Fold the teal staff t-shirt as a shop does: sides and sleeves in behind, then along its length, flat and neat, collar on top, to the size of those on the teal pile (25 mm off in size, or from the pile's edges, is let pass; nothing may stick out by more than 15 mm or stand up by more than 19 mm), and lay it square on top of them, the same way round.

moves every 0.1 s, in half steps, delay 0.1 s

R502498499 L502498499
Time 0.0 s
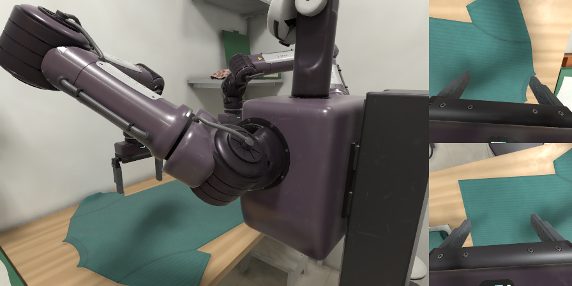C515 R515567470500600500430500429110e589486475 L447578414500600500430500429110e441494341

R507498510501500502500 L500496500501500502500
R513496527504502502500 L498492504502500503500
R521496542505504504500 L496488508505500504500
R525494551505504504500 L495484511506500506500
R527492559505506504500 L495482511506500506500
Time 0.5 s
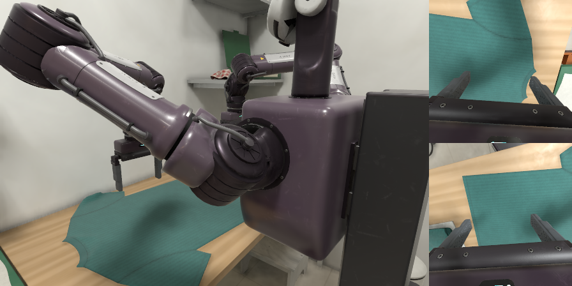C515 R518566477498600502428500430110e593488475 L446576415498600502430500429110e441494340

R528492563508506504500e529508500 L493482512506500506500
R528494568509506506500e531510499 L493482514507500507500
R532492573509506506500e530514502 L493480514507500507500
R534490576509506506500e528516503 L491478516507500507500
R535490580509506506500e526516502 L490476517508500509500
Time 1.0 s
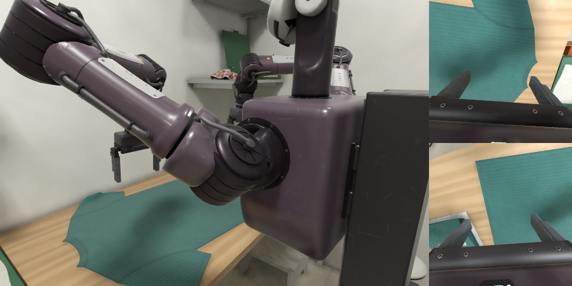C515 R525564496493599509425501434110e602491476 L443571420492599508430500429110e442492340

R536490582509508506500e521516503 L488476515508500509500
R536490582511508505500e518516502 L490478514507500507500
R536490582511508505500e517514503 L491476516508500509500
R537490584510508508500e515518504 L490476517508500509500
R537488584510506508500e512526511 L488476515510500508500
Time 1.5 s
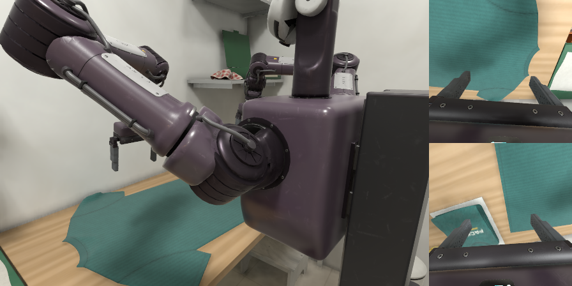C515 R535562519488598517420501440110e610496476 L440565425484597516430500429110e444490340

R536490582511506505500e506524513 L490478514509500506500
R533490579511508505500e501520512 L490476514507500507500
R531490575509508506500e501522512 L490478514508500509500
R531490571509506506500 L490478514507500507500
R530490566509506506500 L491480511507500507500
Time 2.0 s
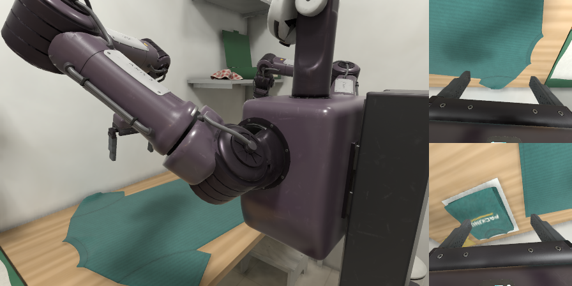C515 R544560542483595526416500445110e613503479 L437559429477595523430500429110e445488339

R527490562508506504500 L491482508507500507500
R525492555508506504500e488510511 L493484507506500506500
R522492550508504504500e488510511 L493484507505500504500
R520494544507504503500 L494486509505500504500
R512492528 L496490505
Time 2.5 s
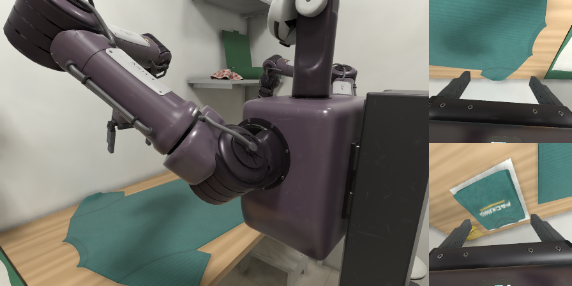C515 R551558559481593532414500449110e612506481 L435555433472592528430500429110e446487339

R506494508
R501496497 L499498496501500502500
hold
hold
hold
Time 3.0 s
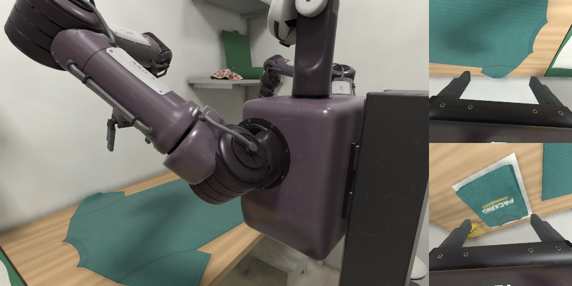C515 R552558561481592534414500449110e611506481 L435554433471591529430500429110e446487339

hold
R500496493 L499500496
R500496493
L501498494
hold
hold
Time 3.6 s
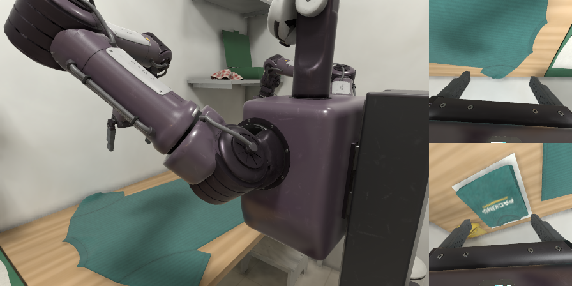C515 R552558561481592534414500450110e611506481 L435554433471591529430500429110e446487339

R501496497 L499498496
R499486496e497488502 L499488496e501486504
R499470496e497472502 L499472496e501468504
R499456496e494458502 L501456497e502458506
R502448496e493454500 L501450497e502458506
R501448497e491454501 L501450497e502458506
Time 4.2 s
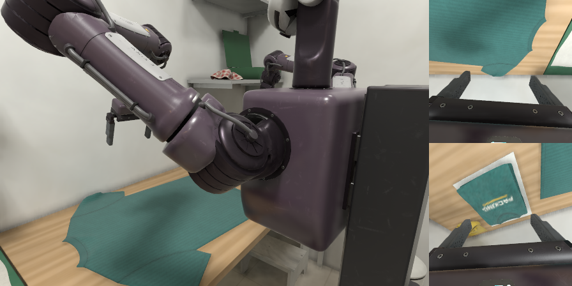C515 R552552561481592534414500449110e611501481 L435548433471591529430500429110e446481339

R499456496e494458502 L501458497e501460504
R499470496e497464502 L499470496e496464505
R501486497e499480503 Le496480505
R501496497
hold
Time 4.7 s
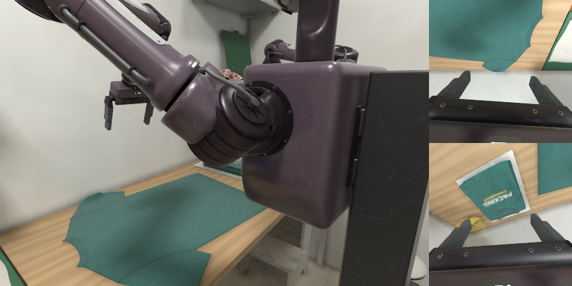C515 R552543561481592534414500449110e611491481 L435539433471591529430500429110e446471339

hold
hold
R499510481500500500497 L508512487499506498497
R499526467497498499500 L519528478496510498493
R501534458496496498500 L524538472494512499500
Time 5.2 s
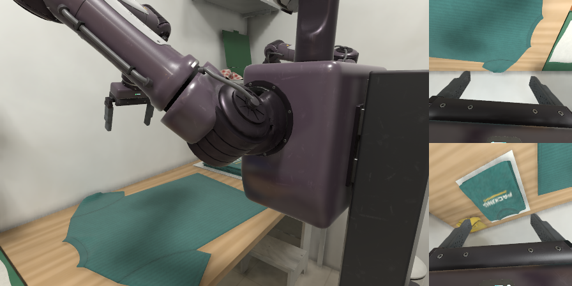C515 R551544560481592533414500450110e612492481 L435540432472591529428500430110e446472338

R500538454495496496500 L525542469494516499488
R500544450494496494491 L528548467493518497500
R499548445492496496485 L530552463491518497493e491514489
R499552441492496496500 L532556462491520497500e492514491
R501556437492496496494 L535556459491522497494e489518491
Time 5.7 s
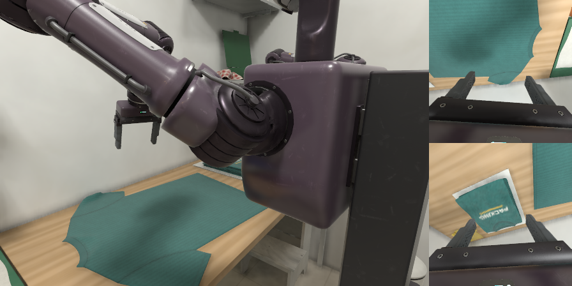C515 R552554549483594529415501447093e619499481 L442551426477593527420497440093e443477334

R501558434492494496500 L538560456491522497500e487520492
R500558432491494494494 L538564456491522497493e487520494
R499560431493494493500 L539566454491524497500
R498562432493494493494 L538566453491524497494
R499564431491494494500e508534502 L541568453491524497500
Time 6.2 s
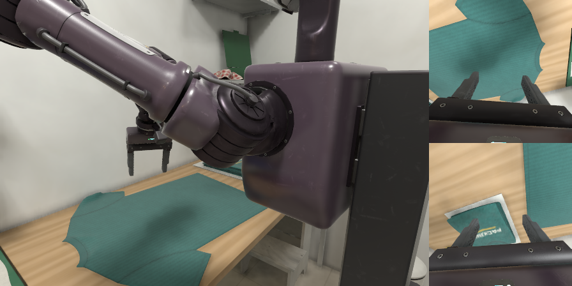C515 R552572531487597521418501442080e624507480 L453570414485597522408495461079e439482331

R501564430491496494494e508534502 L541568453489524498493
R501564430491496494500e503524501 L541566453489524498500e480534513
R498562432492494496494 L540566452491524497494e475552509
R498562432492494496500 L538566453491524497500e477550513
R498558432492494496494 L536564454491522497494e483544518
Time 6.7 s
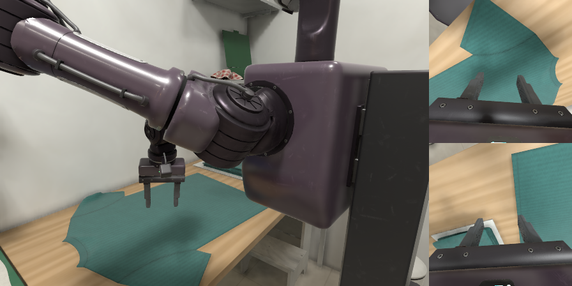C515 R552590512492599513421501438062e626514480 L464589401492599515401495484060e434491333

R500556435492494496500 L536560457491522497500e485546520
R502556438492494496495e485508510 L534558458491522497495e484554516
R500552442492496496500e483510511 L533556459491520497500e487548521
R499550445492496496496e482510512 L530554463492518498496e491538526
R499544448495496496500e480506513 L528548467493518497500e493546519
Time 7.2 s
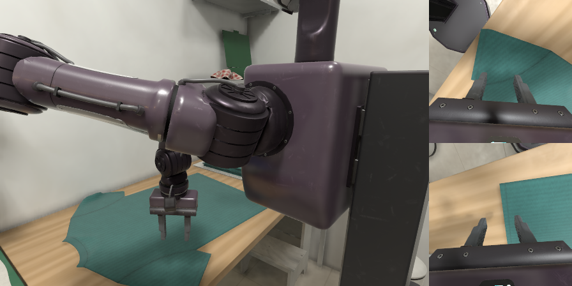C515 R552605497496600506424501435051e624517481 L473604391497600507400497503049e430504338

R499540452495496496497 L527544468493516497497e493550512
R501534458495496496500 L523538470494514499500
R501530466496498498500 L519532475494512499500
R500518478e494510506 L512518485
L506504494500502500500
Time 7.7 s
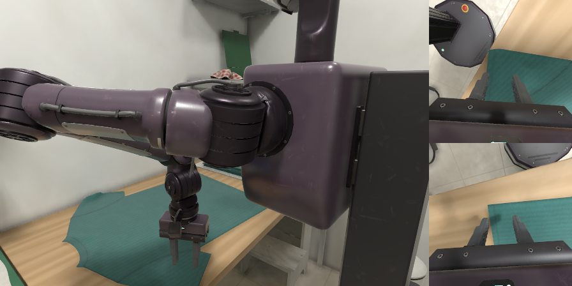C515 R552617484500600501427500432044e619518484 L481617383500600500402500520042e429514343

hold
R502496499500498500500
hold
hold
hold
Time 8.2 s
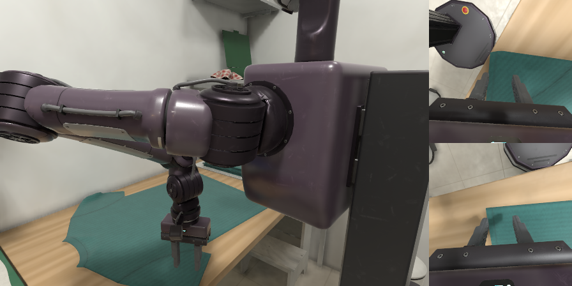C515 R552618483500600500427500431044e619519484 L482618382500600500402500521042e429515343

hold
hold
R500498500
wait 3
R501508497 L498510494
R501518497 L496520491500502500500e497526488
R501526497 L496526491e496540479
R501530497 L493530490500502500500e499544474
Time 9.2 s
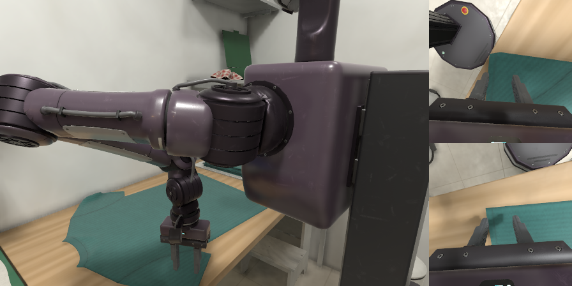C515 R552620483500600500427500431044e618520485 L481620381500600500402500521042e428517342

R501532497e489514505 L494532487500502500500e502540474
R501532497 L494532487500504500500
R501526497 L495528489
R502520499 L497522492
R502512499 L498512494
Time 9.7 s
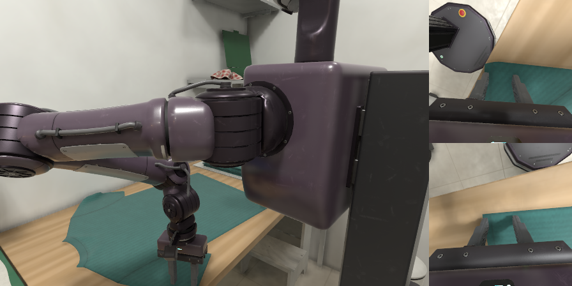C515 R552628483500600500427500431044e616522486 L480628379500600500403500523042e428526336

hold
hold
hold
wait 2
L503498501
hold
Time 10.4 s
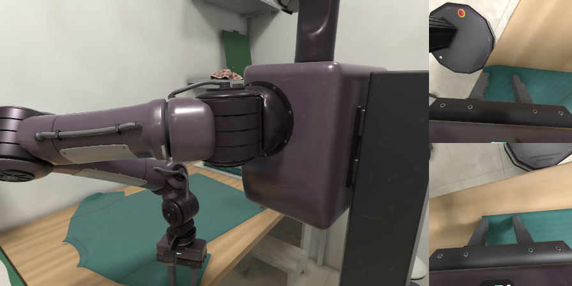C515 R552631483500600500427500431044e615523486 L479630378500600500403500523042e428527336

hold
hold
R501502497 L499502498
R499504498 L499506498
R499506498 L501508497
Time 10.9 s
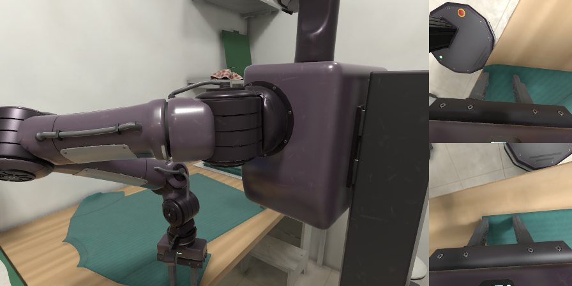C515 R552631483500600500427500431044e615523486 L479631379500600500403500523042e428527336

R501504497 L501506497
R502502499
hold
hold
R501502497500500500492 L501502497500500500492
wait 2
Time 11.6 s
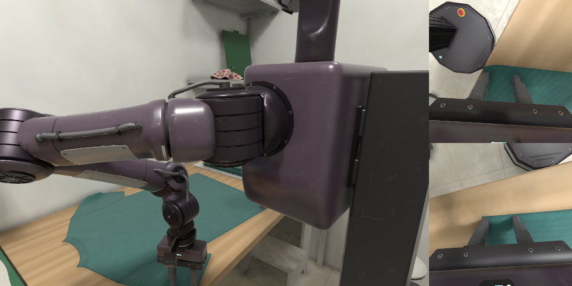C515 R552631483500600500427500431044e614523486 L479632379500600500403500523042e429528336

L501502497500500500504
R502502499500500500503 L501502497500500500503
hold
R501502497498500501497 L499502498500500500497
R499502496 L497502499
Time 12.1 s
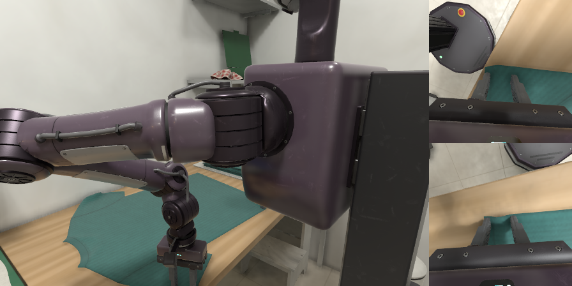C515 R552632483500600501427500431036e614523486 L479632379500600500403500523037e429528336

R498502494500500500490 L496502501501500502490
R496502493499500498490 L493502500
R496502493499500498490 L494502499500500500493
R498502494500500500496 L494502499
R497502492500500500490 L494502499500500500496
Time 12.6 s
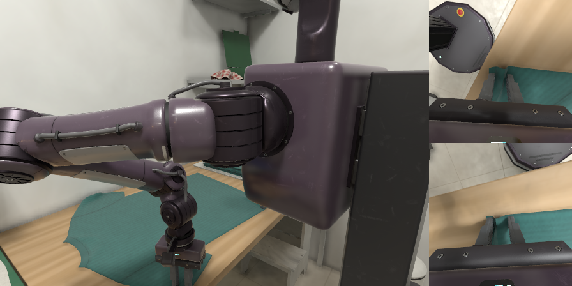C515 R551631482500600500427501431027e613523487 L478632379500600500403500524021e429527335

R497502492500500500490 L494502499
R497502492498500501490 L494502499500500500495
R496502493498500501490 L493502500
R497502495500500500492 L494502502501500502496
R497502492 L494502502
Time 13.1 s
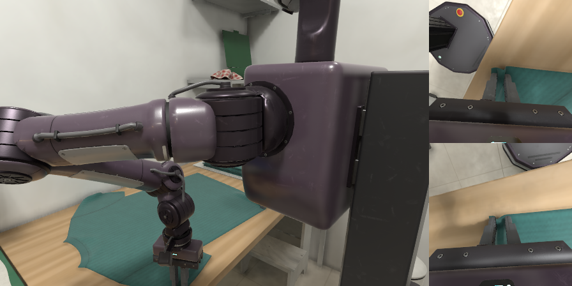C515 R549631481500600500427500432018e613523487 L477631379501600500403500524010e429527334

R497502492 L494502499500500500497
R497502492499500498497 L493502500
R498502494
R498502494498500501500 L494502499
hold
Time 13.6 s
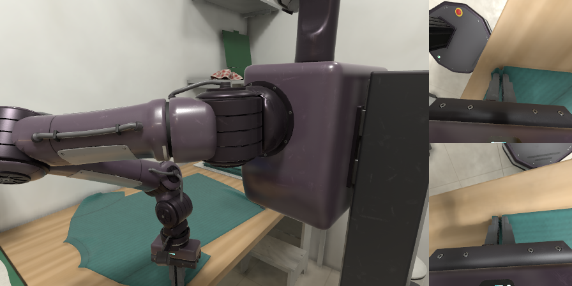C515 R548631480500600500427501432005e611523488 L476631380501600500403500524005e429527333

hold
R502502496500500500490
hold
hold
R501488497498500497500 L498476501500506500500
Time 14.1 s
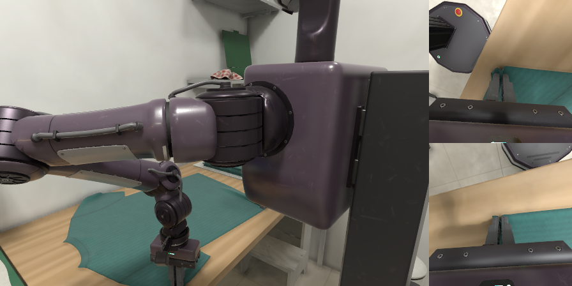C515 R548631480500600500427500432004e611523488 L475631380500600500403500524005e429527333

R499476498495500496500 L497450502500512500500
R497470499496500498500 L495440503498514501500
R498472501498500497500 L493444507498514501500
R498474504497500495500 L489446512500514500500e501466497
R493474507495500496500 L486448514500514500500e501464494
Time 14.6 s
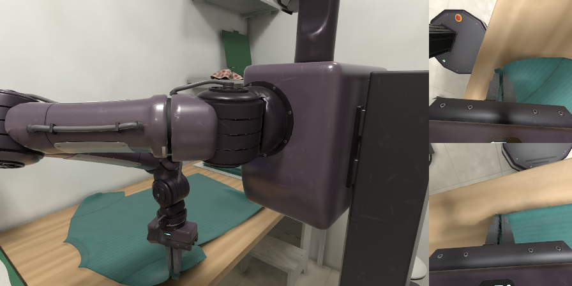C515 R548626480502600498427500432004e611522488 L474620381500600500406500533005e428521331

R491476508496500498500 L481450518500514500500e503466501
R491478508498500497500 L478452522500514500500e503470501
R489478509497500495500 L476454526500514500500e503476501
R486478512 L475458527500514500500
R487480513498500497500 L472460531500514500500e503470508
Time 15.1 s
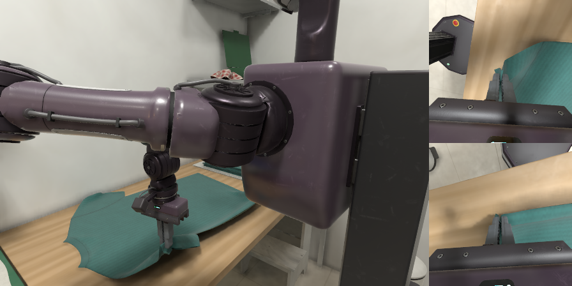C515 R545619484506600494427500432004e608520489 L467605388500600500412500547005e429512330

R487482513495500496500 L469462533500514500500e506460516
R486484514495500496500 L466466535500514500500e506468520
R485484517498500497500 L465468538500514500500e506466520
R482486517498500497500 L463472539501514502500e508460523
R482488517498500497500 L462476540501514502500e508470526
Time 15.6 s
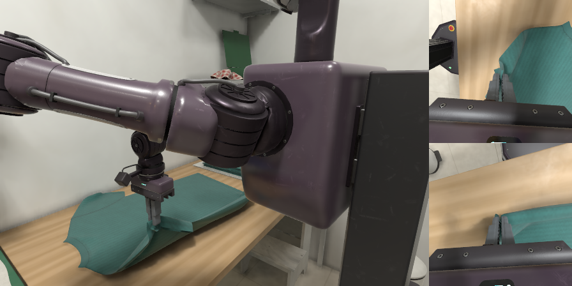C515 R541615488510599490427501432004e602518491 L458596398501600500419500558005e430503333

R483488518498500497500e464484507 L460480541500514500500
R483490518496500498500e463482506 L459484542500514500500
R481492518496500498500e460482505 L460490544501514502500
R481496518498500497500e460488505 L460492544501514502500
R482496519498500497500 L458494545500514500500
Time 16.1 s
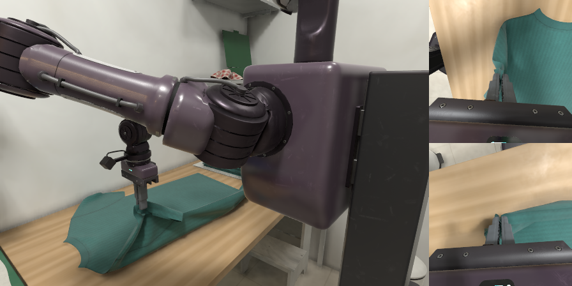C515 R535613494513598487427501432004e594514492 L447592410500600500427500569005e432498341

R483498518495500496500 L459500542500514500500
R483500518 L460506544501514502500
R483502518498500497500 L461508543503514501500
R483504518498498497500 L460512541502514499500
R484504516498500497500 L464514536500512500500
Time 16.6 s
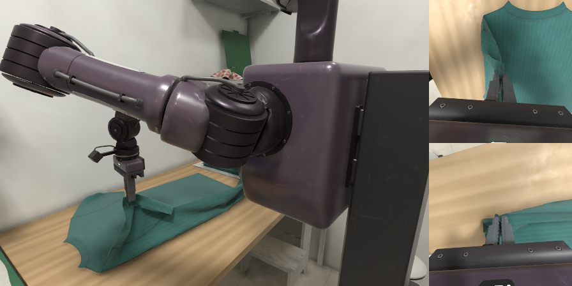C515 R530613499516597484427501432004e585514493 L435593422500600500437500578005e433498351

R488502508499500498500 L478510522501508502500
hold
R502498496500500500500
hold
hold
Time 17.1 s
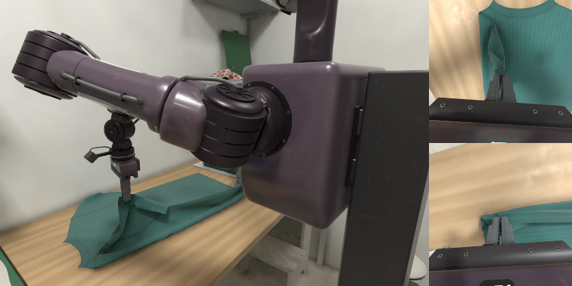C515 R528614501517597483427501432004e580514493 L431595426500600501441500581005e433499356

hold
hold
hold
hold
hold
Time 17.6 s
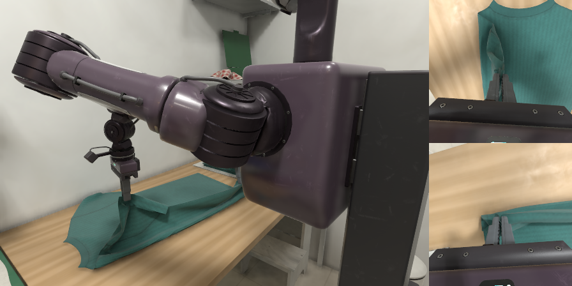C515 R528614501517597483427501432004e580514493 L431595427500600501441500581005e433499356

hold
hold
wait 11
R491502508495500496500e460496498 L486510514500506500500
R482508519493500493500e431490494 L470520530500512500500
R478510522496500493500 L464528536499514498500e515514555
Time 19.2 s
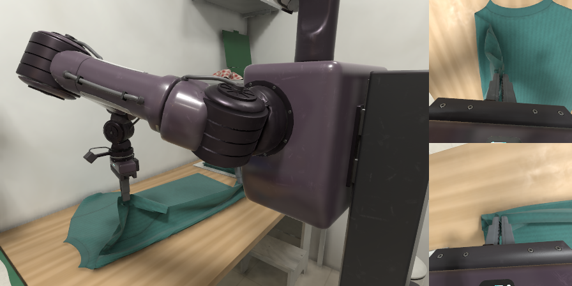C515 R527614503519596480427501432004e577514493 L429596429500600500444500583005e434499358

R483510518497500495500 L466532535500514500500
R487512513496500498500 L471532532501514502500
R491514511498500497500 L475534527501514502500
R491514508498500497500 L478538524500514500500e511544541
R491516508498500497500 L478542522500514500500
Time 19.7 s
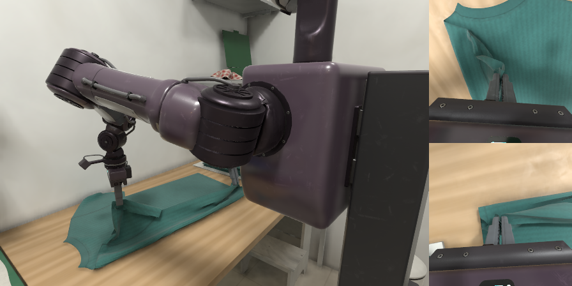C515 R523618507523595477427501432004e564515491 L421605438500600500454500589005e437504370

R491518508497498495500 L481544518501514502500
R492518506495500496500 L484544516501514502500
R495518503496500498500 L488546511500514500500e512550533
R498518501498500497500 L491546508500514500500
R500518500498500497500 L496548505501514502500
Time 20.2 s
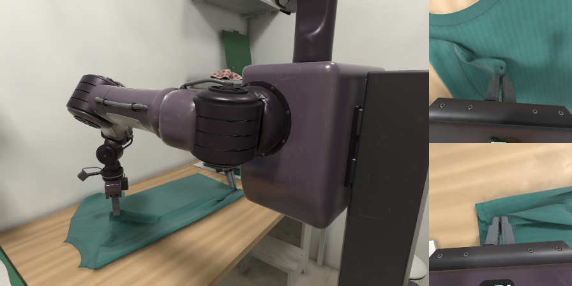C515 R520624510527593473427501431004e554521488 L415618443501600500468501595005e440516378

R501518497498500497500 L497546502501514502500
R501510497 L499528498
R502502496499500498500
hold
hold
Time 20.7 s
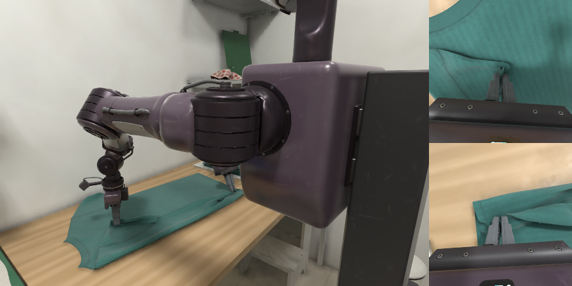C515 R519627511529591471427502432004e547526485 L414626444500600500475500597005e442522382

hold
hold
R504498495 L502498496
R506498494
hold
hold
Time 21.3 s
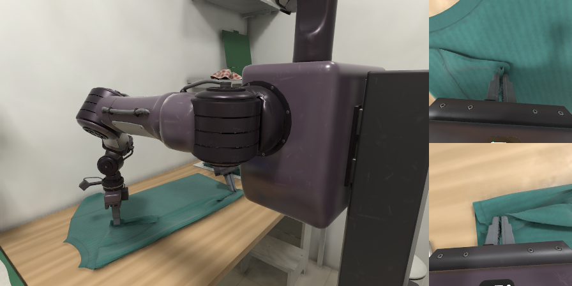C515 R519627510529591471427502432004e548526485 L414626444500600500475500597005e442522382

R504498495
hold
R502498496 L502500496500500500506
R500496500 L502504496
R498496501 L502506499500500500514
R495496503 L501506502
R494496506500500500510e467514479 L501504504502500499509
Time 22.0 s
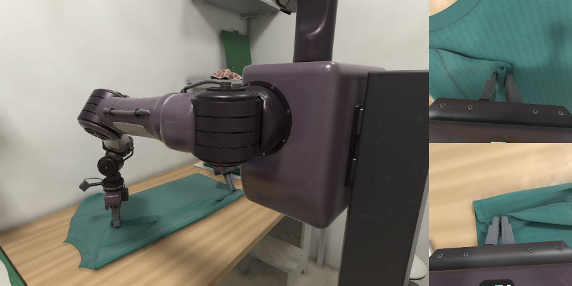C515 R519627511529591471427502432004e546527484 L414627445500600500475500597019e442523382

R494496506500500500508e468510478 L501504504
R495496503501500502522 L501502504500500500504
R497496499 L499500506e519522521
R502498499500500500526 L500498507e519524521
L500498507
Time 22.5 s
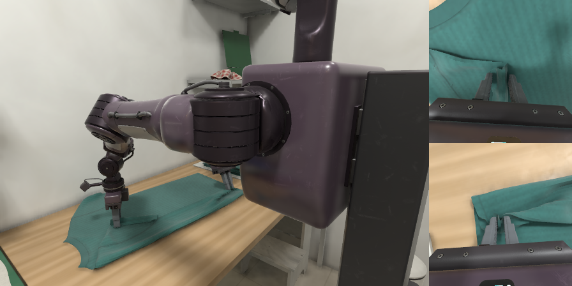C515 R517626514528591471427501432012e542528481 L414628447500600500475500597030e444525385

L501498504
L502498499
hold
hold
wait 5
R506496491
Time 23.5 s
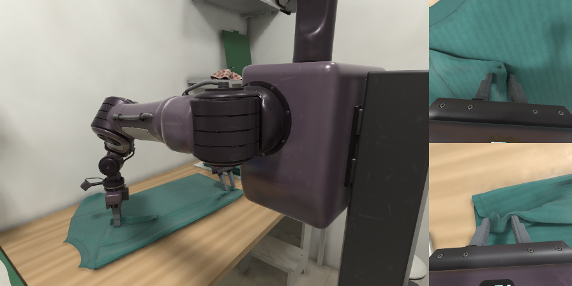C515 R516627514529591471427501431040e541529480 L413629449500600500475500597030e446527387

L503496493
hold
hold
hold
R506494494504500502500 L500500507504500502514
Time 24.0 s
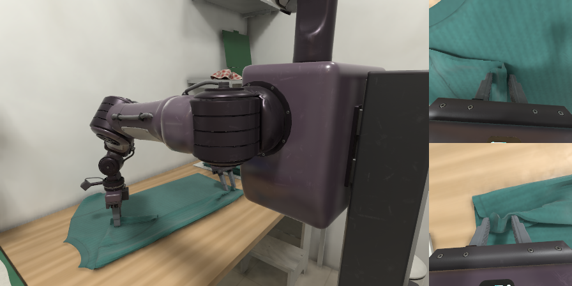C515 R517626514529591471427501432040e541528481 L413628448500600500475500597030e446527387

R505490497506500506503 L498498518508500502526
R506484501507500507500 L497498524508500502500
R504482502508500509500 L496498527508500502530
R502480503509500511500 L497498528509500503500
R499480503512500511505 L495496528509500503500
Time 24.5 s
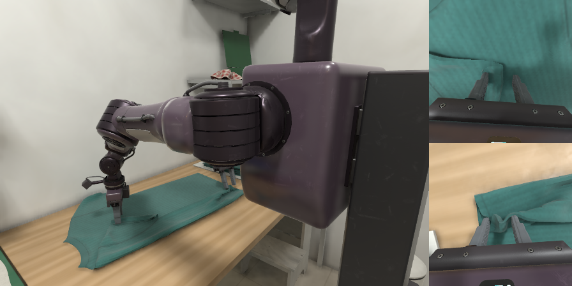C515 R517623515523595477427501431043e551522486 L412628455499600507475493597051e448529389

R499478503512500511500 L493494529509500503500
R499476503512500511500 L494494531509500503500
R499476506512500511500 L495496528510500501500
R499476506511500512503 L496496527510500501500
R501478504511500512500 L496492522509500503500
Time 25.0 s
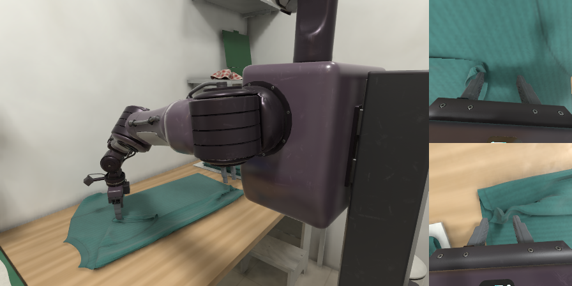C515 R516618517513598488427501431048e565515491 L409628465497599515475485596060e454533394

R498478504512500511500 L498486518509500503500
R499480503511500509500 L498474511509500503500
R497480502509500511500 L499464506509500503500
R498482501508500509500 L499452498508500502500
R501484502506500506503 L503448493506500501500
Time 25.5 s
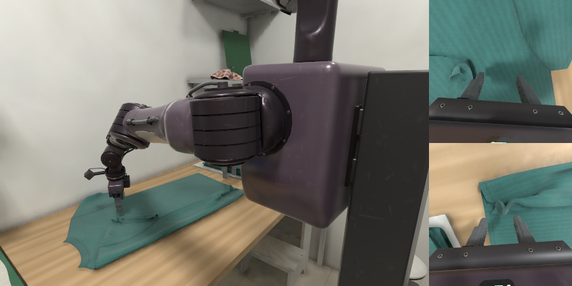C515 R516613518503600497427500432048e576512493 L408623470494597523476477594060e453531393

R500490500504500502500 L503464493
R501496497501500502500
R501500497
hold
L503498493
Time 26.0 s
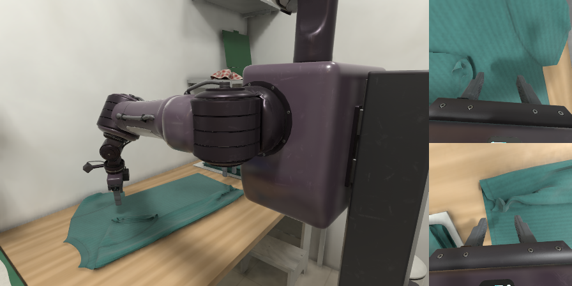C515 R516611519500600500427500432051e579511493 L408616470494597525476475594060e448525389

hold
hold
hold
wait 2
R499498498
R497498499
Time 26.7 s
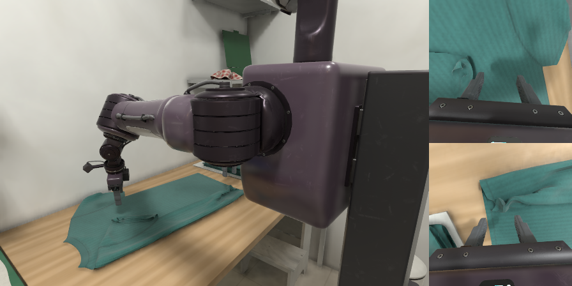C515 R516611519500600500427500432051e579511493 L408616470494597525476475594060e448525389

R497498499
hold
hold
R501500497502500499496 L504498492500500500495
R504504495 L507500481497500499500
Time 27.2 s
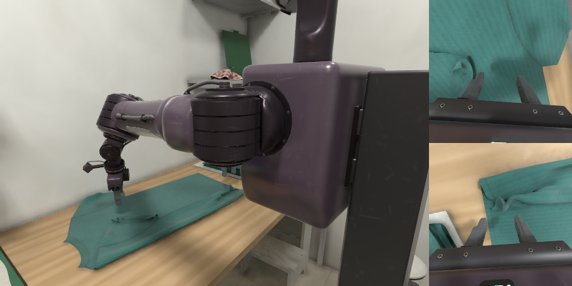C515 R515611519500600500427500432051e578511493 L408616470494597525476475594060e448525389

R508506490500500500492 L508502468493500497489
R511510488 L510504457488500496500
R512514485500500500495 L515504454485500496492
R514516486 L516506448485500496500
R514514486500500500495 L517506446483500497494
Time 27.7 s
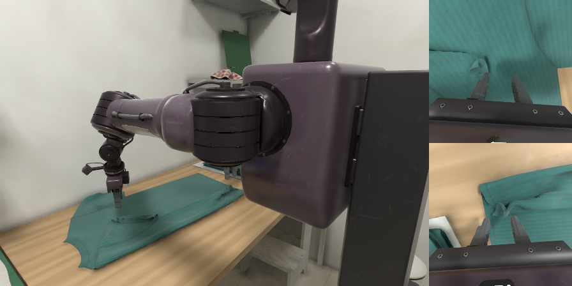C515 R517614517500600500427500431038e580512493 L410617463496599517476483595041e446524387

R513514484 L515506447483500497500
R513514487501500502497 L514506452485500496495
R511512488 L512504456488500496500
R509510489 L512502463489500498500
L506502477
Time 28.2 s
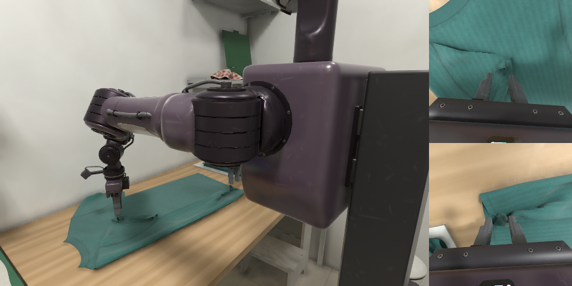C515 R521619514500600500427500431030e584514493 L414619450500600502475498597030e444522384

hold
hold
L502498496
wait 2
R502504496 L501504497
R502510496500500500497 L501510497
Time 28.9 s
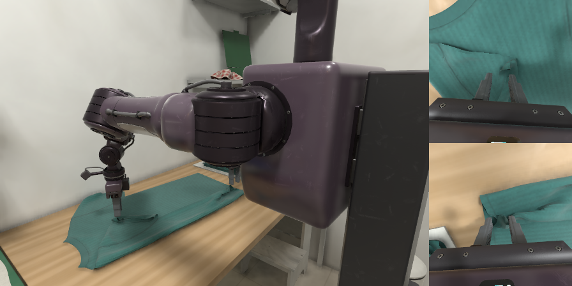C515 R521620514500600500427500431030e584515493 L414619449500600500475500597030e443522384

R502514496 L501516497
R502516496 L499520496500500500497
R502518496 L499520496
R502518496 L498520497
R502518496 L501520497
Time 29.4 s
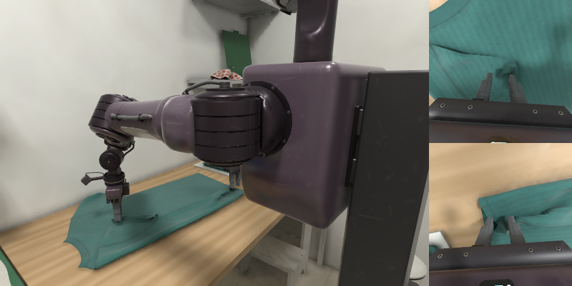C515 R522624514500600500427500431027e584517493 L414624449500600500475500597029e445526386

R502518496500500500497 L501520497
R502514496 L501516497
R502510496 L501512497
R501504497 L499506496
hold
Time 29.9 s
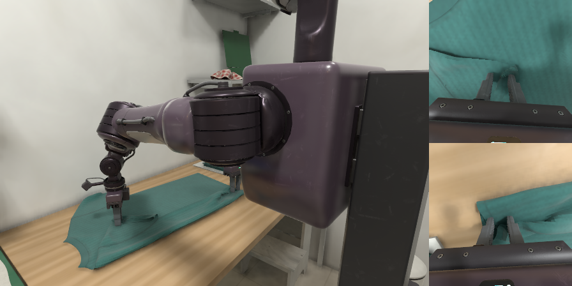C515 R522629513500600500427499431024e583519494 L413629450500600500475500597027e448530389

hold
L503498493
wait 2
R497498499 L503498493500500500494
R496498501502500499494 L503498493500500500489
R497498502 L501498497
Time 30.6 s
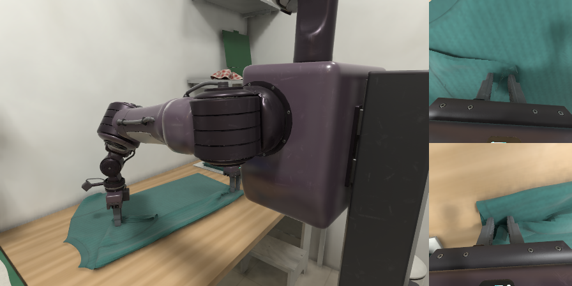C515 R522629514500600500427499431024e582519494 L413630450500600500476500597027e448530389

R497498502500500500490 L500498500500500500484
R496498501
R496498498500500500495e483496499 L502498499500500500495
L500498500500500500495
R499496496500500500495 L502498499
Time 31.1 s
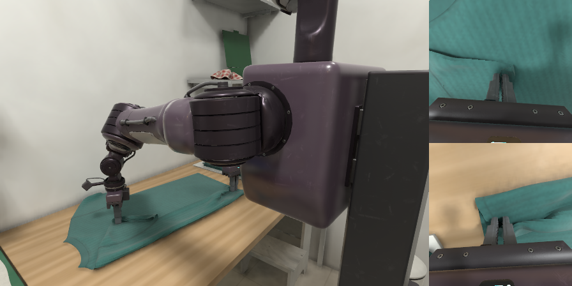C515 R521629514500600500427500431008e580519494 L413630451500600500476500597003e450531391

R499498496 L502498499
R499498496 L502498499
hold
L503498493
hold
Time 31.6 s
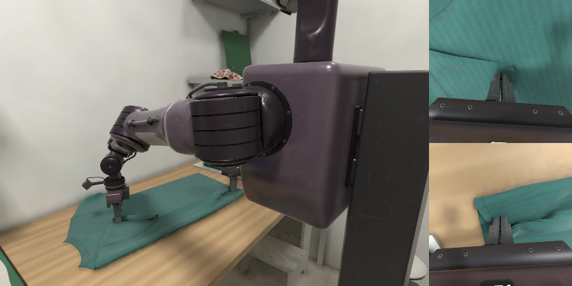C515 R520629514500600500427500431002e580518494 L412630452500600500476500597003e453533393

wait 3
L503498491
hold
L503498491
hold
hold
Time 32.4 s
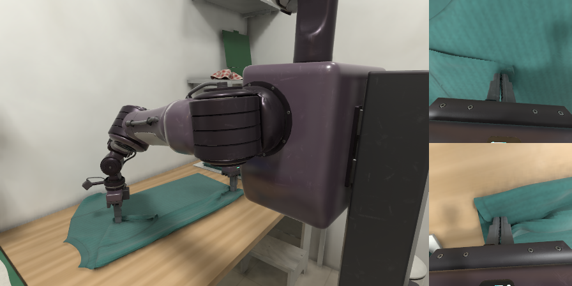C515 R520629514500600500427500431002e580518494 L412630452500600500476500597003e452532393

R507486496 L503492493
R514474496 L502486492
R516468494 L502484492
R516468494 L500484493
R514470496 L501484494
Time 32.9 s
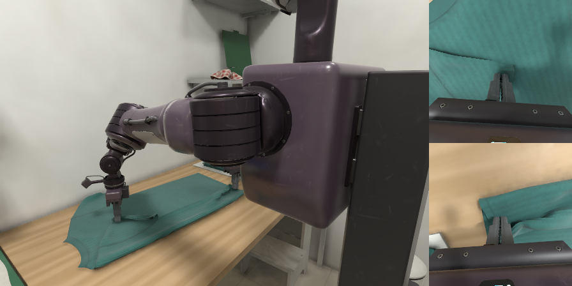C515 R523625514500600500427500431002e584516493 L412628452500600500476500597003e451531392

R515470497 L500484493
R521472491 L500486493502498499500
R523472487 L497486495500496500500
R524472486 L497486495500496500500
R525472488 L499486496
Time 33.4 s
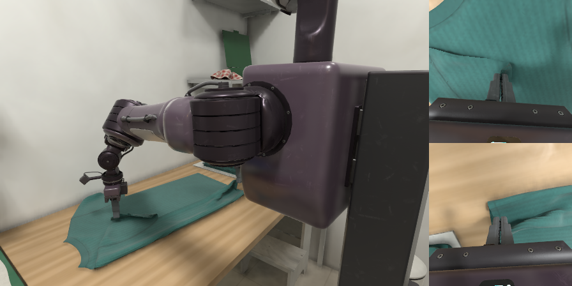C515 R527618513500600500427500431002e591514493 L411624452501600500475500597003e451529392

R526474485 L497486495500496500500
R523474484 L497486495500496500500
R524474486 L497486495500496500500
R523474487e520488494 L496486493
R523480484 L498490494500496500500
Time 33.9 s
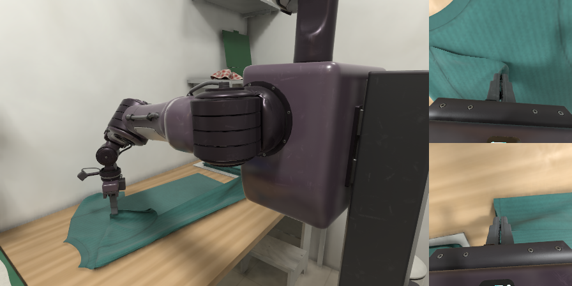C515 R534610509500600500427500431002e600512491 L409621452501600500471500596003e453529394

R524486482 L498492494501496502500
R523490480 L498492497501496502500
R523492480 L497490495500494500500
R523492480 L499492496500494500500
R521490481 L499492496
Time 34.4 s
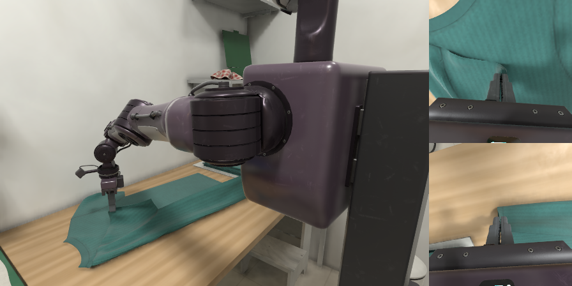C515 R540607505500600500427500431002e608512489 L408619453500600500467500594003e455530396

R513492487 L500494493500498500500
R506496494
hold
hold
L503498493
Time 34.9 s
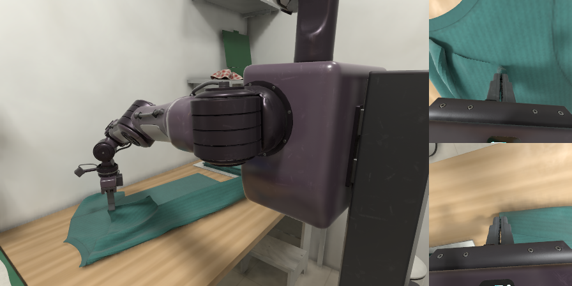C515 R543606503500600500427500431002e611512487 L407618453500600499465501594003e456530396

hold
hold
hold
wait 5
R498498497500490500500 L513492479500496500500e468476478
R495500496500480500500 L523480470500492500500e441456451
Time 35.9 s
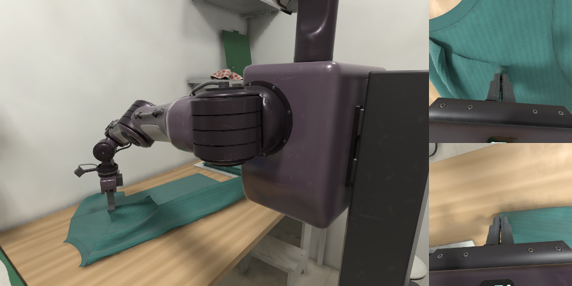C515 R543606503500600500427500431002e611512487 L407618453500600499465501594003e456530397

R494498494502476499500 L527466468503492501500
R494498494503474501500 L530464463502490499500
R495500496501470502500 L533462463500490500500
R495500496500470500500e484490506 L535464467500490500500
R494500499500470500500 L533464466499490498500e478466460
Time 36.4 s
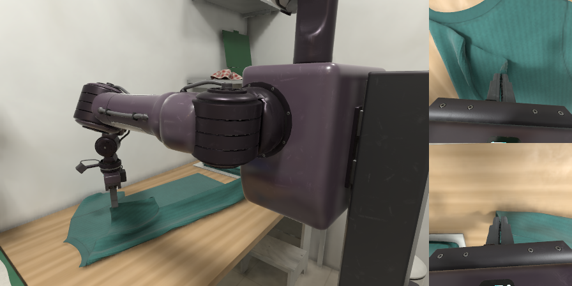C515 R542606503500600500443500418002e610512488 L413611447500600500458500591003e440518379

R497498499500470500500 L530464463499490498500e484466465
R499496498500470500500 L532462462499492498500e488464467
R499496498500472500500 L532460462500492500500e489464466
R501496497500472500500 L530460463500490500500e492466467
R502496499500472500500 L530460463499490498500e496464469
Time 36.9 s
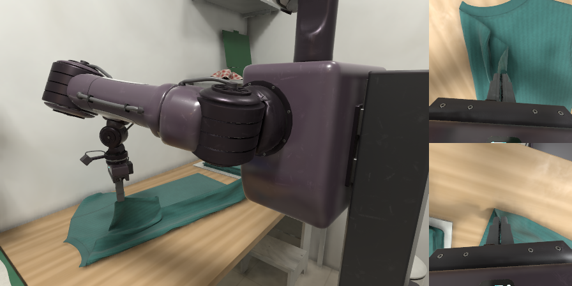C515 R541606503500600500471500404002e609511488 L423600437500600500450500586003e435508366

R500496500500470500500 L530460463499492498500e497468471
R500496500502470499500 L530460463500492500500e499466469
R500496500502472499500 L530462463500490500500e502464470
R501496497500472500500 L530462463499490498500e502470470
R501498497501470502500 L532462464499492498500e504472473
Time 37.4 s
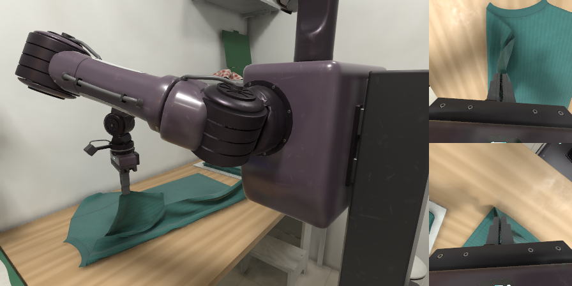C515 R541606503501600500498500400002e608510488 L431590428499600500442499581003e434498356

R502498496501470502500 L530466466500490500500e505470472
R506498494500470500500 L528468467500488500500e504478473
R506498491500470500500 L528468467499488498500e504482473
R504498492500470500500 L528468467499488498500e508476476
R504498492500470500500 L528470467500488500500e509474474
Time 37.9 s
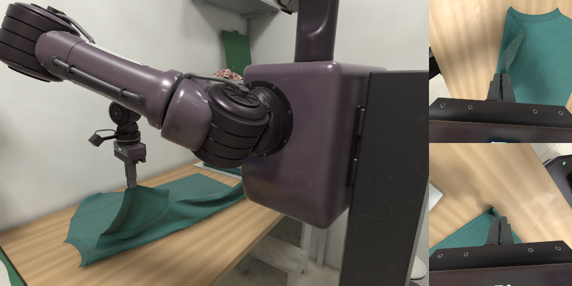C515 R542605503500600500527500404002e609510488 L439580419500600500434500575003e435491347

R506498491500470500500 L528476467500488500500e505484475
R506500491500472500500 L532490464499490498500e499498477
R504500492502472499500 L533500463500492500500e499498477
R506500491502472499500 L530504463500494500500e504490478
R506498491500474500500 L530502463500494500500e506488477
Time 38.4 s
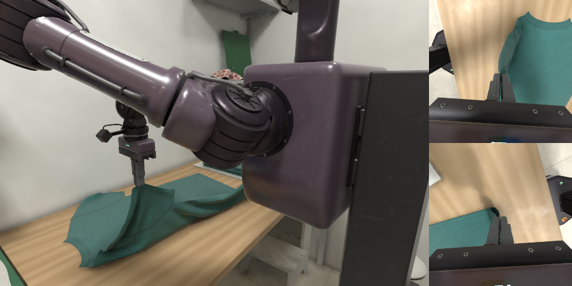C515 R543606501500600500550500413002e610510487 L447576411500600500427500568003e436487339

R507500493500474500500 L533502463499492498500e503496479
R506500494500478500500 L528502469499494498500e499502484
R504498495 L513500484
L503500493
hold
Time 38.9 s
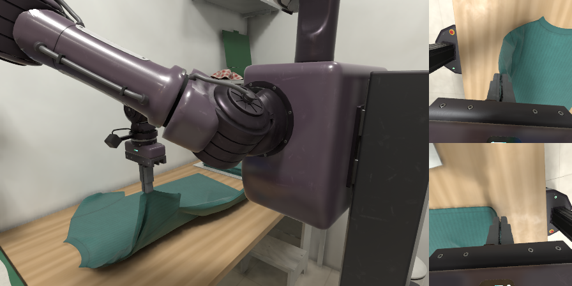C515 R544606500500600500568500427002e612510487 L454577403500600500423500564003e437486333

hold
L501498497
R501498497
L498498501
R501498497500498500500
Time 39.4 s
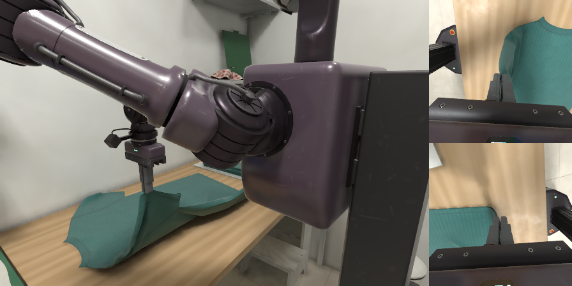C515 R544606500500600500568500427002e612510487 L454577403500600500423500564003e437486333

hold
hold
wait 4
R494500506 L488500515500502500500
R488500515 L475502531500506500500
R486500519 L472504538500508500500
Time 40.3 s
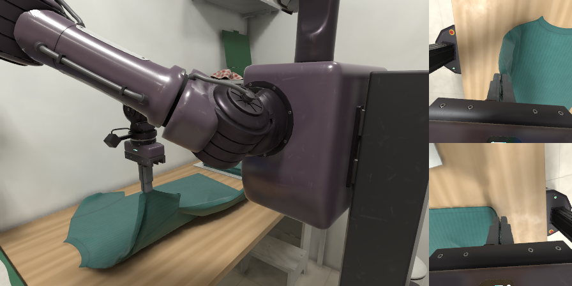C515 R544606500500600500569500427002e611510487 L453577404500600500424500565003e437486335

R487500516 L472504538501508502500
R490500514 L473502535501508502500
R490500514e483508507 L473504532502508499500e505496535
R487504513500500500500 L470516534502508499500
R486512514498500497500 L465528538501510502500
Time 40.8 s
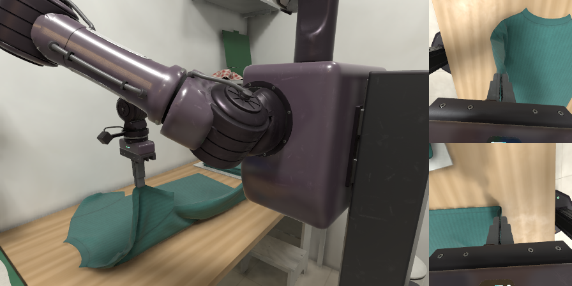C515 R541606505500600500569500427002e607510489 L446578414500600500428501570003e437486344

R484514516497500495500 L464536536501512502500
R485514513495500496500 L464536536500514500500
R486514512496500498500 L466536535500514500500
R487514513498500497500 L467536534501512502500
R487514513498500497500 L469538533503512501500e496538541
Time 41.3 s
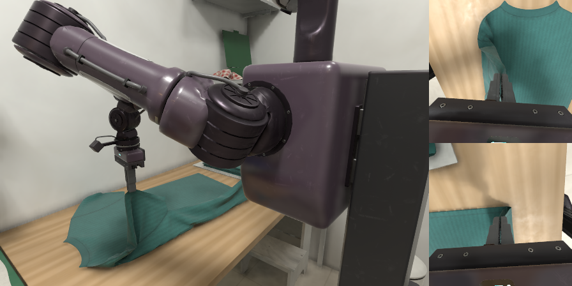C515 R536611510503600496568495427002e598510491 L435588426501600499438501578003e437490356

R486516512498500497500 L468540531503512501500
R486516512497500495500 L468540531501512502500
R488516511495500496500 L468540531500514500500e504544545
R489516512496500498500 L470542530500514500500e505548543
R489518512498500497500 L471544529501512502500e508546545
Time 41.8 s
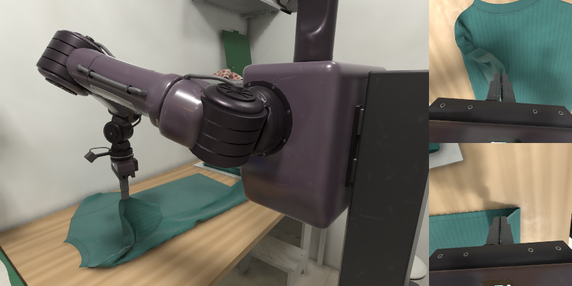C515 R532615514507599492568489427002e588512493 L426599435501600500448501585003e437499367

R488516511498500497500 L472542531501512502500e512548547
R489518509497500495500 L471544529503512501500e515552548
R488518511497500495500 L473546528503512501500e522548548
R488518511498500497500e453516498 L473546528501512502500e526556550
R489518509496500498500 L473546525500512500500
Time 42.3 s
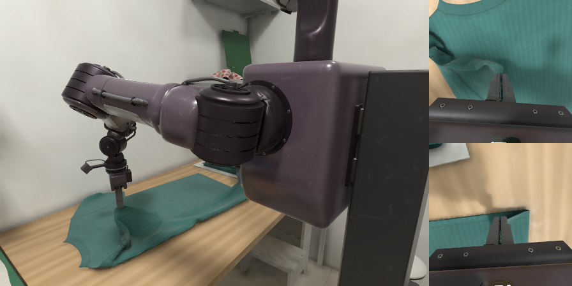C515 R529620517511599489568485428002e578515493 L419610443501600500457500590003e440511378

R488518508496500498500 L473546525500512500500
R491522508497500495500 L474552522500514500500e559576566
R491518508498500497500e457534493 L478546522501512502500e570584561
R495510503e473528496 L489526512501506502500e552558542
R501502497500500500500e483514497 Le524524518
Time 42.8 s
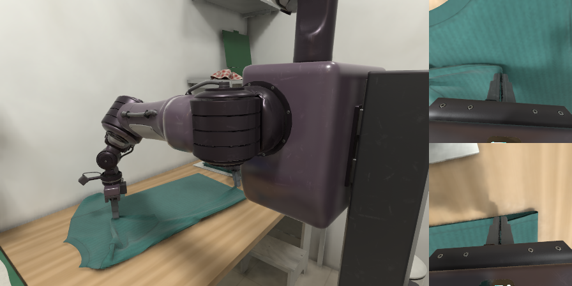C515 R525627521514598486567480428002e568520492 L410626452501600499469501595003e452529393

Re487504499 L500494493501500502500
R501494494
hold
R501500497
hold
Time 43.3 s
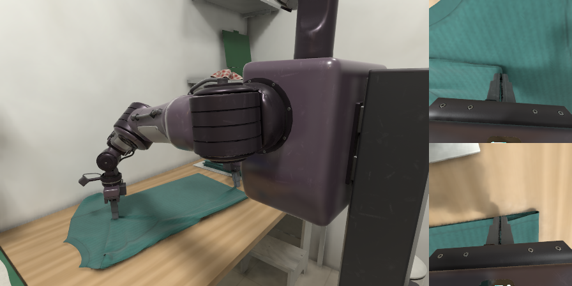C515 R525627521514598486567480428002e567521492 L410626453501600500470500595003e455531395

L505498489
L507496488
hold
hold
hold
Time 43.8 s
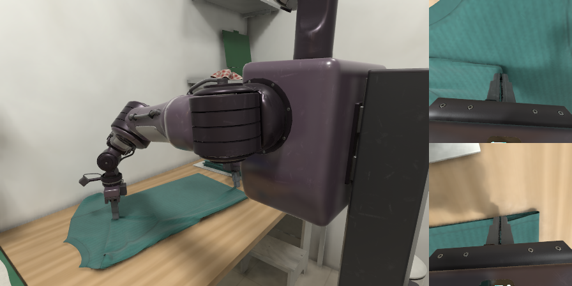C515 R525627521514598485567480428002e567521492 L410626453500600500470500595003e454531394

hold
R499500498499500498500 L500502493504502502500
R497502502 L497504495506502506500
R495502503498500497500 L496504498507502507500
R493502504498500497500 L496504501507504507500
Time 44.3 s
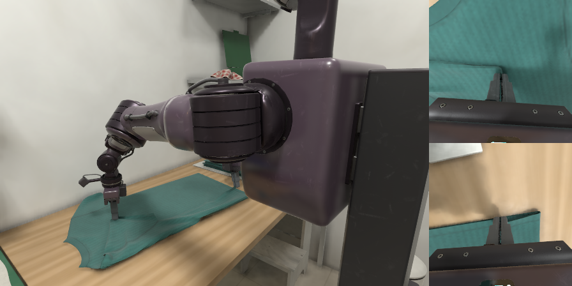C515 R525628522515598485567479429002e565522492 L409627453498600502471498596003e451530392

R492502503 L496504501507504507500
R497502502499500498514 L497502502506502506513
R498500501
L502498496503502501500
hold
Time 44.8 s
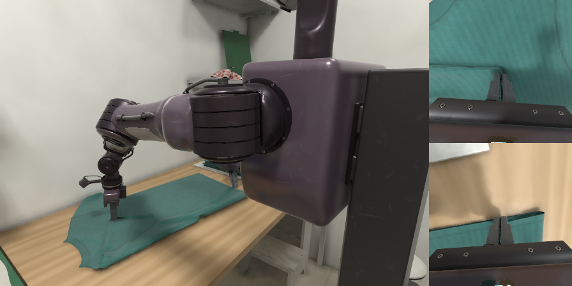C515 R523629524517597483566476429002e559524490 L408628454493600507473492596003e448528389

hold
hold
R502496496500500500508 L501498494500498500508
R499498498 L502498499501498502500
R497498502500500500504 L501498502502500503504
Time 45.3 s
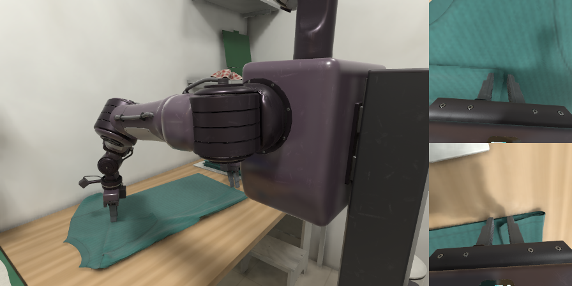C515 R523629524517597483566476429024e559524490 L407628454493599508474491596024e447528388

R493496504 L500496507505500504500
R493490507501500502500 L498490511506500506500
R489482509507500507500 L497482514507500507500
R487474513517500515500 L498472516507500507500
R491458511521500520500 L501458509506500506500
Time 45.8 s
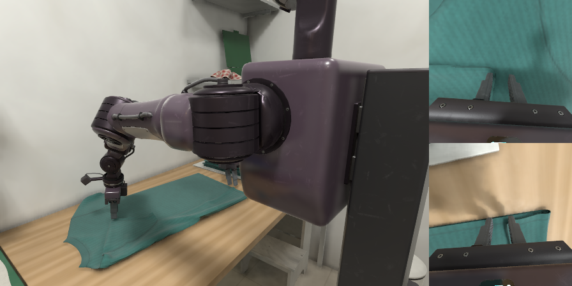C515 R520627527513598486567481428028e558524489 L406626459488598513474485595028e446527387

R493450507519500518503 L501450502503500505503
R496464501512500511500 L501466497
L501488497
hold
R499500498
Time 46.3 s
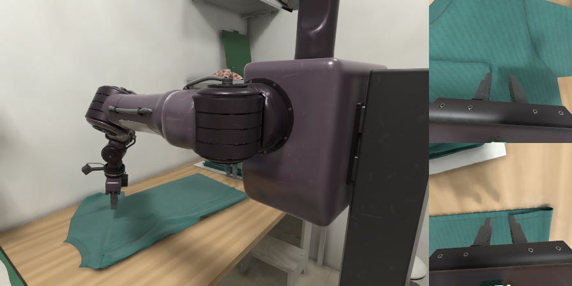C515 R519619529502600498568497427031e574516493 L406618460485598515475482595031e444521385

hold
hold
hold
hold
L501500494
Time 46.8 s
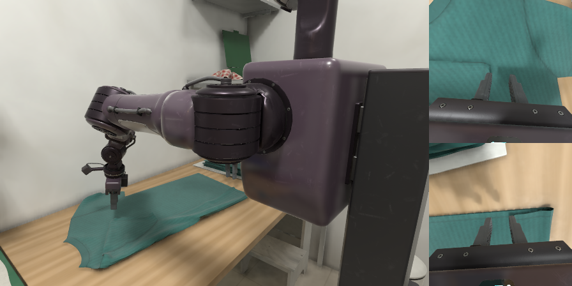C515 R519619529503600498568497427031e573517493 L406618460485598514475482595031e444521385

hold
R503498493500502500500 L501498494502500499497
R518498481500508500500 L504496492502496499500
R534498465500514500500 L505496489502492499500
R548498453501520502500 L507494486502490499500
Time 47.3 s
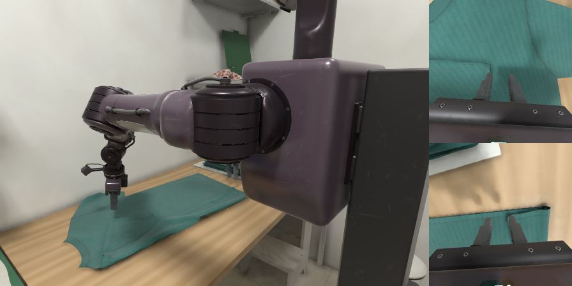C515 R521619526503600497565496424031e576516493 L407618460486598515473482594028e443521384

R554498447501524502500 L509494484504488499496
R560500443502526499500e572498495 L509494484504484499500
R564500438502528499500e573498490 L506494484503484498497
R568500433500530500500e581504484 L506494484503484498500
R571500430500532500500e579506478 L508494483506482498497
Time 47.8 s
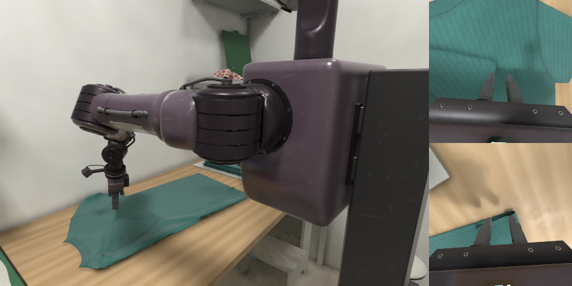C515 R537620511501600498545498411031e597516492 L408617456485598516460479589021e440520379

R575502428500534500500 L510494483506482498500
R575502425500534500500 L509494482503482498497
R576500427500532500500 L509494482503482498500
R573500429500532500500 L509494482505482497497
R570502432500530500500 L508494483506484498500
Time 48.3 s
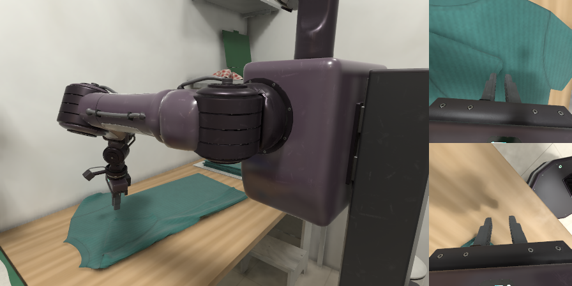C515 R556620494500600499518499402031e621520483 L411616453483597517447477581015e436519373

R566502434502528499500 L507494486504484499500
R563502439502528499500 L507494486503484498500
R557500445500526500500 L508496487503486498497
R550500452500522500500 L506496487502488499500
R539500462500516500500 L505496489502492499500
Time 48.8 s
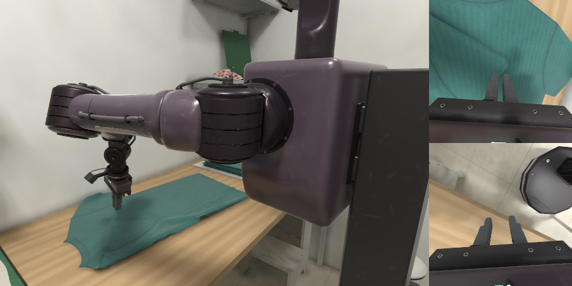C515 R575621477500600500489500401031e641523466 L413614449482597518434474570008e434520368

R523500477500508500500 L501498494502496499500
R506498491
hold
hold
hold
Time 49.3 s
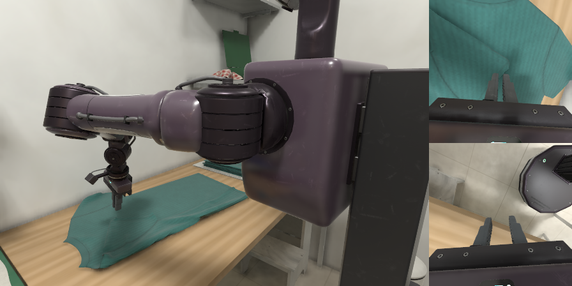C515 R579621473500600500483500401031e646523459 L413614449482597518432474568008e434520367

hold
hold
L499498498
hold
hold
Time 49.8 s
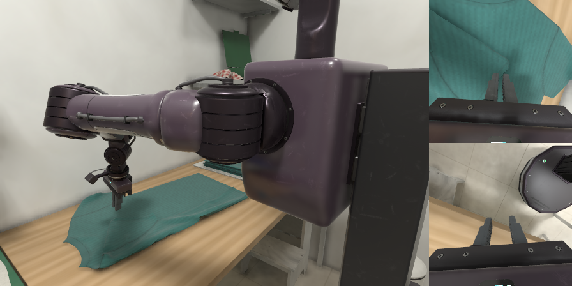C515 R579621473500600500483500401031e646523459 L413614449482597518432474568008e434520367

hold
R483492514 L499494498
R465486531501498502500 L497488499
R452480544504496502500 L495484503
R447478550504496502497 L495482503
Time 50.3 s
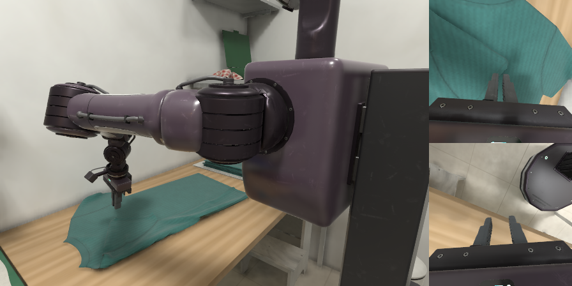C515 R574619478499600500484500401031e643523463 L413613449482597518432474568008e434519367

R440476555 L496480501
R434474559504496502500 L496480501
R429470562504494502500 L494478502
R426470566504494502500 L492476503
R423470571505494504500e427480549 L492474503e504496507
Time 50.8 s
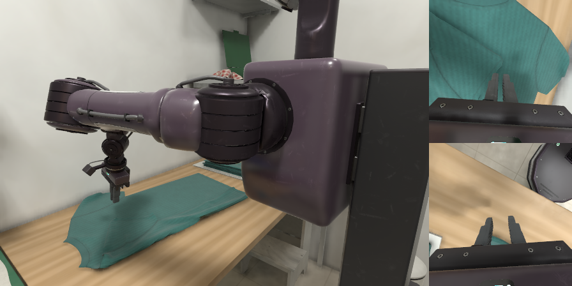C515 R558613492498600503488503401028e629521478 L411608450482597518432474568008e434517367

R423468571505494504500 L494476502499498498500e507488514
R423466571505494504500 L494476502
R421468570502494503497 L494474502500500500500
R423468568502496503500 L494476502
R425470567505496504500e417482524 L494476502
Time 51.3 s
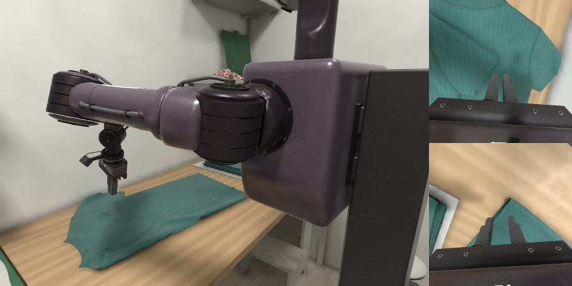C515 R534604514494600505494505400028e609516489 L409601452483597518431475568008e435514369

R430472564505494504500e419482519 L494476502
R433472562505494504500e420482513 L494478502
R439474556504496502500 L496482501
R444474550504496502500 L496482501499500498500
R451478542504496502500 L496482501
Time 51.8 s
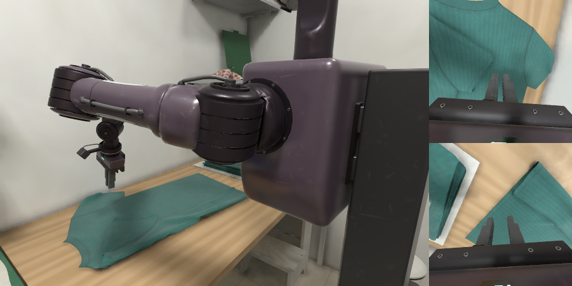C515 R515597532491599508498508400025e588511493 L407595453483597518431475568008e435511370

R460484534 L497486499
R478490517 L501492497
R495494503503500501500
hold
hold
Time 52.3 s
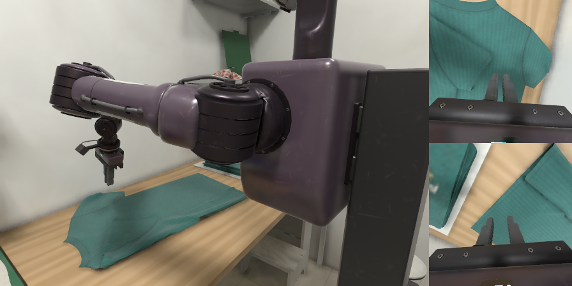C515 R508594538490599510500510400025e577511493 L407593454483597517431476568008e436510371

hold
B504500500
B512500500
B520500500
B527500500
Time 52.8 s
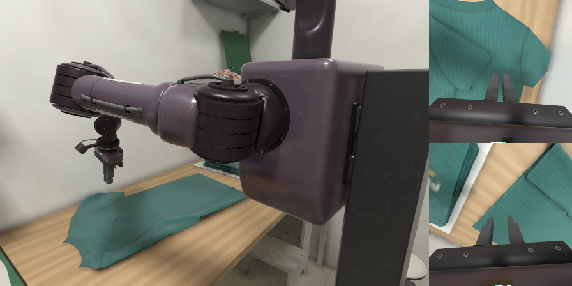C515 R506594540490599510500510401025e576511494 L405593455483597517431476568008e435510372

B533500500
B538500500
R501498497 B540500500
B541500500
L501496494 B540500500
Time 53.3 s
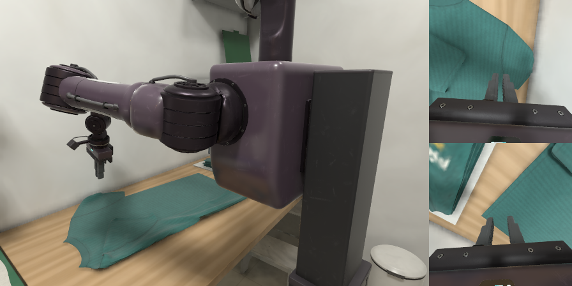C515 R492595554490599510500510400025e562511507 L390593470483597517431476568008e422510385

B537500500
B532500500
B526500500
B520500500
B512500500
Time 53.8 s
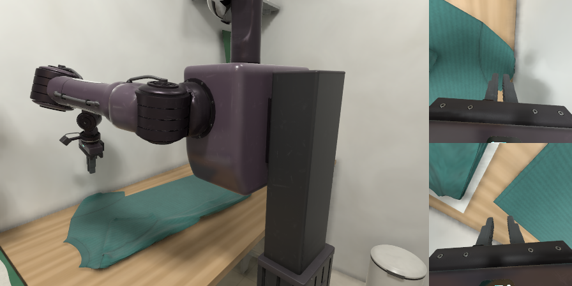C515 R480595567490599510500510400025e549511521 L378593482483597517431476568008e408510398

hold
hold
B500500500
R501504497 L501504497
R497520499e484522498 L497522499e505524511
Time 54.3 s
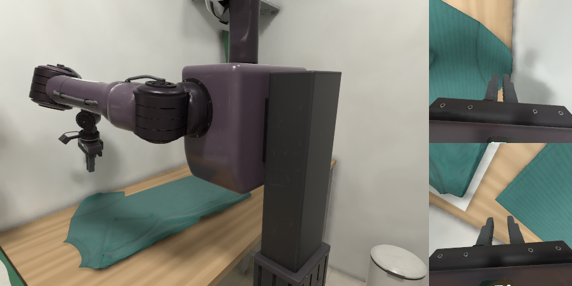C515 R478594568490599510500510401025e547511523 L377593483483597517431476568008e406510400

R497536499e487540499 L497538499e504540509
R501546497e490548499 L501546497e503548508
R502548496e490546499 L502546496e503548508
R502544496e490546499 L502544496e503548508
R501534497e490542499 L502538496e504544509
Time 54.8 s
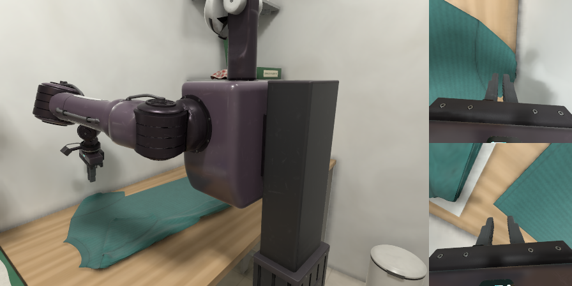C515 R478606568490599510500510400025e546520523 L376605484483597517431476568008e406519401

R501534497e490540499 L501536497e504542509
R501534497e490538499 L501534497e503540508
R501528497e490534499 L501528497e504534507
R502524496e490534499 L501526497e504534507
R502516496e490528499 L502516496e504528507
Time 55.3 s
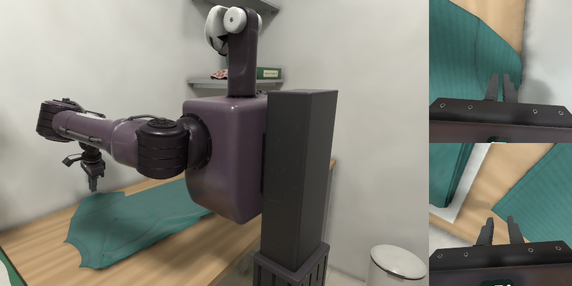C515 R478616568490599510500510400025e546530523 L376614484483597517431476568008e406529401

R501504497
hold
hold
hold
hold
R500504500499500498500 L499508498
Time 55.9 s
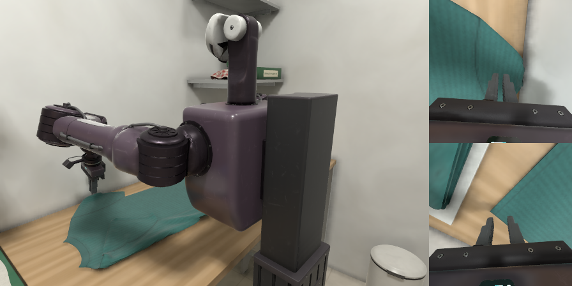C515 R478617568490599510500510400025e547533523 L376615484483597517431476568008e406532401

R498510501498500497500 L498516501499500498500
R498516501498502497500 L498522504
R497518502495502496500 L496524505499500498500
R498520504495502496500 L496526505496500498500
R498520504495502496500 L496528505
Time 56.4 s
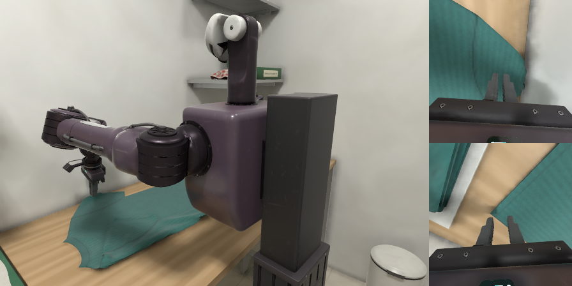C515 R477620569493599507499507400025e542535523 L376620485484597516431478568008e407535404

R499520506494502494500 L497528507499500498500
R498520504496502493500 L498530504498500497500
R495518503497502495500 L495528503
R499518503497500495500 L498526504497500499500
R499514503497500495500 L499520503
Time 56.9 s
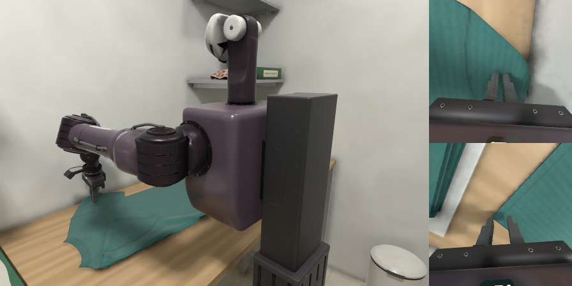C515 R476626571497600503498502400025e531539521 L374628487487598514430481569008e411540411

R500512500 L501514502499500498500
L499508498
R501500494500502500500
hold
hold
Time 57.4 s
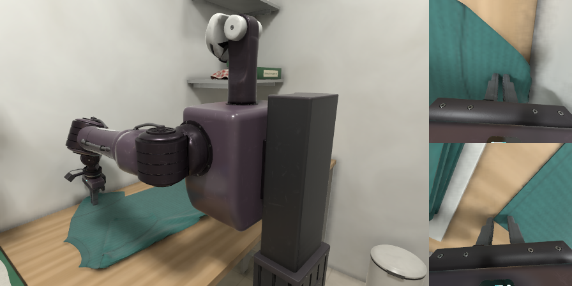C515 R475629573500600500497500400025e524542518 L374631489488598512430483569008e414543415

hold
hold
hold
R504498495
hold
hold
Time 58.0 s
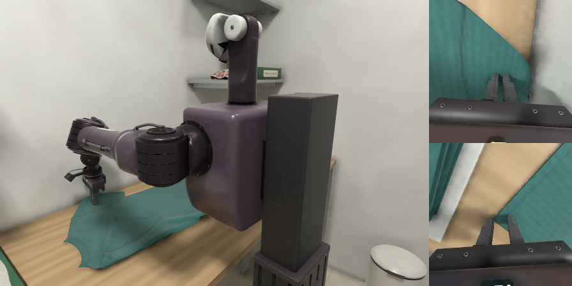C515 R476629573500600500497500400025e524542518 L374631489488599512430483569008e414543415

hold
R501502494 L508506490
R501506494 L513506484499500498500
R501508494 L517506479
R503508493 L521506474498500497500
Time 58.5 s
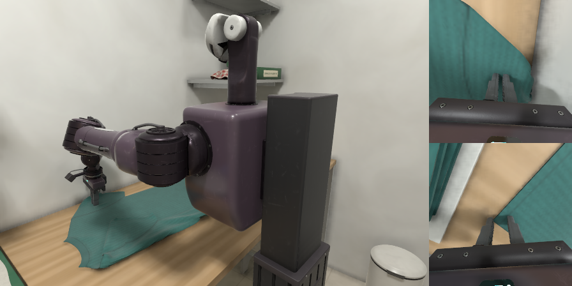C515 R475630573500600500497500400025e524542518 L375631488488599512430483569007e412542413

R503508493 L524506472497500495500
R504506495500500500497 L525506469495500496500
L525506469495500496500
L526506471
R504504495500500500496 L528506469495500496500
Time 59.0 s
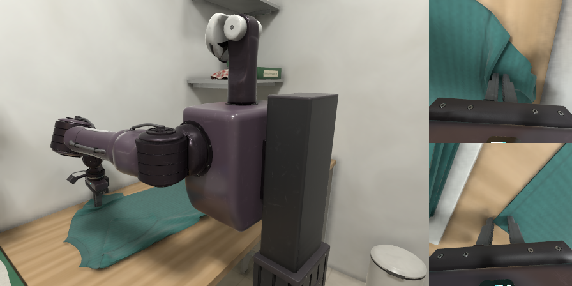C515 R475632573500600500497500400023e523543518 L381631481491599509430487570007e408541407

R502504496 L529506468495500496500
R502504496500500500503 L529506468495500496500
L528506469495500496500
L526506471495500496500e492498488
L524506472497500495500e494498487
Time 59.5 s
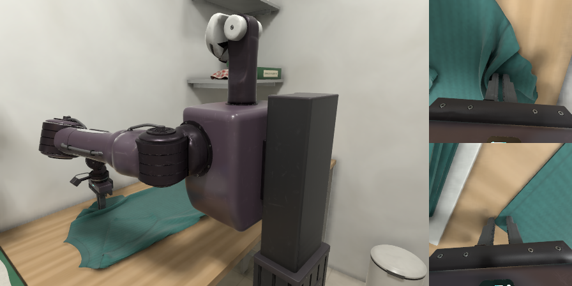C515 R475632572500600500497500400021e523543518 L388631474494600506429492570007e405540401

L523506473497500495500e496498491
L521506474495500496500e494502492
L519506478e497500495
R504504495 L517504482496500498504e500496500
L509494489e502490503
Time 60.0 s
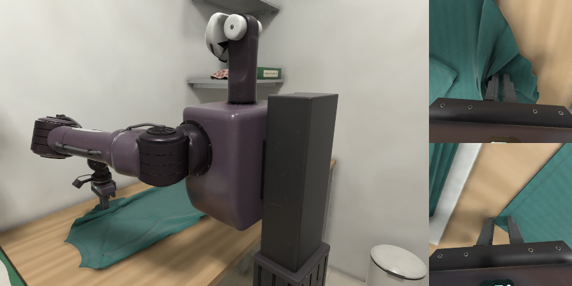C515 R475632573500600500497500400024e523543518 L393631469497600503429495570007e403539397

L501480497498500497509e507488514
L494466506e508480516
L494460509499500498505e513472523
L494458509497500499500e513474520
L495458511499500498503e516472523
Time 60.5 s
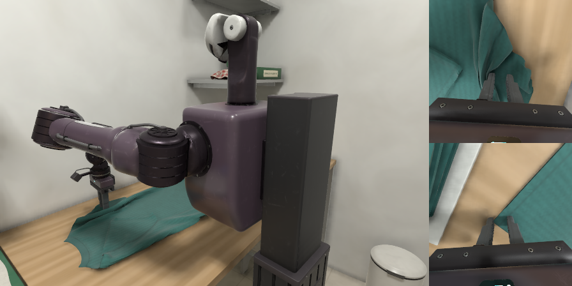C515 R475632573500600500497500400024e523543518 L392626470499600502429498570021e404533398

L494464506499500498500e516472523
L494470506499500498500e516472520
L497484502
L500494500
hold
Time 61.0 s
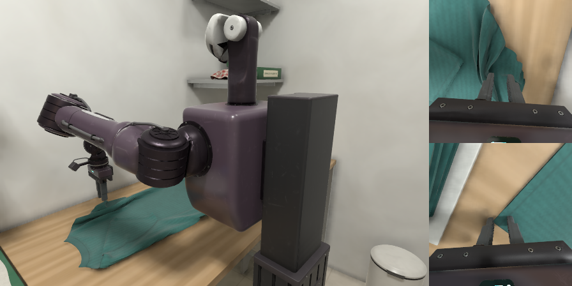C515 R475632573500600500497500400024e523543518 L391617472500600501429500570024e407526402

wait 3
L502500499
hold
L502500499
hold
hold
L493502514500500500503
L483504533500500500507
L480506545
L477506549500500500504
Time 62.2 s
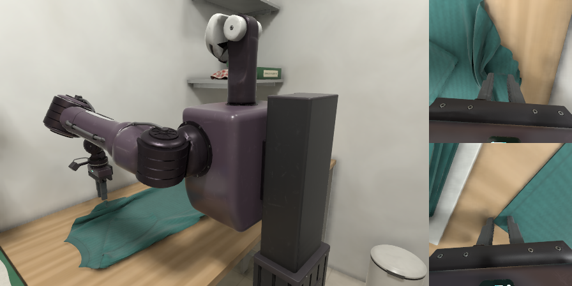C515 R475632573500600500497500400024e523543518 L389618476500600500429500570030e410527407

L478508543
L483504536
L492500520
hold
hold
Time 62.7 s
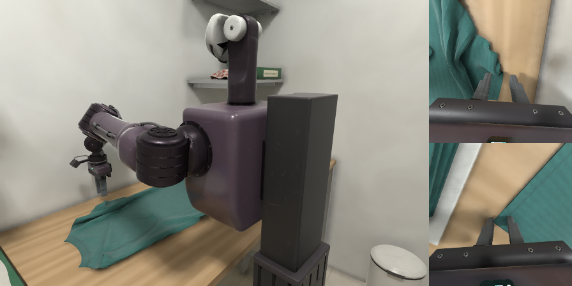C515 R475632573500600500497499400024e523543518 L384620487501600500429500570034e421534422

hold
hold
hold
L503498493
hold
L503500493
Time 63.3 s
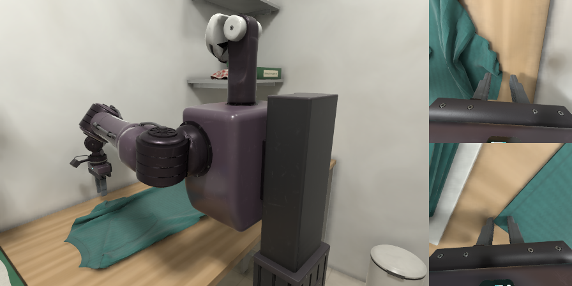C515 R475632573500600500497500400024e523543518 L384619487500600500429500570034e421534422

hold
hold
L503506491
L502514489500500500496
L501522487
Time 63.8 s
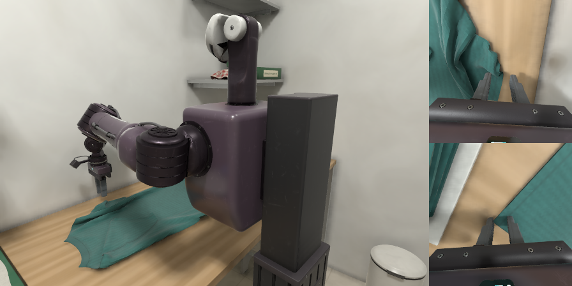C515 R475632573500600500497500400024e523543518 L384620486500600500429500571034e420534421

L502524484500500500493
L503526483
L502528484
L503528486
L500524486500500500496
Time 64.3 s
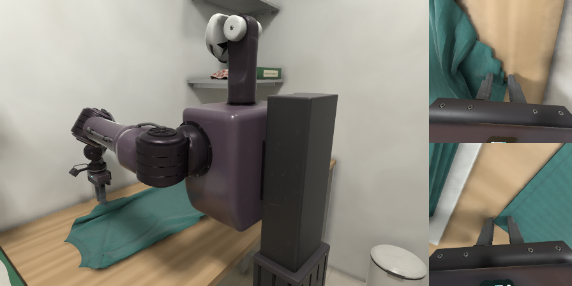C515 R475632573500600500497500400024e523543518 L384628483500600500429500570027e417537419

L501522487
L501518490
L502508492
hold
hold
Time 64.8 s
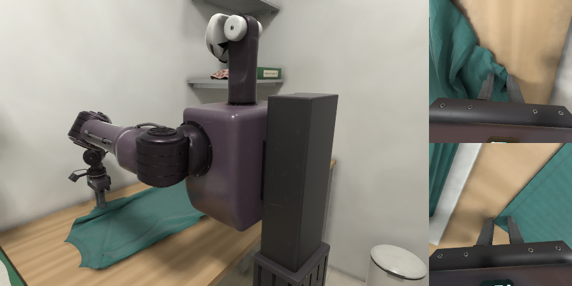C515 R475632573499600500497500400024e523543518 L383631482500600500429500571023e415539417

hold
R504504495502500499493 L501506494500500500493
hold
hold
R504504495500500500504 L501506494498500501504
hold
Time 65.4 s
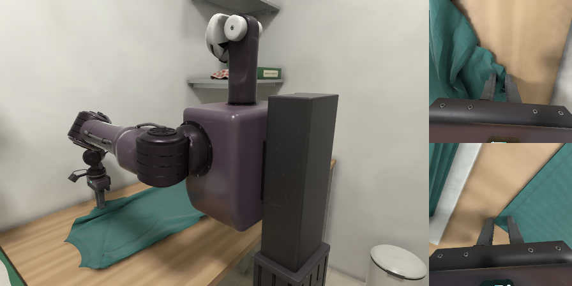C515 R475632572500600500497500400020e523543518 L383632482501600500429500571016e415539417

hold
R502504496500500500496 L501504494500500500496
R503504493 L503504493
R503504491502498499491 L504506492500500500492
R503504491 L506504491
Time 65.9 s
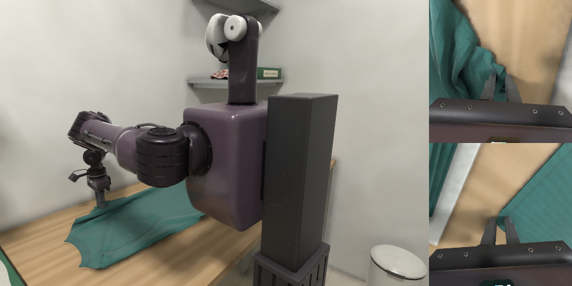C515 R475632572499600500497500400009e524543518 L384632481500600500429500571017e415539417

R502504492500500500497 L506504491
R501504490 L504506492501500502497
R502504489 L506506491
L506506491
R502504492
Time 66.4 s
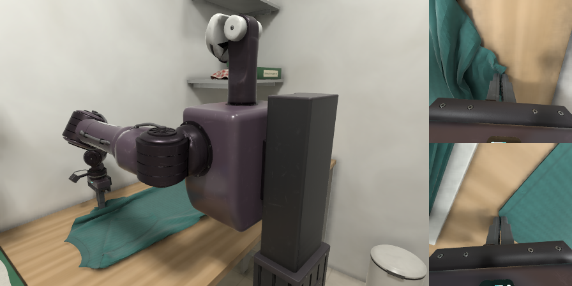C515 R475632571499600500497500400002e526542519 L385631480500600501429499571004e413538414

hold
hold
hold
R504494492499494498500 L502486496
R505482489499488498500 L500466500
R503474491500486500500 L498454504
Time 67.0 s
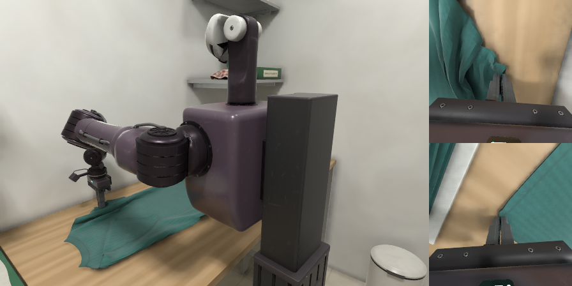C515 R476631570500600500500500400002e526542519 L384630480500600501429499571003e413537414

R506470494501486502500 L499452503
R506470494500486500500 L498452501
R506472491500486500500 L497452502
R507474488500486500500 L499454498
R512476485500484500500 L502454496
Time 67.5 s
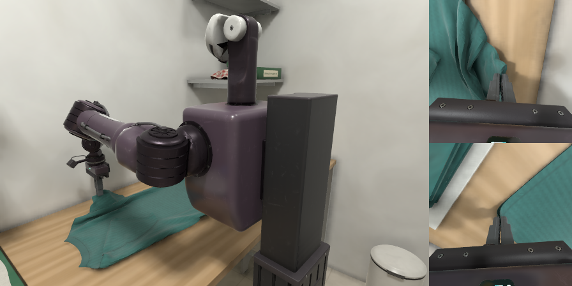C515 R476624569500600500514500401002e530537520 L383617482500600501429499571003e415531415

R512474485500482500500e510476501 L504452495
R513474484500484500500e509470499 L506450494
R513472484500484500500e509474499 L506452494e518472512
R513474484500482500500 L503452493e521468513
R512474485500482500500 L504450495e520474515
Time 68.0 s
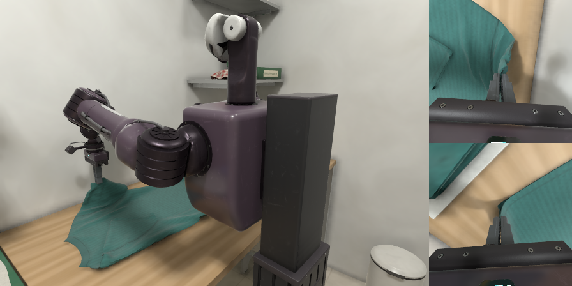C515 R480617566500600500529500404002e536530521 L384604482500600500429500571003e416523414

R512476485500484500500 L506454494e518476512
R514480481500484500500 L507460488e512474504
R516482477500484500500 L512464485500500500500e508474494
R519482478502484499500 L514466481e506474491
R517484479502484499500 L515466480e508470490
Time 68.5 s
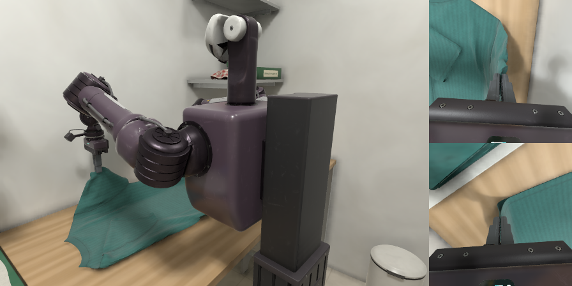C515 R483612562500600500544500410002e543526521 L386592481500600500429500571003e419514412

R515484480500482500500 L514466481
R515484480500484500500 L513468484
R511490488e503490498 L508482490
R504496495500498500500
hold
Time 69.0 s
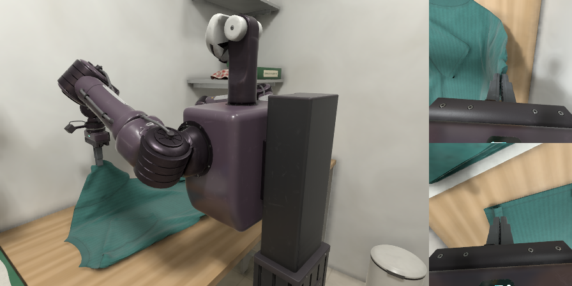C515 R487608558500600501554501416001e550523521 L389585478500600500429499571003e419507408

R501498497 L501500497
hold
hold
L501498494
hold
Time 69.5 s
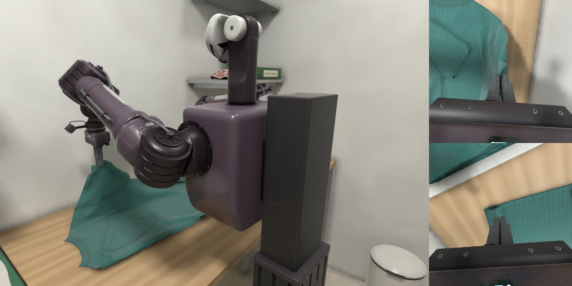C515 R487608559500600500555500416001e550523521 L389585478500600500429500571003e419507408

hold
hold
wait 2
R499504498500508500500 L503500498
R496512501500514500506 L504500499
R492516503500518500500 L504502499
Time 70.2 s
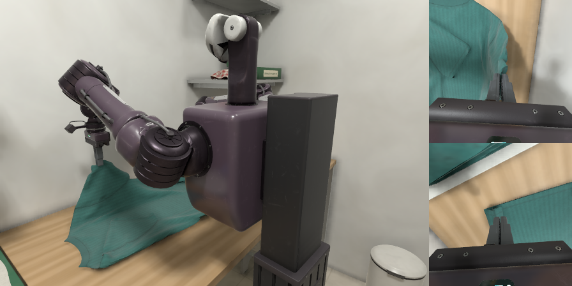C515 R487609559500600500551500414001e550523521 L389585478500600500429500571003e419507408

R492518503500522500508 L504502499
R492518503500526500500 L506502501
R489520502500526500509 L507502503
R491522504502528499500 L507502503
R491524504502530499504 L507502503
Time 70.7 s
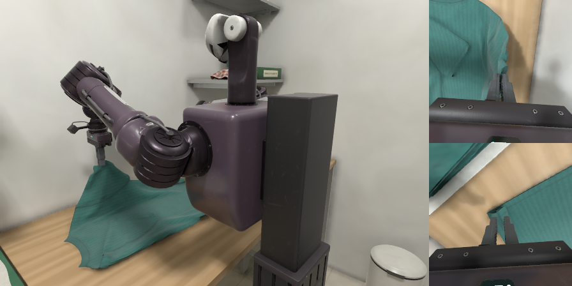C515 R484615560500600500531500405012e546527522 L390586480500600500429500571003e420508409

R489524505500528500500 L507502503
R488524503500528500503 L508504502
R489522502501528502500 L507504500
R491522504501528502503 L506502501
R492520503500526500500 L506502501
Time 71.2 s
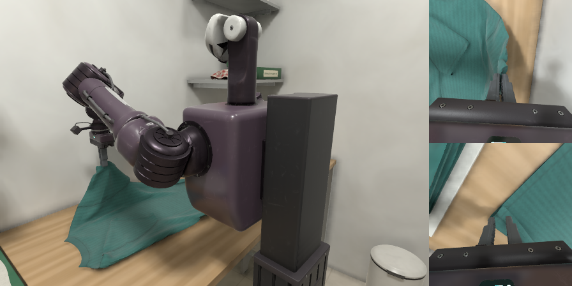C515 R481622562500600500504500400022e541532522 L392587481500600500429500571003e420508410

R492518503500522500500 L506502501
R494514502500518500500 L504502499
R496512501500516500500 L504502499
R497506499500510500500
hold
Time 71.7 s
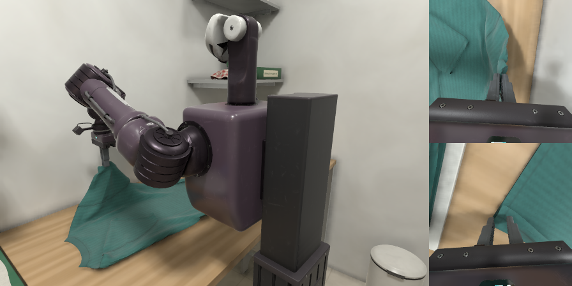C515 R479627564500600500485500401022e537536522 L393588483500600500429500571003e421509412

L502498496
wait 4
R499496496 L499498496
hold
hold
R501498497
hold
hold
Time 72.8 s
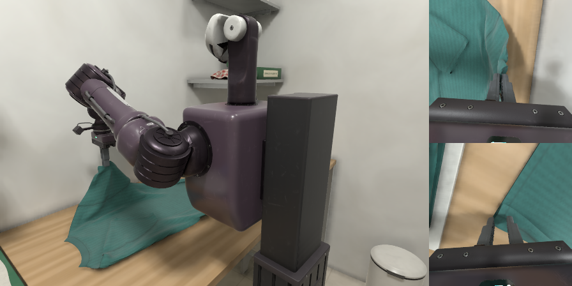C515 R479627564500600500485500401022e537536522 L393588483500600500429500571003e421509412

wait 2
R504498495500492500500
R507496493500482500500
R510496493500476500500
R510496493501474502503e502488499
R511496491501470502500e502486499
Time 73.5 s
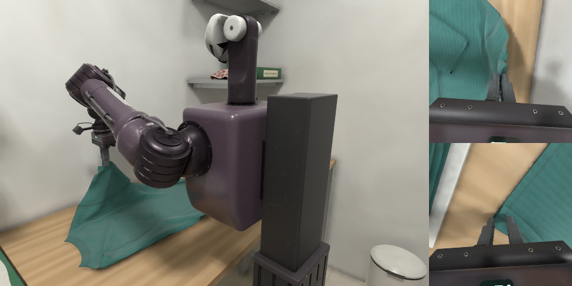C515 R480627563500600499496499400022e538535522 L393588483500600500429500571003e421509412

R511496491500466500500e500496500
R513496491502466499500e500496500
R513498491502464499500e504494499
R513496491500464500500
R513494491500464500500
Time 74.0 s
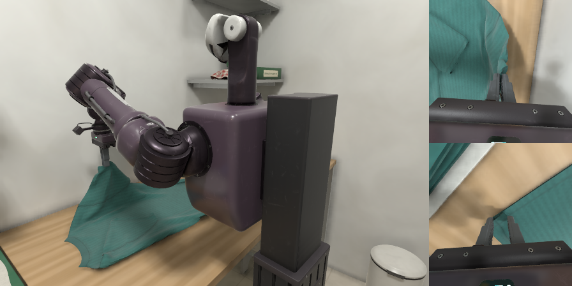C515 R483627562500600500528500404025e542532522 L393588483500600500429500571003e421509412

R513496491500464500500
R512496492500466500500
R509496492500470500500
R509496492500472500500
R510498493500476500500
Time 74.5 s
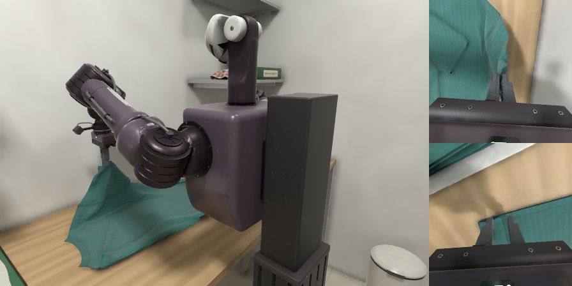C515 R486626561500600500555500416025e545530522 L393588483500600500429500571003e421509412

R508498494500480500500
hold
hold
hold
hold
R498500497
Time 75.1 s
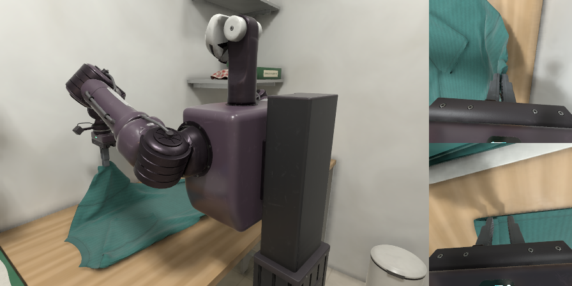C515 R487626560500600500568500427025e547529522 L393588483500600500429500571003e421509412

R493504497
R489508498
R489510498
R489510498
R489510498
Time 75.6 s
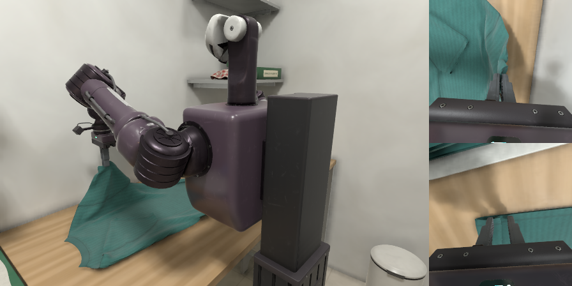C515 R485628560500600500568500427025e544530522 L393588483500600500429500571003e421509412

R491508497
R493506497
R496502498
hold
hold
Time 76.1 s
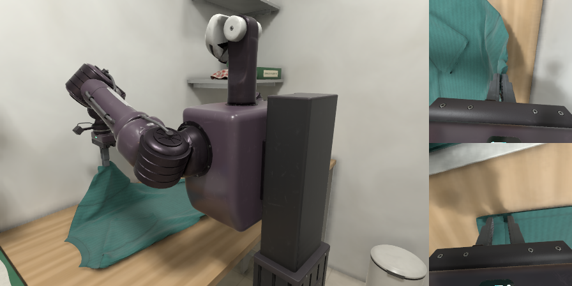C515 R483630560500600499568500427025e541532522 L393588483500600500429500571003e421509412

hold
R501498497502498499496
hold
R501498497500500500491
R499498498
R496498501500500500493
R496498501
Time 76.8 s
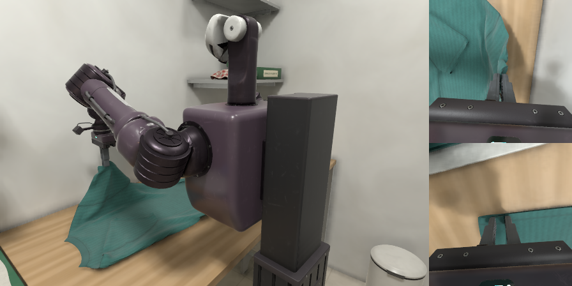C515 R483630560500600500568500427016e541532522 L393588483500600500429500571003e421509412

R497498502500500500497
R497498502
R498500501
R498500501
R497500499
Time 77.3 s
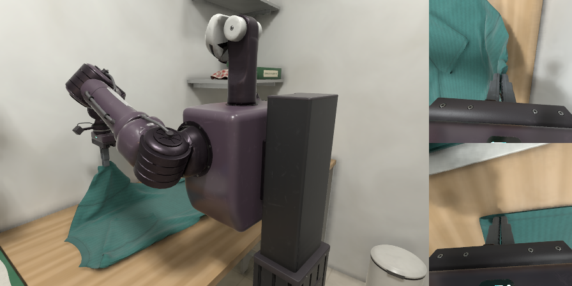C515 R481630562500600500568500427003e539532522 L393588483500600500429500571003e421509412

R499500498
hold
hold
hold
hold
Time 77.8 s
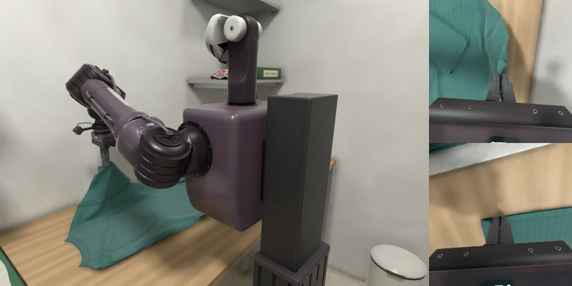C515 R481630562500600500569499427002e538533522 L393588483500600500429500571003e421509412

hold
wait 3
R501484494 L501498494
R504470492 L503498493
R504464492 L504496492
R505466489 L504496492
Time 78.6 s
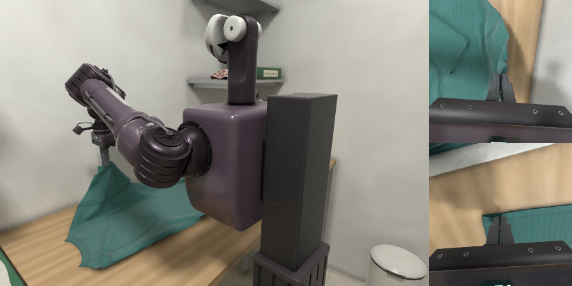C515 R481627562500600500568500427002e539531522 L393587483500600500429500571003e421509412

R503464491 L504496492
R506466491e502480496 L504496492
R507464488 L507494488
R510464483 L512494482
R514464481 L514494481
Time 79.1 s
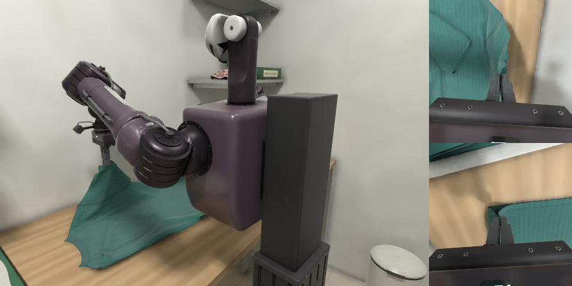C515 R483618560500600500568500427002e543526521 L394586482500600500429500571003e420508410

R515464483 L514492481e502488492
R513464484 L515492483e504486492
R513466484 L517492482e501488490
R515474480 L521494474e494490480
R517486479 L527494465e487490470
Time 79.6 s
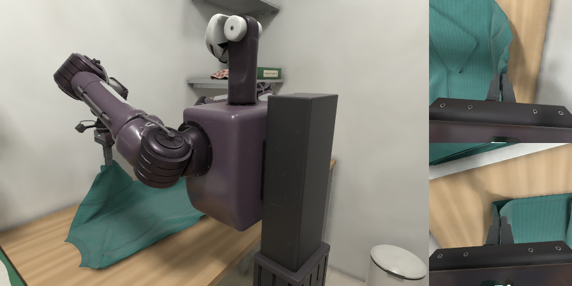C515 R486608556500600500568500427002e549521521 L398585477500600500429500571003e419504404

R519490478 L532494462e485492467
R517490479 L530492463e488492472
R510494486 L519496475
hold
L501500497499500498500
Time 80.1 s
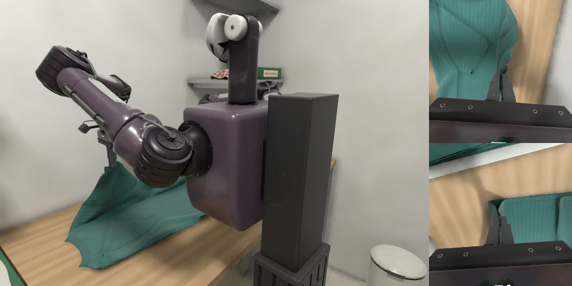C515 R490606551500600500568500427002e556520520 L405583469499600500429499570003e416501395

hold
hold
L502498496
hold
hold
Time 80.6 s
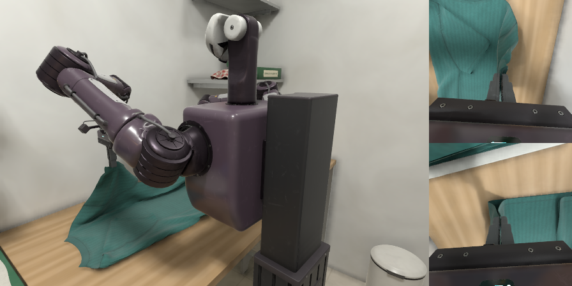C515 R490607552500600500568500427002e555520520 L405583469500600500429500570003e416501395

hold
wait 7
R508492490 L507498481
R514490481501500502500 L514502467
R516496477504500502500 L522510461504500502500
R519506478505500504500 L528522462
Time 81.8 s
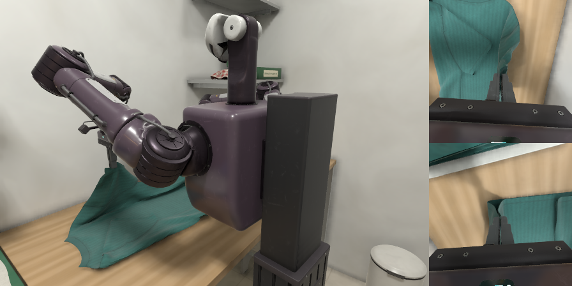C515 R492606550500600500569500427002e558520520 L406584466500600500429500570003e415501392

R518514481505500504500 L530530463504500502500
R517516482503500505500 L530532466505500504500
R515516480503500505500 L528532467503500505500
R515514480505500504500 L528532467502500503500e491508479
R517516482505500504500 L528532467504500502500
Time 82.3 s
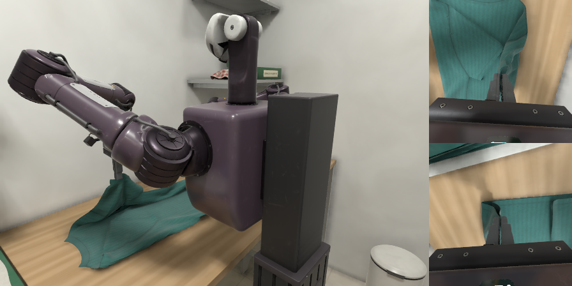C515 R496609545496600504568506427002e568523520 L414592457496600503429495570003e410504382

R517516482506500506500 L528532467505500504500
R515516480506500506500 L527534468505500504500
R514516481503500505500 L527536468504500502500
R515518483503500505500 L525538469504500502500
R515518483505500504500 L526538471503500505500
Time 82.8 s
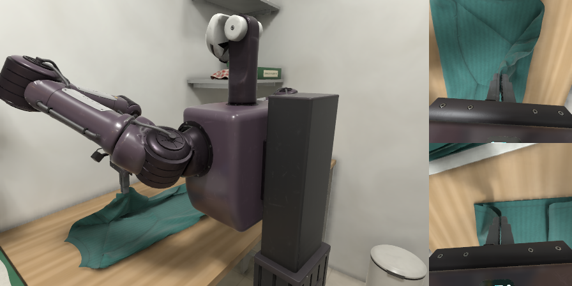C515 R500614541491599509568512428002e576528518 L422601449493599507429490570003e407507376

R515518483505500504500 L526536471503500505500
R513518484506500506500 L525538469504500502500
R513518484506500506500 L523538470504500502500e496510501
R512518482505500504500 L523538473505500504500e497510507
R513520484505500504500 L523540473505500504500
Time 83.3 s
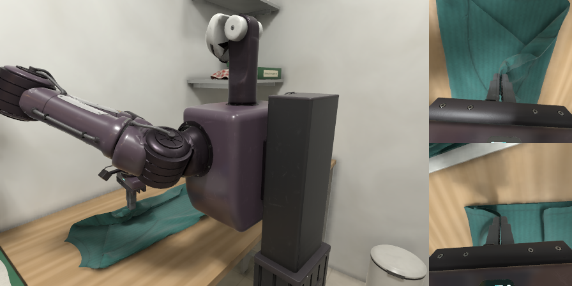C515 R504620537486598514567519429002e584532516 L429612442490599511430485570003e405511375

R513522484504500507500e521526491 L523542473505500504500
R512520485504500507500e524528489 L521542474503500505500e486536512
R513518487505500504500e518520491 L520538477502500503500e485544510
R506510491 L512524485503500501500e492530503
L503508493e497510499
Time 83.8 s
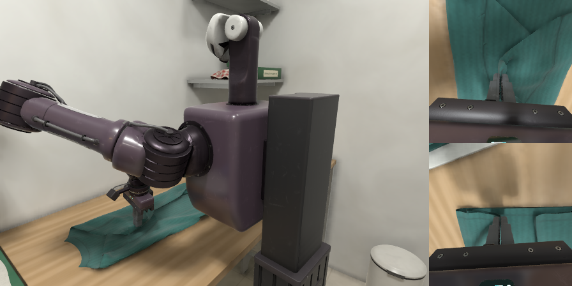C515 R507625534482597517566525429002e591538513 L434622436486598514430480569003e402519377

Le500502500
L501498497
hold
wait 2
L500500500
hold
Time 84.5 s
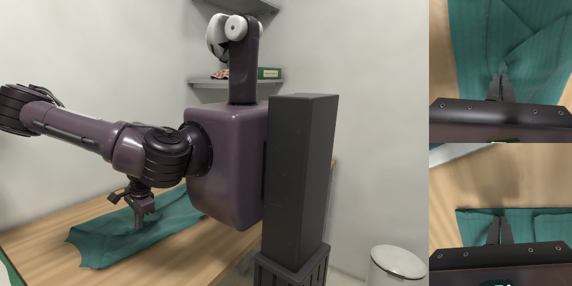C515 R508626533482597518566525429002e591539513 L435624435486598515430480569003e402520377

L499498498
hold
hold
L501500497
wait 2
R503498498 L502498496
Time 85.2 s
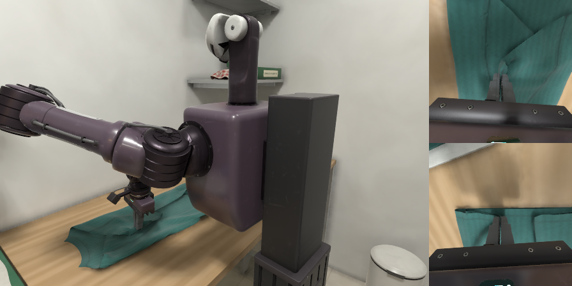C515 R508626533482597518566525429002e591539513 L435624435486598515430480569003e402520377

R505496497 L503498493
R505494497 L504496492
R505494497 L503496491
R506494498 L503496491
R508492497 L505498489
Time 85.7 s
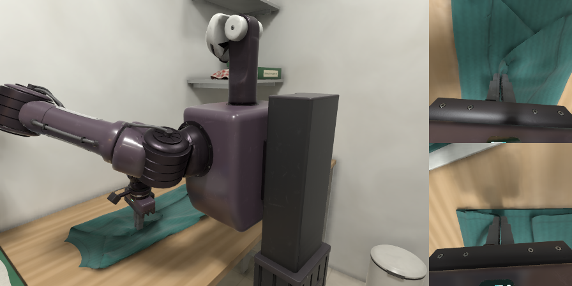C515 R509626533482597518566525429002e592539512 L436624434486598515431480569003e402520376

R508492497 L506496491
R508494497 L506496491
R506494498 L504496492
R504494499 L503498493
R503496498
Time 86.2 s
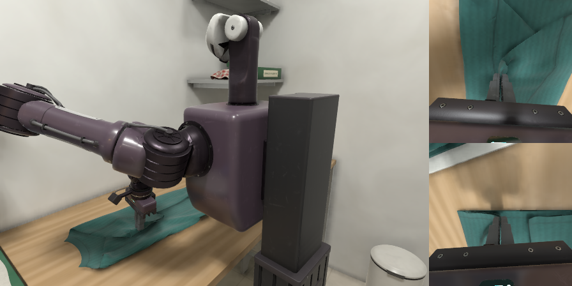C515 R511624533482597518566525430002e594540511 L437623432486598515430479569003e402520376

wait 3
L501498497
hold
hold
R502504496 L502504496
R503508493 L503508493497500499500
R504512492 L503510493
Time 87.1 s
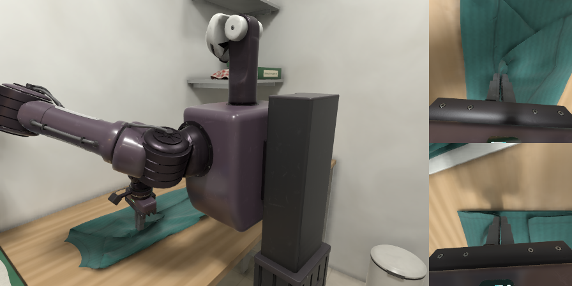C515 R511624533482597518566525429002e595540511 L437623432486598515430479569003e401520376

R506512491 L504512495499500498500
R506512491 L506510494498500497500
R504510492501500502514 L503508493498500497513
hold
L501502497
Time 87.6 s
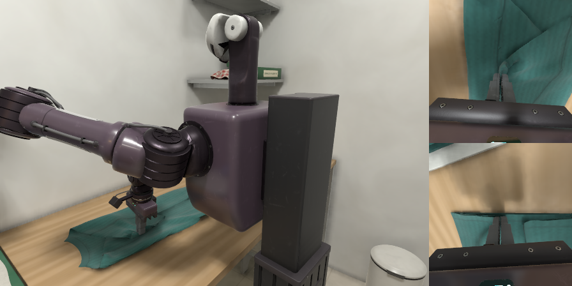C515 R512628531482597518566525429002e596541510 L438626430488598512430482569003e401522377

hold
hold
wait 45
R501498497500500500508 L501498497500500500508
R503498493 L504498495
R506498491500500500512 L506498491500500500512
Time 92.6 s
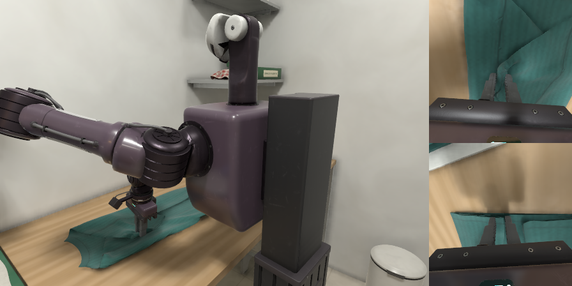C515 R512628531481597518566526430016e596541510 L438627430488599512430483569016e401522377

R509496489 L509498489
R512494485500500500514 L512494485501500502514
R513486484 L513488484
R515476483499500498500 L515478483499500498500
R512464485491500489500 L512464485492500491500
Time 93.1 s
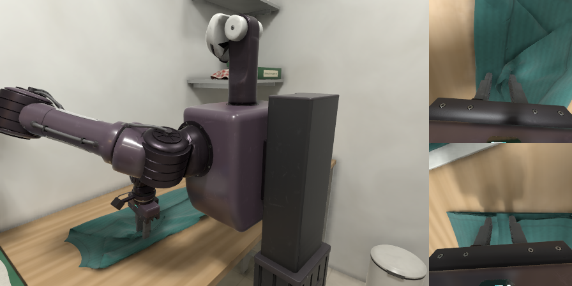C515 R515627528481597518566526430030e599542507 L441625428487598512430482569030e401521377

R507452488483500482500 L507452488486500486500
R501444494488500486500 L501446494489500488500e511470473
R501446497 L501448497
R502466496 L503466498
R502488496
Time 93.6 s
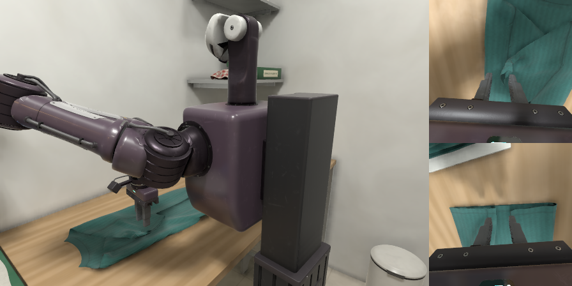C515 R517615526490599510568514428030e596539510 L443613426496600505429493570030e403514370

hold
hold
hold
hold
L489510509497500499493
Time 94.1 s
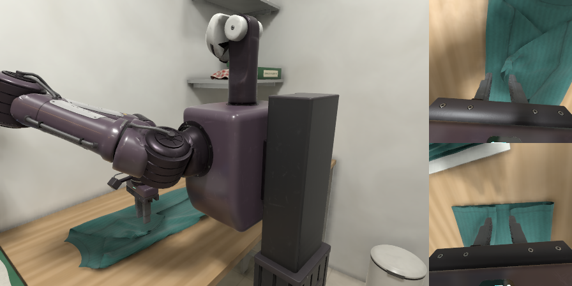C515 R517613526490599510568514428030e595539510 L443612426496600505429493570030e403514369

L479522526496500498483
L471528536495500496500
L469530540497500495485
L471530536497500495500
L476526528498500497500
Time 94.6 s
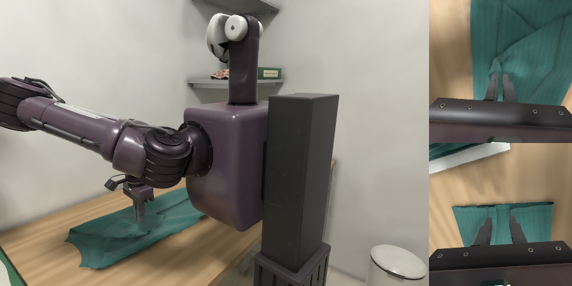C515 R517613526490599510568514428030e595539510 L437617433498600502429498570007e402517375

L487520513499500498500
L497518502
L502520499e501506512
L502522496e501506512
L502522496
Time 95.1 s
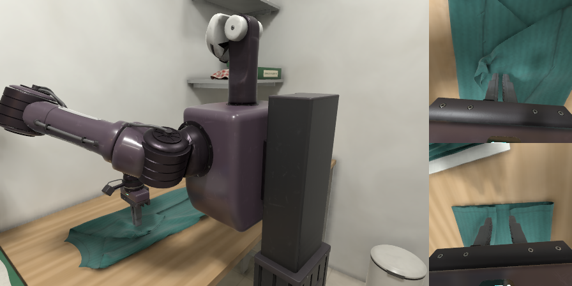C515 R517613526490599510568514428030e595539510 L434623437500600500429500570007e402520380

L502518496
L503510491
L506502487
L509500484
L512498482
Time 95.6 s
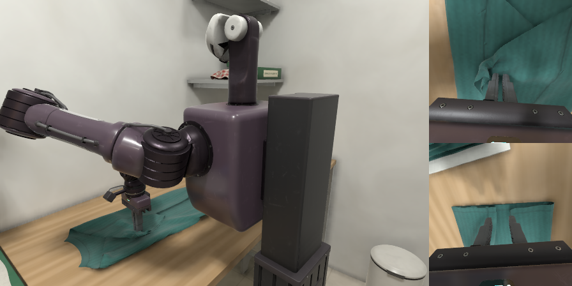C515 R517613526490599510568514428030e595539510 L435628436500600500429500570007e401522380

L513498479
L513498479500500500497
L513500479
L511500481
L509500482
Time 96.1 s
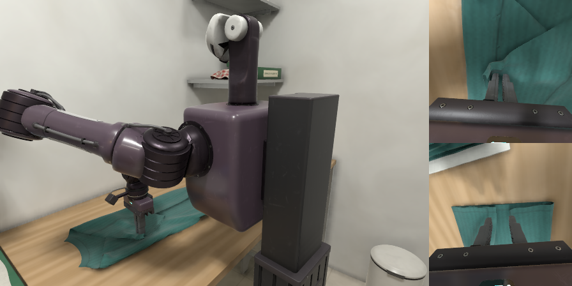C515 R517613526490599510568514428030e595539510 L438628432500600500429500570007e401523378

L509500484500500500504
L504500492500500500508
hold
hold
L501498497
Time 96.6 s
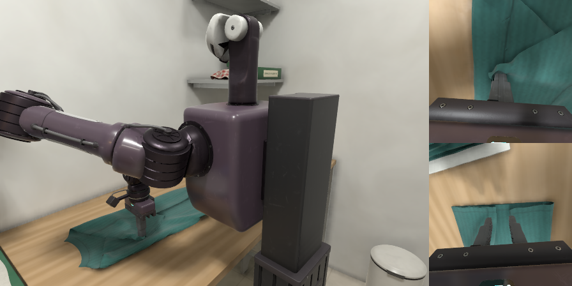C515 R517613526490599510568514428030e595539510 L440628429500600500429500570005e401523377

hold
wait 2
R495498489500494500500 L500486500
R489498481500490500500 L500470500500502500503
R486498476500486500500 L499460498500504500500e507474488
R485500474500484500500 L497456499500504500504e507472486
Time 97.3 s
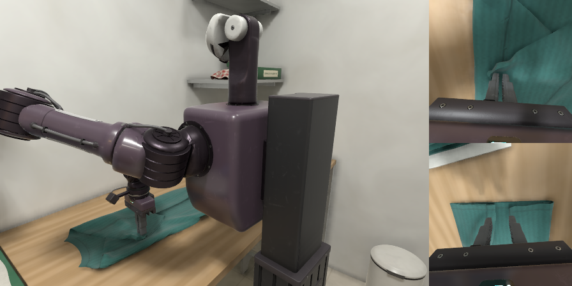C515 R516613525490599510570514430030e595538510 L440626429500600500429500571006e401521376

R483500471503482501500 L497458499e506478487
R483500468503480501500 L498466501500504500500
R482500466500480500500 L500480507500510500500
R479500466500478500500 L503494515500514500500
R478500464502476499500e476484514 L506500523498518501500
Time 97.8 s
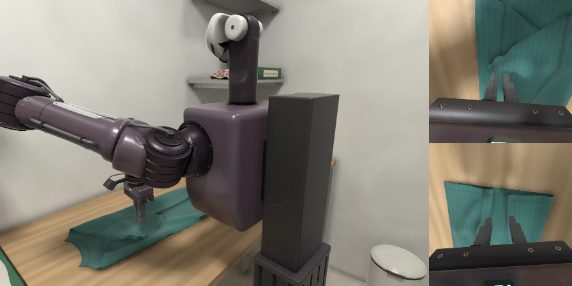C515 R511614517488599509582515444030e592537512 L439615430500600500433500575010e403516373

R477500462502476499500e474482515 L505500526497520499503
R477500462501476502500e476484511 L506500527497522499500
R477500458501474502500e475486512 L506500530498524501505
R477498458502474499500 L506500530498526501500
R475500456502474499500 L507500532497528499506
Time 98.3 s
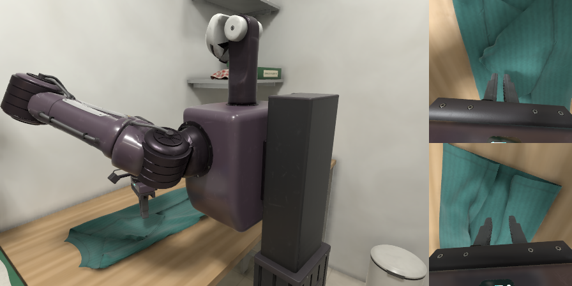C515 R505614507486599507592515465030e585533516 L440616438500600498449502586010e405514383

R474502457501472502500 L506500534497530499500
R474500457501472502500 L507498536497530499500
R475500456500472500500 L508498538498530501500
R474500455502472499500 L508500540498532501504e524490547
R473500453503472501500 L508500540497534499500
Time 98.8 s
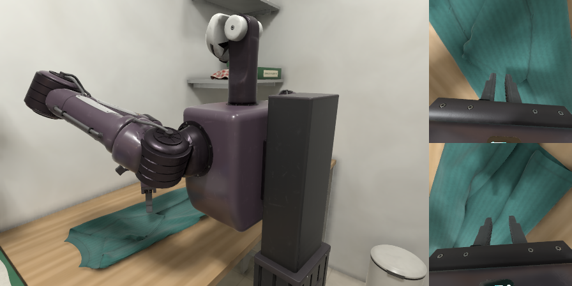C515 R498615496485599504598515490030e574530519 L442616448499600495475505597016e409513395

R474500455501472502500 L508498540497534499500
R474500455500472500500 L508500540497532499500
R475500456500472500500 L508500540498532501504
R474500457503472501500e447484504 L508500540498534501500
R474500457503472501500 L506498542497534499500
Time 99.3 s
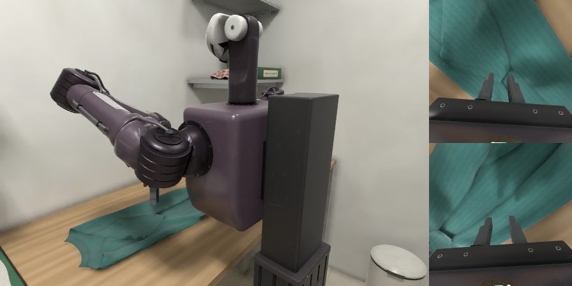C515 R491615484484599501597515517030e560526522 L444616460497600492507508599024e416512407

R475500456500474500500 L507498539497532499500
R477500458500474500500 L507500539498532501503
R478500460502474499500 L507500539498532501500
R479500461503476501500 L507498539497530499500
R479500461501478502500 L507498536497530499500e538496532
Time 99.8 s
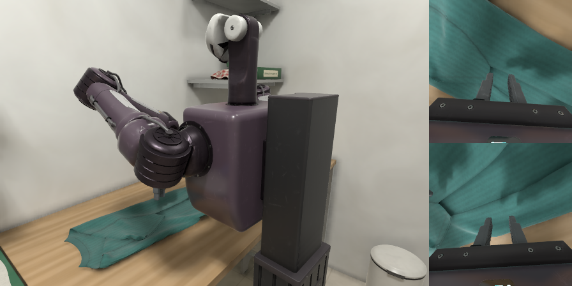C515 R485616473485599499590514541030e545523521 L446616472494599491538511592027e424511417

R480500463500478500500 L506500534498528501503
R482500466500480500500 L505500533498526501500
R482500469500480500500 L506500530500526500500
R483500471501482502500 L506498527500524500500
R484500472503484501500e466490489 L504498524498520501500
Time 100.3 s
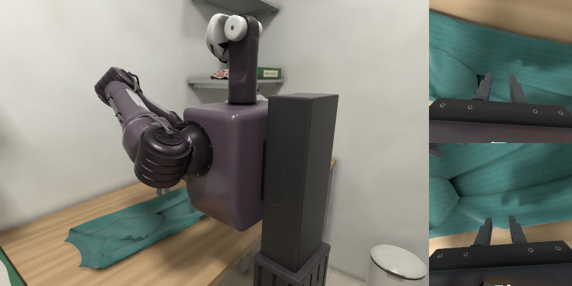C515 R479616464485599496579514559030e534523519 L447616482492599490561513579030e434511425

R488500475502484499500 L504500521498518501500
R490500478500486500500 L504500517499516498503
R493500486 L501498509500510500500e506512508
L501498502e501510504
R501498497
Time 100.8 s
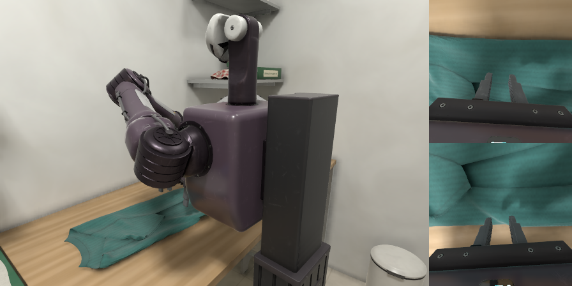C515 R476616458485599495571514569030e527522516 L448616488490599490572514568030e439512428

L501498497500500500503
hold
hold
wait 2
R499500498
hold
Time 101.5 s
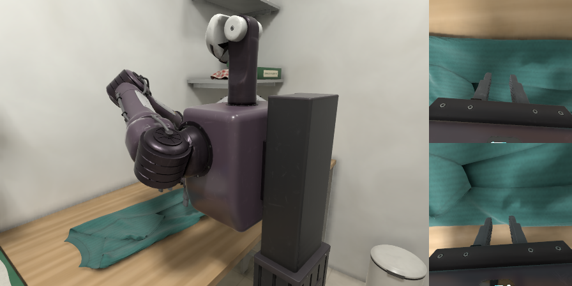C515 R476616458485599495571514568030e527522516 L448616488490599490572514568033e439512429

R499500498
hold
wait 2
B500495500
B500486500
B500476500
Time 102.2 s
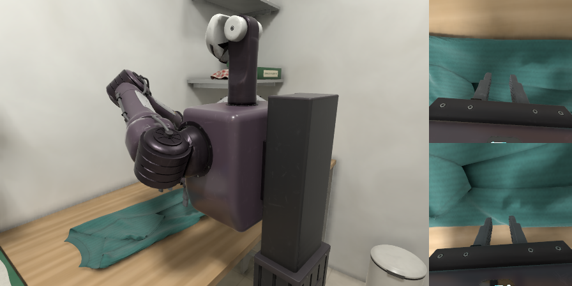C515 R476616459485599495572514568030e528522517 L448616488490599490572514568033e439512429

B500467499
B500458499
B500451500
B500446500
B500443499
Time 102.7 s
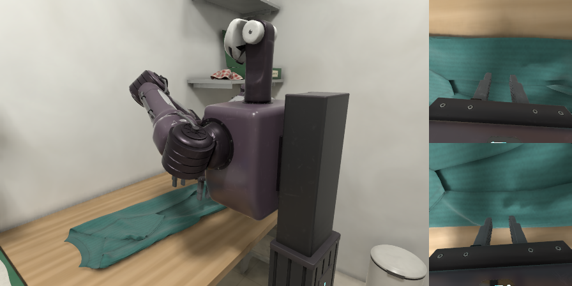C515 R490616472485599495572514568030e541522531 L462616502490599490572514568033e453512443

B500441499
B500441500
B500442500
B500444499
B500449499
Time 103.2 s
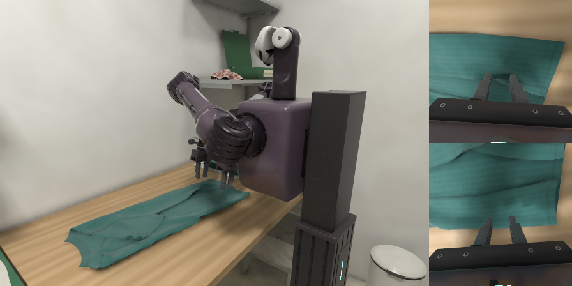C515 R513616496485599495572514568030e564522553 L485616525490599490572514567033e476512466

B500455499
B500463500
L497498495 B500471500
B500480500
B500490500
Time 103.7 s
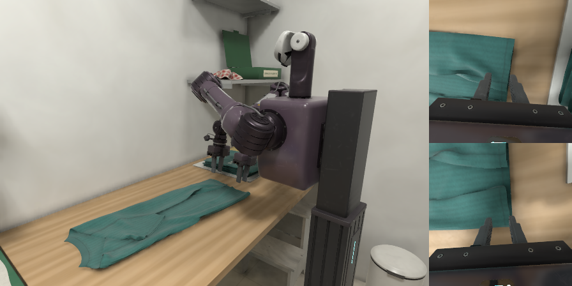C515 R529616512485599495572514568030e580522569 L502616542490599490573514567033e492512482

hold
hold
hold
hold
hold
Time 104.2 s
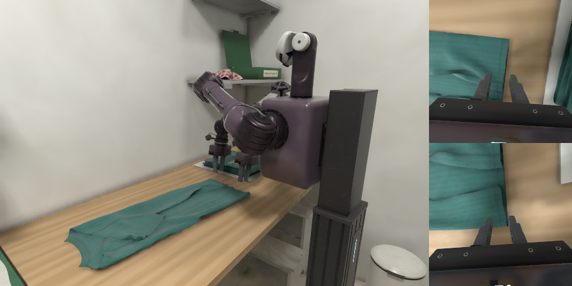C515 R531616513485599495572514568030e582522571 L503616543490599490573514567033e493512484

hold
hold
hold
R499506496 L499506496
R499514496499500498500 L499514496e494520506
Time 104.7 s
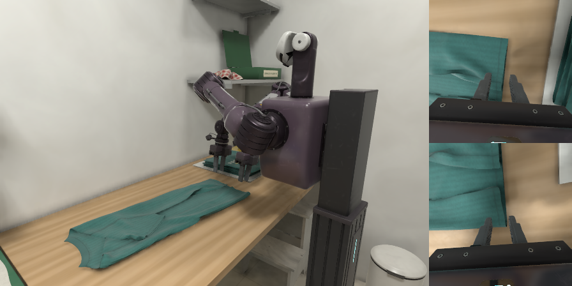C515 R531616514485599495572514568030e582522571 L503616543490599490573514567033e494512484

R498520497 L498520497e490528507
R498524497 L498522497e490528507
R498526494499500498500 L498524497
R498526494 L499526496
R497526495497500499500 L498528494
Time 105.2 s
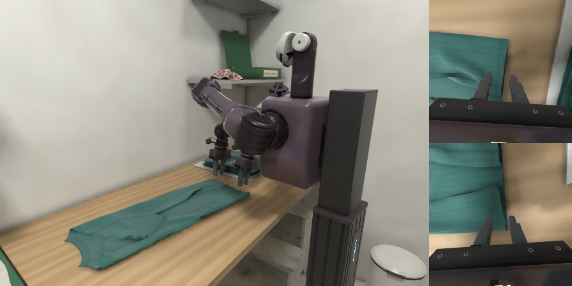C515 R530622513486599494572514568030e580525571 L503622543490599490573514567033e492518485

R497526495496498498500 L499528496
R498526497 L498526497e492530506
R499524496 L497524495e489534505
R498520494499500498500 L498520494500498500500
R499516496 L499516496
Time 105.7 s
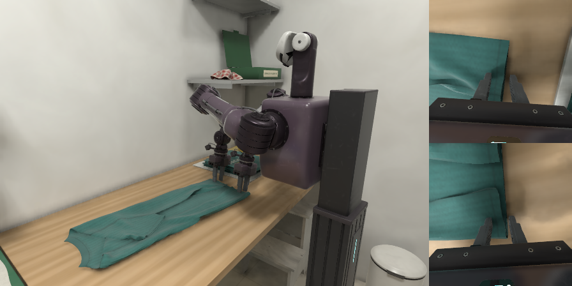C515 R530630513488599492572514568030e578530572 L502630542490599490573514567033e490524486

R501508497 L501508497
R501506497
hold
hold
R501506497498500501496 L499506498500500500495
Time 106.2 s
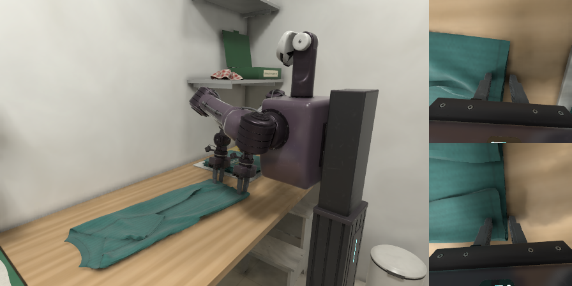C515 R530631512489599492572514568030e577532571 L502631542490599490572514568033e490525487

hold
R501506497500500500495
hold
L497504495
hold
R497504495498500501495 L497504495498500501495
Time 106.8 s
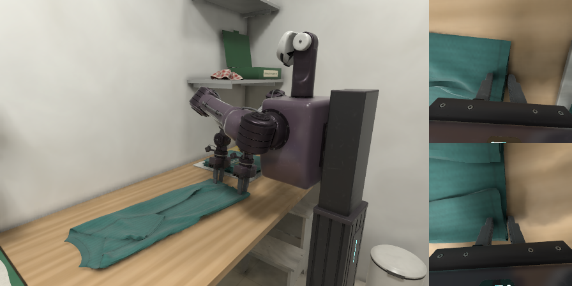C515 R530631513489599492572513568026e577531571 L503631542490599490572514568028e489526487

R496504493 L496504493
R494504492498502501495 L494504492500500500492
R493504490 L492504491
R494504492501500502493 L492504491500500500495
R496504493 L494502492
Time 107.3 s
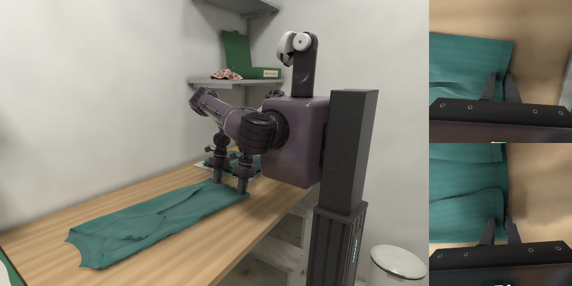C515 R529631512489599492572514568018e576532571 L502632542490599490572514568017e489526486

R496504493500500500495 L494504492498500501495
R496504493 L496504493
R496506493500500500497 L496504493500500500497
R496504493 L496504493
L496504493
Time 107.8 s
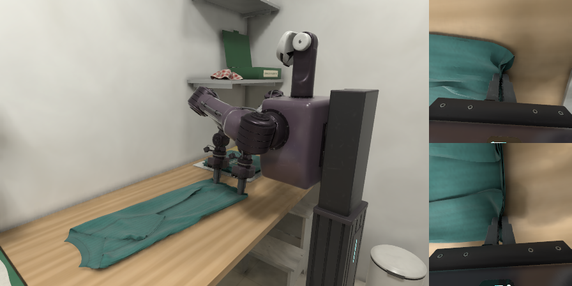C515 R528631511489599492572514568005e575532570 L501631541490599490572514568005e488525486

hold
L497504495
R498504497500500500490 L497504495500500500490
hold
hold
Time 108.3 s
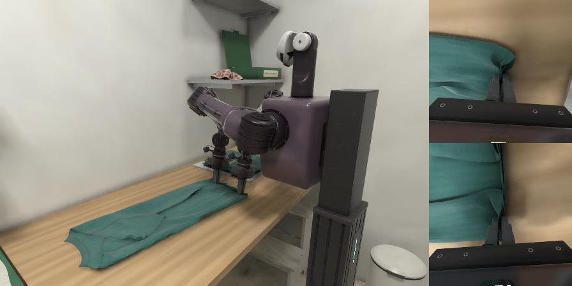C515 R528631510489599492572514568005e574532570 L500631540490599490572514568004e487525485

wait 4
R496492493 L496492493
R493478493501500502500 L493478493
R493470493 L493468493
R496466491503500501500 L495464489
R491462487 L491462487
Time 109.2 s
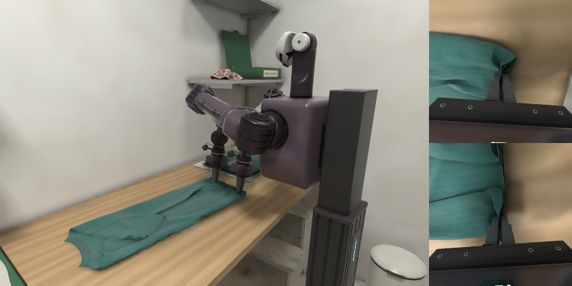C515 R526628510488599492572514568004e574530570 L499628539490599490572514568004e486522484

R483458482502500503500e487468485 L486460483
R479458480502500503500e484470484 L482458481
R481458479 L479456480
R482458481503500501500 L482458481
R482458481504500502500 L482458481
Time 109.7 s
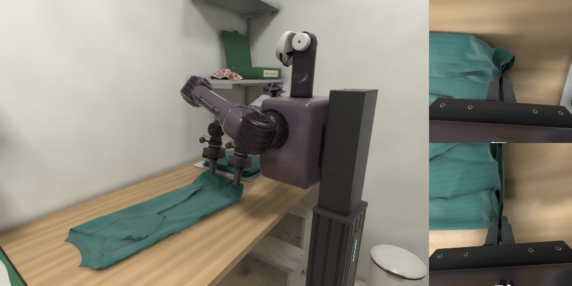C515 R523618506486599494571514568004e571523566 L496618536490599490572514568004e482515478

R480458477 L478458478
R477458477501500502500 L476458475
R474458476502500503500 L476458475
R475458473 L476458475
R478458474504500502500e486460468 L478458474e494472470
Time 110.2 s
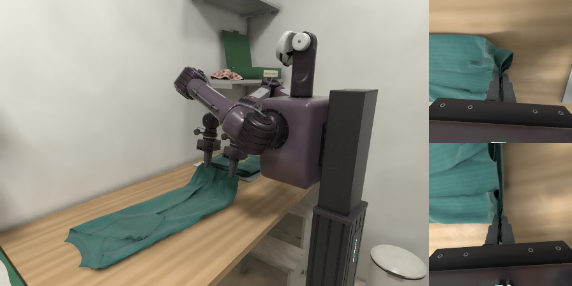C515 R517606500484599496571514569004e566516561 L490606530490599490572514568004e478508469

R476460475e490448463 L476458475e503464469
R476462475502500503500e490462468 L478462474e507464471
R476466475e488478475 L476466475e501472473
R477470477501500502500 L476470478e497482473
R477470477502500503500 L476470478
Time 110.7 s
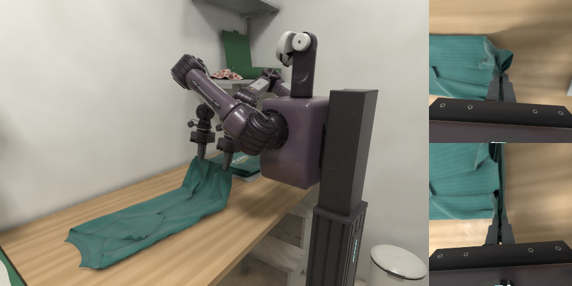C515 R509595493482598498571514569004e563506552 L482595523490599490572514568004e478499460

R477468477 L476470475
R480470477503500501500 L479470476
R487482485 L490482485
R497494495501500502500 L498494494
hold
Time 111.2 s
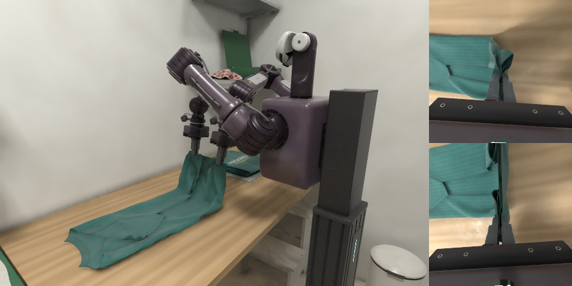C515 R503588487481598500571513569004e559503545 L476588517490599490572514568004e477495453

R504500502
L503498501
hold
R504500499
L504498499
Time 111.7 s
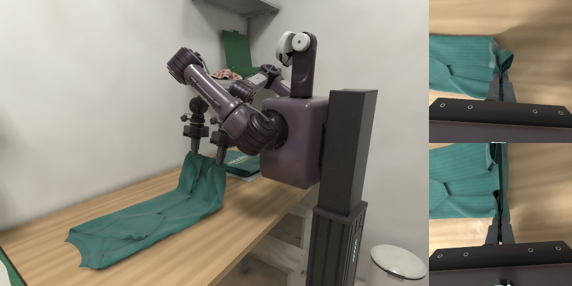C515 R503588488480598500571514569004e559503545 L476588518490599490572514568004e477495453

hold
R504498499
hold
hold
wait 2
R494488492 L496488493
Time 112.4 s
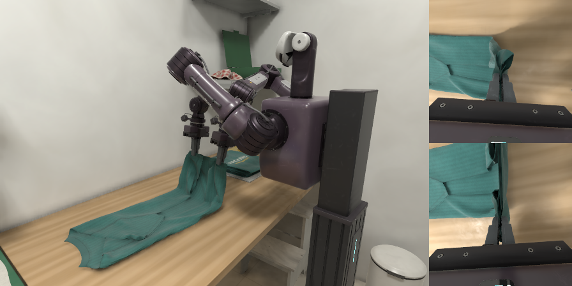C515 R504588488480598500571514569004e559503545 L476588517490599490572514568004e477495453

R486478486e499478477 L486476486
R478470478e501466466 L478468478
R476464475e498472465 L476466475
R475462473e492482467 L473462475e510476472
R472460473 L473460475e520470472
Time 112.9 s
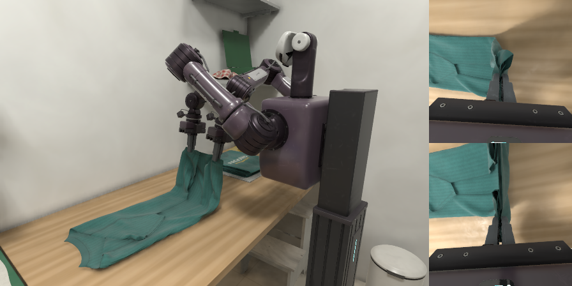C515 R499582484480598501571514569004e559497539 L472582514490599490572514568004e477493448

R473462475 L473460475e517474474
R476464475 L474462476
R479468480 L479468480
R484474484e500484471 L484476484
R492484491e504488481 L492484491
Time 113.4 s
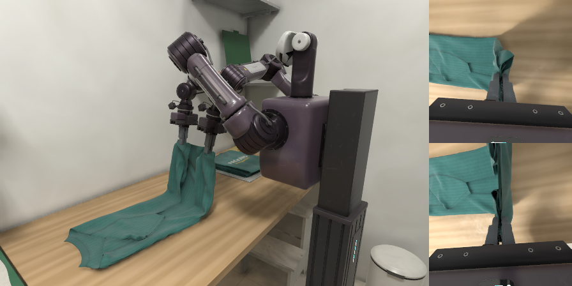C515 R492573477480598500571514569004e557493530 L465572507490599490572514568004e480486440

Re501496494
hold
hold
hold
hold
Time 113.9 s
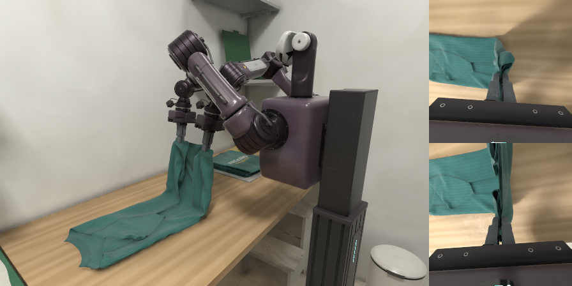C515 R490570476480598500571514569004e557491527 L463570506490599490572514568004e480486439

B500501500
B500507500
B500518500
B500530500
B501540500
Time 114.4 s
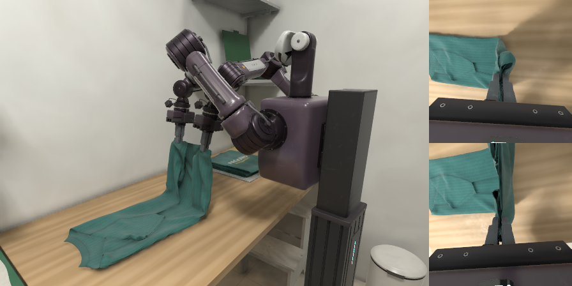C515 R488570473480598500571515569004e555491525 L460570503490599489572515568004e478486437

B501547500
B501552500
B500554499
B500553499
B500549500
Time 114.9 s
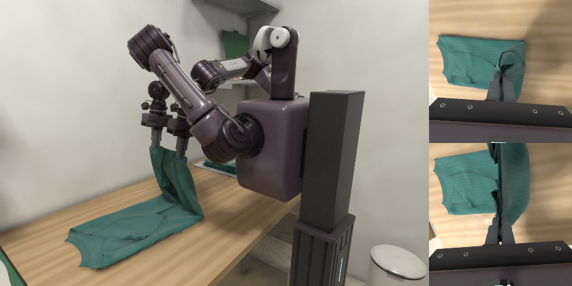C515 R467570453480598500571514569004e536491507 L439570483490599490572514568004e459486419

B501542500
B501533500
B500523500
B500511500
hold
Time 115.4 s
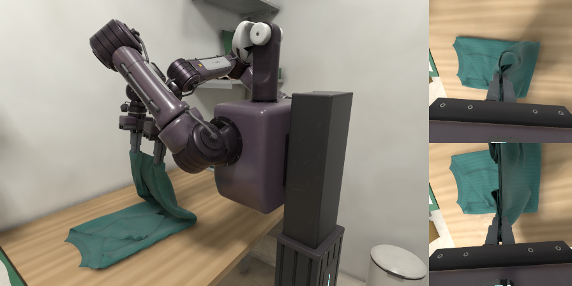C515 R453570440481598501571514569004e522491493 L426570470490599490572514568004e445486404

hold
hold
hold
hold
hold
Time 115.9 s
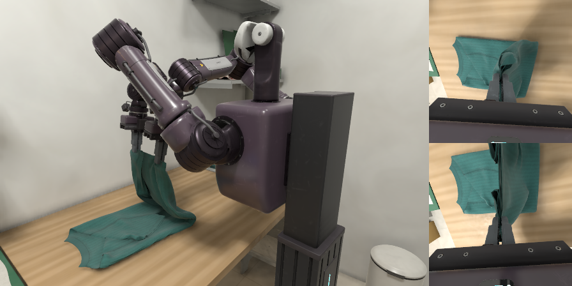C515 R454570441480598500571514569004e521491492 L427570471490599490572514568004e444486404

hold
hold
hold
hold
hold
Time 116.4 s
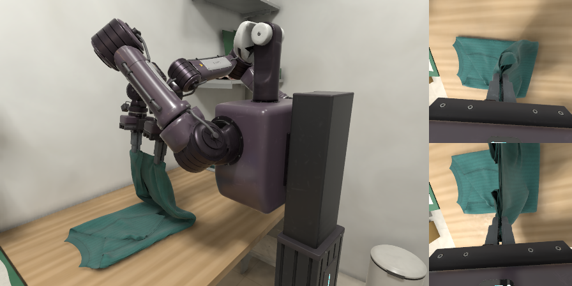C515 R454570440480598500571514569004e521491492 L426570471490599490572514568004e444486404

R506500501 L504498499 B500501500
R508498504 L508498504 B500503500
R509498506 L510498508 B500505500
R510498508 L510500508 B500506500
R514498510 L513500508 B500507500
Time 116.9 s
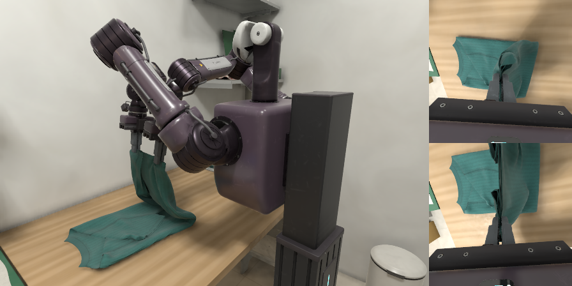C515 R454570440480598500571514569004e521491492 L426570471490599490572514568004e443486404

R515498512 L515498512 B500508500
R516500513 L516498513 B500509500
R518500517 L519498514 B500511500
R521498517 L521498517 B500512501
R521498517 L521498517 B500513501
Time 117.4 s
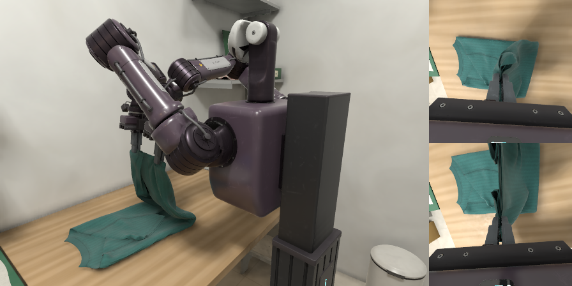C515 R454570441480598500571514569004e520491493 L427570471490599490572514568004e441486403

R522500519 L522498519 B499514500
R523498520 L523498520 B499515500
R525498519 L525498519 B500515500
R526498521 L526498521 B500515500
R524500522 L524500522 B500516500
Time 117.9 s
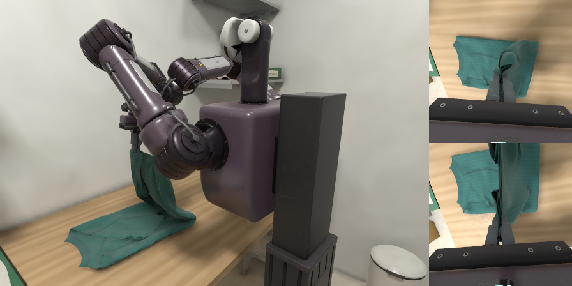C515 R454570440480598500571514569004e519491494 L427570470490599490572514568004e438486403

R526498524 L526498524 B500517500
R526498521 L524498522 B500517500
R526498521 L526500521 B500516500
R524500522 L526498521 B500516501
R524500522 L526498521 B500516501
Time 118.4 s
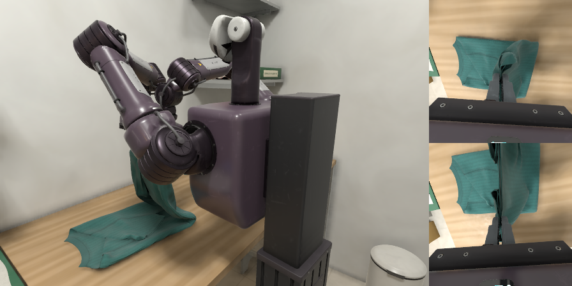C515 R454570440480598500571514569004e518492494 L426570471490599490572514568004e435487403

R524498522e527498518 L523498520 B499516500
R523498520 L522500519 B499515500
R524498518 L522498519 B500514500
R523500516 L522498519 B500514500
R519500518 L519500518 B500513500
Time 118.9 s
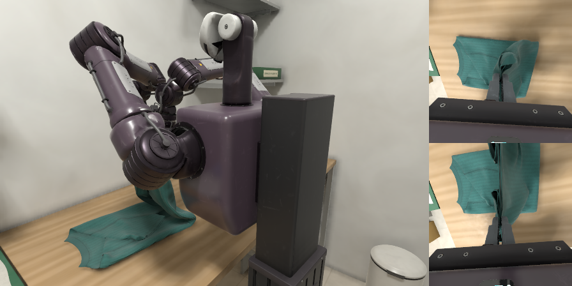C515 R454570440480598500571514569004e519492493 L426570470490599490572514568004e432488402

R517498515 L517500515 B500512500
R516498513 L518498512 B500510500
R515498512 L514498510 B500509500
R514498510 L513498508 B500508500
R512500507 L510498508 B500507500
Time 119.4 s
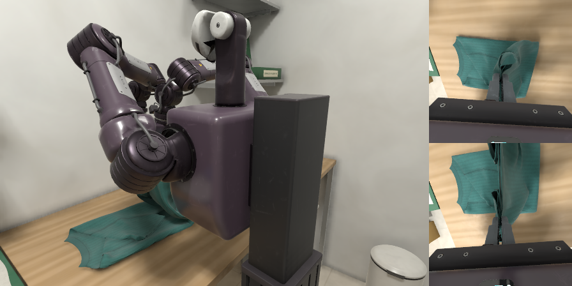C515 R454570440480598500571514569004e520493493 L426570470490599490572514568004e431488402

R508500504 L509498506 B500505500
R507498503 L507500503 B500504500
R506498501 L506500501
hold
hold
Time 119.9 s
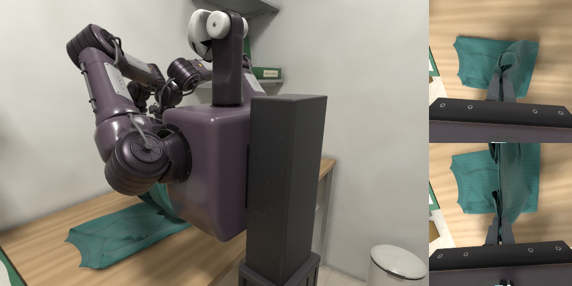C515 R454570440480598500571514569004e520494492 L426570470490599490572514568004e431489402

hold
hold
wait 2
R491502489e495492489 L491502487e499494496
R481504479e487482477 L481504479e500490486
R476506475498500501500e481488479 L476504475498500501500
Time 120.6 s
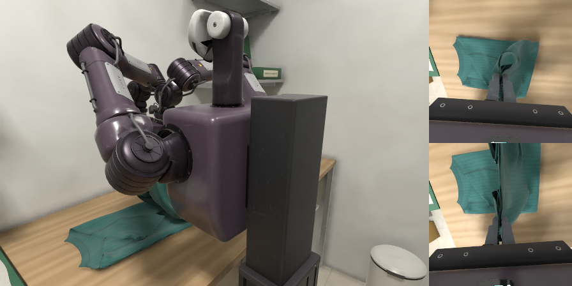C515 R453570440480598500571514569004e520493491 L426570470490599490572515568004e431488401

R476506475 L475504473
R476506478 L476506475499500503500
R476508478499500503500 L476510475
R475520473 L475520473
R473534470 L474534472498498501500
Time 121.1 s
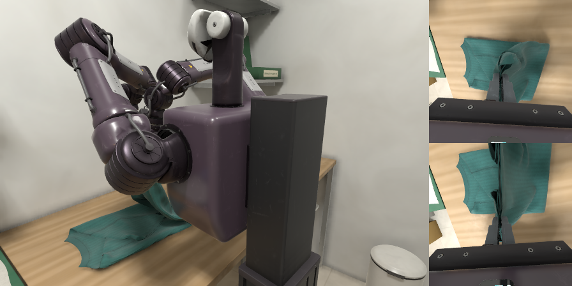C515 R447572434480598499571515569004e513491486 L420572464489599489572516568004e427487396

R470540470499498503500 L473540470
R471542471 L471542471
R474542472501500504500 L471540471499500503500
R474540472e456526484 L473540470
R475542473499500503500 L475542473
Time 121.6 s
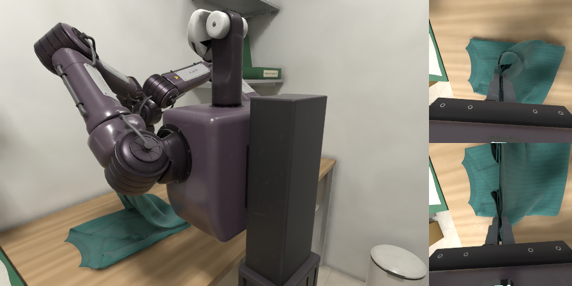C515 R438583426478597499570517569004e501495481 L411583456488598487571517568004e419490392

R475546473499500503500 L475546473498500501500
R476548475499500506500 L475548473497500502500
R476548475 L476548475498500504500
R476546475498498504500 L476546475498500504500
R476546475499498506500 L477544477e473532499
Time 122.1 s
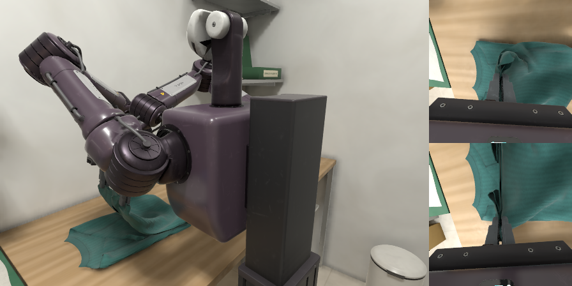C515 R431597419475597499570519569004e490503475 L403596449486598486571520567004e412496390

R481542479 L481542479499500503500e473532499
R483538482 L484538480e479526502
R484534484498500501500 L486536483499500503500e478530500
R486536483 L484536484e474538498
R486536483499500503500 L484536484498500501500e480532499
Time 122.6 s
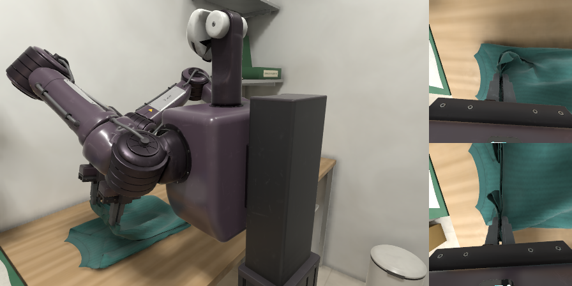C515 R425608413473596498569521570004e482510470 L397608443484598485571522567004e406503388

R484536484499500503500 L484534484498500501500e485526503
R487532485497500502500 L487532485e484530501
R491530487 L488532486499500503500e480536499
R491530489498498504500e486532497 L489532488498500504500e485532503
R491530489e486540500 L491528489
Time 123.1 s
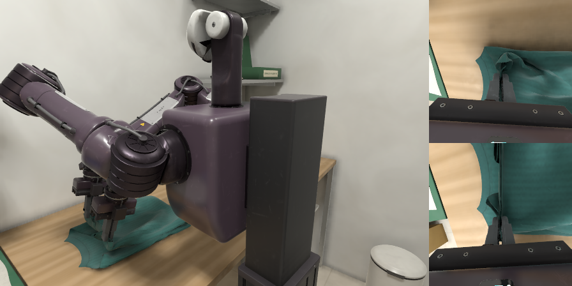C515 R420618409472596496569523569004e477516465 L393618439484597484571523567004e400511387

R494518494e491532504 L496516493
R501504497
hold
hold
hold
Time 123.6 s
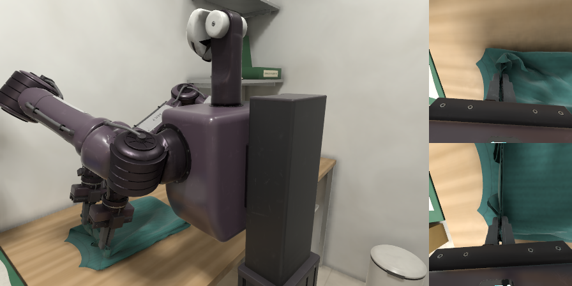C515 R419623407471596495568524570004e475522465 L391622437483597483570524567004e399514387

hold
hold
R501498502
hold
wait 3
R503498498e499530517
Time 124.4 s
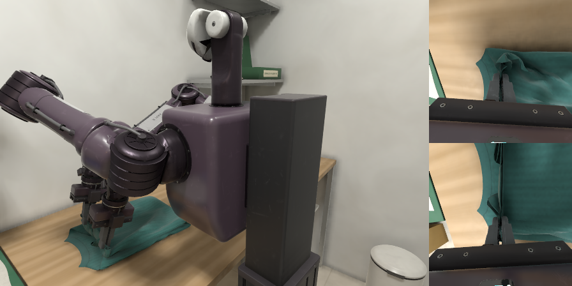C515 R418622408471596495568524570004e475522466 L391622437483597483570524567004e399514387

Re498552526
Re498556523
Re500562522
Re501566519
R500502500e499556510 L501500497
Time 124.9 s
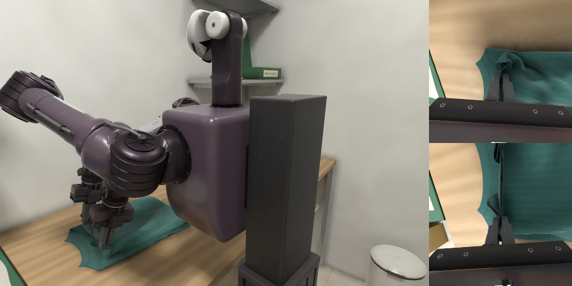C515 R419622407471596495568524570004e475534471 L391622437483597483570524567004e399514387

R498508497 L498510494
R497514495 L496516493
R496514493 L496514493
R497514492 L496512493e492520498
R498510494 L497510495e489524495
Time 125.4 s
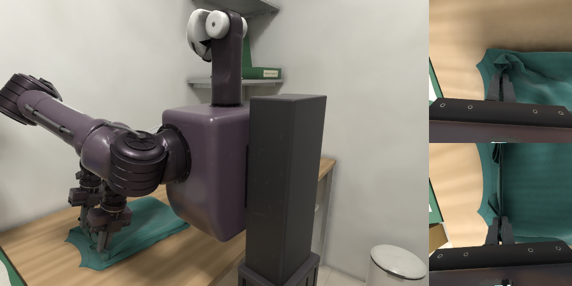C515 R417625406471596495568524570004e474542471 L390625436483597483571524567004e398515387

R499506498500500500514 L498506497500500500514e492520498
R502502499 L501502497
hold
hold
hold
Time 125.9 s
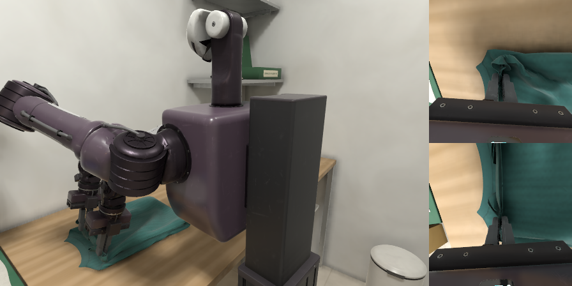C515 R417627406471596495568524570004e474543469 L389627435483597483571524567008e397518385

hold
R502498499500500500510 L502498499500500500510
R498498497 L501498497
R496498493499500503506 L496498493498500501506
R491498489 L489498488498500504500
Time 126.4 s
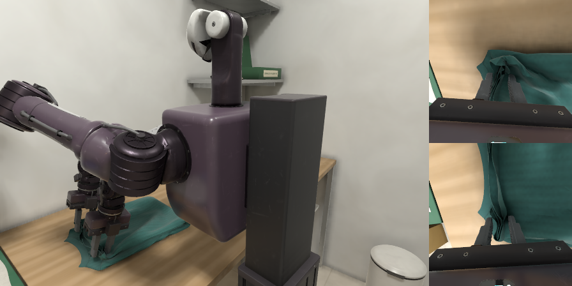C515 R416627405471596495568524570034e474543469 L389627435483597483571524567034e396518385

R488500486497500502500 L487498485498500504500
R483498482494500506500 L485498481496500505500
R482496481493498507500 L483496482494500506500
R483494482493498507500 L483492482493500507500
R486486486494498506500 L484486484493500507500
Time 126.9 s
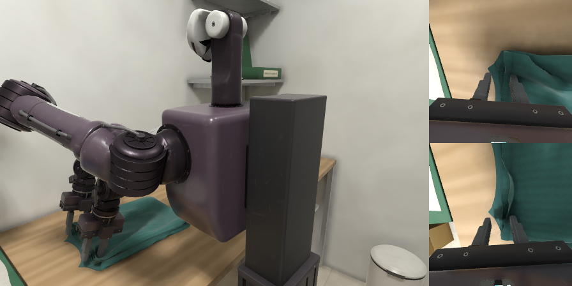C515 R412627401467594491566530569034e473544467 L384627430479595479569530566034e396518384

R489472488496498505500 L489474488496500505500
R496460493498500504500 L496460493
R506450501502502499500 L506448501502500499500
R517446510506502494500 L515446512504500495500
R525454519509502492500 L525454519508500490500
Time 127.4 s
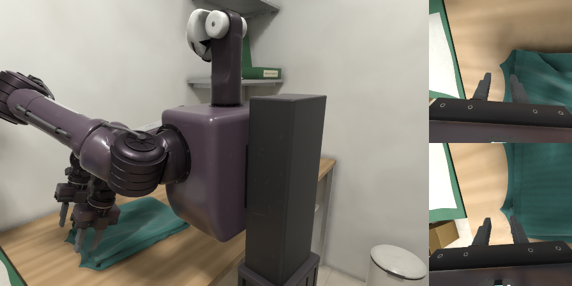C515 R410617399466593490565532569034e473541467 L383617429477595478569532565034e397514382

R524466522511502491500e501462494 L526466521509500489500
R516482513e499470491 L516482513
Re499488496
hold
hold
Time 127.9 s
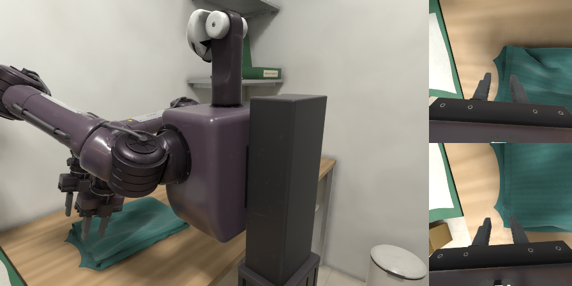C515 R414611403470595495568524570034e473533467 L386611432483597482570525566034e397511378

R505502497499500498505 L497502507500500500507
R509504492499500498510 L492504513500500500513
R512508489 L486506519
R514508488499500498514 L483508521501500502518
R512506489 L486508519
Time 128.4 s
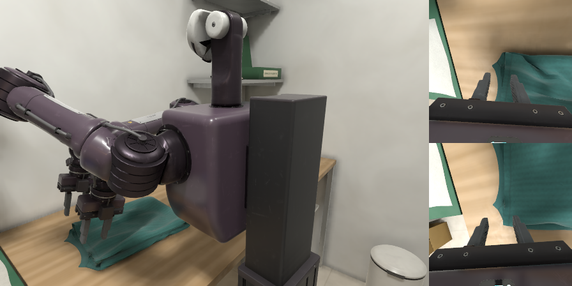C515 R415613401471596495568524569048e473534466 L383613436483597482570525566044e398512381

R510504493 L488504515e506502520
R507502496 L496500508
hold
L503498501
hold
hold
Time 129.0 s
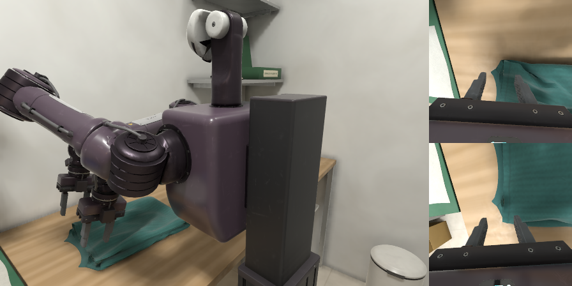C515 R416614400472596494568524569048e473535465 L381614438482597483570525567052e399513384

hold
R504498502 L504498502
R505498504 L505498504 B500500502
R504500507500502500500 L506498508500502500500 B500501505
R504500509500504500500 L509498513 B500501507
R504498514500504500500 L511500517500504500500 B500501509
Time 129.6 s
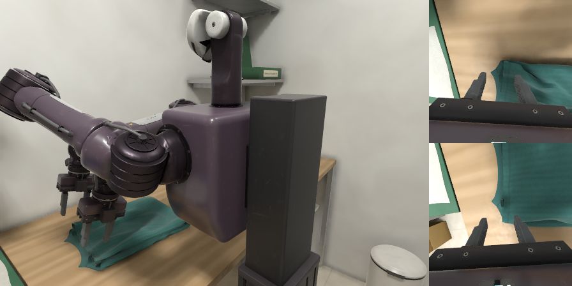C515 R416614400472596494568524569048e472535465 L381614438482597483570525567052e399513384

R507498517500504500500 L512500521500506500500 B500501512
R508498519500506500500 L515498526500506500500 B500501514
R507498522500506500500 L517496529500506500500 B500501515
R509498525500506500500 L519498533500506500500 B500501517
R511500527500508500500 L519498535500506500500 B500501518
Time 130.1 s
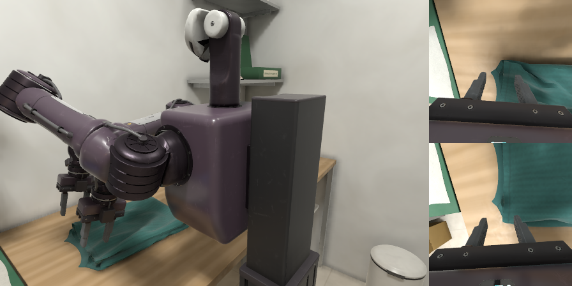C515 R416614400472596494568524569048e470535467 L381614438482597482571525566052e401513384

R510500529500508500500 L520498537500508500500 B501501520
R510498532500508500500 L521498542500510500500 B501502521
R508498533500508500500 L522498543500510500500 B500502522
R510500532500510500500 L522498543501508502500 B500502522
R512498533500510500500 L525498544501508502500 B500501523
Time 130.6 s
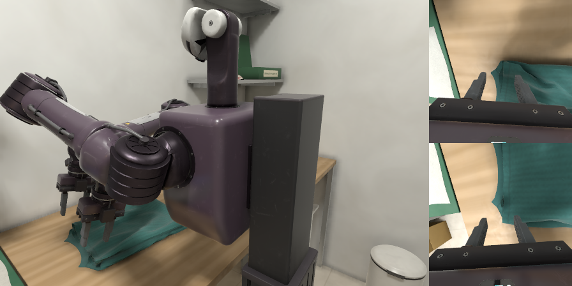C515 R416614400472596494568524569048e465535469 L381614439483597482571525566052e404515384

R512498533500510500500 L525498544500510500500 B500501524
R511498534500510500500 L525498544500510500500 B500502524
R511500534500508500500 L522498543500508500500 B500502523
R510500532501508502500 L521500542500508500500 B500502522
R510500532501508502500 L522500540500510500500 B500502522
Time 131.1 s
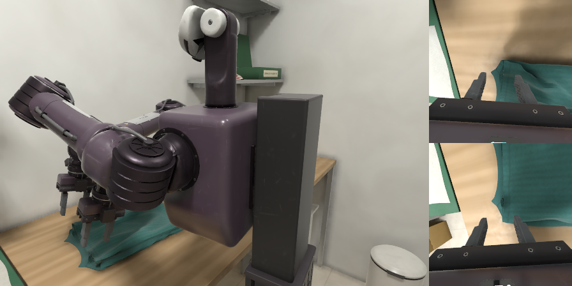C515 R417614400472596494568524569048e460536471 L381614438483597482570525567052e408516384

R510498529500508500500 L522498540501510502500 B501501521
R509498528500508500500 L520498537501508502500 B501501519
R508498526500508500500 L519498535500506500500 B500501518
R507500524500506500500 L517498532500506500500 B500501517
R508498519500506500500 L514498524500506500500e518506527 B500501515
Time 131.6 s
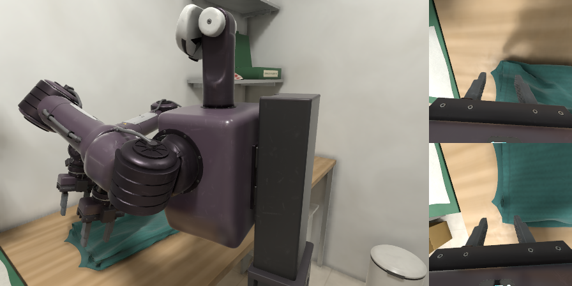C515 R416614400472596494568524569048e455536473 L381614439483597482570525567052e413518384

R507498517500506500500 L513498523502504499500e516504523 B500501512
R504498514500504500500 L511498519502504499500 B500501510
R503500512 L509498513501504502500 B500501509
R503500508500502500500 L508500509 B500501506
R503498505 L506498506 B500500504
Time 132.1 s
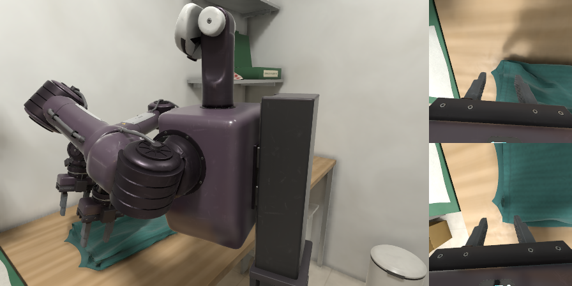C515 R416614399472596494568524570048e453536473 L381614438482597483570525567052e416519384

hold
hold
hold
hold
R501508497504502492500e494488484 L501508497506500494500
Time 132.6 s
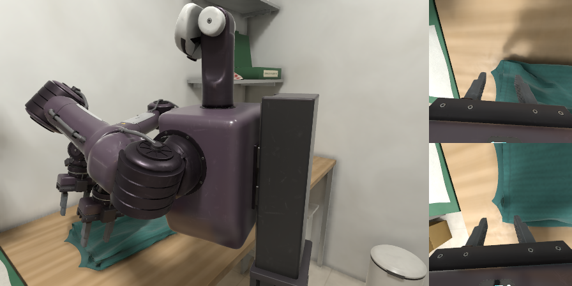C515 R417614400472596494568524569048e452536473 L381614438482597483570525567052e416519384

R501518497509502484500e487478463 L501518497513500487500
R499522496511502481500e486472454 L499522496516500484500
R499522496510502479500e488474453 L501522494516500484500
R501522497510502479500e488478450 L502522496515500483500
R502520499511502481500e489484447 L502522499515500483500
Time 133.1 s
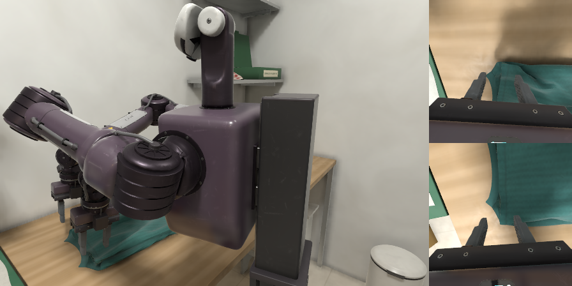C515 R416619399487599502572507569048e450530464 L381619438494600495572508569052e410521377

R501520497509502482500e492484448 L501520502516500484500
R501520497509502482500e494484444 L502520499514500486500
R502518499508502487500e495492457 L501518497509500489500
R502516499504502492500e497502473 L503516498506500494500
R503516501501500494500e498504482 L506514501505500497500
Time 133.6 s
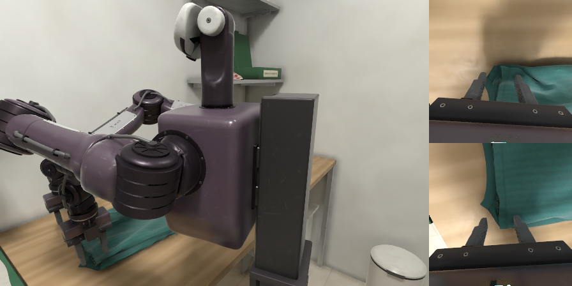C515 R416625398503599511573490568048e448526450 L380625437508600506572490569052e405527369

R504516502501500494500e497510485 L504516502505500497500
R501516502502500496500 L502516499504500495500
R502516499502500496500 L502516499502500496500
R503514501501500494500 L502516499503500498500
R503514501501500494500e496524493 L503514501505500497500
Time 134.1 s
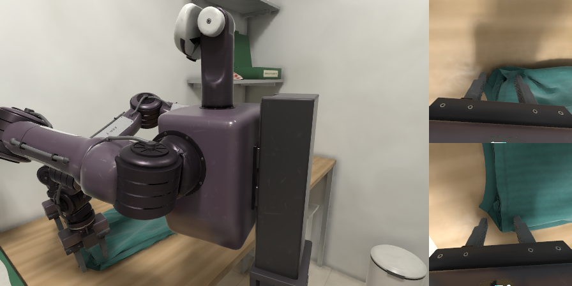C515 R416629398507599513572486568048e447528446 L380629437511599510571485569052e404530367

R503510501 L503508501
hold
hold
R503504501500500500495 L503504501500500500495
hold
hold
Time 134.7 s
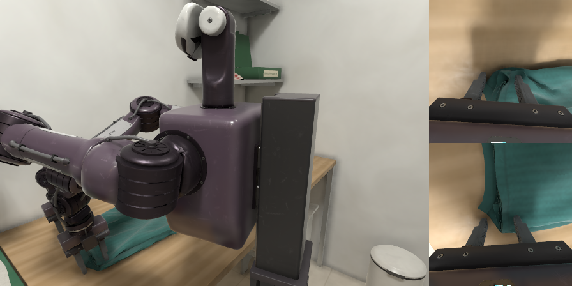C515 R416631398510599513572484567048e446531445 L380631437512599512571483568052e403532367

hold
L503504501500500500497
L503504501500500500490
R504502502500500500494 L503504501500500500496
L503502501500500500504
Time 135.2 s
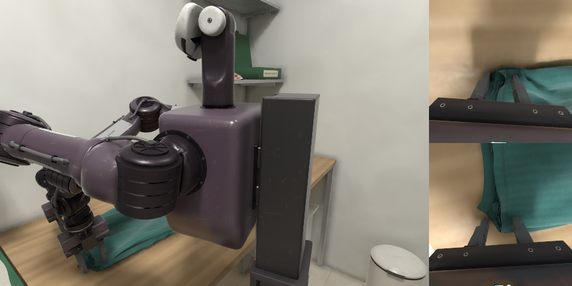C515 R416631398510599513572484567043e446531445 L380631437512599512571483568039e403532367

R505502504500500500495 L507502503500500500497
R506502506 L507502503500500500490
R505500504500500500496 L507502503498500501490
R505500504 L508502504500500500490
R506502506501500502494 L507502503500500500497
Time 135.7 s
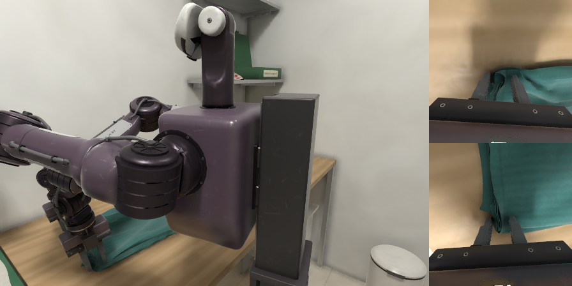C515 R416631399511599513572483567030e446531445 L381631438513598512571483568030e403532367

R506502506 L506502501
R505502504498500501496 L507502503498500501490
R506502506 L508502504498500501490
R506502506500500500494 L509500506498500501490
R506502506 L507502503498500501493
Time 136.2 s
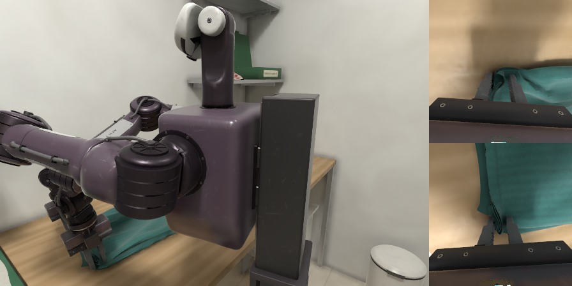C515 R417631400510599514572483567021e447531447 L382631439513598512571483568030e404532367

R505502504498500501495 L507502503500500500490
R508502504 L508502504
R508502504500500500495 L508502504498500501492
R506502506 L508502504498500501494
R506504506500500500497 L505504504500500500497
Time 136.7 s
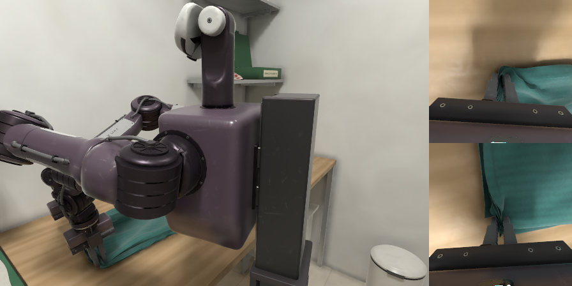C515 R418630401511598514572483567009e447531448 L383630440513598512571483568009e404532368

R506502506 L505504504
L507504503
L507504503
hold
hold
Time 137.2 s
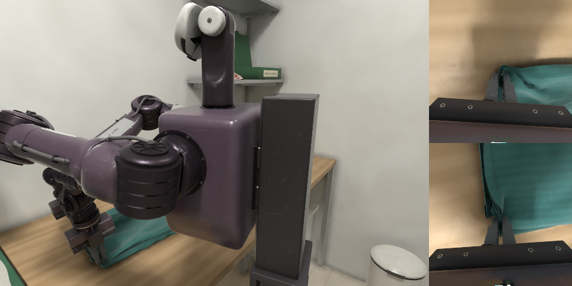C515 R419630402511598514572483567006e447530449 L384630441513598512571483568008e404532368

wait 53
R509494506499500503500 L505494504497500502500
R513484508499500506500e506478516 L509486506
R512478511497500507490e508468516 L510480508498500504500
R512476511499500506500e509468518 L510476508496500505500
R514474510499500506500 L513474508496500505500
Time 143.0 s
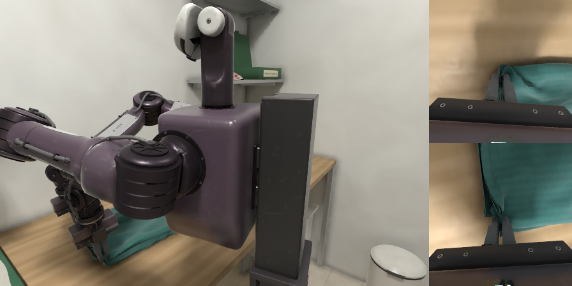C515 R420628403508599513572485567006e448526452 L385629442512599510571484569007e405530370

R514472510498500508500 L515472512496500505500
R515472512498498508500 L515470512496500505500
R516470513498498508500e514468522 L515470512494500506500
R519470514497500507500e519458521 L519468514494500506500
R521470517497500507500e521464527 L521468517494500506500
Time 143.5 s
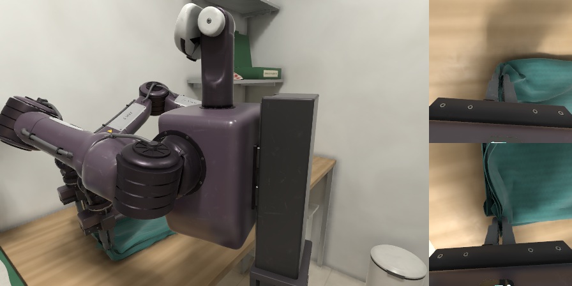C515 R424620406500599511573492568005e451519458 L388620445507600506572491569007e408525373

R522468519496500505500 L521468517494500506500
R521468517496500505500 L521470517494500506500
R521470517497500507500 L521470517496500505500
R521470517497498507500 L523470516496500505500
R521470517 L523468516
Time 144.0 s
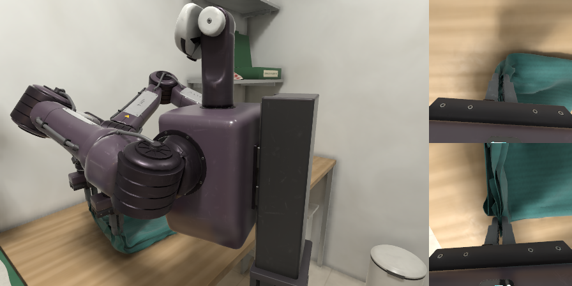C515 R428613410495600508573498568005e457511467 L393613449502600501572498569007e412520379

R521468517 L521468517498500501500
R521468517501502502500 L521470517
R521470517 L521468517
R521470517e528468513 L523468516
R520472515e532458505 L519472514
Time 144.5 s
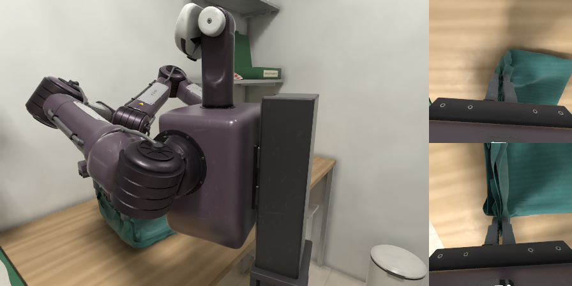C515 R434604416492599507573501568005e463506475 L399604455500600499572500569007e417516384

R513482508 L512482507
R506494501
L502500499
R501500497503498501500 L501500497
hold
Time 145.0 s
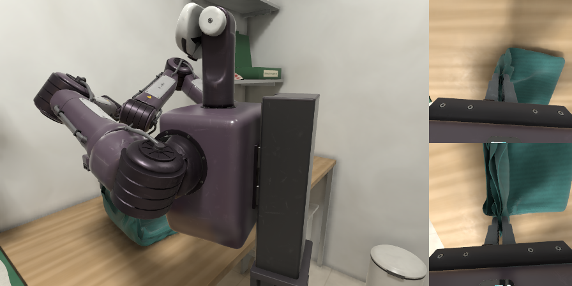C515 R437600419492599507573501568005e467501476 L401600457500600499572500569007e419515386

hold
hold
hold
R501498497
L501500497
hold
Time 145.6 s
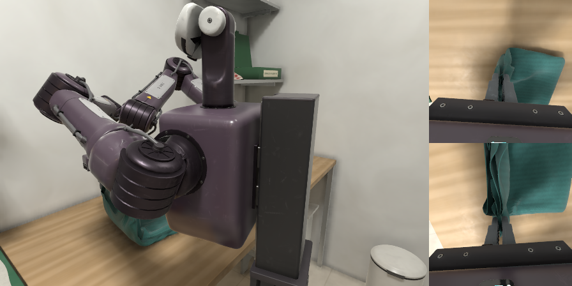C515 R437600418492599508572500569005e467500475 L401600457500600499572500569007e419515386

hold
hold
R511490505 L511488505e514490510
R519480514 L519478514e526480517
R526470521501500502500 L527470518
R527468523 L529468522
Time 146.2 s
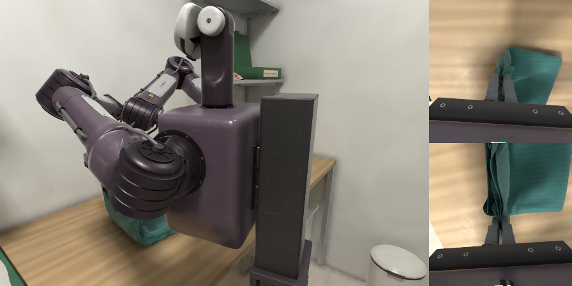C515 R438598420492599508572500569005e469499477 L403598459500600500572500569007e422512387

R526470521501502502500 L526470521
R521476517 L521476517
R512486507 L512484507
hold
R501498497
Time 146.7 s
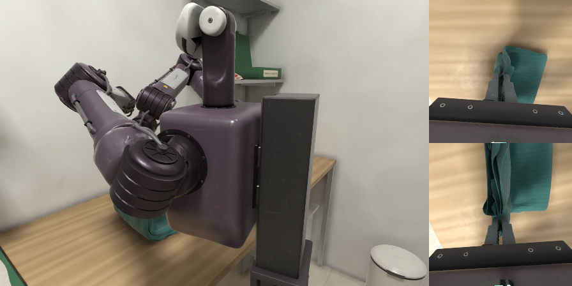C515 R444591425490599509573501569005e476496483 L409591464500600499572501569007e427510391

hold
hold
hold
R501498497 L503498498
R501490497e502490499 L502490496e502494503
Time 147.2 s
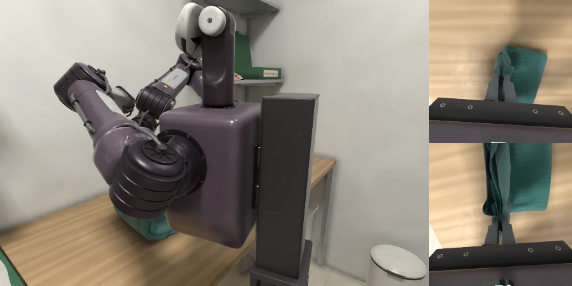C515 R444591425491599509573501568005e476496483 L408591464500600499572500569007e427510391

R501478497e502476499 L501478497e502482503
R502466496e500466500 L501464497e502470503
R502454496e501462502 L502454496e503462505
R501448497e504458502 L502448496e505458504
R501450497e503458501 L502450496e505460504
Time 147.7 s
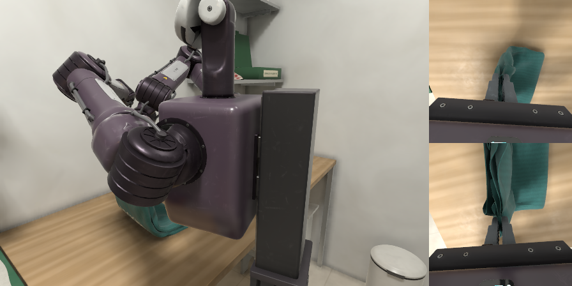C515 R444584425491599509573501569005e477489483 L408584464500600499572500569007e428503391

R501456497e500462500 L501456497e502462503
R501462497e497464502 L501462497e501466504
R502462496e498462501 L501462497e501466504
R502460496e498462501 L502458496e501464504
R502458496e498462501 L502456496e502462503
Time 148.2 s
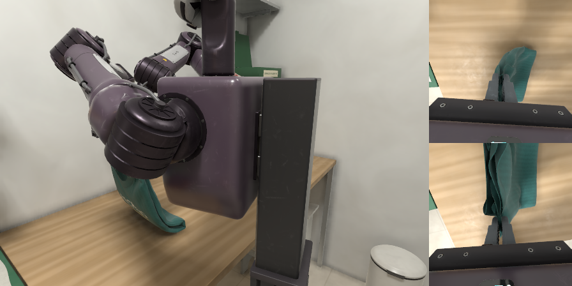C515 R444572425491599509573501568005e477478483 L408572464500600499572500569007e428492391

R502458496e498462501 L502460496e502464503
R502458499e500460500 L502460496e502464503
R502460499e498460501 L502458496e501464504
R501458497e498460501 L499456496e501462504
R502458496e497460499 L499458496e501462504
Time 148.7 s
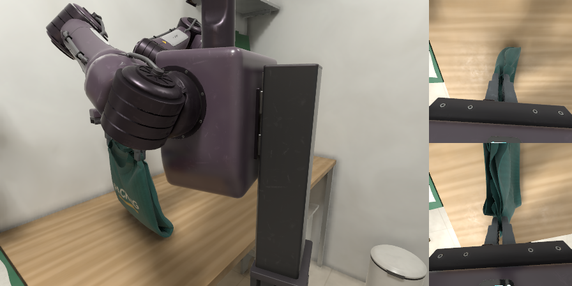C515 R444561425491599509573501568005e477467483 L409561464500600499572500569007e428480391

R502466496e494464499 L502466496e498466504
R502478496e493474500 L502478496e498478504
R501490497
hold
hold
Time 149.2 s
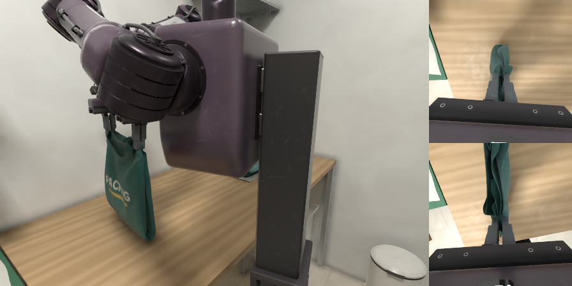C515 R444554425491599509573501569005e476458483 L408554464500600499572500569007e427472391

hold
hold
hold
hold
hold
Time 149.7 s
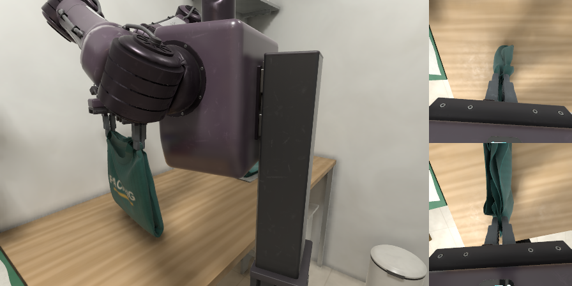C515 R444554425491599509573501568005e477458483 L408554464500600499572500569007e427472391

hold
hold
hold
hold
hold
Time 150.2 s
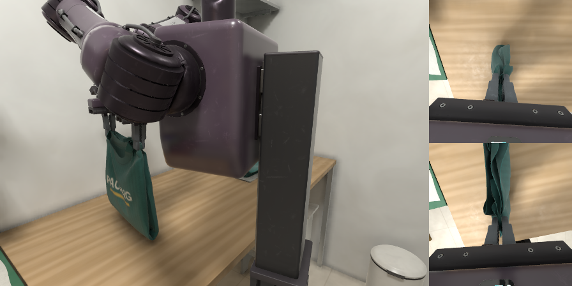C515 R444554425491599509573501568005e477458483 L408554464500600499572500569007e427472391

hold
hold
hold
hold
hold
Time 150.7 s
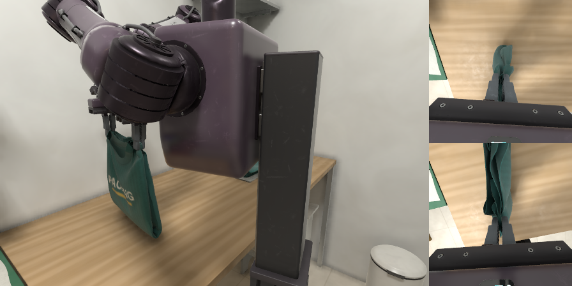C515 R444554425491599509573501568005e477458483 L408554464500600499572500569007e427472391

hold
L502498496
hold
hold
hold
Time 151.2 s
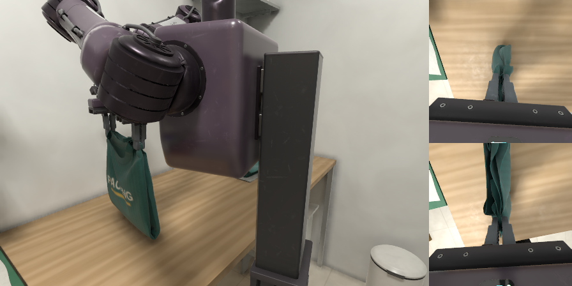C515 R444554425491599509573501568005e477458483 L408554464500600499572500569007e427472391

hold
R506494501500494500500 L498494494500494500500
R512492507502486499500 L495490489502488499500
R516490509502484499500 L494488487502484499500e495492489
R516488509502484499500 L493488486502482499500e498488489
R515484512501482497500 L494486484502482499500
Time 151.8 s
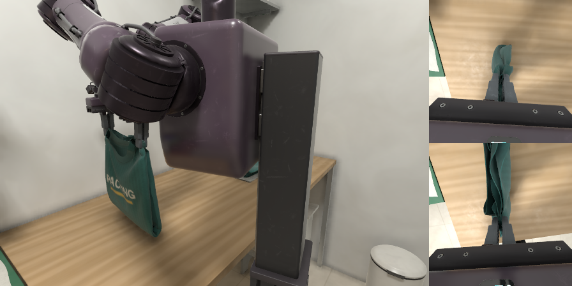C515 R446553427490599509567500574005e479458485 L407553463501600500567499575007e426471389

R516484513502480496500 L494484484502480499500
R516486513502478496500 L493486483502480499500e492492484
R516486516502476496500 L492486481503478498500e491486479
R516484516502476499500 L493484478503476498500
R517482518502476499500 L493482478503476498500
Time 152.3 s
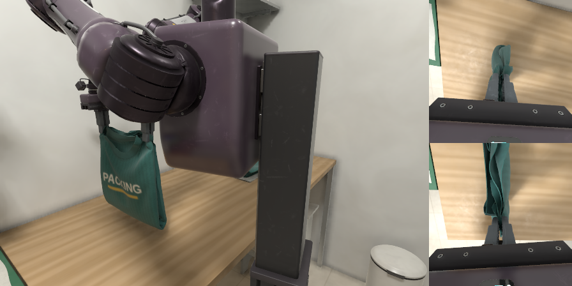C515 R449549432492599508552497586005e486457489 L405549459502600502551497586007e424468384

R516482520502476496500e541488511 L494482477502474499500e490490478
R514482522504474495500e547478505 L496482476503474501500e493484476
R514482522503472498500e543486507 L498480475504472499500e488488472
R514480522503472498500 L498480475504472499500
R512480525505472497500 L498480472503472498500
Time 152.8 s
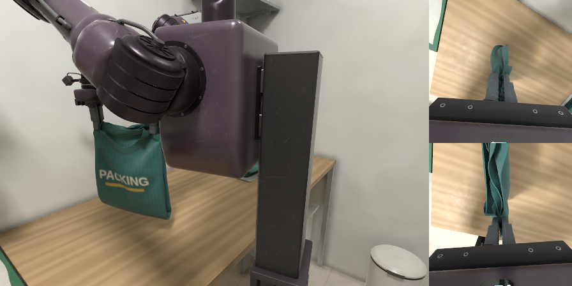C515 R453545438492599508529495595005e497454493 L403544454502600506528494596007e421464376

R511480527505470497500 L498480472503470498500e490490471
R509480528503470498500 L501480473504470499500e496482469
R509480528503470498500 L504480471503470501500
R507480529505470497500 L507478471503470501500
R505480528505470497500 L505478472504470499500e495488467
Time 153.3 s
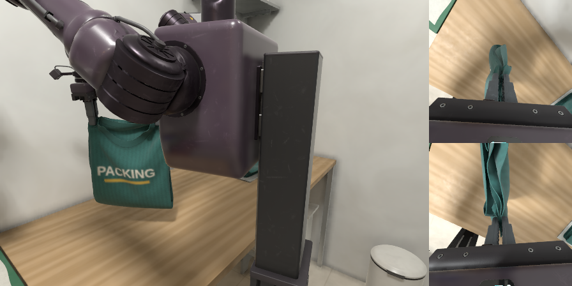C515 R456539446492599509502491600005e507455497 L403540447500600509501491600007e418461366

R502478528504470499500 L507480471504468499500e501482466
R502478528504468499500 L509480470504468499500e500486468
R502478528506468498500e532494498 L512478471504470502500
R499478527506470498500e534486489 L514478471504470502500
R496478527504470499500e527492494 L515478473503468501500e502488474
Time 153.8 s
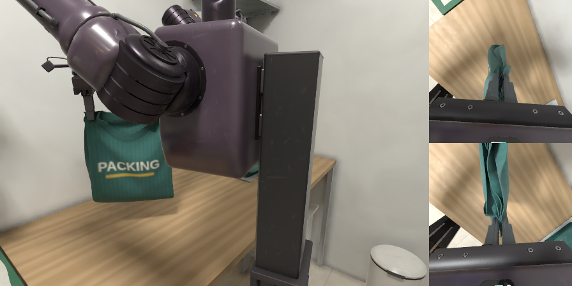C515 R456534455491599510473487595005e516455499 L405534440496599513472487595007e417457356

R493480526504468499500e520500501 L515478473503468501500e510480476
R492480527506468501500 L517480474504470502500e510482476
R492480524506470501500 L520480477504470502500e512484478
R491478523506470501500 L522480478503470501500e517480482
R490480521506470501500 L522480478503470501500e516482484
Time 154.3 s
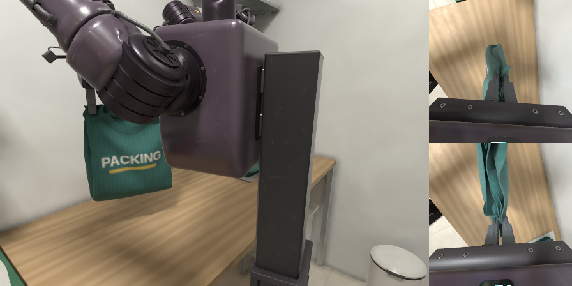C515 R454529462488599511449484584005e523455499 L409529434491599514448483584007e419453348

R489480519506472501500 L522480478502472503500
R489480519506472501500 L523482480502472503500e515486490
R488482518506472501500 L524482482502472503500e522480490
R487482516504474502500 L524482482501474502500e520482494
R486482514504474502500 L523482484503474501500e515486497
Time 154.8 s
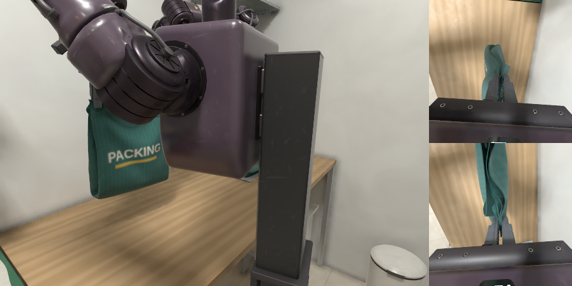C515 R450524469483598511426480565005e525456500 L415524429484598514426479564007e424448344

R485482513504474502500 L523482484501474502500e519484497
R486482512504476502500 L523484487502476503500e528480498
R487484509504478502500 L523484487502478503500e524484500
R488484508504478502500 L522484490501480502500e515490504
R487486506503480501500 L521486491501480502500e511492509
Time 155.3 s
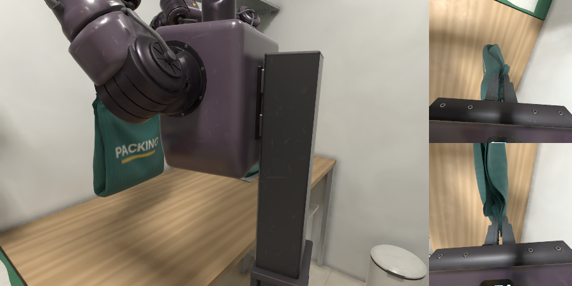C515 R446520473479597510414477545005e527456500 L421519426479597511413476544007e431443343

R487486506503482501500 L519488492501480502500
R489488505503482501500 L519488492501482502500
R489488502502484503500 L519488492501484502500e516490506
R491490501502486503500 L516490492501486502500e521488505
R497492499 L510494493
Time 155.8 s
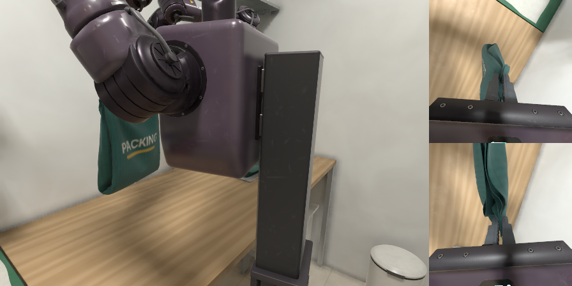C515 R442517476476597508408475529005e527456500 L426516425476597508407475528007e434441344

L504498495500498500500
hold
hold
hold
hold
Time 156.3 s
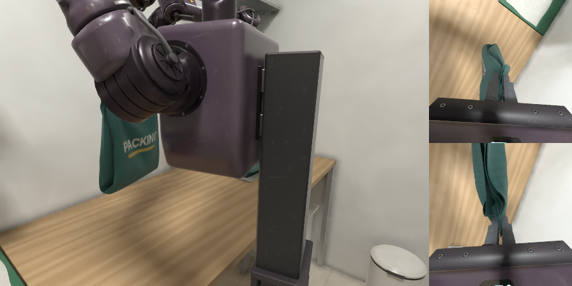C515 R441516476475597507407474526005e527456500 L427516425475597507407474525007e436440344

R502498496500498500500
R501498494
R501498494
hold
hold
hold
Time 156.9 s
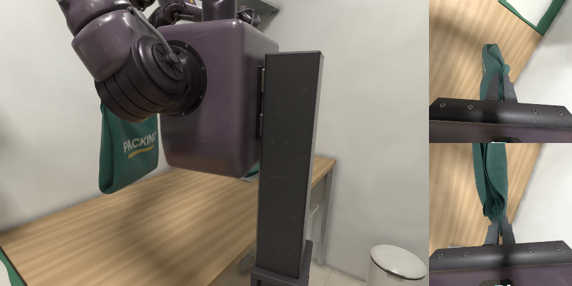C515 R441516476476597507407475525005e527456500 L427516425475597507407474525007e436440344

B500499500
B499495498
B498490496
B497484494
B496478491
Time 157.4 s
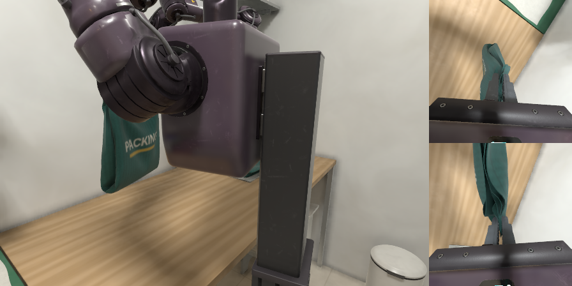C515 R443516478476597508407475526005e529456501 L429516427476597508407475526007e437440346

B495472489
B494467487
B494463485
B493458484
B492454482
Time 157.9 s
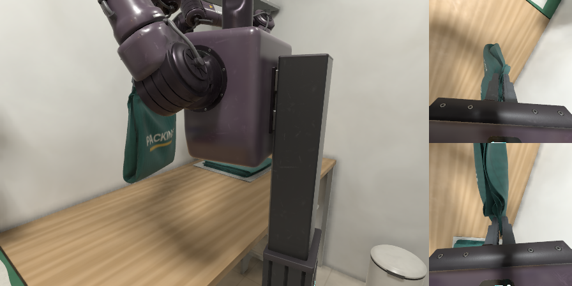C515 R457516494476597508408475530005e543456514 L440516443476597509408474530007e444440363

B490451481
B490448479
B490445478
B489442477
B488441477
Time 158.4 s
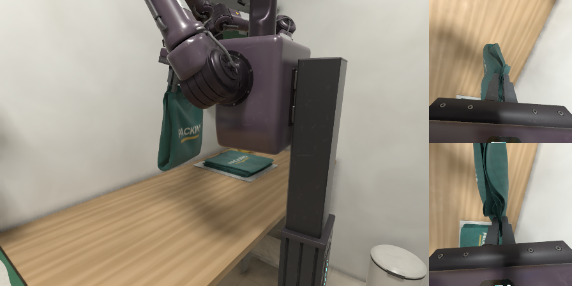C515 R485516523477597510411474538005e570456534 L464516474477597511411474537007e460440391

B489440476
B489440476
B488439476
B488440476
B489441476
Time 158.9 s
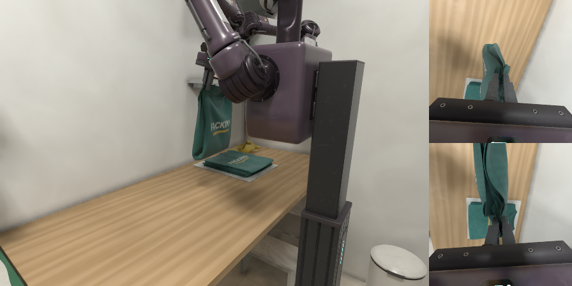C515 R518516552478597512415475546005e603456555 L493516506478597513415474545007e481440422

B489442477
B490445478
B490447479
B491450481
B491454482
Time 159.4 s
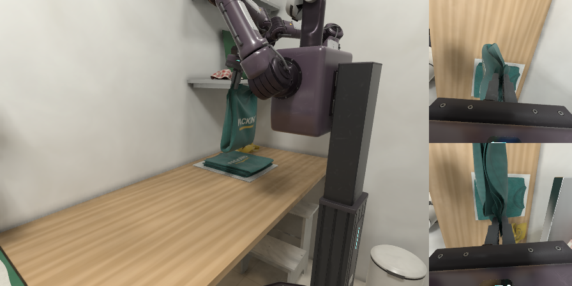C515 R551516576479597514419475553005e636456572 L522516532479597514419474552007e503440450

R499496496500502500500 B492459483
B493463485
R498498494 B495467487
B495472489
B496478492
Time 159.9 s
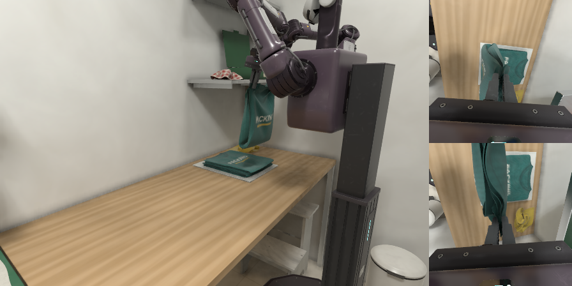C515 R575516591480597515423475558005e661455582 L543516548480597516422474557007e520440469

B497484494
B498489496
B499495498
hold
hold
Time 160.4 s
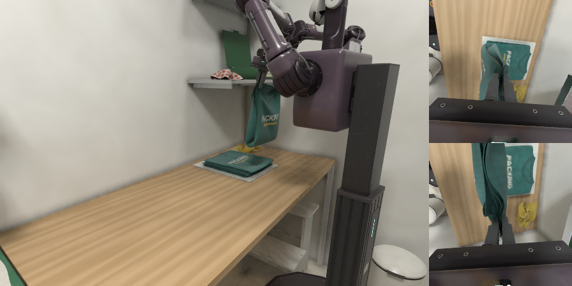C515 R582516595480597516423475559005e670455585 L550516553480597516423474558007e527440475

hold
hold
hold
hold
hold
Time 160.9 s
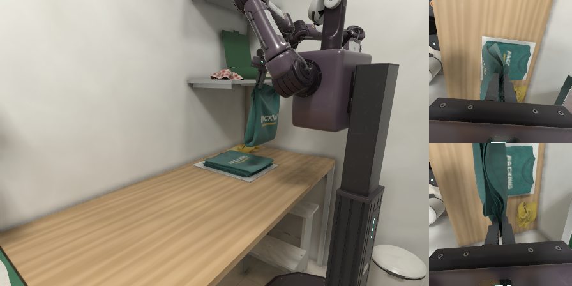C515 R582516595480597516423475559005e670456585 L550516553480597516423474558007e527440475

hold
hold
hold
hold
hold
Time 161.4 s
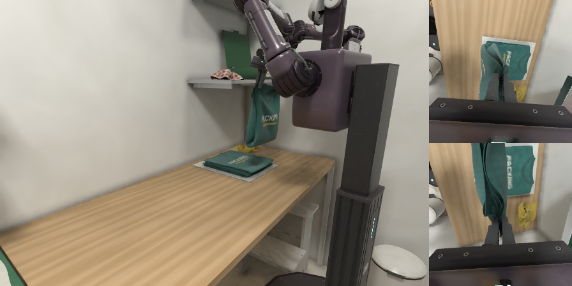C515 R582516595480597516423475559005e670456585 L550516553480597516423474558007e527440475

hold
hold
hold
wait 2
R501502497 L499502496
R501512497e497514502 L499514496e499516503
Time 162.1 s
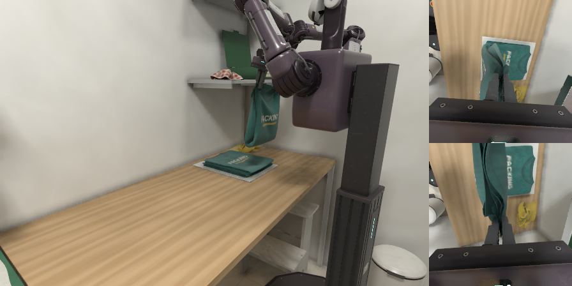C515 R582516595480597516423475559005e670456585 L550516553480597516423474558007e527440475

R499528496e497530499 L501528497e501532502
R499534496e497536499 L501534497e501538502
R501526497e497530499 L499528496e501532502
R501514497 L499514496e501518502
hold
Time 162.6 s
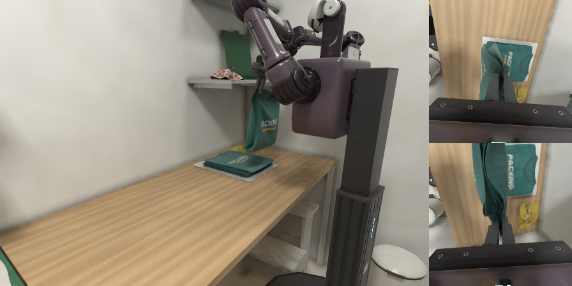C515 R582522595480597516423475559005e670463585 L550522553480597516423474558007e527447475

hold
hold
R499498496
hold
hold
hold
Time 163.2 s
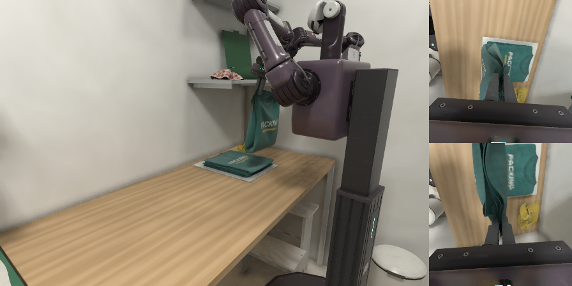C515 R582523595480597516423475559005e670463585 L550523553480597516423474558007e527447475

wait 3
R501500497 L499500496
R501510497e498510501 L501510497e499510503
R499526496e498526501 L501526497e499528503
R499540496e497540502 L499540496e499540503
R501548497e498546504 L499550496e496546505
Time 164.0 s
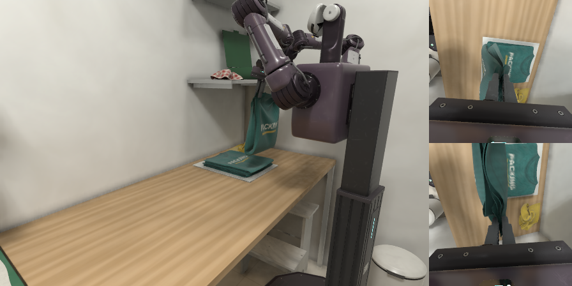C515 R582528595480597516423475559005e670466585 L550528553480597516423474558007e527450476

R501548497e498544504 L499548496e496546505
R501542497e497542502 L501544497e499542503
R499536496e498540501 L501538497e501540502
R499532496e497538499 L501532494e503540501
R499520496e497530495 L501520494e505534497
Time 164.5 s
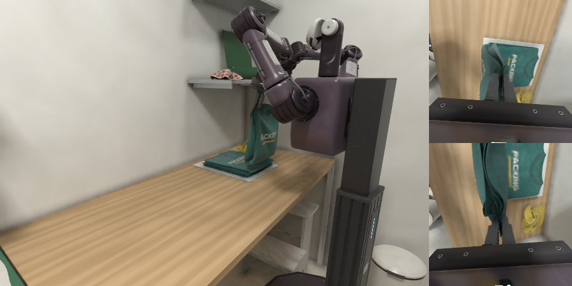C515 R582540595480597516423475559005e670478586 L550540553480597516423474558007e526462476

hold
hold
hold
hold
hold
hold
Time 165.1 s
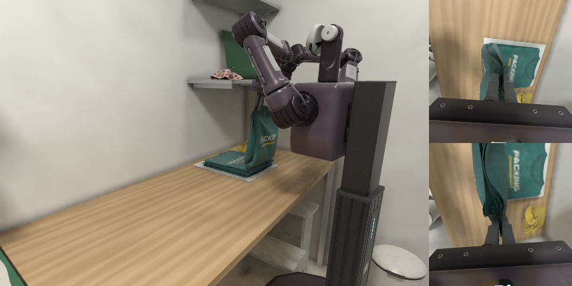C515 R582542595480597516423475559005e670482585 L550542553480597516423474558007e527466475

hold
R506504501501500502500 L504506502501500502500
R511512505502502503500 L507512507502502503500
R512514507502502503500 L508514509502502503500
R510514508502502503500 L507514510502502503500
R503514505505500504500 L502514506505502504500
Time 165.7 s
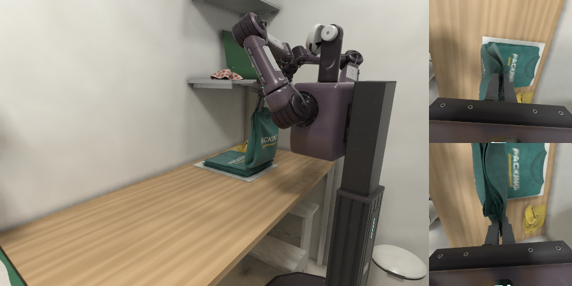C515 R583544596479596517424473559005e672485586 L551544554479596517424473559007e528466478

R497512502506500506500 L497512502506502506500
R493510500506500506500 L494510499506500506500
R493510500504500507500 L493512500503500505500
R491510504504502507500 L489512505504500507500
R487510509504502507500 L485510510506500508500
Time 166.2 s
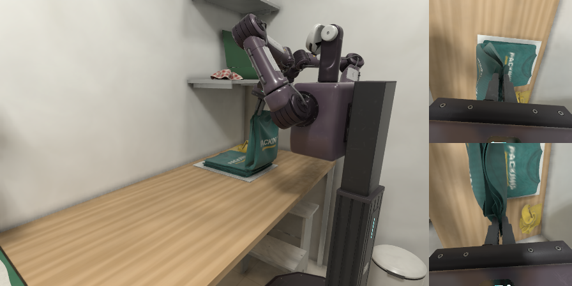C515 R583548598474594521426467558005e675488588 L550548556474594521426467558007e528467480

R483510511507500507500 L485510510507500507500
R482510512507500507500 L482510509506500506500
R480512513507500507500e491518518 L477514513506500506500
R475514517506500508500 L475516517506500508500
R475518519506500508500 L475518519506500508500
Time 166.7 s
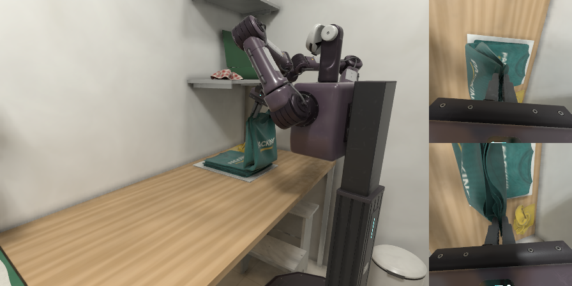C515 R578551602468591526428459556005e674491591 L545552560468591526428459556007e528468482

R475518519507500507500 L475518519507500507500e502504513
R472520519507500507500 L472522519507500507500e500504514
R470524520504500507500 L469524518506500506500
R468526521504500507500e479514519 L470526520506500506500
R470528523506500506500e477522523 L470526523504500507500
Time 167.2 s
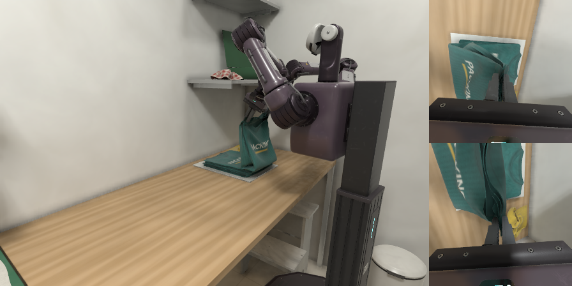C515 R571557607463588530431453555005e670493594 L539557566463588530431452554007e527469486

R471530522506500506500 L470530523503500505500
R471532522503500505500 L471532522503500505500
R468530521503500505500 L470532520505500504500
R470530520505500504500e473516518 L469532518
R473530518e475524519 L471530517502500503500
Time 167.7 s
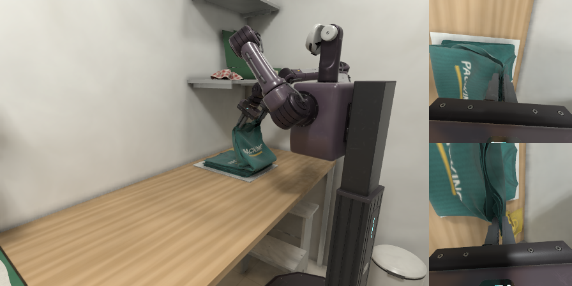C515 R563566614459585532433448553005e663497599 L530566573459585533433447552007e526474492

R477526516502500503500 L477528516
R480524516 L481526515502502503500
R482522512502500503500 L480522513
R487512506 L487512506503500501500
R494502499 Le503500505
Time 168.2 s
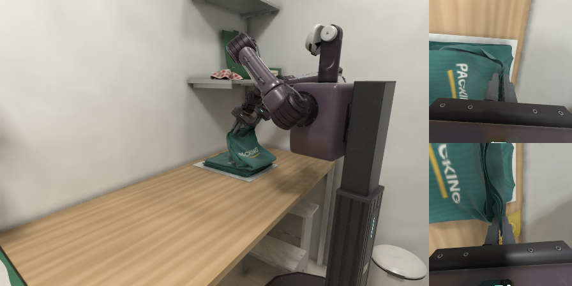C515 R555575620457583534434445552005e658501602 L522575579457583534435445552007e524478497

L499498496
L501498494
hold
hold
R499498498
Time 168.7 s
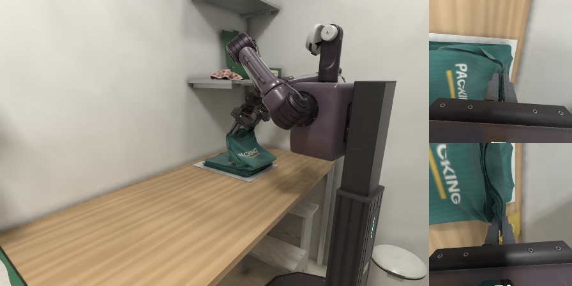C515 R555575620457583535435444551005e657501602 L522575579457583535434444551007e524478497

R500498500
hold
hold
L501498497
hold
R497498499 L497500499
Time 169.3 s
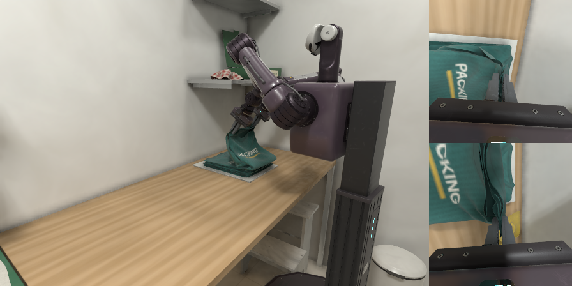C515 R555575621457583535435445551005e657501602 L522575579457583535434444551007e524478497

R489502505500500500500 L489504505
R482506512499500498500 L482506512499500498500
R477508516 L477508516
R477506516499500498500 L477508516499500498500
R482506512 L481508511
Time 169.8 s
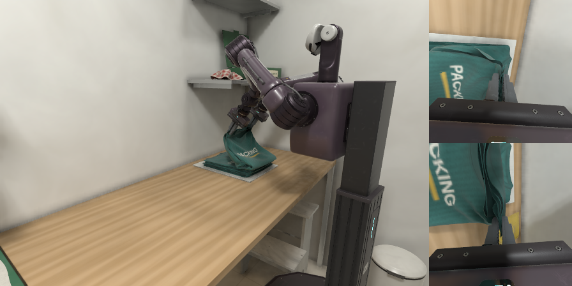C515 R551577624457584534434446552005e653501603 L519577582458584534434446552007e523480499

R485506510 L484506508500500500500
R486506507500500500500 L487506509499500498500
R484506508 L485506510
R483506511 L482508509
R487506509500500500500 L486508507500500500500
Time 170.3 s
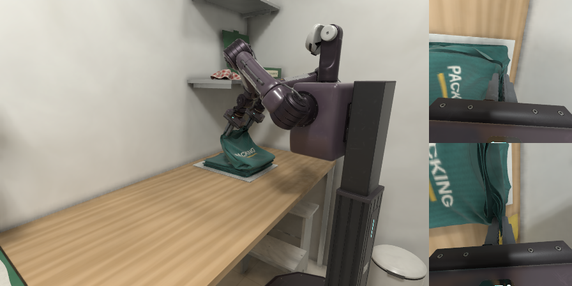C515 R547579627458585533433447552005e648501604 L514579586459585533433447552007e521483501

L492502503
R499498498
hold
hold
hold
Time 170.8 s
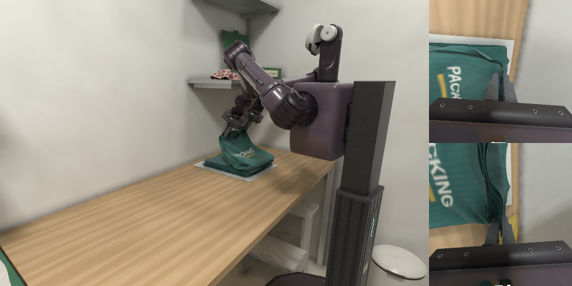C515 R545580629458585533433447553005e646502604 L512580587459585533433447552007e521484501

hold
hold
R494502502504500502500 L492504503502500503500
R487508509506500506500 L487508509506500506500
R482512512506500508500 L482510512507500507500
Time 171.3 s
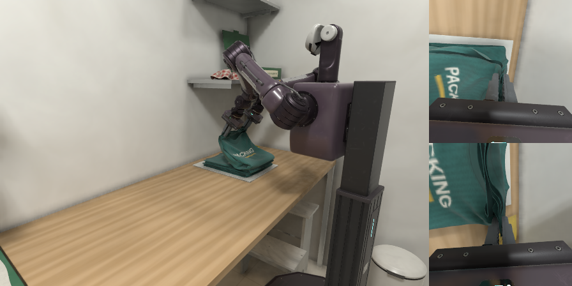C515 R544581629458584534434446552005e645502604 L511581588458584534434446552007e521484502

R482512512504500507500 L482512512506500508500
R483514511506500506500 L483516511504500507500e487530516
R483520511506500506500 L483520511e474540515
R482522512 L481524511504500502500e473544513
R481524511502500503500 L481524511505500504500e476544511
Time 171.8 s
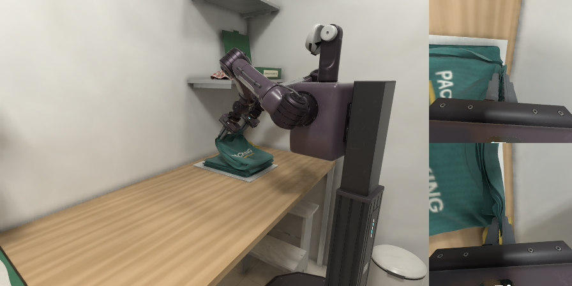C515 R539586634453580537437440549005e643505606 L506586592454580537437441550007e518490505

R483528511e481532511 L483528511e479546512
R485532510e478534510 L483532511500500500500e486540514
R485534513500500500500 L483536511499500498500e486542514
R483536511499500498500 L483536511499500498500e485548513
R482536509496500493500 L482538509496500493500e489544512
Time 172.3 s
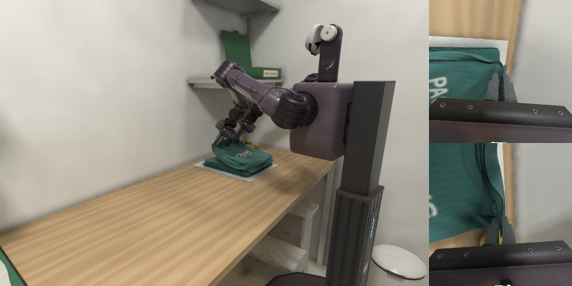C515 R534594637453580538437440549005e637511607 L502594595453580538437440549007e513501508

R482538509492500491500 L482538509492500491500
R485538510491500489500 L482538509491500489500
R487538509491500487500 L487538509491500487500e497546517
R488534508491500487500 L488534508491500487500e494550513
R489530505488500486500 L489532505488500486500
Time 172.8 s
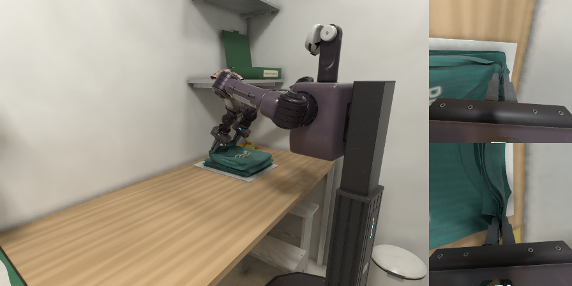C515 R529606641462587530431451554005e626516606 L497606599462587531431451553007e511512511

R491526504488500486500 L491528504488500486500
R493526504490500485500 L492526503491500487500
R495522503492500488500 L494520502492500488500
R496514501493500490500 L494516502492500491500
R498512501492502491500 L496514501492500491500
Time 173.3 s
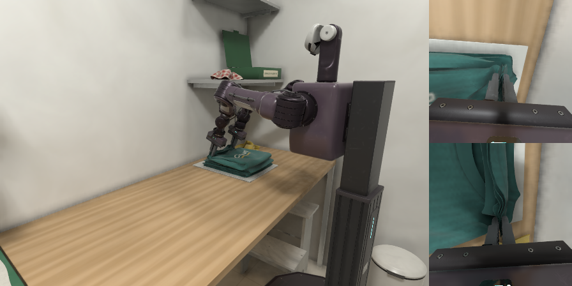C515 R527613643473594522426465558005e613520603 L494613601473594522426465558007e513520515

R497512499492502491500 L497512499494500492500
R499508498 L499508498497500495500
hold
hold
hold
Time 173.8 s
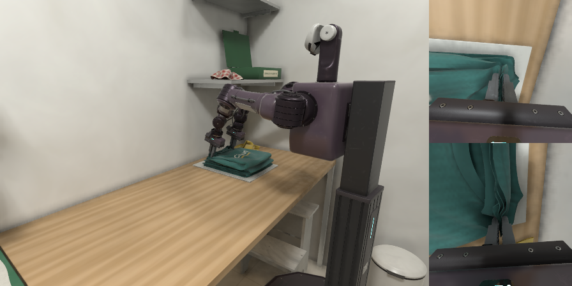C515 R526615643477596518425471560005e607522600 L493615602478596519425471559007e516523518

hold
R501502497499500498513 L498502494500500500511
hold
R502500496
hold
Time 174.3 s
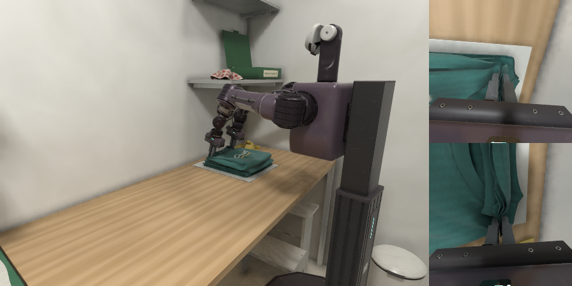C515 R526615644478596517425472560005e606523600 L493615602478596519425471559014e516523518

hold
hold
R501498497501500502504 L501498497500500500504
R496496501 L496496501
R492496506500500500504 L492496506500500500504
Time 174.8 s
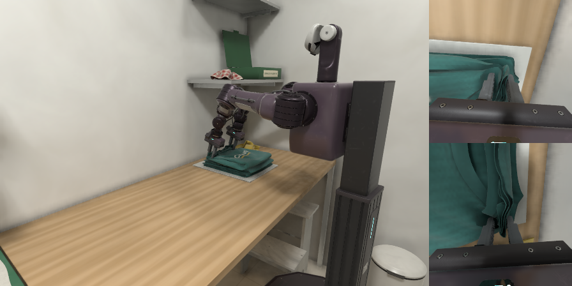C515 R526616644477596518425471560022e606523600 L493615602478596518425471559022e516523518

R487498506 L488498511
R483500507502500499503 L487500513500500500503
R480500506503498501500 L486500514501500502500
R478500507502500503500 L487502516503500505500
R478500507503500505500 L487502516
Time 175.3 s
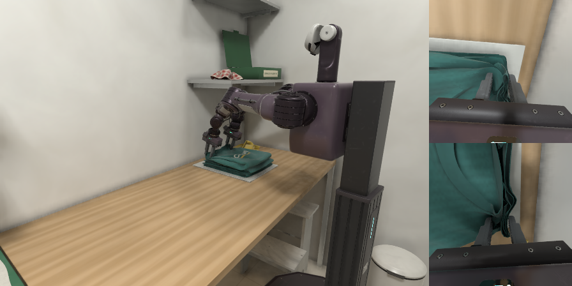C515 R522616646477596518425471559029e600525597 L490615606478596518425471559029e521527522

R478500507505500504500 L486500514505500504500
R481500508505500504500 L485500513505500504500
R482498509503500505500 L483498511503500505500
R485496510504500507500 L487496509504500507500
R488490508507500507500 L487492506508500509500
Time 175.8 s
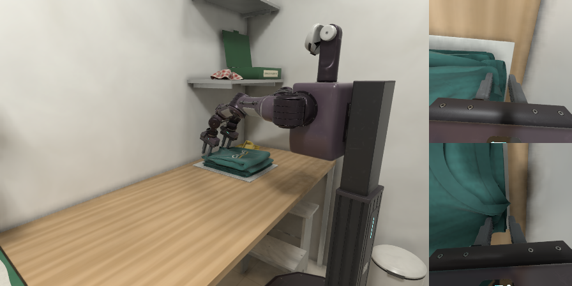C515 R515616650473594521426466558029e595529593 L485616612474594521426466558029e528533526

R493478504509500511500 L490480499511500512500
R498472501511500512500 L495470496509500511500
R501480497 L499478496506500506500
R502492496
hold
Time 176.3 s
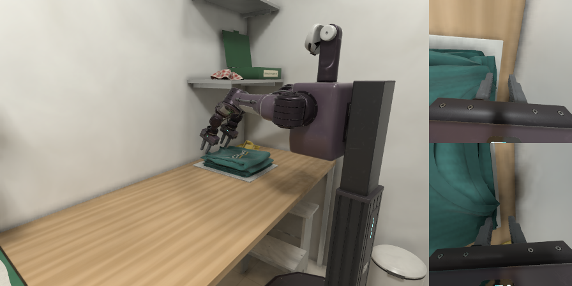C515 R513611651466590527429457556029e600526597 L483611613466590527429457556029e522528523

hold
hold
hold
R506496494 L503496491
L503496491
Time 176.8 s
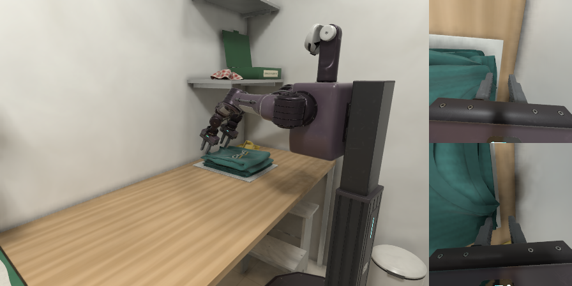C515 R513612651466590527429457556029e600526596 L483612613467590527429457556029e522528523

hold
R505498497
hold
L503498493
R505492497502500503500 L504494492502500503500
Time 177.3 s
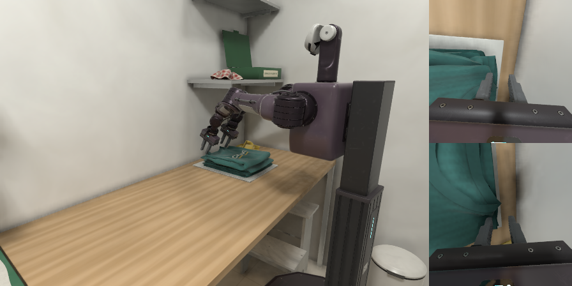C515 R513612651466590527429457556029e601525597 L483611613467590527429457556029e521527522

R510482493507500507500 L507484488507500510500
R514474493511500512500 L510474486511500512500
R516474492511500512500 L513472487511500512500
R522474490508500512500 L518474483509500511500
R533478488507500510500 L527478479508500509500
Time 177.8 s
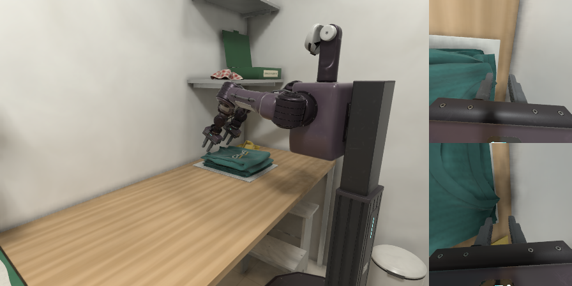C515 R516607650459585533433447552029e611521602 L486606611458584534434447552029e515521517

R540478488506500508500 L532480476506500508500
R543480485506500506500 L534480475504500507500
R550480485 L539478472
R562480488499500498500 L545480467499500498500
R569478488495500496500 L549480465497500495500
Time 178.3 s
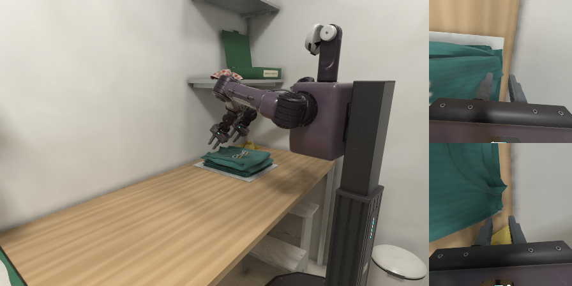C515 R529601647454581537436441550029e627516607 L495601604454581537437441550029e511515512

R572480488494500494500 L551480465496500493500
R572480488496500493500 L551480465493500493500
R572480488496500493500 L551482465493500493500
R564482488494500492500 L550482467494500492500
R557484488491500489500 L542484469493500490500
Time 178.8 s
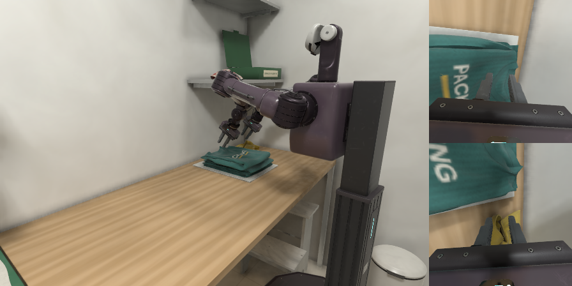C515 R548596645458585533434447552029e645512608 L510596596459585533433447553029e510510510

R550484488491500489500 L537486473491500489500
R549484487492500488500 L537486473491500489500
R552484487492500488500 L539484472491500489500e510482501
R552484487491500489500 L539484472491500489500e514472500
R550484488491500489500 L540484473491500489500e517470501
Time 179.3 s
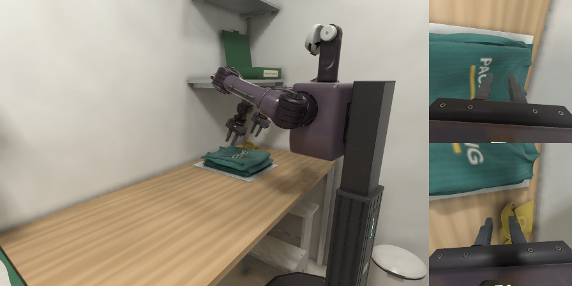C515 R562592642467591526429458556029e655510606 L520592589468591526429458556029e510507508

R549484487492500488500 L540484473492500488500e517470501
R535488488493500490500 L527488479494500492500e513476498
R516494494
L499500496
hold
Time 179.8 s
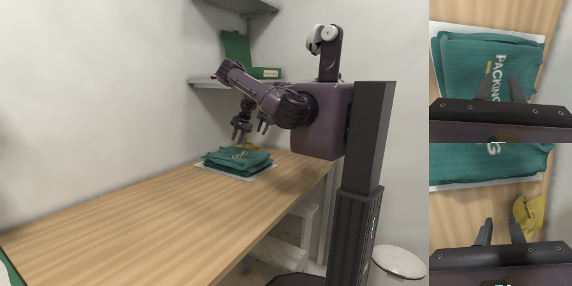C515 R571590640473594521426466558029e659508605 L527589585474594522426466558029e513499507

hold
hold
hold
L499498498
R499498498
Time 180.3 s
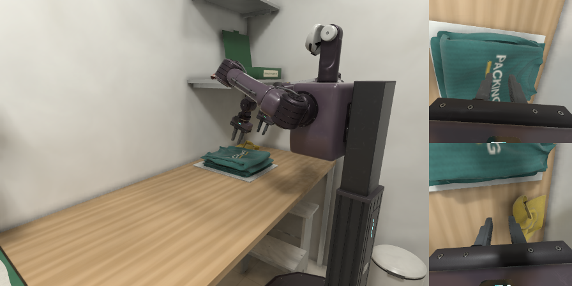C515 R571590641474594521426466558029e659508605 L527590585474594522426466558029e513500507

hold
hold
L501498497
L499500496501500497509
L489504488506500491500
L479508480509500484517
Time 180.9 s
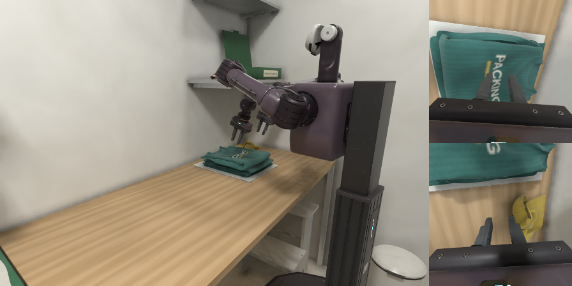C515 R571590641474594521426466558029e659508605 L527590585474594522426467558029e513500507

L475510473510502483500
L476510475512502482522
L477510477511502481500
L477510477511502481508
L477510477512500482500
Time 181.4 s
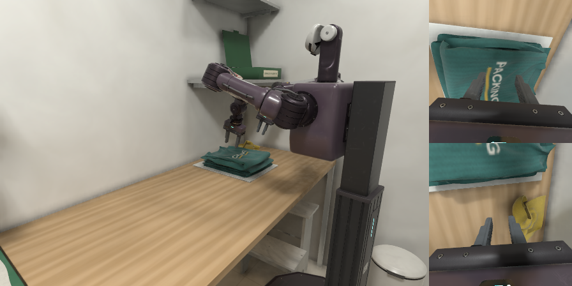C515 R571590641474594521426466558029e659508605 L521593580490594531422473556055e499504493

L477510477512500482508
L476510475511502481500
L474510476509502482505
L477516480509504482500e479528451
L479520483512506482505e483528453
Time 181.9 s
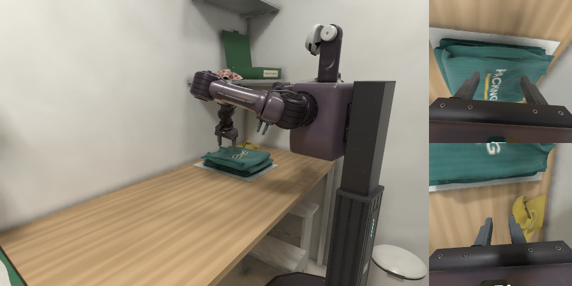C515 R571590641474594521426466558029e659508605 L514596574506591541418481554076e490512476

R501498497 L479522483512506482500
L481522482511504481505
L482522483511504481500
L480522485509506482505
L479522483510506483500
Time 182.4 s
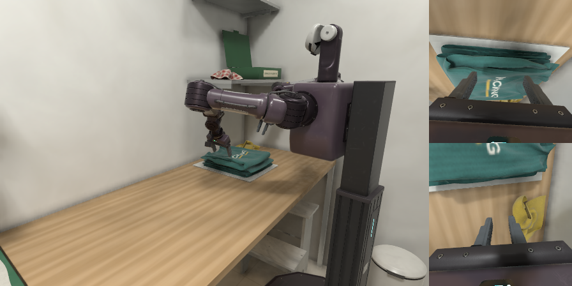C515 R571590641474594521426466558029e659508605 L509601570522584549418489556086e487520463

L481522482512504482505
L481520482511504481500
L479520483511506481505
L479520483510506483500
L483518485509504484500
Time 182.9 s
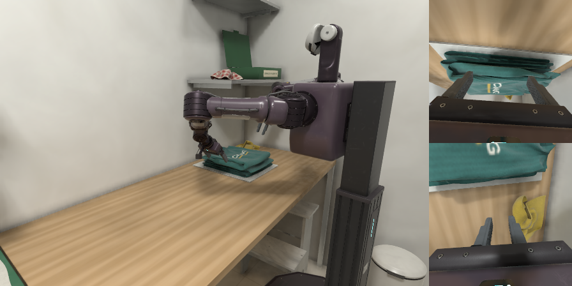C515 R571590640474594521426466558029e659508605 L503608565540572556420498560101e486528455

L491510489505502489500
hold
hold
hold
hold
hold
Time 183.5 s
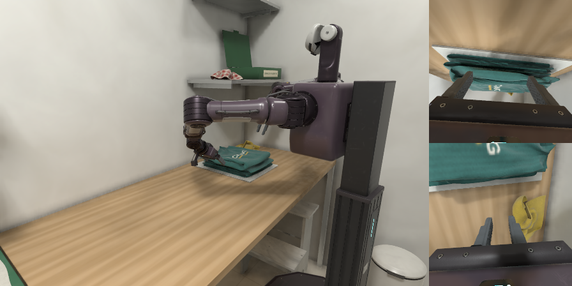C515 R571590640474594521426466558029e659508605 L500611563547567558422501562101e486531453

L501500502
hold
hold
hold
L503496501505504504500
L504494502512508507500
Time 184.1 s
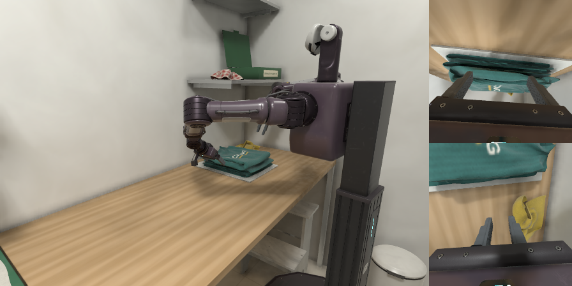C515 R571590641474594521426466558029e659508605 L500611564547567558422501562101e486531454

L504492502514508510500
L504492502515510512500
L505492504518510512500
L506492506519512514500e498498501
L504490507520512515500e498496501
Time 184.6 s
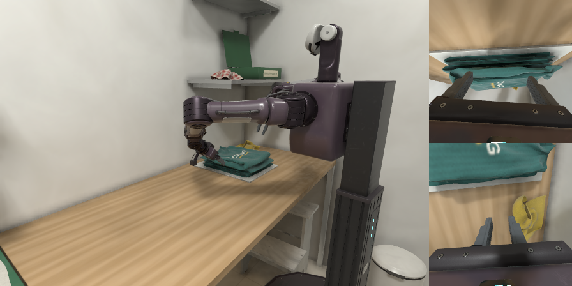C515 R571590640474594521426466558029e659508605 L501609565546563563428486568101e486531452

L504488507522514514503
L505490504522514514500
L506488506523514516500
L507488507524514518500
L507488507524516518500
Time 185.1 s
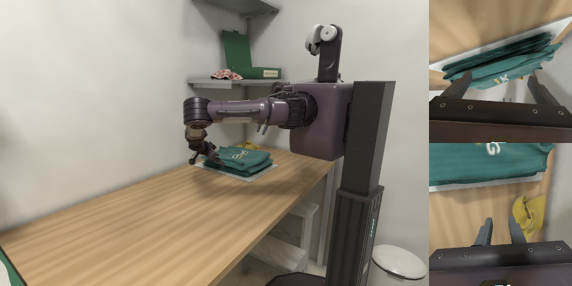C515 R571590640474594521426466558029e659508605 L502607567545557569441462571104e486531451

L506488506524516518500
L506488506526516517500
L508488504527516518500
L509486506525516519500
L509486506524516518500
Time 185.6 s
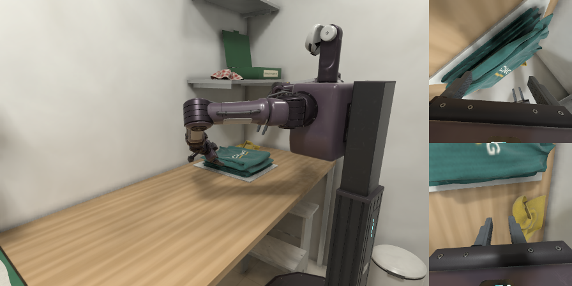C515 R571590641474594521426466558029e659508605 L504604569547548574460437566104e486533450

L509488506526516517503e499500513
L508488504526516517500
L506486506525516519500
L508490504524514518500
L508488504523514516500
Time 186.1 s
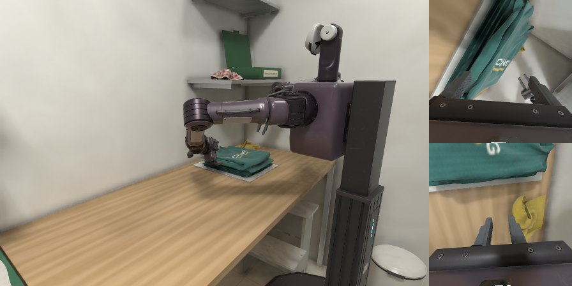C515 R571590641474594521426466558029e659508605 L506601571551539577483417554107e486533451

L508488504522514514500
L508488504522514514500
L507490503520514515500
L507490503519512514500
L507490503518510512500
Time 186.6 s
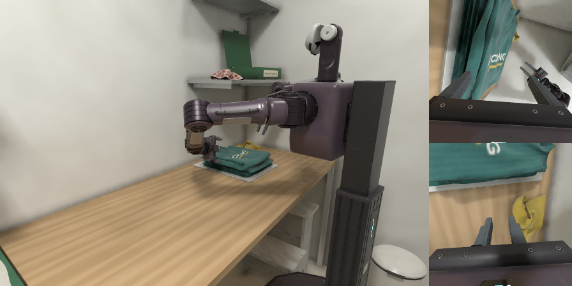C515 R571590640474594521426466558029e659508605 L507598573556532577501408538107e486534453

L507492503517510510500
L506492501514510510500
L506494501511508509500
L507498507508504504500
L512504511
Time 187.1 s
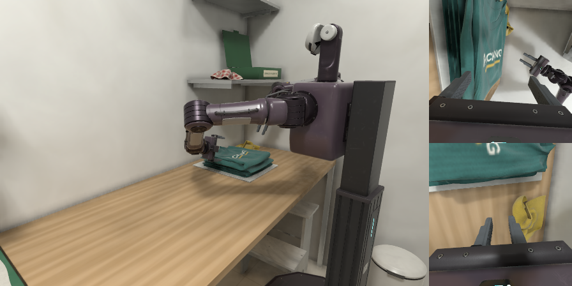C515 R571590641474594521426466558029e659508605 L509596574560527575515404522107e486535455

L514506514
L514506514
L514506514
L512506511
L506502506
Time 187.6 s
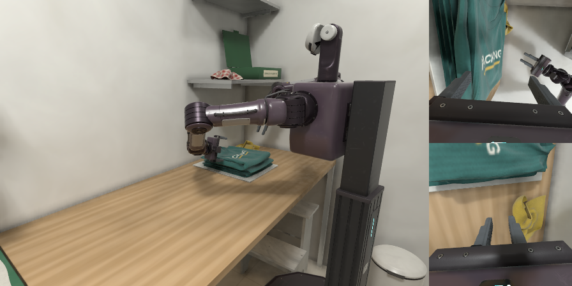C515 R571590641474594521426466558029e659508605 L512598578561526575515403521107e486537460

L503500501
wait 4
L501498497
hold
hold
L501498497
hold
hold
L502502499
L506506501
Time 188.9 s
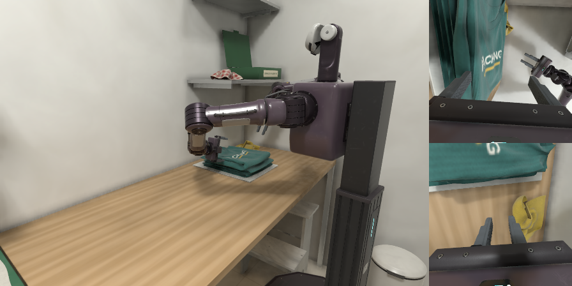C515 R571590641474594521426466558029e659508605 L513599579560526575515403521107e486537460

L507508503
L505508504
L505506504
L506504506
L506504506
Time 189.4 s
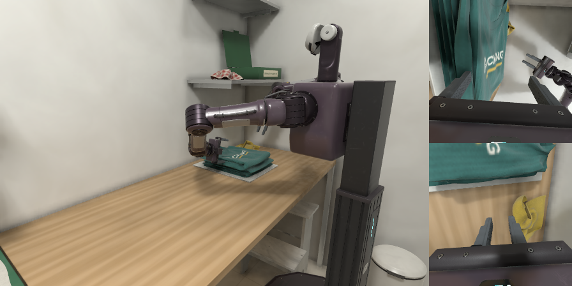C515 R571590641474594521426466558029e659508605 L514601581561526575515403521107e486539462

L509504506
L510504508e501498519
L510504508e502500521
L510502508e503508515
L510502508e503508515
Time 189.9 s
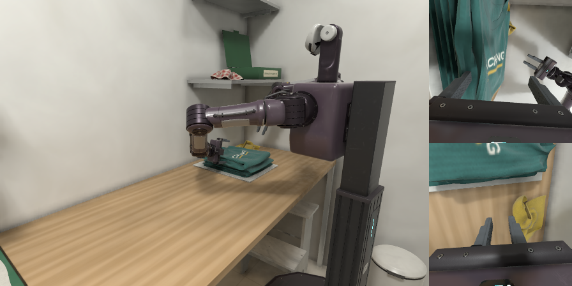C515 R571590640474594521426466558029e659508605 L515603583560526575515403521107e486539465

L506500506e501504509
hold
hold
hold
hold
L506500501
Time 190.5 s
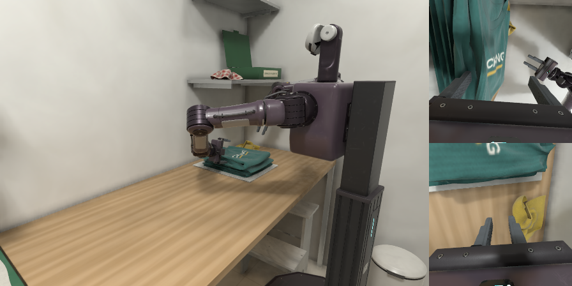C515 R571590641474594521426466558029e659508605 L517603585560526575516403521107e487540467

L509500506
L508498509
L508498509
L509498506
L509498506
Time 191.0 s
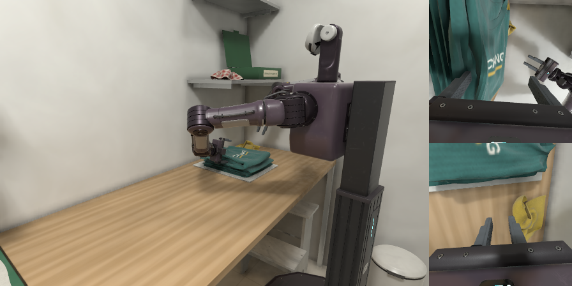C515 R571590641474594521426466558029e659508605 L519603587561526575515403521107e487540468

L510498508
L508500509
hold
L503498501
hold
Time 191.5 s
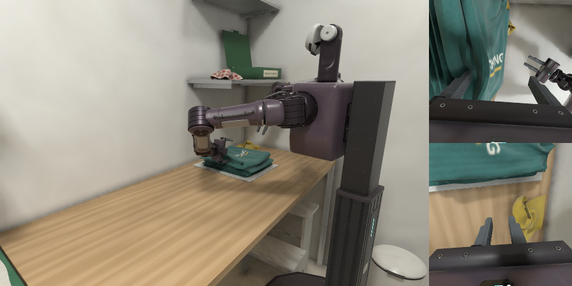C515 R571590641474594521426466558029e659508605 L520603589560526575515403521106e487541470

hold
L501500497500500500492
L501502497500500500488
L499504496
L501504497500500500490
L501502497
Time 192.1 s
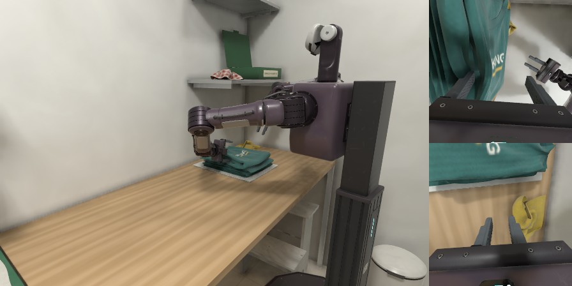C515 R571590641474594521426466558029e659508605 L520604589560526575515404521095e487541470

L501502497501500502495
L499504496
L499504496500500500495
L501502497
L501502497500500500496
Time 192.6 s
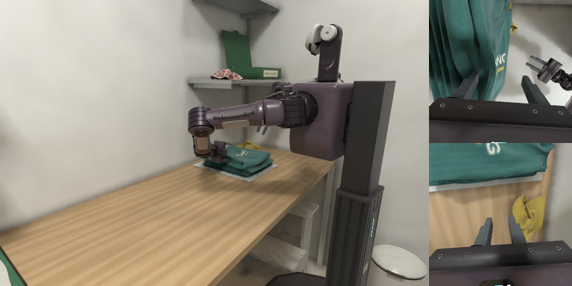C515 R571590641474594521426466558029e659508605 L520605588560527575516404521080e487542470

L501504497
L499504496502500499495
L499504496
L501504497500500500495
L501502497
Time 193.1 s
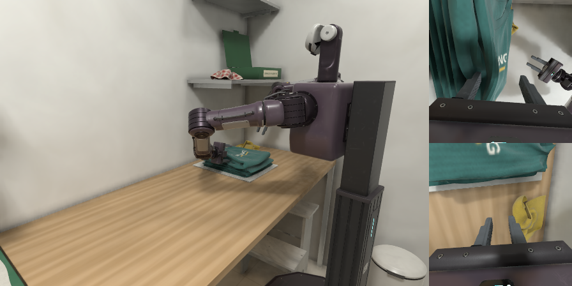C515 R571590641474594521426466558029e659508605 L520607588560526575516403521066e488543470

L501502497500500500496
L499504496
L501504497500500500495
L501504497
L501504497500500500495
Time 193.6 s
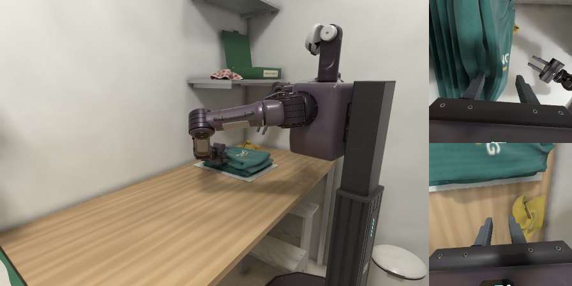C515 R571590641474594521426466558029e659508605 L520608588560526575516404521057e488543471

L501502497
L501502497
L499504496
L499504496
hold
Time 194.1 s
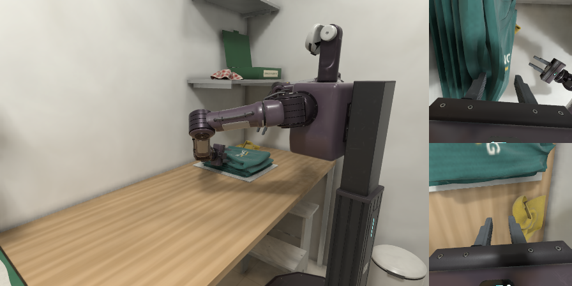C515 R571590641474594521426466558029e659508605 L519609587561526575516404521052e488544471

hold
hold
R482506476497500502505
R462514454492500506509
R453518445490500507500
R454516446492500506511
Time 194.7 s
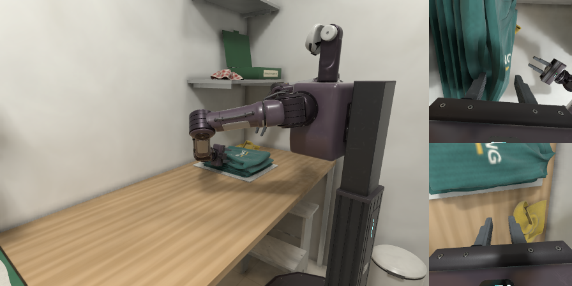C515 R567591636472594518426467559031e657509605 L519610587560526575516404521052e488544471

R457516447491500504500
R456516445490500507504
R457516447490500507500
R457516447490500507504
R457516447490500507500
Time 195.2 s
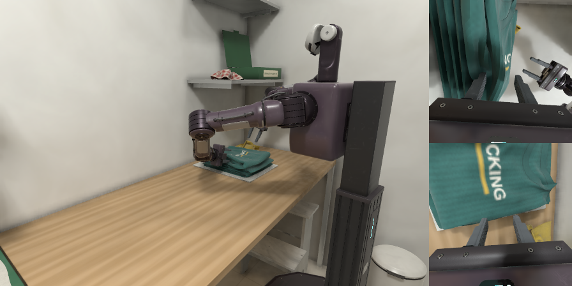C515 R555596621467594509428469562046e649511607 L519610587561526575516404521052e488544471

R455514448490498507503e461504502
R459510453487498502500
R460506462484498498503
R459504465484496498500
R459502465484496498504
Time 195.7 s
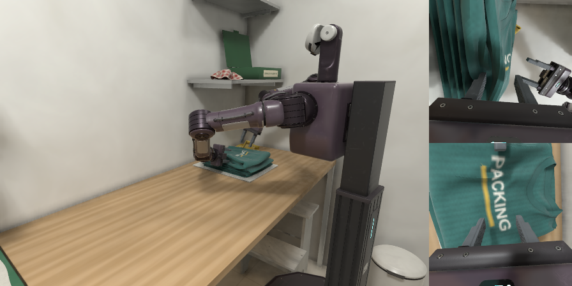C515 R543600609465594498428475565056e639512608 L519610587561526575516404521052e488544471

R461502463484496498500
R462502465484496498503
R461502466484496498500
R461504466484496498503
R461504463484496498500
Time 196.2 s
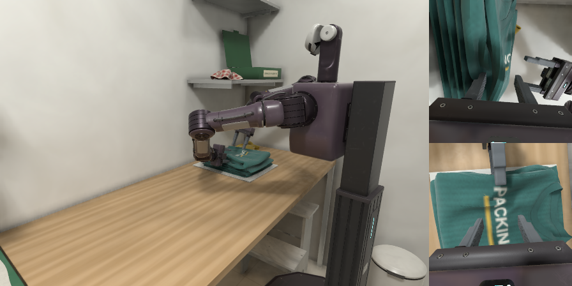C515 R532601599468593483425486565063e627514606 L519610587561526575516404521052e488544471

R463502467484496498500
R479500480
R496498493
hold
hold
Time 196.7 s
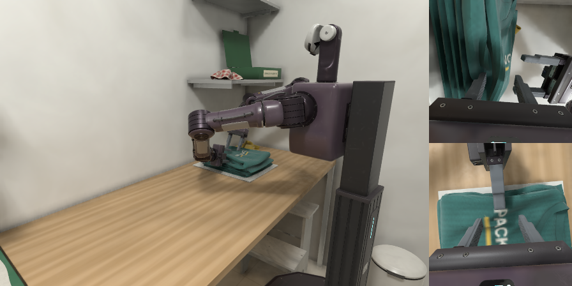C515 R524602593470591473423494564066e619517605 L519610587561526575516403521052e488544471

hold
hold
R503500501
R504500502
R503500501
hold
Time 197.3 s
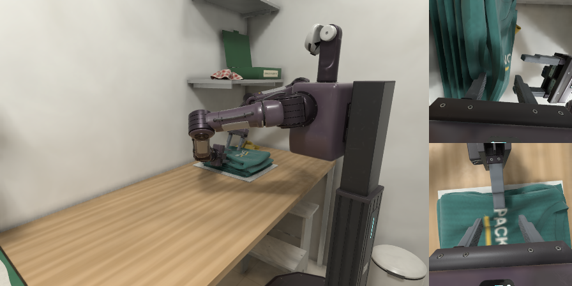C515 R524602593470591473423494564066e619517605 L519610587561526575516403521052e488544471

hold
hold
R492502488498498497500
R483506478498498494500
R479508473498498494500
R479508473498498494500
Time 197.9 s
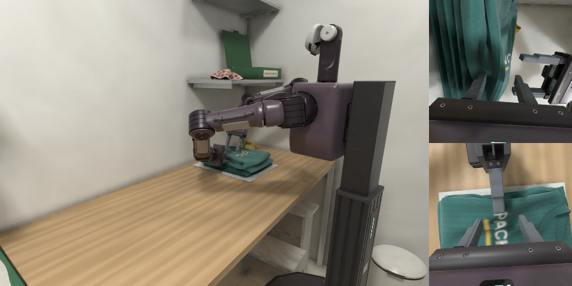C515 R522603591472592472423496563066e615517603 L519610587561526575516404521052e488544471

R481508475499498496500
R484508477499498496500
R494510487499498496500
R501512497
R505514504
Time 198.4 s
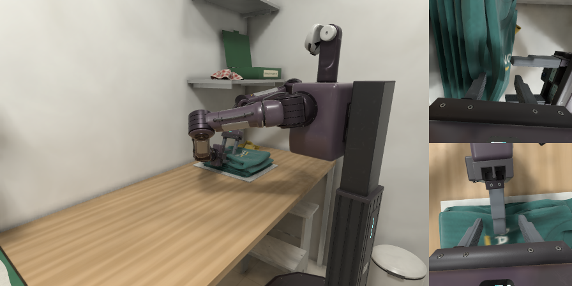C515 R517606585477593470421501562066e606518599 L519610587561526575516403521052e488544471

R508516504
R508514504
R508514504
R506514506
R507514503
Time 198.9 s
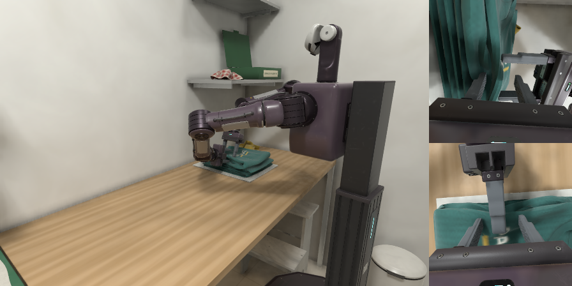C515 R518610586478593470421501562066e606521600 L519610587561526575516403521052e488544471

R506508501
hold
hold
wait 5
R504502499
R504506499
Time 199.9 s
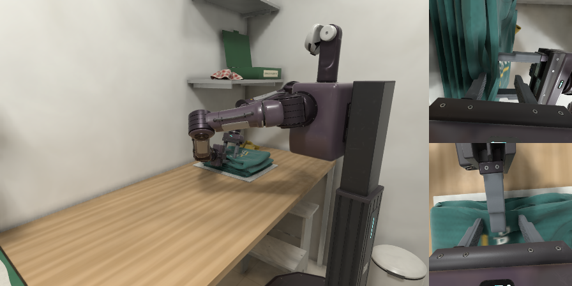C515 R519612587478593470421501562066e607522600 L519610587561526575516403521052e488544471

R504508499
R503508501
R504508502
R506508501
R506510501
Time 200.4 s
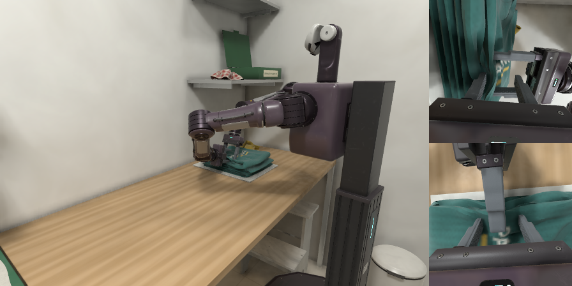C515 R519615587478593470421501562066e606523600 L519610587561526575516403521052e488544471

R504510499
hold
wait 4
R501498497
R498496494
R497496492
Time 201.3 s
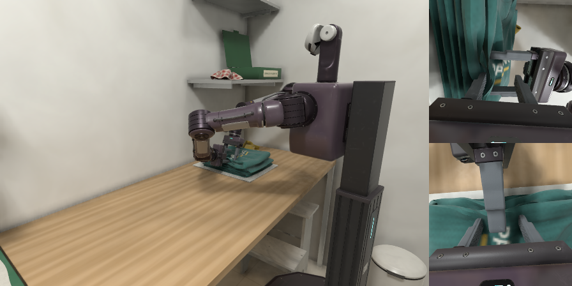C515 R519616588478593470421501562066e606524600 L519610587561526575516404521052e488544471

R496498491499500503500
R495498489
R497498488498500501500
R495498489498500501500
R496498491498500501500
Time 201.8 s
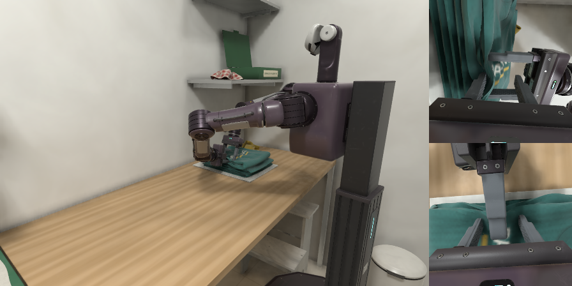C515 R518615585477592470421500562066e606524600 L519610587561526575516404521052e488544471

R495498489
R495498489498500501500
R496498491498500504500
R494498492
hold
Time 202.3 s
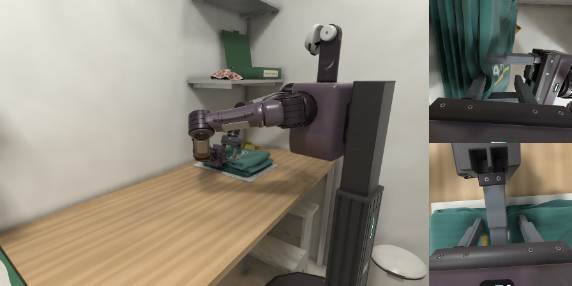C515 R516615583476592468421500562066e605524599 L519610587561526575516404521052e488544471

hold
hold
hold
L502496499
L499492496
L495492489
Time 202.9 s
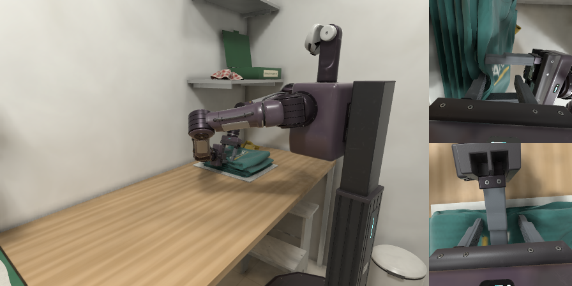C515 R515615583475592468421500562066e605524599 L519609587560526575516404521052e488544471

L492494484
L488496482
L488496482
L488496482
L488496482
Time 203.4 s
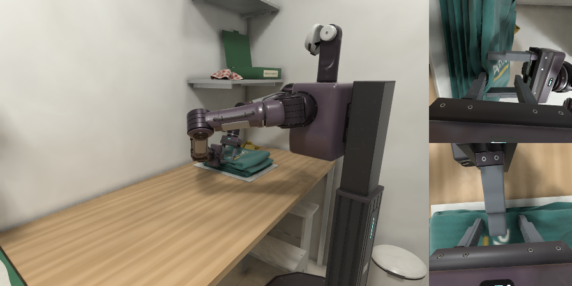C515 R515615583475591468421500562066e605525599 L516608583560526575516403521052e487543467

L487494480
L484494477
L483494475e498492489
L483494475
L484492477
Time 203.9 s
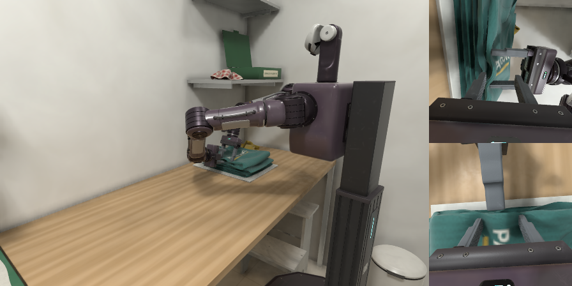C515 R515615583475591468421500562066e605525599 L511607577560526575516404521052e486541462

L486494478
L491496487
hold
hold
hold
hold
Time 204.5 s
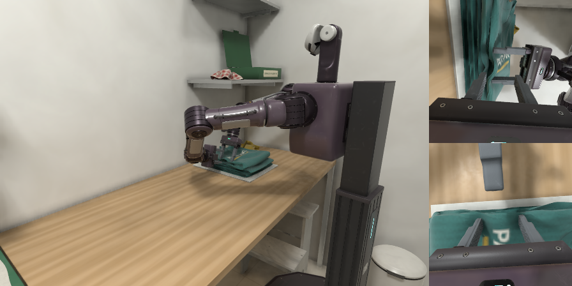C515 R515615583475591468421500562066e605525599 L508606573561526575516403521052e486540459

hold
hold
L504498499
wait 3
R503492498
R503486498
R503484501
R503484501
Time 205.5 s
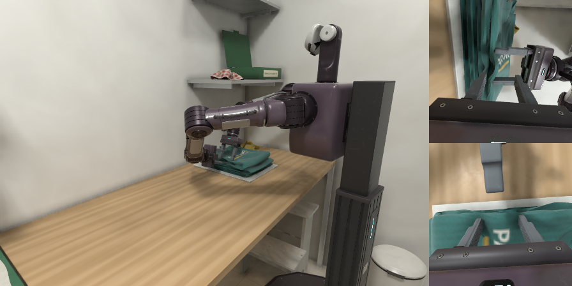C515 R515614582475591468421500562066e605524599 L508606573561526575516403521052e486540459

R502482499
R504482499
R507478500503500501500
R510474501506502498500
R510474501506502498500
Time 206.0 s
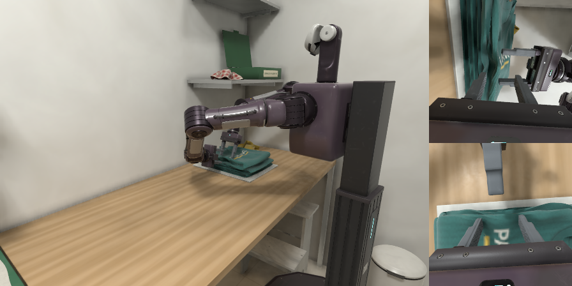C515 R515609583475592469421499562066e606521600 L508606573561526575516403521052e486540458

R508472502507502500500
R508472502507502500500
R509474503507502500500
R508484502
hold
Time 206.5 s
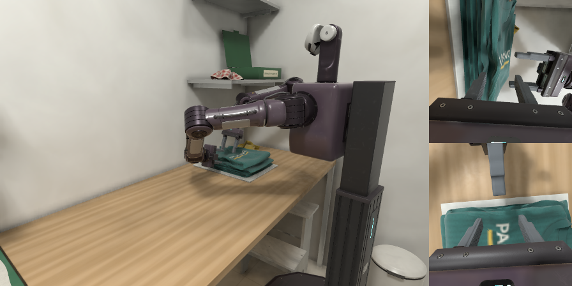C515 R517602583475594476423496563066e608516600 L508606573561526575516403521052e486540458

hold
hold
L519502485500500500503
L538506470500500500506
L545506463
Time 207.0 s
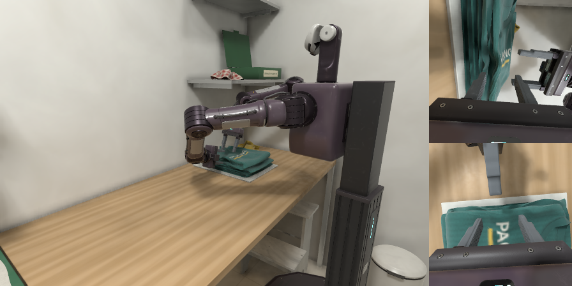C515 R517602583475594476423496563066e608516600 L511607571561526575515403521052e486539458

L543506464501500502508e503508472
L543508467
L543510467
L539508472
L535508477500500500504
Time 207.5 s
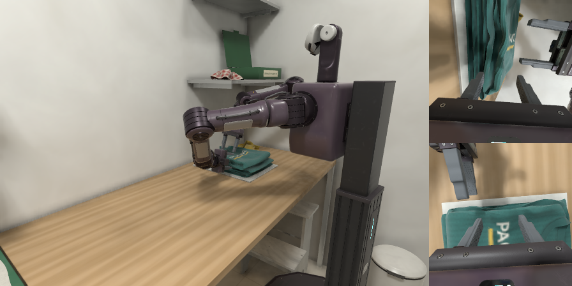C515 R517602583475594476423496563066e608515600 L522609562560526575516403521060e487540449

L534508479
L534508482
L534508482
L532508483e504516492
L526506492e503516491
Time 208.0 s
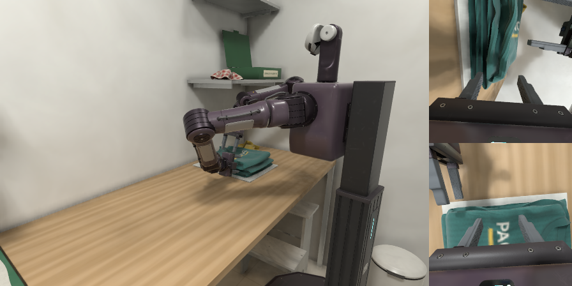C515 R517602583475594476423496563066e608515600 L531612557560526575516403521064e487541446

L521502505500500500503e501514502
L516500513
L513500513
L510498508
hold
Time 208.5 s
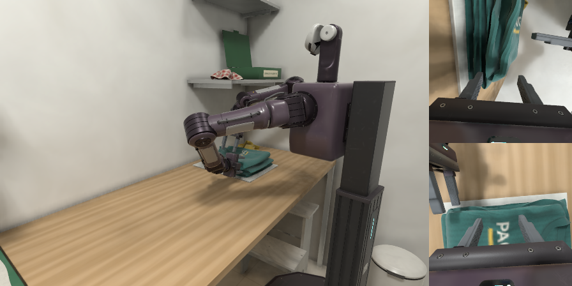C515 R517602583475594476423496563066e608515600 L535613559560526575516403521066e488544446

hold
hold
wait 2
L505502504
L507506507
L511504509
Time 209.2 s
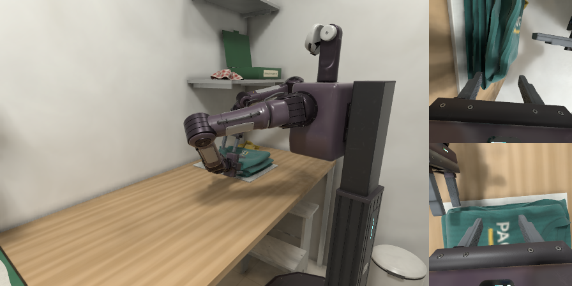C515 R517602583475594476423496563066e608515600 L535613559560526576516403521067e488544446

L513500513
L513498513
L512496511
L510488508
L508482504
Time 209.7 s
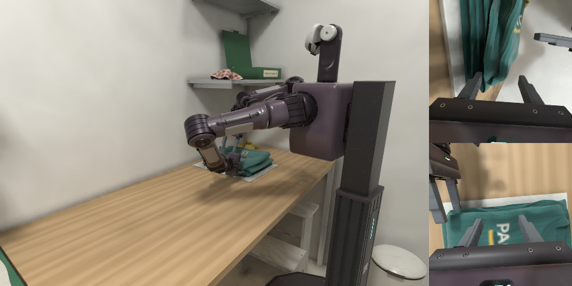C515 R517602583475594476423496563066e608515600 L538613562560526575516403521067e488546449

L505478504
L505480504
L508488504
L510496508
L511498509
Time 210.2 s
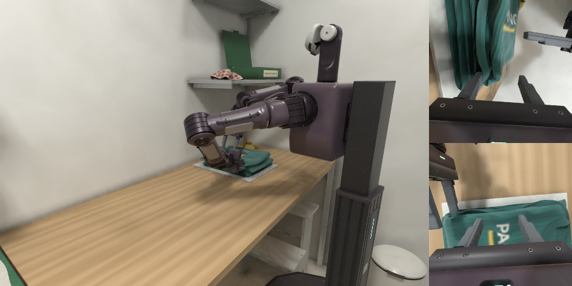C515 R517602583475594476423496563066e608515600 L539609564560526576516403521067e487544449

L511498509
L512498511
L512498511
L511498509
L508498509
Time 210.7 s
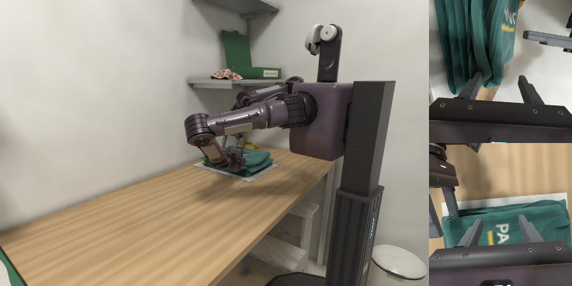C515 R517602583475594476423496563066e608515600 L541609567560526575516403521067e487545452

L506498506
hold
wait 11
L503500501500500500488
hold
L503502501500500500482
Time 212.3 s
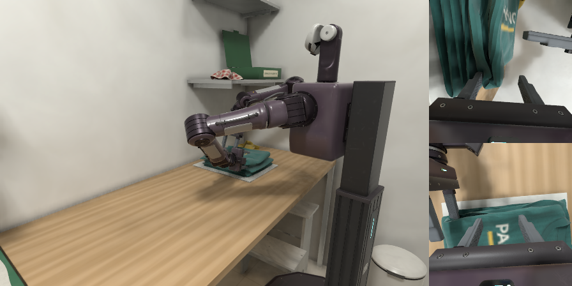C515 R517602583475594476423496563066e608515600 L542609568560526576516403521067e487546453

L502504499
L503504498498500501488
L503506498
L502506499500500500494
L501506497
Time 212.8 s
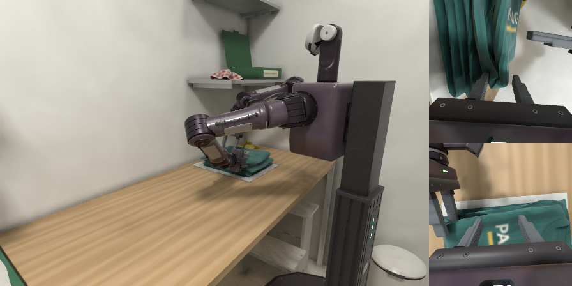C515 R517602583475594476423496563066e608515600 L542611568560527575516404521044e487546454

L501504497500500500490
L502504499500500500490
L502506499500500500497
L502506499
L502504499500500500493
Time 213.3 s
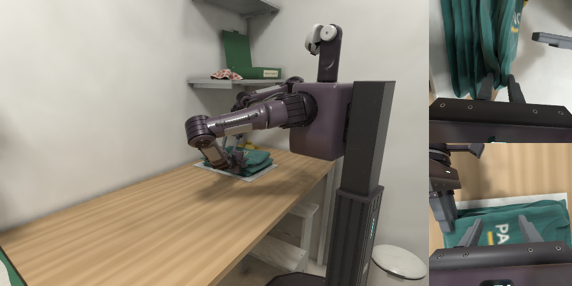C515 R517602583475594476423496563066e608515600 L542613567560526575515404521025e488547454

L502504499
L501504497501500502495
L502506496
L502506499500500500495
L502504499
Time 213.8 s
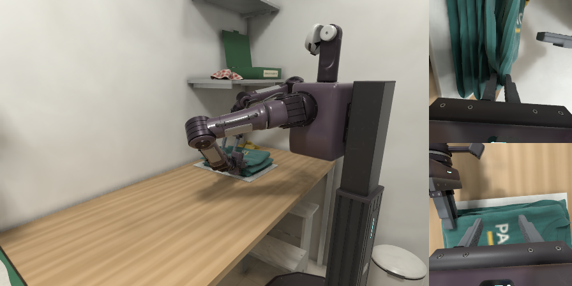C515 R517602583475594476423496563066e608515600 L541614567560526575516403521014e488548454

L502504499
L501506497e499498510
L503504498
L502502499
hold
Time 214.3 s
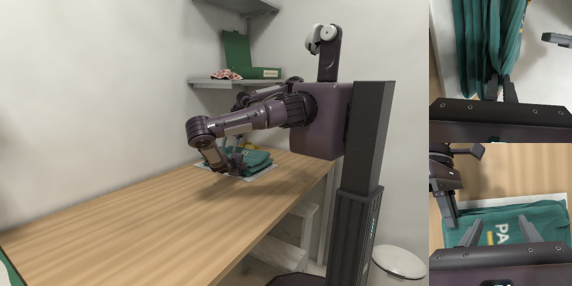C515 R517601583475594476423496563066e608515600 L541616566560526575516403521009e488548455

hold
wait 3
L501498494
L501498490
L501498487
L502498489
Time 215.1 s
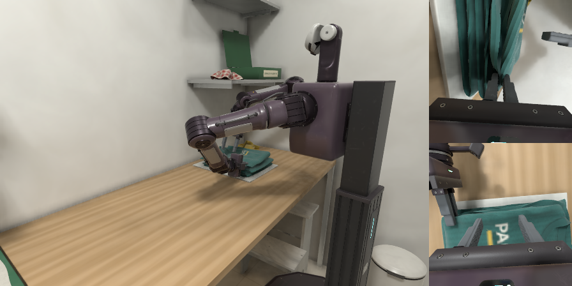C515 R517602583475594476423496563066e608515600 L541616565560526575516403521009e488548454

L502498489
L499498488
L502498489
L505500489
L507500488
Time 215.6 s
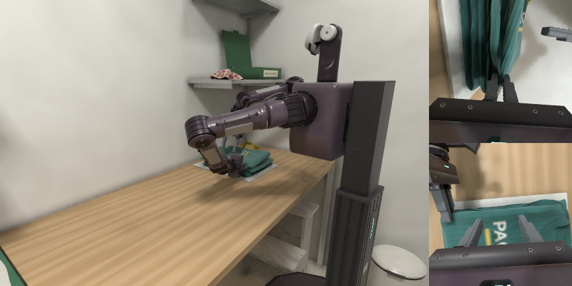C515 R517602583475594476423496563066e608515600 L541616563560526576516403521009e488547451

L507498488
L505500489
L504500488
L504500488
L505498489
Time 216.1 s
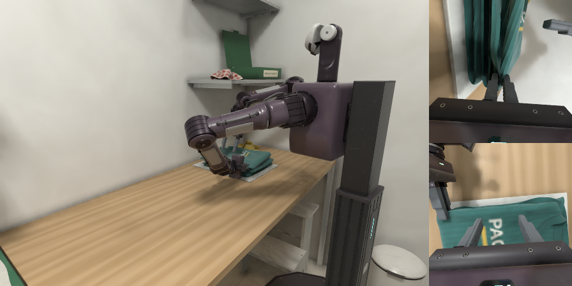C515 R517602583475594476423496563066e608515600 L542616560560526576516403521009e488547449

L506498494
hold
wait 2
L503498501500500500509
L501498502500500500519
L499496503
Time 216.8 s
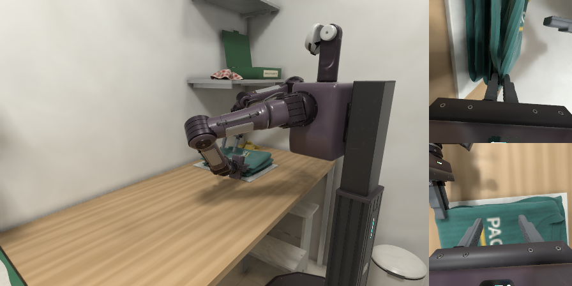C515 R517602583475594476423496563066e608515600 L542616559560526576516403521009e488547448

L502494503500500500524
L502490503
L500496500498500501509
L499492498
L498494497498500501504
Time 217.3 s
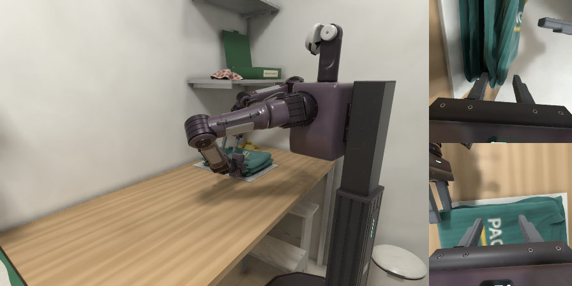C515 R517602583475594476423495563066e608515600 L542614559560526575516404521046e488546448

L498494494
R503498498 L496498491
L493502486
L489504483
L484504480
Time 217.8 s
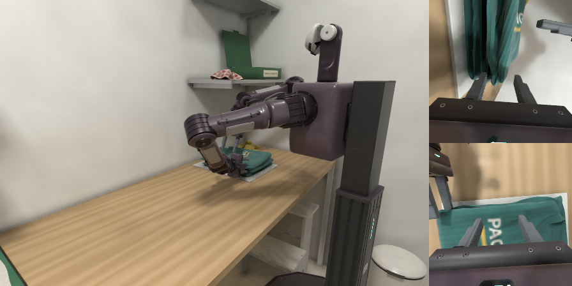C515 R517602583475594476423495563066e608515600 L540614557560527575516404521050e488545446

L479500476
L473494477
L468490481
L468488488
L472490495
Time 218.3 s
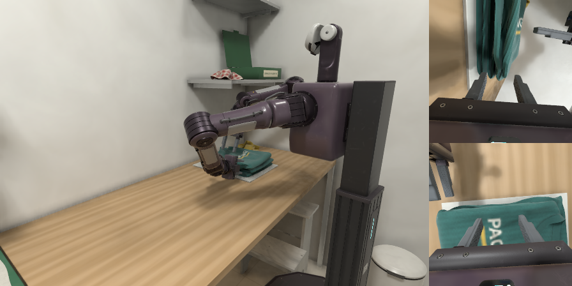C515 R517602583475594476423496563066e608515600 L533613551560527575516404521050e489543440

L484494498
hold
L503498501
hold
R504498499500500500494 L501498502
R503500498504500499500 L489498509
R504504495507500500486 L477500520
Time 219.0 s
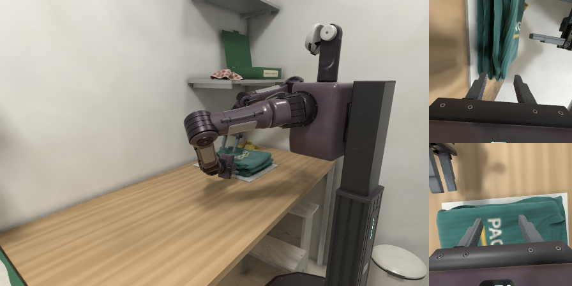C515 R517602583475594476423496563066e608515600 L529612551560527575516404521050e489541438

R506506494509502499500 L468500528e492500534
R507506496511502498490 L462498533
R506506494512500499500 L455498537
R506506491512502499490 L454498538
R508506490512502497500 L453498541
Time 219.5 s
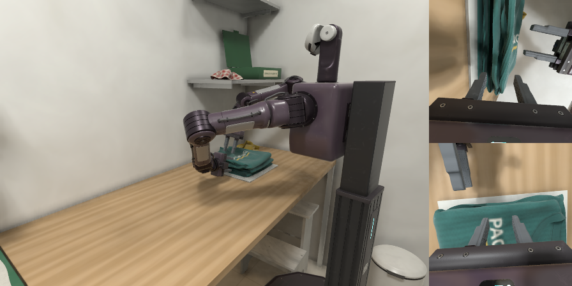C515 R518603582476596485423491563042e607514599 L519612559560527575516404521050e488542445

R507506493512502497492 L453498541
R507506493512502499500 L455498537
R507506493512500499494 L458498535
R506504494511500498500 L467498529
R506504494508502497500 L475498524
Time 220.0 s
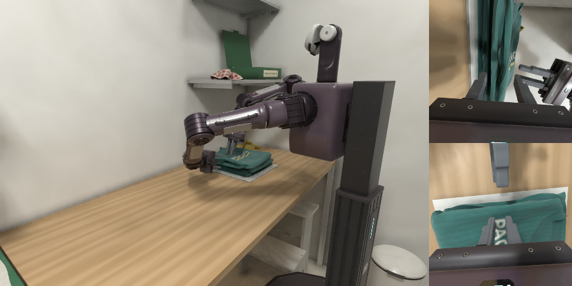C515 R519606580478597496424485563018e605513597 L505612569561526575516404521050e487545455

R505502497504502499500 L485498513
L496498505
hold
hold
R498508501497498492500
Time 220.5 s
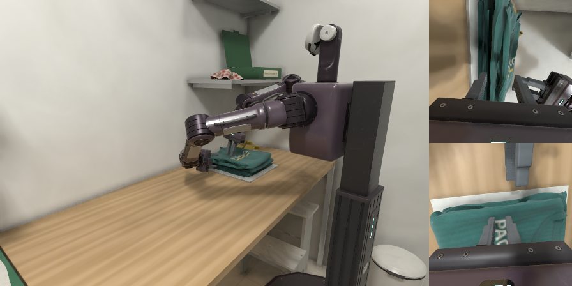C515 R520606579478598500424483563018e603513596 L501612573560527575516404521050e487546458

R497518502496498483500
R494520502497498481500
R494518502497498481500
R500516500497500488500
R503514498
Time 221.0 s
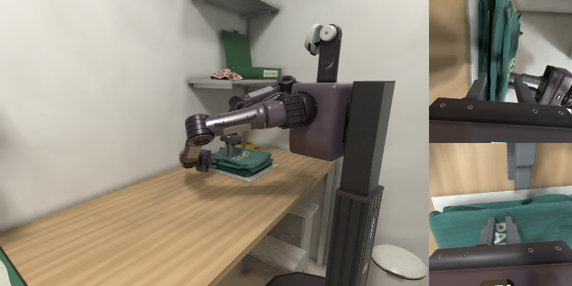C515 R518611580492600497422496562018e594515589 L501612573560527575516404521050e487546458

R506514501499500498500
R503516501501498497500
R502516499501500497500
R503514498499500498500
R504514499499500498500
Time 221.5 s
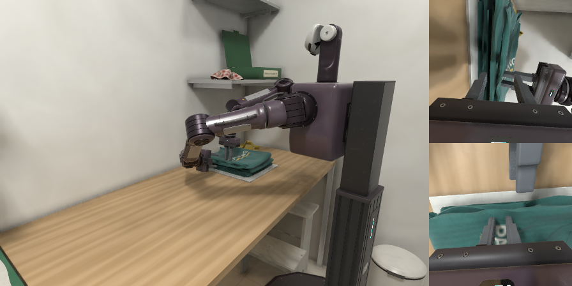C515 R518615580496600496421499562018e591518587 L501612573560527575516404521050e487546458

R503516501
hold
hold
hold
R504502499
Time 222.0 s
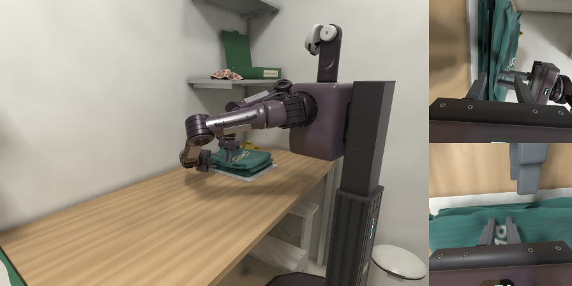C515 R518618579497600496421500562018e590519587 L501612572560527575516404521050e487546458

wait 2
R504492499
R504482499501500502500
R503478501
R503476501501500504500
R504474499
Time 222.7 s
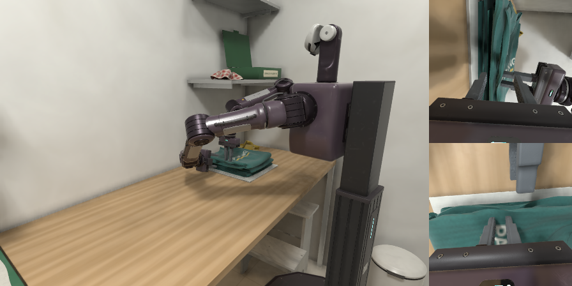C515 R518614580496600496421499562018e591518587 L501612573560527575516404521050e487546458

R504476499501500504500
R504480499503502508500
R506482498503502512500
R508480494503500515500
R508482494503500515500
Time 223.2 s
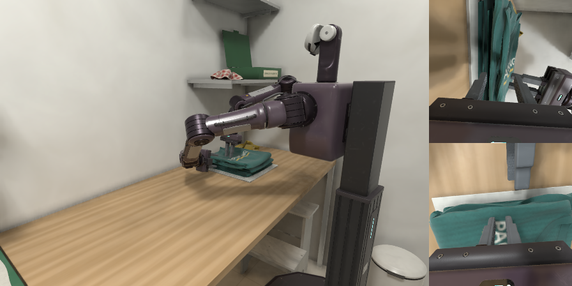C515 R518609579489599498422493563018e596514591 L501612573560527575516404521050e487546458

R505488497
R502496499499500503500
hold
hold
R512496525500502507500 L497490507
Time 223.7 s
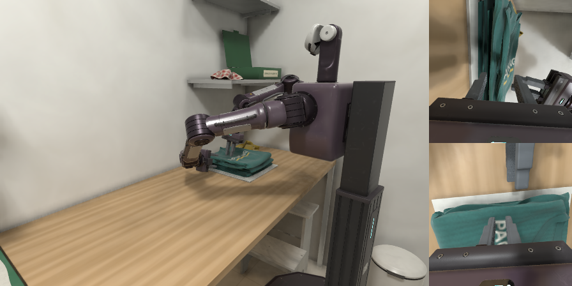C515 R518607579482598499423487562018e600513594 L501612572560527575516404521050e487546458

R521492549501502516497 L493480514500500500496
R523492559501502519500 L490476521
R522492558499502517500 L492478520500500500494
R519492557499502517500 L487480516
R519492557499504517500e553506522 L487480516
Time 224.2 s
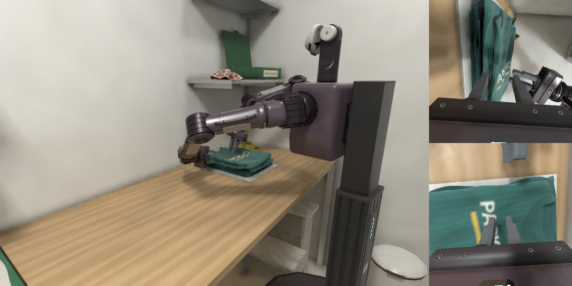C515 R523606592469595499427477564016e613514602 L498608577560526575516404521044e487545461

R521496560498504516497e551506519 L492482524496500505500
R522498569497502514495 L498486533491500508495
R523500571494502513500 L500488539489500509500
R523500571493502512500 L500488539489500509497
R522498572493502512500 L498488537489500509500
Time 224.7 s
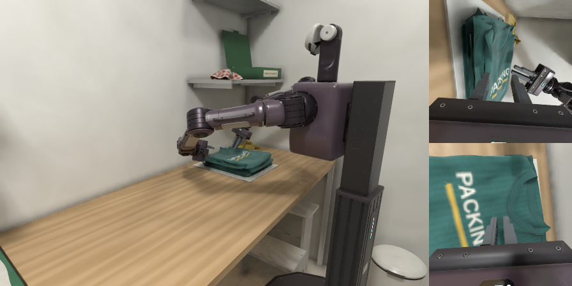C515 R528605610456590497432469567010e628516607 L496604585559534573521406527036e487542467

R521498570493502512500 L499490534489500509500
R516500559497500509500 L505496533491500508500
R510500551497500507503 L507502532491500508496
R508502548 L508506530490500507500
R507502546497500502497 L508504530491500508500
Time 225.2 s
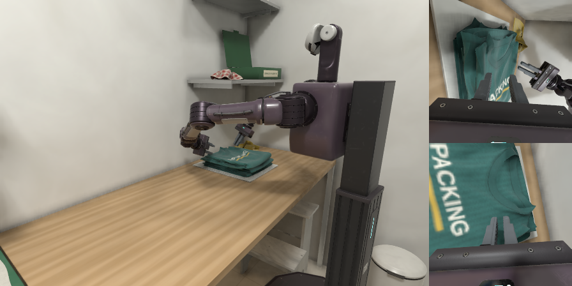C515 R531605628449586493435467569010e635520609 L496603595556545569528411536032e488537478

R507502546497500502500 L507506529489498509500
R507502543497500502500 L508504526491498508500
R505500526 L506500516
L502498503498500501500
hold
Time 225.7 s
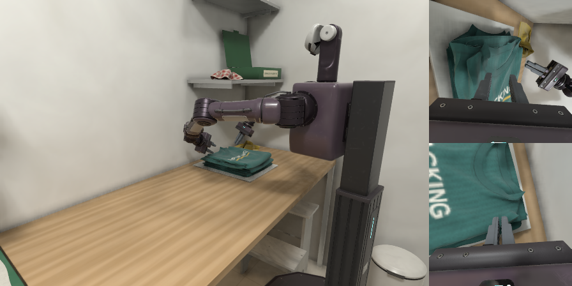C515 R532606638448585491436468570004e633522609 L497605602553553566532415542032e491535486

hold
hold
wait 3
L501500497
R499498496 L499500496
hold
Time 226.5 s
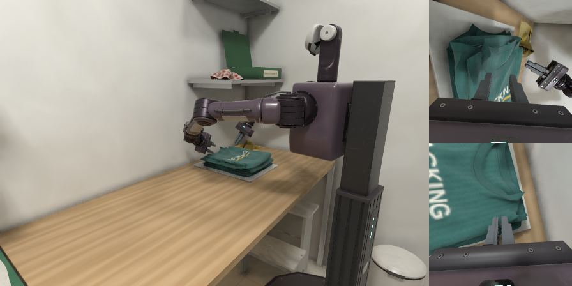C515 R532606638448585491436468570004e633522609 L497605602553553566532415542032e491535487

hold
hold
R499504498503500498500 L503502498
R496510498506500494500 L503506498
R493512497506500491500 L501508497
R493514497508500490500 L499510498
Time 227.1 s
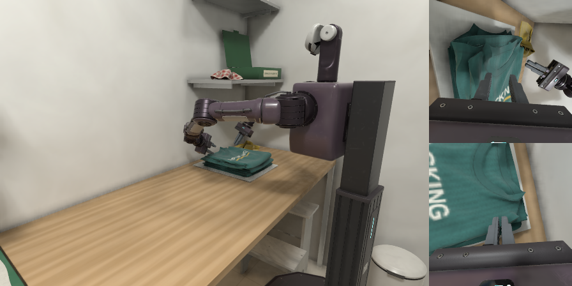C515 R532607638449586492435468569004e631522609 L498606602553553566532415542032e491536487

R493518497511498488500 L501512497
R493518497511498488500 L503514498
R492518498510500486500 L503514498
R492520498510500486500 L503514498
R491516497509498489500 L502512499
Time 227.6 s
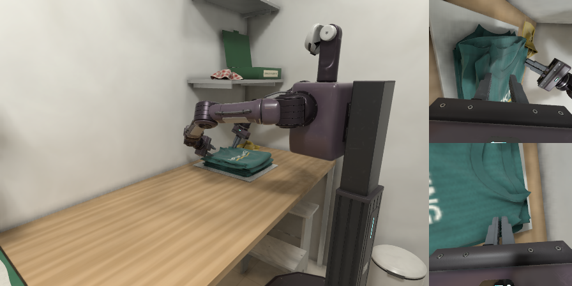C515 R529613638460592500431470566004e622521606 L497610602553553566532415542032e492538488

R493514497509498489500 L503512498
R496512498508500490500 L503510498
R496510498507500493500 L502506499
L502504499
hold
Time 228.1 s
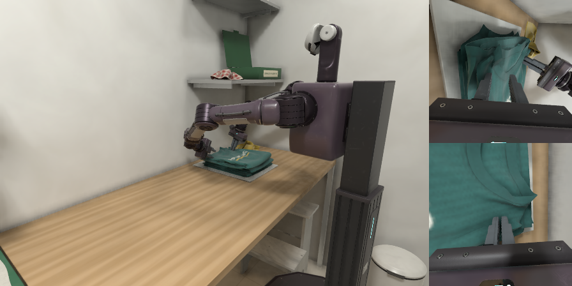C515 R527617638469595507427471563004e613521603 L497613602553553566532415542031e493540489

L503502498
hold
hold
R498500501 L500502500
R498500504 L497500502
R497500507 L495500503
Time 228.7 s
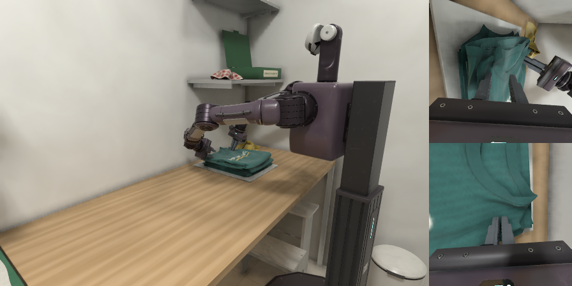C515 R526617638469595508427471562004e613522603 L497613602553553566532415542031e493540489

R496498508 L492500503
R496498508 L492500503
R497498507 L494500502
R498500501501500502500 L496500501
hold
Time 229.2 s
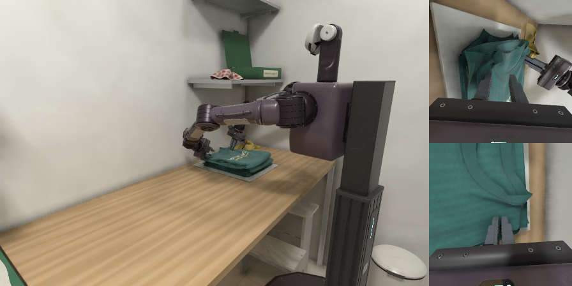C515 R525617640469595507427471562004e610523602 L496613603553553566532415542031e494541491

hold
R502498499
R502496499 L501498497
R503488498 L501494497
R503478498499500503500 L503488498
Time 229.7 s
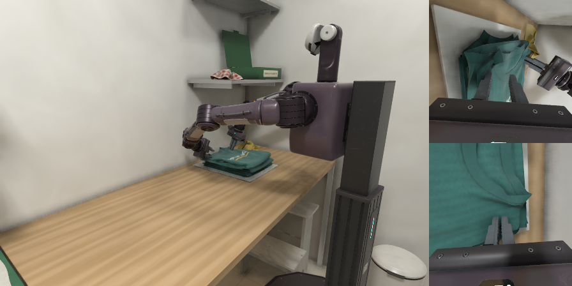C515 R525616640469595508427471562004e611522602 L495613603553553566532415542031e494541491

R506472498 L503484498
R507470500498500504504 L503480498
R505470497 L505480497
R506472498497502502505 L504484495
R504482499491512501500 L500488493502500499500
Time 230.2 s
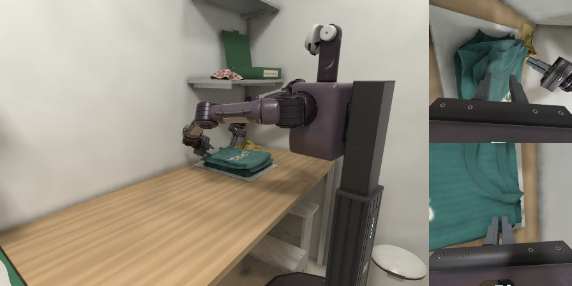C515 R526609640466594506428470563008e614519603 L495609603553553566532415542032e493538489

R504494499486522500503 L496490491503500498500
R504500499483526499500 L495492489503500498500
R506500501481526501500 L497494488503500498500
R504498502481526501500 L499492488503500498500
R506498501483528499504 L499492488505500497503
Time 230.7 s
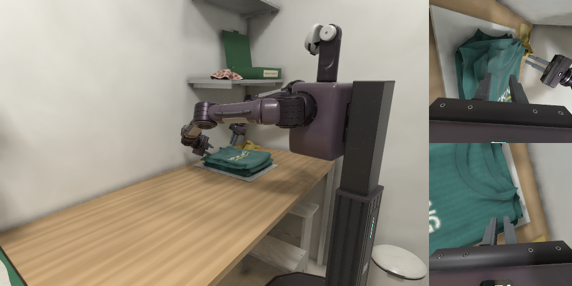C515 R527608641467594500444480580011e614520603 L494607601554551567531414540032e492538487

R504498499484526501500 L497492488
R506500501482526502503 L496494486503500498500
R506498501481526501500 L497492488505500497500
R506498501483526499500 L498494489
R504498499483526499500 L498494489502500496500
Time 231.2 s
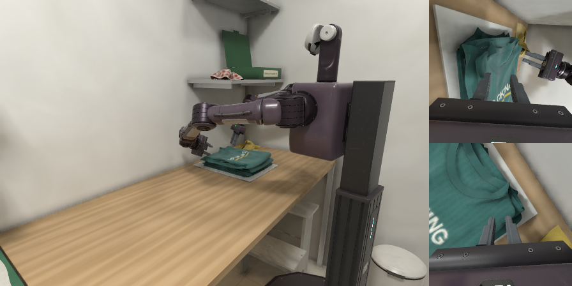C515 R527608642465594492466495594018e612524603 L493605598555546569528411537035e490539483

R504498499481526501505 L498492489505500497500
R504498499482526502500 L498496489505500497500
R504498499484526501500 L499498491503500498503
R506498501483528499500 L500500493503500498500
R504498499481526501505 L501500494503500498500
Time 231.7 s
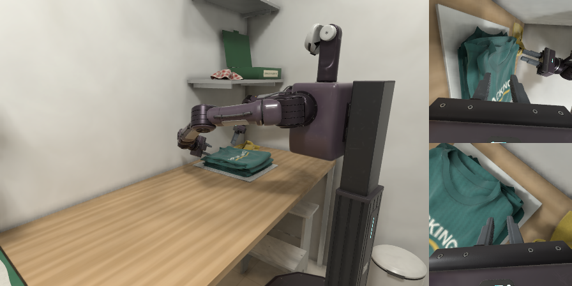C515 R527608643463592486488510599023e611527603 L492605596556543571526410534035e490540480

R504498499481526501500 L498500494503500498500
R506498501483526499500 L498498494503500498500
R504498499484526501500 L500498493502500496500
R506498498484526501504 L500500493504500495500
R507498500483526499500 L501500494505500497503
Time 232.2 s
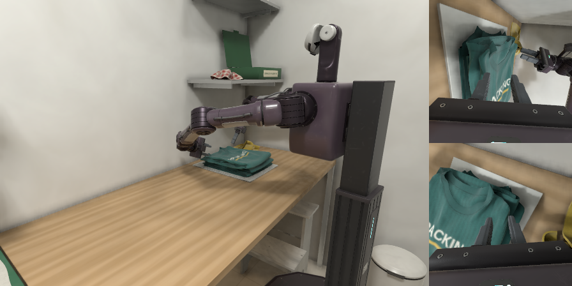C515 R528608644458589480515528595032e609530602 L491605595558539572523408531038e489542479

R504498499481526501503 L501500494
R503498498481526501500 L500498493503500498500
R506498498483528499500 L500500493505500497500
R506496498484528501500 L500500493
R507496500482526502505 L500498493503500498500
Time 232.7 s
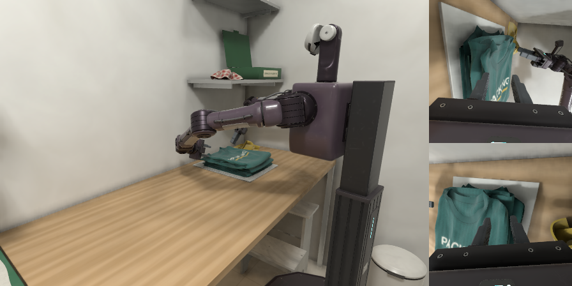C515 R528607646453585477538543582035e608533601 L491606594559534573521406528041e490545478

R507498500481526501500 L501498494505500497500
R505498497483524499500 L498500494
R504498495491514501500 L498500494502500499500
hold
R507498493500502500500
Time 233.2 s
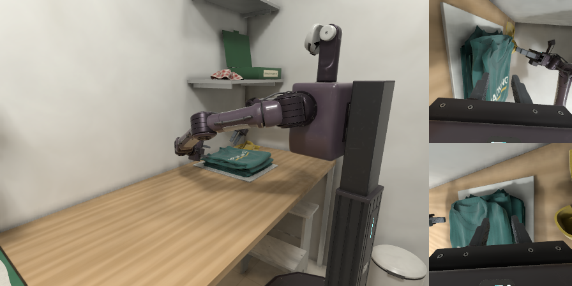C515 R528607647448582475552554567040e609535602 L490606592559531574519405525041e490547477

hold
hold
hold
hold
R502500492 L504502502493498507500
R501504490498500501500 L506504506484496516500
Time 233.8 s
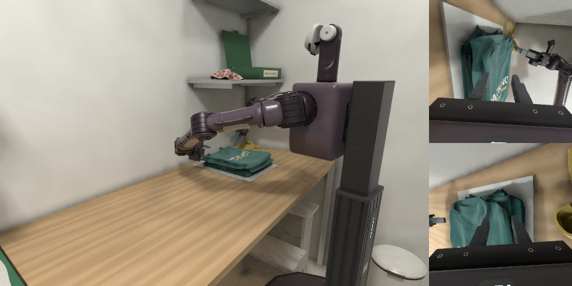C515 R528607647448582476552553566040e609535602 L490606593559532574520405526041e490547477

R501506490 L506504508482496519500
R501504490498500501500 L504506507482496519500e502456525
R501504490499500503500 L505506504480494521500
R501504490499500503500 L505504504481494522500
R502504489498500501500 L505506504482496519500
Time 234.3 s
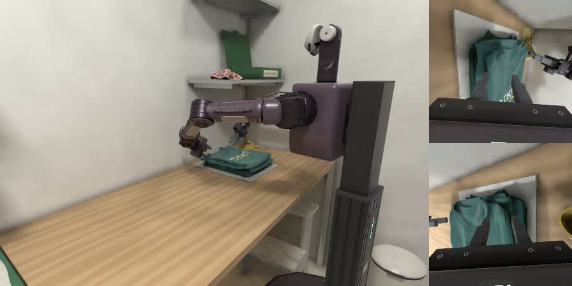C515 R527609646446580474551555566040e608537601 L491608595548555569534416543041e489535480

R501502490498500501500 L503506505482496519497
R499504488498500501500 L503506505482494519497
R499504488498500501500 L503504505482494519500
R501504490498500504500 L503504505480496521500
R501504490 L502504503482496519500
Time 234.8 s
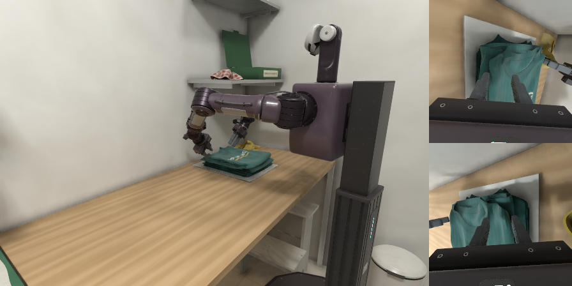C515 R525611645446579473551557565040e606538600 L491610597533573559546433558038e491526486

R502508489 L504508502489496512500e511498524
R500510486 L506514501e506520516
R496510483 L503516501
R496508483 L504514502
R497504485 L507508503
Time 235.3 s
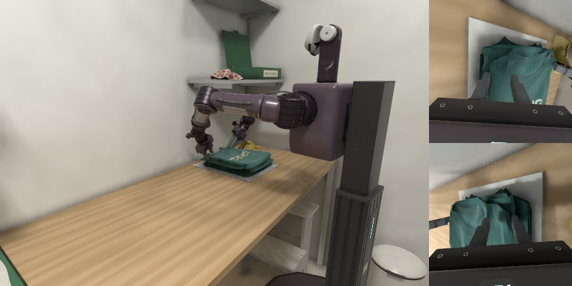C515 R524614643445579472550558564040e606540600 L492614598526580555549440564038e493524491

R500502486 L507504503
R500500486 L505498504
R501500487 L507498503
R501498487
L502500499
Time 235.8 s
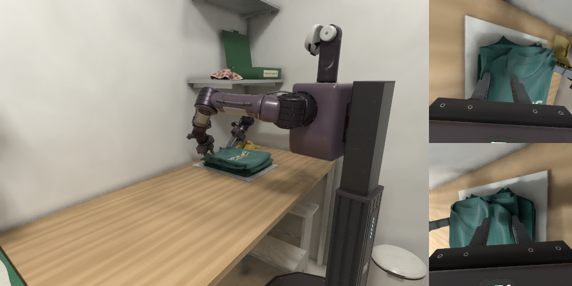C515 R523614642445579472550558565040e606541600 L493615599526580555549440563038e494526492

hold
hold
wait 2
R506498494500500500493 L502498496500500500494
R507500496500500500489 L499500496500500500490
R507500496
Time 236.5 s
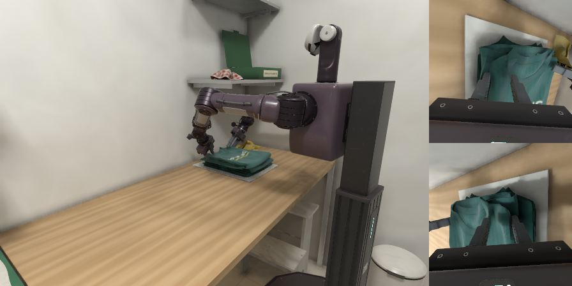C515 R523615642445579472550558564040e606541600 L493615599526580555549440563038e494526492

R507500496500500500484 L499502496500500500485
R507502496 L501502494
R507500496500500500492 L499502496500500500491
R507500496 L499500496500500500494
R507500496500500500493 L499500496500500500493
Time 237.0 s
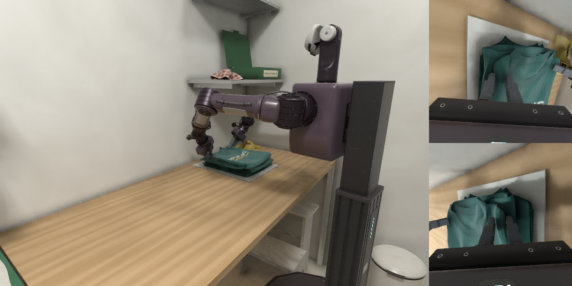C515 R523615642445579472550558564020e605541599 L493616599526580555549440564017e494526492

L499500496
R508500494500502500497 L499502496500500500497
R509500496 L499502496
R508502497500500500496 L501500494500500500497
R507500496 L501500494
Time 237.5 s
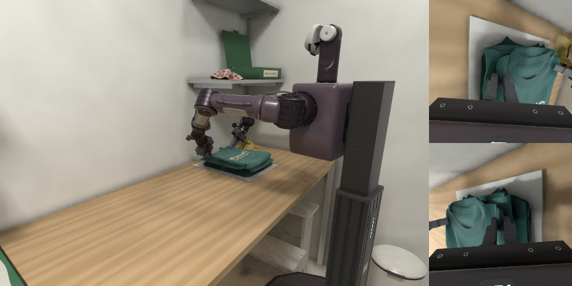C515 R524616643445579472551558564006e605541599 L492616598526580554549440563006e494526492

R507498496 L498502494
R508500497
L499502496
L499500496501500502490
R506498494
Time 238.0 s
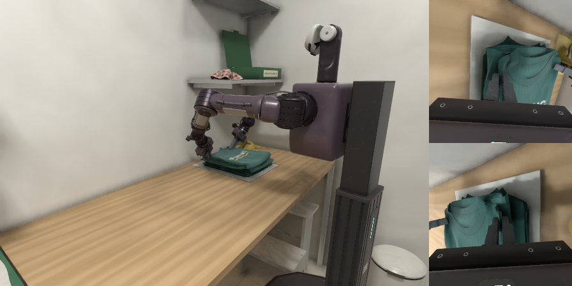C515 R524617644445579472550558564006e604542598 L492617598527579555549440563006e493527491

hold
hold
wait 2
R504490495 L499494498
R504484495 L499486498
R504480495 L499480498
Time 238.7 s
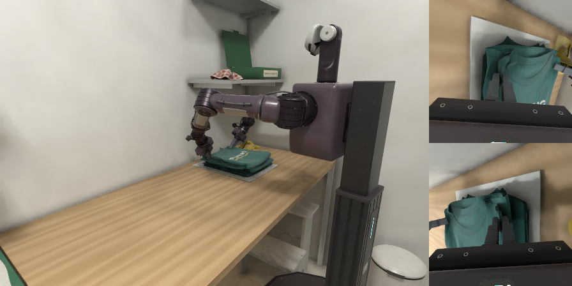C515 R524616644445579472550558564006e604541598 L492616598526579555549440563005e493527491

R502480496 L497480499
R501480497 L496482501
R499482498 L495484503
R497484499 L495484503
R496486498 L493486504
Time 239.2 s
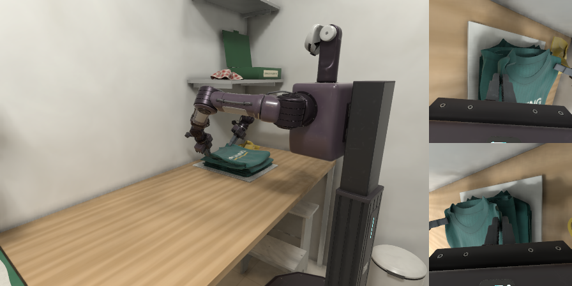C515 R523612645445579472550558564006e604539598 L491612599526579555549440563005e493524491

R497492499 L493492504
R497496502 L493496504
R496498501 L492500503
R496498501 L491500504
R496500501 L491500504
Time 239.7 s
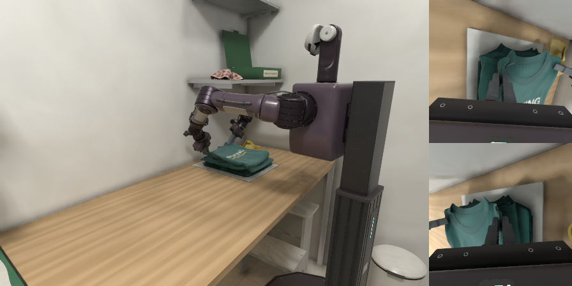C515 R521611647445579472550558564006e600539596 L488611600526579555549440563005e494524493

R496500501 L493500504
L497500502500500500500
hold
L501496497
hold
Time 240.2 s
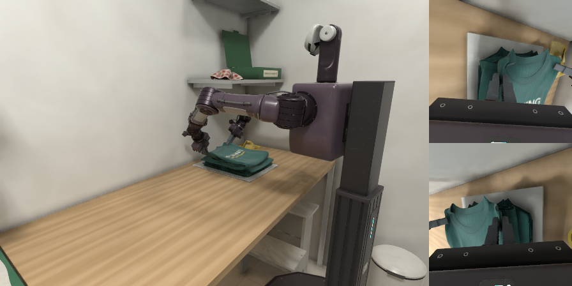C515 R519611648445579472550558564006e599541595 L487611602526579555549440563005e495526494

hold
hold
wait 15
R506500494e505502504 L499502496
R506502494e509500506 L499506496
R507506493e509504503 L499508496
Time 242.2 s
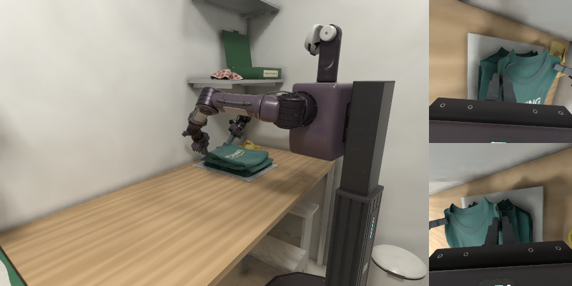C515 R519612648445579472550558564006e600541595 L486612602526579555549440563005e495526494

R507508493e504508502 L500508493
R507508493 L499510491
R507506493 L498510494
R507508493e502510499 L498508494
R506506494e504506502 L498506494
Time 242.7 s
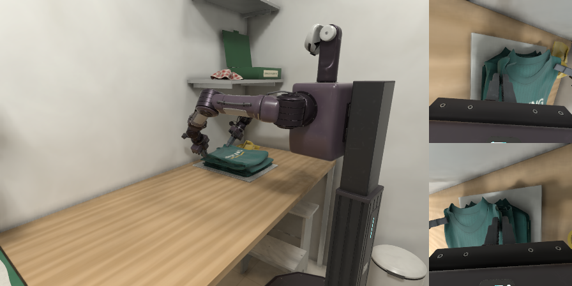C515 R519614648445579472550558564006e601541597 L486615601527579555549440563005e495527494

Re500506500
hold
hold
hold
R506496494502500499510 L501498497500500500511
hold
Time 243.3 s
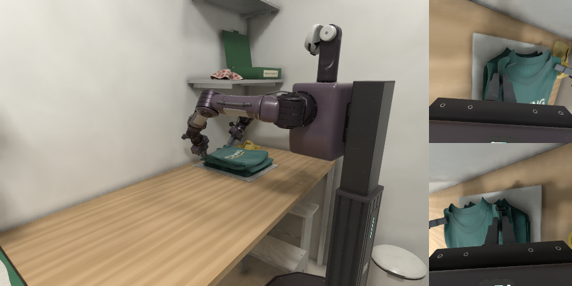C515 R519615648445579472550558564006e603541598 L486615601526579555549440563005e495528494

hold
hold
hold
L503498498
R506496491501500502508 L503498498500500500508
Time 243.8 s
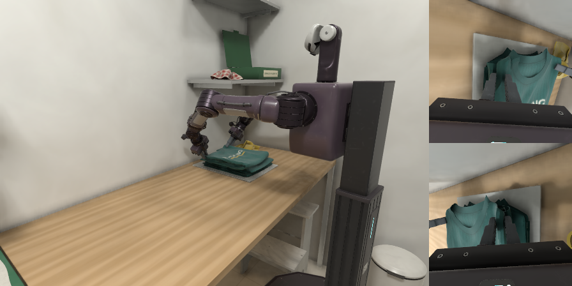C515 R519615648446579472551557564016e603541598 L485615600526579555549440563016e495528494

L503496498
R504492492500500500504 L503494498500500500505
R504492492 L501492497
R506490494 L499492496
R510490501 L497490492
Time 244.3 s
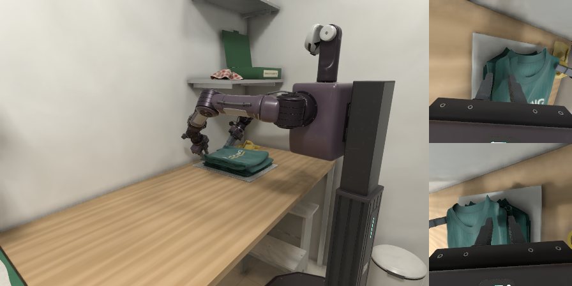C515 R519614648445579472550557565028e604540598 L486615601527579555549440563029e495527494

R514488503 L495488489
R515484504 L492486484
R516480506 L489484481
R516476502 L488478479
R515472497 L494474480
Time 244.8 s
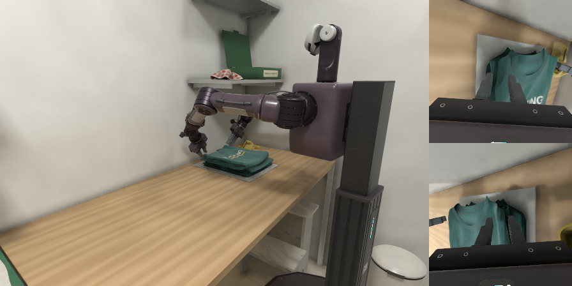C515 R522611651445579472550557565028e604539599 L483612598526579555549440563029e493525491

R513468494 L499470484
R511470491 L502470489
R508482490 L503480493
hold
R504498495
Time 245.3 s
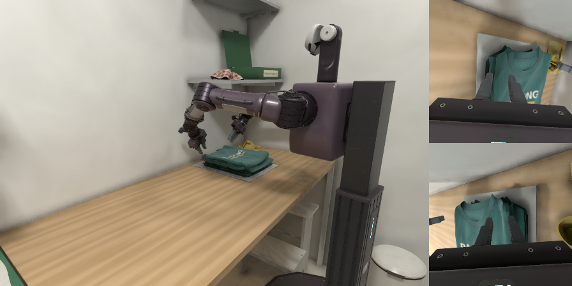C515 R524605650445579472550557565028e609532602 L483605594526579555549440563029e492521487

hold
L501498497
hold
R506496494
R507496493 L501496497
hold
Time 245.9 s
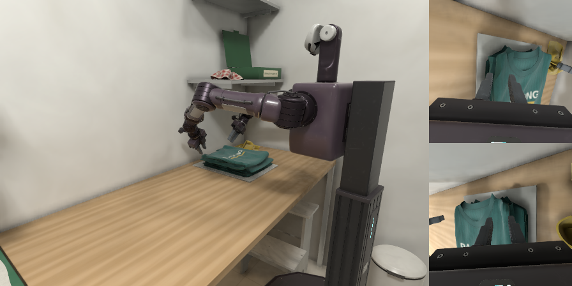C515 R524605650445579472550557565028e609532602 L482605594527579555549440563029e492521487

hold
hold
R499502491508502494495 L508500497498500504497
R497506488518502491489 L512502497494500506495
R497504488521502488500 L514502496493500507500
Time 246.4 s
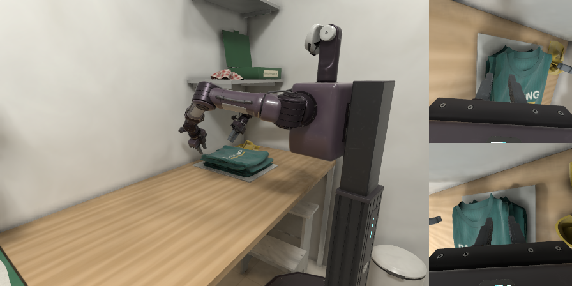C515 R524605650447581474552555566028e610531602 L483605594526580554550441564029e492520487

R496506491520502487483 L513502494493498507500
R494506492520502487500 L511500495493498507500
R493506490521502488497 L512502497493500507496
R493506490521500488500 L512502497493500507500
R496506491521500488494 L512502497494500509500
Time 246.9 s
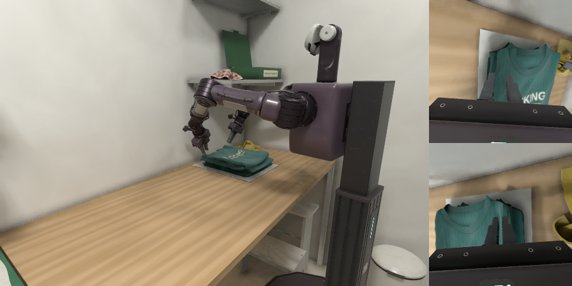C515 R521607648457590494558533574006e610525602 L486606594519586548553450568020e494517490

R496504491521502488500 L512500497494500509500
R496506491518502488500 L514502496493500507496
R497518492511500491500 L512502497493498507500
R501528497501500494500 L512502497493498507497e509504518
R503532498498500497500 L513500498493500507500
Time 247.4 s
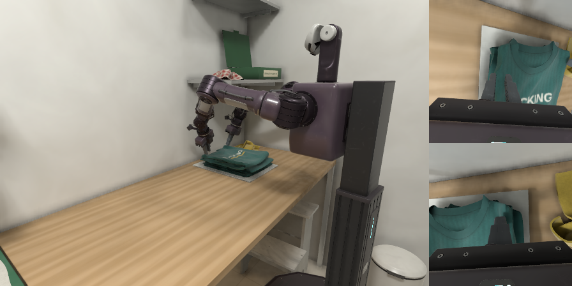C515 R520610646465593507561516578000e606522600 L489607594513589543556457571016e496515493

R503528498498500497500 L512502497493500507500
R502520496 L514500496493500507500
R502510496e483528490 L514500496493500507497
R504504495 L511500495494500509500
R505498497 L512502497496500508500
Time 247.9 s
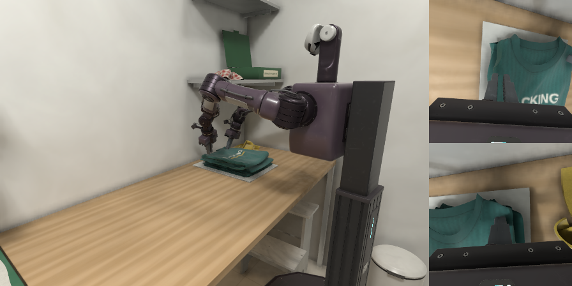C515 R519617647468594506561516578000e602528598 L492607593507593537558466574009e499513497

R503484498501500502500 L512502497494498506500
R504470495502500503500 L512502497493498507500
R507462493503502505500 L514500496493500507500e513504520
R513462491 L514500496493500507497e514506522
R530474477498500497500 L512500497493500507500
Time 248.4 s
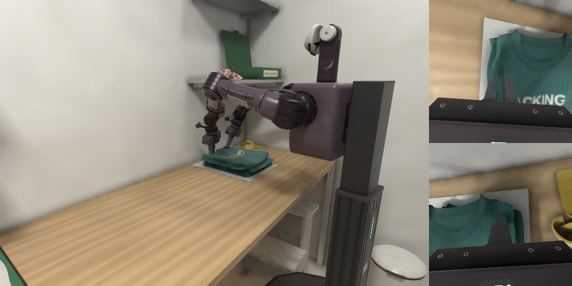C515 R520611646465593508561516577000e606525600 L495608593500595531560476576009e501512500

R548490463494498492500 L511500495493500507491
R556498458491498489500 L511500495493498507500
R553500460491498489500 L511504495493498507500
R534514475494498492500 L508516497495500503500
R512528489497498495500 L502528496497502499500
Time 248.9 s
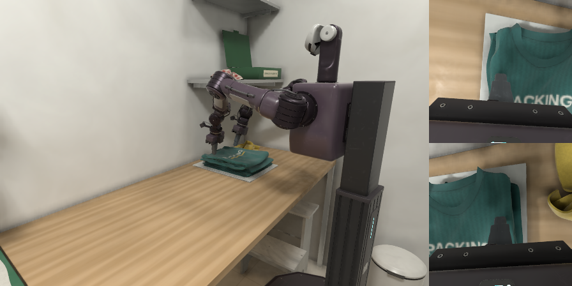C515 R531609638472596502561516577000e617519604 L498609592494597525561484578000e505511505

R501532494497498495500 L499532498498502497500e499540513
R498526497 L498528497498500497500
R501518497499500498500 L499518496
R503510498 L502510496
L503504498500500500500
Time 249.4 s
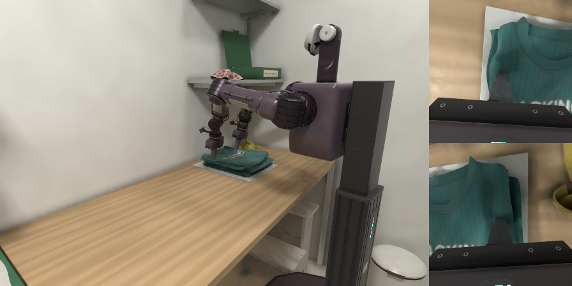C515 R532616637475597500561516578000e614522604 L498616593496597522561485578000e505517507

R503498498 L501498497
R501486497 L501486497
R502472496502500503500 L501472497504500502500
R506462494 L504464495505500504500
R507462493502502503500 L507462493
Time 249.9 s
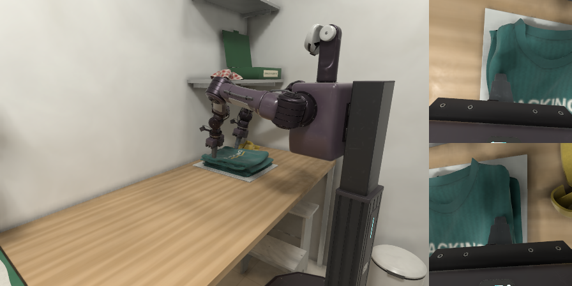C515 R533613637474597500561516578000e615521604 L498613593495597524561485578000e505516506

R504476492 L506474494501498502500
R502492496501500502500
hold
hold
hold
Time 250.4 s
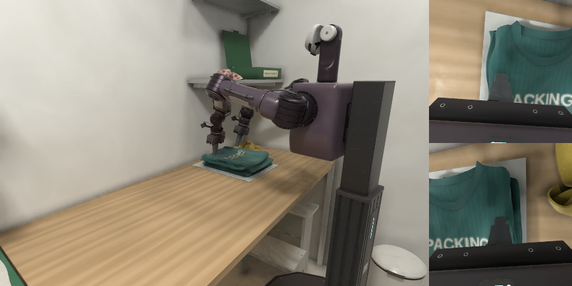C515 R534609637472596501561516577000e619518605 L499609592493597524561485578000e504513505

hold
R501496497
R499498498
hold
hold
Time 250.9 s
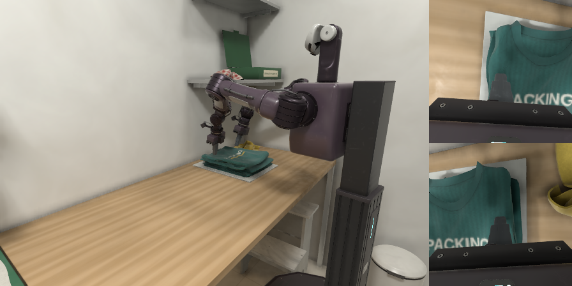C515 R533609637472596501561516578000e619518605 L499609592493597524561485578000e504513504

R501498497
hold
R514498488499500498500 L513498487
R535498474 L532498469499502498500
R552496463498500497500 L549496458498502497500
R557494459498500497500 L554496454498500497500
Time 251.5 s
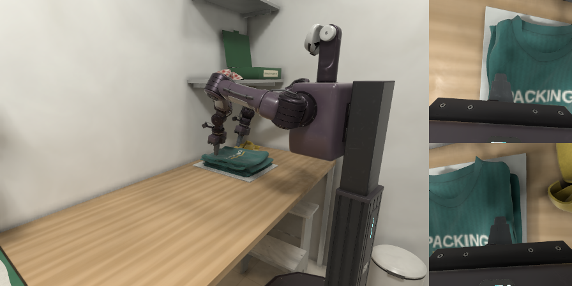C515 R536610634473596501561516578000e622517606 L502609589494597524561485578000e503512503

R544504468498498497500 L542506465497500495500
R522522486497498495500 L518522483
R503532498497500495500 L501532494495500496500
R497530499497500495500 L497530499495500496500
R501522497 L499522498498502497500
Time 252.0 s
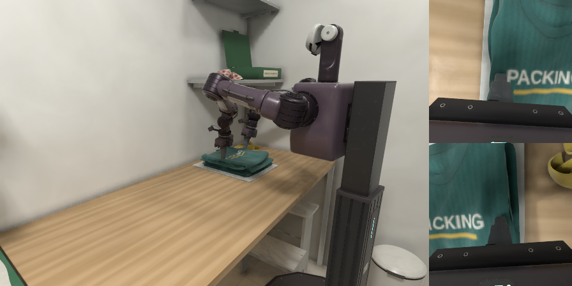C515 R545613629477597498561516577000e629518608 L510613583497598521561485578000e501513500

R501514494 L502514496
L502506496
R501502497
R502492499 L501494497501500502500
R501478497501500502500 L501480497502498503500
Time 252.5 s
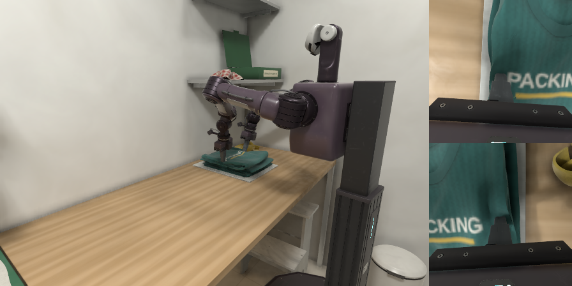C515 R545617629478597497561516577000e627520608 L510617583499598520561485578000e501516501

R502466496502500503500e509482499 L502466496
R507462493503500505500e513478498 L506460494504500502500
R518468483 L519468482
R539482469499500498500 L537484466e497484488
R553494460498500497500 L550496457
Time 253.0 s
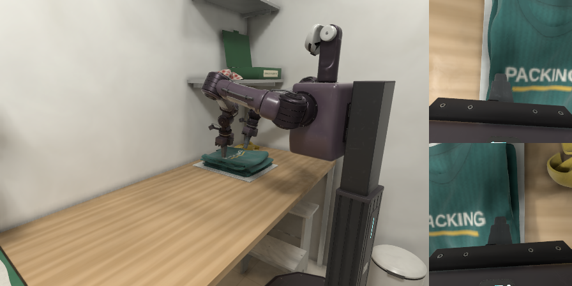C515 R547610627475597499561516578000e633515608 L512609581497597522561484578000e500511498

R559498458498500497500 L555498453497500499500
R545508467497500495500 L543506464496500498500
R520520484497498495500 L519522482498500497500
R504532495497498495500 L503532493497500495500
R497530499 L496530498497502495500
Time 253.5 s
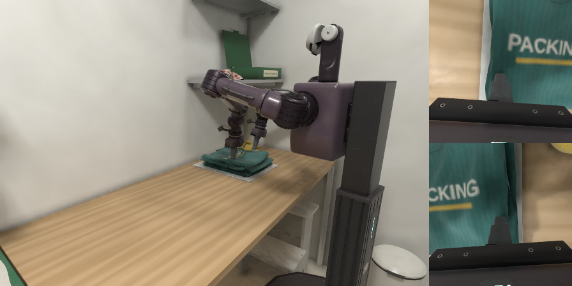C515 R559611619479598497561516578000e642515608 L524611572498598521561485578000e499510496

R499522498498500497500 L499522498
R502512496 L502514496
R501506494 L502506496500500500500
L501502497
R501492497501500502500 L501494497
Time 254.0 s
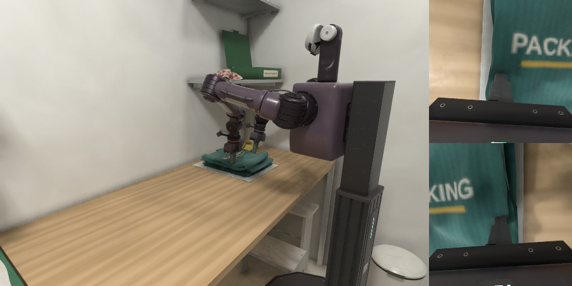C515 R559617619481598495561516578000e639518609 L523617573500598519561485578000e499514497

R502480499502500503500 L501480497501500502500
R502466496502500503500 L502468496504498502500
R504460492502502503500 L506462494505498504500
R504468492 L504470492
R504486495501500502500 L502484496
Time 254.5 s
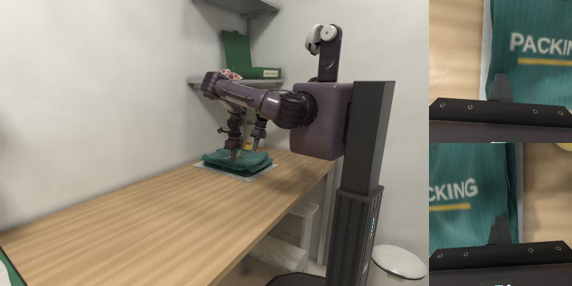C515 R559611619478598497561516577000e643515609 L524611572498598521561484578000e498511495

hold
hold
hold
hold
R507494496492498503510 L497492488499492491500
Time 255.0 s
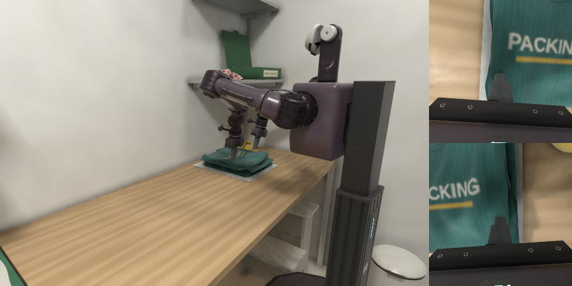C515 R559609619477597497561517577000e644515608 L524609572498598521561485578000e499510495

R513492494484498506500 L492488481499482481510e483504471
R514492493483498507500 L491488479502480477507
R513492491483498507513 L489488481500480478508
R512492492481498508500 L489486481500480478500
R514492493480496506504 L489486481500480478500
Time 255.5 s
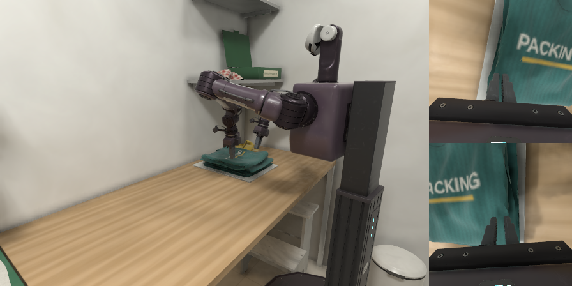C515 R562608618474596486559527576013e650517608 L523607569508597522548477584005e494511487

R514492493480496506500 L491486479500480476500
R514492493481498508505 L489488481500480476506
R514492493481498508500 L488492486500478476500
R514492493481498508504 L488496493499476474500
R514492493483498507500 L486498497499476474500
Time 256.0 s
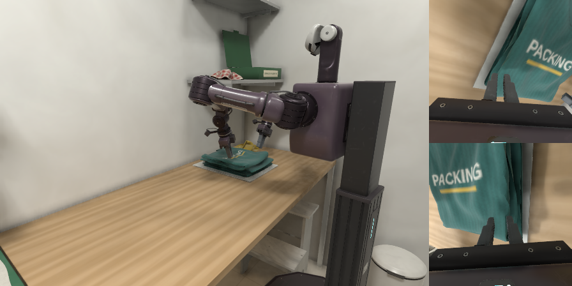C515 R566606617468589468555545571022e655519608 L520604564524594525525469592010e489516475

R514492493483498507504 L484498498499476474504
R513496494484498508500 L484496498501476473500
R513498494487498509504 L486496497501476473500
R513500494487500509500 L486496497499476474500
R513500494488500511503 L486496497499476474505
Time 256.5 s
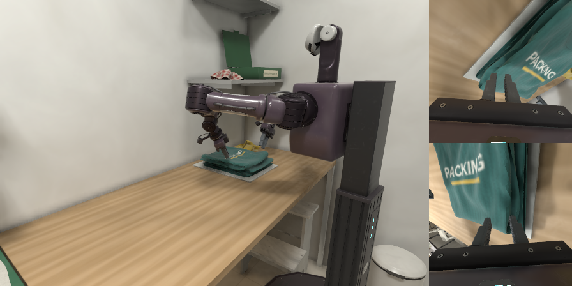C515 R570605615462580453549560563034e658522608 L515603564542584534492466594014e487523467

R511502495488500511500 L487496499501476473500
R510500493488500511504e506506501 L484496498501476473500
R512500492488500511500 L484496498501476473500
R512500492488500511504 L484496498499474474504
R513502494487500509500 L483496499499476474500
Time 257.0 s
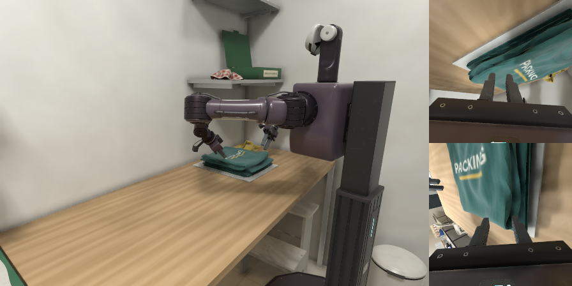C515 R573606614455569444543572555041e662525608 L511603564553572545463472589019e486530459

R511500495488500511503 L483494499501476473500
R511500495488500511500 L483494499501476473500
R511500495488500511504 L483496497501476473505
R513500494488500511500 L482496498499476474500e502518482
R513500494488500511504 L482496498499476474500e504516481
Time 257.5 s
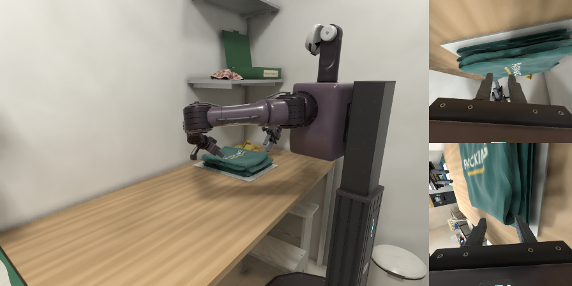C515 R575606613449557436535582545052e664528607 L506602564558558558438485577028e486537451

R512500497488500511500 L483494499501476473500
R511500495488500508500 L484496498500476476500
R507498496493500504500 L489496498500484486500
L496498498501496494500
hold
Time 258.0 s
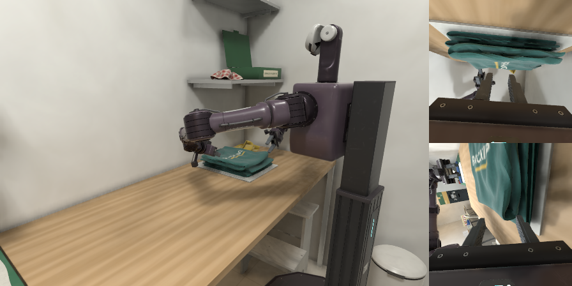C515 R578607613445547431529588537056e665531607 L502601564556546569422500563028e488541445

L502500499
hold
hold
L503500498
R502498499
hold
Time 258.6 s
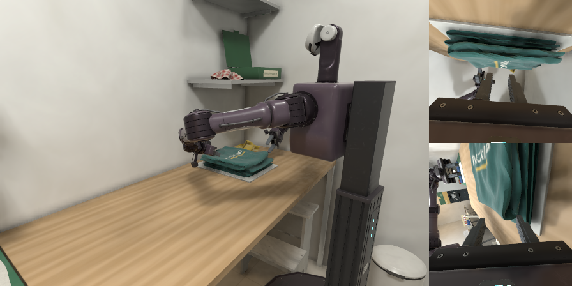C515 R578607613445546431529589537056e665531607 L501601565556545569422501563028e488541445

L502498499
hold
hold
R497504492503500498503
R494508487508500494504
R491510487510500493500
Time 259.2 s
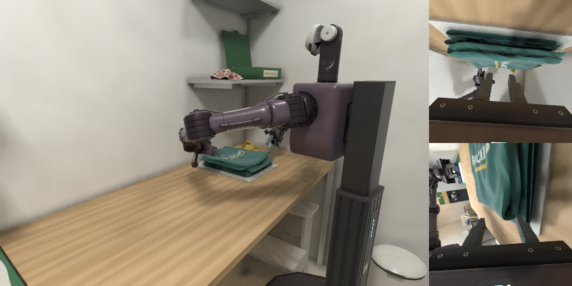C515 R578607613445547431529588537056e665531607 L502601565556545569422501563028e488541445

R490510485510500493506
R492510484509500492500
R493508486509500492500
R493508490508500494500
R494506492507500496500
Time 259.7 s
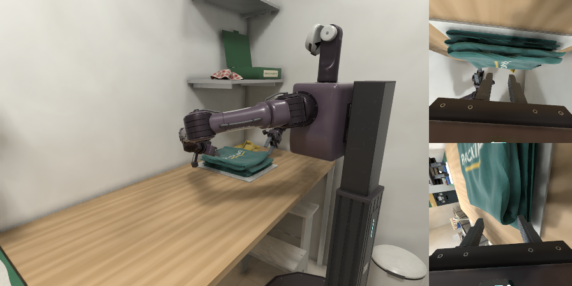C515 R576610609449556435535583544062e665530607 L502601565556545569422501563028e488541445

R496504491507500496500
R495504489505500497500
R496504491505500497500
R496504491505500497500
R497502495
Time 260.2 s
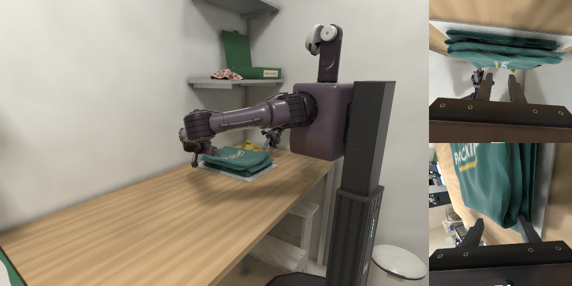C515 R574612607451562438538579549062e665530607 L502601565556545569422501563028e487541445

hold
hold
hold
R499500496502500499500
R500502493
R499504491502500499500
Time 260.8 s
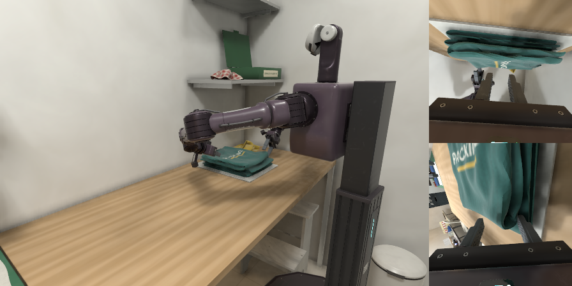C515 R573612606452564440539577550062e665530607 L502601565556545569422501563028e488541445

R498504489502500496500
R497504488
R496504491502500499500
hold
hold
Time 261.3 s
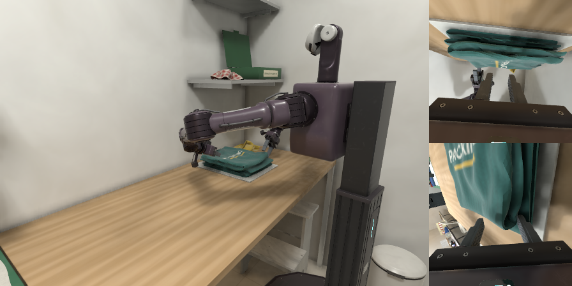C515 R573613605454566441541575552062e665530607 L502601565556545569422501563028e488541445

R497500492
R496500491
R495500489
R495498489
R493498490497500502500
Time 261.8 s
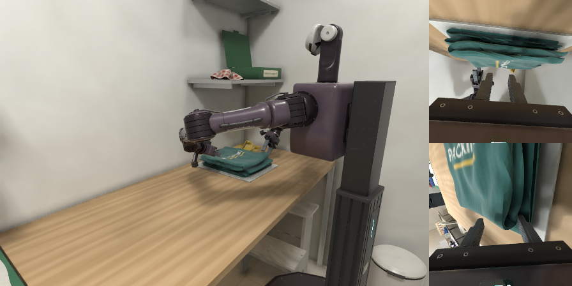C515 R572613604454567441541575552062e665530607 L502601565556545569422501563028e487542445

R494496492494500506500
R494496492493500507500
R496496491493500507500
R497496492
R499498496498500501500
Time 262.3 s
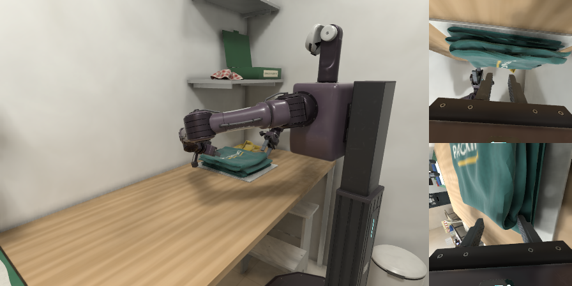C515 R570613602451562438538579549062e665531607 L502601565556545569422501563028e488541445

hold
hold
R502500499498500501490
R503502501498500501485
R503504501498500501500
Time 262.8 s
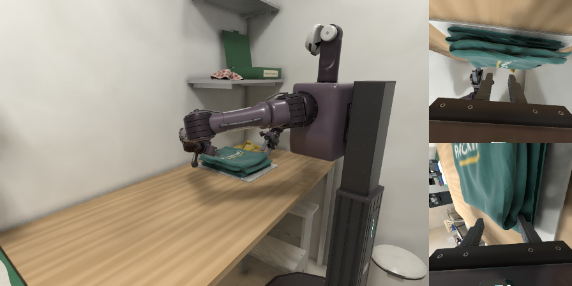C515 R570612602451560437537580548062e665532607 L502601565556545569422501563028e488541445

R504504502498500501481
R504506502498500501500
R503504501499500503487
R503502501499500503500
R503500501498500501493
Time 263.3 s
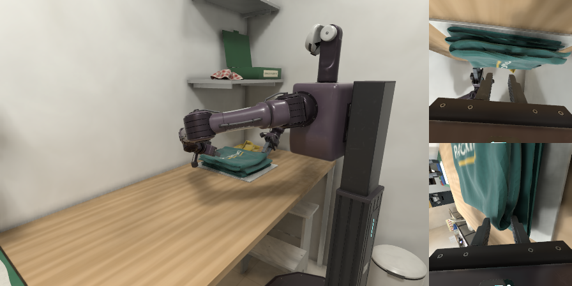C515 R571614602450559437536581547037e664532607 L502601565556545569422501563028e488541445

R503502501498500501500
R504504502498500501496
R504502502497500502500
R503502501497500502494
R503502501
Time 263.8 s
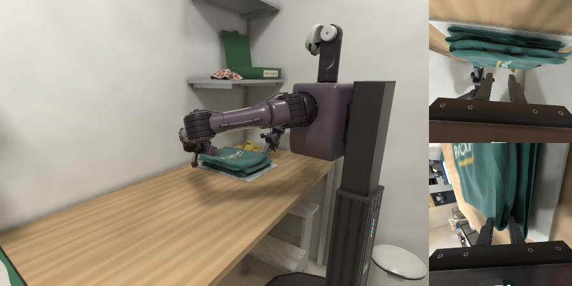C515 R572615603449556435535583544021e664533607 L502601565556545569422501563028e488541445

R503502501499500503496
R503502501
R503502501498502501494
R503504501
R506504501498500501497
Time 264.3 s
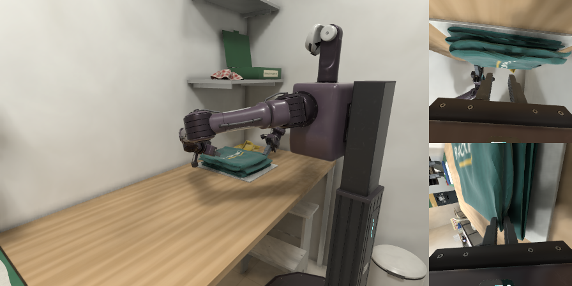C515 R572616604448555435534584543011e664534607 L502601565556545569422501563028e488541445

R504502499
R503504501498500501500
R503504501497500502500
R503502501
hold
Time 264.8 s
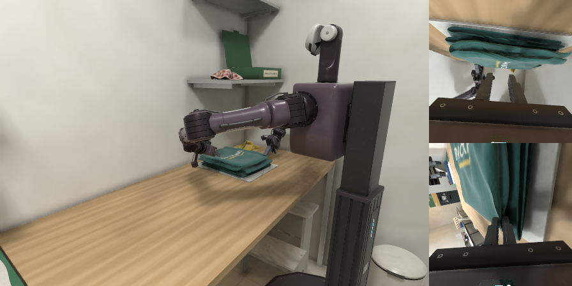C515 R572617605447553433533585541007e663535607 L502601565556545569422501563028e488541445

R502500499
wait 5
R502500499
hold
hold
hold
hold
R504500499
R507500500
R508498502
R509498499
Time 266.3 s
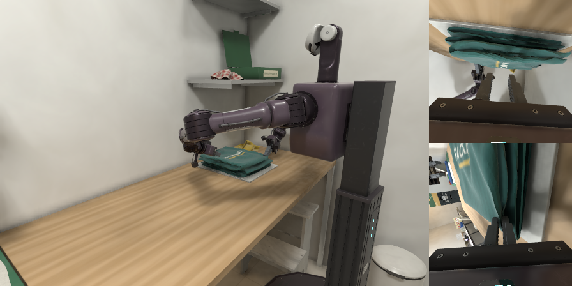C515 R573617605447553433533585541007e663535607 L502601565556545569422501563028e488541445

R510498501
R510498501
R512498499
R512496499
R512496499
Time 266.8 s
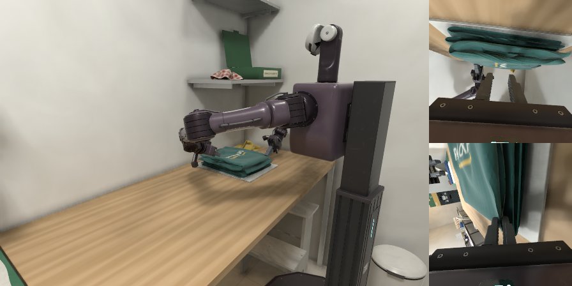C515 R575617605447553433533585541007e665535607 L502601565556545569422501563028e488541445

R512498499
R510498501
R510498501
R510498501
R509498499
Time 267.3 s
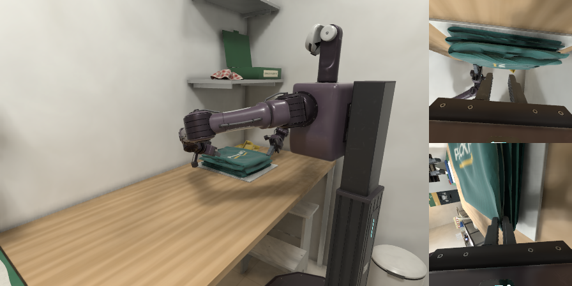C515 R578617606447553433533585541007e666534606 L502601565556545569422501563028e488541445

R509498499
R508498497
hold
R502498499
hold
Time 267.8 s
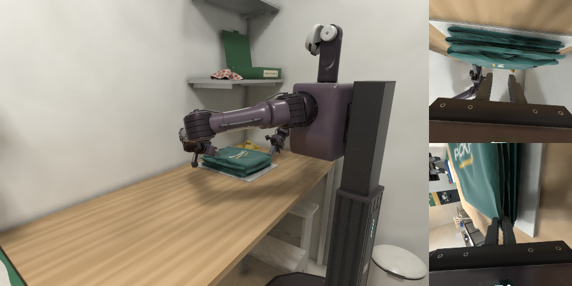C515 R579617606447553433533585541007e667534606 L502601565556545569422501563028e488541445

hold
L503500505495494511500
L503498512488490522500
L504496514486490526500
L503498512486490526500
L503498512488488525500
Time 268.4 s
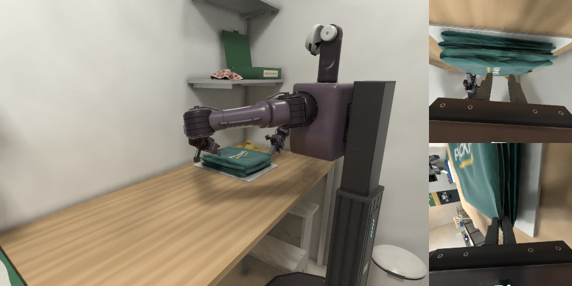C515 R579617606447553433533585541007e667534606 L502601567544558568418494558028e487539446

L503496512488488525500
L502496511485488524500
L501496512485490524500
L503496512486490526500
L502496511486488526500e497476545
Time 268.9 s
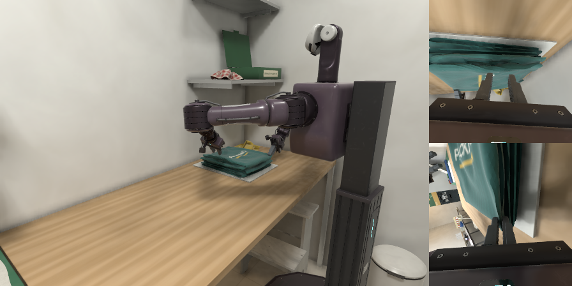C515 R579617606447553433533585541007e667534606 L502600571524573564416483551028e486535452

L501496509486488526500
L502496511486490526500
L506500520485494524500
L508502530484496523500
L512504533481498522500
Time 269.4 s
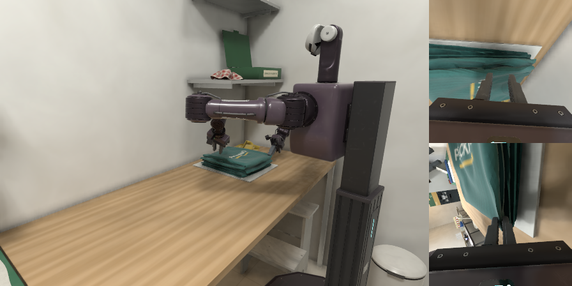C515 R579617606447553433533585541007e667534606 L503600576497585553418468547028e486529466

L513504534481500522500
L512504533481500522500
L513502530482498524500
L513502530482498524500
L511502531481498525500
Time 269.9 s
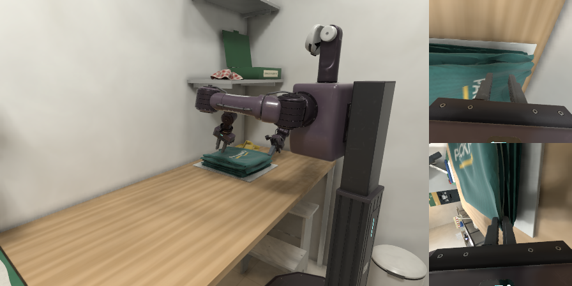C515 R579617606447553433533585541007e667534606 L506602586478590537425460553028e493524490

L511502531482498524500e566486591
L514502532481500522500e576478584
L511502531481500522500e586480582
L510500529484498523500e589488572
L507498517490498514500e562496545
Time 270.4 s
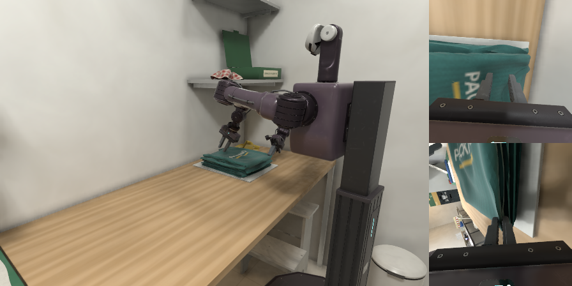C515 R579617606447553433533585541007e667534606 L509603595458589520434455560028e511519514

hold
hold
hold
hold
hold
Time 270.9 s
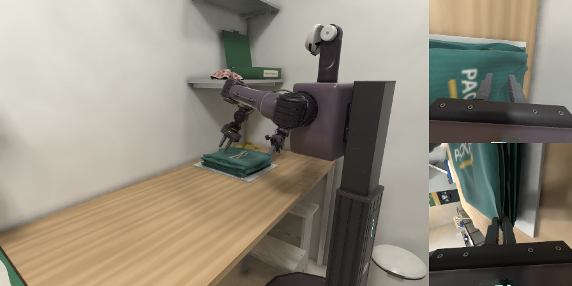C515 R579617606447553433533585541007e667534606 L509603597455587517435454561028e519518519

R501496497500500500509
R498492494
hold
R499494496501500502512
R501494497
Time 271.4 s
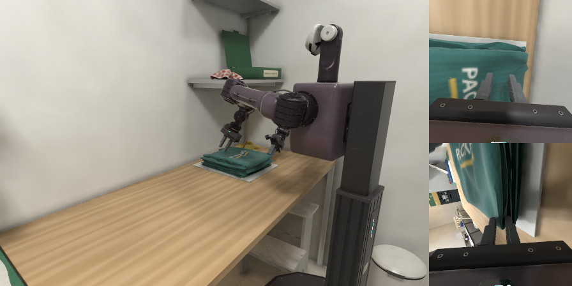C515 R579616606447553433533585541023e668534606 L510603597455587517435454561028e519518519

R501492497500500500500
R499492496
R501494497500500500503
R505496504
R509496511500500500503
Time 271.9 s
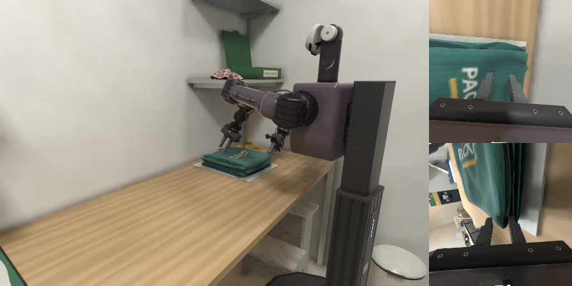C515 R579615606447552433532585541029e668533606 L510603597455587517435454561028e519518519

R513496513
R513496513
R513494513
R511492512502500499508
R505480511505500497500
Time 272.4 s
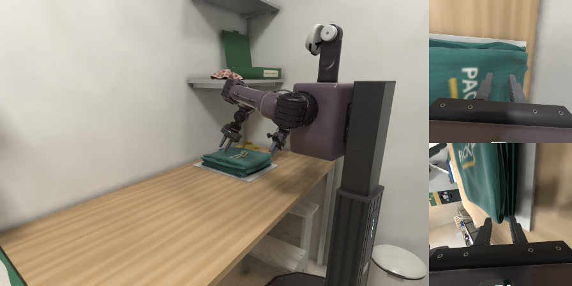C515 R582614610447552433532585541032e668532606 L510603597455587517435454561028e519518519

R499468510507500493505
R497462509509500492500
R496462508510500493506
R496462508510500493500
R497464509510498493504e487472502 L501498494500500500507
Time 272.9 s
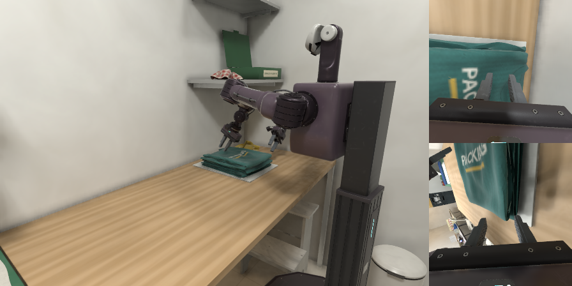C515 R582605614450560438537580547051e669528605 L510603597455587517435454561028e519518519

R492478510513488498500 L498498487501500497500
R485492510515480504504 L493498478502500492513
R483500511517476508500 L488498475503500491500
R483500511517476508504e454496514 L489498473503500491511
R485498510517476508500 L492498474502500489500
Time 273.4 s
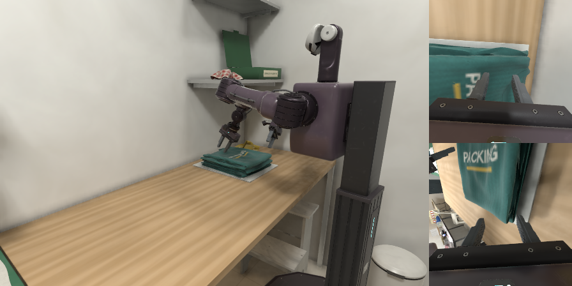C515 R579602618458568440527573563062e663522607 L508603593459589518433457560047e514517515

R487500509517476508505 L495498474502500489505
R485500513518476509500 L493498476502500489500
R485500513518476509504e456494506 L492498474502500489506
R485500513517476508500e457496507 L492498474502498492500
R483500511517476508504e458496506 L492496474502498492506
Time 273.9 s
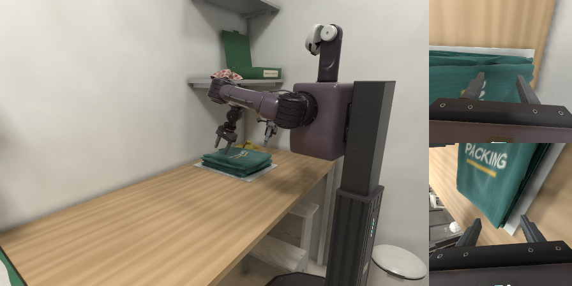C515 R575602622465574442505563578072e653519609 L506603587468593520429463559059e505517507

R485500510519476507500e459498503 L492496474502500489500
R486500512519476507504e462500504 L492498474502500489505
R485500513518478509500 L492498474502500489500
R483500511517478508505 L493498476501500490506
R485498513517476508500 L496500479501500490500
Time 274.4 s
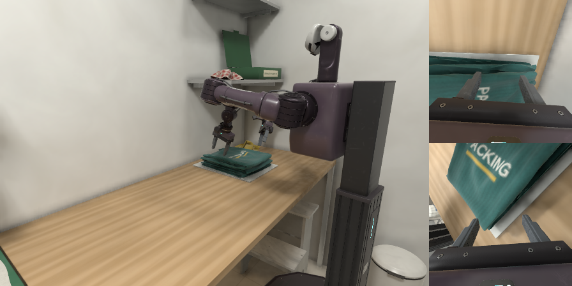C515 R571603626471581448482548586084e644518609 L504602580477595522425469558075e499517498

R485498513517476508504e460498498 L499504484498500489506
R485498513518476509500e467500498 L497506485495500489500
R485500513518476509504e470502498 L498504487495502489506
R485500513517476508500 L500504486497502488500
R483500511517476508505 L500504486497502488505
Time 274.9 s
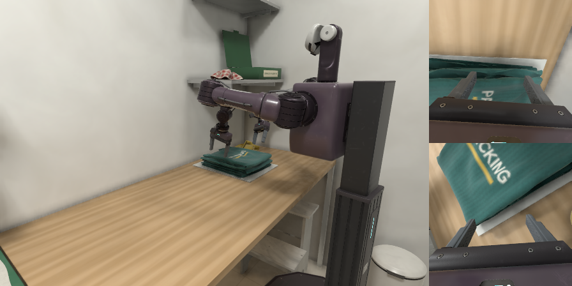C515 R567603630475586455461533586093e638517609 L504603577486597519423477559088e496518494

R482498512518478509500 L497504485495500489500
R485498513518478509504 L497502485495500489506
R486500514517476508500 L500502486497500488500
R485500513517476508504 L500504486497502488506
R482498512517476508500 L500504486497502488500
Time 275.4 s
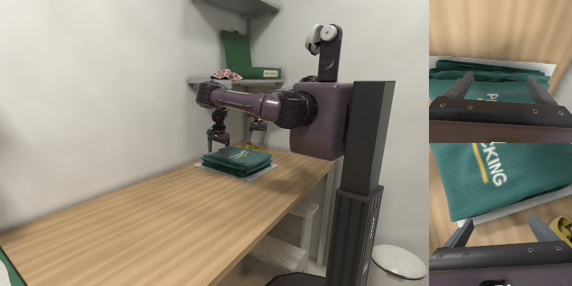C515 R561603635477591465438514577105e633514608 L503605574499599515421489561104e494520491

R482498512519476507504 L500504486495500489505
R483498514520478508500 L500504486495500489500
R486498512516478509500 L500502486495502489500
R493498507509486506500
R497498499504496502500 L499500496501500497500
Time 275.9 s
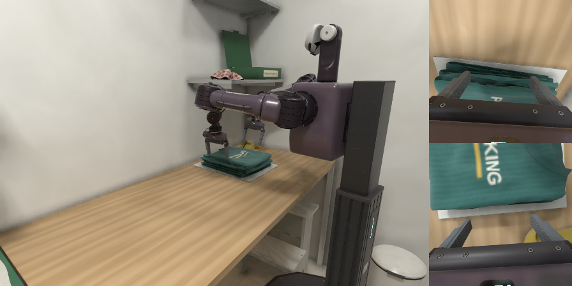C515 R557603639477594474422498563110e630512607 L503606571509599511421500562110e493522490

L501500497
hold
R501498497
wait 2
L498498497
hold
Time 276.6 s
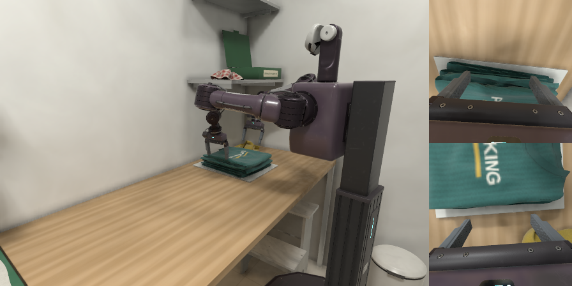C515 R556604639476594475422497563110e629512606 L503606571510599511421501562110e493522490

hold
hold
R499510496506500494500 L502512499497500502500
R498522494509500489500 L504526499495500503500
R497528492511500488500 L504532499494500506500
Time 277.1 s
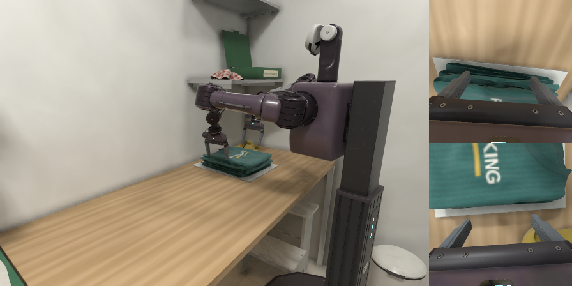C515 R556605639479595477422498562110e629512606 L503608571509599510421501562110e493522490

R497528492512500489500 L503530501496500505500
R497526492512500489500 L504528502496500505500
R497526492511498488500e466524496 L504526499495500503500
R497526492511498488500 L504528499493500504500
R497526492511500488500 L504528502494500506500
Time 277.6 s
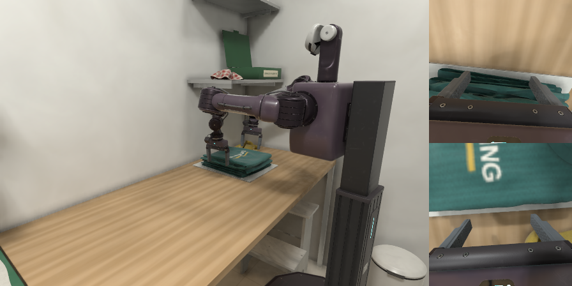C515 R555612637489598486421500562110e622514605 L504616571505600505421501562110e496526496

R497520492511500491500 L505520504496500505500
R496514491508500494500 L507512503497500502500e516502523
R496512491507500496500e481518496 L508510504497500502500
R496512491507500496500e478520496 L509508506498500504500
R500508493505500497500e483514497 L507506503
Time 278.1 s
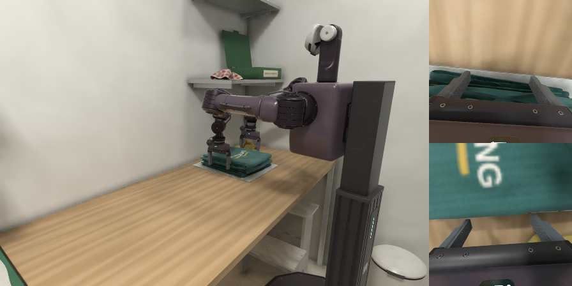C515 R554618636497600495421500562110e617517604 L505621573502600501421501562110e500527502

R499500496e489510498 L505500504
L504498502
L506498501
L504498502
L504498502
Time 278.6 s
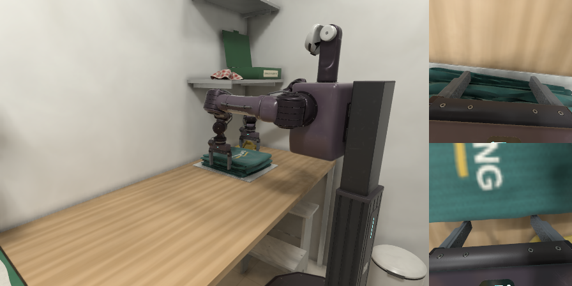C515 R554619635498600497421500562110e617518604 L506622575500600500421500562110e501528504

L506500501
L506500501
L504498502
L504498502
L505498504
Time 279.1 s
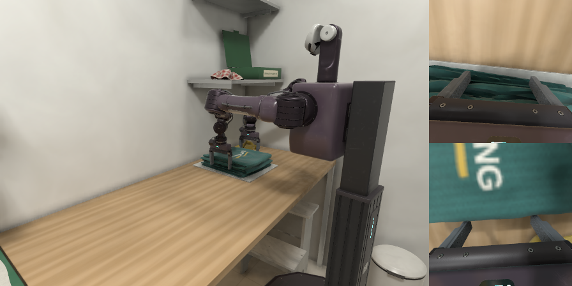C515 R554619635498600497421500562110e617518604 L507622576500600500421500562110e502528505

L507500503
L507500503
L507500503
L505500504
L504498502
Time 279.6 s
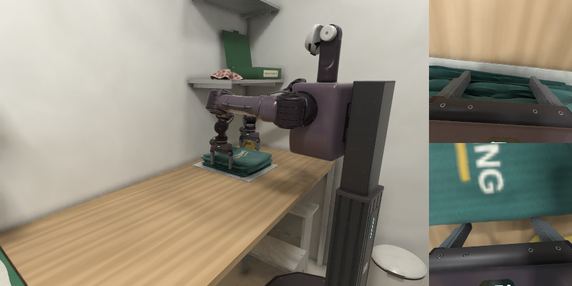C515 R554619635498600497421500562110e616518604 L508622577501600500422500562110e503528507

hold
hold
L502500499
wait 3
L498496494
L496494491
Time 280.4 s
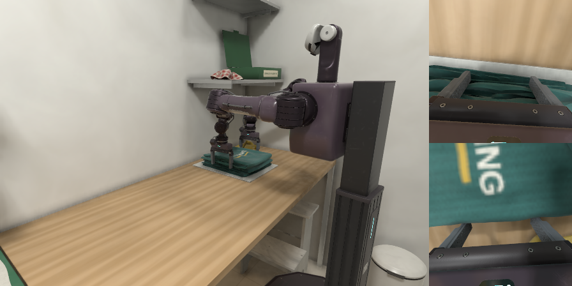C515 R554619635498600497421500562110e616518604 L509622578501600500421500562110e504528507

L496490491
L498486494e505484504
L502488499e508486509
L504494502e509492511
Le509498511
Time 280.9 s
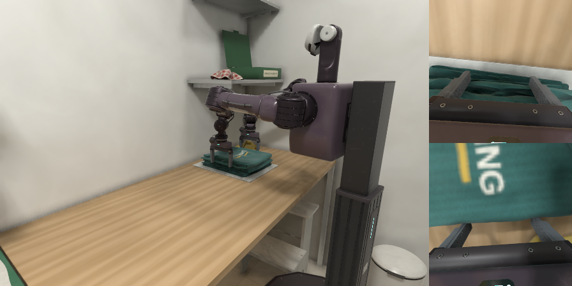C515 R554619635498600497421500562110e617518604 L508619577501600500421500562110e503525506

L503500501
L503498501
L504498499
L504498499
L504500502
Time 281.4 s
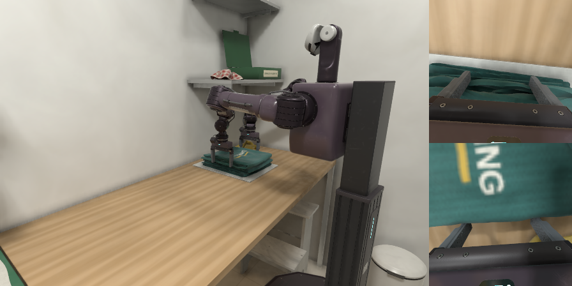C515 R554619635498600497421500562110e617518604 L509620578501600500421500562110e504525507

L504500502
L504500499
L504498499
L506498501
L504500502
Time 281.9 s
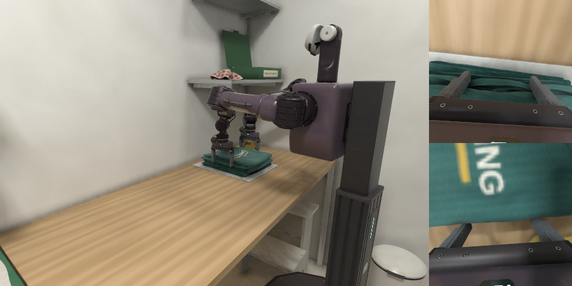C515 R554619635498600497421500562110e617518604 L510619579500600500421500562110e505525508

L504500502
hold
L504500499
L504500499
hold
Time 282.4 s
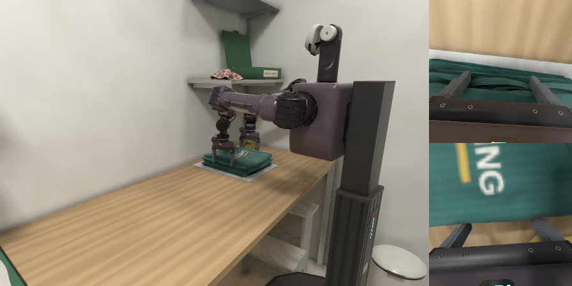C515 R554619635498600497421500562110e617518604 L510620580500600500421500562110e506525509

hold
hold
L497498492
L492498488
L491498487
L490498485
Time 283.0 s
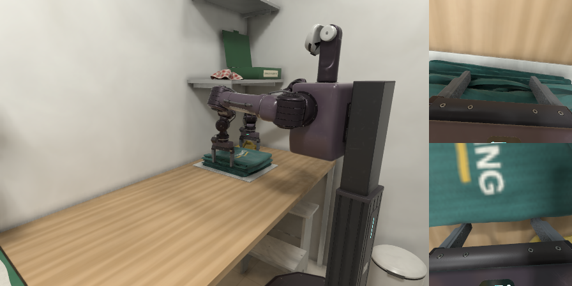C515 R554619635498600497421500562110e617518604 L510620579501600500421500562110e505525509

L490498485
L494498484
L510498476
L528496469
L535496467
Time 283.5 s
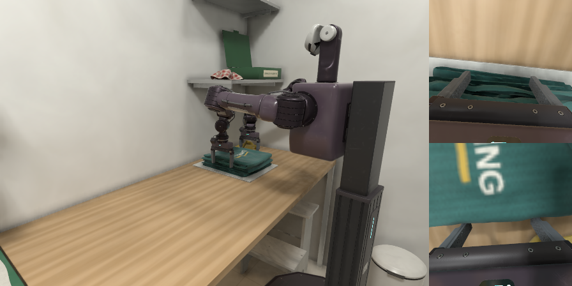C515 R554619635498600497421500562110e617518604 L509620575500600500421500562110e502524505

L535498467
L535498467
L535498469e494496492
L520498479
hold
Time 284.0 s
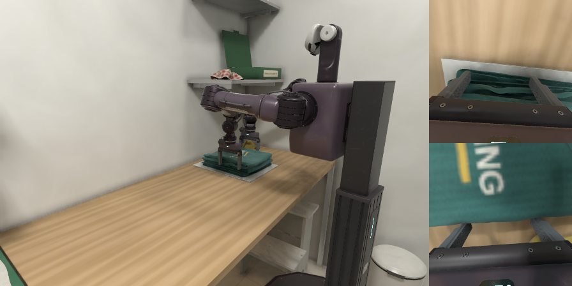C515 R554619635498600497421500562110e617518604 L519619567500600500421500562110e499524500

hold
L502500499
hold
L504498499
L506498501
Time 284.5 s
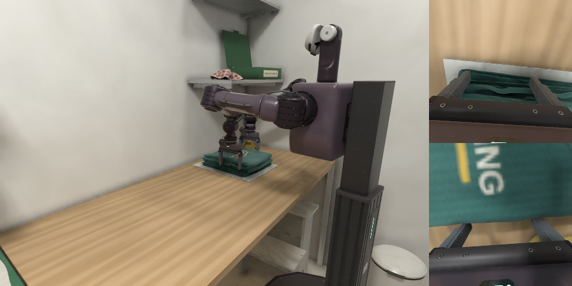C515 R554619635498600497421500562110e616518604 L520619567501600500421500562110e499523500

L505498504
L505500504
L505500504
L505498504e512490514
L505498504e511488512
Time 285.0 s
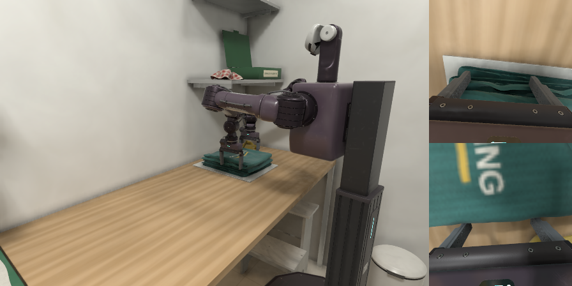C515 R554619635498600497421500562110e616518604 L521619568501600500421500562110e500524501

L507498503e511492512
L508498504e511494512
L505498504e507502510
L504500502e506506508
L504500502e504506507
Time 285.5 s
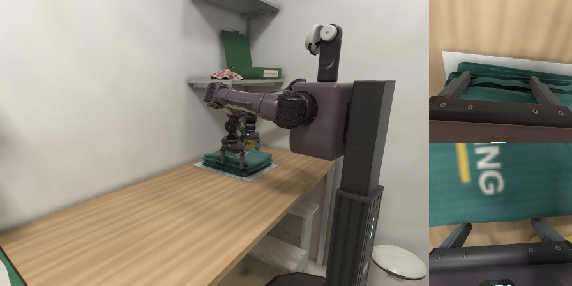C515 R554619635498600497421500562110e616518604 L522619570501600500421500562110e502521504

R502498496 L501498497e501502502
L495498489e498498497
L490498485
L490498485
L490498485
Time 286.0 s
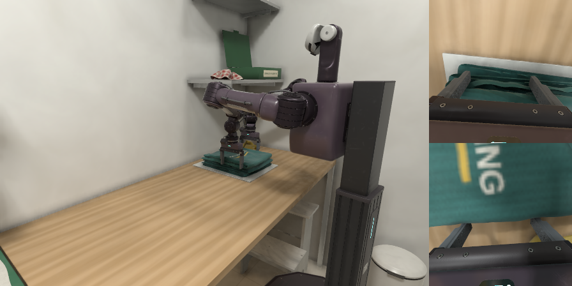C515 R554619635498600497421500562110e617518604 L521619569500600500421500562110e501521503

L489500488500500500491
L481500501501500502500
L474498515503500505478
L467498527506500506500
L461498531507500507462
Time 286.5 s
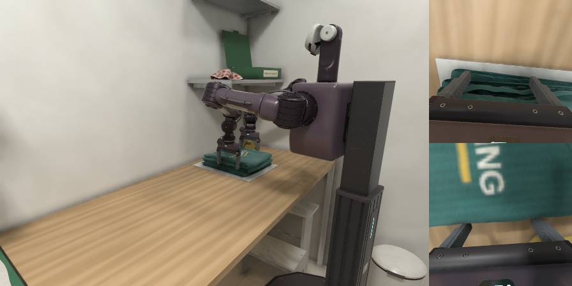C515 R554619635498600497421500562110e617518604 L516619570498600502421498562109e500521501

L456500535507500510500
L452500537507500510468
L449498539508500509500
L447498540508500509479
L446498541509500511500e521502524
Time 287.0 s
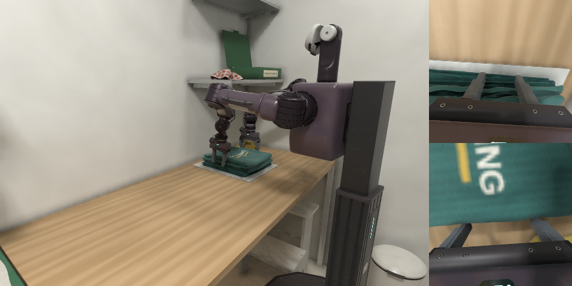C515 R554619635498600497421500562110e617518604 L503619580490599508422487561048e503522505

L447498540509500511481e522506526
L450496541509500511500
L451498538508500509486
L453498534508500509500
L458498531508500509491
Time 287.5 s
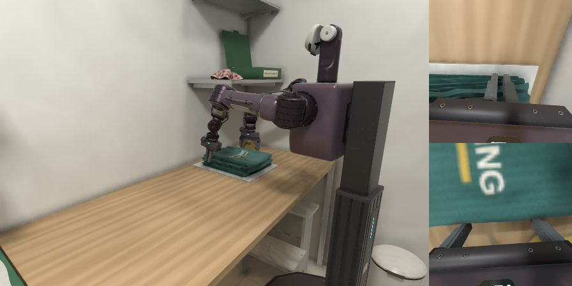C515 R554619635498600497421500562110e617518604 L488619592482597516424476560009e507524510

L465498526506500508500
L471496522504500507500
L485498510
hold
hold
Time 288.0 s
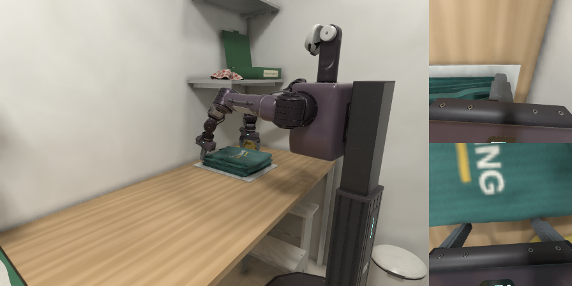C515 R554619635498600497421500562110e617518604 L480619598477595519425470559000e511527515

hold
hold
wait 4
L505498497
L506498498
L507498500
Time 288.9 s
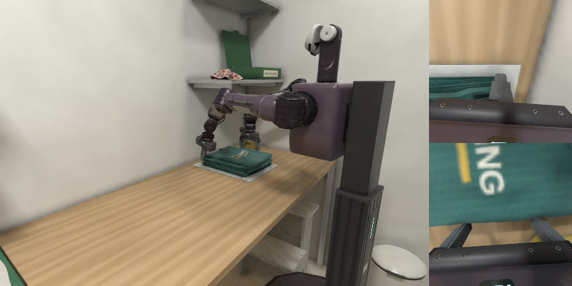C515 R554619635498600497421500562110e617518604 L481619598477595519425470559000e511527515

L506498501
L506498501
L507498500
L507500500
L506498501
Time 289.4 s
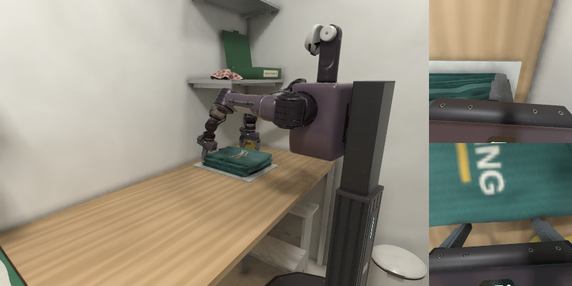C515 R554619635498600497421500562110e617518604 L482619599477595519425470559000e513528516

L506498501
L507498500
L506500498
L504498499
L501498494
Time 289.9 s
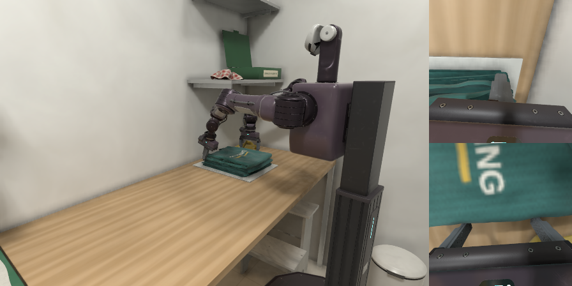C515 R554619635498600497421500562110e617518604 L484619601477595519425470559000e514528517

L497498488
L493496486
L490496485
L493498486
L497496485500500500510
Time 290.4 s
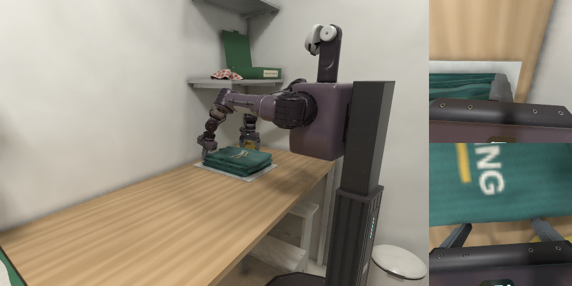C515 R554619635498600497421500562110e617518604 L482619599477595519425470559000e512527516

L507484481502500503508
L520474477502500506513
L528470474502500506500
L529468476502500506510e491470487
L529470476502500506500
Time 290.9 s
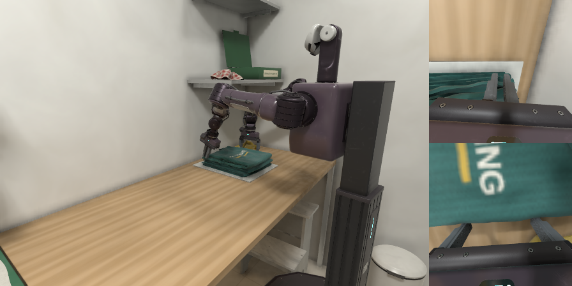C515 R554619635498600497421500562110e617518604 L486614594473594521426466559010e507522510

L530472477500500507515
L535482481496500508500
L542488487492500510509
L547492490491500511500
L547492490491500511505
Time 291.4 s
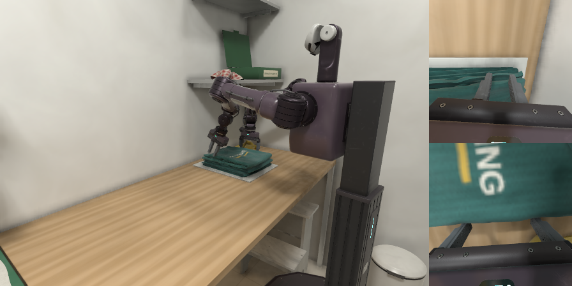C515 R554619635498600497421500562110e617518604 L496608590465592518430462560030e508516509

L547492490489500509500
L545492489491500508505
L545492489492500510500
L541492489492500510500
L526494492494500506500
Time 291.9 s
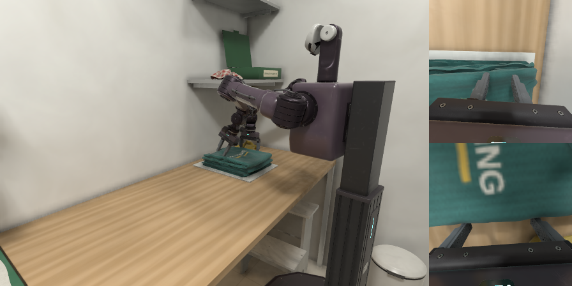C515 R554619635498600497421500562110e617518604 L509607588457590510433461563040e516515517

hold
hold
hold
hold
hold
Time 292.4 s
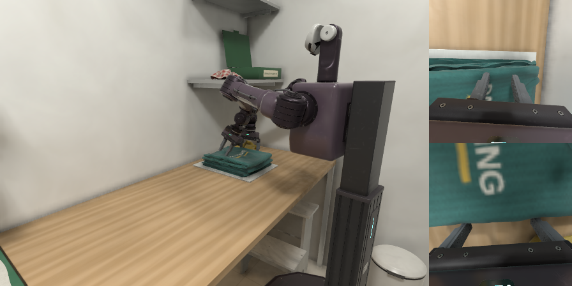C515 R554619635498600497421500562110e617518604 L510606588455589508434461564040e519515519

R501498497
R498498494 L501498497
R497498492500498500500
hold
R499496496500498500500
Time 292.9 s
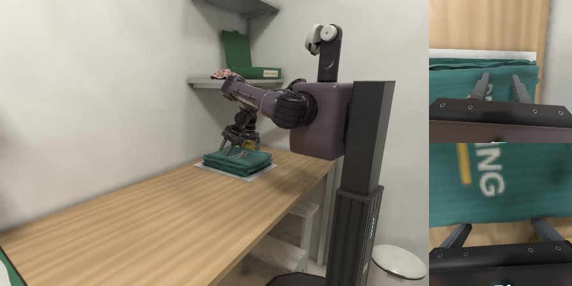C515 R553619635498600497421500561110e616518604 L511606588455589508434461564040e519515519

R498496494
R498498494502498499500
R498498494
R498498494500498500500
R498498494
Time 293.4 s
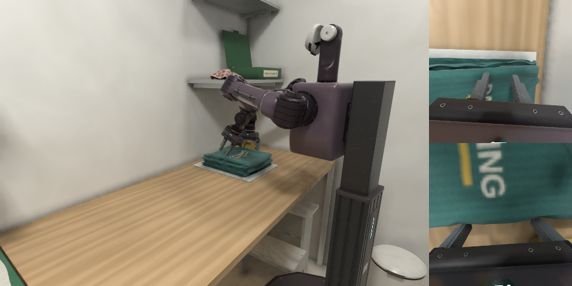C515 R553619634499600497420500560110e616518604 L511606588455589508434461564040e519515519

hold
R501498494
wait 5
R499496496
hold
hold
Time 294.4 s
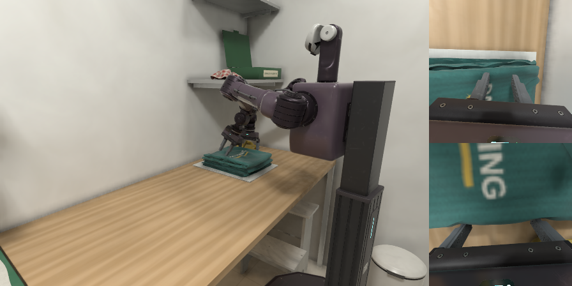C515 R552619634498600497420500559110e616518604 L511606588455589508434461564040e519515519

hold
R506498501 L494496487507500488505
R510498508 L489494476514502478510e438486447
R510496508498502501500 L483492468517502474500
R510496508 L486492468518500473515
R511496509 L487492473518500473500
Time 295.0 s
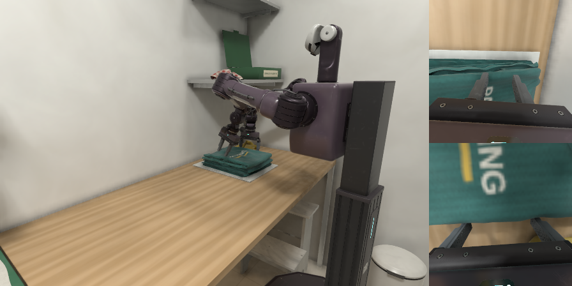C515 R554619635498600496420501560110e617518604 L509605584467593516430464561050e508512509

R512496511498502501500 L487494473517502474505
R508486509494502506500 L488492472517502474500
R507474503491502511500 L488490472518500473505
R506468501490502514500 L488490472518500473500
R504468499488502515500 L488490472515502473505
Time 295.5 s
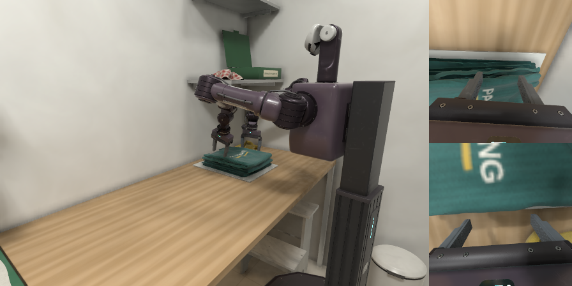C515 R556617638495600493421500561110e621517605 L505604578487594530423471557065e493515486

R506468501488502515500 L486490471517502474500e476518425
R504468502489500512500 L488490475518502473506
R504468502489500512500 L494496480518504473500
R504468502488502515500 L498502487518504476505
R507470503488502515500 L502504492519506478500
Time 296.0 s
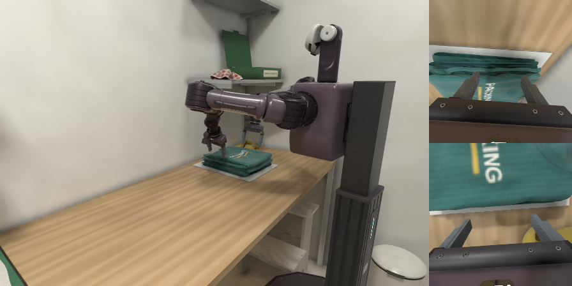C515 R557607639481596481422496562110e629516607 L502601571513587547418483554076e487521465

R507472503489502512500 L503504493520506477506
R504480499493502507500 L502504492520506477500
L501504490519506478506
L501504490519506478500
L501502490520506477505
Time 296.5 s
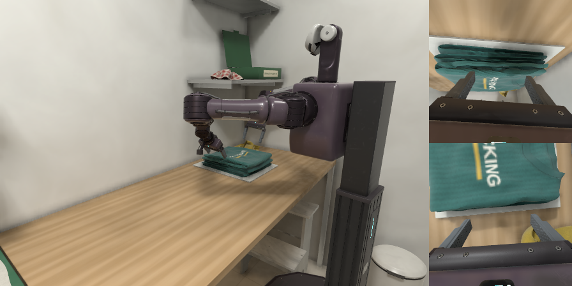C515 R558602640472593475423494564110e634516608 L502603569533572561418491556093e486529453

L501502490520506477500
L501502490520506477506
L501502490519506478500
L501502490519504478506e502522499
L501502490520504477500e503526501
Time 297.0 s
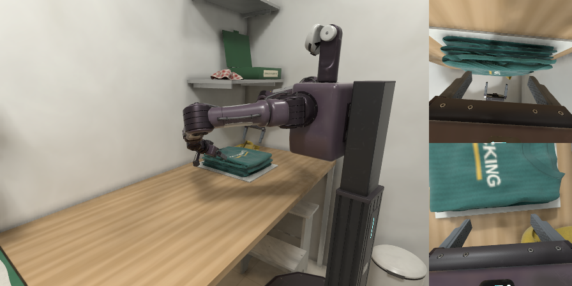C515 R557602640472593475423494564110e634516608 L502604567549553569420497560104e487537447

L499502488520506479500
L500500493511504488500
L502498496
hold
hold
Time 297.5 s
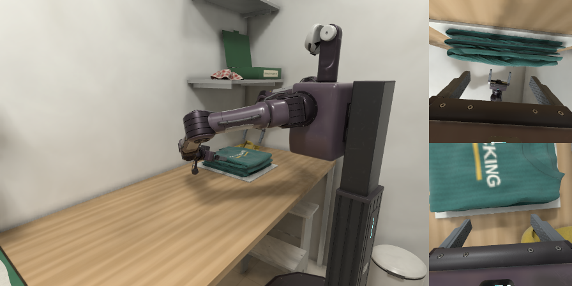C515 R557602640472593475423494564110e634515608 L501604565559534573422501563110e487542446

hold
hold
L501498502
hold
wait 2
L512498507489500509490
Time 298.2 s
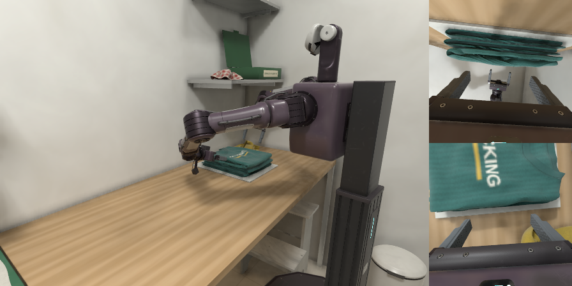C515 R557602640472593475423494564110e634515608 L502604565559534573422501562110e487542447

L522498512476500518480
L527498511472500523500
L524500510471500524474
L524498510471500524500
R501500497 L524498510471500524490
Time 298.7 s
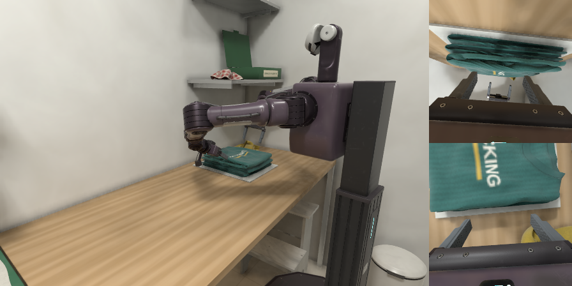C515 R557602640472593475423494564110e634515608 L506604567553553566422501562085e486535451

R497502492505500497500 L523498509471500522500
R491506487507498493500 L521496510471500522490
R489506483508498490500 L521494510472500523500e509456571
R491508482508500490500 L523496509472500523493
R491506482508500490500 L522502507474500522500
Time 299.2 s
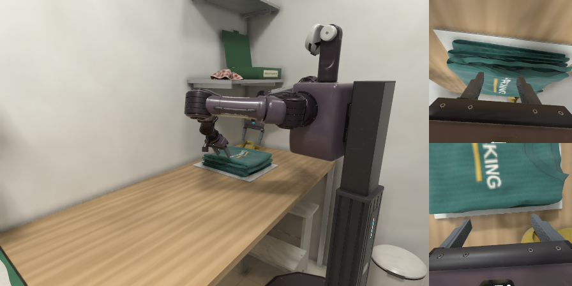C515 R556603638477595478422495563110e631515607 L512604571537581546421501562060e486524466

R492506484508500490500 L521506510477500520494
R492508484508500490500 L521508510476500518500
R489508483508500490500 L521510510476500518493
R489508483508498490500 L524510510479502519500
R491506482508498490500 L523508509479500519494
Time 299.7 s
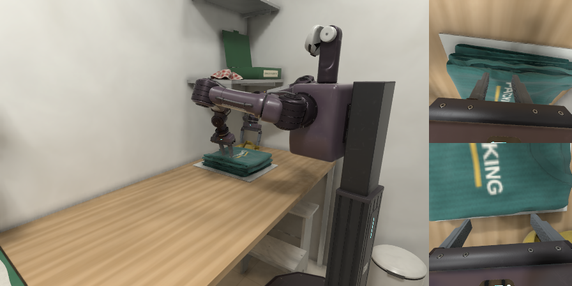C515 R553606634486598486422498563110e625514606 L517606574521595525421501562040e492517485

R491506482508500490500 L523508509478500517500
R492508484506500491500 L520510508480500516500
R495522489504500495500 L512522504488500511500
R498534494 L504534499
R501536497 L501538497
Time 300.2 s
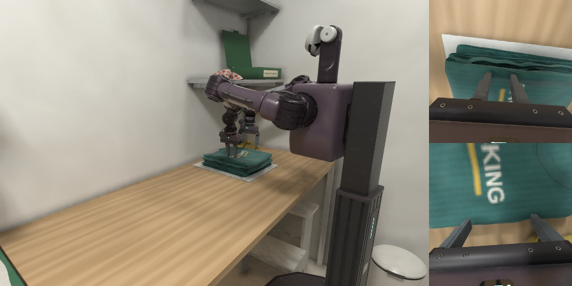C515 R550608631493599491421501562110e619514604 L522609577507599508421501562034e503515503

R501530497 L499532496e507512514
R501522497 L499522496e505508511
R501514497 L501514497
R502508496 L501508497500500500500
R502500496 L501500497
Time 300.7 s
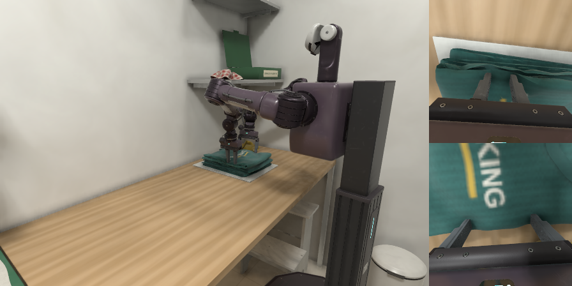C515 R550617631494599491421500562109e617518604 L523617577506600507421501562034e503518505

R501482497 L501486497
R501466497 L501468497
R501458497 L501458497
R502458496500500500490 L497458499
R502474496502500499475 L480474513
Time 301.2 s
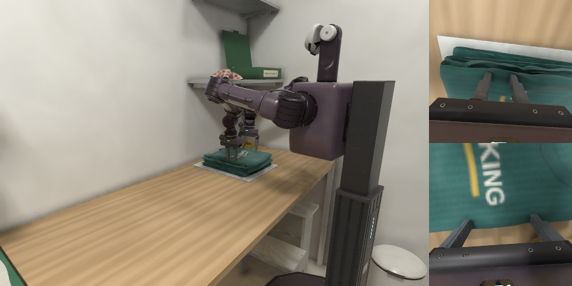C515 R550612631494599491421500562110e619515604 L522612577506600507421501562034e503515504

R501490497500500500460 L461490531
R500498500499500498460 L452500540
R500498500500500500460 L450500541
R501498497500500500460 L451498538
R502500496500500500463 L455498533
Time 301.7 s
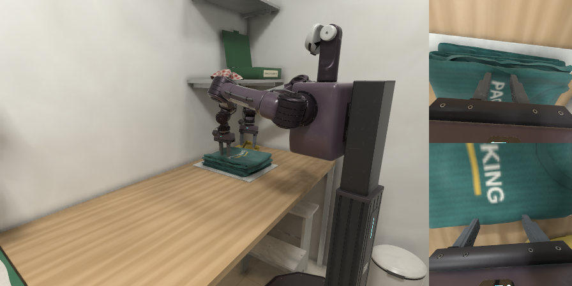C515 R550609631494599491422501562071e619513604 L512609585507600507421501562034e507516509

R502514496 L473514518
R502528496 L491530504
R501534494 L498534497
R499530496 L501530497
R501522497 L502522496
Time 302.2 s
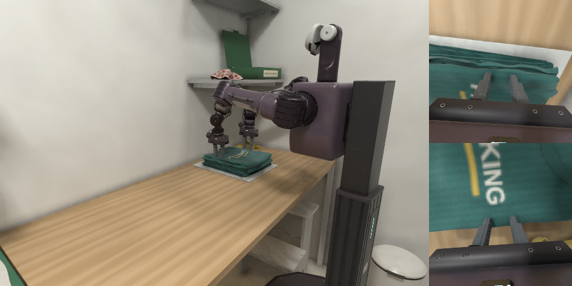C515 R550613631494599491421501562034e618516604 L506613590507600507421501562034e511521514

R501514497 L501516494
hold
R502500496 L502500496
R501484497 L502484496
R501466497 L502468496e506480501
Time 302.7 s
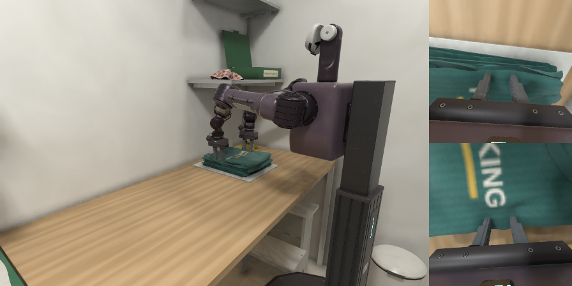C515 R550617631494599491421501562034e617518604 L506618590506600507421501562034e511523514

R501456497 L501458497
R502458496 L499458496
R502474496 L501474494
hold
hold
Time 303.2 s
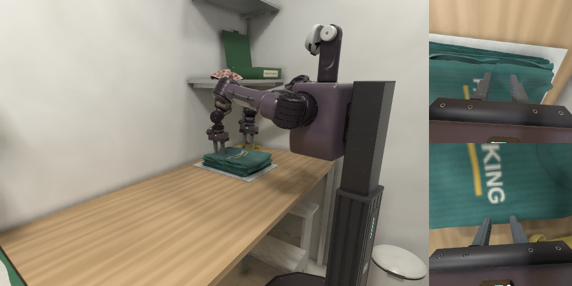C515 R550609631494599491421501562034e619514604 L506609590506600507421501562034e511517513

hold
hold
hold
L501496494
L500498493
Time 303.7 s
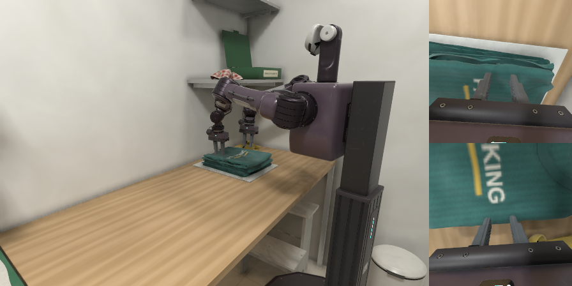C515 R550609631494599491421501562034e619514604 L506609590506600507421501562034e511517513

hold
hold
hold
R504492499497500507515 L499496481509500492509
R507486503493500512530 L498492468520500484518
R505482504490502514500 L494488463525500481500
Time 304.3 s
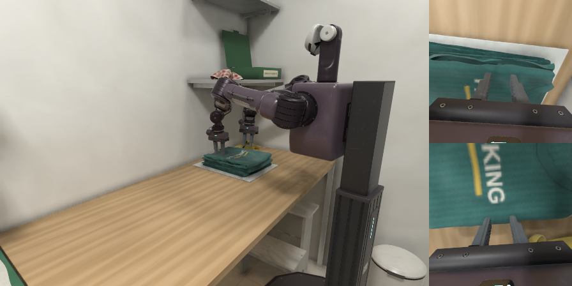C515 R551608631492599490421500562034e620514604 L506609589509599509422501562034e508517510

R504482502490502514540 L494488463524500479525
R509486506491502516540 L495488465524500479500
R509486506491502516540 L497486466525500481509
R509484506490502514528 L497486466525500481500
R508484504490500514529 L497488466524500479508
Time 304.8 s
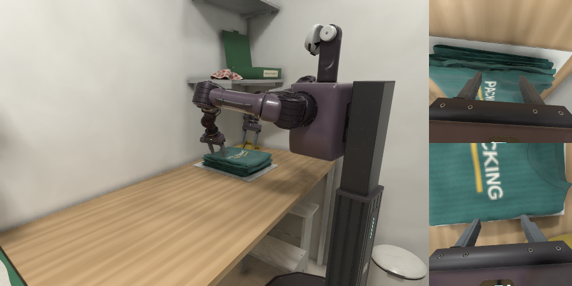C515 R552604633479596482423495563081e630515607 L504606580526591532421501562071e491520484

R506484506491500516500 L497494471524500479500e479526430
R506484506493502514500 L498500475526500478508
R507490503494502509500 L498502479526500478500
L497502481528500477508
L496500479528500477500
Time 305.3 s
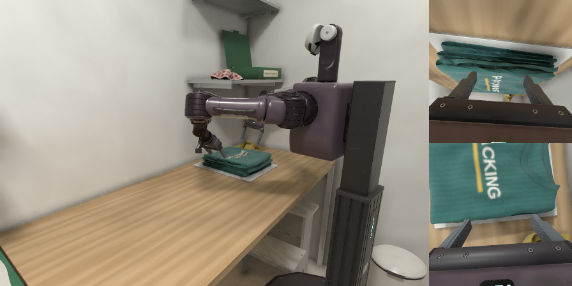C515 R553601635468591475424491565110e637516608 L504605573541576550421501562087e486529463

L496502476527500479508
L497500478527500479500
L497498478528500477508
L496498479528500477500
L496500479525500481500
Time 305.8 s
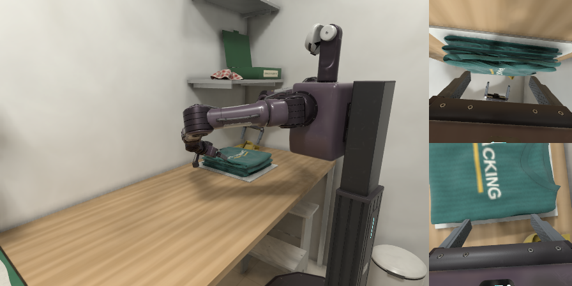C515 R554601635467591474424491565110e637516608 L502605567555548568422501562110e487539450

L498500487515500487500
hold
L502496499502500499500
hold
hold
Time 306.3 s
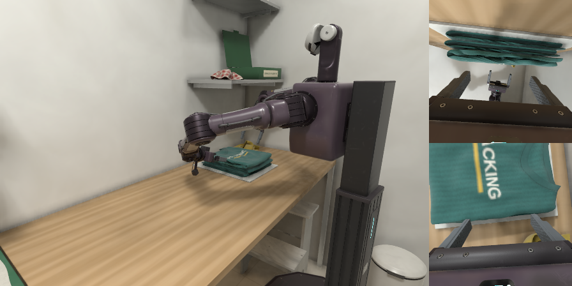C515 R553601635467591474424491565110e637516608 L502605564559533573422501563110e488544446

hold
L503500501
hold
R502498499 L501498502
hold
L502498499
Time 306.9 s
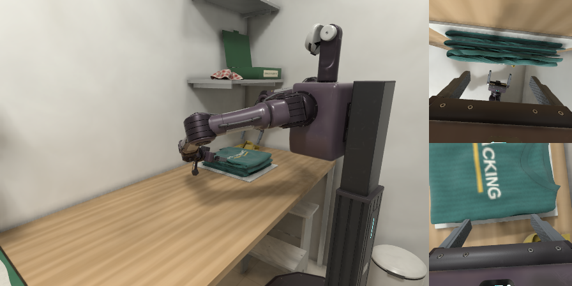C515 R553601635467591474424491565110e637516608 L502605565559533573422501562110e488544446

hold
L511498498494500506490
L526498499483500514500
L536496503476500521480e494462513
L539498500474500522500e491464523
L538498499473500521478e495466525
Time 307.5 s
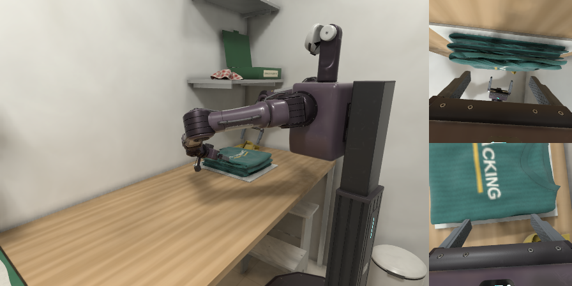C515 R553601635467591474424491565110e637516608 L506605565555546569422501562102e487539447

L538498499471500522500
L538496499472502523490
L538494499472502523500
L537496497474500522490
L537494497474500522500
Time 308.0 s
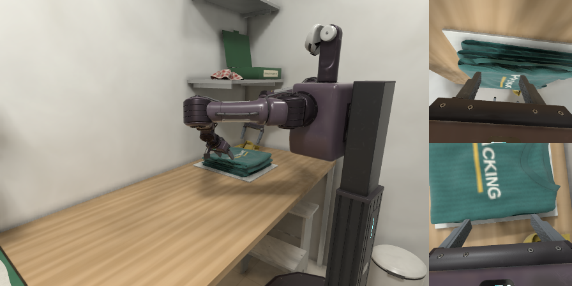C515 R553601635467591474424491565110e637516608 L516605565543573553422501562070e486530455

L535498498474500522494
L533504502473500521500
L534508504475500519493
L534508504477500520500
L533506502477500520494
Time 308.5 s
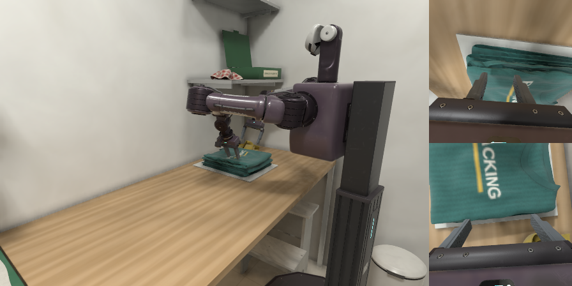C515 R554601635467591474424491565110e637516608 L525606566527591533421501562047e488523473

L533506502477500520500e537470588
L533506502476500518493e543476589
L533508502475500519500e550482589
L526516502481500515500
L512530499491500508500
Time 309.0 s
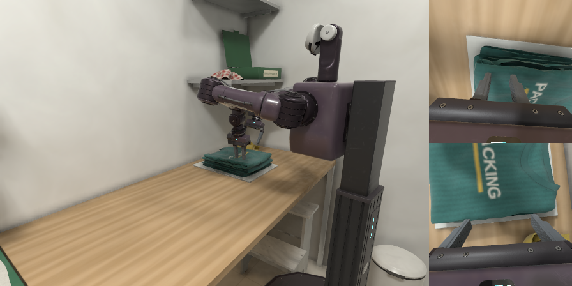C515 R554601635467591474424491565110e637516608 L534608568510599511421501562034e497516496

L501536494
L497534495
L499526496
L503518498
L502510499
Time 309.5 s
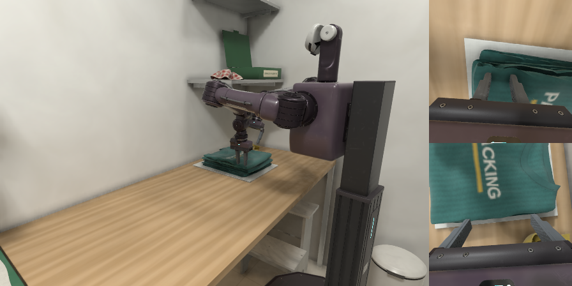C515 R553601635467591474424491565110e637516608 L535616568506600507421501562034e500520501

hold
L499494496
L499478496
L501464497
L501458497
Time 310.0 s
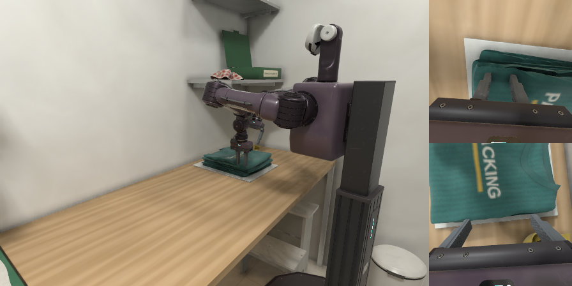C515 R554601635467591474424491565110e637516608 L535616568506600507421501562034e500520501

L493464504501500504500
L480478516497502514500
L470488527496502519503e536480539
L468494531496500522500e543478543
L468492528497500524504e548476543
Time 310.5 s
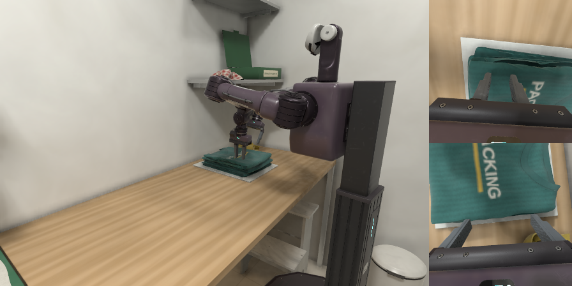C515 R554601635467591474424491565110e637516608 L531608571498600505422495562034e504514504

L467490527497502524500e547484541
L467490527496502522500e548488540
L467492527496502522500e556484540
L467492527497502524500e559486538
L468490528498500523500
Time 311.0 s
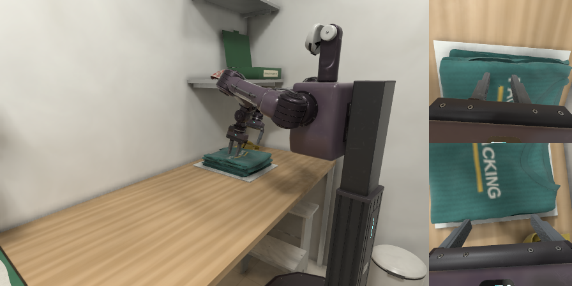C515 R554601635467591474424491565110e637516608 L522606580476597501425481564038e517508515

L476492521498500516503
L488496508498500508500
hold
hold
hold
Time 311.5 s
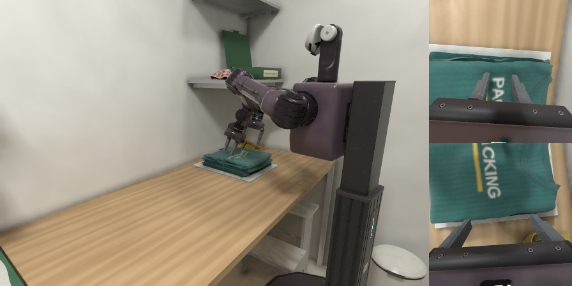C515 R554601635467591474424491565110e637516608 L517605585465594499428474564041e525508520

hold
hold
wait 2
L498500494
hold
L499498496
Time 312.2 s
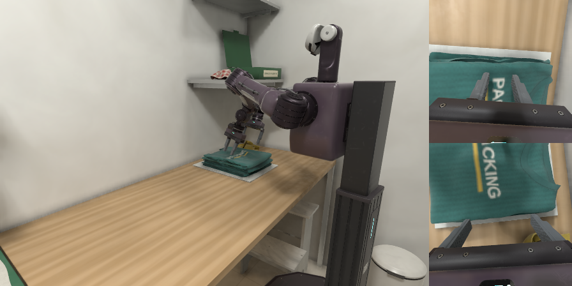C515 R554601635467591474424491565110e637516608 L517605584465594499428474564041e524508520

hold
hold
L492498488508500490504
L486498478515500480509
L479496473520500477500
L481494475520502477514
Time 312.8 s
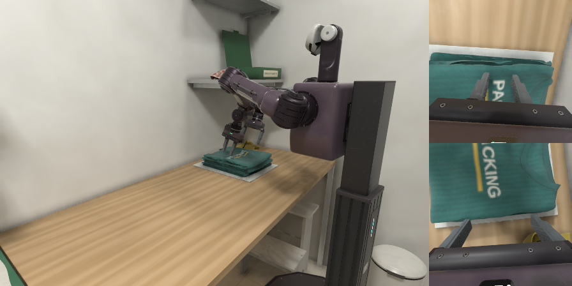C515 R554601635467591474424491565110e637516608 L515605582474596506426476563042e517507514

L484494477519502475500
R504498495 L487494477519500475505
R507496486 L486494478519500475500
R510490472 L484494477519500475505e453512426
R514486459498500501500 L483492475520500477500
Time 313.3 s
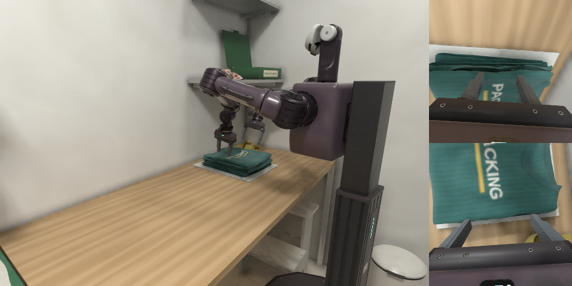C515 R554601634467591474424491565110e638516608 L511604577493597523422481559060e498508493

R518484454 L483492475520500477505
R520484451497500502500 L483494475519502478500
R518484447497498502500 L484494480519502478507
R520484443496498501500 L487498485521502474500
R523482441496500501500 L492504488523504473506
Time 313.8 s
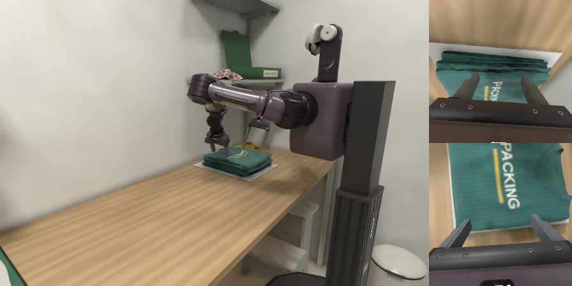C515 R559597621466590472424491564110e649515608 L506602571516589542419488557077e489514472

R524480438496500501500 L495506489524506474500
R524480438497498502500 L496504491525504476507
R523482441497498502500 L494504492525504476500
R523484441496500501500 L493506490524504474507
R523484444496500501500 L493504490524504474500
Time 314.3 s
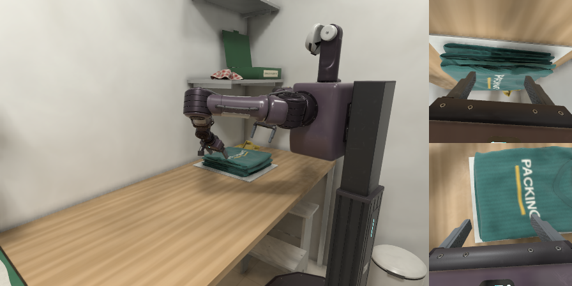C515 R566592605465588469424493564110e661517607 L505604568538571559419494559096e486525456

R522484447496498501500 L493504490524504474506
R520484451496498501500 L492504488525504476500e501534483
R518486454497500502500e521498491 L492502488525504476507e502534489
R517488460497500502500 L492502488524504474500e502536496
R514488467 L493502490522504476500e505540497
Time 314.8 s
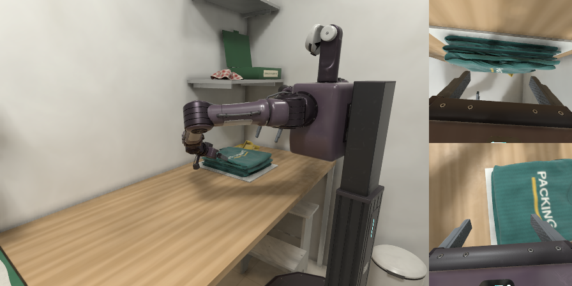C515 R571588591464587466424494565110e670518604 L502605566554545571421499561110e486534449

R508494480 L497502492514504486500e502530503
hold
hold
hold
hold
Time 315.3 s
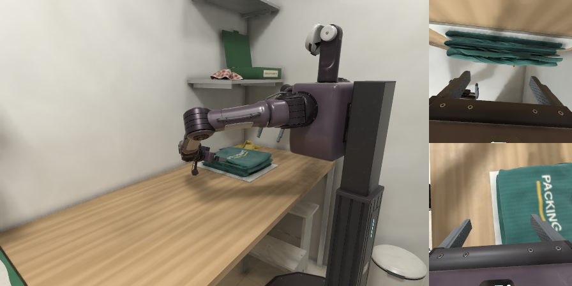C515 R572587588464587465424494564110e672518603 L501605565559534573422501563110e487540449

hold
hold
R502500499
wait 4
Re493514504
Re494524506
Re494528506
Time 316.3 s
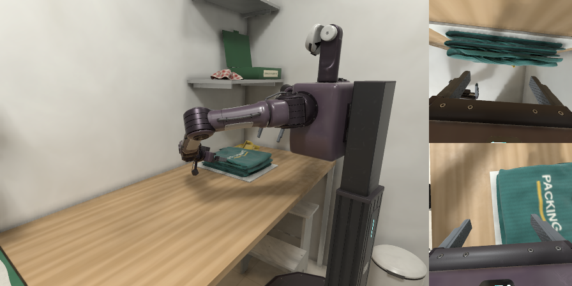C515 R572587588464587465424494564110e672519603 L502605565559534573422501563110e487540449

Re494526506
Re491522504 L503498498
R503498498e492522503
R511496498e503516501 L507492486498498504500
R521492498503500501500 L512484475493498507500
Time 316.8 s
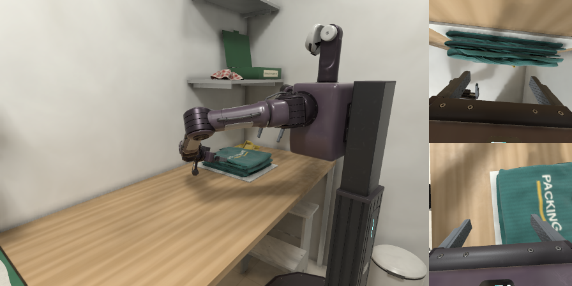C515 R572587588464587465424494564110e672526604 L502606565559534573422501563110e487540448

R528490495506502498500 L515476466488498511500
R533488495506502498500 L517474460487498513500
R537486497506502498500 L518472454486498514500
R539486498507500500500 L521472452484498516500
R538486496509500499500 L522468449482498517500
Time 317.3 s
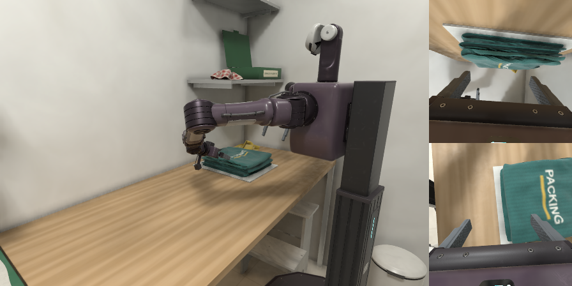C515 R580585588465588470424492565110e679527601 L506600555553547570420499561110e489532437

R541486497508502497500 L522468447481498518500
R541484497508502497500 L522466447482498517500
R543486495506502498500 L520466448482498517500
R541486497506502498500 L519468449482498517500
R539486498509502499500 L520468451482498517500
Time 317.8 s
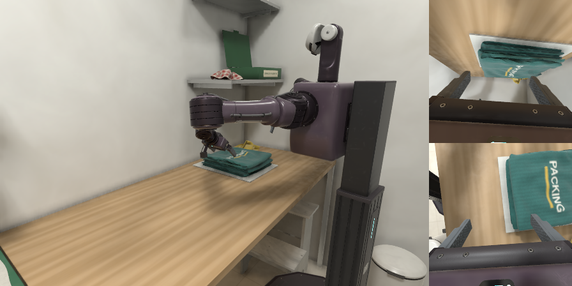C515 R591581588465591477425488565110e688527595 L511591541542566562419497559110e494528424

R537488497 L519470453484498516500
R534488497506500498500 L517472457485500513500
R528490495506500498500 L514476464488500511500
R522492497504502499500 L510482472489498509500
R513496498 L505490482
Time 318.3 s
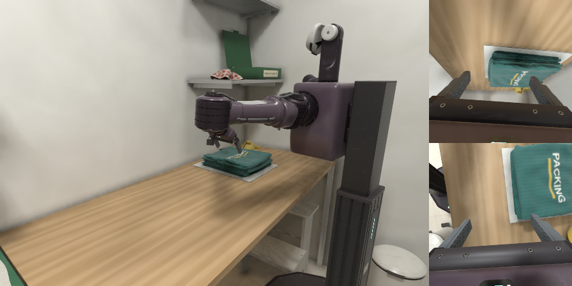C515 R600578587466592483426484565110e695529589 L516584529532579552419494558110e498527418

L503496493
hold
hold
hold
hold
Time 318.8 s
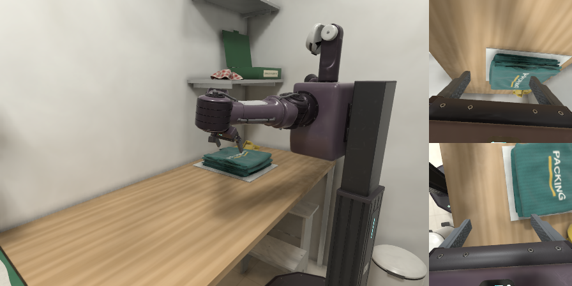C515 R602577587466592484426484566110e696529588 L517583527529581550419494558110e498527417

hold
hold
hold
hold
hold
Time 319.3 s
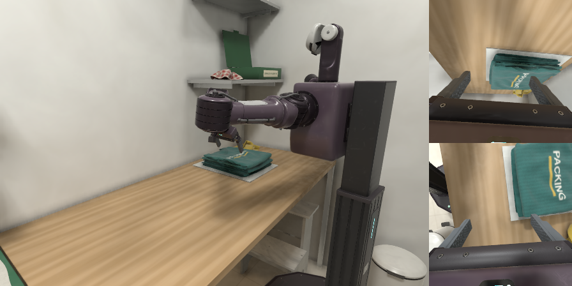C515 R602577587466593484426484566110e696529588 L517583527530581550419494558110e498527417

hold
hold
hold
hold
hold
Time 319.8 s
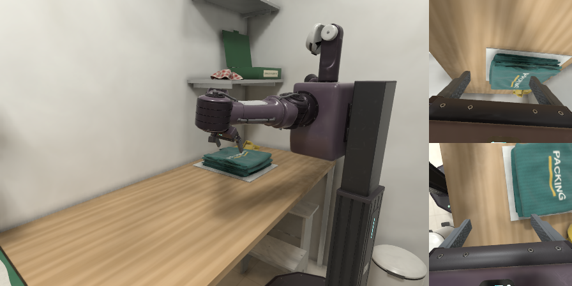C515 R602577587466593484426484566110e696529588 L517583527530581550419494558110e498527417

done
